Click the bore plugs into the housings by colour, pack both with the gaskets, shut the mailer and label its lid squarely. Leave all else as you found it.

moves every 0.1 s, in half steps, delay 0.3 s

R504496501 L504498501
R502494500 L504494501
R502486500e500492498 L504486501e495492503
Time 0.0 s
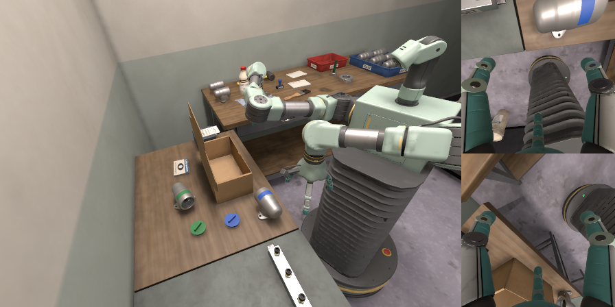C539 R521650520500600500565500424142t500418647i571541647m429541647e517602451 L549647379500600500435500576142t500582647i571459647m429459647e608575342

R502472498e501480496 L502472500e496478501
R504456499e499464496 L502456498e496462501
R504444499e501452496 L504444499e496450501
R504432501e500442498 L504434499e497442504
R504428501e500436498 L504430501e499440504
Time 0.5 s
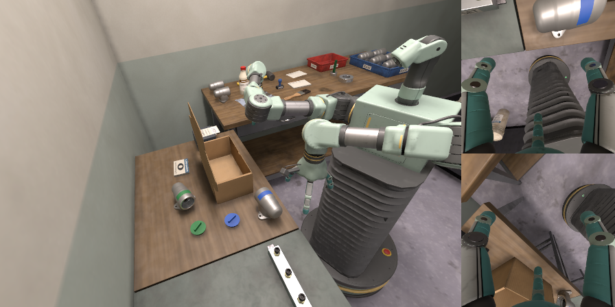C539 R521648520500600500565500424142t500418647i571541647m429541647e517600451 L549645379500600500435500576142t500582647i571459647m429459647e608574342

R504428501e500438498 L504430501e499440504
R504434501e500444498 L504434501e497444504
R502442500e499450496 L504442501e496448501
R502440498e501448496 L502440498e496448501
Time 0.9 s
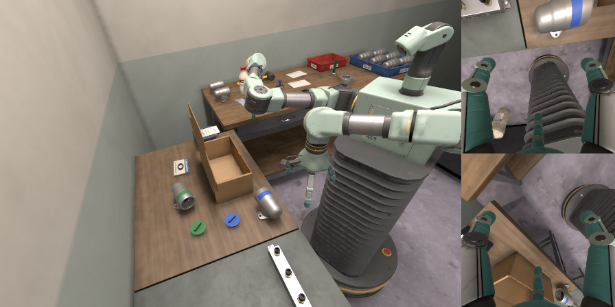C539 R521640520500600500565500424142t500418647i571541647m429541647e517591451 L549637379500600500435500576142t500582647i571459647m429459647e608564342

R502444498e499450496 L502444498e496448501
R504438499e501446496 L502440498e495446503
R504440501e500448498 L504442501e495446503
R504440501e500448498 L504442501e495448503
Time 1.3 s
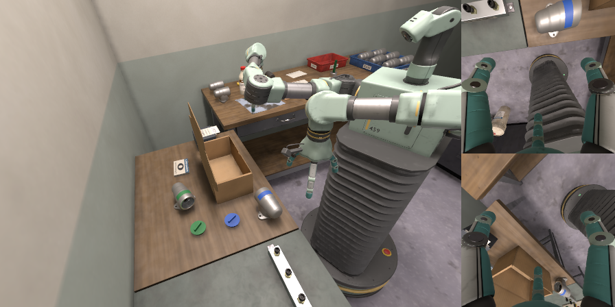C539 R521629520500600500565500424142t500418647i571541647m429541647e517581451 L549625379500600500435500576142t500582647i571459647m429459647e609555343

R502444500e498452498 L504444501e496450501
R502442500e499450496 L504442501e496448501
R502440498e499448496 L504440501e496446501
R504440499e499446496 L504440499e496444501
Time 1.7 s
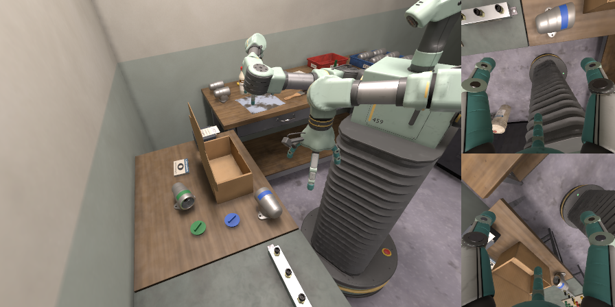C539 R521619520500600500565500424142t500418647i571541647m429541647e517571451 L549616379500600500435500576142t500582647i571459647m429459647e609545343

R504446499e498452498 L504446499e494448501
R504458501e496464497 L504458499e494458499
R504472501 L504474501e494474501
hold
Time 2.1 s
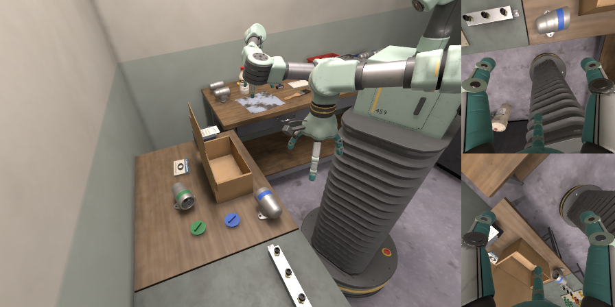C539 R521610520500600500565500424142t500418647i571541647m429541647e517562451 L549607379500600500435500576142t500582647i571459647m429459647e609536343

hold
hold
hold
hold
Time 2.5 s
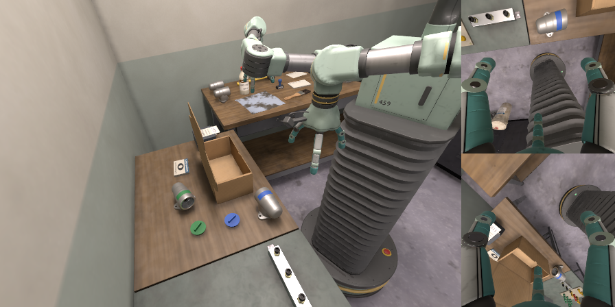C539 R521605520500600500565500424142t500418647i571541647m429541647e517557451 L549601379500600500435500576142t500582647i571459647m429459647e608530342

hold
hold
B503499493
B509498482
B517497467
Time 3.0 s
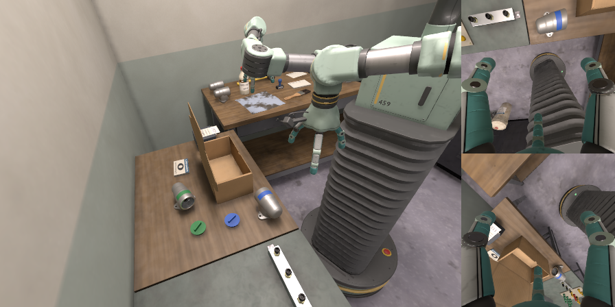C539 R521605520500600500565500424142t500418647i571541647m429541647e517556451 L549602379500600500435500576142t500582647i571459647m429459647e608530342

B523495454
B529493442
B534492432
B538491425
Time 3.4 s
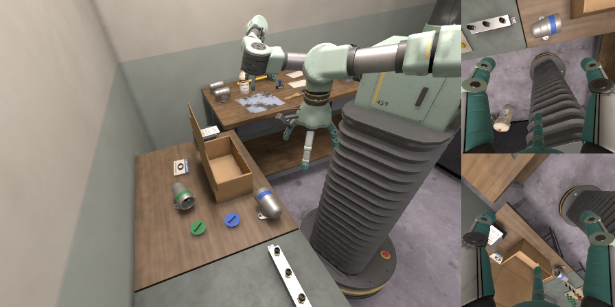C539 R524604525500600500560500420142t500418647i571541647m429541647e515557455 L543601384500600500440500580142t500582647i571459647m429459647e601530343

B540490419
B541489417
B540490417
B539490421
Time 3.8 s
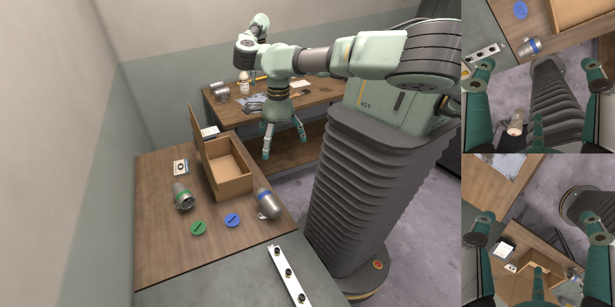C539 R529605541500600500544500410142t500418647i571541647m429541647e509557473 L521602398500600500456500590142t500582647i571459647m429459647e574530347

B537491426
B533492433
B528493443
B522495455
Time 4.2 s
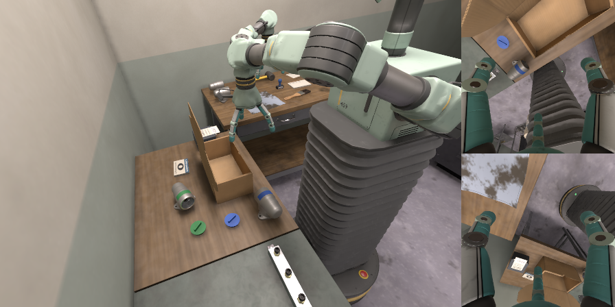C539 R540605557500600500525500403142t500418647i571541647m429541647e506556497 L504602418500600500475500597142t500582647i571459647m429459647e541530359

B516497468
B509498481
hold
hold
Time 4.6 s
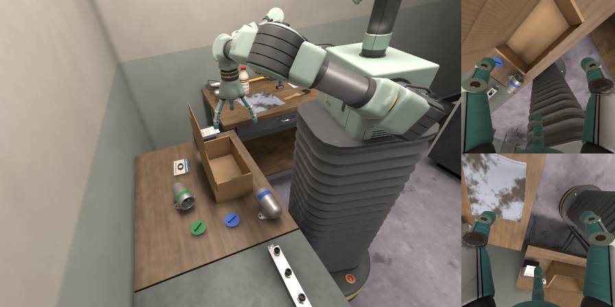C539 R550605568500600500509500400142t500418647i571541647m429541647e508556514 L492602437500600500491500600142t500582647i571459647m429459647e519530372

hold
hold
hold
hold
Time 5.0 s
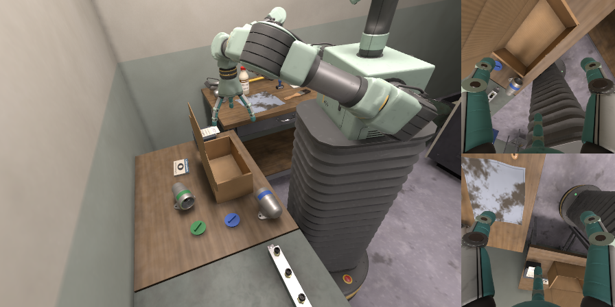C539 R553604569500600500506500400142t500418647i571541647m429541647e508556518 L490601441500600500494500600142t500582647i571459647m429459647e515529375

hold
hold
hold
hold
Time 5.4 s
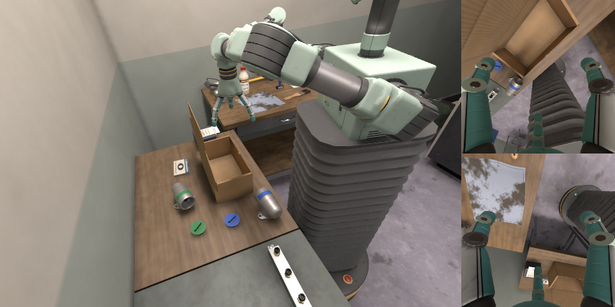C539 R553605570500600500506500400142t500418647i571541647m429541647e508557517 L490602441500600500494500600142t500582647i571459647m429459647e515530376

hold
hold
hold
Re498518502
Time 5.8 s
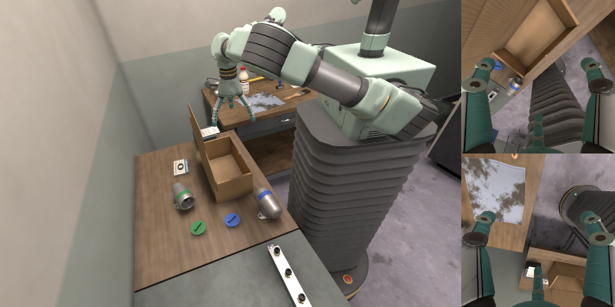C539 R553604569500600500506500400142t500418647i571541647m429541647e508556517 L490601441500600500494500600142t500582647i571459647m429459647e515530375

Re498540510
Re497566516
Re500576520
Re504572521
Re508566522
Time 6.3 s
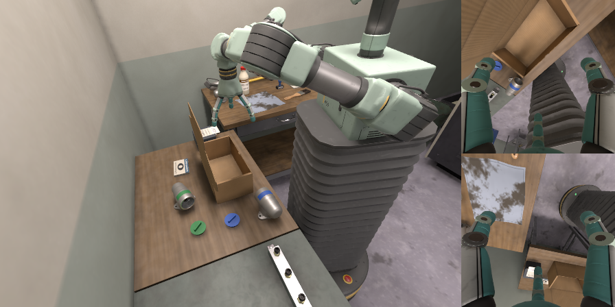C539 R553604569500600500506500400142t500418647i571541647m429541647e508558518 L490602441500600500494500600142t500582647i571459647m429459647e515530376

Re509556518
Re511550518
Re506542511
hold
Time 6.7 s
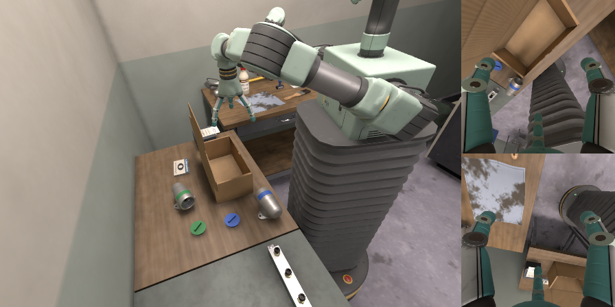C539 R553604569500600500506500400142t500418647i571541647m429541647e509569522 L490602441500600500494500600142t500582647i571459647m429459647e515530376

hold
hold
hold
hold
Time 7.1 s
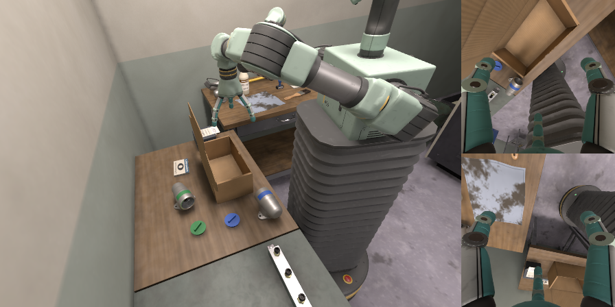C539 R553604569501600500506500400142t500418647i571541647m429541647e510576524 L490602441500600500494500600142t500582647i571459647m429459647e515530375

L501488482
L498476463
L493458436
L489444415
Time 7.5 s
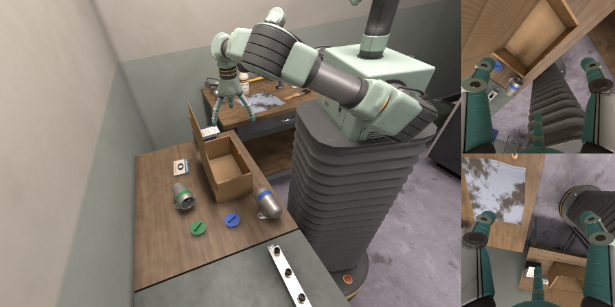C539 R553604569500600500506500400142t500418647i571541647m429541647e510576524 L490601441500600500494500600142t500582647i571459647m429459647e515530376

L486434398
L483430389
L482428385
L480428383
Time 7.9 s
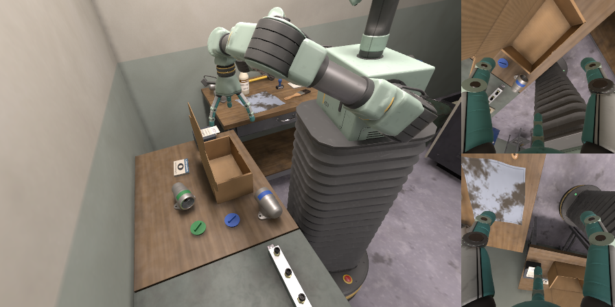C539 R553604569500600500506500400142t500418647i571541647m429541647e510576524 L489595431500600500494500600142t500582647i571459647m429459647e517527368

L480428383
L480430383
L481430381
L481430381500500502500
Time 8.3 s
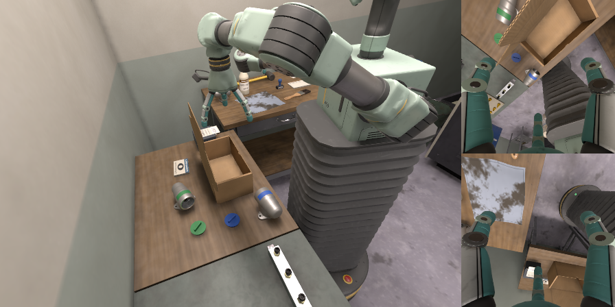C539 R553604569500600500506500400142t500418647i571541647m429541647e510576525 L486584413500600500494500600142t500582647i571459647m429459647e523521354

L483430379
L484430381
L487434388500500500500
L490440397
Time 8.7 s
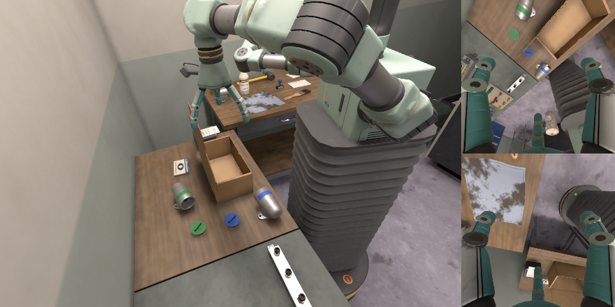C539 R553604569500600500506500400142t500418647i571541647m429541647e510576525 L482573393500600500494500600142t500582647i571459647m429459647e530517342

L493450413
L497458426
L500468445
L501476462
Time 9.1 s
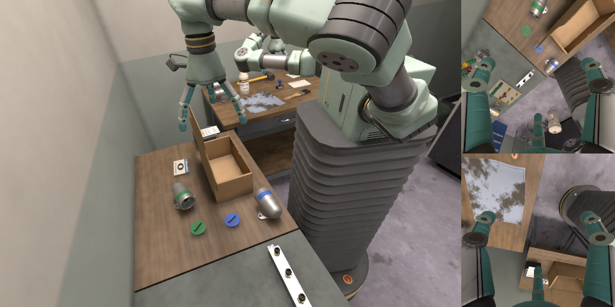C539 R553604569500600500506500400142t500418647i571541647m429541647e510576525 L480562376500600501494499600142t500582647i571459647m429459647e536514334

L502486476
L502492488
hold
hold
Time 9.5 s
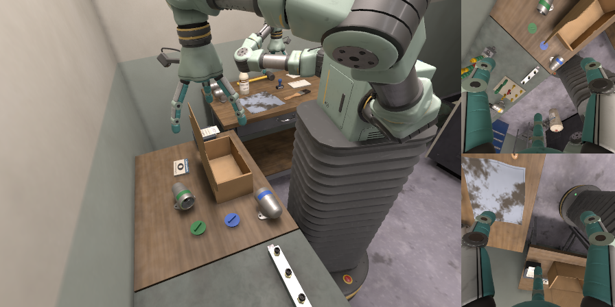C539 R553604569500600500506500400142t500418647i571541647m429541647e510576525 L479557367500600501494499600142t500582647i571459647m429459647e540512332

hold
hold
L505498497
L507496495
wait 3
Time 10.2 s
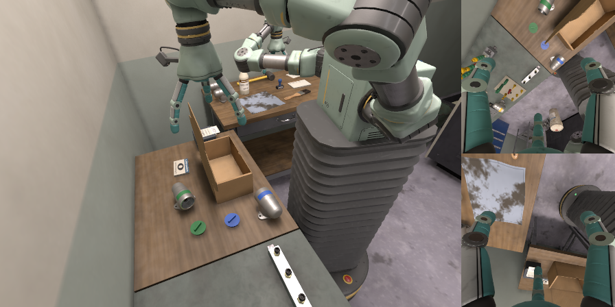C539 R553604569500600500506500400142t500418647i571541647m429541647e510576525 L479557366500600500494500600142t500582647i571459647m429459647e540512332

hold
hold
Re498514498
Le493496505
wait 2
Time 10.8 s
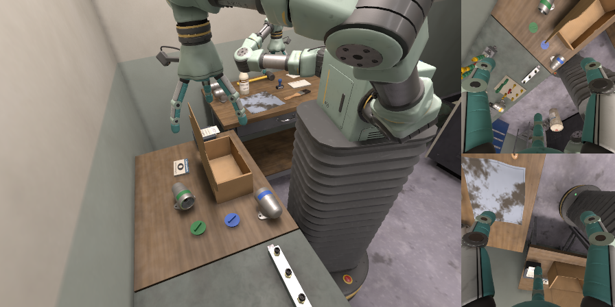C539 R553604569500600500506500400142t500418647i571541647m429541647e510576525 L480556366500600500494500600142t500582647i571459647m429459647e541512331

hold
L503500496500500498500
hold
hold
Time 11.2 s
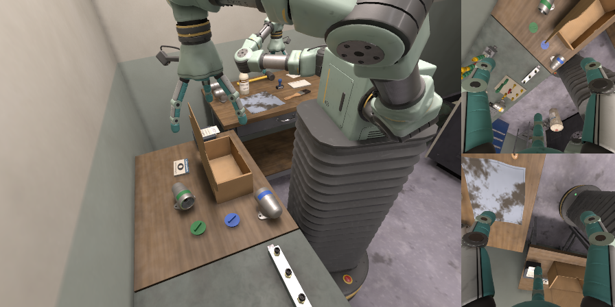C539 R553604569500600500506500400142t500418647i571541647m429541647e511577525 L480556366500600500494500600142t500582647i571459647m429459647e541511331

hold
R515488482499508494500t500507500i494496500m506496500
R530478467499516486500t500512500i490494500m510494500
R546466445498526477500t500511500i490495500m510495500e486496477
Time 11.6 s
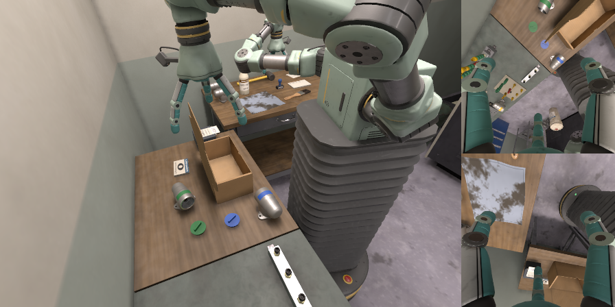C539 R553604569500600500506500400142t500418647i571541647m429541647e511578525 L480556366501600500494500600142t500582647i571459647m429459647e540511332

R557458431497534469500t500509499i491495499m509495499e484492473
R563450418496540465500t500506500i491495500m509495500e480486466
R567446410495544460500t500505500i491494500m509494500e480492466
R563442406495546459500t500505500i491495500m509495500
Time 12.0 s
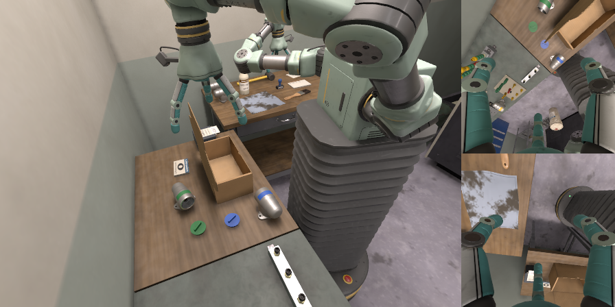C539 R558601564508600499497499400123t500430647i560535647m440535647e510578524 L480556366501600500494500600142t500582647i571459647m429459647e540511332

R560440403497548457500t500507500i496498500m504498500
R552436402497548457500t500508500i497498500m504498500
R544434400499550457500t500501501i493496500m507496500
R533430396499550457500t500518499i471483494m529483494
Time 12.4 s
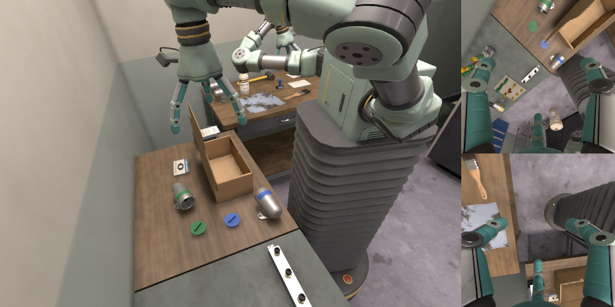C539 R569593550529596493472501404101t500438647i549528647m451528647e508575520 L480557366501600500494500600142t500582647i571459647m429459647e540511332

R523428394502550456500t500503500i500500499m499500500e493526481
R511424392505550458500t500500499i508505500e491526480
R498424394507548459500e493524481
R488422394511548461500m494504500
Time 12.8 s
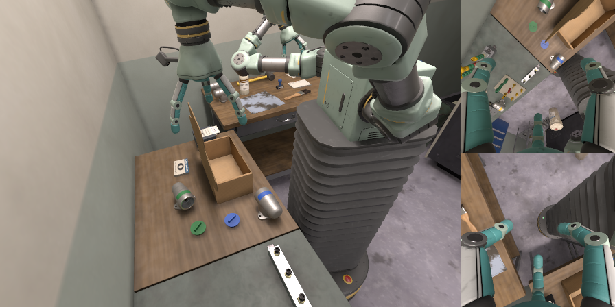C539 R576583536545588484451510414079t500446647i539522646m462522646e507578518 L480556366501600500494500600142t500582647i571459647m429459647e541511332

R478420395515546462500 L504500499
R470420395521546463500
R464422396525544464500
R457424397529542464500e486496467
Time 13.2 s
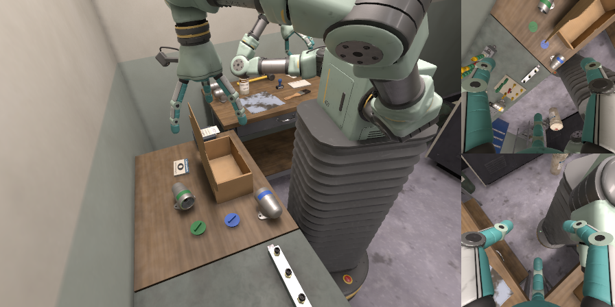C539 R576569516560575472432530433091t500446646i546527646m454527647e506581515 L480556366501600500494500600142t500582647i571459647m429459647e540511332

R451428396532540467500
R446434395536540470500e490486476
R442442394540538470500e490486476
R437454395543538473500
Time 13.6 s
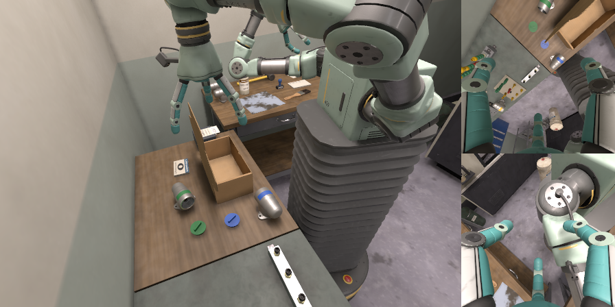C539 R570557499567567468427553457091t500446646i546527646m453527647e504580510 L480557366501600500494500600142t500582647i571459647m429459647e540511332

R435466395547536474500
R431484394549534478500
R431502394550532482500
R431524394547530488500e493506472
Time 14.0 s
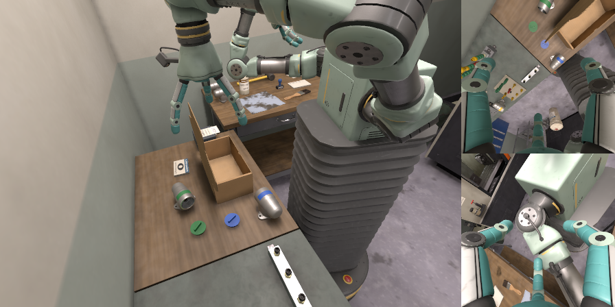C539 R560548482571563468431571487091t500446646i546527646m453527647e502578507 L480557366501600500494500600142t500582647i571459647m429459647e541511332

R433542399546528492500e503496509
R436562405541526497500e511492541
R438576414536524500500e512490545
R445586421530522505500e510488534
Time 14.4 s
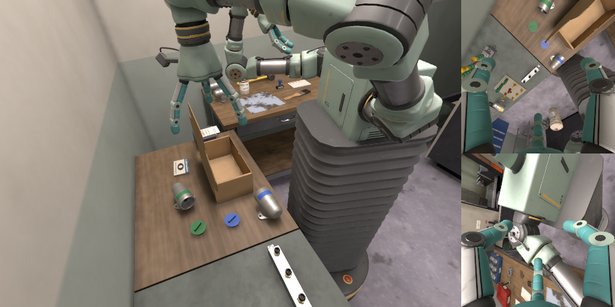C539 R550548466572564473438577516092t500446646i546527646m453527647e500577499 L480557365501600500494500600142t500582647i571459647m429459647e541511332

R450590426527520509500e505492517
R454596429522518512500e500500498
R458602430522518514500e497512485
R462604430520516516500e494522477
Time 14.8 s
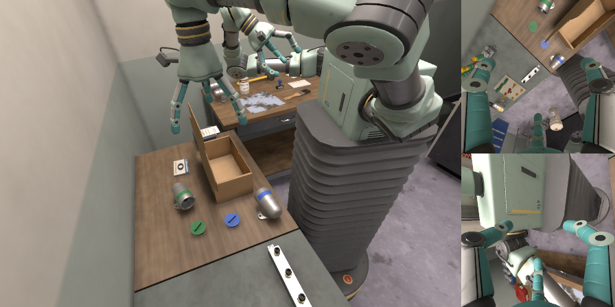C539 R538561449569569478443570543092t500446646i546527646m453527647e501576504 L480557366501600500494500600142t500582647i571459647m429459647e541511332

R466606431517516517500e493528470
R469606432515516519500e493530468
R471606432515516521500e493532460
R474608430514516523500
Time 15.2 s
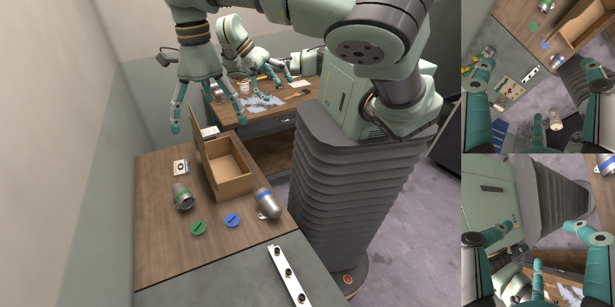C539 R532576439562576481443561556092t500446646i546527646m453527647e501577502 L480557365501600500494500600142t500582647i571459647m429459647e540511331

R476610427514516523500
R479610425514516525500
R483606426512516524500
R485604426512516524500e499538439
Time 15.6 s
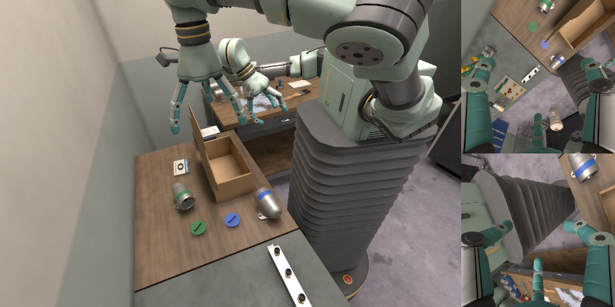C539 R525597426551585484442547567092t500446646i546527646m453527647e500583496 L480557365501600500494500600142t500582647i571459647m429459647e541511332

R487604425512518524500e502542433
R489602423514518527500e503540427
R494600420514518527500
R497600414513520529500
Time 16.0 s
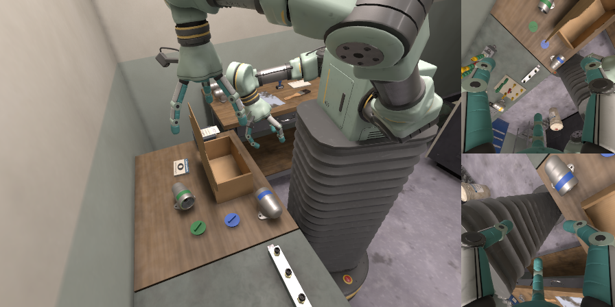C539 R522615414538592486443534575092t500446646i546527646m453527647e499588487 L480557365501600500494500600142t500582647i571459647m429459647e541511332

R498600410513522529500
R501590415511522528500
R501578423510520526500
R504564434508518524500
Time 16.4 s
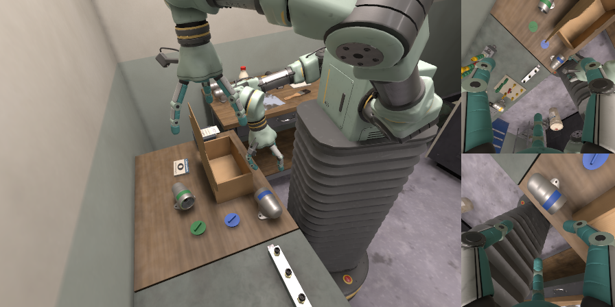C539 R520632400522597491448520583092t500446646i546527646m453527647e500594474 L480557365501600501494500600142t500582647i571459647m429459647e541511332

R504554442507516519500e514498433
R505538458505512515500e509488449
R505522474e506490467
R504510489
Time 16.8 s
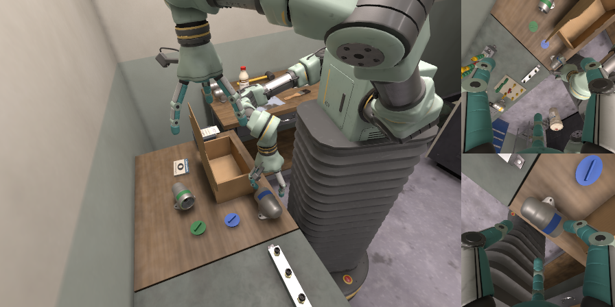C539 R520646387507600495456508589092t500446646i546527646m453527647e503598459 L480557365501600501494499600142t500582647i571459647m429459647e541511332

R503502496500502502500
hold
hold
hold
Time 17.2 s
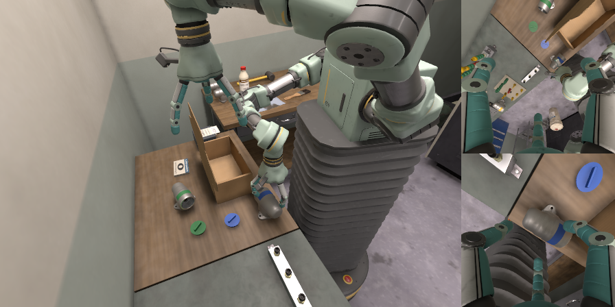C539 R520650382502600497459504591092t500446646i546527646m453527647e505597452 L480557365501600501494499600142t500582647i571459647m429459647e541511332

hold
hold
hold
R505496505
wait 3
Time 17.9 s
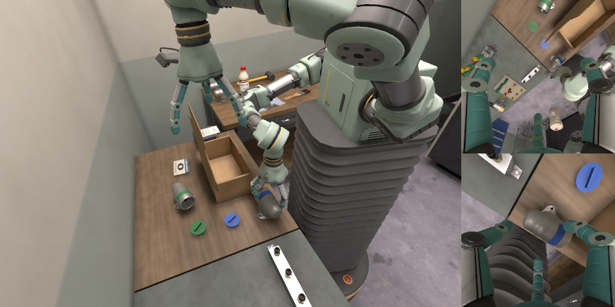C539 R520650382502600497460503591092t500446646i546527646m453527647e505597452 L480557365501600501494499600142t500582647i571459647m429459647e541511332

R499508504
R497524506
R495546507500498500500e502518511
R494562509e504524511
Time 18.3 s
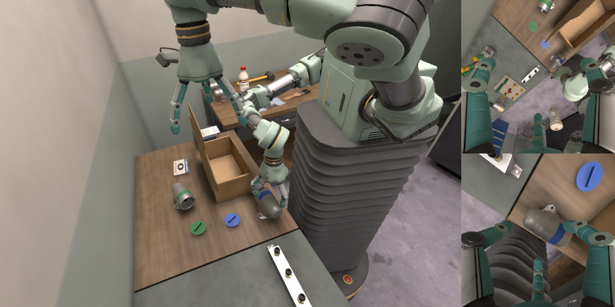C539 R520650383502600497460504591092t500446646i546527646m453527647e505597452 L480557365501600501494499600142t500582647i571459647m429459647e541511332

R495572507
R497572506
R499564506
R499552508
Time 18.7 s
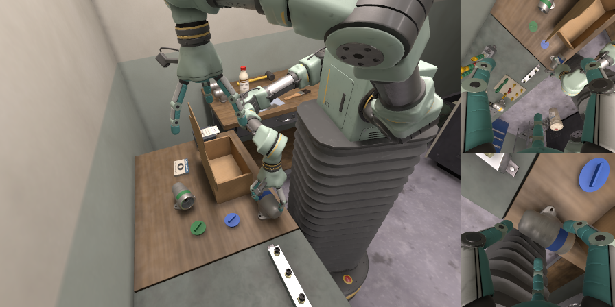C539 R519656383502600497459503591092t500446646i546527646m453527647e505599454 L480557365501600501494499600142t500582647i571459647m429459647e541511332

R498538510
R498526510
hold
hold
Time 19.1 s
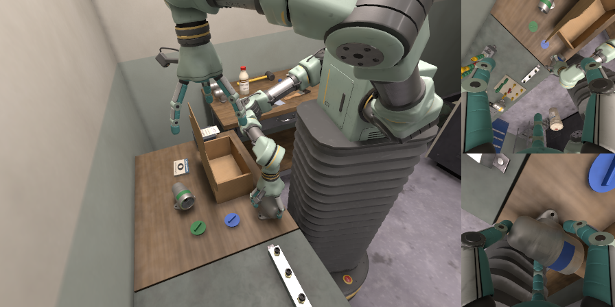C539 R519668384502600497459503591092t500445646i546527646m453527647e507605455 L480557365501600501494499600142t500582647i571459647m429459647e541511332

Rt500503501
Rt500504501
R501498504
Rt500505500
Ri481489501m519489500
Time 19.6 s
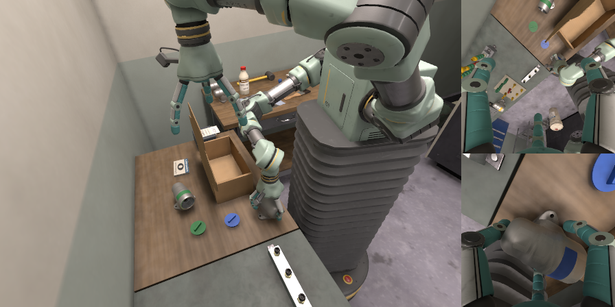C539 R518671385502600497459504591093t500443647i546527646m453527647e507608456 L480557365501600501494499600142t500582647i571459647m429459647e541511332

Ri481489502m520488501
Ri481489501m520488501
Ri480489499m520489499
Ri477489497m523490497
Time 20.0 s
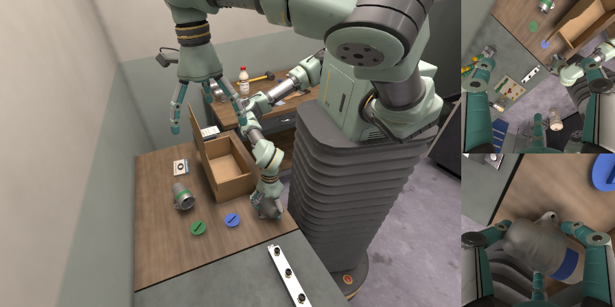C539 R518671385502600497459504591079t500445647i538522647m462522647e507608456 L480557365501600501494499600142t500582647i571459647m429459647e540511332

Rt500504500i477491497m524492496
Rt500506500i478493496
Ri478494496m523494496
hold
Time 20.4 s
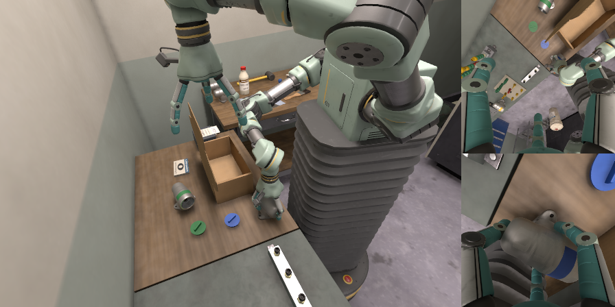C539 R518671385502600497459503591075t500443647i536517650m464516651e507607456 L480557365501600501494499600142t500582647i571459647m429459647e541511332

hold
hold
R501492504 L502508502500496502500t500492500i493504500m507504500
R501482504 L502522502502492502500t500488500i489506500m511506500
R501468504 L500540500503486505500t500489500i490506500m510506500
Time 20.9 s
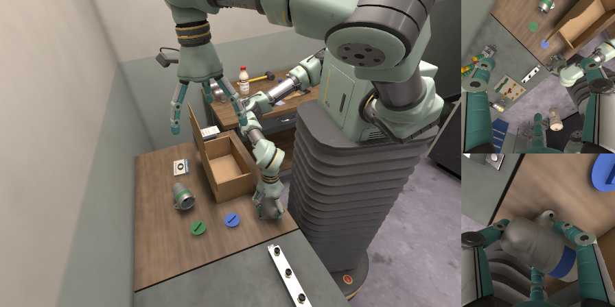C539 R518671384501600497459503591075t500443647i536516651m464516651e507607455 L480557365501600501494499600142t500582647i571459647m429459647e540511332

R501454504 L498554498505482505500t500492500i491505500m509505500
R499440508 L501564496507478505500t500494500i490506500m510506500
R496432511 L501572496507476505500t500495500i490506500m510506500
R493432517 L503574496507474505500t500494500i491505500m509505500
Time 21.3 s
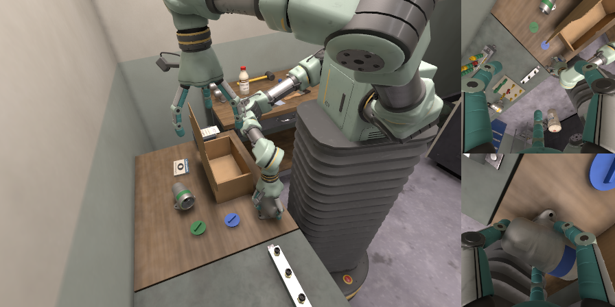C539 R518670385502600497459503591075t500443647i537517651m464517652e507606456 L479560365500600501491499600125t500571647i561465647m439465647e540513330

R490434523 L504576499507476505500t500493500i490506500m510506500
R489440527e486466520 L504578499507476505500t500492500i490506500m510506500
R487442530502500500500 L506578499507478507500t500492500i490506500m510506500
R484444532 L509578497507478505500t500491500i490506500m510506500
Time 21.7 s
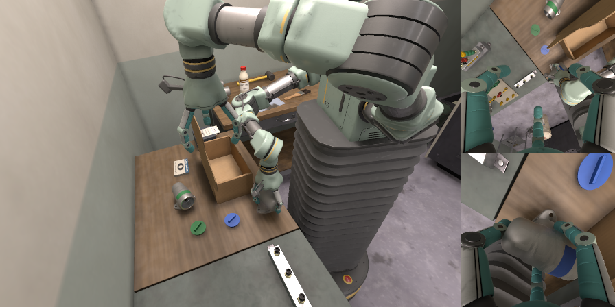C539 R517660386502600497459504591075t500443647i537517651m464517652e504600457 L479571364496600505478495597102t500563647i550471647m450471647e539519322

R484444532 L511578498509480506500t500491500i490506500m510506500
R484446534 L512576500509480506500t500492500i489506500m511506500
R482448535 L514576500507482505500t500489500i489506500m511506500
R481452539502500500500 L516576503507482505500t500488500i489506500m511506500
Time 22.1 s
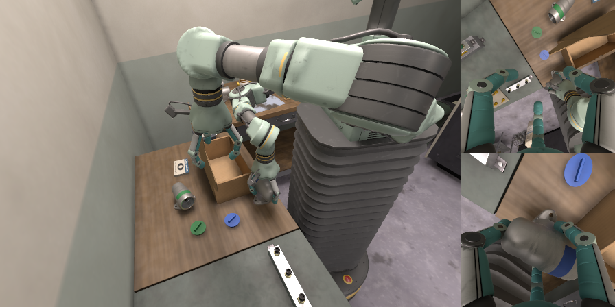C539 R515653390502600497459503591075t500443647i537517651m464517652e502595461 L479583363493599507467491594080t500554647i539477647m461477647e539527315

R479454541 L518576503507484505500t500487500i495503500m505503500e501542474
R477456541 L520576503507484505500t500487499i495503499m505503499
R474458542 L522576504505486505500t500493499i498501499m502501499
R476462544 L525574507505488505500t500489496i483510492m517510492
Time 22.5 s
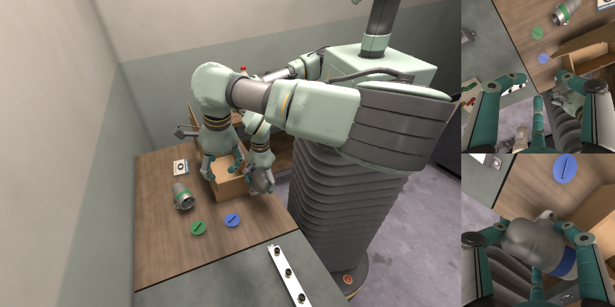C539 R511644396502600498459503591075t500444647i537517651m464517652e500589466 L480598363488599511456485589048t500539647i525486647m475486647e539535309

R474464546500502502500 L527574507505490507500t500497500i499501500m501501500
R473468548 L527574509505492507500t500498501
R471470548e499490549 L528574511503492507500t500499500i500500501m500500501
R471474550e501492551 L528574513501492504500t500485493i482510489m518510489
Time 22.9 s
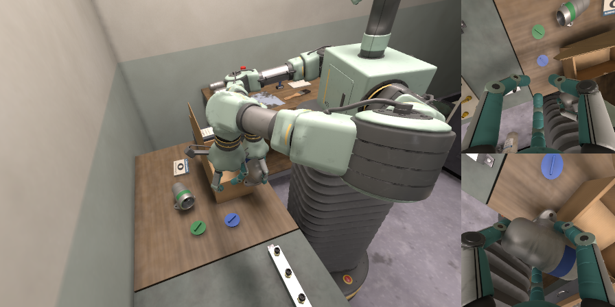C539 R507639401502600498459503591075t500444647i537517651m464517652e498584473 L483609363485598513450481584034t500528646i520488646m480488646e540542305

R473476550e502490547 L527572517501492504500t500499501i503498501m497498501
R473478552e502482547 L523572518499492504500
R473476552e503484549 L521574520499492504500
R473478552e504480545 L514574525498492502500t500503501i505497502
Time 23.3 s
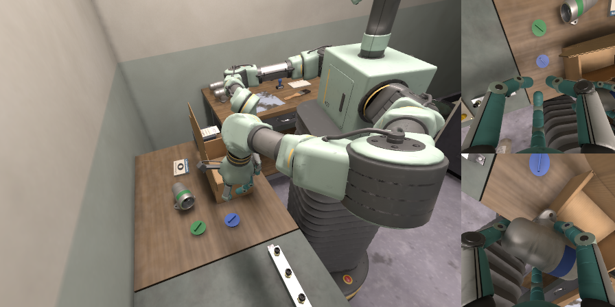C539 R502634409501600497460503591075t500444647i537517651m464517652e498582481 L487623365480597514446477581015t500520644i512493643m488493643e540549302

R474476552 L509572528496490499500
R474476552 L500570533494488499500
R474478552 L494570533494486499500
R474476552 L485566538492486499500
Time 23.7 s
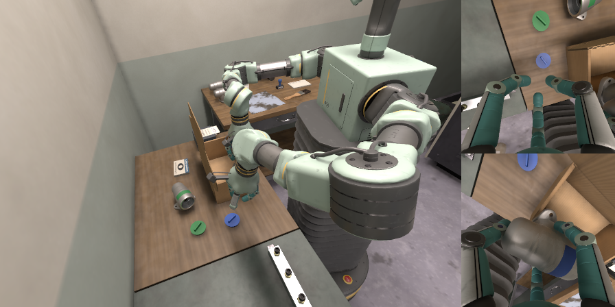C539 R497632418501600497460503591075t500444647i537517651m464517652e498579489 L490636368478597513443476578030t500523647i520489646m480489646e537555303

R477476551 L481564539492486497500
R477478549502500502500 L477560537491486496500
R480478545 L478554531492488497500
R485482538 L482548521
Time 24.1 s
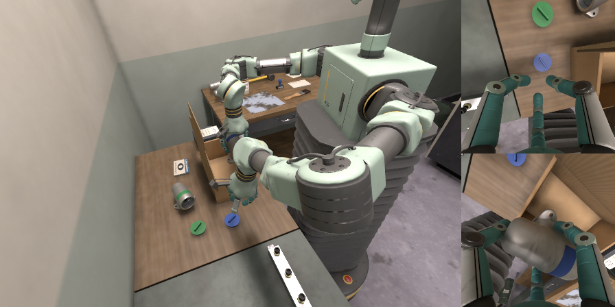C539 R492629426501600498460503591075t500444647i537517651m464517652e500576497 L489648373478597508437479575030t500524647i520488647m480488647e528561309

R488482532502498500500 L490540512496496499500
R492486523 L495530507498498500500
R495486517 L497520504
L500512502
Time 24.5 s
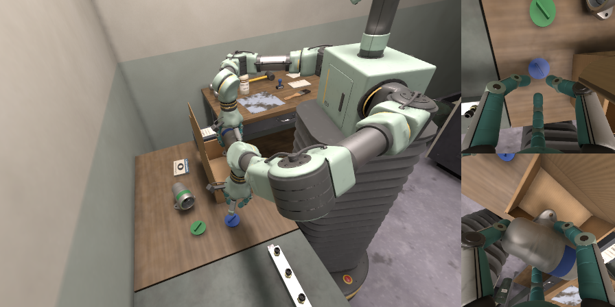C539 R488627433501600498460502591075t500444647i537517651m464517652e501573503 L485658378480598503431484571031t500524647i520488647m480488647e520567318

R501492504 L502504500
hold
hold
hold
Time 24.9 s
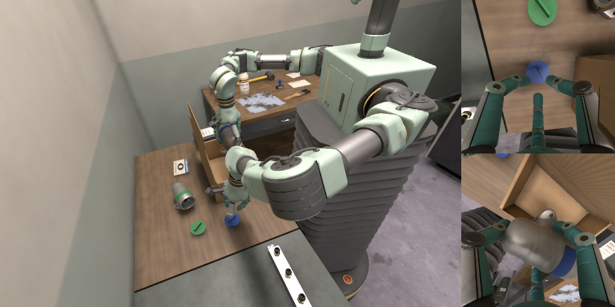C539 R486625436501600498459502591075t500444647i537517651m464517652e502572506 L483662378481598502431485570031t500524647i520488647m480488647e519571320

hold
hold
R504494499 L502496502
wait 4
L504504499e497500504
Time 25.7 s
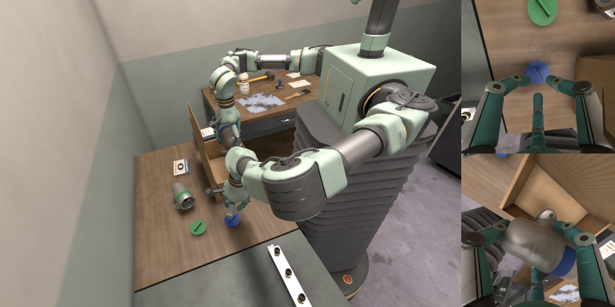C539 R486626436501600499459502591075t500444647i537517651m464517652e502572505 L483663379481598502431485570031t500524647i520488647m480488647e519571320

L503514496502502500500
L501528496502504500500
L499538496
L496544497
L496542499
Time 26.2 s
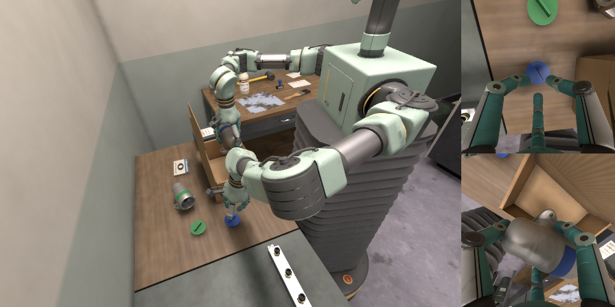C539 R486625436501600499459502591075t500444647i537517651m464517652e502572505 L483664378480598502431485571031t500524647i520488647m480488647e519571321

L496538501
L498532502
L498524502
L500516502
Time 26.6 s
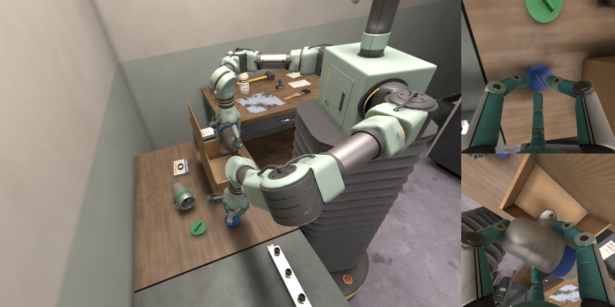C539 R486626436501600499459502591075t500444647i537517651m464517652e502572505 L482671378481598503432484572031t500524647i520488647m480488647e518576321

hold
hold
L502498500
hold
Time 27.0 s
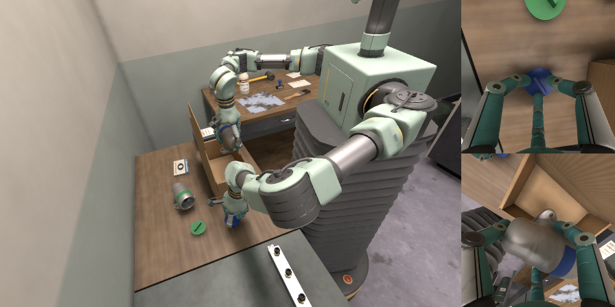C539 R486626436501600499459502591075t500444647i537517651m464517652e502572505 L482676378481598503432484572031t500524647i520488647m480488647e518579322

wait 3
Lt500495500i496502500m504502500
hold
Lt500495500i496503500m504502500
Lt500495500i496503500m504502500
Lt500495500i496503500m504502500
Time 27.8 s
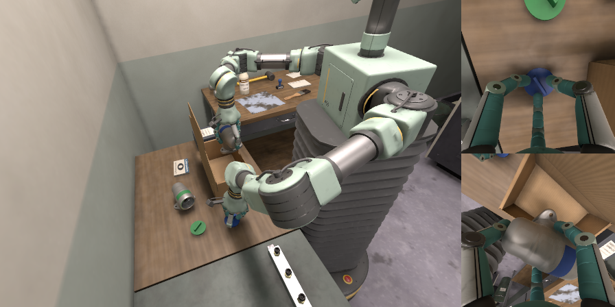C539 R486626436501600499459502591075t500444647i537517651m464517652e502572505 L481676378481598503432484572029t500522647i519489647m481489646e518580322

Lt500495500i495502500m504503500
Lt500495500i495502500m504503500
Lt500495500i495503500m504503500
Lt500500499i495503500m504503500
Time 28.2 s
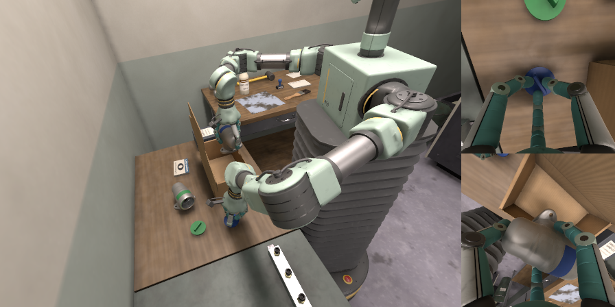C539 R486626436501600499459502591075t500444647i537517651m464517652e502572505 L481676378481598503432484572016t500515647i514492647m486491646e518580322

Li500501499m505503499
Lt500500499m506504499
hold
Lt500495498i494504497m505504497
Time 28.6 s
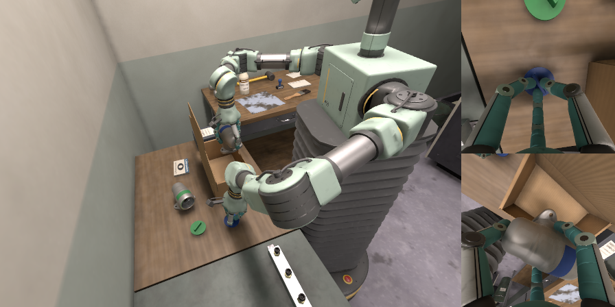C539 R486626436501600499459502591075t500444647i537517651m464517652e502572505 L481676378480598503432484572009t500512648i510493648m489493647e518580322

Lt500476486i472516479m526516478
Lt500463470i459524455m539524453
Lt500459462i458525442m542525439
Lt500460463
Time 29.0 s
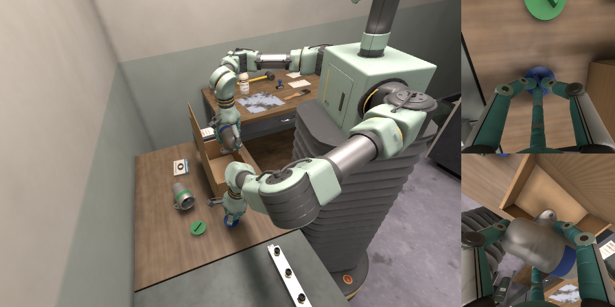C539 R486626436501600499459502591075t500444647i537517651m464517652e502572505 L481676378481598503432484572006t500514647i509494646m493495647e518580322

L502500500t500461465i460526443
L502502500t500462466i460526444m541526441
hold
hold
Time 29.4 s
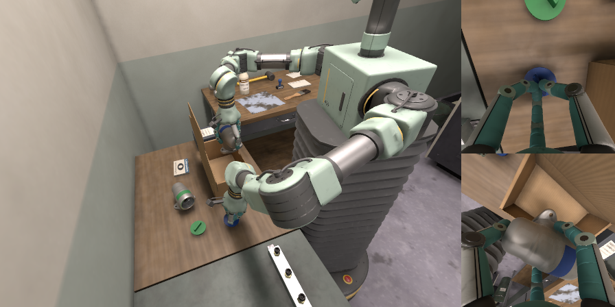C539 R486625436501600499459502591075t500444647i537517651m464517652e502572505 L481675378481598503432484572000t500510644i504495644m495495645e518580322

hold
R507492493500490502500 L506486491
R511490486499478504500 L510466479504500499500
R516490476497460506500 L518448458513498494500
R520488467497446508500 L522442445524494490500
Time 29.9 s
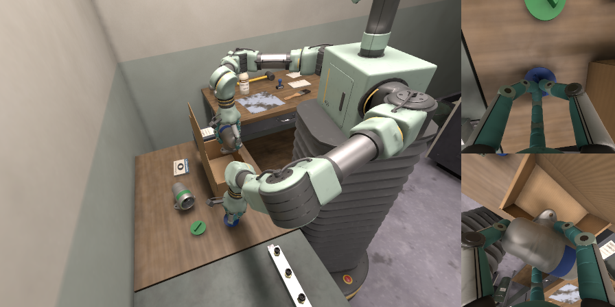C539 R486626436501600499459502591075t500444647i537517651m464517652e502572505 L481676378481598503432485572000t500510644i504495644m495495645e518580322

R525486460496434509500e494494479 L526450435533490484500
R526484456498428512500 L526460434540490479500
R526484454498424514500 L521468437545490475500
R526482454498424514500 L518468442547490474500
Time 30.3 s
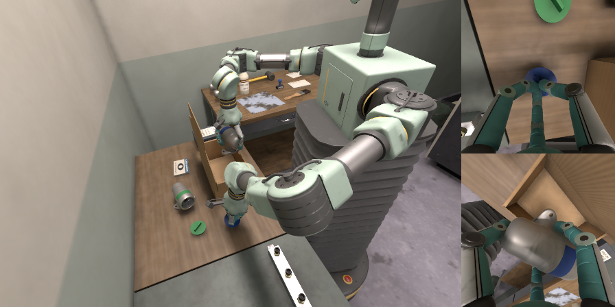C539 R488625433499600497443502582075t500444647i537517651m464517652e501571504 L483670373483598508431482570000t500510644i504495644m495495645e523576315

R526482454497424516500 L515464452546490472500
R526482456499424518500 L515454462544492471500
R526482456498424520500 L512432480542496471500
R526482456498424522500 L509408497537500472500
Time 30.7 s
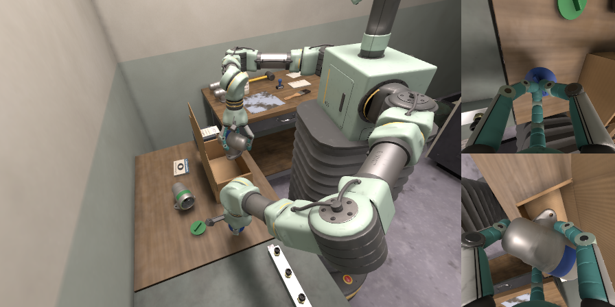C539 R492624425494600494415498552075t500444647i537517651m464517652e500568499 L487664363494595530424476561000t500510644i504495644m495495645e536577301

R526482456496426522500 L503384519531506473500
R526482456496426524500e498488479 L498368534523510474500e466458520
R526484458496428524500e498494479 L493362541519512473500e455450535
R525484460495428526500 L491358541515512472500
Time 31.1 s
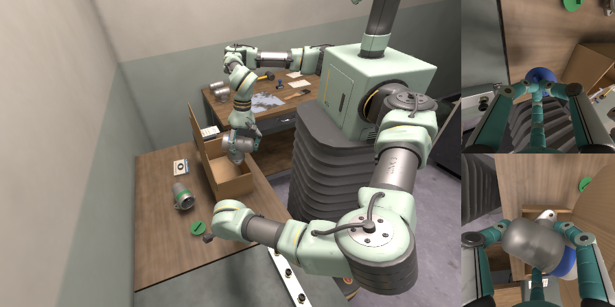C539 R495622418487599489401488511075t500444647i536517651m464517652e499564494 L489655358507585552418475552000t500510644i504495644m495495645e543578295

R525486460497428528500 L489360537513510472500
R525486460495430528500 L492360533513510472500
R525488464495434528500 L493368529513510472500
R522490467495440526500 L495380528513510472500
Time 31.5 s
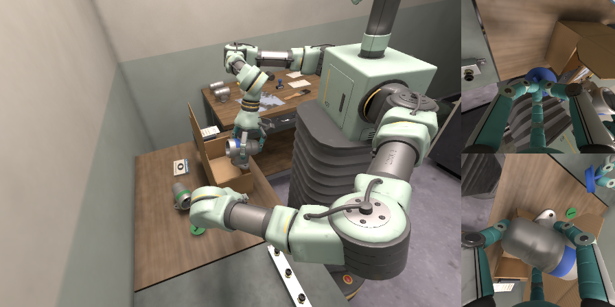C539 R499620410481596480407476471075t500443647i536517651m464517652e499562491 L488633364522576562418480553000t500510644i504495644m495495645e538571299

R519492475496448524500 L499400530510508475500
R514494480497458520500 L503422531509506481500
R511494486497470516500 L511452530506504487500
R510494492498478510500 L516478527
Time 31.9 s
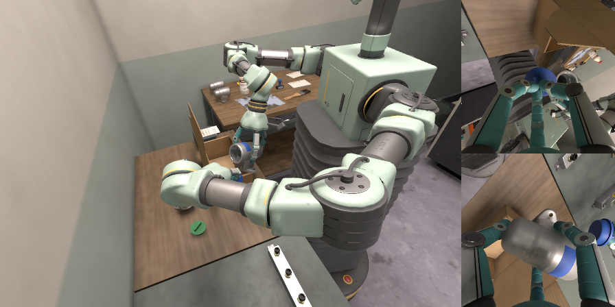C539 R502619404477593471426463443075t500443647i536517651m464517652e499561489 L487614368535567565418488556000t500510644i504495644m495495645e532563305

R509494495499488506500 L515494519
hold
hold
hold
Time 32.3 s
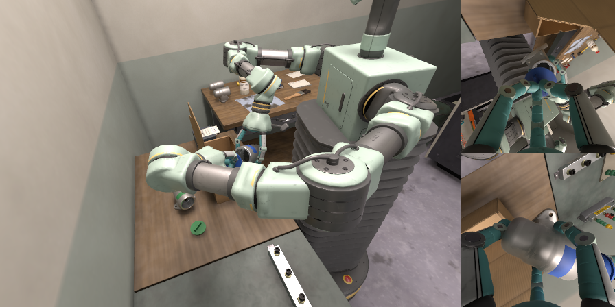C539 R504619400475589463446455429075t500443647i536517651m464516652e499560488 L487601373544560567419493559000t500510644i504495644m495495645e528560309

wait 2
L503498505
R503492505 L505498507
hold
L505498505
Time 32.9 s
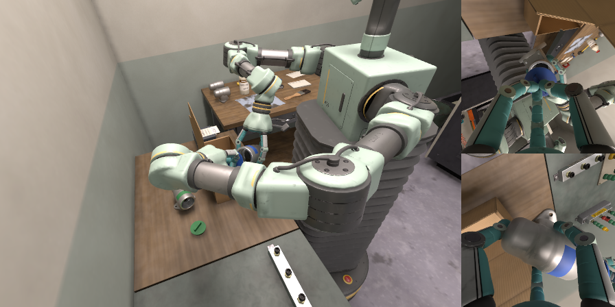C539 R504619399475589462450455427075t500443647i536517651m464516652e499560488 L488601374544559567419494559000t500510644i504495644m495495645e528561309

R503494505
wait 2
L508502510500502498500
L515506517503504496500
L520510524503504492500
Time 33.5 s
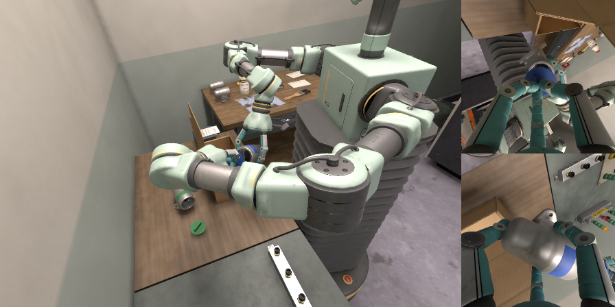C539 R504619399475589462449455427075t500443647i536517651m464516652e499560488 L488602374544559567419494559000t500510644i504495644m495495645e528561309

L522512526505504493500
L521512528
L521512528
L522512526
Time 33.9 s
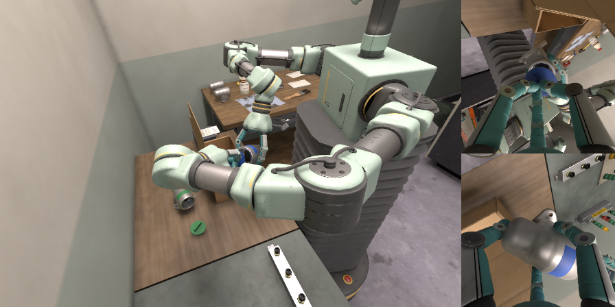C539 R504619399475589462449455427075t500443647i536517651m464516652e499560488 L490603377547557567420495560000t500510644i504495644m495495645e528562310

R504492503 L520510524e495500505
L519510522e493502507
L517508521
L518510524
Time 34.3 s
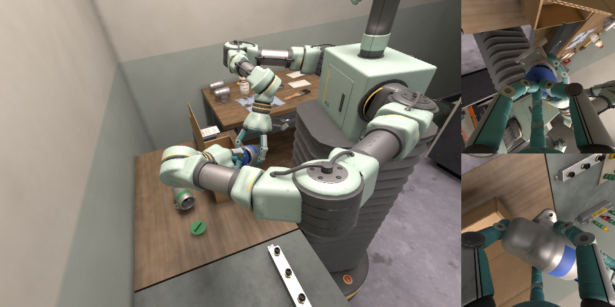C539 R504619400475589462449455427075t500443647i536517651m464516652e499560488 L493606381549555568421496561000t500510644i504495644m495495645e527564310

L520512526
L525514531
L530518538
L535522545
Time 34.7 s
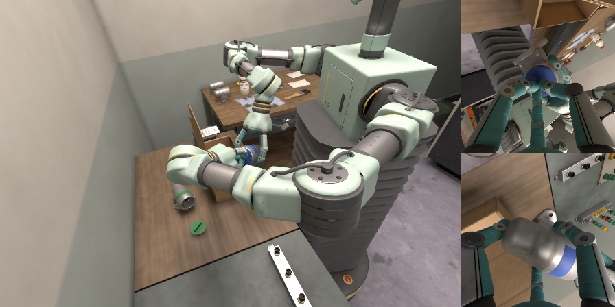C539 R504619400475589462449455427075t500443647i537516651m465516652e499560488 L495608384549555568421496561000t500510644i504495644m495495645e528564309

L536524547
L531520540
L523514529
L510502510
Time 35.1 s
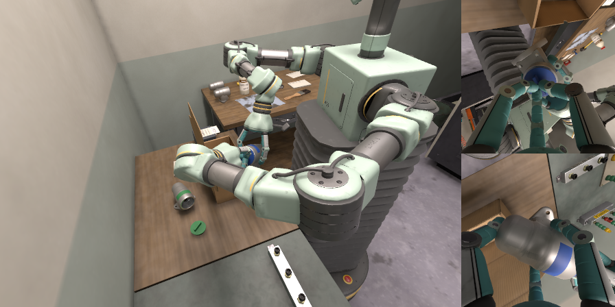C539 R505620401475590463449456426077t500434646i537509651m465509651e499560489 L498610388548556568420495560000t500509644i504494644m496495645e528566309

L501492496
L491484482
L486480477
L486482477
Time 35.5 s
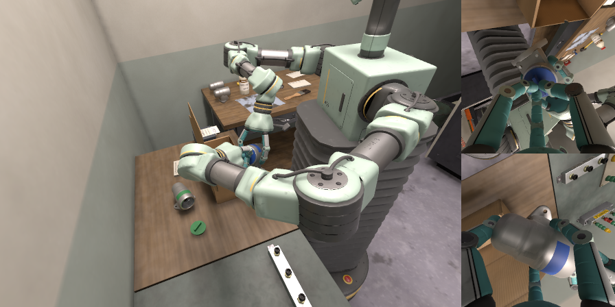C539 R506620401475589463449455426080t500430645i537509651m465509651e499561490 L498611389548556568420495560000t500509643i504494644m496494645e528567309

L489484482
R504494503500500500500t500510500i476494494m523493494 L492488488
Rt500507501i476491494m523490494
hold
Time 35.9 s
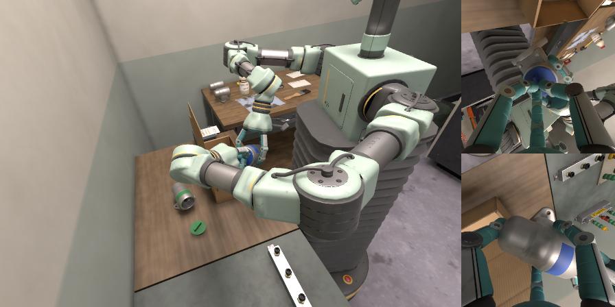C539 R504619399474589462450454427077t500439646i537516652m465516652e499560489 L496608385549555568421495561000t500509644i504495644m495495645e528565309

hold
Rt500505500 L502496500t500469477i466523461m536523459
L504498503t500488494i486509490m515510490
Lt500501500i500499500m500499500
L502496500t500501499i501499500m499499499
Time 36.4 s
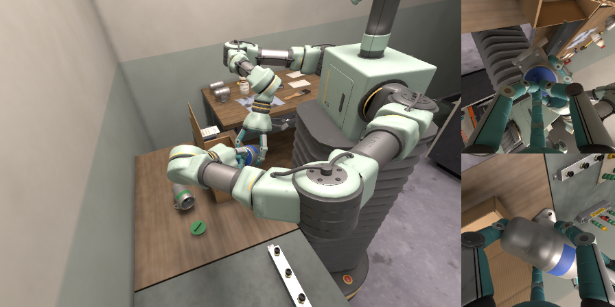C539 R504618399474589462450454427076t500441647i537517652m465517652e499560488 L495608384549555567421496561000t500510644i504495644m495495645e527565310

L497490493t500502499i502499500m498499499
L491484484t500503499i502499499m498499499
L482478474t500514501i513494501m487493500
R504494503500502500500 L478472466t500517502i518492502m483492501
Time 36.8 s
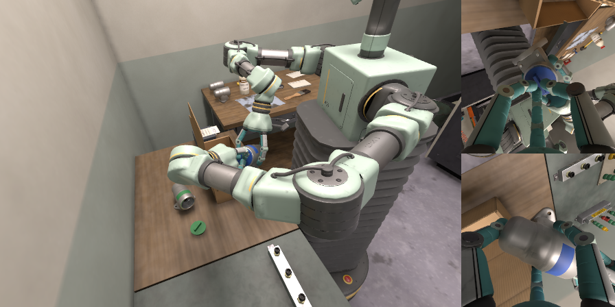C539 R504619399475589462450454427077t500439646i537516652m465515652e499560488 L495608384549555568421496561005t500512645i506493645m493493646e528565309

R505498507501510496500 L479474470t500512502i516493502m485493501
R508500510502520488500 L484480477
R507502507502536480500 L487484481
R504502503503552472500 L485486481498500500500t500501500i502499500
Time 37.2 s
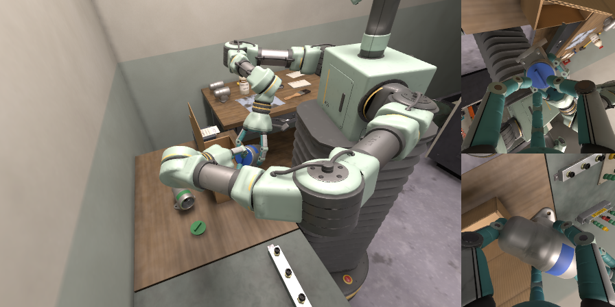C539 R504619400475589462449455427077t500439646i537515652m465515652e499560488 L492605379548555568421495561033t500527646i519488646m480487646e528564310

R500502498506566467500e494520462 L481492478494498499500t500501500m499500500
R499502496508574465500 L479500480488496498500i501500500
R499502492510578467500 L478512484484494497500
R497502491511582470500 L479520490482494499500
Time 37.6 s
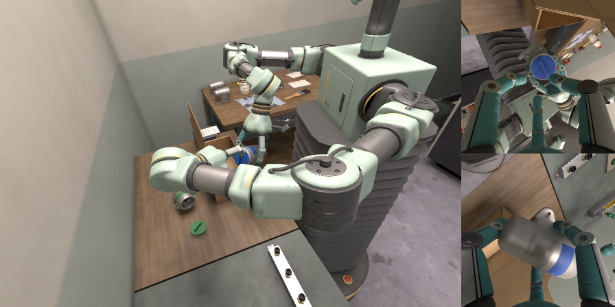C539 R505620400478592469430463439077t500439646i537515652m465515652e499561486 L489602375549555568421496561043t500530646i526485646m474485646e527562311

R499502492511582473500 L482526497482494499500
R499502492510584475500 L486528500482492499500
R501502492512584480500 L486528501482492499500
R500500490511586482500 L486528500482490499500
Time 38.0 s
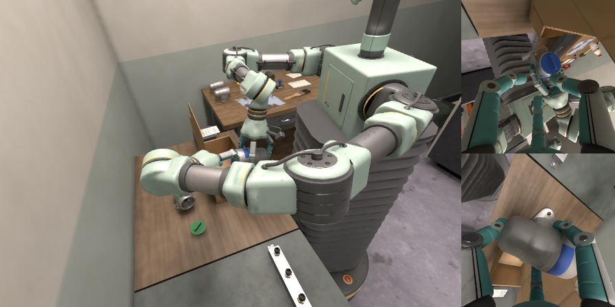C539 R504622399486598483405482474077t500439646i537515652m464515652e498563478 L485605372547560564419502558044t500530646i526485647m474485646e525561313

R502500488513586486500e502516454 L486528500482492499500
R504502489512586488500 L484528499482492499500
R504502489512586492500 L484528499482492501500
R504502489509588494500 L482526499483492503500
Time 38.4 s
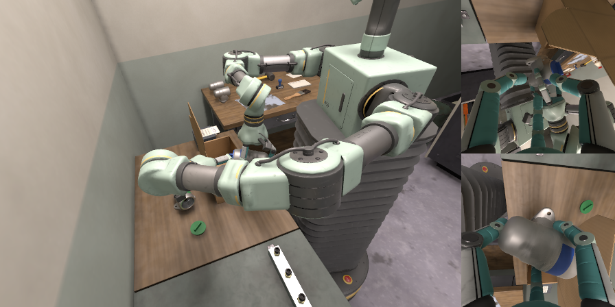C539 R504623398493600496402494521077t500439646i537515652m464515652e498564470 L481610371545566560416508554044t500530646i526485647m474485646e523561316

R506502489509588497500 L482526497483492503500
R506504489508588499500 L481524495485492503500
R508504489508588501500e504532468 L481524493485492503500
R506504489506588501500e503536472 L481522493487492506500
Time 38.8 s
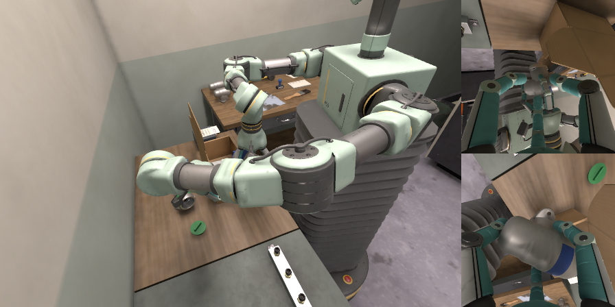C539 R504625395498600505424496565077t500439646i537515652m465515652e499567463 L478615370543571556414513549044t500530646i526485647m474485646e521562318

R506506489506588503500e504534476 L479520492487492506500
R504510489505588505500 L481522495487492506500e483502525
R504510489505588507500 L481522495485492503500e483502529
R502508488503588507500 L481520495485492505500e483502525
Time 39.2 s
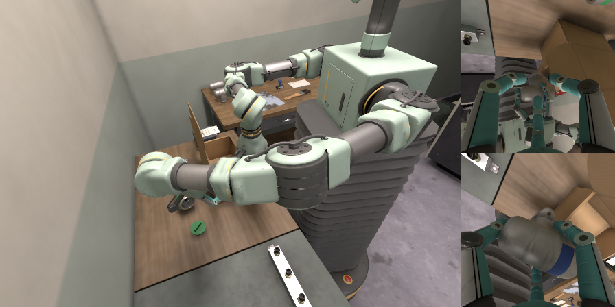C539 R505626393502600509464493593077t500439646i537515652m465515652e500572459 L474619369539577551411515544044t500530646i526485647m474485646e519562321

R502512490503588507500 L482522497485492505500
R500516490501588506500 L482526497485490505500
R498518489501588508500e506530491 L484524497485490503500
R496518489501590508500e504518491 L484526497485488503500
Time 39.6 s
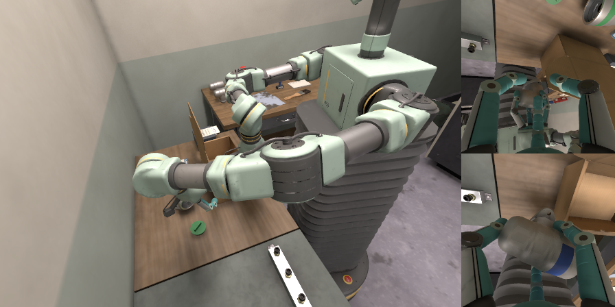C539 R505629391504599510513490599077t500439646i537515652m465515652e501577455 L470624367535581547409517539044t500530646i526485647m474485646e518562323

R495520491501590508500e503514494 L486526500485488503500
R495522493501590508500e503520492 L486528500485488505500
R493524493499588508500e503520494 L486528501485488503500
R491524492499588508500e505526497 L486526501485488503500
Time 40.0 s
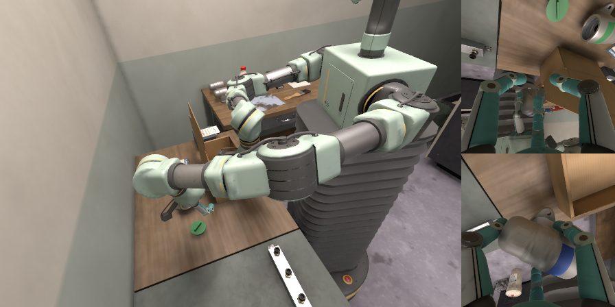C539 R504633389504600508560491580077t500439646i537515652m465515652e501582454 L466628366531586542407518532044t500530646i526485647m474485646e516563325

R491526492499588508500e504522499 L487528502485488503500
R491528492497588508500e504522501 L487528502485486505500
R491528492497588506500e504520501 L487530502485486505500
R489530492497590506500e504520501 L489530502485486503500
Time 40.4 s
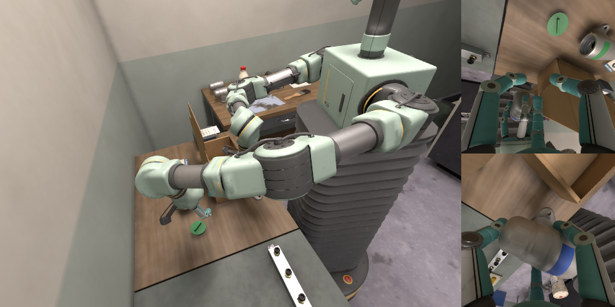C539 R502638387503600506591494541077t500439646i537515652m465515652e502586454 L463634365527589537405519524044t500530646i526485647m474485646e515565327

R487532494497590506500e504520499 L489530502485486503500
R487536494495588505500e504522501 L489528502485486503500
R489536494495584505500e506528501 L489526504487486504500
R491540494495576503500e508532501 L491524505487488504500
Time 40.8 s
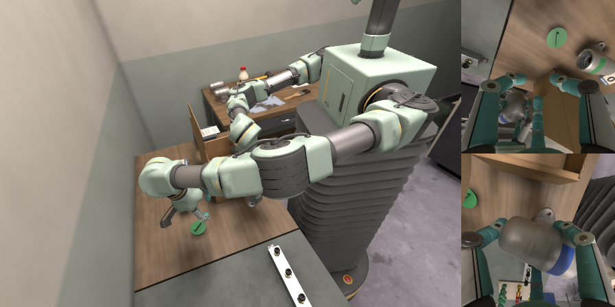C539 R501643386503600503600498498077t500439646i537515652m464515652e503590454 L460639365522592531403518516044t500530646i526485647m474485646e514566329

R494546497495560503500e508532499 L493522505489490504500
R494550497498544502500e510532500 L495516503491492505500
R498544500498524502500e509528497 L497512504493492503500
R500538502498512500500e509528497
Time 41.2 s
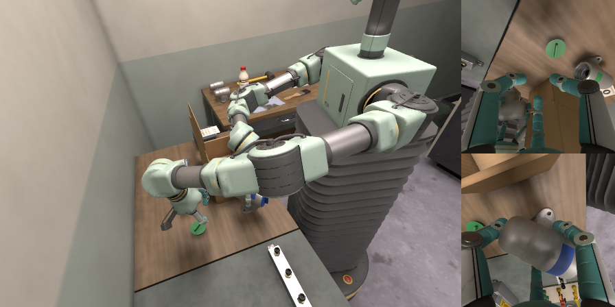C539 R498651384501600500588499452077t500439646i537515652m465515652e503594454 L458644365519595526402518507044t500530646i526485647m474485646e513568331

R504536503e507520497 L502502502
R504542503e505514497 L504498503
R504542503e505514495
R504536503e507518495
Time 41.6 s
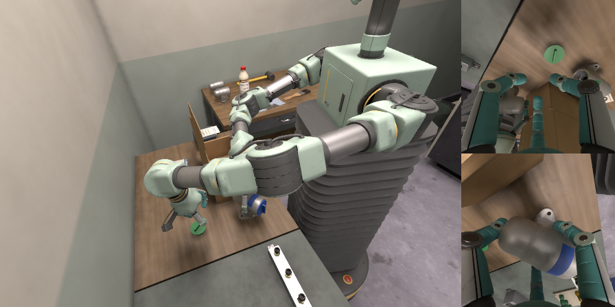C539 R497660383500600499577499436077t500439646i537515652m465515652e505599454 L456647365516596523401516501044t500530646i526485647m474485646e512569332

R502526502e507516495
R502518502e507514495
R502512502e505508495
R504506503e503506494
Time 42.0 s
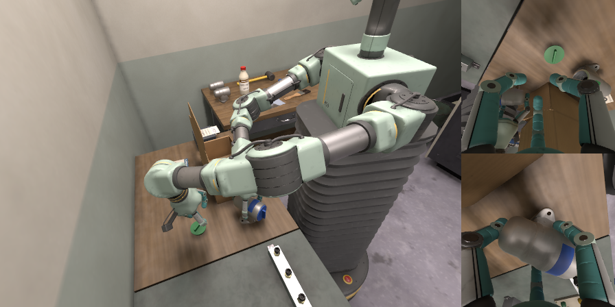C539 R497668383500600499576499436077t500439646i537515652m465515652e506602454 L456647365516596522401516501044t500530646i526485647m474485646e512569332

hold
hold
R501502504t500505500i482494496m518494496 Lt500496500i497502500m503502500
R499502506t500502500i494498499m506498499 Li496502500m504503500
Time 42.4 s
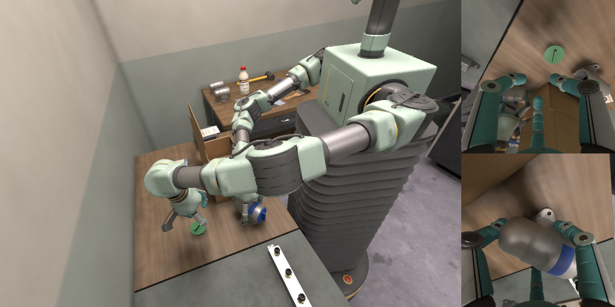C539 R497670383500600499577499436077t500439646i537516652m464515652e507604454 L456647365516596522401516501044t500530646i526485647m474485646e512569332

Rt500499500i501500500m499500500 Lt500495500i496502500
Rt500497500i502501500m498501500 Lt500499500i499500500m501500500
Rt500496500i503502499m498502499 Lt500490497i487508495m513507495
R502496502t500495500i503502499m497502499 Lt500498500i498502500m502501500
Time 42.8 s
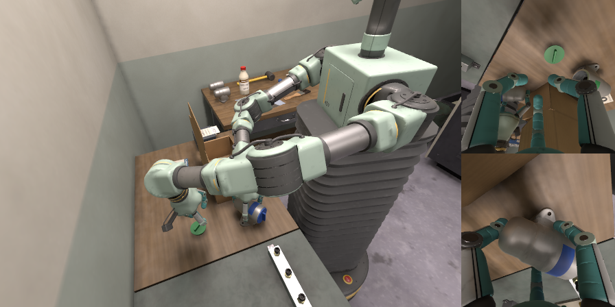C539 R497671383500600499577499436078t500439646i537516651m463516652e507604454 L456647365516596522401516501038t500527646i523486647m477487646e512569332

R502484502t500491500i508508496m492508496 Lt500491497i489507495m511506495
R501472504t500486500i517514495m483514495 Lt500503501i504498502m496498502
R501454504t500491500i513512496m486512496 L501498504498498502500
R503440507t500499500i507507498m492507498 L501502508495496503500t500505502
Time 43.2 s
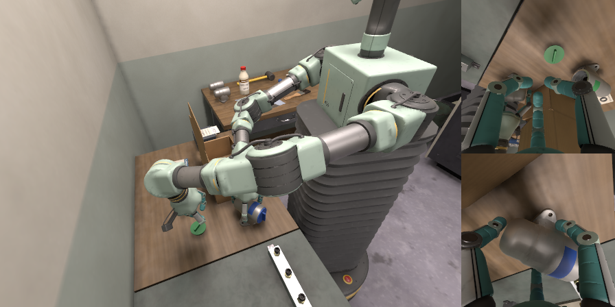C539 R497671384500600499576499436086t500434646i541518651m460517651e507605454 L456647365516596522401516501024t500521645i517490645m483490645e512569332

R503420515500502500500t500505500m499502499 L496508513491492505500
R503404531500506500500t500506500i499500500 L495510515489490504500
R503404563502510500500t500506500 L493514517487488506500
R504412594502514500500t500506500 L493514519487486506500
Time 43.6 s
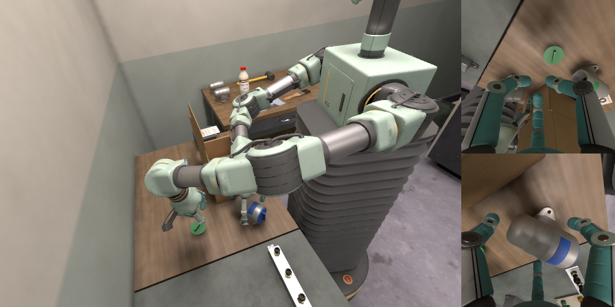C539 R497666384500600499577499436116t500424646i554530646m447530647e505601455 L456647365516596522401516500029t500523646i519489646m481489646e512569333

R505426619502516500500t500507500i499500500 L492516521486486508500
R505436631502520500500t500507500 L490516523486486508500
R506442635502522500500t500506500 L490516521486486508500
R508446636502524500500t500503500 L490516521486486508500
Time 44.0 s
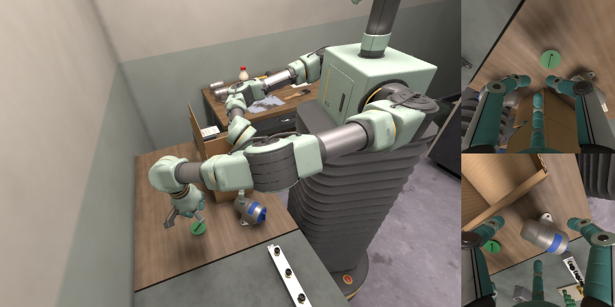C539 R497649394500600499573500431109t500433646i553530646m447530647e501592463 L454650367511598516401513492030t500524646i520489646m480489646e511569335

R509442634500526500500 L491516519486486508500
R509440632500528498500 L491516519486486508500
R509438632500530498500 L491520519486486510500
R510436628500532498500 L493524519488486510500
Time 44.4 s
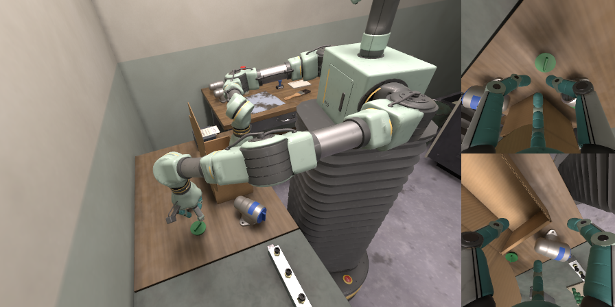C539 R497641413499600500565500424105t500440646i553530646m448530647e499586483 L452653370507599510402508484030t500524646i520489646m480489646e510570339

R509438621500532500500 L496528513491490506500
R509442609498530500500 L498530510495494505500
R508450593498526502500 L501528504498496502500
R507458576498520500500 L502524500
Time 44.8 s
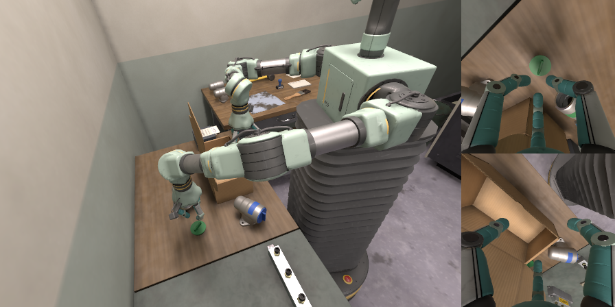C539 R498630437499600499549500413105t500440646i553530646m448530647e502581504 L449657373501600501403501475030t500524646i520489646m480489646e508571343

R504468556500514500500 L502518498
R503476539500510500500 L504512499
R502486521
R503492509
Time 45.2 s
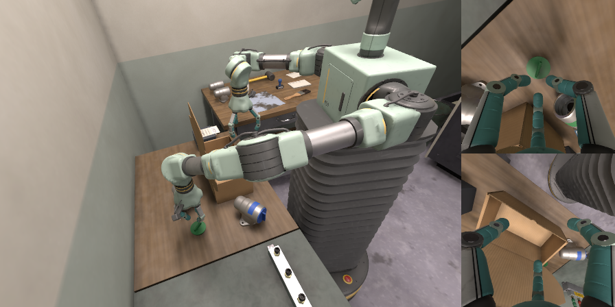C539 R498623451499600498538499407105t500440646i553530646m448530647e508577520 L449662374500600500404500473030t500524646i520489646m480489646e507574345

hold
hold
hold
hold
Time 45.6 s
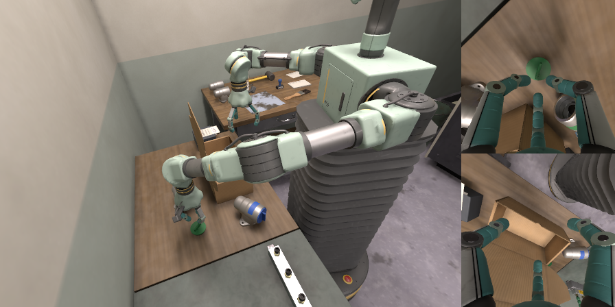C539 R498620456499600498533498406105t500440646i552530646m448530647e511575525 L449664374500600500404500473030t500524646i520489646m480489646e507575346

hold
R503498496 L503496496
R503498494 L503496494
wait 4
L504496499500512502500
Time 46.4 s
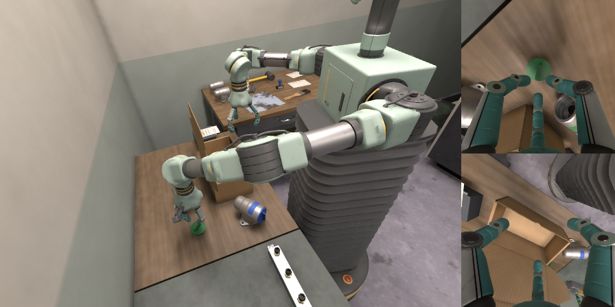C539 R498620456499600498533498406105t500440646i552530646m448530647e510575525 L449664374500600500404500473030t500524646i520489646m480489646e507575345

L504496499500524502500
L505496497500540500500
L505498497500552500500
L507498497500562500500
L507498497500568500500
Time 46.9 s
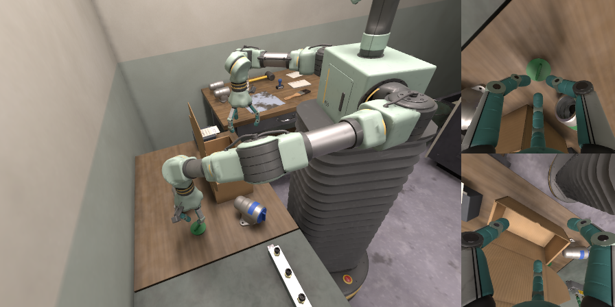C539 R498620456499600498533498406105t500440646i552530646m448530647e510575525 L449663373500600500403500478030t500524646i520489646m480489646e508575345

L507496495500572500500
L505494495500572500500
L505496495500568500500
L505498497500558502500
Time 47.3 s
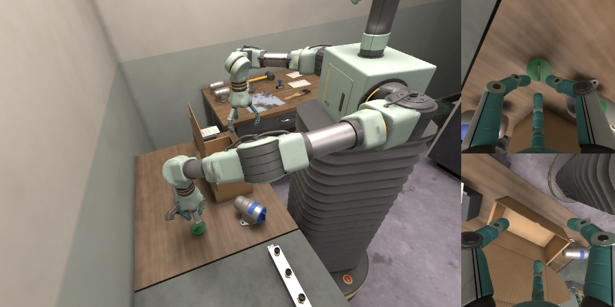C539 R498620456499600498533498406105t500440646i552530646m448530647e510575525 L449664373500600500400500509030t500524646i520489646m480489646e508575345

L505506497500538502500
L504514499500520500500
L504528499
L504538501
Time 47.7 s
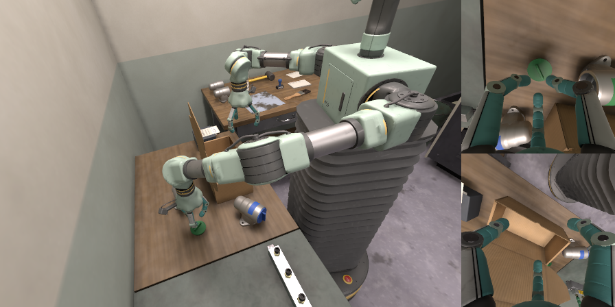C539 R498620456499600498533498406105t500440646i552530646m448530647e510575525 L449663372500600500411500546030t500524646i520489646m480489646e508575344

L504544501
L504544499
L504540499
L504534499
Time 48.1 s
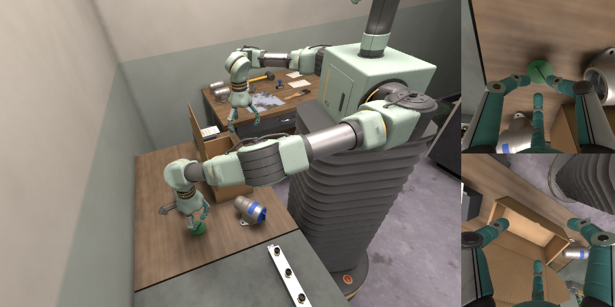C539 R498620456499600498533498406105t500440646i552530646m448530647e510575525 L449667372500600500416500554030t500524646i520489646m480489646e508578345

L504524501
L504516501
hold
hold
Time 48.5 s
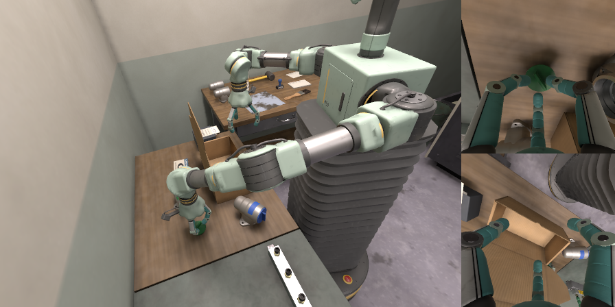C539 R498620456499600498533498406105t500440646i553530646m448530647e510575525 L449675372500600500416500554030t500524646i520489646m480489646e508583347

hold
Lt500496500i496502500m504502500
hold
Lt500495500i496502500
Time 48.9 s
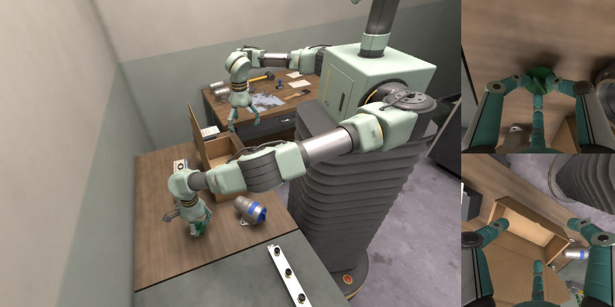C539 R498620456499600498533498406105t500440646i553530646m448530647e510575525 L449677372500600500416500554030t500523646i520489646m480488646e508585347

Lt500495500i496502500m504502500
Lt500495500i496502500m504502500
Lt500495500i496502500m504502500
Lt500495500i496503500m504503500
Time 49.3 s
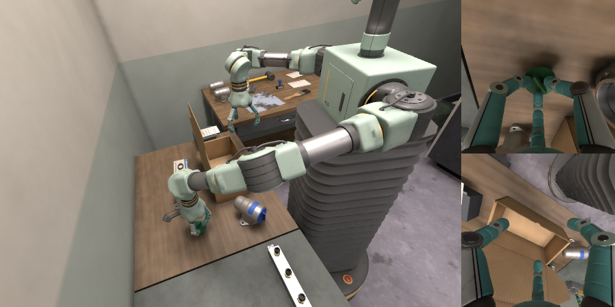C539 R498620456499600498533498406105t500440646i552530646m448530647e510575525 L449677372500600500416500554022t500519646i516490646m483490646e508585347

Lt500495500i496503500m504503500
Lt500501500i496503500m504503500
Lt500501500i495503500m502501500
Li495503500m499500500
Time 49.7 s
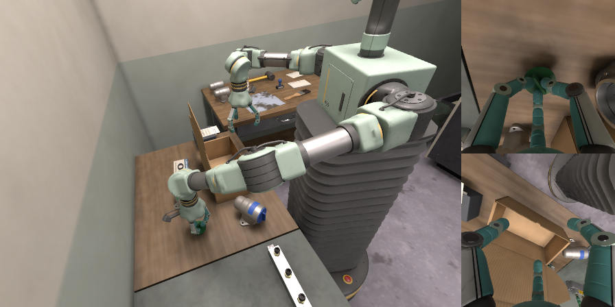C539 R498620456499600498533498406105t500440646i552530646m448530647e510575525 L449677373500600500416500554012t500513647i512493647m488493647e508585347

Li495503500
Li494503500
Lt500481490i479513484m522513485
Lt500466476i464522460m539522462
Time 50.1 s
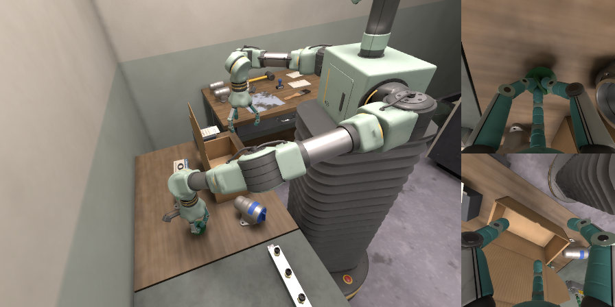C539 R498620456499600498533498406105t500440646i553530646m448530647e510575525 L449676372500600500416500554009t500515647i509495647m489494647e508585347

Lt500458461i459525437m544525441
Lt500459463i460525439m542524443
hold
Lt500461465
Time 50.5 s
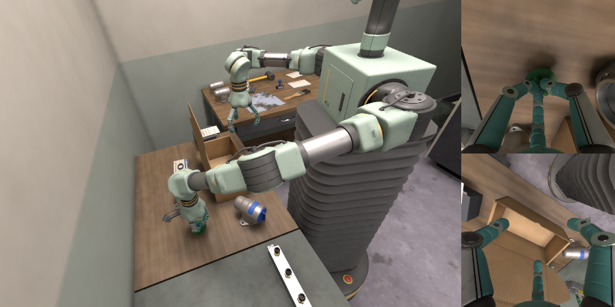C539 R498620456499600498533498406105t500440646i553530646m448530647e510575525 L449677373500600500416500554000t500512646i503496645m493496644e508585347

L504498499
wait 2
R500498498500502500500t500504500i495497500m505498500 L504478499
R500498498500504500500 L504456501
R500498498500508500500i495497500m505498500 L501426508
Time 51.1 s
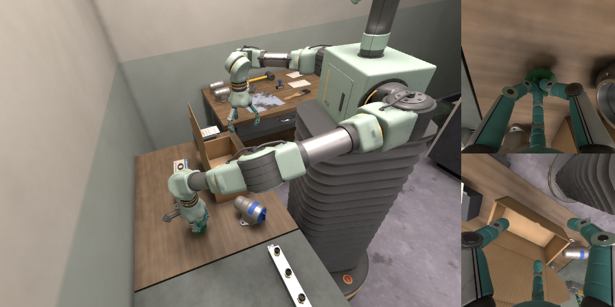C539 R498620456499600498533498406105t500440646i552530646m448530647e510575525 L449677372500600500416500554000t500511645i502496645m493496644e508585347

R500498498500510500500t500502500 L500406522
R500500498500512500500t500502500 L498396546
R500500498500512500500t500499500i498499500m502499500 L494396568
R500500498500512500500t500505500i491495500m510494500 L492404580
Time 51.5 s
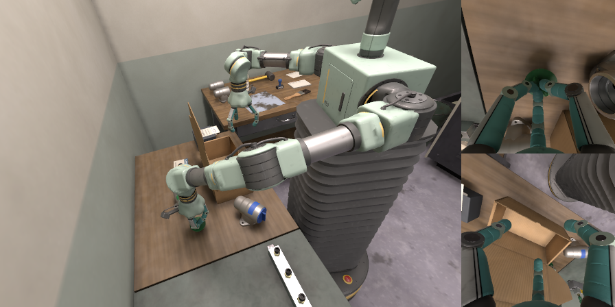C539 R498620456499600498531498405095t500443646i547527646m452528646e510575525 L449670373500600500416500554000t500511645i502496645m493496644e508581346

R500500498498510500500t500502500i501500500m500499500 L492412578
R500500498498508500500t500501500i502501500m497501500 L494426568
R500500498500508500500 L494438556
Ri502501500 L497454540
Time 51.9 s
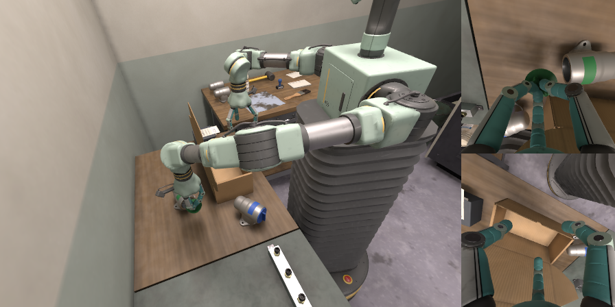C539 R497621455499600498524498403085t500446646i543525646m458525647e510576524 L448654383500600500416500554000t500511645i502496645m493496644e506571350

L499466526
R503496496500502502500 L501480514
hold
hold
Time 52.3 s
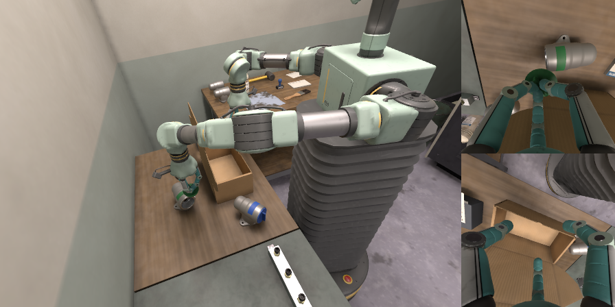C539 R497621456499600498520498402091t500446646i546527646m453527647e510577524 L446644393500600500416500554000t500511645i502496645m493496644e505565358

hold
R502498498
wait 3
L505498497
hold
hold
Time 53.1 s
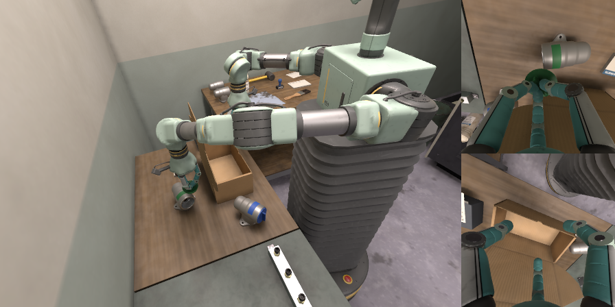C539 R497621455498600497520498402091t500446646i546527646m453527647e510577524 L446643394500600500416500554000t500511645i502496645m493496644e505564359

hold
B500499502
B499498504
B499497507
B499496508
B499495511
B498494512
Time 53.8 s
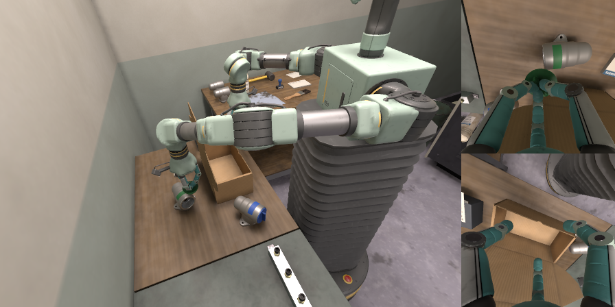C539 R497621455498600497520498402091t500446646i546527646m453527647e509577524 L446643394500600500416500554000t500511645i502496645m493496644e505564359

B498494514
B498493515
B498492517
B498492518
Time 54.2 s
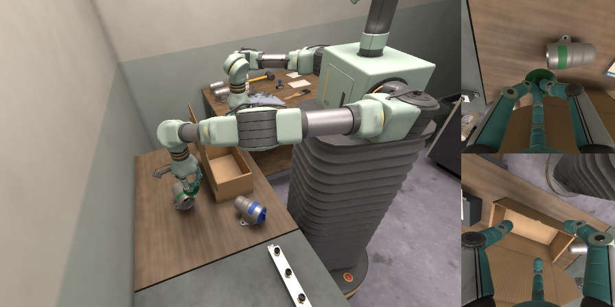C539 R496621454498600497523498403091t500446646i546527646m453527647e507577523 L447643391500600500414500551000t500511645i502496645m493496644e508564358

B498492518
B498492519
B497491519
B497491519
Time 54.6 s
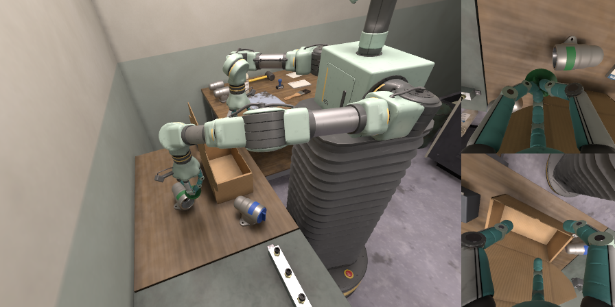C539 R496621452498600497527498404091t500446646i546527646m453527647e503577522 L449643388500600500412500548000t500511645i502496645m493496644e511564357

B497491518
B498492517
B498493516
B498493515
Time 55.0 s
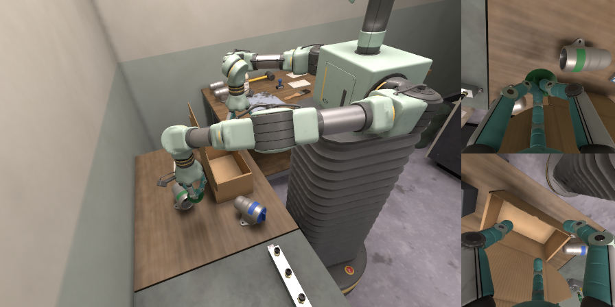C539 R495621450498600497532498405091t500446646i546527646m453527647e499577520 L453643383500600500410500543000t500511645i502496645m493496644e516564356

B498494514
B499494513
B499495511
B499496508
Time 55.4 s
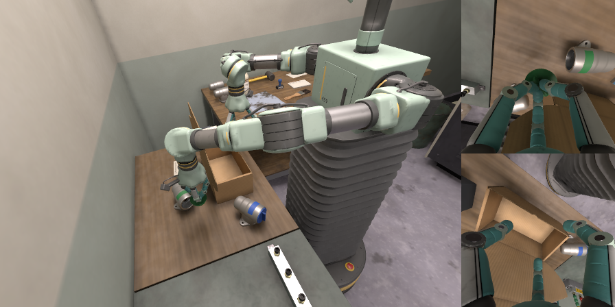C539 R495621448499600497537498407091t500446646i546527646m453527647e496577518 L455643379500600500408500539000t500511645i502496645m493496644e520564355

B499498506
B499498504
hold
hold
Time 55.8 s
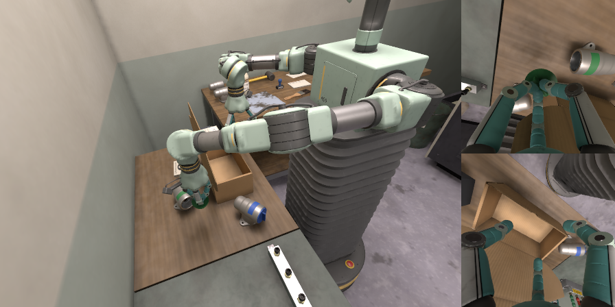C539 R495621447499600497539498408091t500446646i546527646m453527647e493577517 L457643376500600500407500536000t500511645i502496645m493496644e522564355

hold
B500500501
B500499502
B500499503
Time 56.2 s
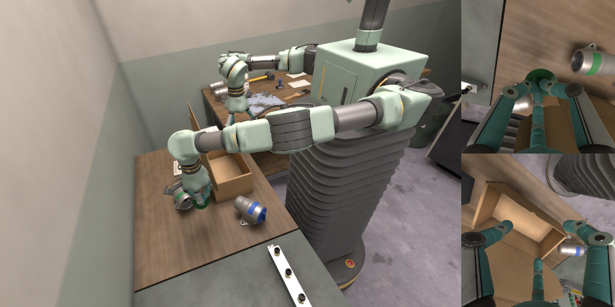C539 R495621447499600497540498408091t500446646i546527646m453527647e493577517 L458643376500600500406500535000t500511645i502496645m493496644e523564355

B500498504
B499498505
B499498505
B499498505
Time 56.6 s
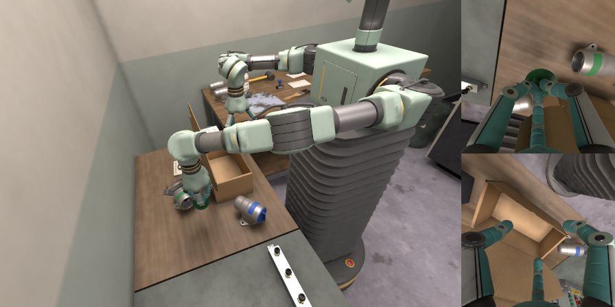C539 R495621446499600497541498409091t500446646i546527646m453527647e492577516 L458643375500600500406500534000t500511645i502496645m493496644e523564355

B500497505
B499497506
B499497507
B499497508
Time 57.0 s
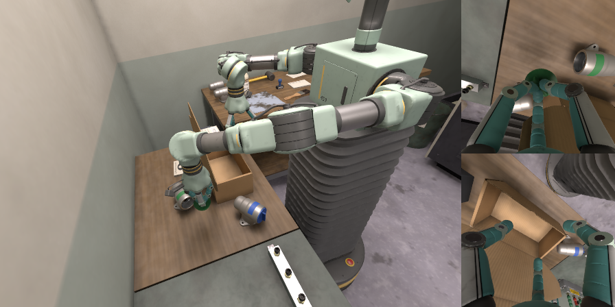C539 R495621446499600497542498409091t500446646i546527646m453527647e492577516 L459643374500600500406500533000t500511645i502496645m493496644e525564354

B499496508
B499496508
B499496508
B499496509
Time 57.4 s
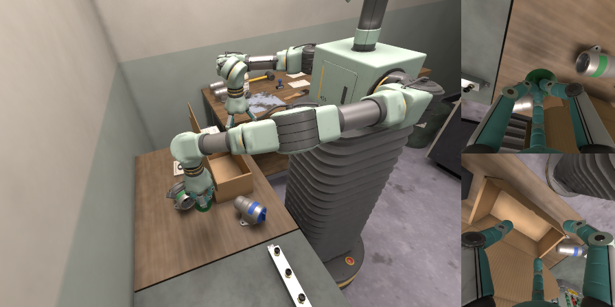C539 R494621445499600497544498410091t500446646i546527646m453527647e490577515 L460643373500600500405500531000t500511645i502496645m493496644e526564354

B499496509
B499496509
B499496509
B498495510
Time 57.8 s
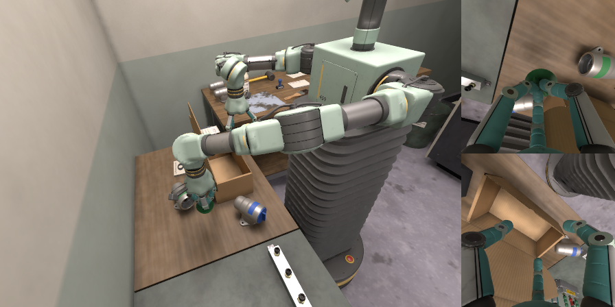C539 R494621444499600497546498411091t500446646i546527646m453527647e488577514 L462643371500600500404500529000t500511645i502496645m493496644e528564354

B498495510
B499495510
B499496510
B499496510
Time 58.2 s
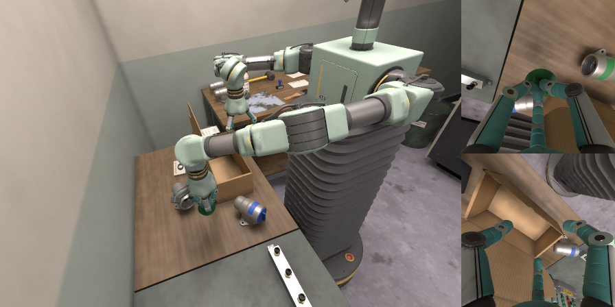C539 R494621443499600497548498412091t500446646i546527646m453527647e486577513 L464643369500600500404500526000t500511645i502496645m493496644e530564354

B498496510
B499495509
B499496509
B499496509
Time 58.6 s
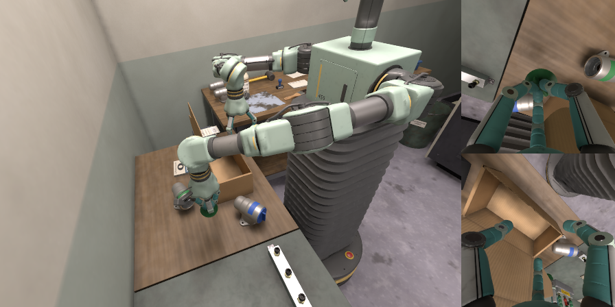C539 R494621442499600497550498414091t500446646i546527646m453527647e484577511 L466643367500600500403500524000t500511645i502496645m493496644e533564354

B498496509
B499496509
B499496508
B499496508
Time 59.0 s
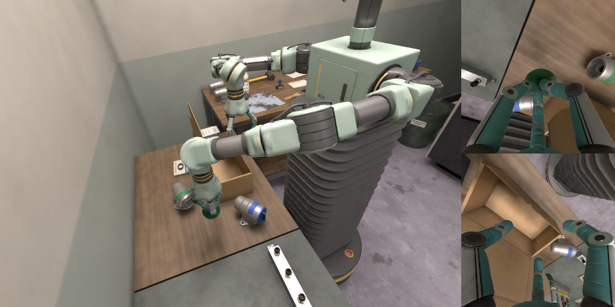C539 R494621441499600497553498415091t500446646i546527646m453527647e483577510 L468643365500600500402500521000t500511645i502496645m493496644e535564354

L504498499 B499496507
B499497507
B499497507
B499497506
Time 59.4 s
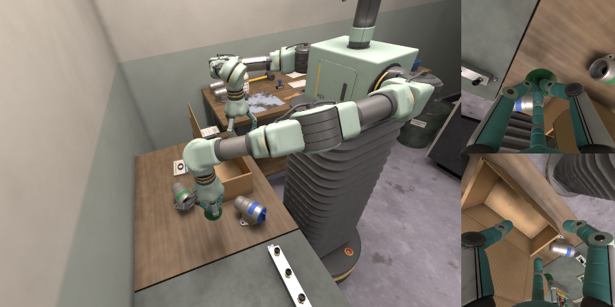C539 R494621440499600497554498416091t500446646i546527646m453527647e481577509 L469643364500600500402500519000t500511645i502496645m493496644e537564354

B499498506
B499498505
B500498504
B500498503
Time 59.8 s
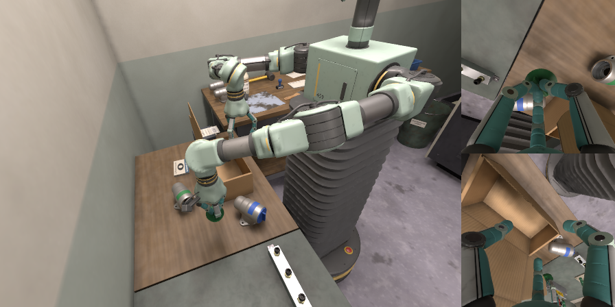C539 R494621439499600497556498417091t500446646i546527646m453527647e480577508 L471643363500600500402500517000t500511645i502496645m493496644e539564354

B500499503
B499499503
hold
hold
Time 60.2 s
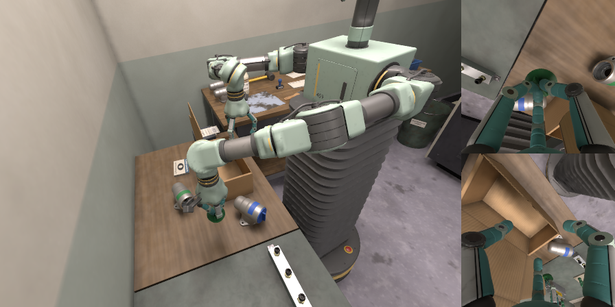C539 R494621439499600497557498418091t500446646i546527646m453527647e479577507 L472643362500600500401500516000t500511645i502496645m493496644e540564354

B500499501
B499497506
B498493515
B497489526
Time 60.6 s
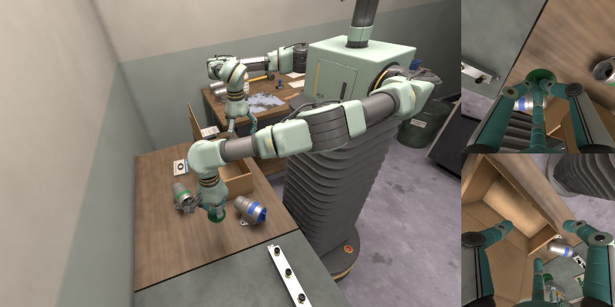C539 R494621438499600497557498418091t500446646i546527646m453527647e479577507 L472643362500600500401500516000t500511645i502496645m493496644e540564354

B496483537
L504496503500500502500 B495478547
B493473556
L503496505 B492470565
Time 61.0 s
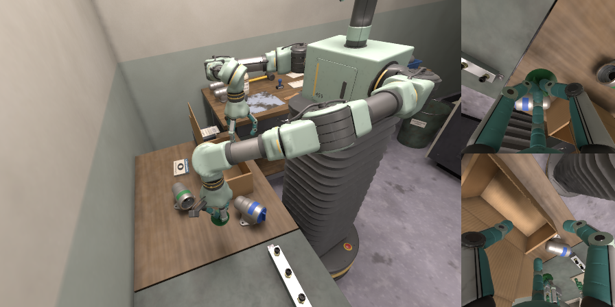C539 R495621436499600497561498421091t500446646i546527646m453527647e476577504 L476643358500600500401500511000t500511645i502496645m493496644e544564354

B492466572
B492464578
B492461583
B491460586
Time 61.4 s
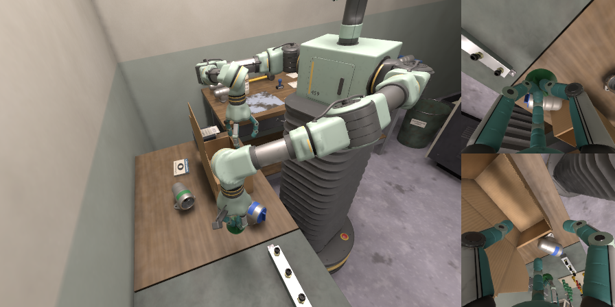C539 R496621430500600497573498432091t500446646i546527646m453527647e468577495 L490643350499600500400499495000t500511645i502496645m493496644e557564356

B491459588
B491460587
B492460586
B492461583
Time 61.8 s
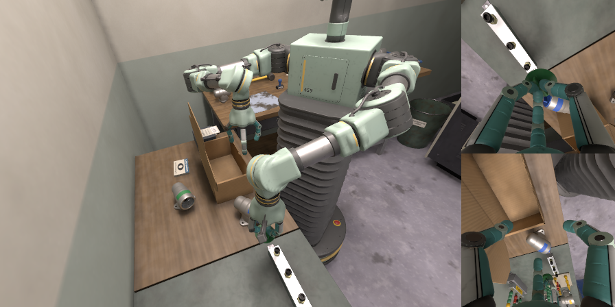C539 R499621421501600497587498451091t500446646i546527646m453527647e457577478 L512643342499600500404499472000t500511645i502496645m493496644e575564363

B492463579
B492466573
B493470566
B494473558
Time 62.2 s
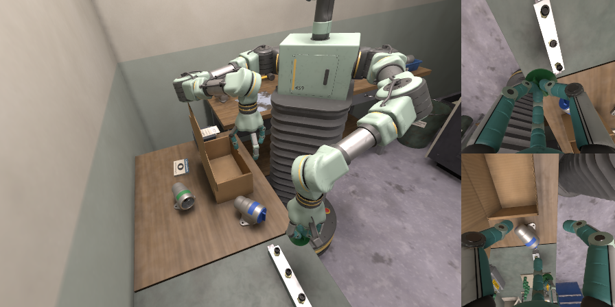C539 R505621413501600497596498472091t500446646i546527646m453527647e450577458 L536643339500600499413499450000t500511645i502496645m493496644e593564374

B494478548
B495482538
B496488528
B498492517
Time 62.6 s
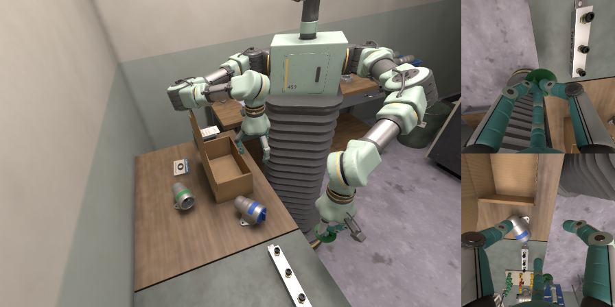C539 R510621408502600497599498490091t500446646i546527646m453527647e449577442 L554643341500600499423499436000t500511645i502496645m493496644e604564386

hold
hold
hold
R490482498500502502500
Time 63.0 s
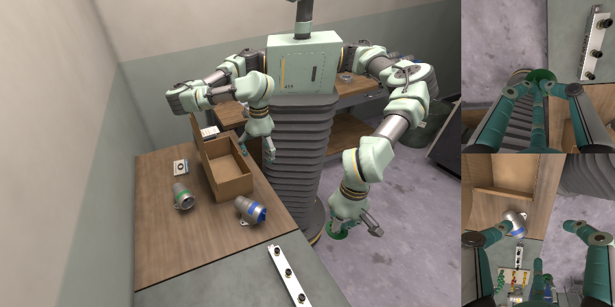C539 R513621406502600497600498497091t500446646i546527646m453527647e449577435 L561643342500600499428499431000t500511645i502496645m493496644e609564392

R475464493501504504500
R453438488503506507500
R438420483505506509500
R423406478504508511500
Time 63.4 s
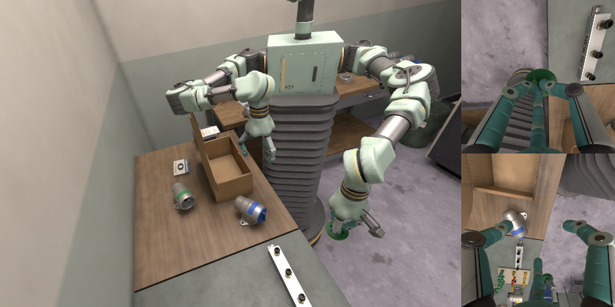C539 R512620406502600498600498496091t500446646i546527646m453527647e449577435 L561643342500600499428499431000t500511645i502496645m493496644e609564392

R415398475506510513500
R407396475505512515500
R401398476505512515500
R396406480505512515500
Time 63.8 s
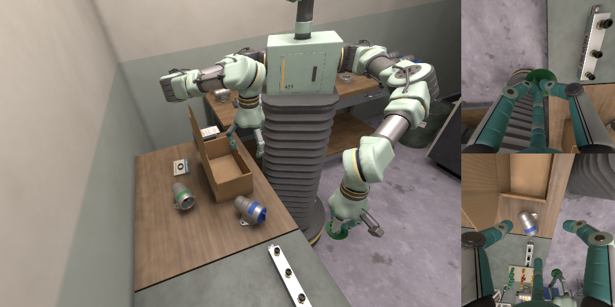C539 R501608402497600500600503493092t500446646i547527646m453527647e446566438 L561643342500600499428499431000t500511645i502496645m493496644e609564392

R389412482505512515500
R382424487505514515500
R373438492503516515500
R368462501503518515500
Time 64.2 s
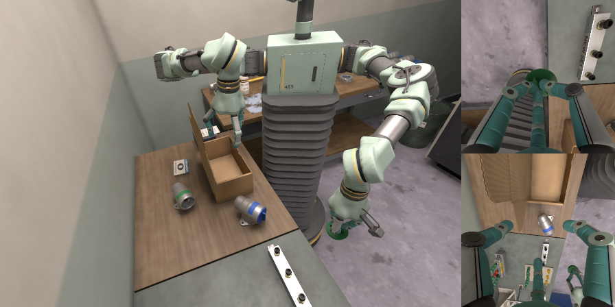C539 R485592398489599504598511486092t500446646i547527646m453527647e443551444 L561643342500600499428499431000t500511645i502496645m493496644e609564392

R366488509502520513500
R371520520500524510500e470506543
R378550525497526508500e459532548
R393578532493530503500
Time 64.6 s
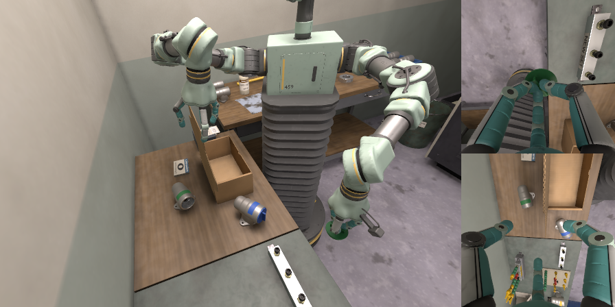C539 R463583396482598507596519478092t500446646i547527646m453527647e442540452 L561643342500600499428499431000t500511645i502496645m493496644e609564392

R407596534492532499500
R425612535489536494500
R439620534487540492500
R454628532486542489500
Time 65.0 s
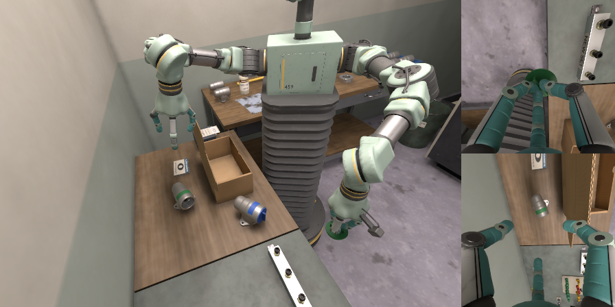C539 R443591400480598509590522463092t500446646i547527646m453527647e435543460 L561643342500600499428499431000t500511645i502496645m493496644e609564392

R462630532484544487500
R472634532484544485500
R478634531483544483500
R485628528485540483500
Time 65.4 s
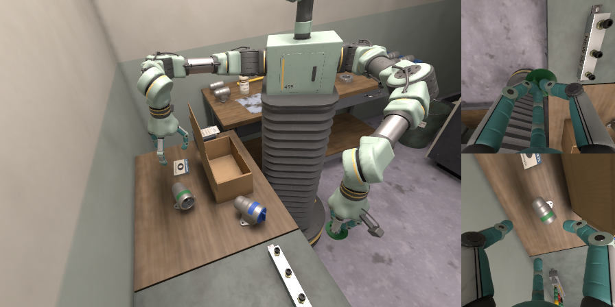C539 R433612404487599506581514443092t500446646i547527646m453527647e427558469 L561643342500600499428499431000t500511645i502496645m493496644e609564392

R490618523487536483500
R495598517490528486500
R498582514494522489500
R501560508
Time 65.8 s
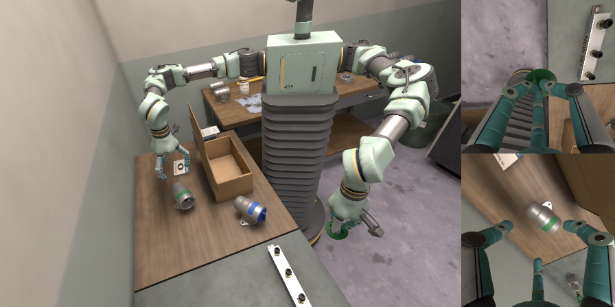C539 R429634409497600500565502424092t500446646i547527646m453527647e423572479 L561643342500600499428499431000t500511645i502496645m493496644e609564392

R501542504
R502522502498502500500
hold
hold
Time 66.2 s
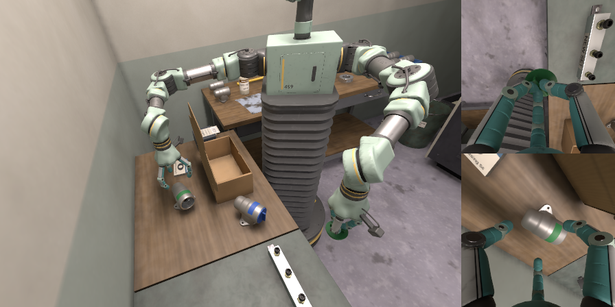C539 R428648410503600496556495417092t500446646i547527646m453527647e422579483 L561643342500600499428499431000t500511645i502496645m493496644e609564392

hold
hold
hold
R504496501
hold
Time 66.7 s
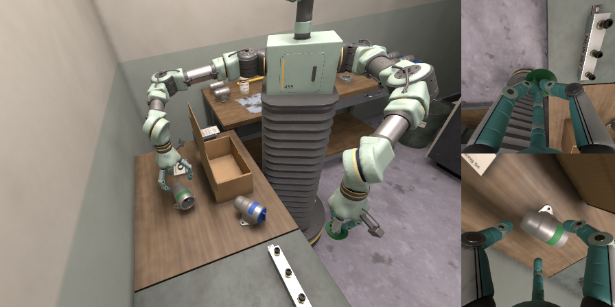C539 R428650410503600496555495417092t500446646i547527646m453527647e422580483 L561643342500600499428499431000t500511645i502496645m493496644e609564392

hold
R506506501501500506500
R510520500500500512500
R514542499500500520500
R517558497500500524500
R513568496500502522500
R507570497499502516500
R501564496
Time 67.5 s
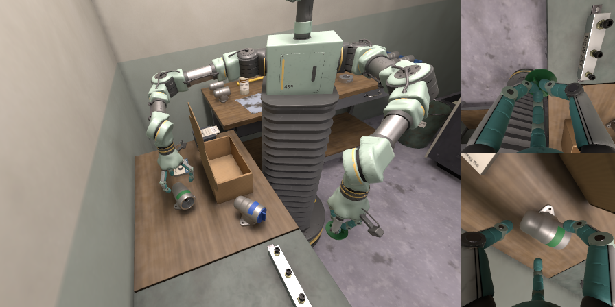C539 R429653410498600496555498417092t500446646i547527646m453527647e422581482 L561643342500600499428499431000t500511645i502496645m493496644e609564392

R501552494499500504500
R501538492
R505524493
R505512495
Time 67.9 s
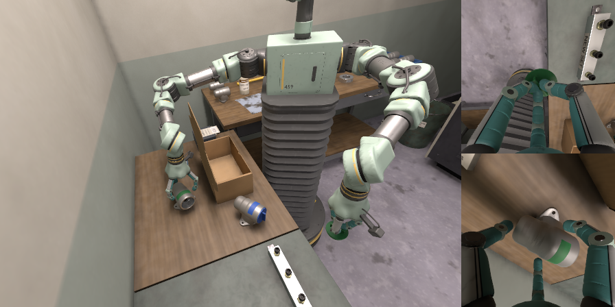C539 R430663409488599496555503416092t500446646i547527646m453527647e424585478 L561643342500600499428499431000t500511645i502496645m493496644e609564392

hold
hold
hold
Rt500502500i491495500m510495500
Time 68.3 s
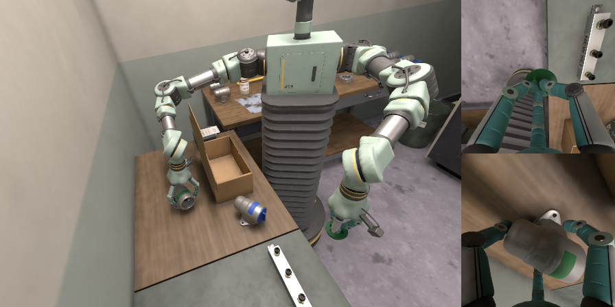C539 R429670408487599496555504416092t500445646i547527646m453527647e425588476 L561643342500600499428499431000t500511645i502496645m493496644e609564392

Ri479488501m521488501
hold
Ri481489500m519489500
R501498504i479490499m522490499
Ri477491498m523492498
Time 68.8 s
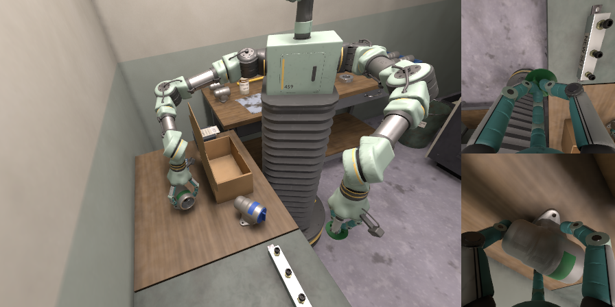C539 R430671408487599496555504416080t500445646i538522647m461522647e425588476 L561643342500600499428499431000t500511645i502496645m493496644e609564392

hold
hold
hold
R499482504 L501492508497500504500
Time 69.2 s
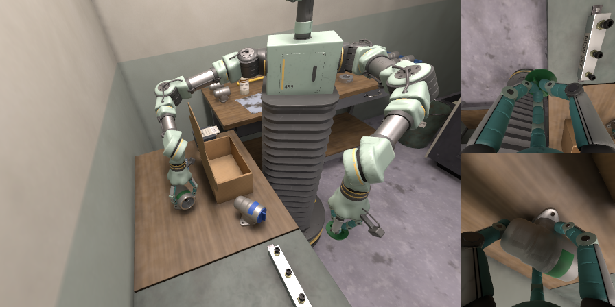C539 R430670407487599495555503416077t500443646i536518651m462518651e425588476 L561643342500600499428499431000t500511645i502496645m493496644e609564392

R500460500502498502500 L498486514497500508500
R504430489504494501500 L494476521494500513500
R511400473504486499500 L493466529493500517500
R518382454507478495500 L492460535490502521500
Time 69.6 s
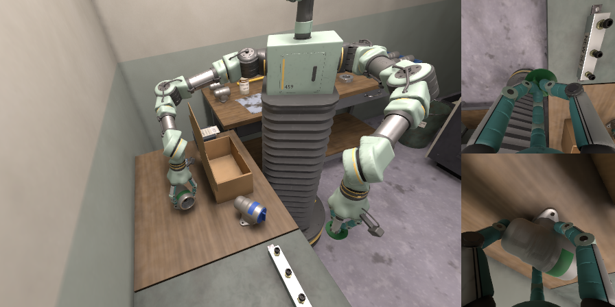C539 R430670407488599495555503417077t500443646i536518652m462518651e425588476 L561643343500600499428499431000t500511645i502496645m493496644e609564392

R523370441509472494500e515446436 L491458537490502523500
R525372429510466492500e525444419 L489458539490502525500
R527374426510464492500e530440412 L487460538492500525500
R532380424510462490500 L487456538490500525500
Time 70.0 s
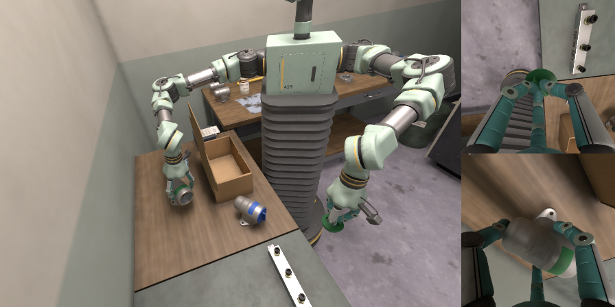C539 R431656403489599498562505421077t500442646i536516652m462518652e425583474 L558638347490599494428489431000t500511645i502496645m493496644e617560392

R538384423510460488500 L487456538490502525500
R545386427508458487500 L487458540490502523500
R553386428507456485500 L487456540490502523500
R563390432505456483500 L487458540490502525500
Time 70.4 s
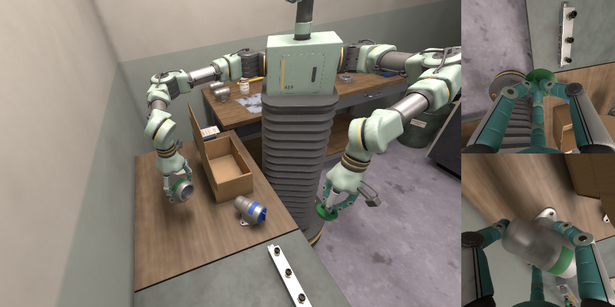C539 R435639392494600501575506434077t500442646i536516652m462518652e429574462 L556632351478597489430477432000t500511645i502496645m493496644e628556393

R573396434503454480500 L487458540490502525500
R584406438502454478500 L489458539490502525500
R596418442500452478500 L487458538490500525500
R606436450501452474500 L487458538490500523500
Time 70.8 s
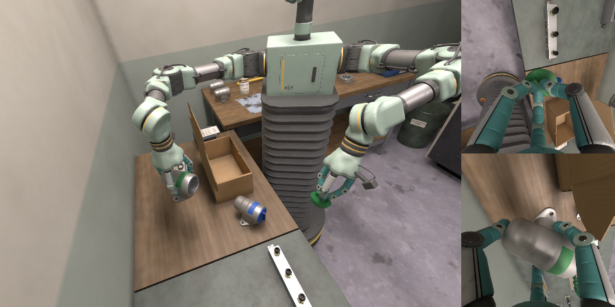C539 R444620379502600506590501456077t500442646i536516652m462518652e438564448 L552625358465592483434462435000t500511645i502496645m493496644e636554395

R617456458499452471500 L487458538490500525500
R626478465500452467500 L487458538490502523500
R630498474498454465500 L487460540490502525500
R631518483498458465500 L485460540490502525500
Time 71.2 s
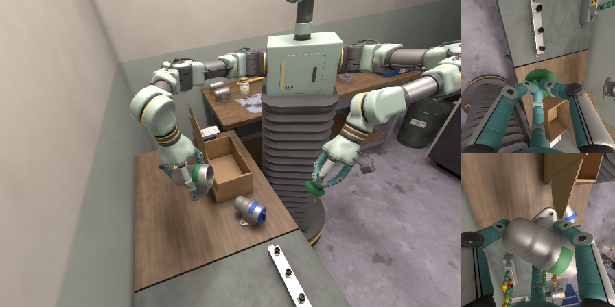C539 R459608369514599510598488482077t500442646i536516652m462518652e450556436 L549618363453585477439450438000t500511645i502496645m493496644e643553397

R628532488498462465500 L485460538490502525500e521504506
R623544491496464465500 L483460538490500523500e520508503
R621552495496466465500 L483460538490500523500e514510502
R612556500496470467500 L481466537490500523500
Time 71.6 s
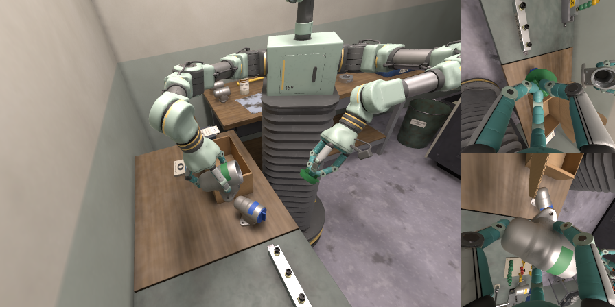C539 R481608364529595515595470507077t500442646i535516652m462518652e460558427 L546612369442576473446438442000t500511645i502496645m493496644e648554398

R601554502497474469500 L482472531490502521500
R584546505497480473500 L480482523491502517500
R568538504498484477500 L477490514494502511500
R550528505497488483500 L479500506497500508500
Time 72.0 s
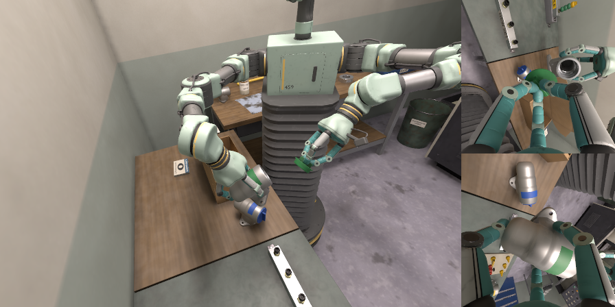C539 R498616363541589520586455523077t500441646i535516652m462517652e466566422 L543606374434568469454430446000t500511645i502496645m493496644e652555399

R535518506498492487500 L481504503
R519508505
L495502503
hold
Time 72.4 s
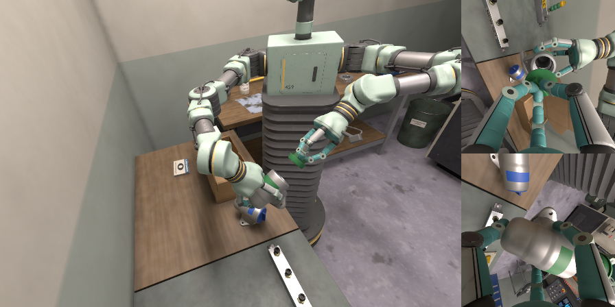C539 R511624363551583524576444532077t500441646i536515652m462517652e470574420 L539604376428561467459424449000t500511645i502496645m493496644e651559399

hold
hold
hold
R501494508
R500494510
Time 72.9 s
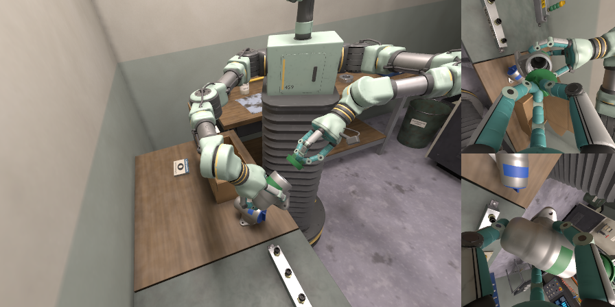C539 R513626363553581524574442534077t500441646i536515652m462517652e471576419 L538605376428561467460424449000t500511645i502496645m493496644e650560398

R502494513
hold
hold
R501494506
hold
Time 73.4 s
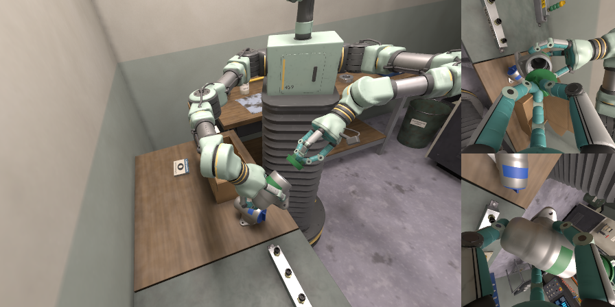C539 R513626363553581524574442534077t500441646i536515652m462517652e470576420 L538605376428561467460424449000t500511645i502496645m493496644e650560398

hold
L494506497
L489516492498500502500
L484526487
L482528485497500504500
L480526486
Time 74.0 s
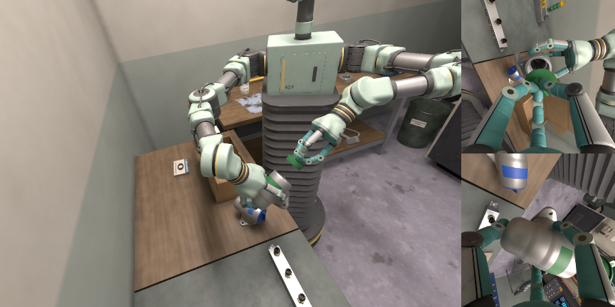C539 R513626364553581524574442534077t500441646i536515652m462517652e470576420 L538606375428561466460424449000t500511645i502496645m493496644e650560398

L477522490
L477518494
L477514494
L480512497e471506493
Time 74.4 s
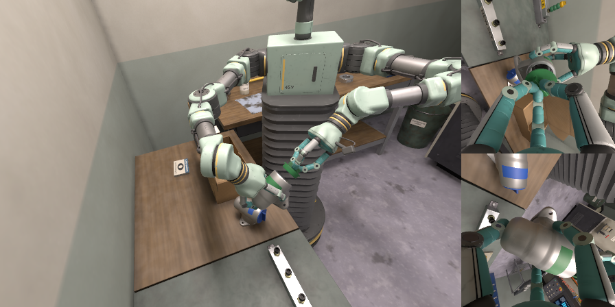C539 R513626364553581524574442534077t500441646i536515652m462517652e470576420 L535610372427559466461423450000t500511645i502496645m493496644e648565396

L483512495
L481514495
L479514492
L471520491
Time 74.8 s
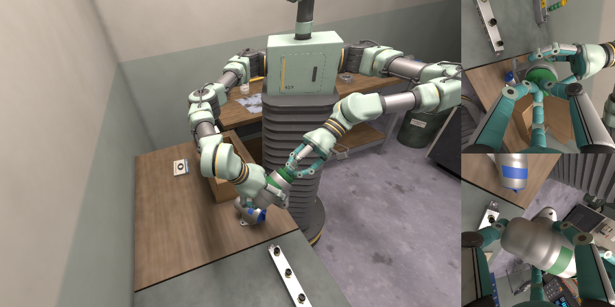C539 R513626364553581524574442534077t500441646i536515652m462517652e470576420 L531613370427559466461423450000t500511645i502496645m493496644e644568395

L466526488i461526440
R507490507500498498500t500509501i479498496m523498496 L460530487
Rt500511501i478499496m523499496 L460532487m542525444
L465526490
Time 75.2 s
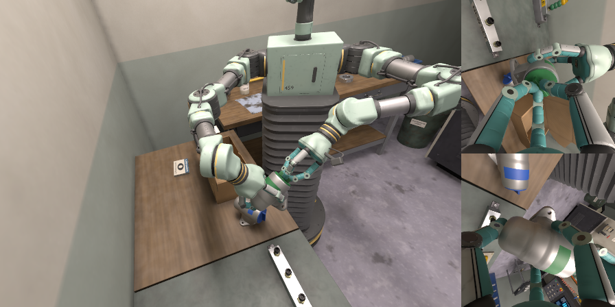C539 R512626363552582524575443534078t500437646i535512652m462513651e470577420 L527616369427559466461423450000t500510644i502495645m493496644e640569394

L479518494
L497502504i461527441
L514490511
L525480517
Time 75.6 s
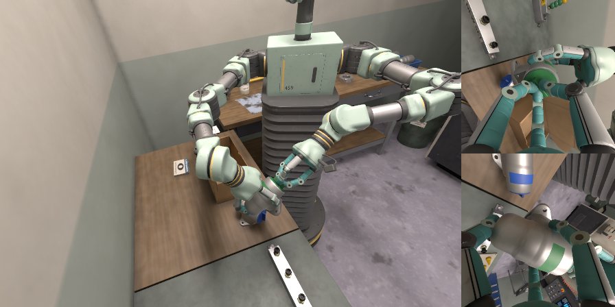C539 R510628363552582524575443534083t500426643i534508651m460509651e470577420 L523619367427559466461423450000t500510644i502495645m493495644e636572393

L531474518e523474506
L529474517e521474506
Rt500513501i476496494m524495495 L524478514e517478505
Rt500509501i476492494m524491495 L517484509e516494503
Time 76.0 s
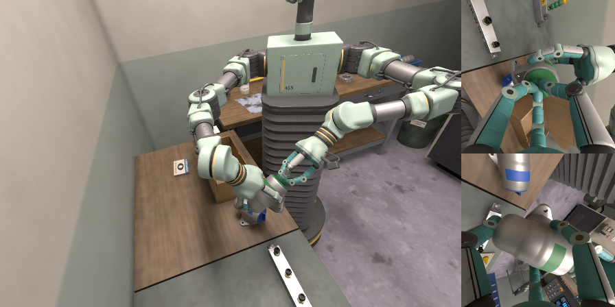C539 R512626363552582524574442534081t500431645i535511652m461513652e470577420 L526617368427559466461423450000t500510644i502495645m493495644e638571393

hold
Rt500506501 L507492505
hold
R495502505
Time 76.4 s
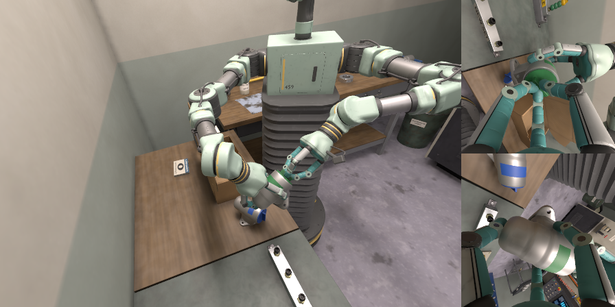C539 R514625364553581525573441535079t500438646i536516653m462518652e470576420 L529615370427559466461423450000t500510644i502495645m493496644e641568394

hold
hold
L501492504t500469476i466523458m537521461
L499494504t500488494i485510489m515509490
Lt500501500i501500500m500500501
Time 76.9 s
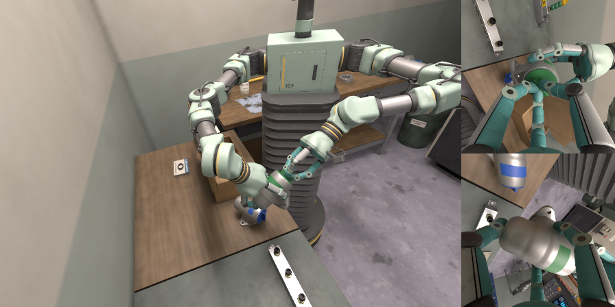C539 R514625364553581525573441535079t500438646i535516653m462518652e470575420 L529615370427559466461423450000t500510644i502495645m493496644e642568394

L503494505t500502500i501499500m499499500
L511488508t500502499i502499499m498499499
L520482512t500503499i502500499m497499499
L534472516t500513501i517493500m489494501
Ri476493494 L543466520t500517502i523491500m485492502
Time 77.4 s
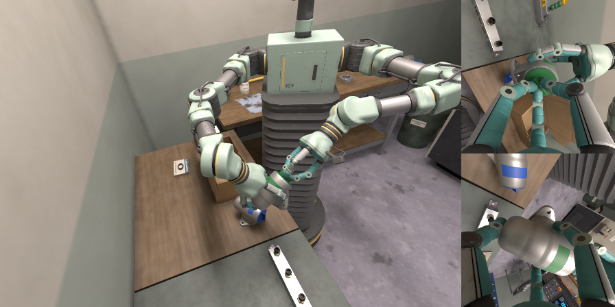C539 R513625364553581525574442535079t500437646i535515653m461516652e470576420 L529615370427559466461423450005t500513645i505493646m492494646e641568394

R501494504 L550462525t500512502i518493501m487493502
R499496504 L554464526504498499500i509497501m492496501
R497494506 L570472527513492494500m496498500e555462524
R499492506498500502500 L588482528526484490500t500501500e564460530
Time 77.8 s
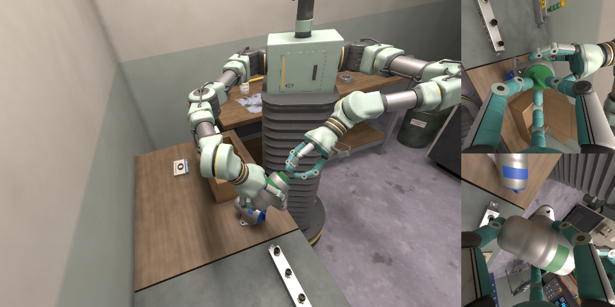C539 R513626364553581525574442534080t500436646i535514652m462515652e470576420 L533611371427559466461423450028t500525646i518488646m482489646e646566395

R503486509 L607494527537474486500e569456537
R506480511497500504500 L619504527546468484500
R510478514 L623514526550462480500
R510478514498500502500 L625520526551458478500
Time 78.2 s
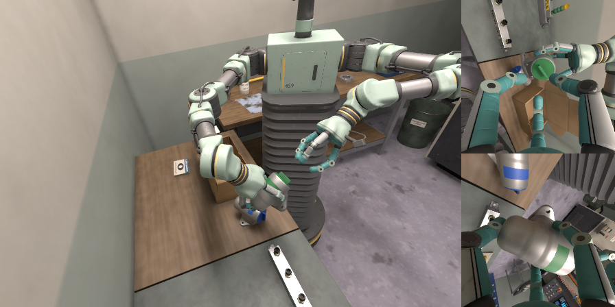C539 R513626364552582525574442535080t500436646i535514652m462515652e470576420 L544607375430563466461426444044t500530647i527485647m474485647e655561399

R512478512498500502500 L623520526549456476500
R510478512498500502500 L622520524547454476500e548484537
R510478512497500504500 L622520524545452475500e544480538
R510478512 L622522524541450473500
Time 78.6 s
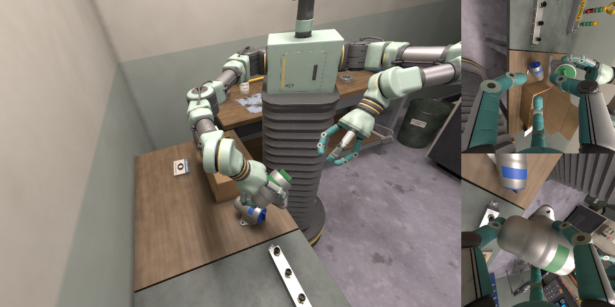C539 R514624365551583524575444535080t500436646i535514652m462515652e468575421 L564609379442577472469448420044t500530647i527485647m474485647e667556407

R510478514 L622520524537448472500
R510480514500500502500 L620520523535448472500
R505482515501502504500 L620520523534446469500
R503486515503506505500 L620522523530446469500
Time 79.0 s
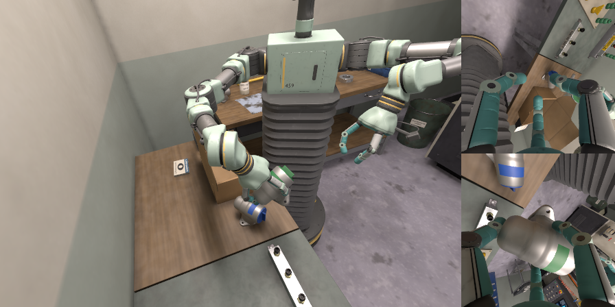C539 R516622366549584522576446536080t500436646i535514652m462515652e467573421 L584613384459589481488474404044t500530647i527485647m474485647e676553414

R503488517503508505500 L614520522526448468500
R505490517502508502500 L604520520521452471500
R507490516502506500500 L588516518517458475500
R506490513502504500500 L573512515512466478500e510494512
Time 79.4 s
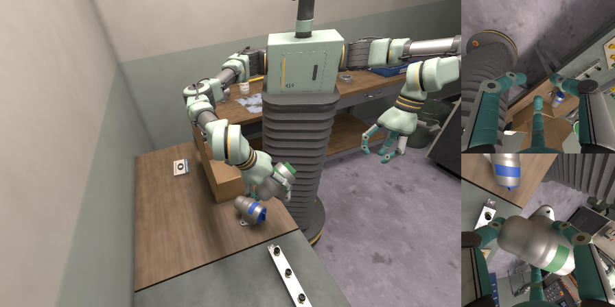C539 R517620367548585522577447536080t500436646i535514652m462515652e466572422 L602617387476596489512492401044t500530647i527485647m474485647e682552420

R504490511 L553508511509474481500
R503492509500502500500 L537504509504482487500
L519502507503490492500
L509500506
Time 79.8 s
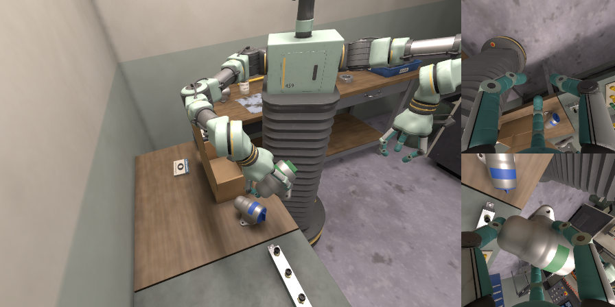C539 R518619369547585521579448532080t500436646i535514652m462515652e464573423 L619621390493600497537500407044t500530647i527485647m474485647e686552425

hold
hold
hold
hold
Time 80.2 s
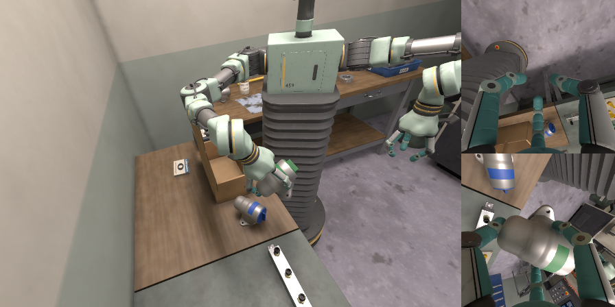C539 R519619370547586521580448531080t500436646i535514652m462515652e463573423 L626622392500600500547500412044t500530647i527485647m474485647e687552425

hold
R497492504 L497496504
L495496503
hold
R497494504
L497496504
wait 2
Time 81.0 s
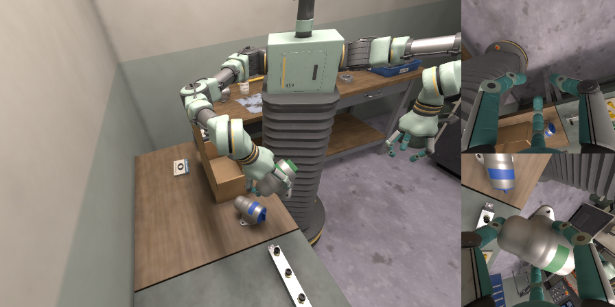C539 R518619370548585521580448531080t500436646i535514652m462515652e463573423 L626622392500600501547500412044t500530647i527485647m474485647e687552425

hold
B496504491
B491512474
B485522454
B481530440
B478534433
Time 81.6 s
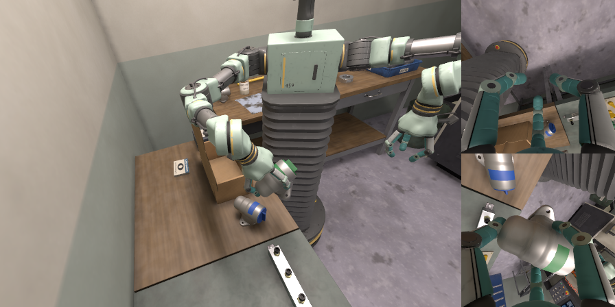C539 R518619370548585521580448530080t500436646i535514652m462515652e464573424 L625622391500600501546500411044t500530647i527485647m474485647e687552425

B477534432
B479530438
B484524450
B490515468
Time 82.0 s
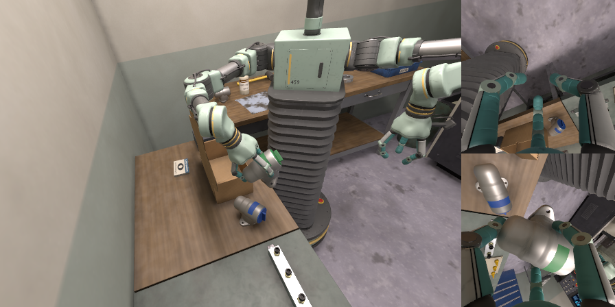C539 R509618387551585512584448516080t500436646i535514652m462515652e464573445 L619622389500600500530500405044t500530647i527485647m474485647e686552413

B496506486
hold
hold
hold
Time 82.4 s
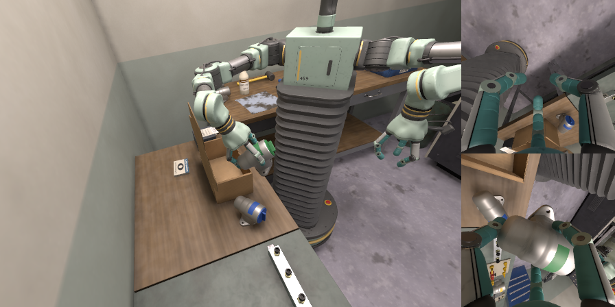C539 R506619398551586506585448506080t500436646i535514652m462515652e469573465 L615622387500600500518500402044t500530647i527485647m474485647e682551401

hold
hold
hold
hold
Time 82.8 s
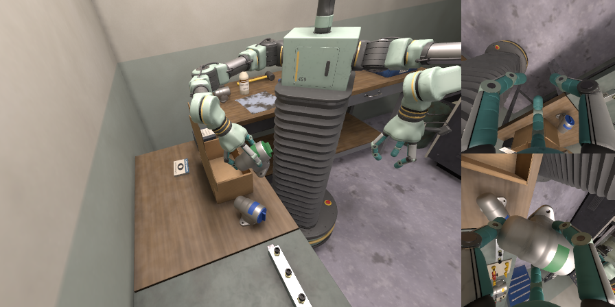C539 R504619398552585506585448505080t500436646i535514652m462515652e469573466 L613622387501600501518500402044t500530647i527485647m474485647e682551401

hold
hold
hold
hold
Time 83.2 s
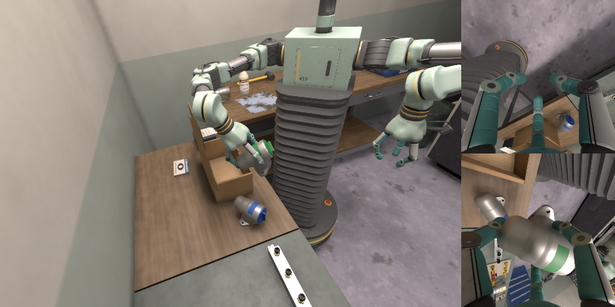C539 R505619398551586506585448506080t500436646i535514652m462515652e469573466 L614622387500600500518500402044t500530647i527485647m474485647e682552401

hold
R492496521499504504500
R481500539501508508500
R466506565501514516500
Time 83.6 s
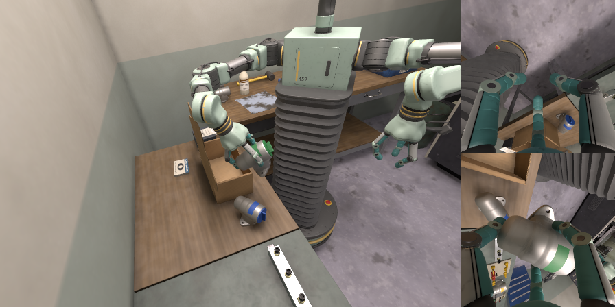C539 R505619398552585506585448506080t500436646i535514652m462515652e469573466 L614622387500600500518500402044t500530647i527485647m474485647e682552401

R455510583500520520500
R446512600502524525500
R440514609501526527500
R439516613501528529500
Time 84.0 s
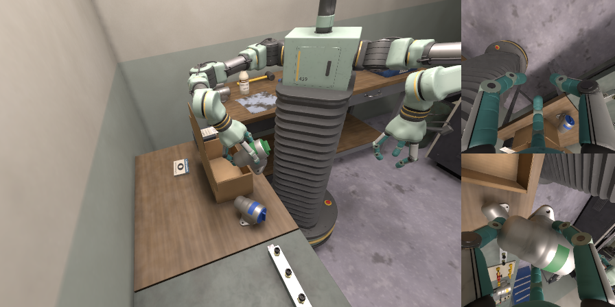C539 R502620404547588504588453501080t500436646i535514652m462515652e465573471 L614622387500600501518500402044t500530647i527485647m474485647e682552401

R437518615501528529500
R439520613501528529500
R439518613501528529500
R439516613499528528500
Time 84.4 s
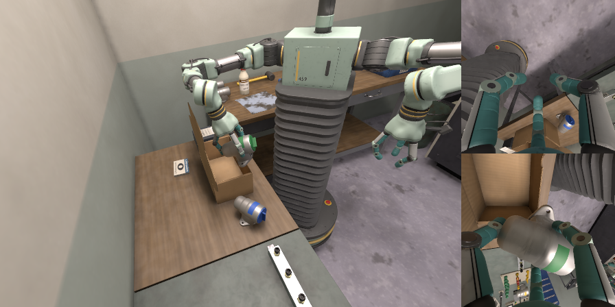C539 R491624421533594498594467487080t500436646i535514652m462515652e455573488 L614622387500600500518500402044t500530647i527485647m474485647e682552401

R439514613499526528500
R444510610497522526500
R450510601496520524500
R459508584495516519500
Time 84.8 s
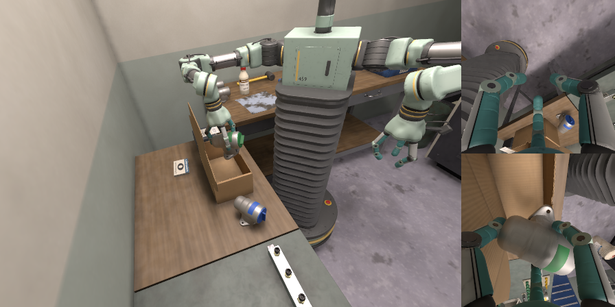C539 R481627436518598494595481474080t500436646i535514652m462516652e448573507 L614622387500600500518500402044t500530647i527485647m474485647e682552401

R468510567495512515500
R480514543498508510500
R490516525499504506500
R498512510
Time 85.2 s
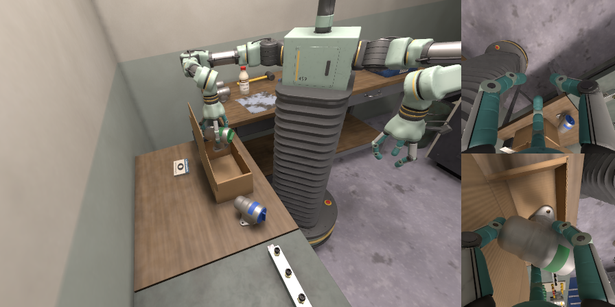C539 R472630453503599490592493463080t500436646i535515653m462516652e446573525 L614622387500600500518500402044t500530647i527485647m474485647e682552401

hold
hold
hold
hold
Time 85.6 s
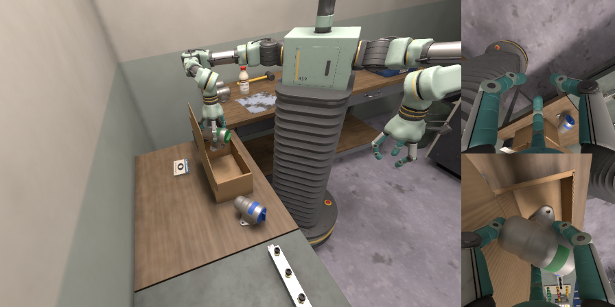C539 R468634458499599489591497459080t500436646i536515653m462516652e446574532 L614622387501600500518500402044t500530647i527485647m474485647e682552401

hold
hold
R502492500
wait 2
R504504499500502502500
R506520499
R506540499
R506554499500502502500
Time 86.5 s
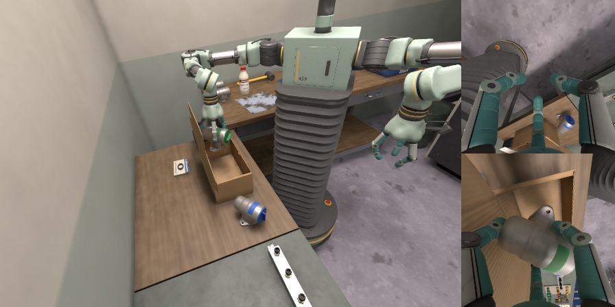C539 R468634458499599489591497460080t500436646i535515653m462516652e446574532 L614622387501600500518500402044t500530647i527485647m474485647e682552401

R504566499
R504574501
R502578502
R502578502
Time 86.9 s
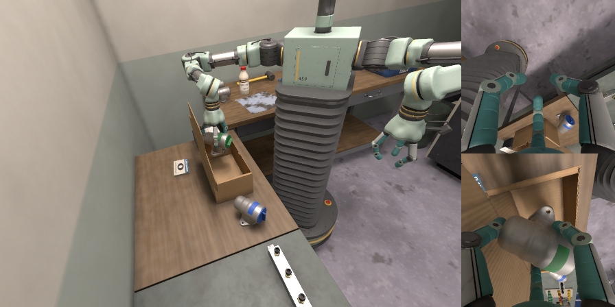C539 R469641458497599489591498458079t500436646i535515653m462516652e446577531 L614622387500600500518500402044t500530647i527485647m474485647e682552401

R502574502
R504566503e502524486
R504556503
R504544503
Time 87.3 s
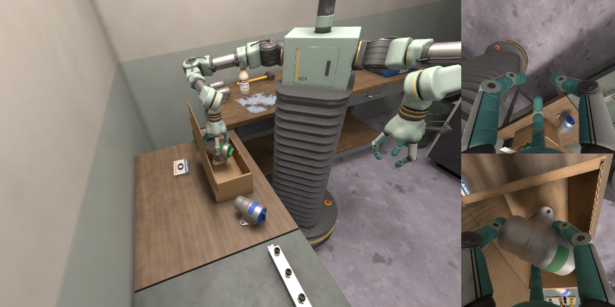C539 R469655458497599489591498458079t500436646i535515653m462516652e447582529 L614622387501600500518500402044t500530647i527485647m474485647e682552401

R502530502
R502520502
hold
hold
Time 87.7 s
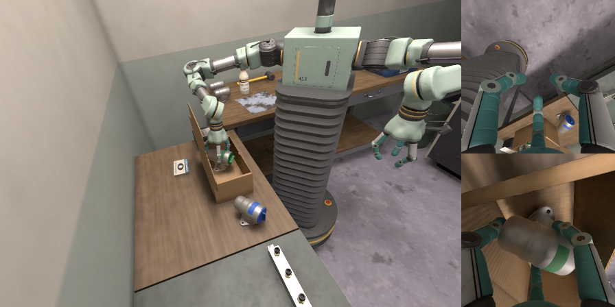C539 R469665458497599489591498458079t500436646i535515653m462516652e447586528 L614622387501600500518500402044t500530647i527485647m474485647e682552401

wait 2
R502498502t500504500i488496498m512496498
Rt500499500i499500500m501500500
Rt500498500i501501500m499501500
R502496502t500498500i502502499m498502499
Rt500497500i503502499m498502499
R502494502t500494500i504505497m496505497
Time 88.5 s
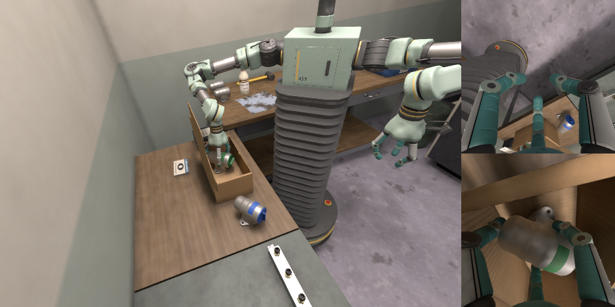C539 R469668458497599489591498458081t500435646i536515653m461516652e448588527 L614622387500600500518500402044t500530647i527485647m474485647e682552401

R499486504t500489500i511510495m489511495
R499474504t500489500i517514495m485513495
R499456504t500496501i513511497m490509497
R500442502t500503501i506506499m497504499
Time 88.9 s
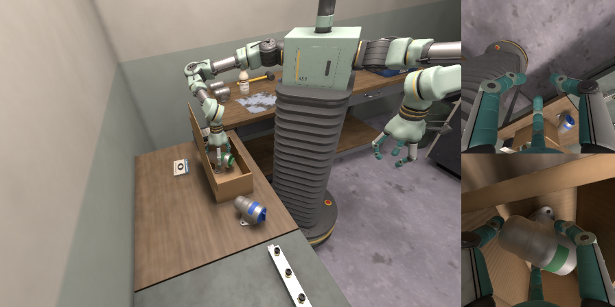C539 R469668458497599489591498458089t500431646i539517651m458518651e448588527 L614622387500600500518500402044t500530647i527485647m474485647e682552401

R502416500t500506501m501501500
R505398497t500507500i499500500
R516382480502504500500t500506500
R526388468504508501500t500506500m501500500
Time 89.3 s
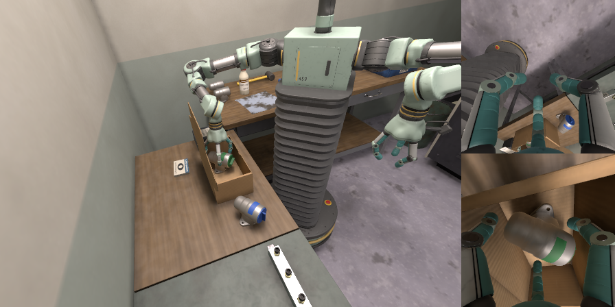C539 R468663458497599489591498458117t500423647i553530647m446530647e447586529 L614622387500600500518500402044t500530647i527485647m474485647e682552401

R526418468t500506500
R518456481t500507500
Rt500506500
hold
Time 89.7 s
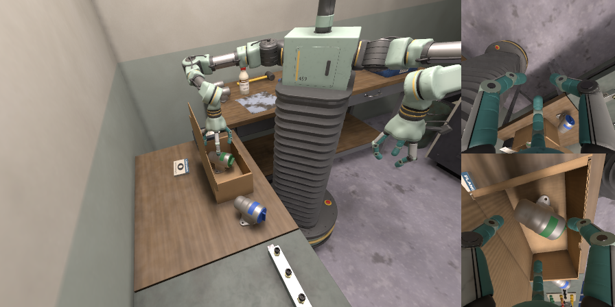C539 R470646455497599489590498456111t500432647i553530647m447530647e447579527 L614622387500600500518500402044t500530647i527485647m474485647e682552401

hold
hold
hold
R500498500
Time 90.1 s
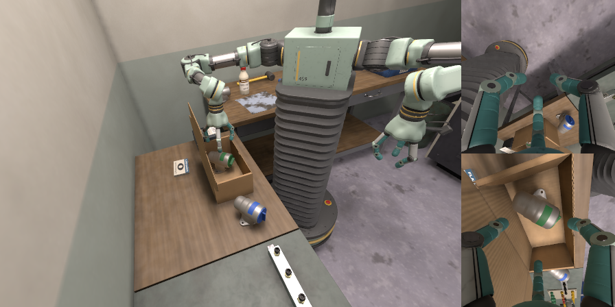C539 R472640453496599491589499455106t500439647i553530647m447531647e446578523 L614622387500600500518500402044t500530647i527485647m474485647e682552401

hold
R500498500
hold
hold
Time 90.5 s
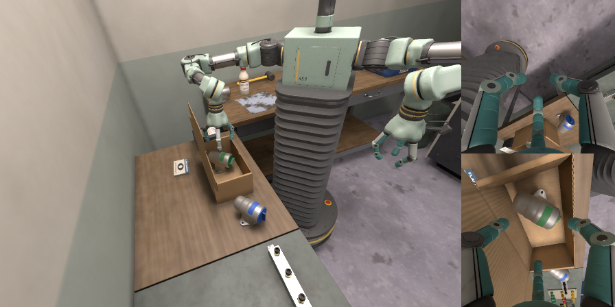C539 R472640453496599490589499455105t500439647i553530647m447531647e446578523 L614622387500600500518500402044t500530647i527485647m474485647e682552401

R525504464504508501500t500503500i496498500m504498500e503498440
R550510426506516501500
R571518389508522501500t500503500i496498500m504497500
R573524377508524501500t500502500i497498500m503498500
R563520371508522499500t500502500
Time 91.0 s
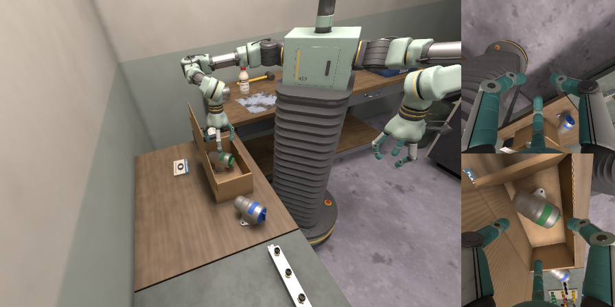C539 R473641451496600491588499453102t500441647i551529647m449530647e447578522 L614622388500600500518500402044t500530647i527485647m474485647e682552401

R552510367506518499500t500503500
R538496365502512498500i495497500m506497500
R530488363502508498500t500512499i482490498m518490498
R526486362502508498500t500502500i495498500m505497500
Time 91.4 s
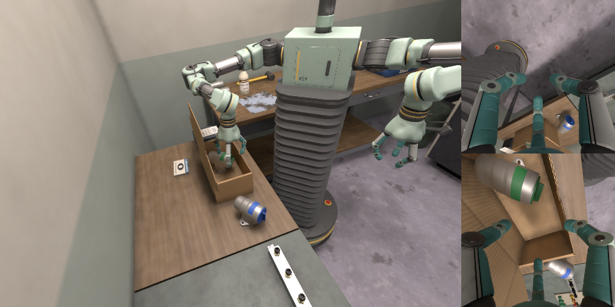C539 R484645430495600497582502442095t500444647i548527647m452527647e451580497 L614622387501600501518500402044t500530647i527485647m474485647e682552401

R530490363502506498500t500498500i505503500m494503500
R531496369502506498500
R533502382502506498500
R527514405
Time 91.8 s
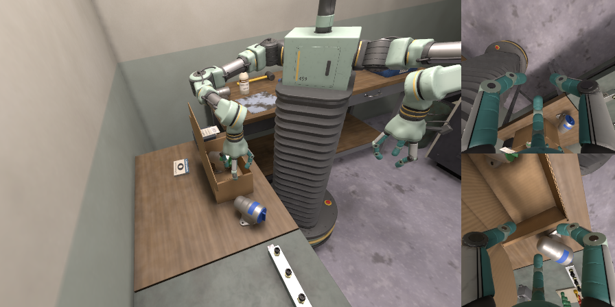C539 R490644408496600500578503438076t500450647i538522646m462522646e462580475 L614622387500600500518500402044t500530647i527485647m474485647e682551401

R520522431500504500500
R511530461
R503528482500502500500
R500520498
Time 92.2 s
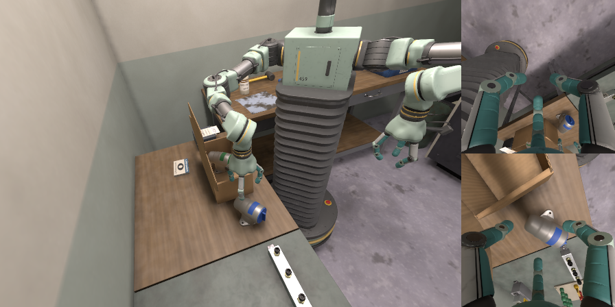C539 R495644390497600502577504436090t500447647i546527647m454527646e478580457 L614622387500600500518500402044t500530647i527485647m474485647e682551401

hold
R499502504
hold
hold
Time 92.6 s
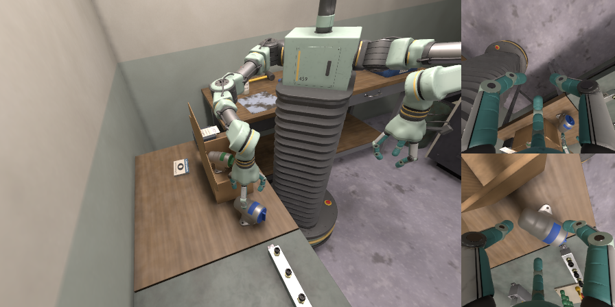C539 R497649384497600503576504435091t500447647i546527647m453527646e484583452 L614622387500600500518500402044t500530647i527485647m474485647e682551401

hold
hold
R499496506
R497496508
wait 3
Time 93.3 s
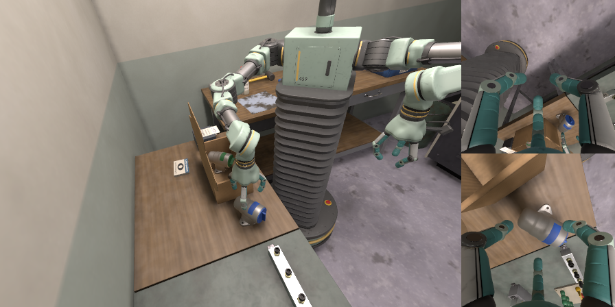C539 R497650385497600503576504435091t500447647i546527647m453527646e484583452 L614622387500600500518500402044t500530647i527485647m474485647e682551401

hold
R499510506
R497526508
R494548509498498500500
R492562509
R492570509
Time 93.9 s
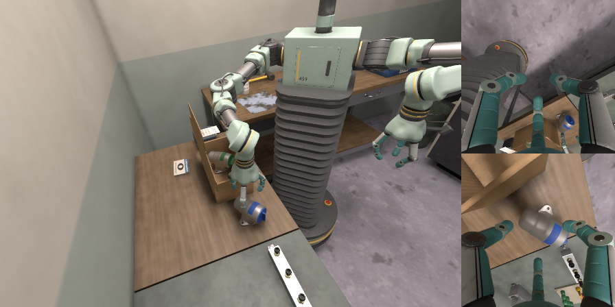C539 R496650385497600503576504435091t500447647i546527647m453527646e484583453 L614622387500600500518500402044t500530647i527485647m474485647e682551401

R494570509
R499562504
R504552501
R506538499
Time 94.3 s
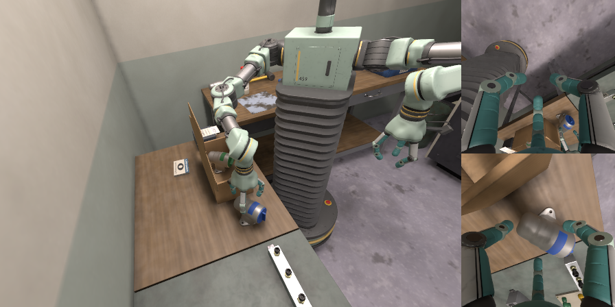C539 R495659386497600502576503435091t500447647i546527647m453527646e484589454 L614622387500600500518500402044t500530647i527485647m474485647e682551401

R506526499
R504512501
hold
R502498502
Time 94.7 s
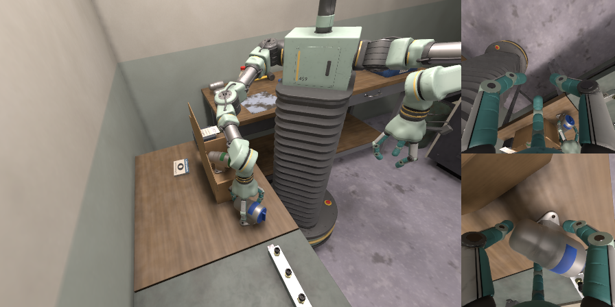C539 R495669386497600502576503435091t500447647i546527647m453527646e487595453 L614622387500600500518500402044t500530647i527485647m474485647e682552401

hold
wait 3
Ri491495500m509495500
Ri479488501m520488501
Rm519489502
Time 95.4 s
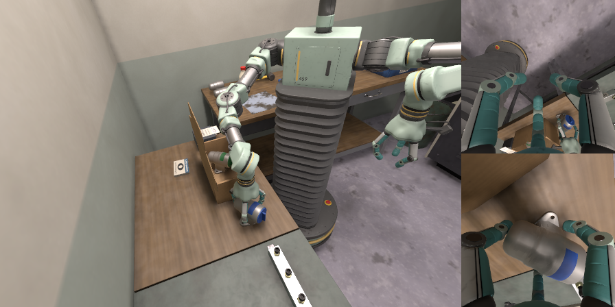C539 R496671385497600502576503435091t500446647i546527647m453527646e488596453 L614622387500600500518500402044t500530647i527485647m474485647e682551401

Ri481489500m519490501
Ri479489498m522491499
Ri477491497m524492497
hold
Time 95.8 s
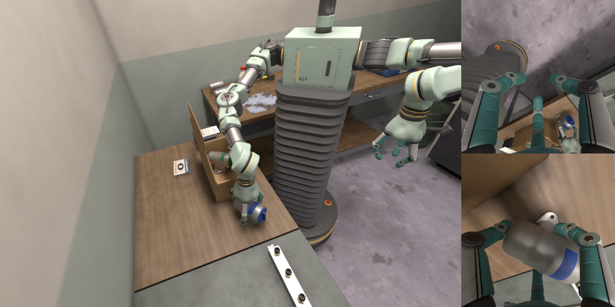C539 R496671385497600502576503436076t500445647i535519649m462520649e488596453 L614622387500600500518500402044t500530647i527485647m474485647e682551401

Rt500504500i477494495m523494496
Rm523495496
hold
hold
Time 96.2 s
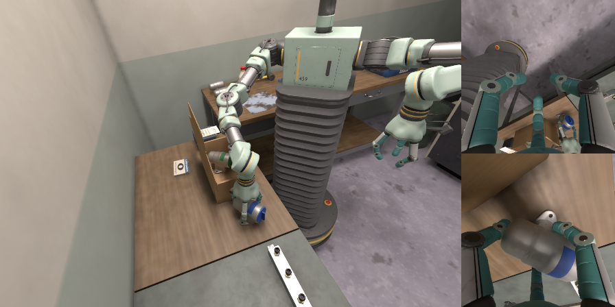C539 R496670385497600502576503435074t500443647i535515651m463517651e488596453 L614622387500600500518500402044t500530647i527485647m474485647e682551401

R501480504
R499456506500498500500
R494422511495496495500
R485392518487492492500
R476374534478486484500
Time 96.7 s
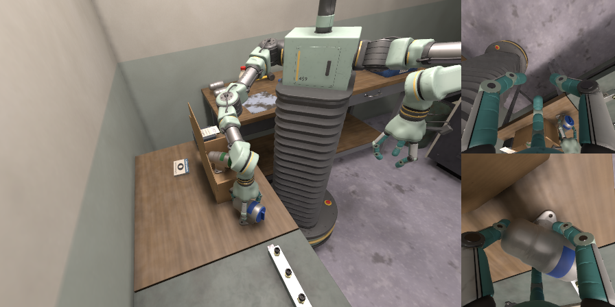C539 R496670385497600502576503435075t500443647i535515651m462517651e488596453 L614622387500600500518500402044t500530647i527485647m474485647e682552401

R469370551473482479500
R465376571471478479500
R464388587473476481500
R469410604479476490500
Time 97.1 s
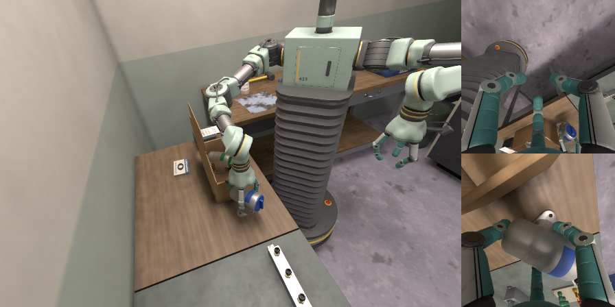C539 R494655388503600495579495440075t500443647i535516651m463517652e479589458 L614622387500600501518500402044t500530647i527485647m474485647e682551401

R474430621490478498500
R475454632503482509500
R470468633513486517500
R462478621521490520500
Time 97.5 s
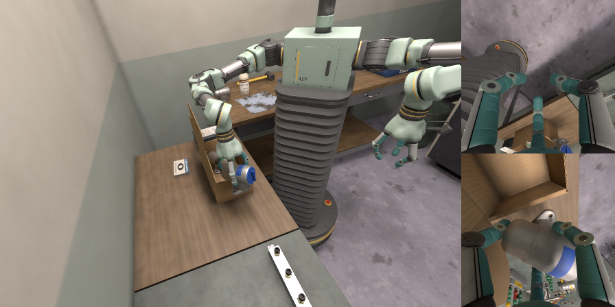C539 R488638401513597482585479452074t500443647i535515651m463517652e461583477 L614622387500600500518500402044t500530647i527485647m474485647e682552401

R455484604525496521500
R455490581523498518500
R460496564520500516500
R472506542514500511500
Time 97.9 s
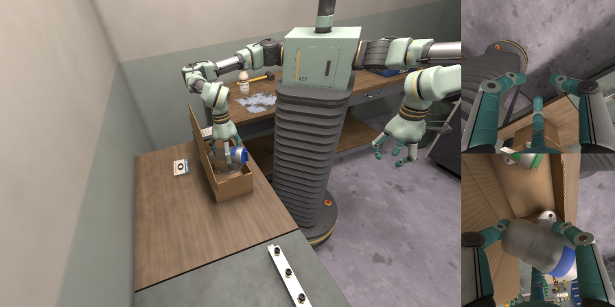C539 R482633422506599489590490458074t500443647i535515651m463517652e453578493 L614622387500600500518500402044t500530647i527485647m474485647e682552401

R485512526
R496510511
R499504506
hold
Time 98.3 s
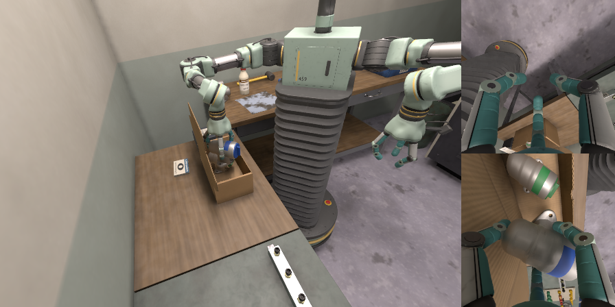C539 R476634432497600499591502458074t500443647i535515651m463517652e451574498 L614622387500600500518500402044t500530647i527485647m474485647e682552401

hold
hold
hold
hold
R504492501
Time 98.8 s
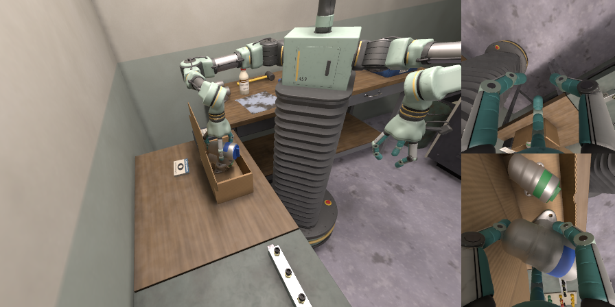C539 R475636433497600500591503458075t500443647i535516651m463517652e451574498 L614622387500600500518500402044t500530647i527485647m474485647e682552401

hold
hold
R504492501
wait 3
R501504504
R501518506498502500500
R503540507
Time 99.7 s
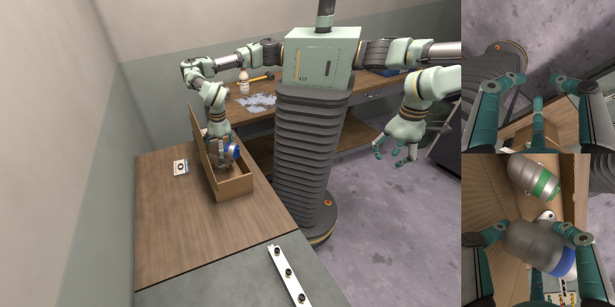C539 R475636432497600500591503458075t500443647i535516651m463517652e451574498 L614622387500600500518500402044t500530647i527485647m474485647e682552401

R503554507
R503566505
R501572504
R502576502
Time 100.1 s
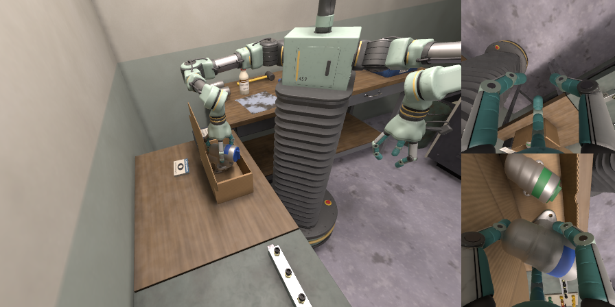C539 R475639432497600500590503457074t500443647i535516651m463517652e451576498 L614622387500600500518500402044t500530647i527485647m474485647e682552401

R502578502
R502572502
R502566502
R502554502
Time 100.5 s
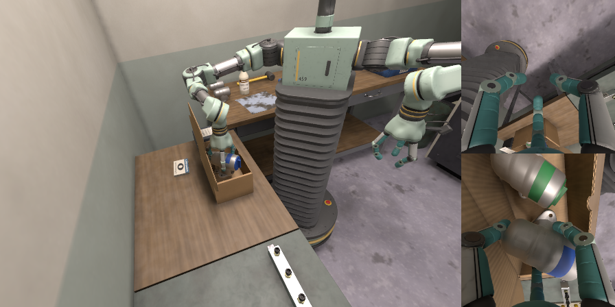C539 R475653433497600500590503457075t500443647i535516651m463517652e451583498 L614622387500600500518500402044t500530647i527485647m474485647e682552401

R502544502
R502530502
R502520502
hold
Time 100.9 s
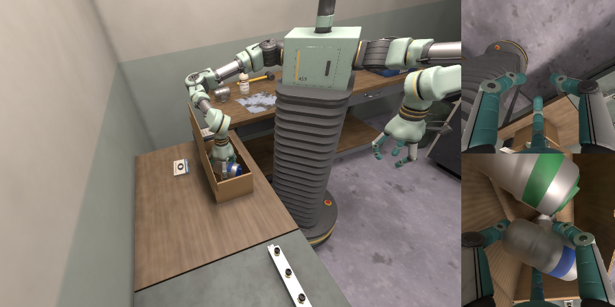C539 R475664433497600500590503457075t500443647i535516651m463517652e453590498 L614622387500600500518500402044t500530647i527485647m474485647e682552401

hold
hold
R502498502t500503500i483494496m517494497
R499498504t500501500i494498499m506499499
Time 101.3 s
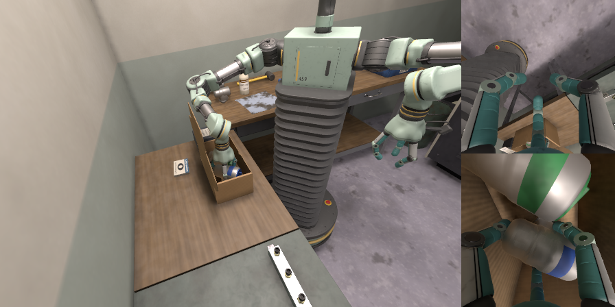C539 R475669433497600500590503457075t500443647i535516651m463517652e454594498 L614622387500600500518500402044t500530647i527485647m474485647e682552401

Rt500499500i501500500m499500500
Rt500498500i502502500m498502500
Rt500496500i503502499m498502499
R502494502t500495500i503503499m497502499
R499486504t500489500i510508497m491508496
R497474504t500485500i518514496m483514495
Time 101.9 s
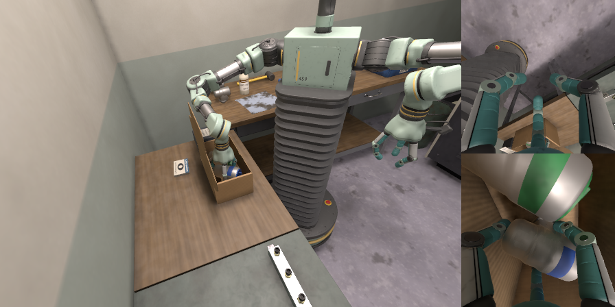C539 R475669433497600500590503457078t500442647i537516651m460518652e453594498 L614622387500600500518500402044t500530647i527485647m474485647e682552401

R497458504t500490500i514511497m488510496
R499442504t500498500i507507498m495505498
R501418504t500504500i501502499
R501398504t500506500m502500500
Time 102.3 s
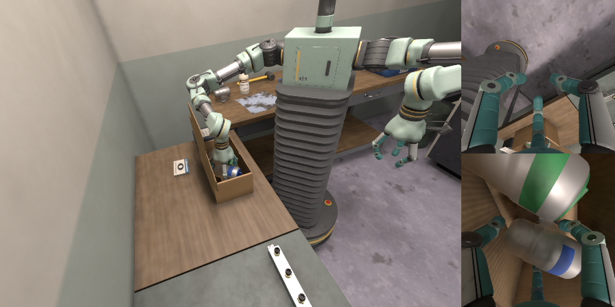C539 R475668433497600500590503457102t500430647i546524649m452526649e453593498 L614622387500600500518500402044t500530647i527485647m474485647e682552401

R501378508t500506500i499500500
R500374512500502500500t500506500
R500404512t500507500
Rt500506500
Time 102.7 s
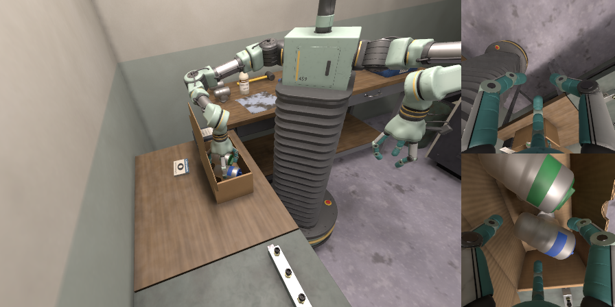C539 R475657433497600499590502457112t500430647i553530647m447531647e452587499 L614622387500600500518500402044t500530647i527485647m474485647e682552401

R501482506
hold
hold
hold
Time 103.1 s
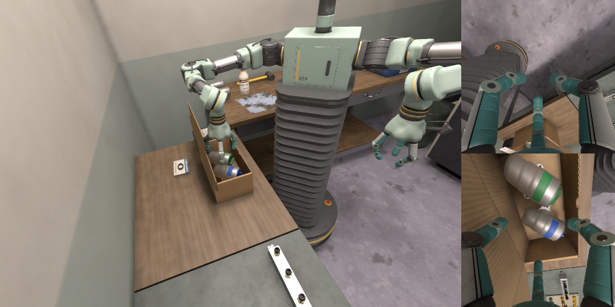C539 R475640435497600499590502456106t500438647i552530647m447530647e450578501 L614622387500600500518500402044t500530647i527485647m474485647e682552401

hold
R500454514500502502500t500497500i502501500m498501500
R499412526501504504500
R497374538
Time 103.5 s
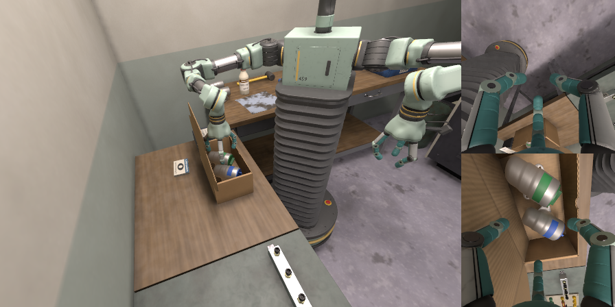C539 R475640435497600499590502456105t500440647i552530647m447530647e450578501 L614622387500600500518500402044t500530647i527485647m474485647e682552401

R496366544501506504500
R493366550501508504500e496422536
R487368552501510506500e500422536
R476370553501510506500e503420539
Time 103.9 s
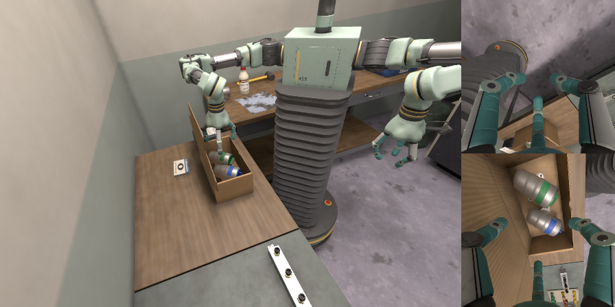C539 R474627439495600500589504455109t500437647i554531647m446531647e449572503 L614622387500600500518500402044t500530647i527485647m474485647e682552401

R464374553501512504500
R449380550502514502500
R431390545502518502500
R410406537502520502500
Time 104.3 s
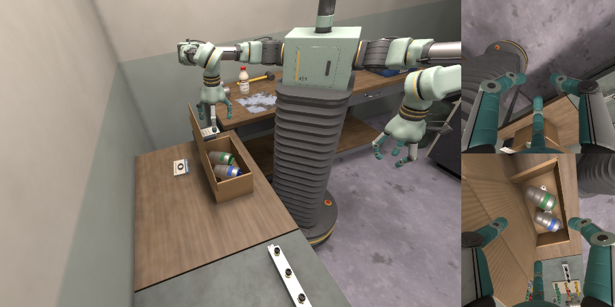C539 R471606447492600500586507450109t500437647i554531647m446531647e449559510 L614622387500600500518500402044t500530647i527485647m474485647e682552401

R392424527502522500500
R377448519502524500500
R368470513502526498500
R364496508502528498500
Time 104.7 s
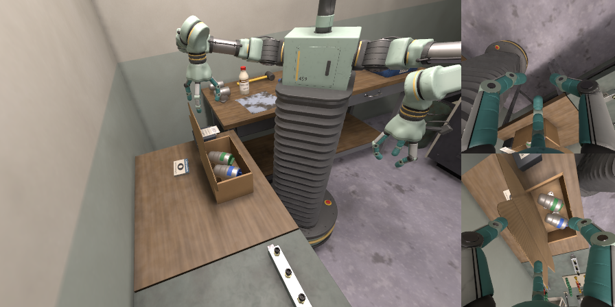C539 R462590453491600501582508443109t500437647i554531647m446531647e449549518 L614622387500600500518500402044t500530647i527485647m474485647e682552401

R365516506500530498500
R373544506500532500500
R383566506500532500500
R405590510500532498500
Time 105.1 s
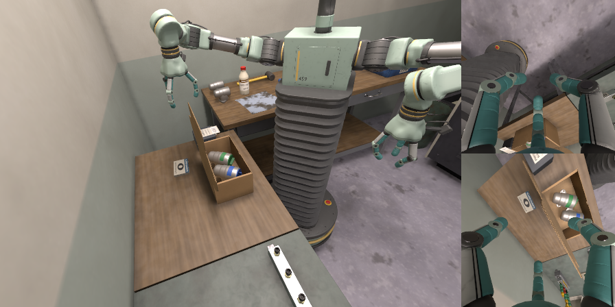C539 R438584455493600504572507431109t500437647i554531647m446531647e450545520 L614622387500600500518500402044t500530647i527485647m474485647e682552401

R425608513498532498500
R448622519496530499500
R466630522496528499500
R482634523496526499500
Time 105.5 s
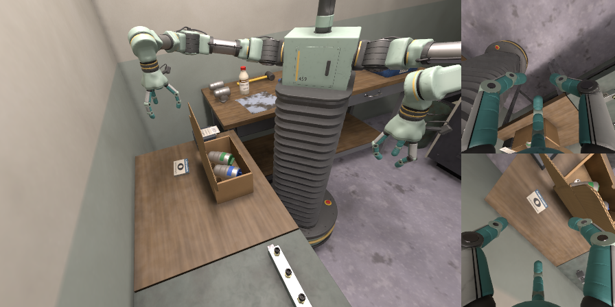C539 R419595455496600505558507419109t500437647i554531647m446531647e450549516 L614622387500600500518500402044t500530647i527485647m474485647e682552401

R492634525496526499500
R502634525496524499500
R508634524496524499500
R514634525494522499500
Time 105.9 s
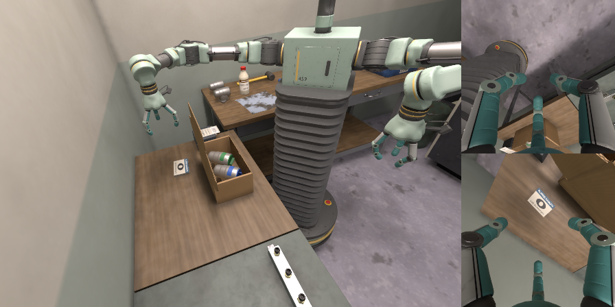C539 R413617458498600504544505411109t500437647i554531647m446531647e447562518 L614622387500600500518500402044t500530647i527485647m474485647e682552401

R516634523494522499500
R518626524496518499500
R517614521496516497500
R513596517498512500500
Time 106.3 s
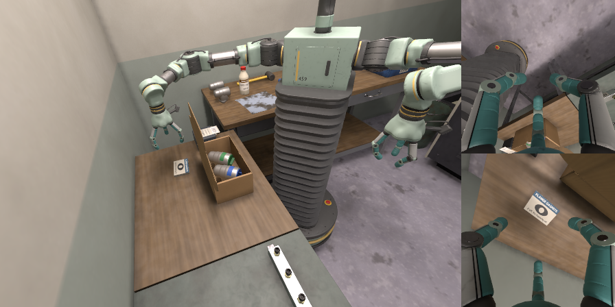C539 R413636461499600503533503406109t500437647i554531647m446531647e446573523 L614622387500600500518500402044t500530647i527485647m474485647e682552401

R510578512498510500500
R507558507498506500500
R505542505
R504522503
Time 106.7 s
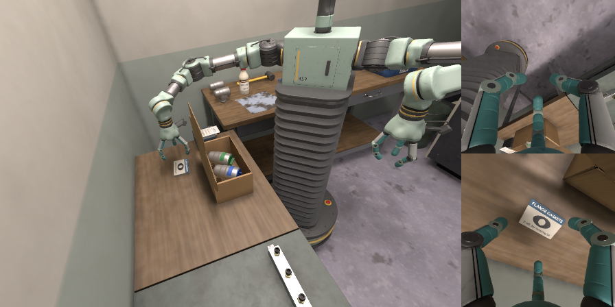C539 R415658465500600501523501403109t500437647i554531647m446531647e447582526 L614622387500600500518500402044t500530647i527485647m474485647e682552401

hold
R504500501
hold
hold
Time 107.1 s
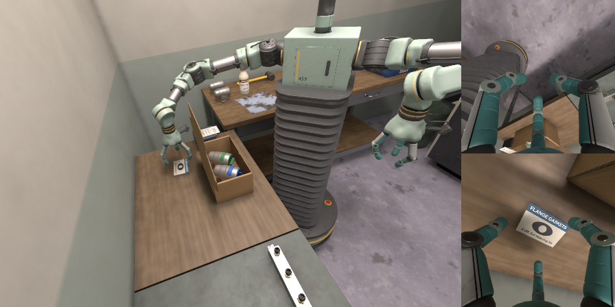C539 R416665466500600500521500402109t500437647i554531647m446531647e447586526 L614622387501600500518500402044t500530647i527485647m474485647e682552401

hold
R504506501
R506516501
R506530499
R506540499500500502500
R504548501
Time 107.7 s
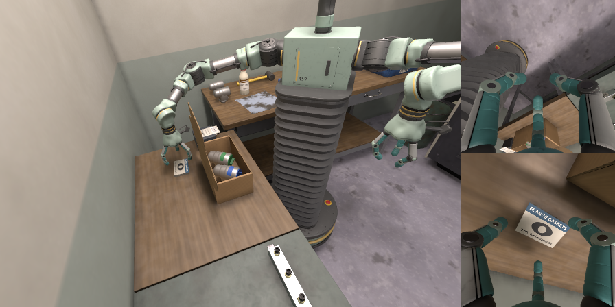C539 R416666466500600500521500402109t500437647i554531647m446531647e447586526 L614622387500600500518500402044t500530647i527485647m474485647e682552401

R504548501
R504542501e504518478
R504534501
R502526502
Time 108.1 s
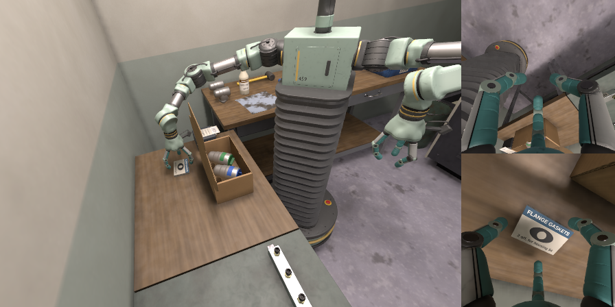C539 R417672465500600500522500402109t500437647i554531647m446531647e448589524 L614622387500600500518500402044t500530647i527485647m474485647e682552401

R504518503
R502510502
hold
hold
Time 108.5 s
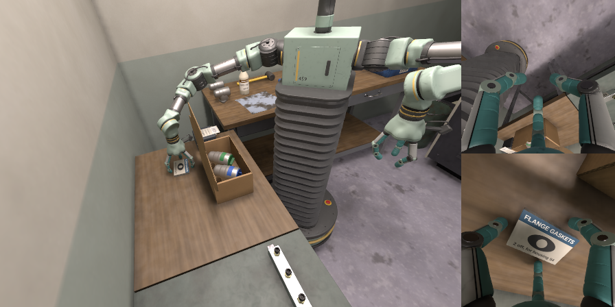C539 R417679465500600500522500402109t500437647i554531647m446531647e449592522 L614622387500600500518500402044t500530647i527485647m474485647e682552401

hold
Rt500506500i497499500m503498500
Rt500514500i490495500m510494500
Rm510494500
Ri490494500m510494500
Ri496497500m504498500
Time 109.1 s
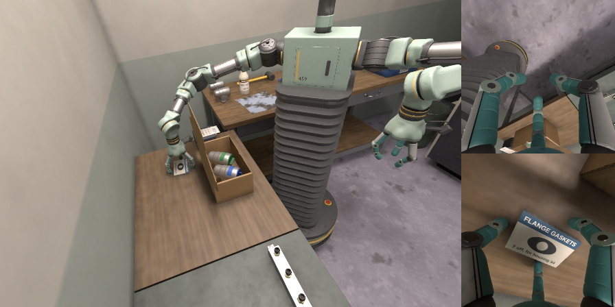C539 R417680465500600500522500402108t500438647i554531647m446531647e449593522 L614622387500600500518500402044t500530647i527485647m474485647e682552401

Rt500502500i496497500m501500500
Rt500494500m504498500
Rt500498500i491495499m509495499
Rt500502499i488493498m513493498
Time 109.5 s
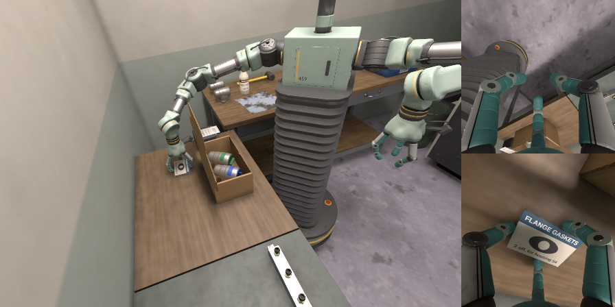C539 R417680465500600500522500402085t500450647i545526647m456525647e449593522 L614622387500600500518500402044t500530647i527485647m474485647e682552401

Rt500504500
hold
Ri489497499m511496499
Rt500504500
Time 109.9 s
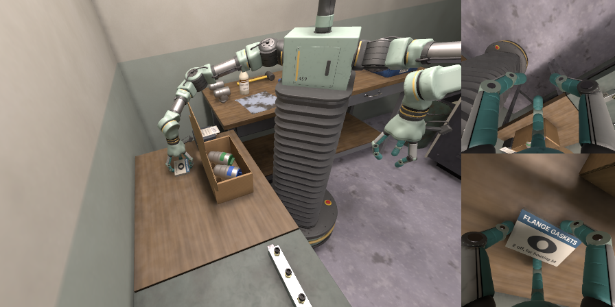C539 R417680465500600500521500402083t500448647i544522646m458522646e449593522 L614622387501600500518500402044t500530647i527485647m474485647e682552401

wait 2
R494478499
R487458496
R478428484496498501500
R476408473494494501500
R479390458489488502500
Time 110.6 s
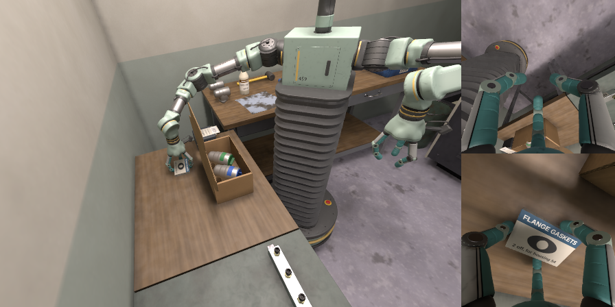C539 R416679465499600500522500402083t500448647i543522646m458522646e449593522 L614622387501600500518500402044t500530647i527485647m474485647e682552401

R483382448487486504500
R488378441485484503500
R493376438485482505500
R497374438485482505500
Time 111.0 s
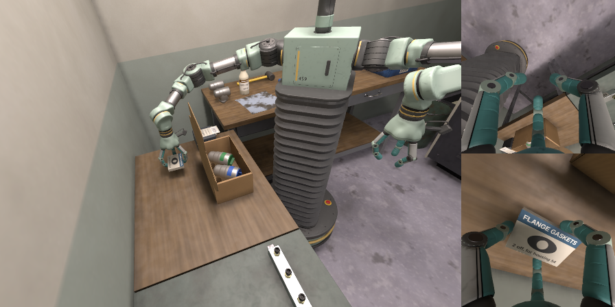C539 R412665460499600496525497403083t500448647i543522646m458522646e448587521 L614622387501600500518500402044t500530647i527485647m474485647e682552401

R501374439485484505500
R504372442485486503500m512497499
R509372447487488504500i488497499
R518370454487492502500
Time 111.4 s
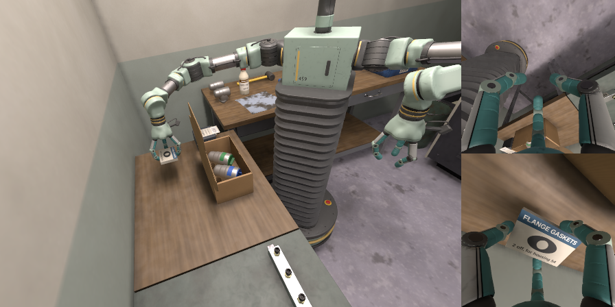C539 R411645450497599488535489407083t500448647i543522646m458522646e447580519 L614622387501600500518500402044t500530647i527485647m474485647e682552401

R527370462489496502500
R541370477492500499500
R552372491497506495500
R565378510501510494500
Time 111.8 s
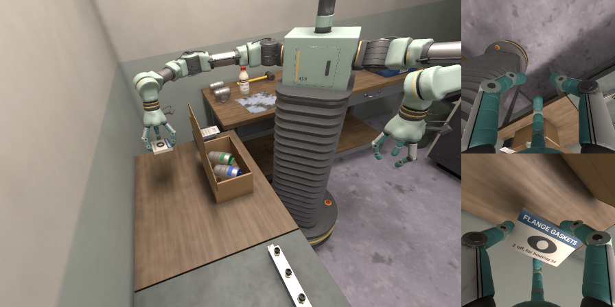C539 R412625441497598480541483410083t500448647i543523646m458522646e447572516 L614622387501600500518500402044t500530647i527485647m474485647e682552401

R573384523505512493500
R579388534509510495500
R582390539513506498500
R582392541516498501500
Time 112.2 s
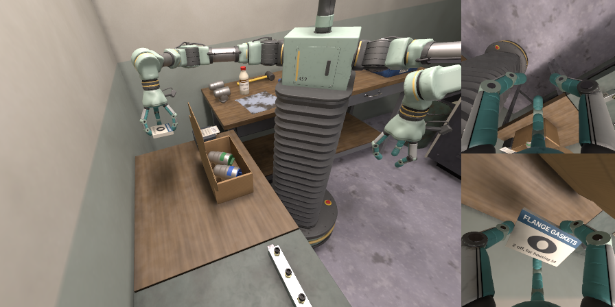C539 R420604439498598478538481409083t500448647i543523646m458522646e447563516 L614622387501600500518500402044t500530647i527485647m474485647e682552401

R584394539517492505500
R593406537521482508500
R604424535523478508500
R611470530521476508500
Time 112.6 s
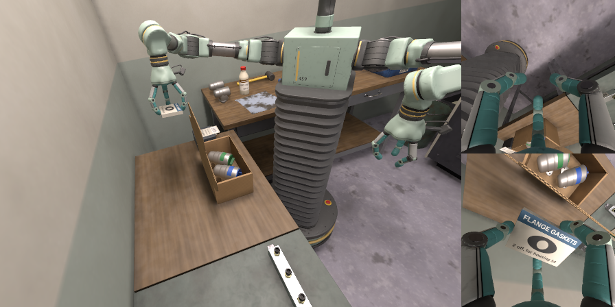C539 R433587446498599485535486407083t500448647i543523646m458522646e448554519 L614622387501600500518500402044t500530647i527485647m474485647e682552401

R612518524518482503500
R605564517512488500500e494524491
R595590513509494497500e488546488
R586606509505498497500
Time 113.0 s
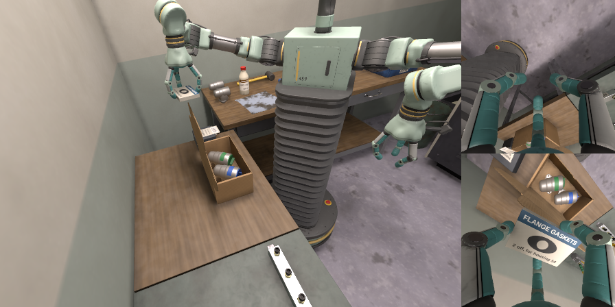C539 R447576451494600495545498411083t500448647i543523646m458522646e451544519 L614622387500600500518500402044t500530647i527485647m474485647e682552401

R578612508503502496500
R574616505501504494500
R570614504499506494500
R564610503497506493500
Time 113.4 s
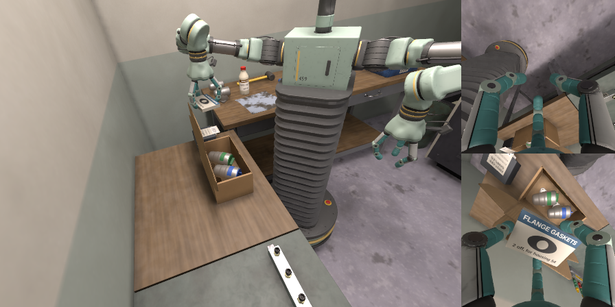C539 R463589453494600500549503413083t500448647i543523646m458522646e449550518 L614622387500600500518500402044t500530647i527485647m474485647e682551401

R556600504497506495500
R546586502499506496500m512497499
R538570503499506496500
R528552501i488497499
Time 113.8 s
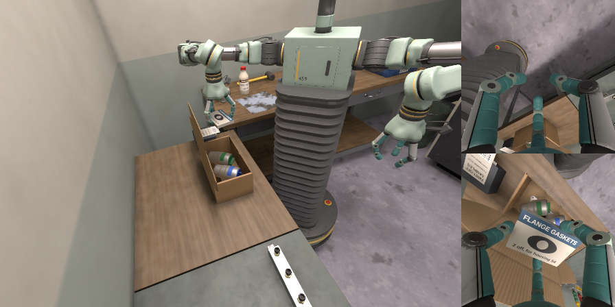C539 R475608454496600501547503412083t500448647i543523646m458522646e447562516 L614622387500600500518500402044t500530647i527485647m474485647e682551401

R520538502
R512520502
hold
hold
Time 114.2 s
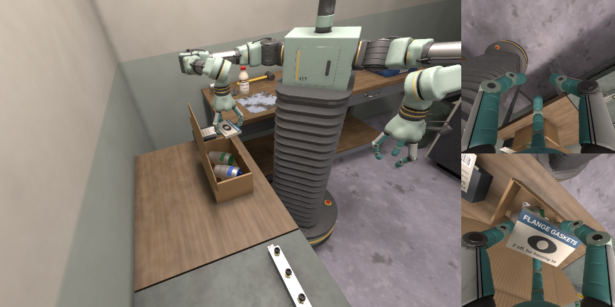C539 R482622454499600500544501410083t500449647i543523646m458522647e447570514 L614622387500600500518500402044t500530647i527485647m474485647e682551401

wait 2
B501502494
B502504484
B503508471
B505511459
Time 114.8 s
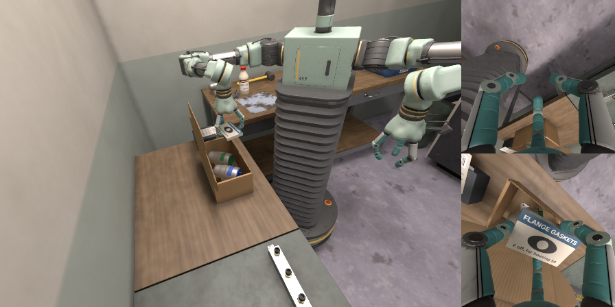C539 R483624454499600500544501410083t500449647i543523646m458522647e447572514 L614622387500600500518500402044t500530647i527485647m474485647e682551401

B507514448
B508517438
Rm513498498 B509519430
B510520424
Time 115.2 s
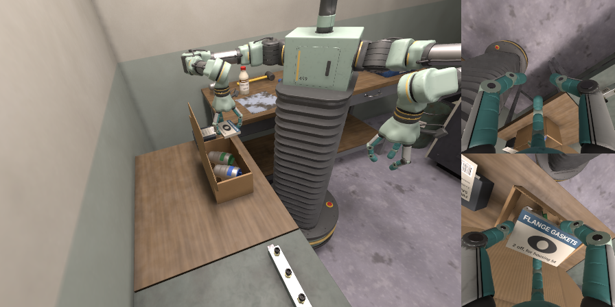C539 R481624460499600500538501407083t500449647i543523646m458522647e450572521 L607622384501600500511500401044t500530647i527485647m474485647e676551392

B511521419
B511522416
Rm512497499 B511523414
B511522415
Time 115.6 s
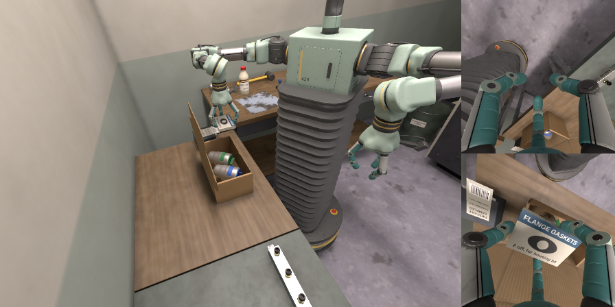C539 R479624472499600500522501403083t500449647i543523646m458523646e459572541 L591622377501600500495500400044t500530647i527485647m474485647e657551372

B511522418
B511520423
B509519429
B508517437
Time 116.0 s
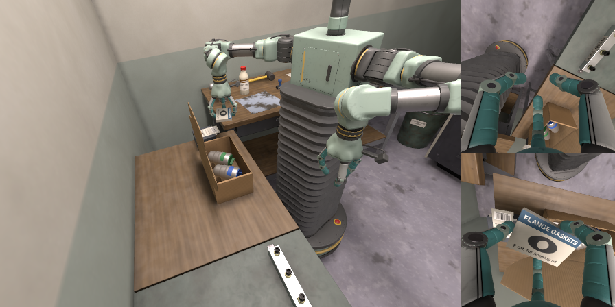C539 R479624493499600501496501400083t500449647i543523646m458523646e475572562 L562622372501600500469500405044t500530647i527485647m474485647e629551352

R502498502 B506514447
B506511458
Ri487497499 B504508470
B502505482
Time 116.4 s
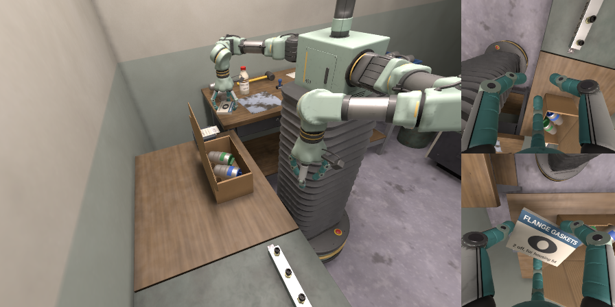C539 R482624508499600501476501403083t500449647i543523646m458523647e493572577 L540622373501600500451501413044t500530647i527485647m474485647e601551340

hold
hold
hold
hold
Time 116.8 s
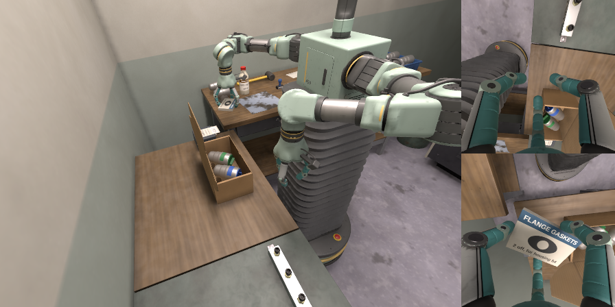C539 R485624515499600501468501405083t500449647i543523646m458523647e502572583 L530622375501600500443500418044t500530647i527485647m474485647e588551337

hold
hold
R499502482
R495506460500498500500
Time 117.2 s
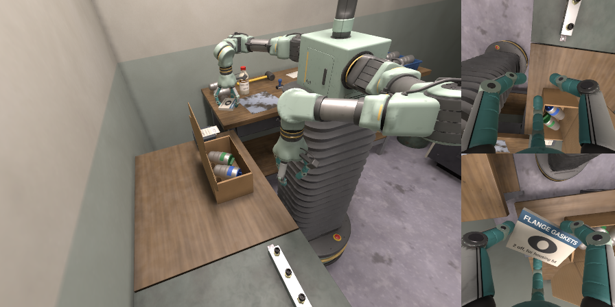C539 R485624516499600501467501406083t500449647i543523646m458523647e502572583 L530622376501600500443500418044t500530647i527485647m474485647e588551337

R490512431m512496498
R486518408500496500500
R481522387
R479524376500496502500i487497499
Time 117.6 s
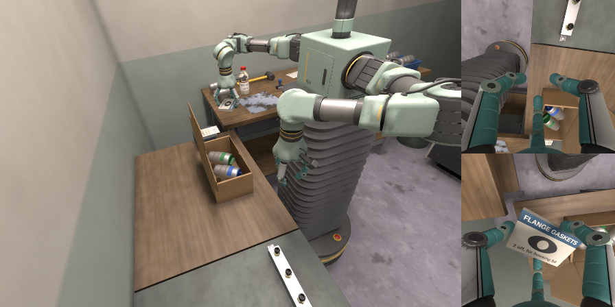C539 R485624514499600501467501406083t500449647i543523646m458523647e500572581 L530622376501600500443500418044t500530647i527485647m474485647e588551337

R478526370500496502500m512497499
R480526371
R480526371498496500500
R480526371498496500500
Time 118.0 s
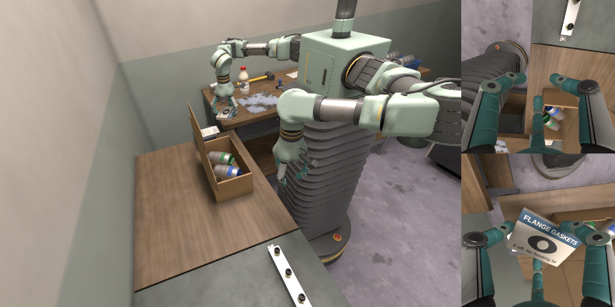C539 R482628497500600501469501405083t500449647i543523646m458523646e491575565 L530622376501600500443500418044t500530647i527485647m474485647e588551337

R478526370498494500500t500502500i488497499
R478528372
R479526380498496502500
R483528391498496502500
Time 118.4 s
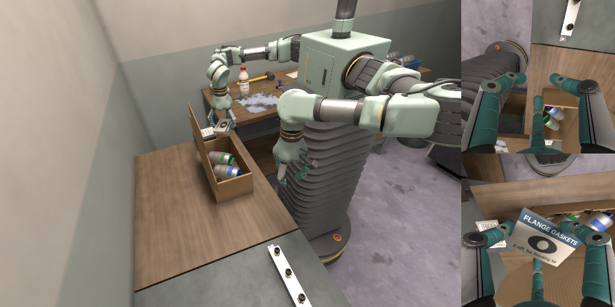C539 R478633475500600501471501404083t500449647i543524646m458523646e485578544 L530622376501600500443500418044t500530647i527485647m474485647e588551337

R485528412
R489530435
R494530462
R499528484
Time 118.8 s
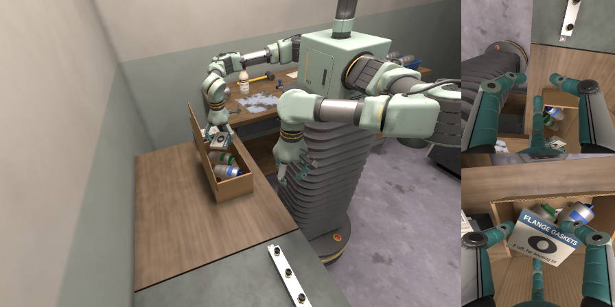C539 R475638454500600501474501404083t500449647i543524646m458523646e484581524 L530622375501600500443500418044t500530647i527485647m474485647e588551337

R501518496
hold
hold
R502498502
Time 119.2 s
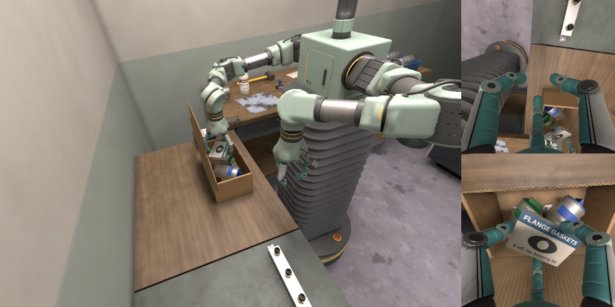C539 R473643445500600501474501403083t500449647i543524646m458523646e485584515 L530622376501600500443500418044t500530647i527485647m474485647e588551337

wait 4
R501498506
hold
hold
hold
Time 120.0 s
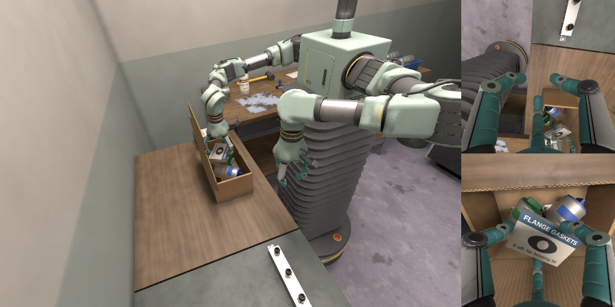C539 R473645445499600500474500403083t500449647i543524646m458523646e485585515 L530622376501600500443500418044t500530647i527485647m474485647e588551337

hold
R501504504502500500500
R499510504
R499522506502500502500
R499530506502502502500
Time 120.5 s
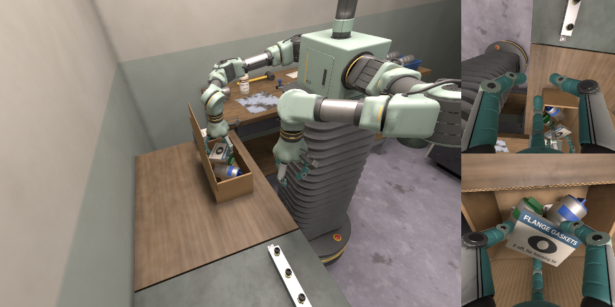C539 R473645445499600500474500403083t500449647i543524646m458523646e485585515 L530622376501600500443500418044t500530647i527485647m474485647e588551337

R499534506
R499534504
R502530502500500502500
R502526502
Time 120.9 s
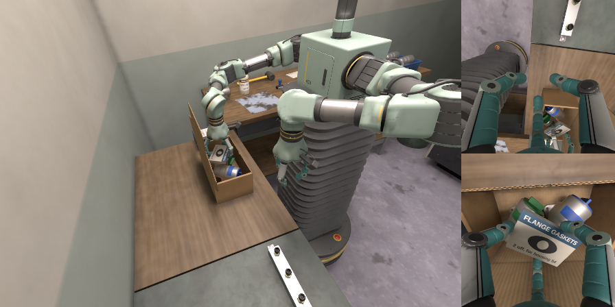C539 R473649446499600502474501403083t500449647i543524646m458523646e485587515 L530622376501600500443500418044t500530647i527485647m474485647e588551337

R502518502
R502512502
hold
hold
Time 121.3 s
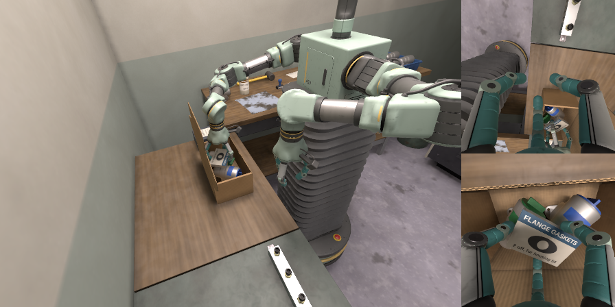C539 R472654446498600502474501403083t500449647i543524646m458523646e486590514 L530622376501600500443500418044t500530647i527485647m474485647e588551337

R501498504
Rm513498498
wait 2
Rt500501500i494498500m506499500
Rt500499500i499500500m499500500
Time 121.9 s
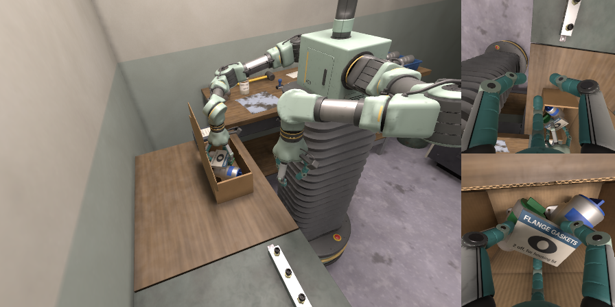C539 R472655446498600502474501404083t500449647i543524646m458523646e486591515 L530622376501600500443500418044t500530647i527485647m474485647e588551337

Rt500498500i501501500m498501500
Rt500497500i502502500m498501500
Rt500496500i503502500m497502500
Rt500492500i507505500m492505500
Rt500494500m493505500
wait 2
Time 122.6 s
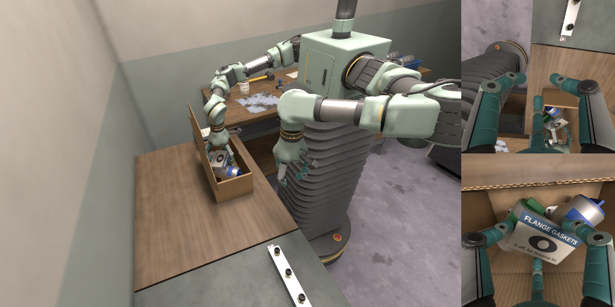C539 R472655446498600502474501404089t500446647i546525647m455524647e486591515 L530622376501600500443500418044t500530647i527485647m474485647e588551337

hold
R504498503i500501500m500501500
hold
R504492503
R502484502
R502472502 L499496504500502502500
R502464502 L494498509503506505500
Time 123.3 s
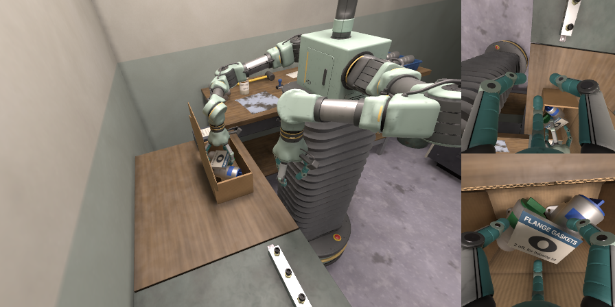C539 R472655446498600502474501404103t500440647i552530647m448530647e486591515 L530622376501600500443500418044t500530647i527485647m474485647e588551337

R504452503500498500500 L485498514505512509500
R504440503498494502500 L476500518508518514500
R506442503 L476498518506518513500
R506460503498494502500 L485498514505514509500
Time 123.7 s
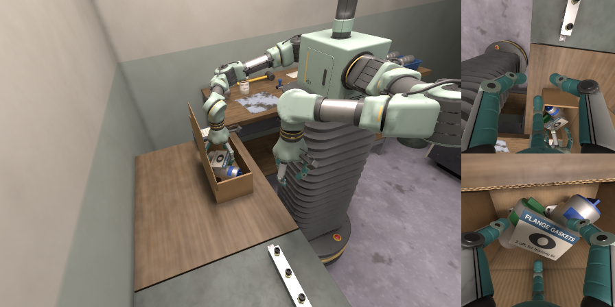C539 R473652446498600502474501404103t500440647i552530647m448530647e486589515 L530622376500600500442500418044t500530647i527485647m474485647e588551337

hold
hold
hold
hold
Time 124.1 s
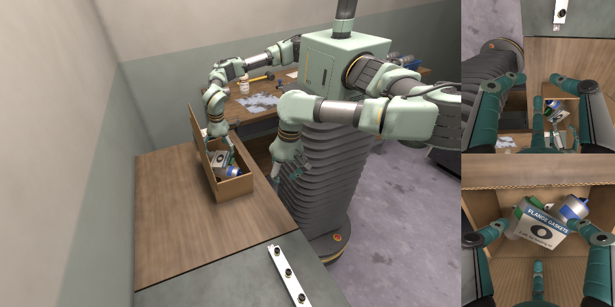C539 R473645446497600501476500403103t500440647i552530647m448530647e485584516 L526622378494600504436499424044t500530647i527485647m474485647e587553337

R508472503493488503500t500505500i496498500m504498500 L488498510503510507500t500495500i495502500m504503500
R513444504487476506500 L476500518505518515500
R517422505480464509500i496498500m504498500 L465500524508526522500t500495500i495503500m504502500
R519418505478460510500t500502500i496497500m504497500 L463500528508530524500t500495500i495503500m505502500
R517420505478458512500i496497500m504497500 L461500528508530524500t500495500i495503500m504502500
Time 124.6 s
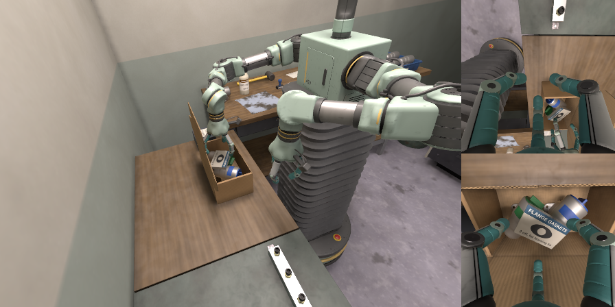C539 R473643446497600500478499402102t500441647i551530647m449529647e485584516 L525622378493600505433499425043t500529647i526485647m475485647e588553337

R514418502478458512500t500502500i496497500m504497500 L461500528506530523500t500495500i495503500m504503500
R506416499478460510500t500503500i496498500m505498500 L461502528506530525500t500495500i495503500m504503500
R500414498480462509500i496498500m505498500 L461500528505530527500t500495500i495503500m504503500
R492412497481464507500t500503500i496498500m505498500 L461500528505530527500t500495500i495503500m505502500
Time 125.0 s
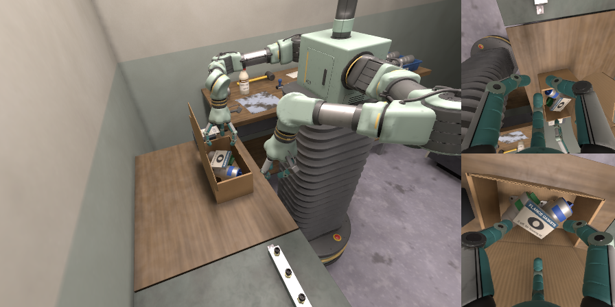C539 R475632446493599489496489401092t500445647i546527647m453527647e483578524 L520622382483598510424494435031t500523647i520488647m480488647e587555336

R487412496483468505500t500504500i496498500m504497500 L463500526503528527500t500495500i495503500m505502500
R481412495483470503500t500504500i496498500m504497500 L461500526503528527500t500495500i495503500m505502500
R477414494484474501500t500505500i496498500m504497500 L461502528501526529500t500495500i495503500m505503500
R473416493484476499500t500505500i496497500m504498500 L461502528501526529500t500495500i495503500m505503500
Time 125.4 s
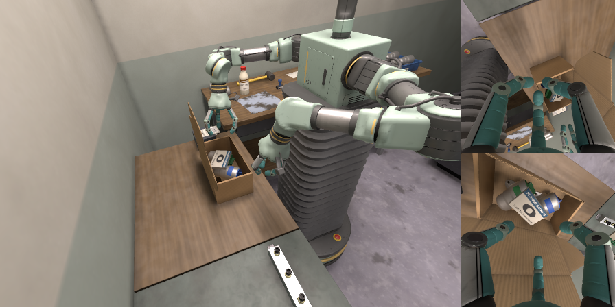C539 R476619445491597475520477405083t500448647i542524647m459524647e483573529 L512623386472594517416484448018t500517647i514492647m484491647e586558336

R469416490482478497500t500505500i496497500m504498500 L463502528499526528500t500495500i495503500m505503500
R466418488483480495500t500505500i496497500m504498500 L461500528499526528500t500495500i495503499m505503499e486514501
R462422485483482493500t500506500i495498500m504498500 L461500528499526530500t500495498i493504496m506504497e483516503
R456428482483484493500t500506500i495498500m504498500 L461502528499526530500t500489494i485509490m514508491e483516503
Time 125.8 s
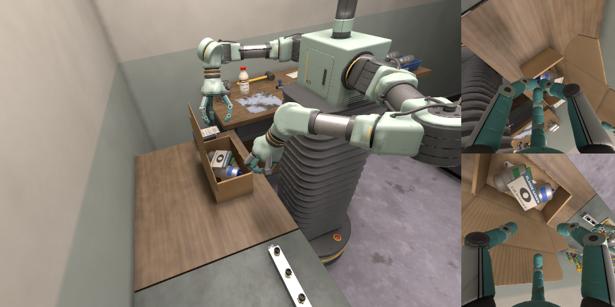C539 R472603443496593464537468413070t500454647i537521647m464521647e483568532 L504624390460588524412470463004t500510647i508495647m491494647e585561336

R453434479481484493500t500506500i495498500m504497500 L463502528496526532500t500495498i493504496m506504497e481518505
R449448477479486490500t500506500i495497500m504497500 L463502528496524532500t500496498
R446460474478488488500t500506500i495497500m504497500 L463502528496522532500
R444480470476492486500t500506500i495497500m505498500 L461500528496522532500
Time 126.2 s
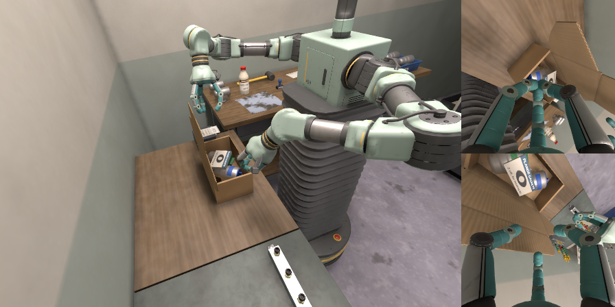C539 R467592441502590456544460420060t500460647i533519647m468519647e483562530 L498624394451582529413457475000t500507647i506496647m493496647e583564336

R443500468476496486500t500506500i495497500m505498500 L461502528494522532500t500496498
R447522464476498484500t500506500i495497500m505498500 L461502528494520533500m505503497
R451536465478500484500t500506500i495497500m504497500 L460502530492520533500
R465550467482502487500t500506500i495497500m504497500 L465502526492518531500
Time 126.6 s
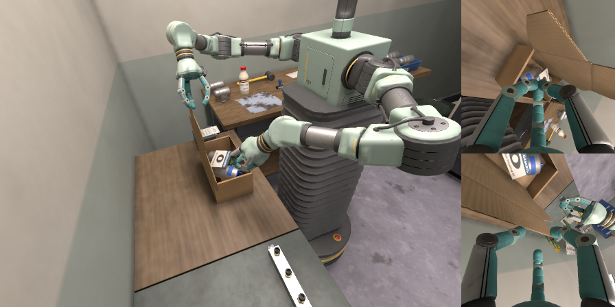C539 R457583435513583446547447430045t500469647i526515647m473515647e484560523 L490624399441572536421440489000t500507647i506496647m493496647e581567337

R476556473486502489500t500506500i495497500m504497500 L467502525493516529500i494503497
R491554480491502494500t500506500i495497500m505498500 L474500522495514526500
R502548488494502497500t500506500i495497500m505498500 L478500520496510522500t500497498
R507536493t500506500i495497500m505497500 L483498515497508516500
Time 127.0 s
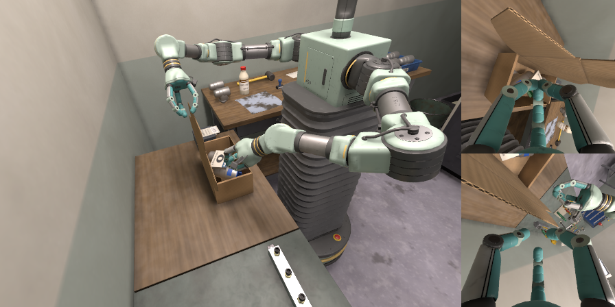C539 R449588428521574437542434437031t500476647i520512647m479512647e484565514 L483625403433562540432427501000t500507647i506496647m493496647e577572338

R508524499t500506500i495497500m505497500 L490498510496504511500
R506512501t500506500i495497500m505497500 L495498507
R506504503t500506500i495497500m505497500
Rt500506500i495497500m505497500
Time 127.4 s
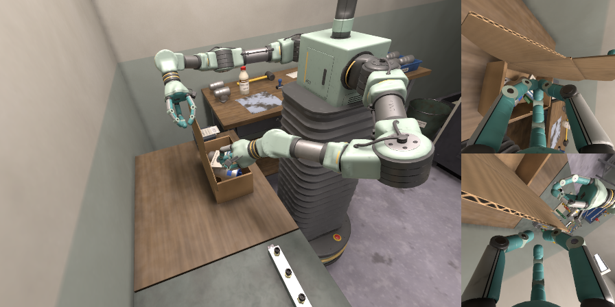C539 R448596425523571433540431440018t500484647i514508647m484509647e484571512 L478625405428555543442419507000t500508647i506496648m493496647e575576339

Rt500506499i495497499m505497499
Ri495497499m505497499
Rm505497499
Rt500501499i498498499m503498500
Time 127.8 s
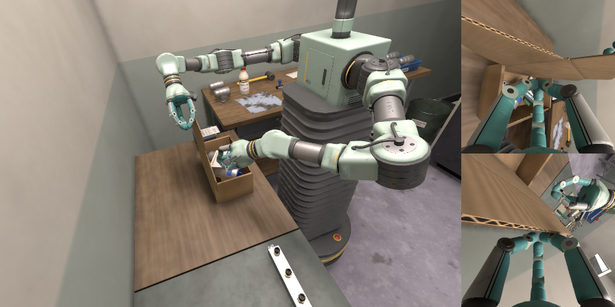C539 R448598424523571433539431440004t500492647i509505647m490506647e484573512 L477625406427553543445417509000t500508647i506496648m493496647e575577339

Rt500505497i494496496m505497497
R505498505 L501498506
Rt500506498
hold
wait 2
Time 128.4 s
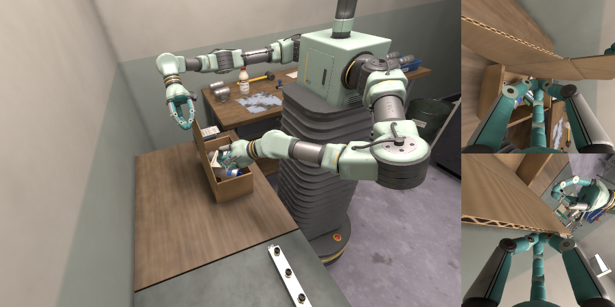C539 R448598424523571433539431440000t500493647i506504647m493504647e484573512 L477625406427553543445417509000t500508647i506496648m493496647e575577339

R513498506 L490498500500502500500
R522498512500502498500t500504497 L476498496500504502500e474478510
R528498515 L469496492e472478511
R530498515 L472494495e472476511
R526496513t500504498i495497497 L482496497500500500500e480488509
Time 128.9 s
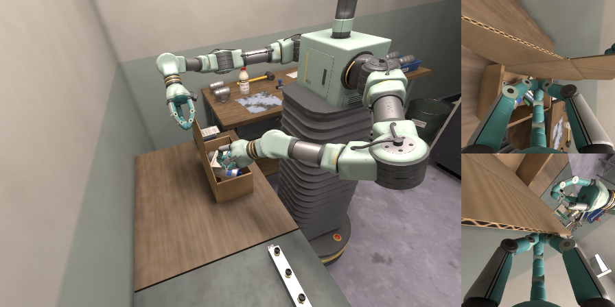C539 R448598425523571433539431440000t500494647i506505647m493505647e484573513 L477625406427553543445417509000t500508647i506496648m493496647e575577339

R528496511 L490498500
R544496516 Li495503497
R564494519 Lm504503497
R575502525 Lt500497498
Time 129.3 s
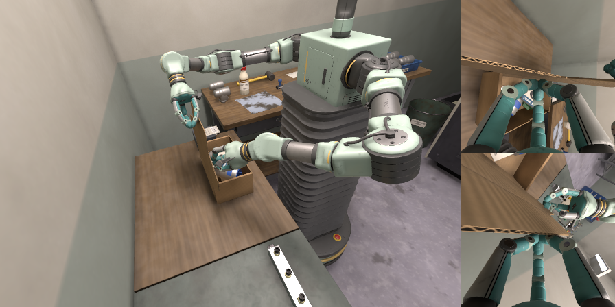C539 R452598426522571433538430439000t500494647i506504647m493504647e484575518 L472625405428553545446417510000t500508647i506496648m493496647e571574340

R577506526 Lt500481488i475514479m524515480
R571516525t500504498 Lt500468473i460523453m539524455
R563526521 Lt500462461i456526433m543526436
R556538518497500504500 Lt500467467i459524444m541524446
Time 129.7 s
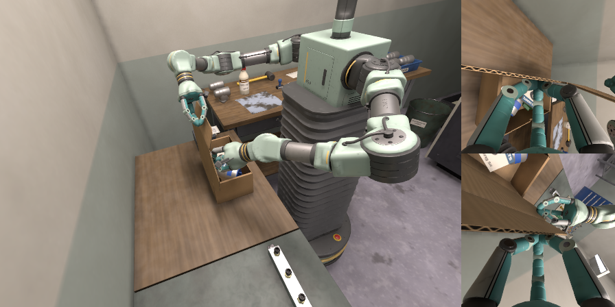C539 R460598429522571433538431439000t500493647i505505647m492504647e483579525 L472625405428553545445417510000t500506646i506496648m493496647e571574340

R548542515496504511500m505497497 Lt500473475i463523455m537522457
R542548514496508522500t500511494i487491491m514492491 Lt500479481i468520465m533519466
R539550511495512528500t500527480i467480468m533481469 Lt500484486i474517473m527516474
R527554507496514534500t500538464i457474441m543475443 L504496491t500489492i480513482m520512483
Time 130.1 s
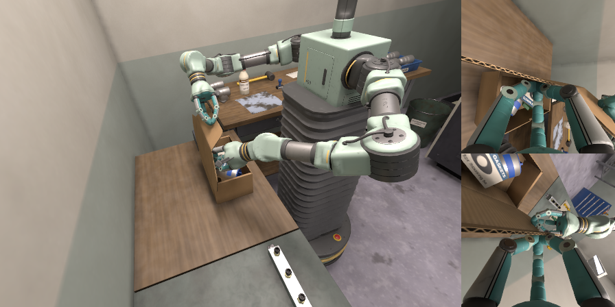C539 R470601433522571433538431439000t500494647i505505647m492504647e484584533 L472625405428553545445417510000t500502643i503494646m494496645e570574340

R518556503498514536500t500539461i457473436m543474438 L511496484t500495495i487509489m513508490
R508554499502514537500 L519496473t500500499i495504496m505503497
R501552496504514535500t500538463i458471437m543474439 L526496466t500504501i501501500m500500501
R491548492506514534500 L531498465m500499500
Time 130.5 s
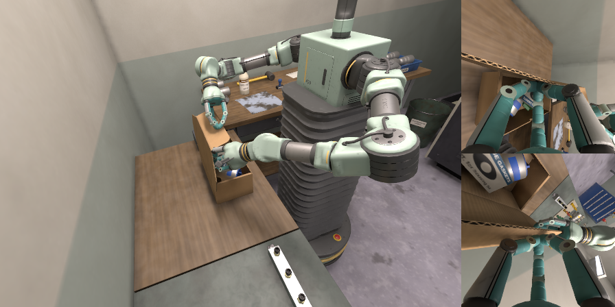C539 R475609435507571430544434439000t500497644i504506646m494505646e486592540 L472626405428553545445417510000t500504642i504495645m494496645e571574340

R483546491509514532500t500533469i460473446m541475448 L533498465
R480540488509512530500t500529475i463475456m537478457 L527498474t500509502i505497502m497497502
R479536490510512526500t500524480i468478465m533481466 L522498480t500506502i503498502
R485526493507508519500t500535466i459473442m542475444 Li502499501m499499501
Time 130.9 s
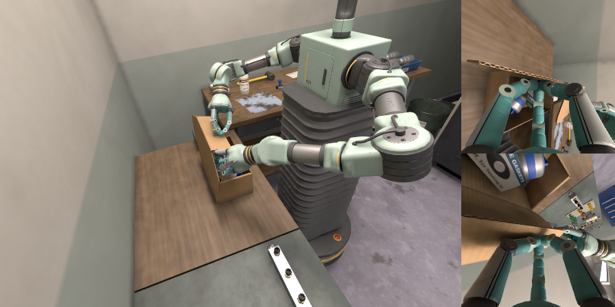C539 R475617434488571430552445435000t500498644i503506645m494505645e488596542 L475625400428553544445417510001t500509644i506496645m492496646e575572338

R490516498t500537463i458472437m543475439 Lt500501501i499501500m502501500
R496508501503502505500m543474439 Lt500500501i498501500
Lt500499501i497502500m503502500
Rt500537464 Lt500503500i501499500m503502500
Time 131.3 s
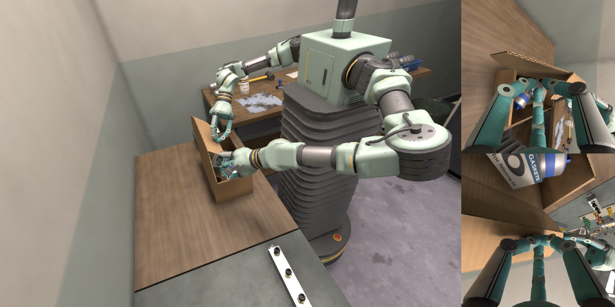C539 R472622433473570434555456429000t500498644i503506646m494505645e487597540 L479625395428553545445417509009t500515645i510494647m490494647e580570337

Lt500485491i480512484m521512484
Ri458471438 Lt500496500i497502500m503501500
Lt500500502m500499501
Rt500535466i459472441m542475443 Lt500501502
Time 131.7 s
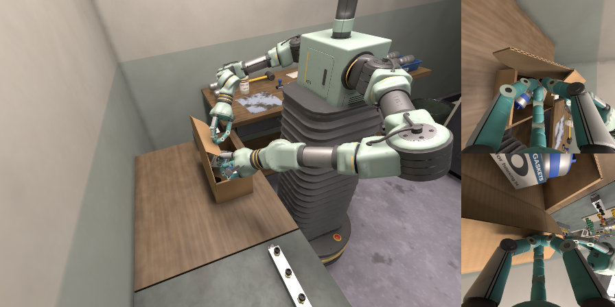C539 R471623432471570435555457429000t500498643i503507645m494505645e487597539 L479625395428553545445417510006t500515647i508495647m492496647e580570337

Rt500532471i461474449m540477451 Lt500501501i504496500m495496500
R514502511t500521481i469480465m531482466 Lt500509501i513492499m487491500
R533502520t500492497i496496491m504498492 Lt500517500i519488499m481488500
R557502534t500464503i532516502m470517502 Lt500523500i523487500m477486500
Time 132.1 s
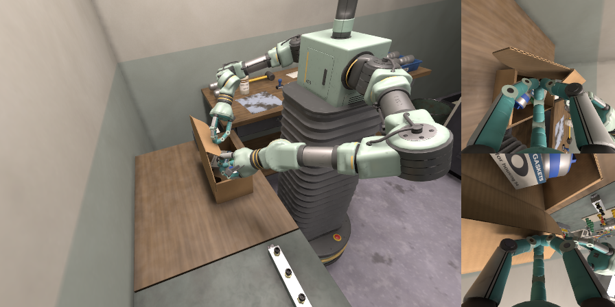C539 R471623432471570435555457428000t500498643i503507645m494505645e487597539 L479625395428553545445417510002t500512646i507497648m493498647e580570337

R573500545t500459504i539520503m464521503 Lt500525500i524486500m476486500
R570496553t500459504i534518504 L507494495e498480502
R555488556t500482500i517508500m482510500 L513488486i509495499e506468499
R537472565504494503500t500495500i505502500 L520478469498500498500m497498499e510452500
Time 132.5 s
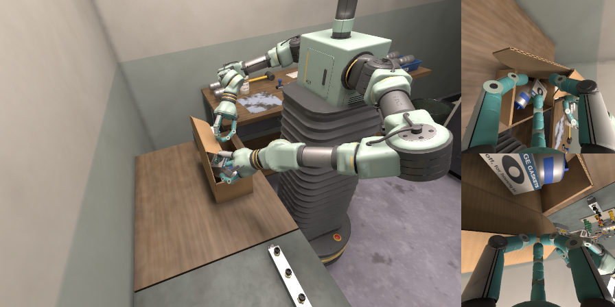C539 R477624436471571436555458428027t500478644i516512645m481511645e488598541 L479625395428553545445417510048t500533647i528484647m472484647e580570337

R525452576509486508500t500502500 L522470457496500497500e521454498
R505426574517470517500m501499500 L513462460491500492500e519460497
R483408564524454525500m503498500 L499458469484500487500e499466504
R459398548529442530500i499499499 L484460487479500482500e471468513
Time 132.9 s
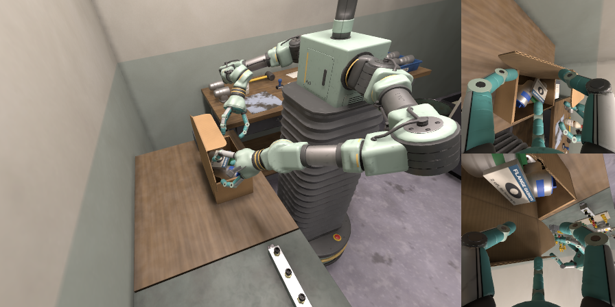C539 R485623444471571436556458428082t500451646i541524647m456526647e489598548 L480624393428553545445417510076t500546647i540477646m460477647e581567337

R441396534529436532500m503498500 L470462495477500480500
R428404526531434532500t500501500 L464468500478500478500
R421412523531432534500 L461470503478502478500
R411426519531432534500 L458472507480504478500
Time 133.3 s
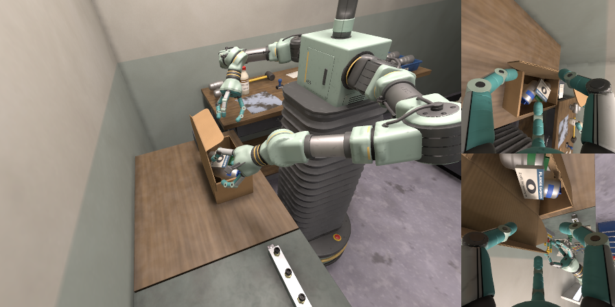C539 R483608455476575439577477441079t500453646i540524647m458524647e489583558 L481618387432562540439422517076t500546647i540477646m460477646e583560337

R405436518528430535500 L454474506480506476500
R397454518529430534500 L454480506484508475500
R389466517529430534500 L455484504488508474500
R383482518529430532500 L461490503492508474500
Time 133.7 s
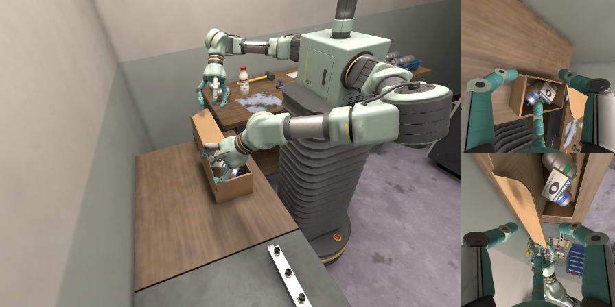C539 R469594458484582445596500472077t500453646i540523646m460524647e488567558 L474614386441574533430433526076t500546647i540477646m460477646e574552341

R381494519529428532500 L469494503497506473500
R382508526530428528500 L480496500499504471500
R387520533528428525500 L490500498501500470500
R403540546525430519500 L498502498502496468500
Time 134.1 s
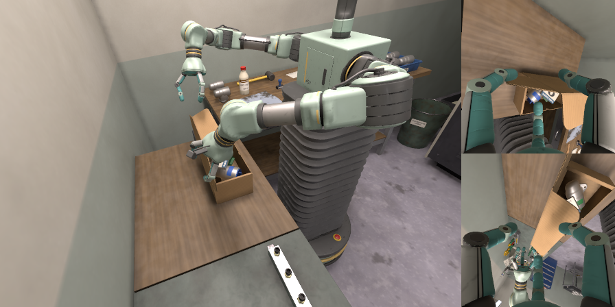C539 R453590461489587451598517508077t500453646i540523646m460523647e487557551 L467612386453583530423445533076t500546647i540477646m460477646e562548348

R424560562522432514500 L502504498502494466500
R462580579517440505500 L504506501502492466500
R497592587513452498500 L504512503500490465500
R524596581508466491500 L502522511499490471500
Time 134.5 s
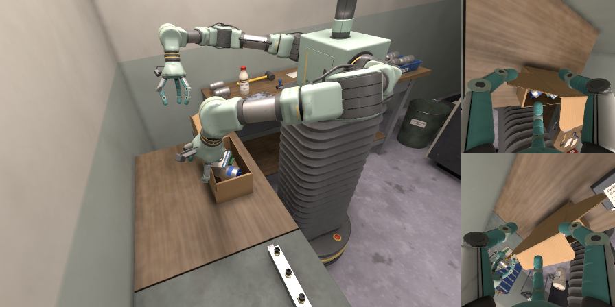C539 R432594466495593463581525553077t500453646i540523646m460523647e486552538 L465613386470590531414460533076t500546647i540477646m460477646e553547355

R539594566504478491500 L498534520498492475500
R538586537501486492500 L496540524
R529576507501492494500 L494540523499498492500
R519558487 L495534517
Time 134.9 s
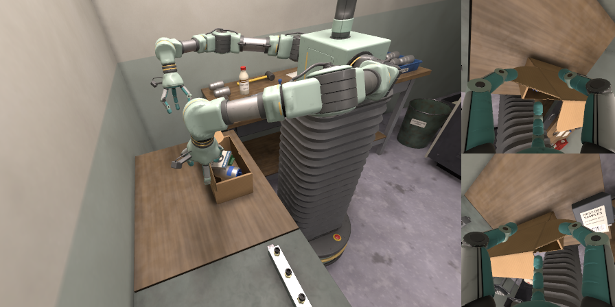C539 R430609479505595469564520574077t500453646i540523646m460523647e485557538 L465616386486594531407477528076t500546647i540477646m460477646e545547362

R512540478 L496524511
R507522483 L499514506
hold
hold
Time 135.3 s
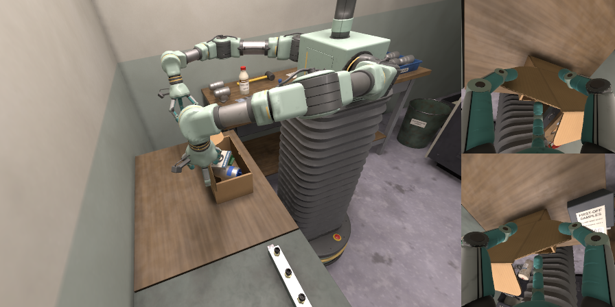C539 R435622481510595470561518577077t500453646i540523646m460523647e485565543 L464622390491595530405482527076t500546647i540477646m460477646e540551366

hold
hold
R504498501
hold
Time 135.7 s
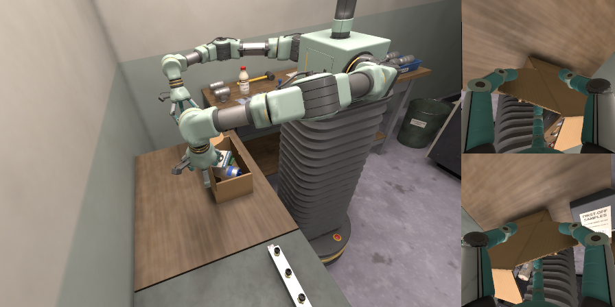C539 R435624480510595471561517577077t500453646i540523646m460523647e484567542 L463624390490595530405482527076t500546647i540477646m460477646e539552366

hold
R505498497 L506498499
R505498497 L507498497
hold
hold
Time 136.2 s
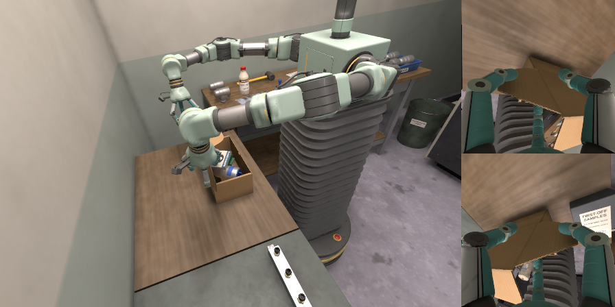C539 R435624480510595470561517577077t500453646i540523646m460523647e484567542 L463624390490595530405482527076t500546647i540477646m460477646e539552366

hold
hold
R505498505497516495500 L508498503505484495500
R508498510494532489500 L511498504510470492500
R504500513494548477500 L512500500517454483500
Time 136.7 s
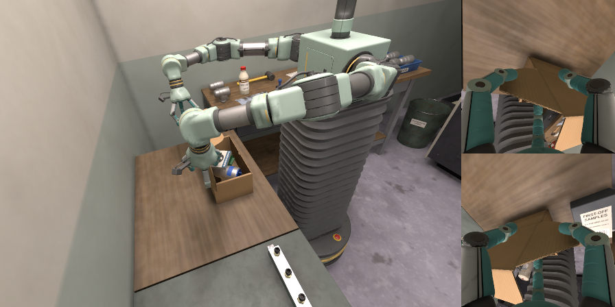C539 R435624479510595470561517577077t500453646i540523646m460523647e484567542 L464624390490595530405482527076t500546647i540477646m460477646e539552366

R502500513493554468500 L511502496523448476500
R509508516487560459500 L520510491531438473500
R522518522479564458500 L534518492541432475500e530534459
R536522527474568461500 L547522496544428483500
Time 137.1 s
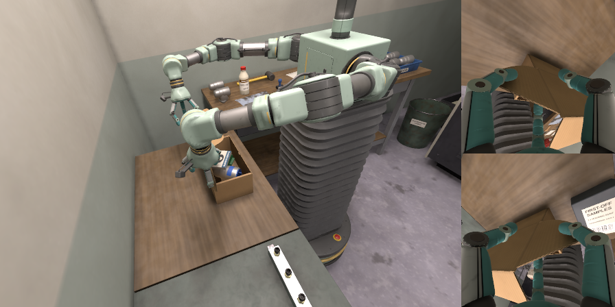C539 R435624480510594468569516570077t500453646i540523646m460523647e485568544 L464624390490594532403484517076t500546647i540477646m460477646e540553365

R546520524473570471500 L554518505540428491500i499500500
R550514517475570481500 L552514513533428500500
R551508511476570488500m502498500 L549508521528428505500i499498501
R548498504473564489500m503497500 L542498526527436507500
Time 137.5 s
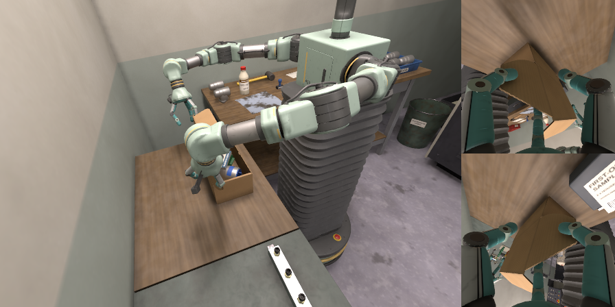C539 R437626483518587454593501538077t500453646i540523646m459524647e486574550 L468626389488587548403500476076t500546647i540478646m460477646e545557359

R544488502472556489500i499502501 L538490525528444505500m502502501
R534478502473548483500 L527478517532454502500i500497500
R524472504473540479500m502497500 L521472508533460496500m501501500
R515470507476532475500i499503500 L516470501534468494500i499497500
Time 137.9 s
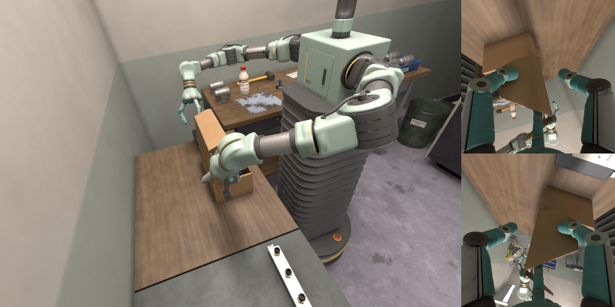C539 R444628485504578438600495501077t500453646i540522646m459525647e494583570 L475628392466578553420506441076t500546647i540479647m459476646e561559346

R509474508478528474500i499504500 L513474498532470491500i499496500
R502486502480536462500m500499500 L504486501538464480500m499500500
R495498493481548446500m499501500 L493498503544454467500
R491510484488554431500i499503500 L484510507550448450500
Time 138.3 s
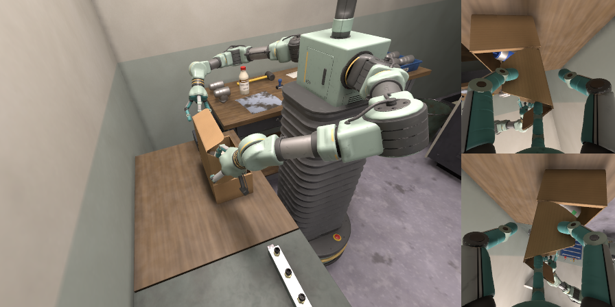C539 R448625485495568427596483478075t500453646i540521647m461523647e500587579 L478625394453568556436518425075t500546647i540478647m461477647e570559342

R490518476496550422500i499503500 L478518512546450437500
R491522468507536424500m499501500 L476522520539464432500
R497524461515518429500 L474524530528482434500
R506524452519488449500 L478522543513510449500
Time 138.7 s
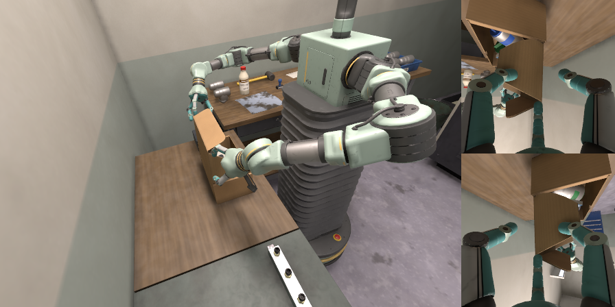C539 R448624485495562422580456460075t500453646i540523647m461522647e502589580 L478623394449562560459544420076t500546647i540477647m460477647e571562341

R513520448520466469500 L481520549500534465500
R516512458514464488500 L489512541495536481500
R514504476508478499500 L497506526495524495500i500499500m501499500
R523504498499492518500 L518504515493508515500i500500499
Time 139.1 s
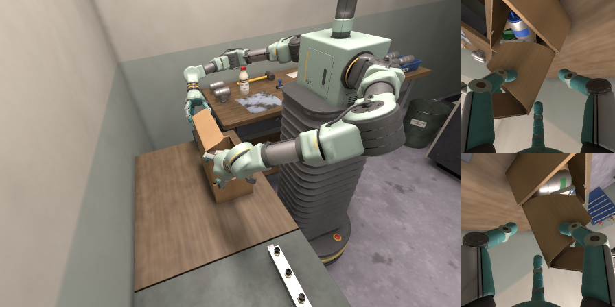C539 R447628479510567426551433446076t500453646i539524647m460523647e495588569 L474628398464567566491568427076t500546647i539476647m460477647e559561347

R537508511492498535500i501500500 L536508513488502534500e544494467
R550514515485500550500 L550514515483500550500i500501500e563494454
R554520516482500556500 L554520516482500556500e567498455
R552524515482500558500i501500500 L552526517484500558500
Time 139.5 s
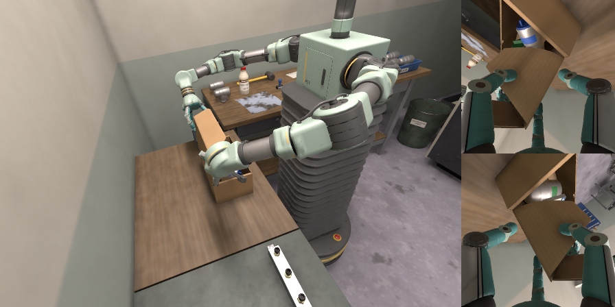C539 R449630474524570433556434451076t500453646i539525647m460523647e490586560 L472630403480570569484567427076t500546647i540475646m460477647e551562353

R549528513482498554500 L550528517484502554500
R547522512488490534500i500500499 L546524516492510535500m503499500
R547516512494480511500 L546516516498518514500i501499501
R544512514501474492500m502501500 L544512514501526492500
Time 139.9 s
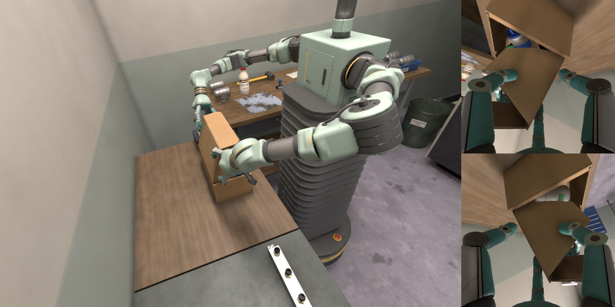C539 R456633477504568427574448456077t500453646i540523647m459522647e499591575 L479633406460568562467552421076t500546647i539477646m458478647e562561345

R542512514507470483500i500502500 L545512510503530482500m504498500
R540514513510472479500m502502499 L543512510504530478500i499498500m505498499
R536512513510472479500m503502499 L539512509504526478500m505498499
R527508511i500501501 L527508507503518484500i499500500
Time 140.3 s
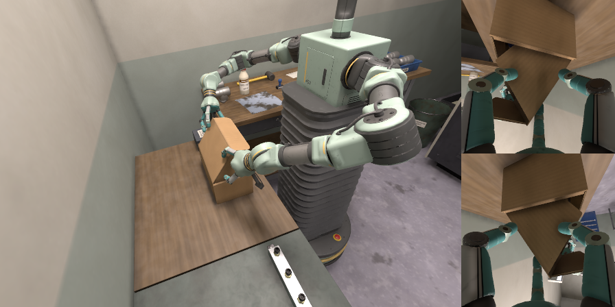C539 R463637479501564423583457465076t500453646i540522646m459522647e504594581 L486637408455564562455544422077t500546647i541478647m458478647e567565342

R515502507503490492500i500500501 Lm504498500
L508500501m504498500
Ri500499500
hold
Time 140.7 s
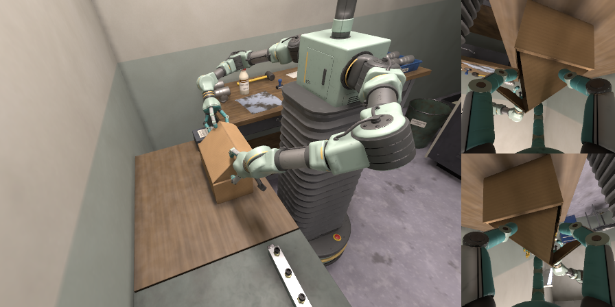C539 R469639481519567428582449475077t500453646i540524646m460523646e502594578 L493639410473567569449551431076t500546647i540476647m460477646e566567343

Rm502500501
L504498501
hold
Rm501499500
R502498500
hold
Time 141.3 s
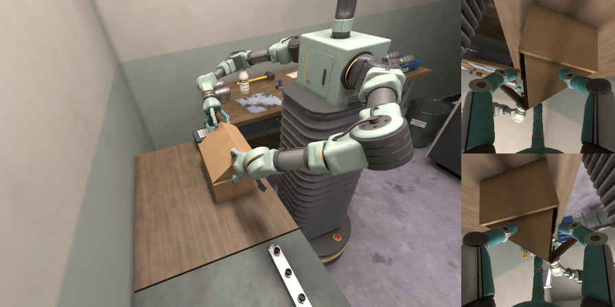C539 R470640481521567429582448476076t500453646i540523647m461524647e502594578 L493640410475567570449552432076t500546647i540476647m460476646e566568343

Lm504500501
hold
Lm504500500
Rm500499500
R499488506t500492501i507504500m492504500
R496472513t500483500i515509500m482510499
R499446516503496509500t500477500i521512500m477513499 Lm503500500
R510422510505490519500t500475500i523513500m477513500
R533410488510482534500t500482500i517510499m484509500
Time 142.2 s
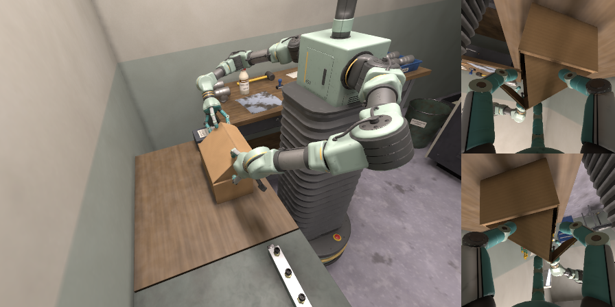C539 R469639482521567429582448476085t500449647i544525647m457525647e502594578 L493640410475567570449552432076t500546647i540476647m461477647e566568343

R554410459514474547500t500490499
R573426432518468556500t500496500 Lm502501500
R581446411522466559500 Lm502500500
R581466399524466557500 Lm502500499
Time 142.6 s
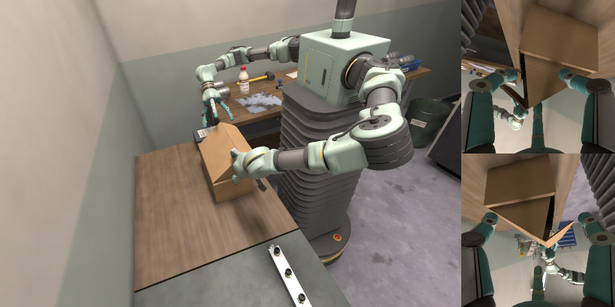C539 R471628483517571432589459479142t500420647i569540647m430540647e502588581 L493639410475567570449552432076t500546647i540476647m461477647e566568343

R578482392527466554500
R573494387529466552500e430442358
R569502386529464552500
R565504388529462552500
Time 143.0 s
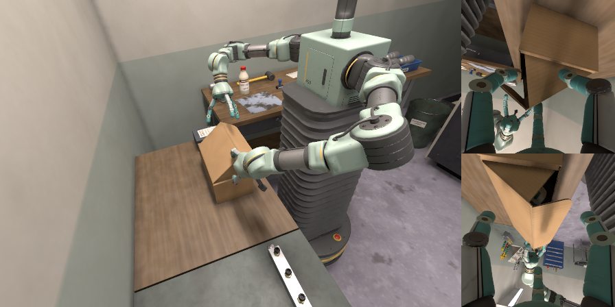C539 R483620469504582444600492494142t500418647i570541646m429541647e496580573 L493640410475567570449552432076t500546647i540476647m460477647e566568343

R559506395530462550500
R549504409526464545500
R540504424524468539500
R531502442519474530500
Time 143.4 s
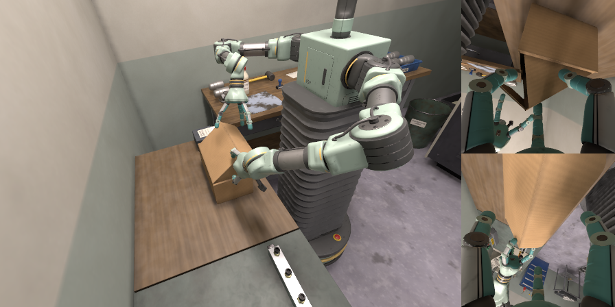C539 R494621451488590457597520516142t500418647i570541646m429541647e485570548 L493640410475567570449552432076t500546647i540476647m460477646e566568343

R523500459514480523500
R514498476510488514500
Lm502501501
hold
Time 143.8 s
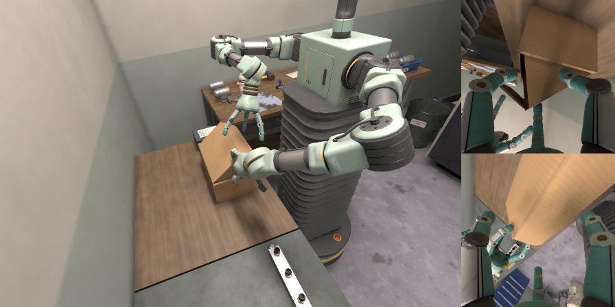C539 R500622438476591466586537536142t500418647i570541646m429541647e484561523 L493640410475567570449552432076t500546647i540476647m460476646e566568343

R502498502
Lm503501500
hold
hold
hold
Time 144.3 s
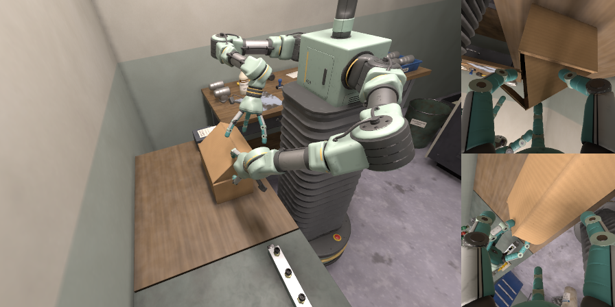C539 R501622436473591468583539541142t500418647i570541646m429541647e485558516 L493640410475567570449552432076t500546647i540476647m460477647e566568343

hold
hold
R501498504
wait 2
R498508502 L502498500m502501500
R488522500 L500498498
R471552493 L499496496498498502500m502501499
R453578488
R451576487
R457556490 L502498502500500500500
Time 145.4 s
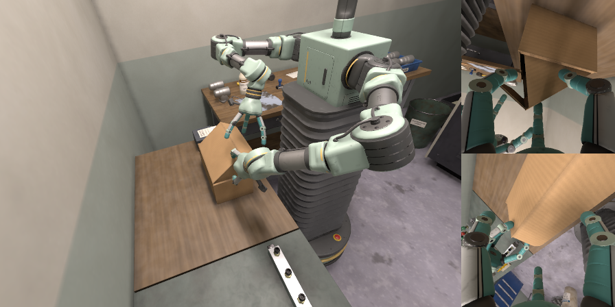C539 R500624436473591468583539541142t500418647i570541646m429541647e485559517 L493640409475567570449552432076t500546647i540476647m460477647e566568343

R472536495 L509502506501506496500m499500501
R486528500498498502500i500499501e500522502 L517506507502510490500m499499501
R496528501e500520502 L525510510501510484500
R502526502i500498501 L530514511500506480500m500499500
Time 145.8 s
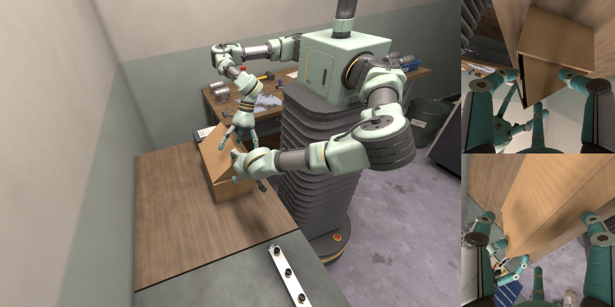C539 R492635433473591468583539541142t500418647i571542646m429541647e484568517 L493640409474567569449552431075t500546647i540476647m462478646e566567343

R508522503i500497501 L530520511500502478500
R513516506 L530526511501500474500
R527512511i500496501 L528530511501500472500m503499500
R544510516i500495501 L528532511499500469500
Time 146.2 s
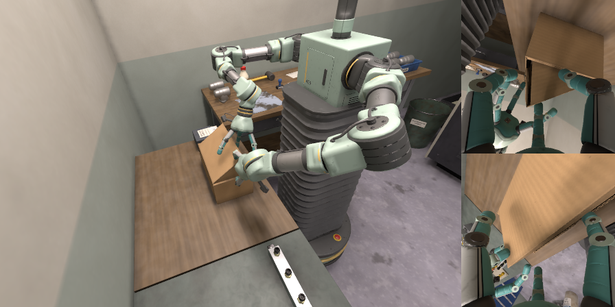C539 R491640433473591468583539541142t500418647i571543646m429541647e484571517 L497642410483568571451556434077t500546647i540476647m458477647e565568343

R567504524 L527536511499502469500m505499500
R582496533i499500500 L525538508500502467500m506499500
R568480553i499502500 L521538508500502465500
R540466572 L517534507500500467500m506501500
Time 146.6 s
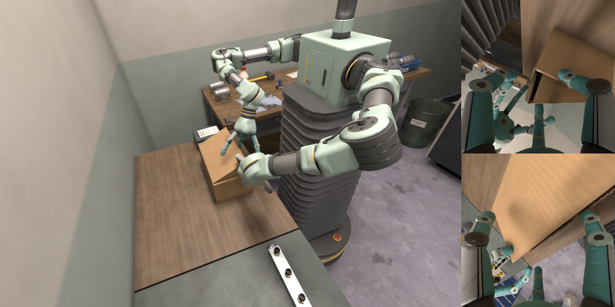C539 R494642434473590467582540541142t500418647i572540647m429541647e484573516 L501646411492569572459563434078t500546647i540476647m457477647e562569345

R513458586 L513530506499500469500
R501458586e497462585 L509526506498500475500m506503500
R500466569e500468571 L505520505499500484500
R501474549e501480553 L504516503m505504499
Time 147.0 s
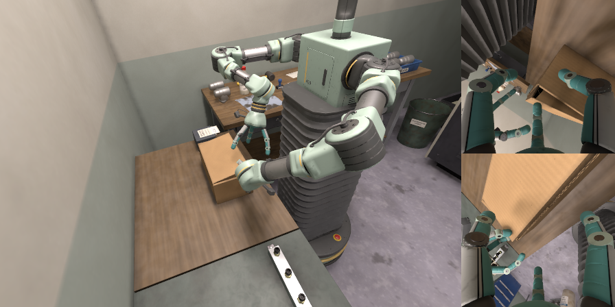C539 R505641441473590467582540541142t500418647i571541647m429541647e484571518 L504652412505569572471570435078t500546647i540476647m459474647e556572348

R505486529e500490533 L504510501m504504499
Re501500514 Lm503504499
Lm502504500
Lm501504500
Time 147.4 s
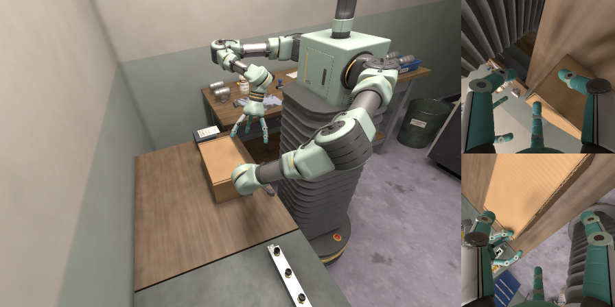C539 R505635453473590467582540541142t500418647i571541647m429541647e483566529 L505656412513568572480573435076t500546647i540476647m462475647e553574351

hold
Lm500505500
R496496499500500498500t500509500i493496500m507496500 L502488502
R489492496503500496500t500512500i490494500m510494500 L502472502m499505500e505492497
R476494477505498493500t500510499m509495499 L505450495498500500500m499505500e512478490
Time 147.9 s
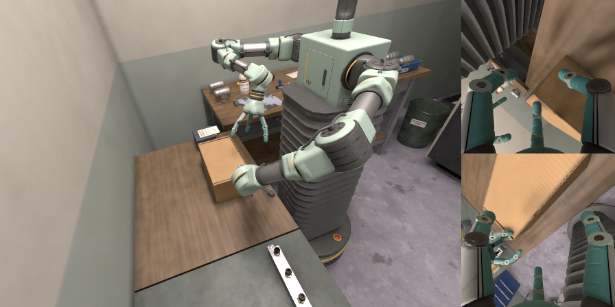C539 R505634455473590467582540541142t500418647i571541647m429541647e483566531 L506657412513568572480573435075t500546647i540476647m462475646e552575351

R462504449508496489500t500508499i492495499m509495499 L509428485494500501500m499500500e523460484
R449518420510496488500t500506499i492495499m509495499 L517414473489502502500m499497500e532438479
R438528402511496486500t500506500i491495499m510494500 L525408460483504507500e541436475
R434524427508496491500t500506500i490495500m511494500 L526400468478510510500e542428479
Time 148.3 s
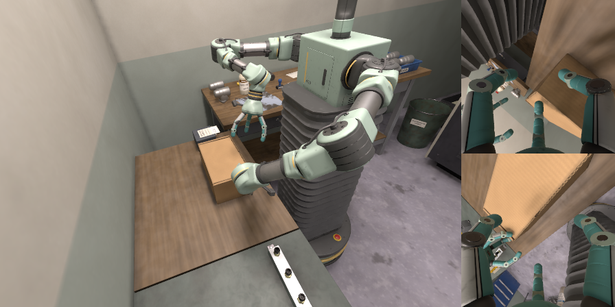C539 R504634454474591468583538541128t500428647i562536648m438536647e483565531 L506655412513568572480573435074t500546647i540476647m461480647e553574350

R433518486502498500500t500507500i489494500m511493500 L519394497477516514500
R439512548496500509500t500508500i489494500m511494500 L509396528477520516500
R444502590489500516500t500508500i490494500m511494500 L501400549481520517500
R448498596487500518500t500508500i490494500m510494500 L499412553481518515500
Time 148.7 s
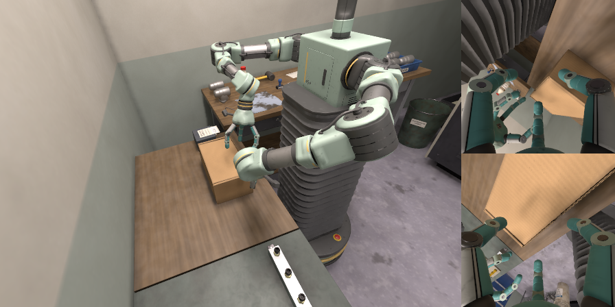C539 R495637442481594473584530545106t500436646i552530646m449530646e483567521 L508642407512573567477568430075t500546647i540476647m461478646e561563346

R453498583485500518500t500508500i490494500m510494500 L499424540485514514500
R459498558487500514500t500509500i490494500m510494500 L500442524488512512500
R467500535490500510500t500512500i490494500m510494500 L500458510490508508500
R480500521t500512500i490494500m505497500 L504472503493504507500
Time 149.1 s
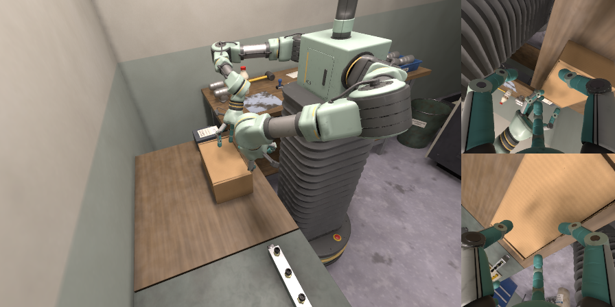C539 R484639449476592470582536545076t500447646i538522647m464521646e483569534 L509624411511582555463555425076t500546647i540477647m460477646e561550348

Rt500512500i495497500m504498500
R497498506500500502500t500512500i496498500m503498500
Rt500504499i493496498m506496498 L502498502500500500500
Rt500518493i475485487m526485487 L502498502
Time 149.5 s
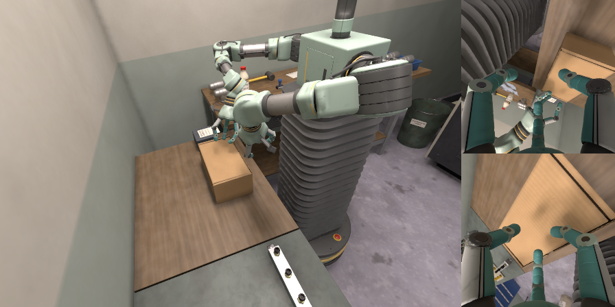C539 R477639457470588464579544542050t500461647i526515647m474515646e485571546 L509616414510587549456548424076t500546647i540477647m460477646e561543350

Rt500503499i496498499m503498499
Rt500515495i486492492m514492493 B500500499
Rt500495504i514508506m487508506 B496504492
B490513479
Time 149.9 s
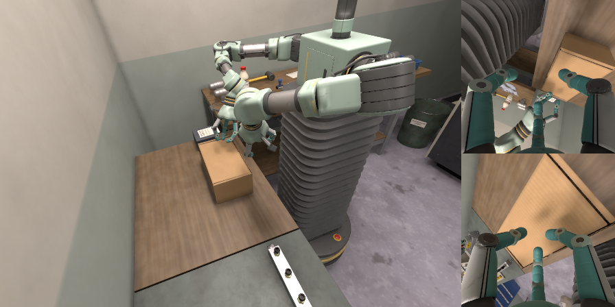C539 R477639457470588464579544542025t500474645i515508644m484509643e485571546 L509616414509587549456547424076t500546647i540477647m460477646e562543350

B482523463
B475532449
B470540437
B466546428
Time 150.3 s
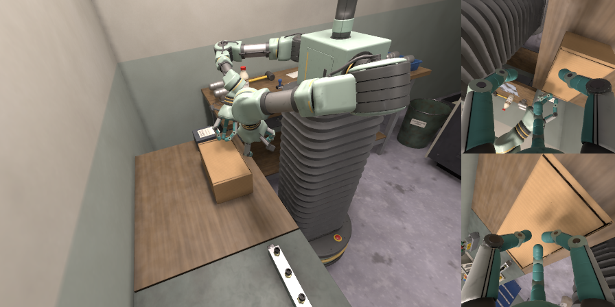C539 R477640459469588464580544540025t500477646i517510645m483510645e489571548 L508616415510587548454547425076t500546647i540477647m460477646e561543350

B464550422
R498500498 B463551420
B465550422
B467546427
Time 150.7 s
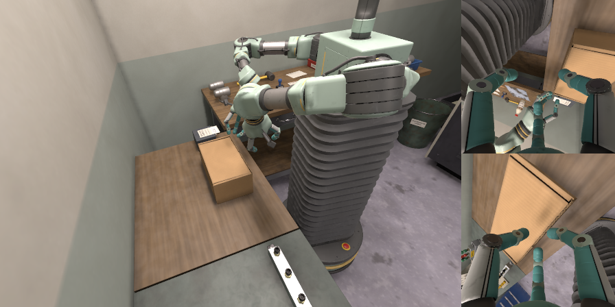C539 R492639468463588470585545527035t500474647i522513646m478513646e516571554 L515615419518587546442547433076t500546647i540477647m460477646e555542347

B471540436
B475533447
B481524461
B488514476
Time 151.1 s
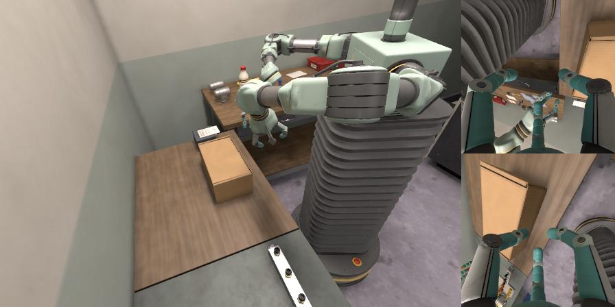C539 R510639476458588479589545508035t500474647i522513646m478513646e553572555 L523616423527587541429547447076t500546647i540477647m460477646e546543345

hold
hold
hold
hold
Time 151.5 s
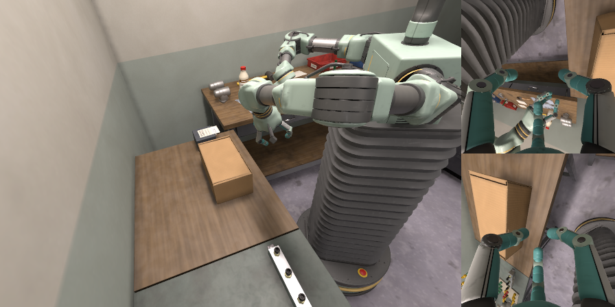C539 R522639478456588484589545497035t500474647i522513646m478513646e573572552 L528616424532587538424547456076t500546647i540477647m460477646e542543345

hold
hold
hold
hold
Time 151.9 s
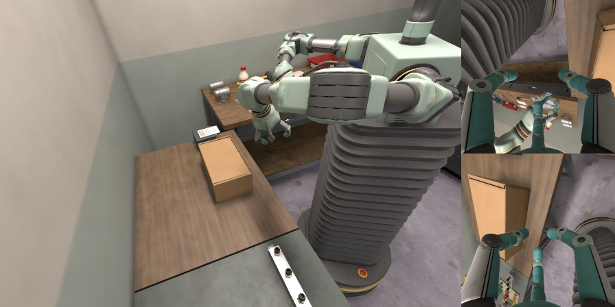C539 R521640480456588484590544497035t500474647i522513646m478513646e573572553 L527616426532587537424547456076t500546647i540477647m460477646e541543345

hold
hold
hold
hold
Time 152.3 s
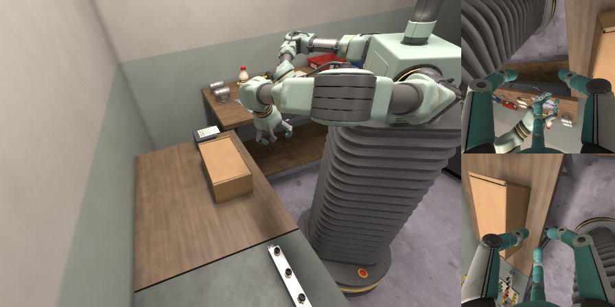C539 R522639479456588484589545497035t500474647i522513646m478513646e573571552 L528616425532587538423547456076t500546647i540477647m460477646e542543344

hold
R490500512500498502500
R473506528499498504500
R453512549499496508500
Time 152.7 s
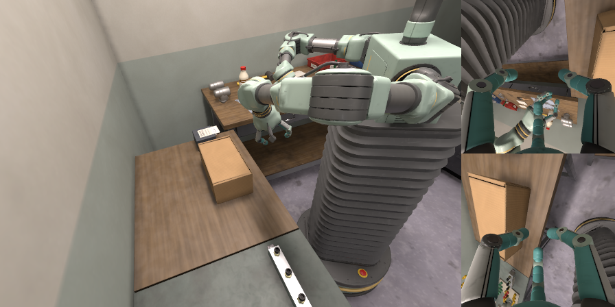C539 R521639479456588484590544497035t500474647i522513646m478513646e573571552 L528616426532587538424547456076t500546647i540477647m460477646e542543344

R438518562498494512500
R426522576496492513500
R418528583495490515500
R415532589493490519500e527536521
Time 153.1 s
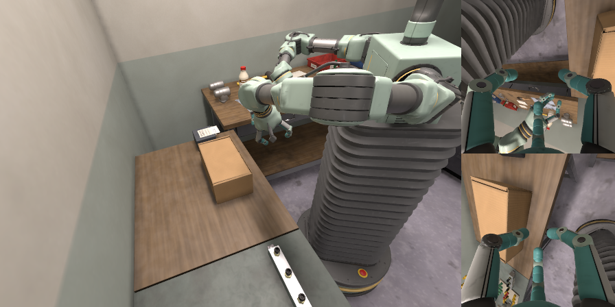C539 R519640481455588483589545498035t500474647i522513646m478513646e575573554 L528616425532587538424547456076t500546647i540477647m460477646e542543344

R415536589494490521500
R417538591496488524500
R419538591497488526500
R421538592503488531500
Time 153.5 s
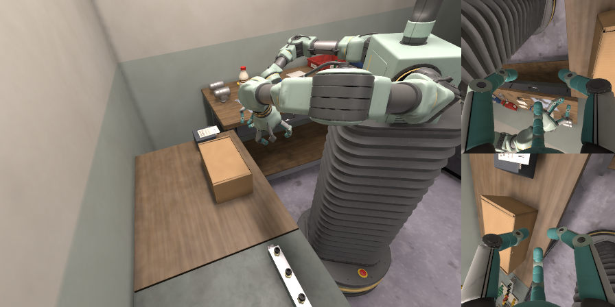C539 R504645495449583478585553501035t500474647i522513646m478513646e580578559 L528616426532587538424547456076t500546647i540477647m460477646e542543344

R423536590508488534500
R428532585514488535500
R434530576518490534500
R445528557517492529500
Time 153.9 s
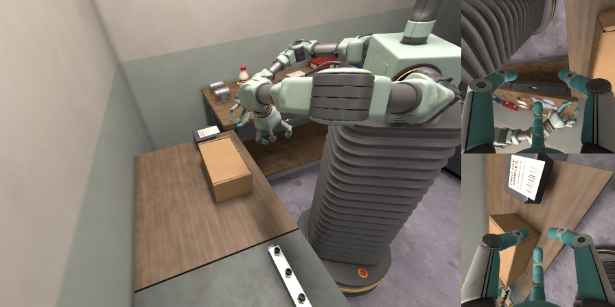C539 R490651509440575472577564505035t500474647i522513646m478513646e583584560 L528616426532587538424547456076t500546647i540477647m460477646e542543344

R455532539514494523500
R468528519
R479524506
R490514500
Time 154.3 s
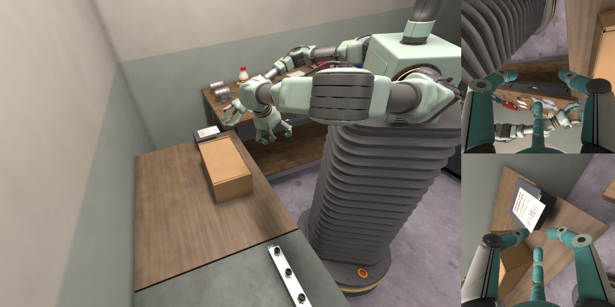C539 R477657523429565474563576516035t500474647i522513646m478513646e582591558 L528616426532587538424547456076t500546647i540477647m460477646e542543344

hold
hold
hold
hold
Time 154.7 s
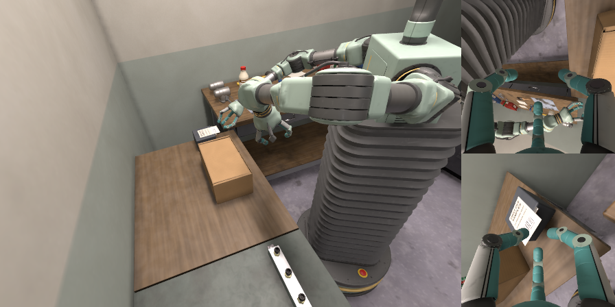C539 R472661525425562475558579519035t500474647i522513646m478513646e579595554 L528616426532587538424547456076t500546647i540477647m460477646e542543344

hold
R505496495
R508496491
hold
R508494491
Re491494494
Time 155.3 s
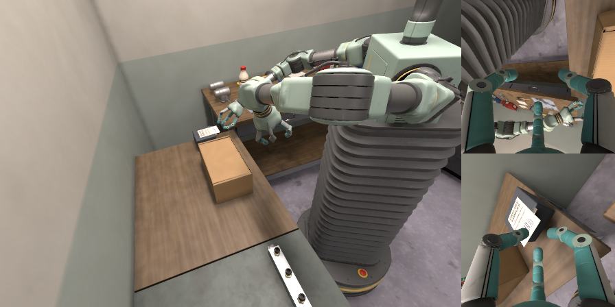C539 R472662525425562475558579519035t500474647i522513646m478513646e579595554 L528616426532587538424547456076t500546647i540477647m460477646e542543344

hold
hold
hold
R501502492
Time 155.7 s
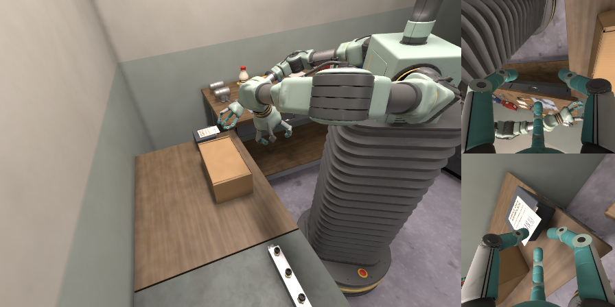C539 R472661525425562475558579519035t500474647i522513646m478513646e579595554 L528616426532587538424547456076t500546647i540477647m460477646e542543344

R496506489
R487512481
R480512478
R472510477
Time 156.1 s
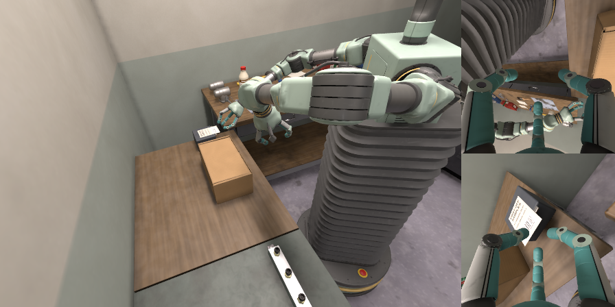C539 R472661525425562475558579519035t500474647i522513646m478513646e579594554 L528616426532587538424547456076t500546647i540477647m460477646e542543344

R469506478
R471502483
R476498486
R484498489
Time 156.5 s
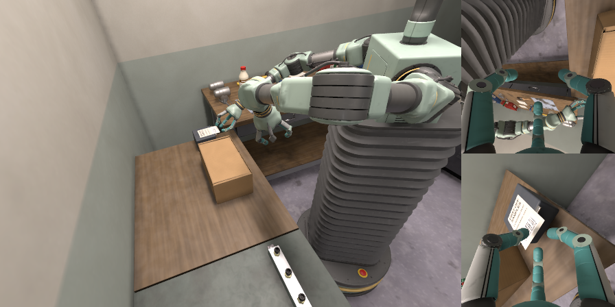C539 R468664522425562475558579519035t500474647i522513646m478513646e575597549 L528616426532587538424547456076t500546647i540477647m460477646e542543344

R491496492
R497496495
hold
hold
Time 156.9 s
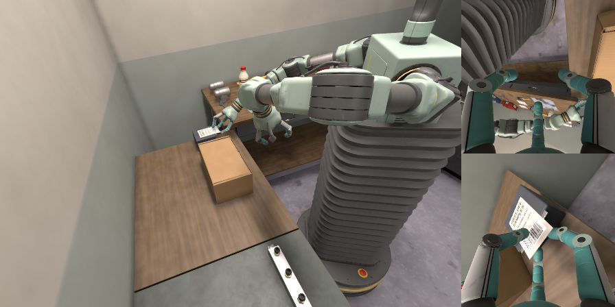C539 R463665519425562475559579519035t500474647i522513646m478513646e572599544 L528616425532587538424547456076t500546647i540477647m460477646e542542344

hold
hold
hold
R507494497
R506494499
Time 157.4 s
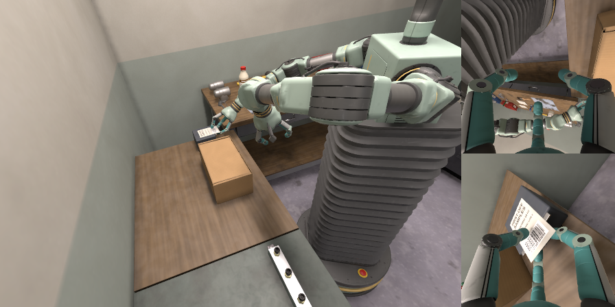C539 R462665519425562475558579519035t500474647i522513646m478513646e571600542 L528616425532587538424547456076t500546647i540477647m460477646e542542344

R506492499502498500500
hold
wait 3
R507492497t500506500i496498500m504498500
R507486497
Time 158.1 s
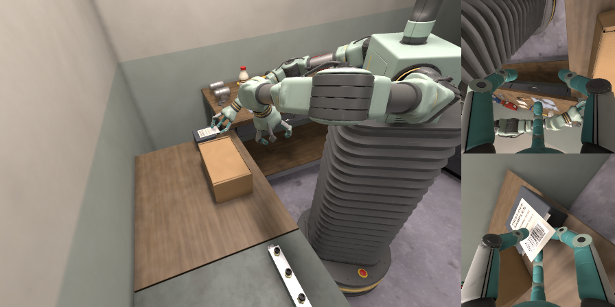C539 R462665519426562475558579520035t500474647i522513646m478513646e571600542 L528616426532587538424547456076t500546647i540477647m460477646e542542344

R507482497t500506500i496498500m504498500
R507478497t500506500i496498500m504497500
R506478499t500506500i496498500m504497500
R508480499t500506500i496497500m504497500
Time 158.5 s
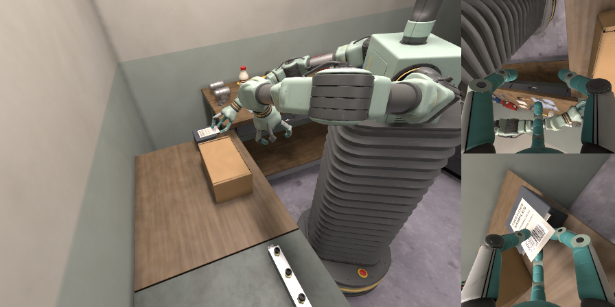C539 R462664519426562475558579520029t500478647i520512647m480512646e571600543 L528616425532587538424547456076t500546647i540477647m460477646e542542344

Rt500506500i496497500m504498500
Rt500506500i496497500m504498500
Rt500506500i495498500m504498500
Rt500506500i495498500m504498500
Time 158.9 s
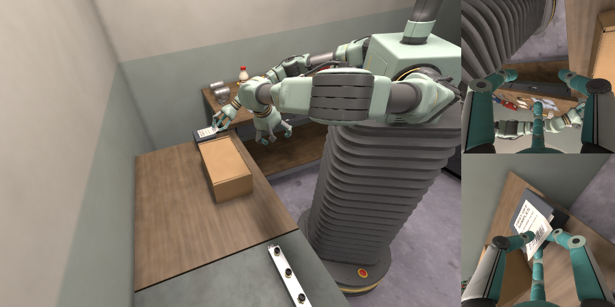C539 R462662519425562475558579520019t500485647i516509647m484509646e571597544 L528616426532587538424547456076t500546647i540477647m460477646e542542344

Ri495497500m504497500
Rt500502499i498498499m502498499
Rt500505496i495496496m505496496
Rt500509495i491494494m509494494
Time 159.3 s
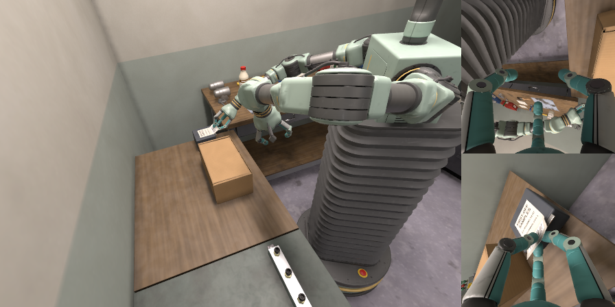C539 R463661519426562475558579520007t500492647i511507647m488507647e571597545 L528616426532587538424547456076t500546647i540477647m460477646e542542344

R503490496t500510494i491493493m509494494
R501478496i494494496m507494496
R499468496i495493496m505494496
R499462496
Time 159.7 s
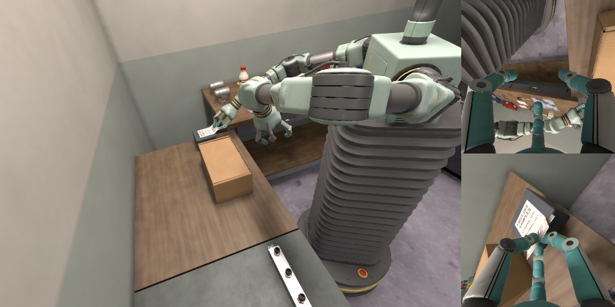C539 R463661519425562475558579520002t500493647i508506646m492506646e571597544 L528616426532587538424547456076t500546647i540477647m460477646e542542344

R499462496
R497458495
R499454496i496493497m504493497
R499452494i493494496m507495496
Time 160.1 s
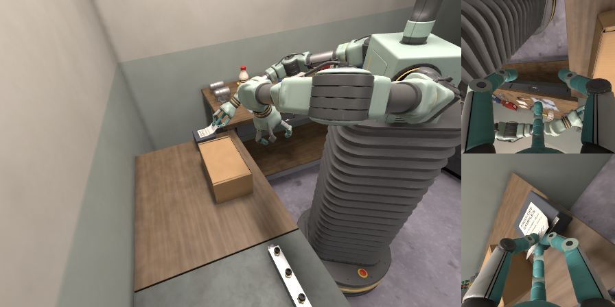C539 R462658519425562475558579520000t500494646i506505645m493505645e571595545 L528616425532587538424547456076t500546647i540477647m460477646e542542344

R501448494
R503444492 L505496495
R505436481 L506494491
R510428457500500498500 L506490487498500502500
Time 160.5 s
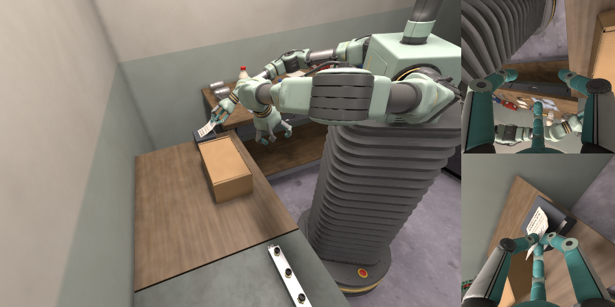C539 R460651519425562475558579520000t500493646i506505645m493505645e570590546 L528616426532587538424547456076t500546647i540477647m460477646e542542344

R515428426503500496500 L507488483
R518436398503500494500 L507488481
R522450378505500493500e466446462 L508488479498500502500
R521460370504500491500e462454451 L508488479
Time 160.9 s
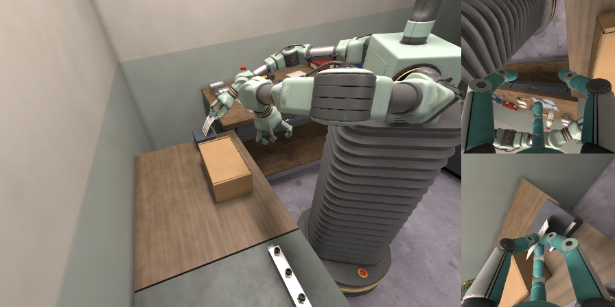C539 R460642516426562475558579520000t500493646i506505645m493506645e570583547 L528615425532587538424547456076t500546647i540477647m460477646e542542343

R524466366504502489500 L508486479498500502500
R524472366502504486500 L508486479498500502500
R528474367503506484500 L509486481
R530478367503506482500 L509488481497500504500
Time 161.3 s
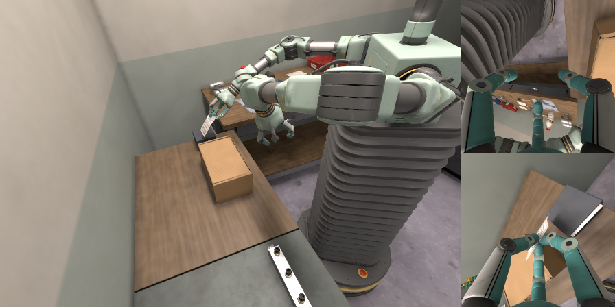C539 R463634501427564476561576522000t500493646i506505645m493506645e566573543 L529614422531588536423546455076t500546647i540477647m460477646e544541341

R532476367505506483500 L509488481
R534474368505504483500 L508486479
R533472374505502485500e465458398 L509486481498500502500
R533472384504500487500e470466403 L509488483
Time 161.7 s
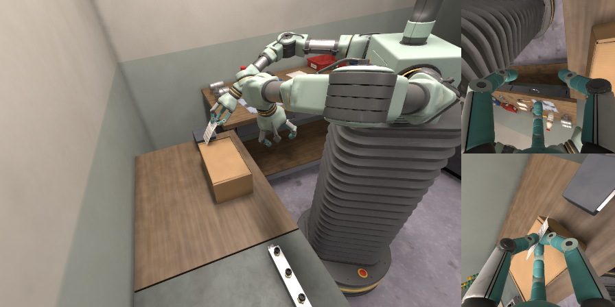C539 R467629477433571479568570522000t500493646i506505645m493506645e560567532 L530612418530588535423545455076t500546647i540477647m460477646e546540338

R528478399504500489500e479474413 L508490487498500502500e504506489
R525488417504500491500 L506490489e502514488
R519502440501500492500 L505490493e499514492
R512512466 L505492495e499510496
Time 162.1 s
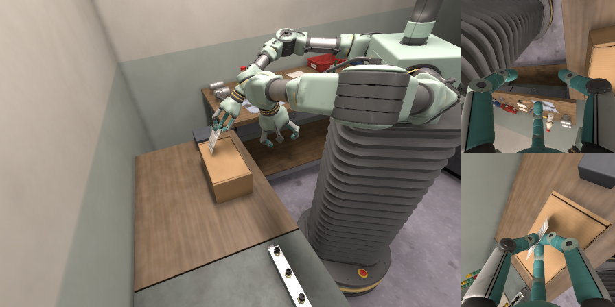C539 R472626456439578482574563523000t500493646i506505645m493506645e554560517 L531610414529589534422543454076t500546647i540477647m460477646e549539336

R507516485
hold
R504504501
hold
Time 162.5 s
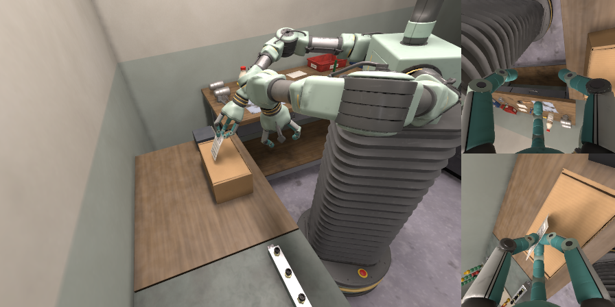C539 R475625445443581484577559524000t500493646i506505645m493506645e552559507 L531609413529589534422543454076t500546647i540477647m460477646e550540334

L504498501500500502500
Ri493494495m506494496
hold
hold
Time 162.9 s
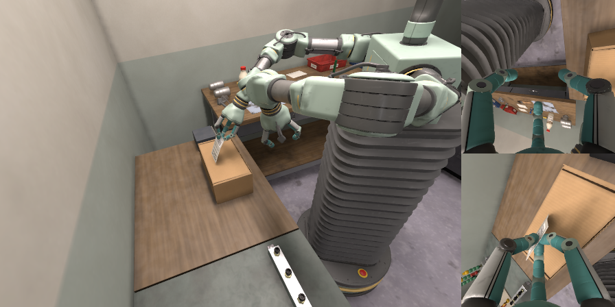C539 R476627444444581484577559524000t500493646i506505645m493506645e552560506 L531609412529589534422543454076t500546647i540477647m460477646e550541333

hold
R503498505 L504496503
R503500507 L503496505
hold
L503496505
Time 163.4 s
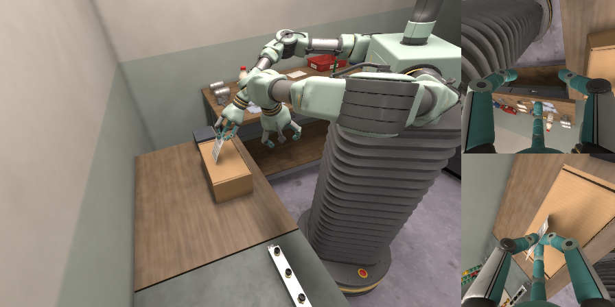C539 R476627443444581484577559524000t500493646i506505645m493505645e552560506 L531609412528590534422542454076t500546647i540477647m460477646e550541333

hold
hold
R504498503
R506508501500498500500
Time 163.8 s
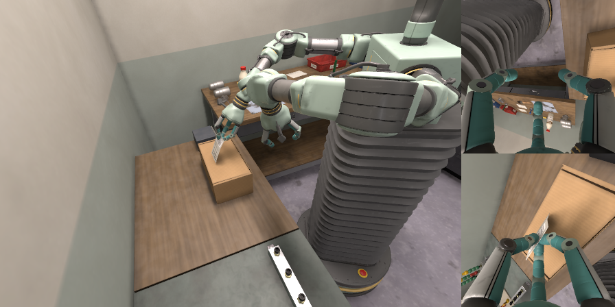C539 R475628444444581484577559524000t500493646i506505645m493505645e552560507 L531609413528590534422542454076t500546647i540477647m460477646e550540333

R510518502500496500500
R516532503
R521538506500496500500
R525542507
R529544509
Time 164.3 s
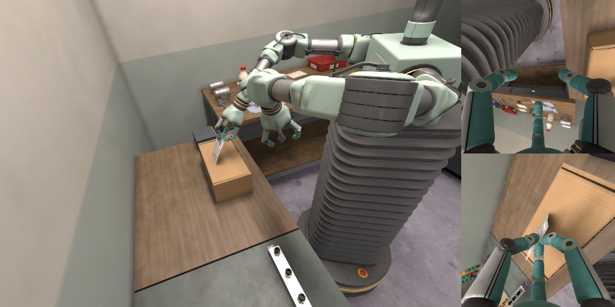C539 R476630444444581483577559525000t500493646i506505645m493505645e552561507 L531609413528590534422542454076t500546647i540477647m460477646e550540333

R527544509m507493495
R525542508
R521540506
R519538505
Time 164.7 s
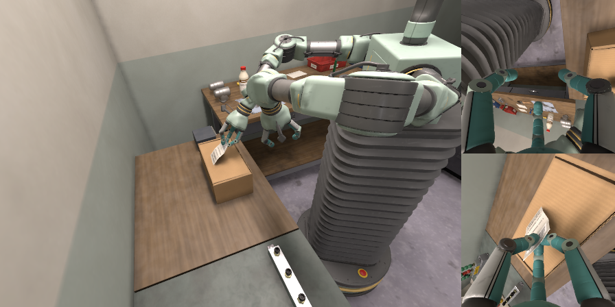C539 R479636445444581482577558526000t500494646i505506645m493505645e552565509 L531609413528590534422542454076t500546647i540477647m460477646e550540333

R515532505
R511528504
R508518503
R506510503
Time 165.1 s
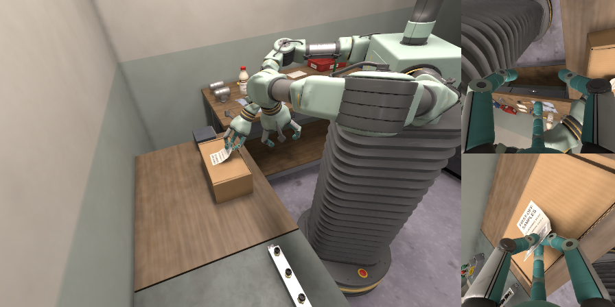C539 R482644446444581482577559526000t500494646i505506645m493505645e552569511 L531609413528590534422542454076t500546647i540477647m460477646e550540333

R504504503
hold
hold
hold
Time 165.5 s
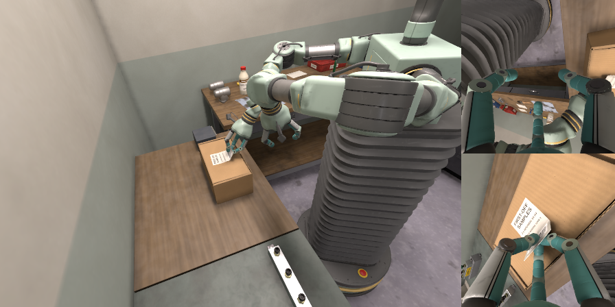C539 R483647446444581482577558526000t500494646i505506645m493505645e552572511 L531609413528590534422542454076t500546647i540477647m460477646e550540333

R503496505500496500500 L504498503
R501496506500492500500
R501496508500490500500
R500498510500490502500
R501498508500492502500
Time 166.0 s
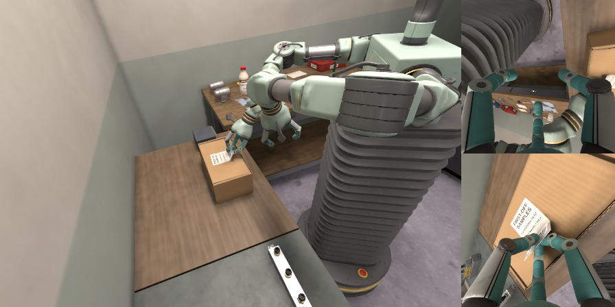C539 R483648446444581482577558526000t500494646i505506645m493505645e552572511 L531609413528590534422542454076t500546647i540477647m460477646e550540333

hold
hold
hold
R503490507
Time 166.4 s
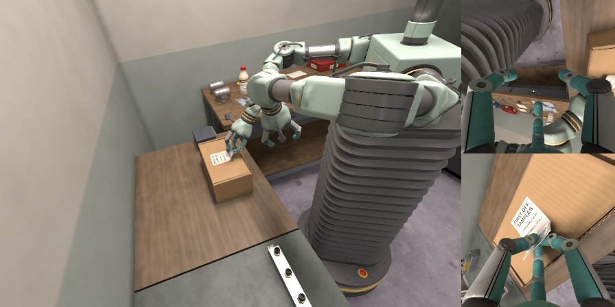C539 R483647446445581479575559530000t500494646i505506644m492505645e553572513 L531609413528590534422542454076t500546647i540477647m460477646e550541333

R503480507
R499470506
R497466506
R493464503
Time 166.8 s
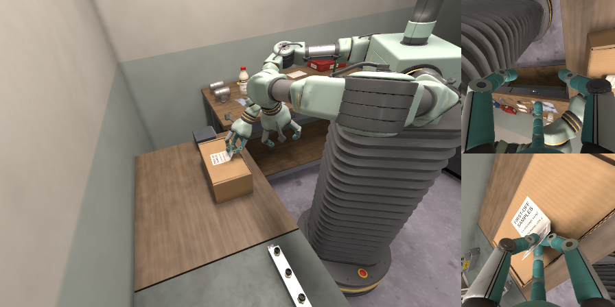C539 R483647446445581478575559531000t500494646i504506644m493505645e553572513 L531609413528590534422542454076t500546647i540477647m460477646e550540334

R492464499e497476485
R491468494e497478483
R491472494e497488485
R495480495e498494489
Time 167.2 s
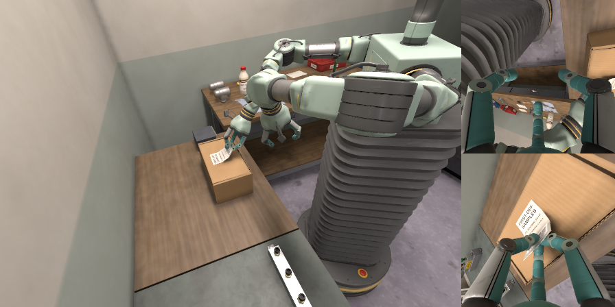C539 R482643447445581479575559531000t500494646i505506645m493505645e553569514 L531609413528590534422542454076t500546647i540477647m460477646e550540334

hold
hold
hold
R504498503500498500500
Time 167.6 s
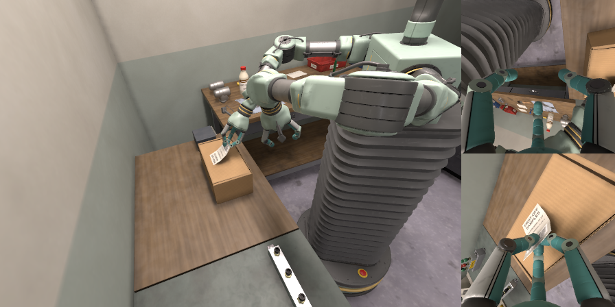C539 R480639446445581479575559531000t500494646i505506645m493505645e553566512 L531609413528590534422542454076t500546647i540477647m460477646e550540333

R505502505500496500500
R509512506
R513522506
R517532507
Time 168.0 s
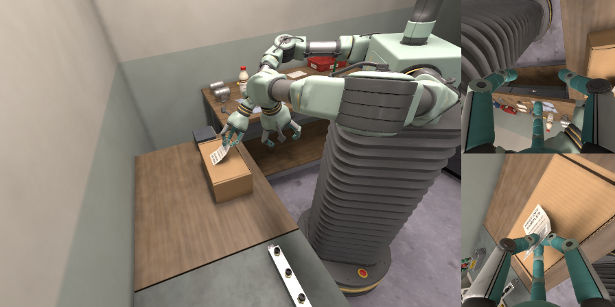C539 R480638446445581478575559531000t500494646i505506645m493505645e552566512 L531609413528590534422542454076t500546647i540477647m460477646e550540333

R517534507
R515532507
R511526504
R508518503i495493496m507494496
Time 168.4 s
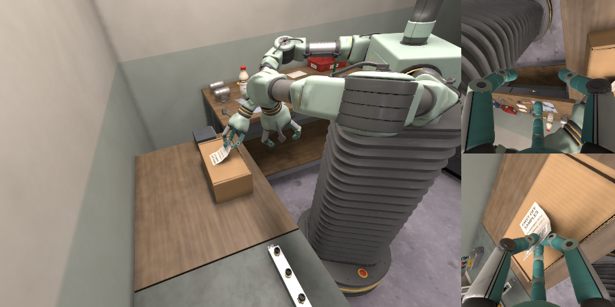C539 R481641446446581478574559532000t500494646i505506645m493505645e553568513 L531609413528590534422542454076t500546647i540477647m460477646e550540333

R506510503
hold
R504500503
hold
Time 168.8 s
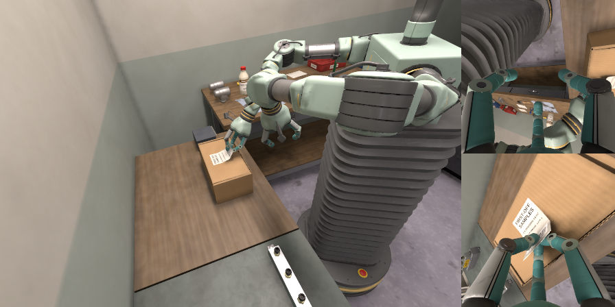C539 R483646447446581478574559532000t500494646i505506645m493505645e553571514 L531609413528590534422542454076t500546647i540477647m460477646e550540333

hold
Rt500504498i497496498m503497498
Rt500501500i499500500m501500500
Rt500499500i501501500m499501500
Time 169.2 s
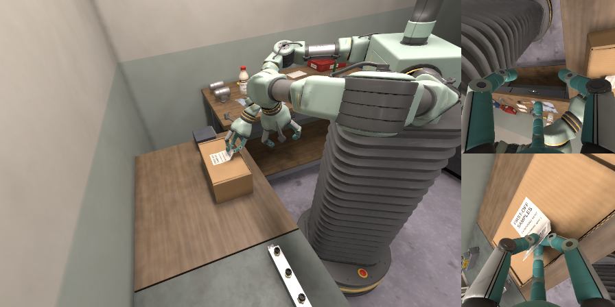C539 R483647447446581478574559532000t500494646i505506645m493505645e553572514 L531609413528590534422542454076t500546647i540477647m460477646e550540333

Rt500497500i503501500m498502500
Rt500496500i504501500m496502500
Rt500490499i508503500m492504500
Rt500489500i512504501m487507501
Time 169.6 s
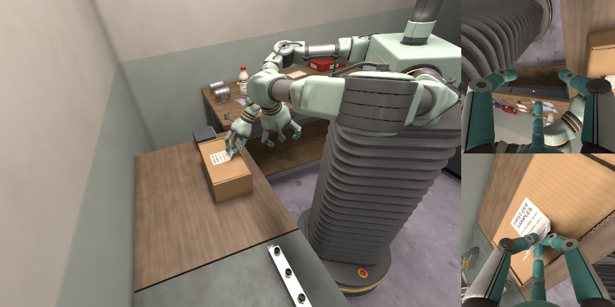C539 R483647447446581478574559532001t500493647i505507645m492505646e553572514 L531609413528590534422542454076t500546647i540477647m460477646e550540333

Ri512503501m486507502
Ri506501501m485506502
Ri501499501m486504503
Rm486502503
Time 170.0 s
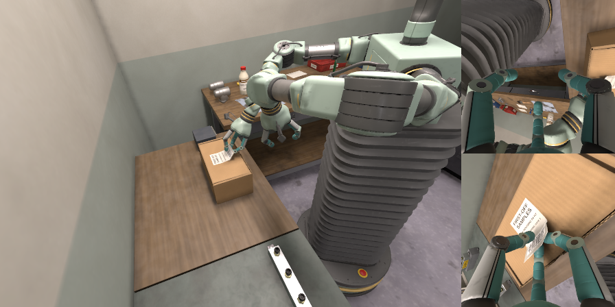C539 R483647448446581478574559532012t500485646i511509645m490508644e553572514 L531609413528590534422542454076t500546647i540477647m460477646e550540333

R509496494
R513498494498500500500m487500503
R521498496498502500500m488499504
R531500499498504500500m488499504
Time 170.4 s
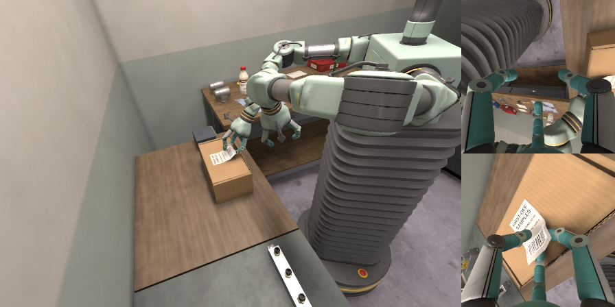C539 R482648448446581478574559532027t500479647i519511646m483514644e553572514 L531609413528590534422542454076t500546647i540477647m460477646e550541333

R539502507500508500500m505498500
R547502512500510500500m510498498
R552504513500510500500m510498498
R548502515500510500500
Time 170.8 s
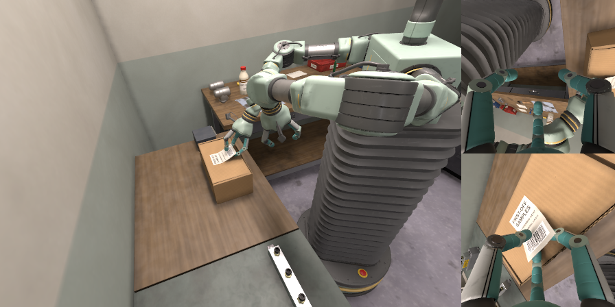C539 R485648447446581478575559531033t500479647i518510647m471513648e553572515 L531609413528590534422542454076t500546647i540477647m460477646e550540333

R541500511500508500500
R528490505
R512476502
R489466496
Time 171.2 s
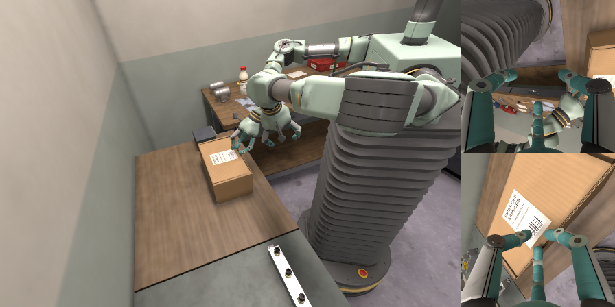C539 R492649450444581481576559527026t500479647i518510647m481511647e554571518 L531609413528590534422542454076t500546647i540477647m460477646e550540333

R465464490e492478474
R438472481
R415482475
R398490470
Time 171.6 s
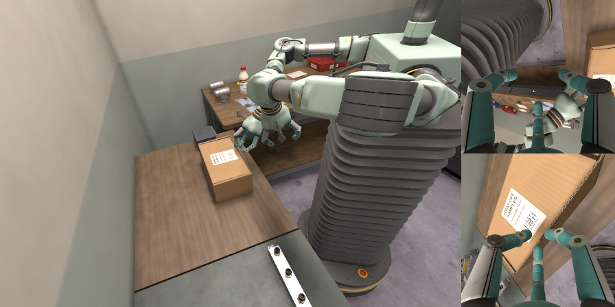C539 R495646450444581482577559525026t500479647i518510647m481511647e554570519 L531609413528590534422542454076t500546647i540477647m460477646e550541333

R392494469
R400504470
R415512475
R438522481
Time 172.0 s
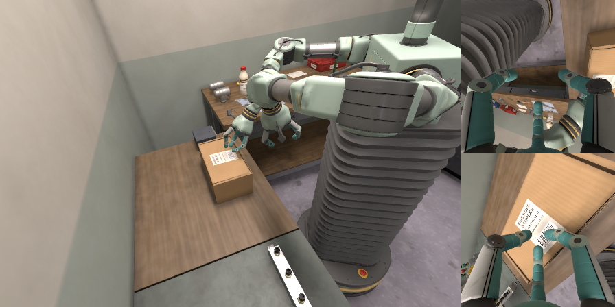C539 R482643446444581482577558526026t500479647i518510647m481511647e552569511 L531609413528590534422542454076t500546647i540477647m460477646e550541333

R463528489
R482530497
R496528501
R504518503
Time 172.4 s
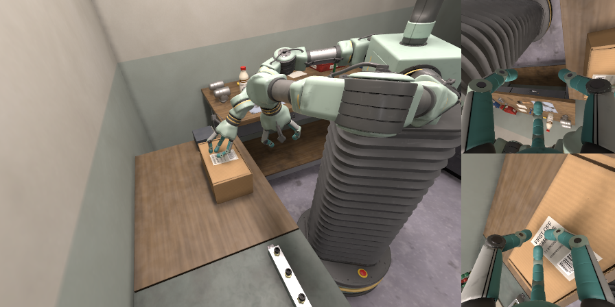C539 R466645441445581482577558526026t500479647i518510647m481511647e550576497 L531609413528590534422542454076t500546647i540477647m460477646e550541333

R512510502
R521504506i500501500
R537504511
R552504517i500504501m499503501
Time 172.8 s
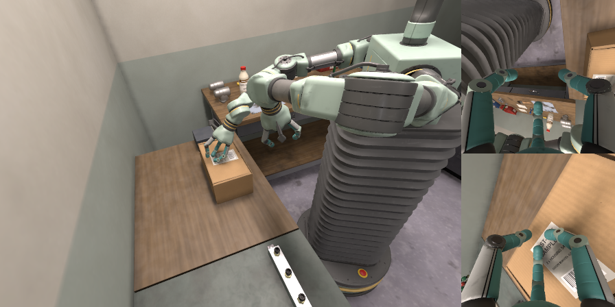C539 R464650440444581482577559525025t500479647i518510646m482510646e550581493 L531609413528590534422542454076t500546647i540477647m460477646e550541333

R563504521m499504501
R569504522
R571504523i501505502m498505502
R569504520m498506502
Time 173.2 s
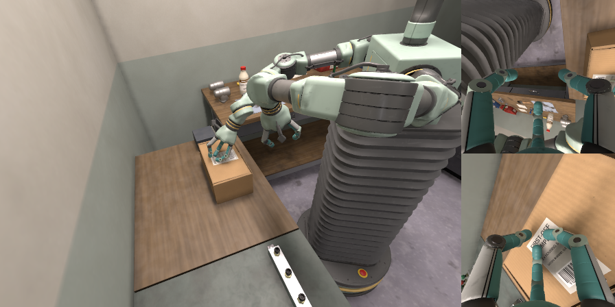C539 R467650441444581482576559526023t500479647i518508646m483508646e550579497 L531609413528590534422542454076t500546647i540477647m460477646e550541334

R568504520i502506502
R556504518m498506502
R540504513i502506501e504496521
Re503498509
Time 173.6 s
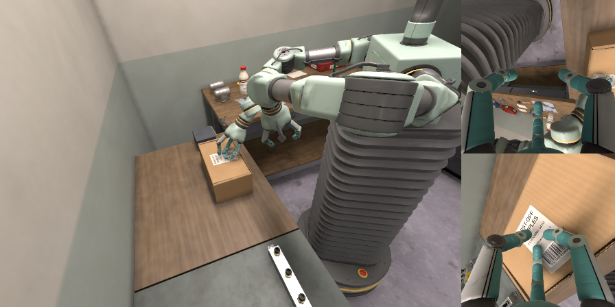C539 R477650445443580482576559526023t500479647i517509646m483509646e551576507 L531609413528590534422542454076t500546647i540477647m460477646e550541333

R513504504i503506501
Rm497506502
R508504503
hold
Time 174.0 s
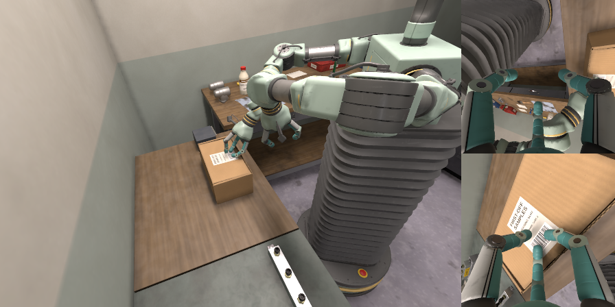C539 R484650447443580482576559525024t500479647i517510646m482509646e552574512 L531609413528590534422542454076t500546647i540477647m460477646e550541333

Ri502505502m497507502
R508502503t500496500i506508502m493509502
R508490503t500487500i515513501m484514501
R509476504t500480500i525518500m474520499
R515464507t500475500i534522498m465524497
R521454508t500475500i537523495m462524494
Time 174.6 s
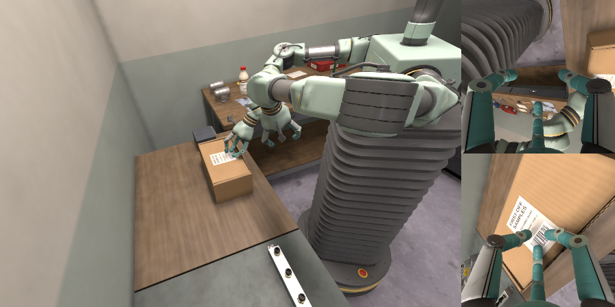C539 R484650447444581482576559526026t500478647i518511646m482510646e552574512 L531609413528590534422542454076t500546647i540477647m460477646e550541333

R530436513i519509498m475514495
R535418520i501498501m498498501e513436531
R533410540i492493503m509491504e521426544
R528408560i492494502m511491504e528430558
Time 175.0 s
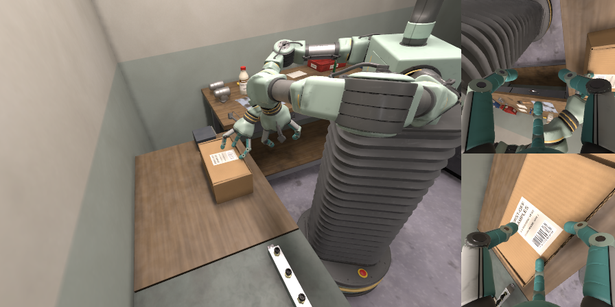C539 R486646447444581482577559526099t500450647i551533645m448534645e553570513 L531609413528590534422542454076t500546647i540477647m460477646e550541333

R517418574e533444565
R513426575e536454563
R509440567
R506448556
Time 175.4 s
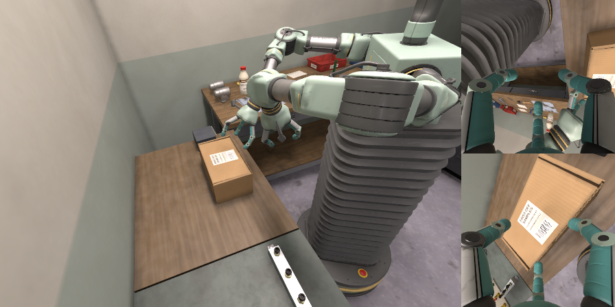C539 R490633452444581482577559526104t500442647i552531647m447531646e556559520 L531609413528590534422542454076t500546647i540477647m460477646e550540333

R505462541
R505472529
R503482517
hold
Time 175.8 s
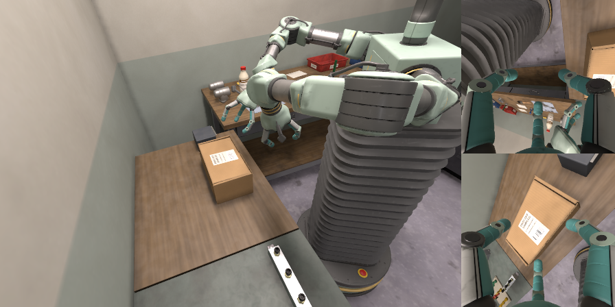C539 R491622464444581482577559525100t500442647i550529647m449529647e561551530 L531609413528590534422542454076t500546647i540477647m460477646e550541333

hold
hold
R504498501
hold
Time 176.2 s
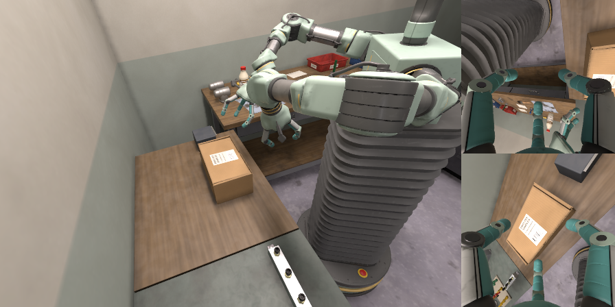C539 R491619467444581482577559526100t500442647i550529647m449529647e563549533 L531609413528590534422542454076t500546647i540477647m460477646e550541333

hold
hold
hold
hold
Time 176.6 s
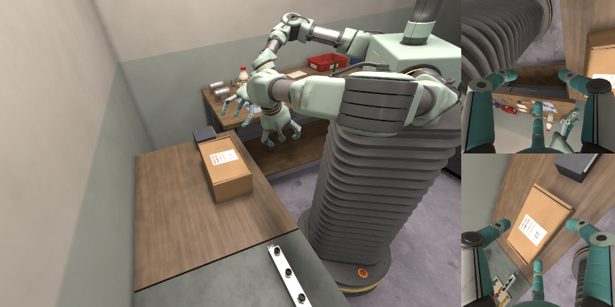C539 R491619468444581482577559525100t500442647i550529647m449529647e563549533 L531609413528590534422542454076t500546647i540477647m460477646e550541333

hold
hold
hold
hold
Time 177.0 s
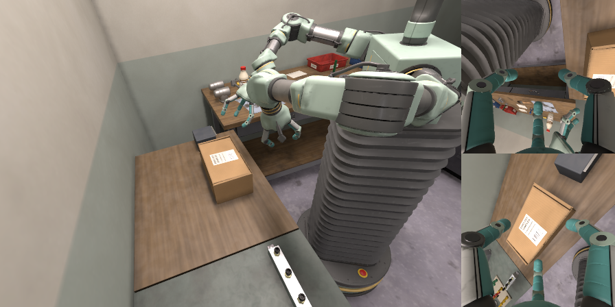C539 R491619468444581482577559525100t500442647i550529647m449529647e563549533 L531609413528590534422542454076t500546647i540477647m460477646e550541333

done
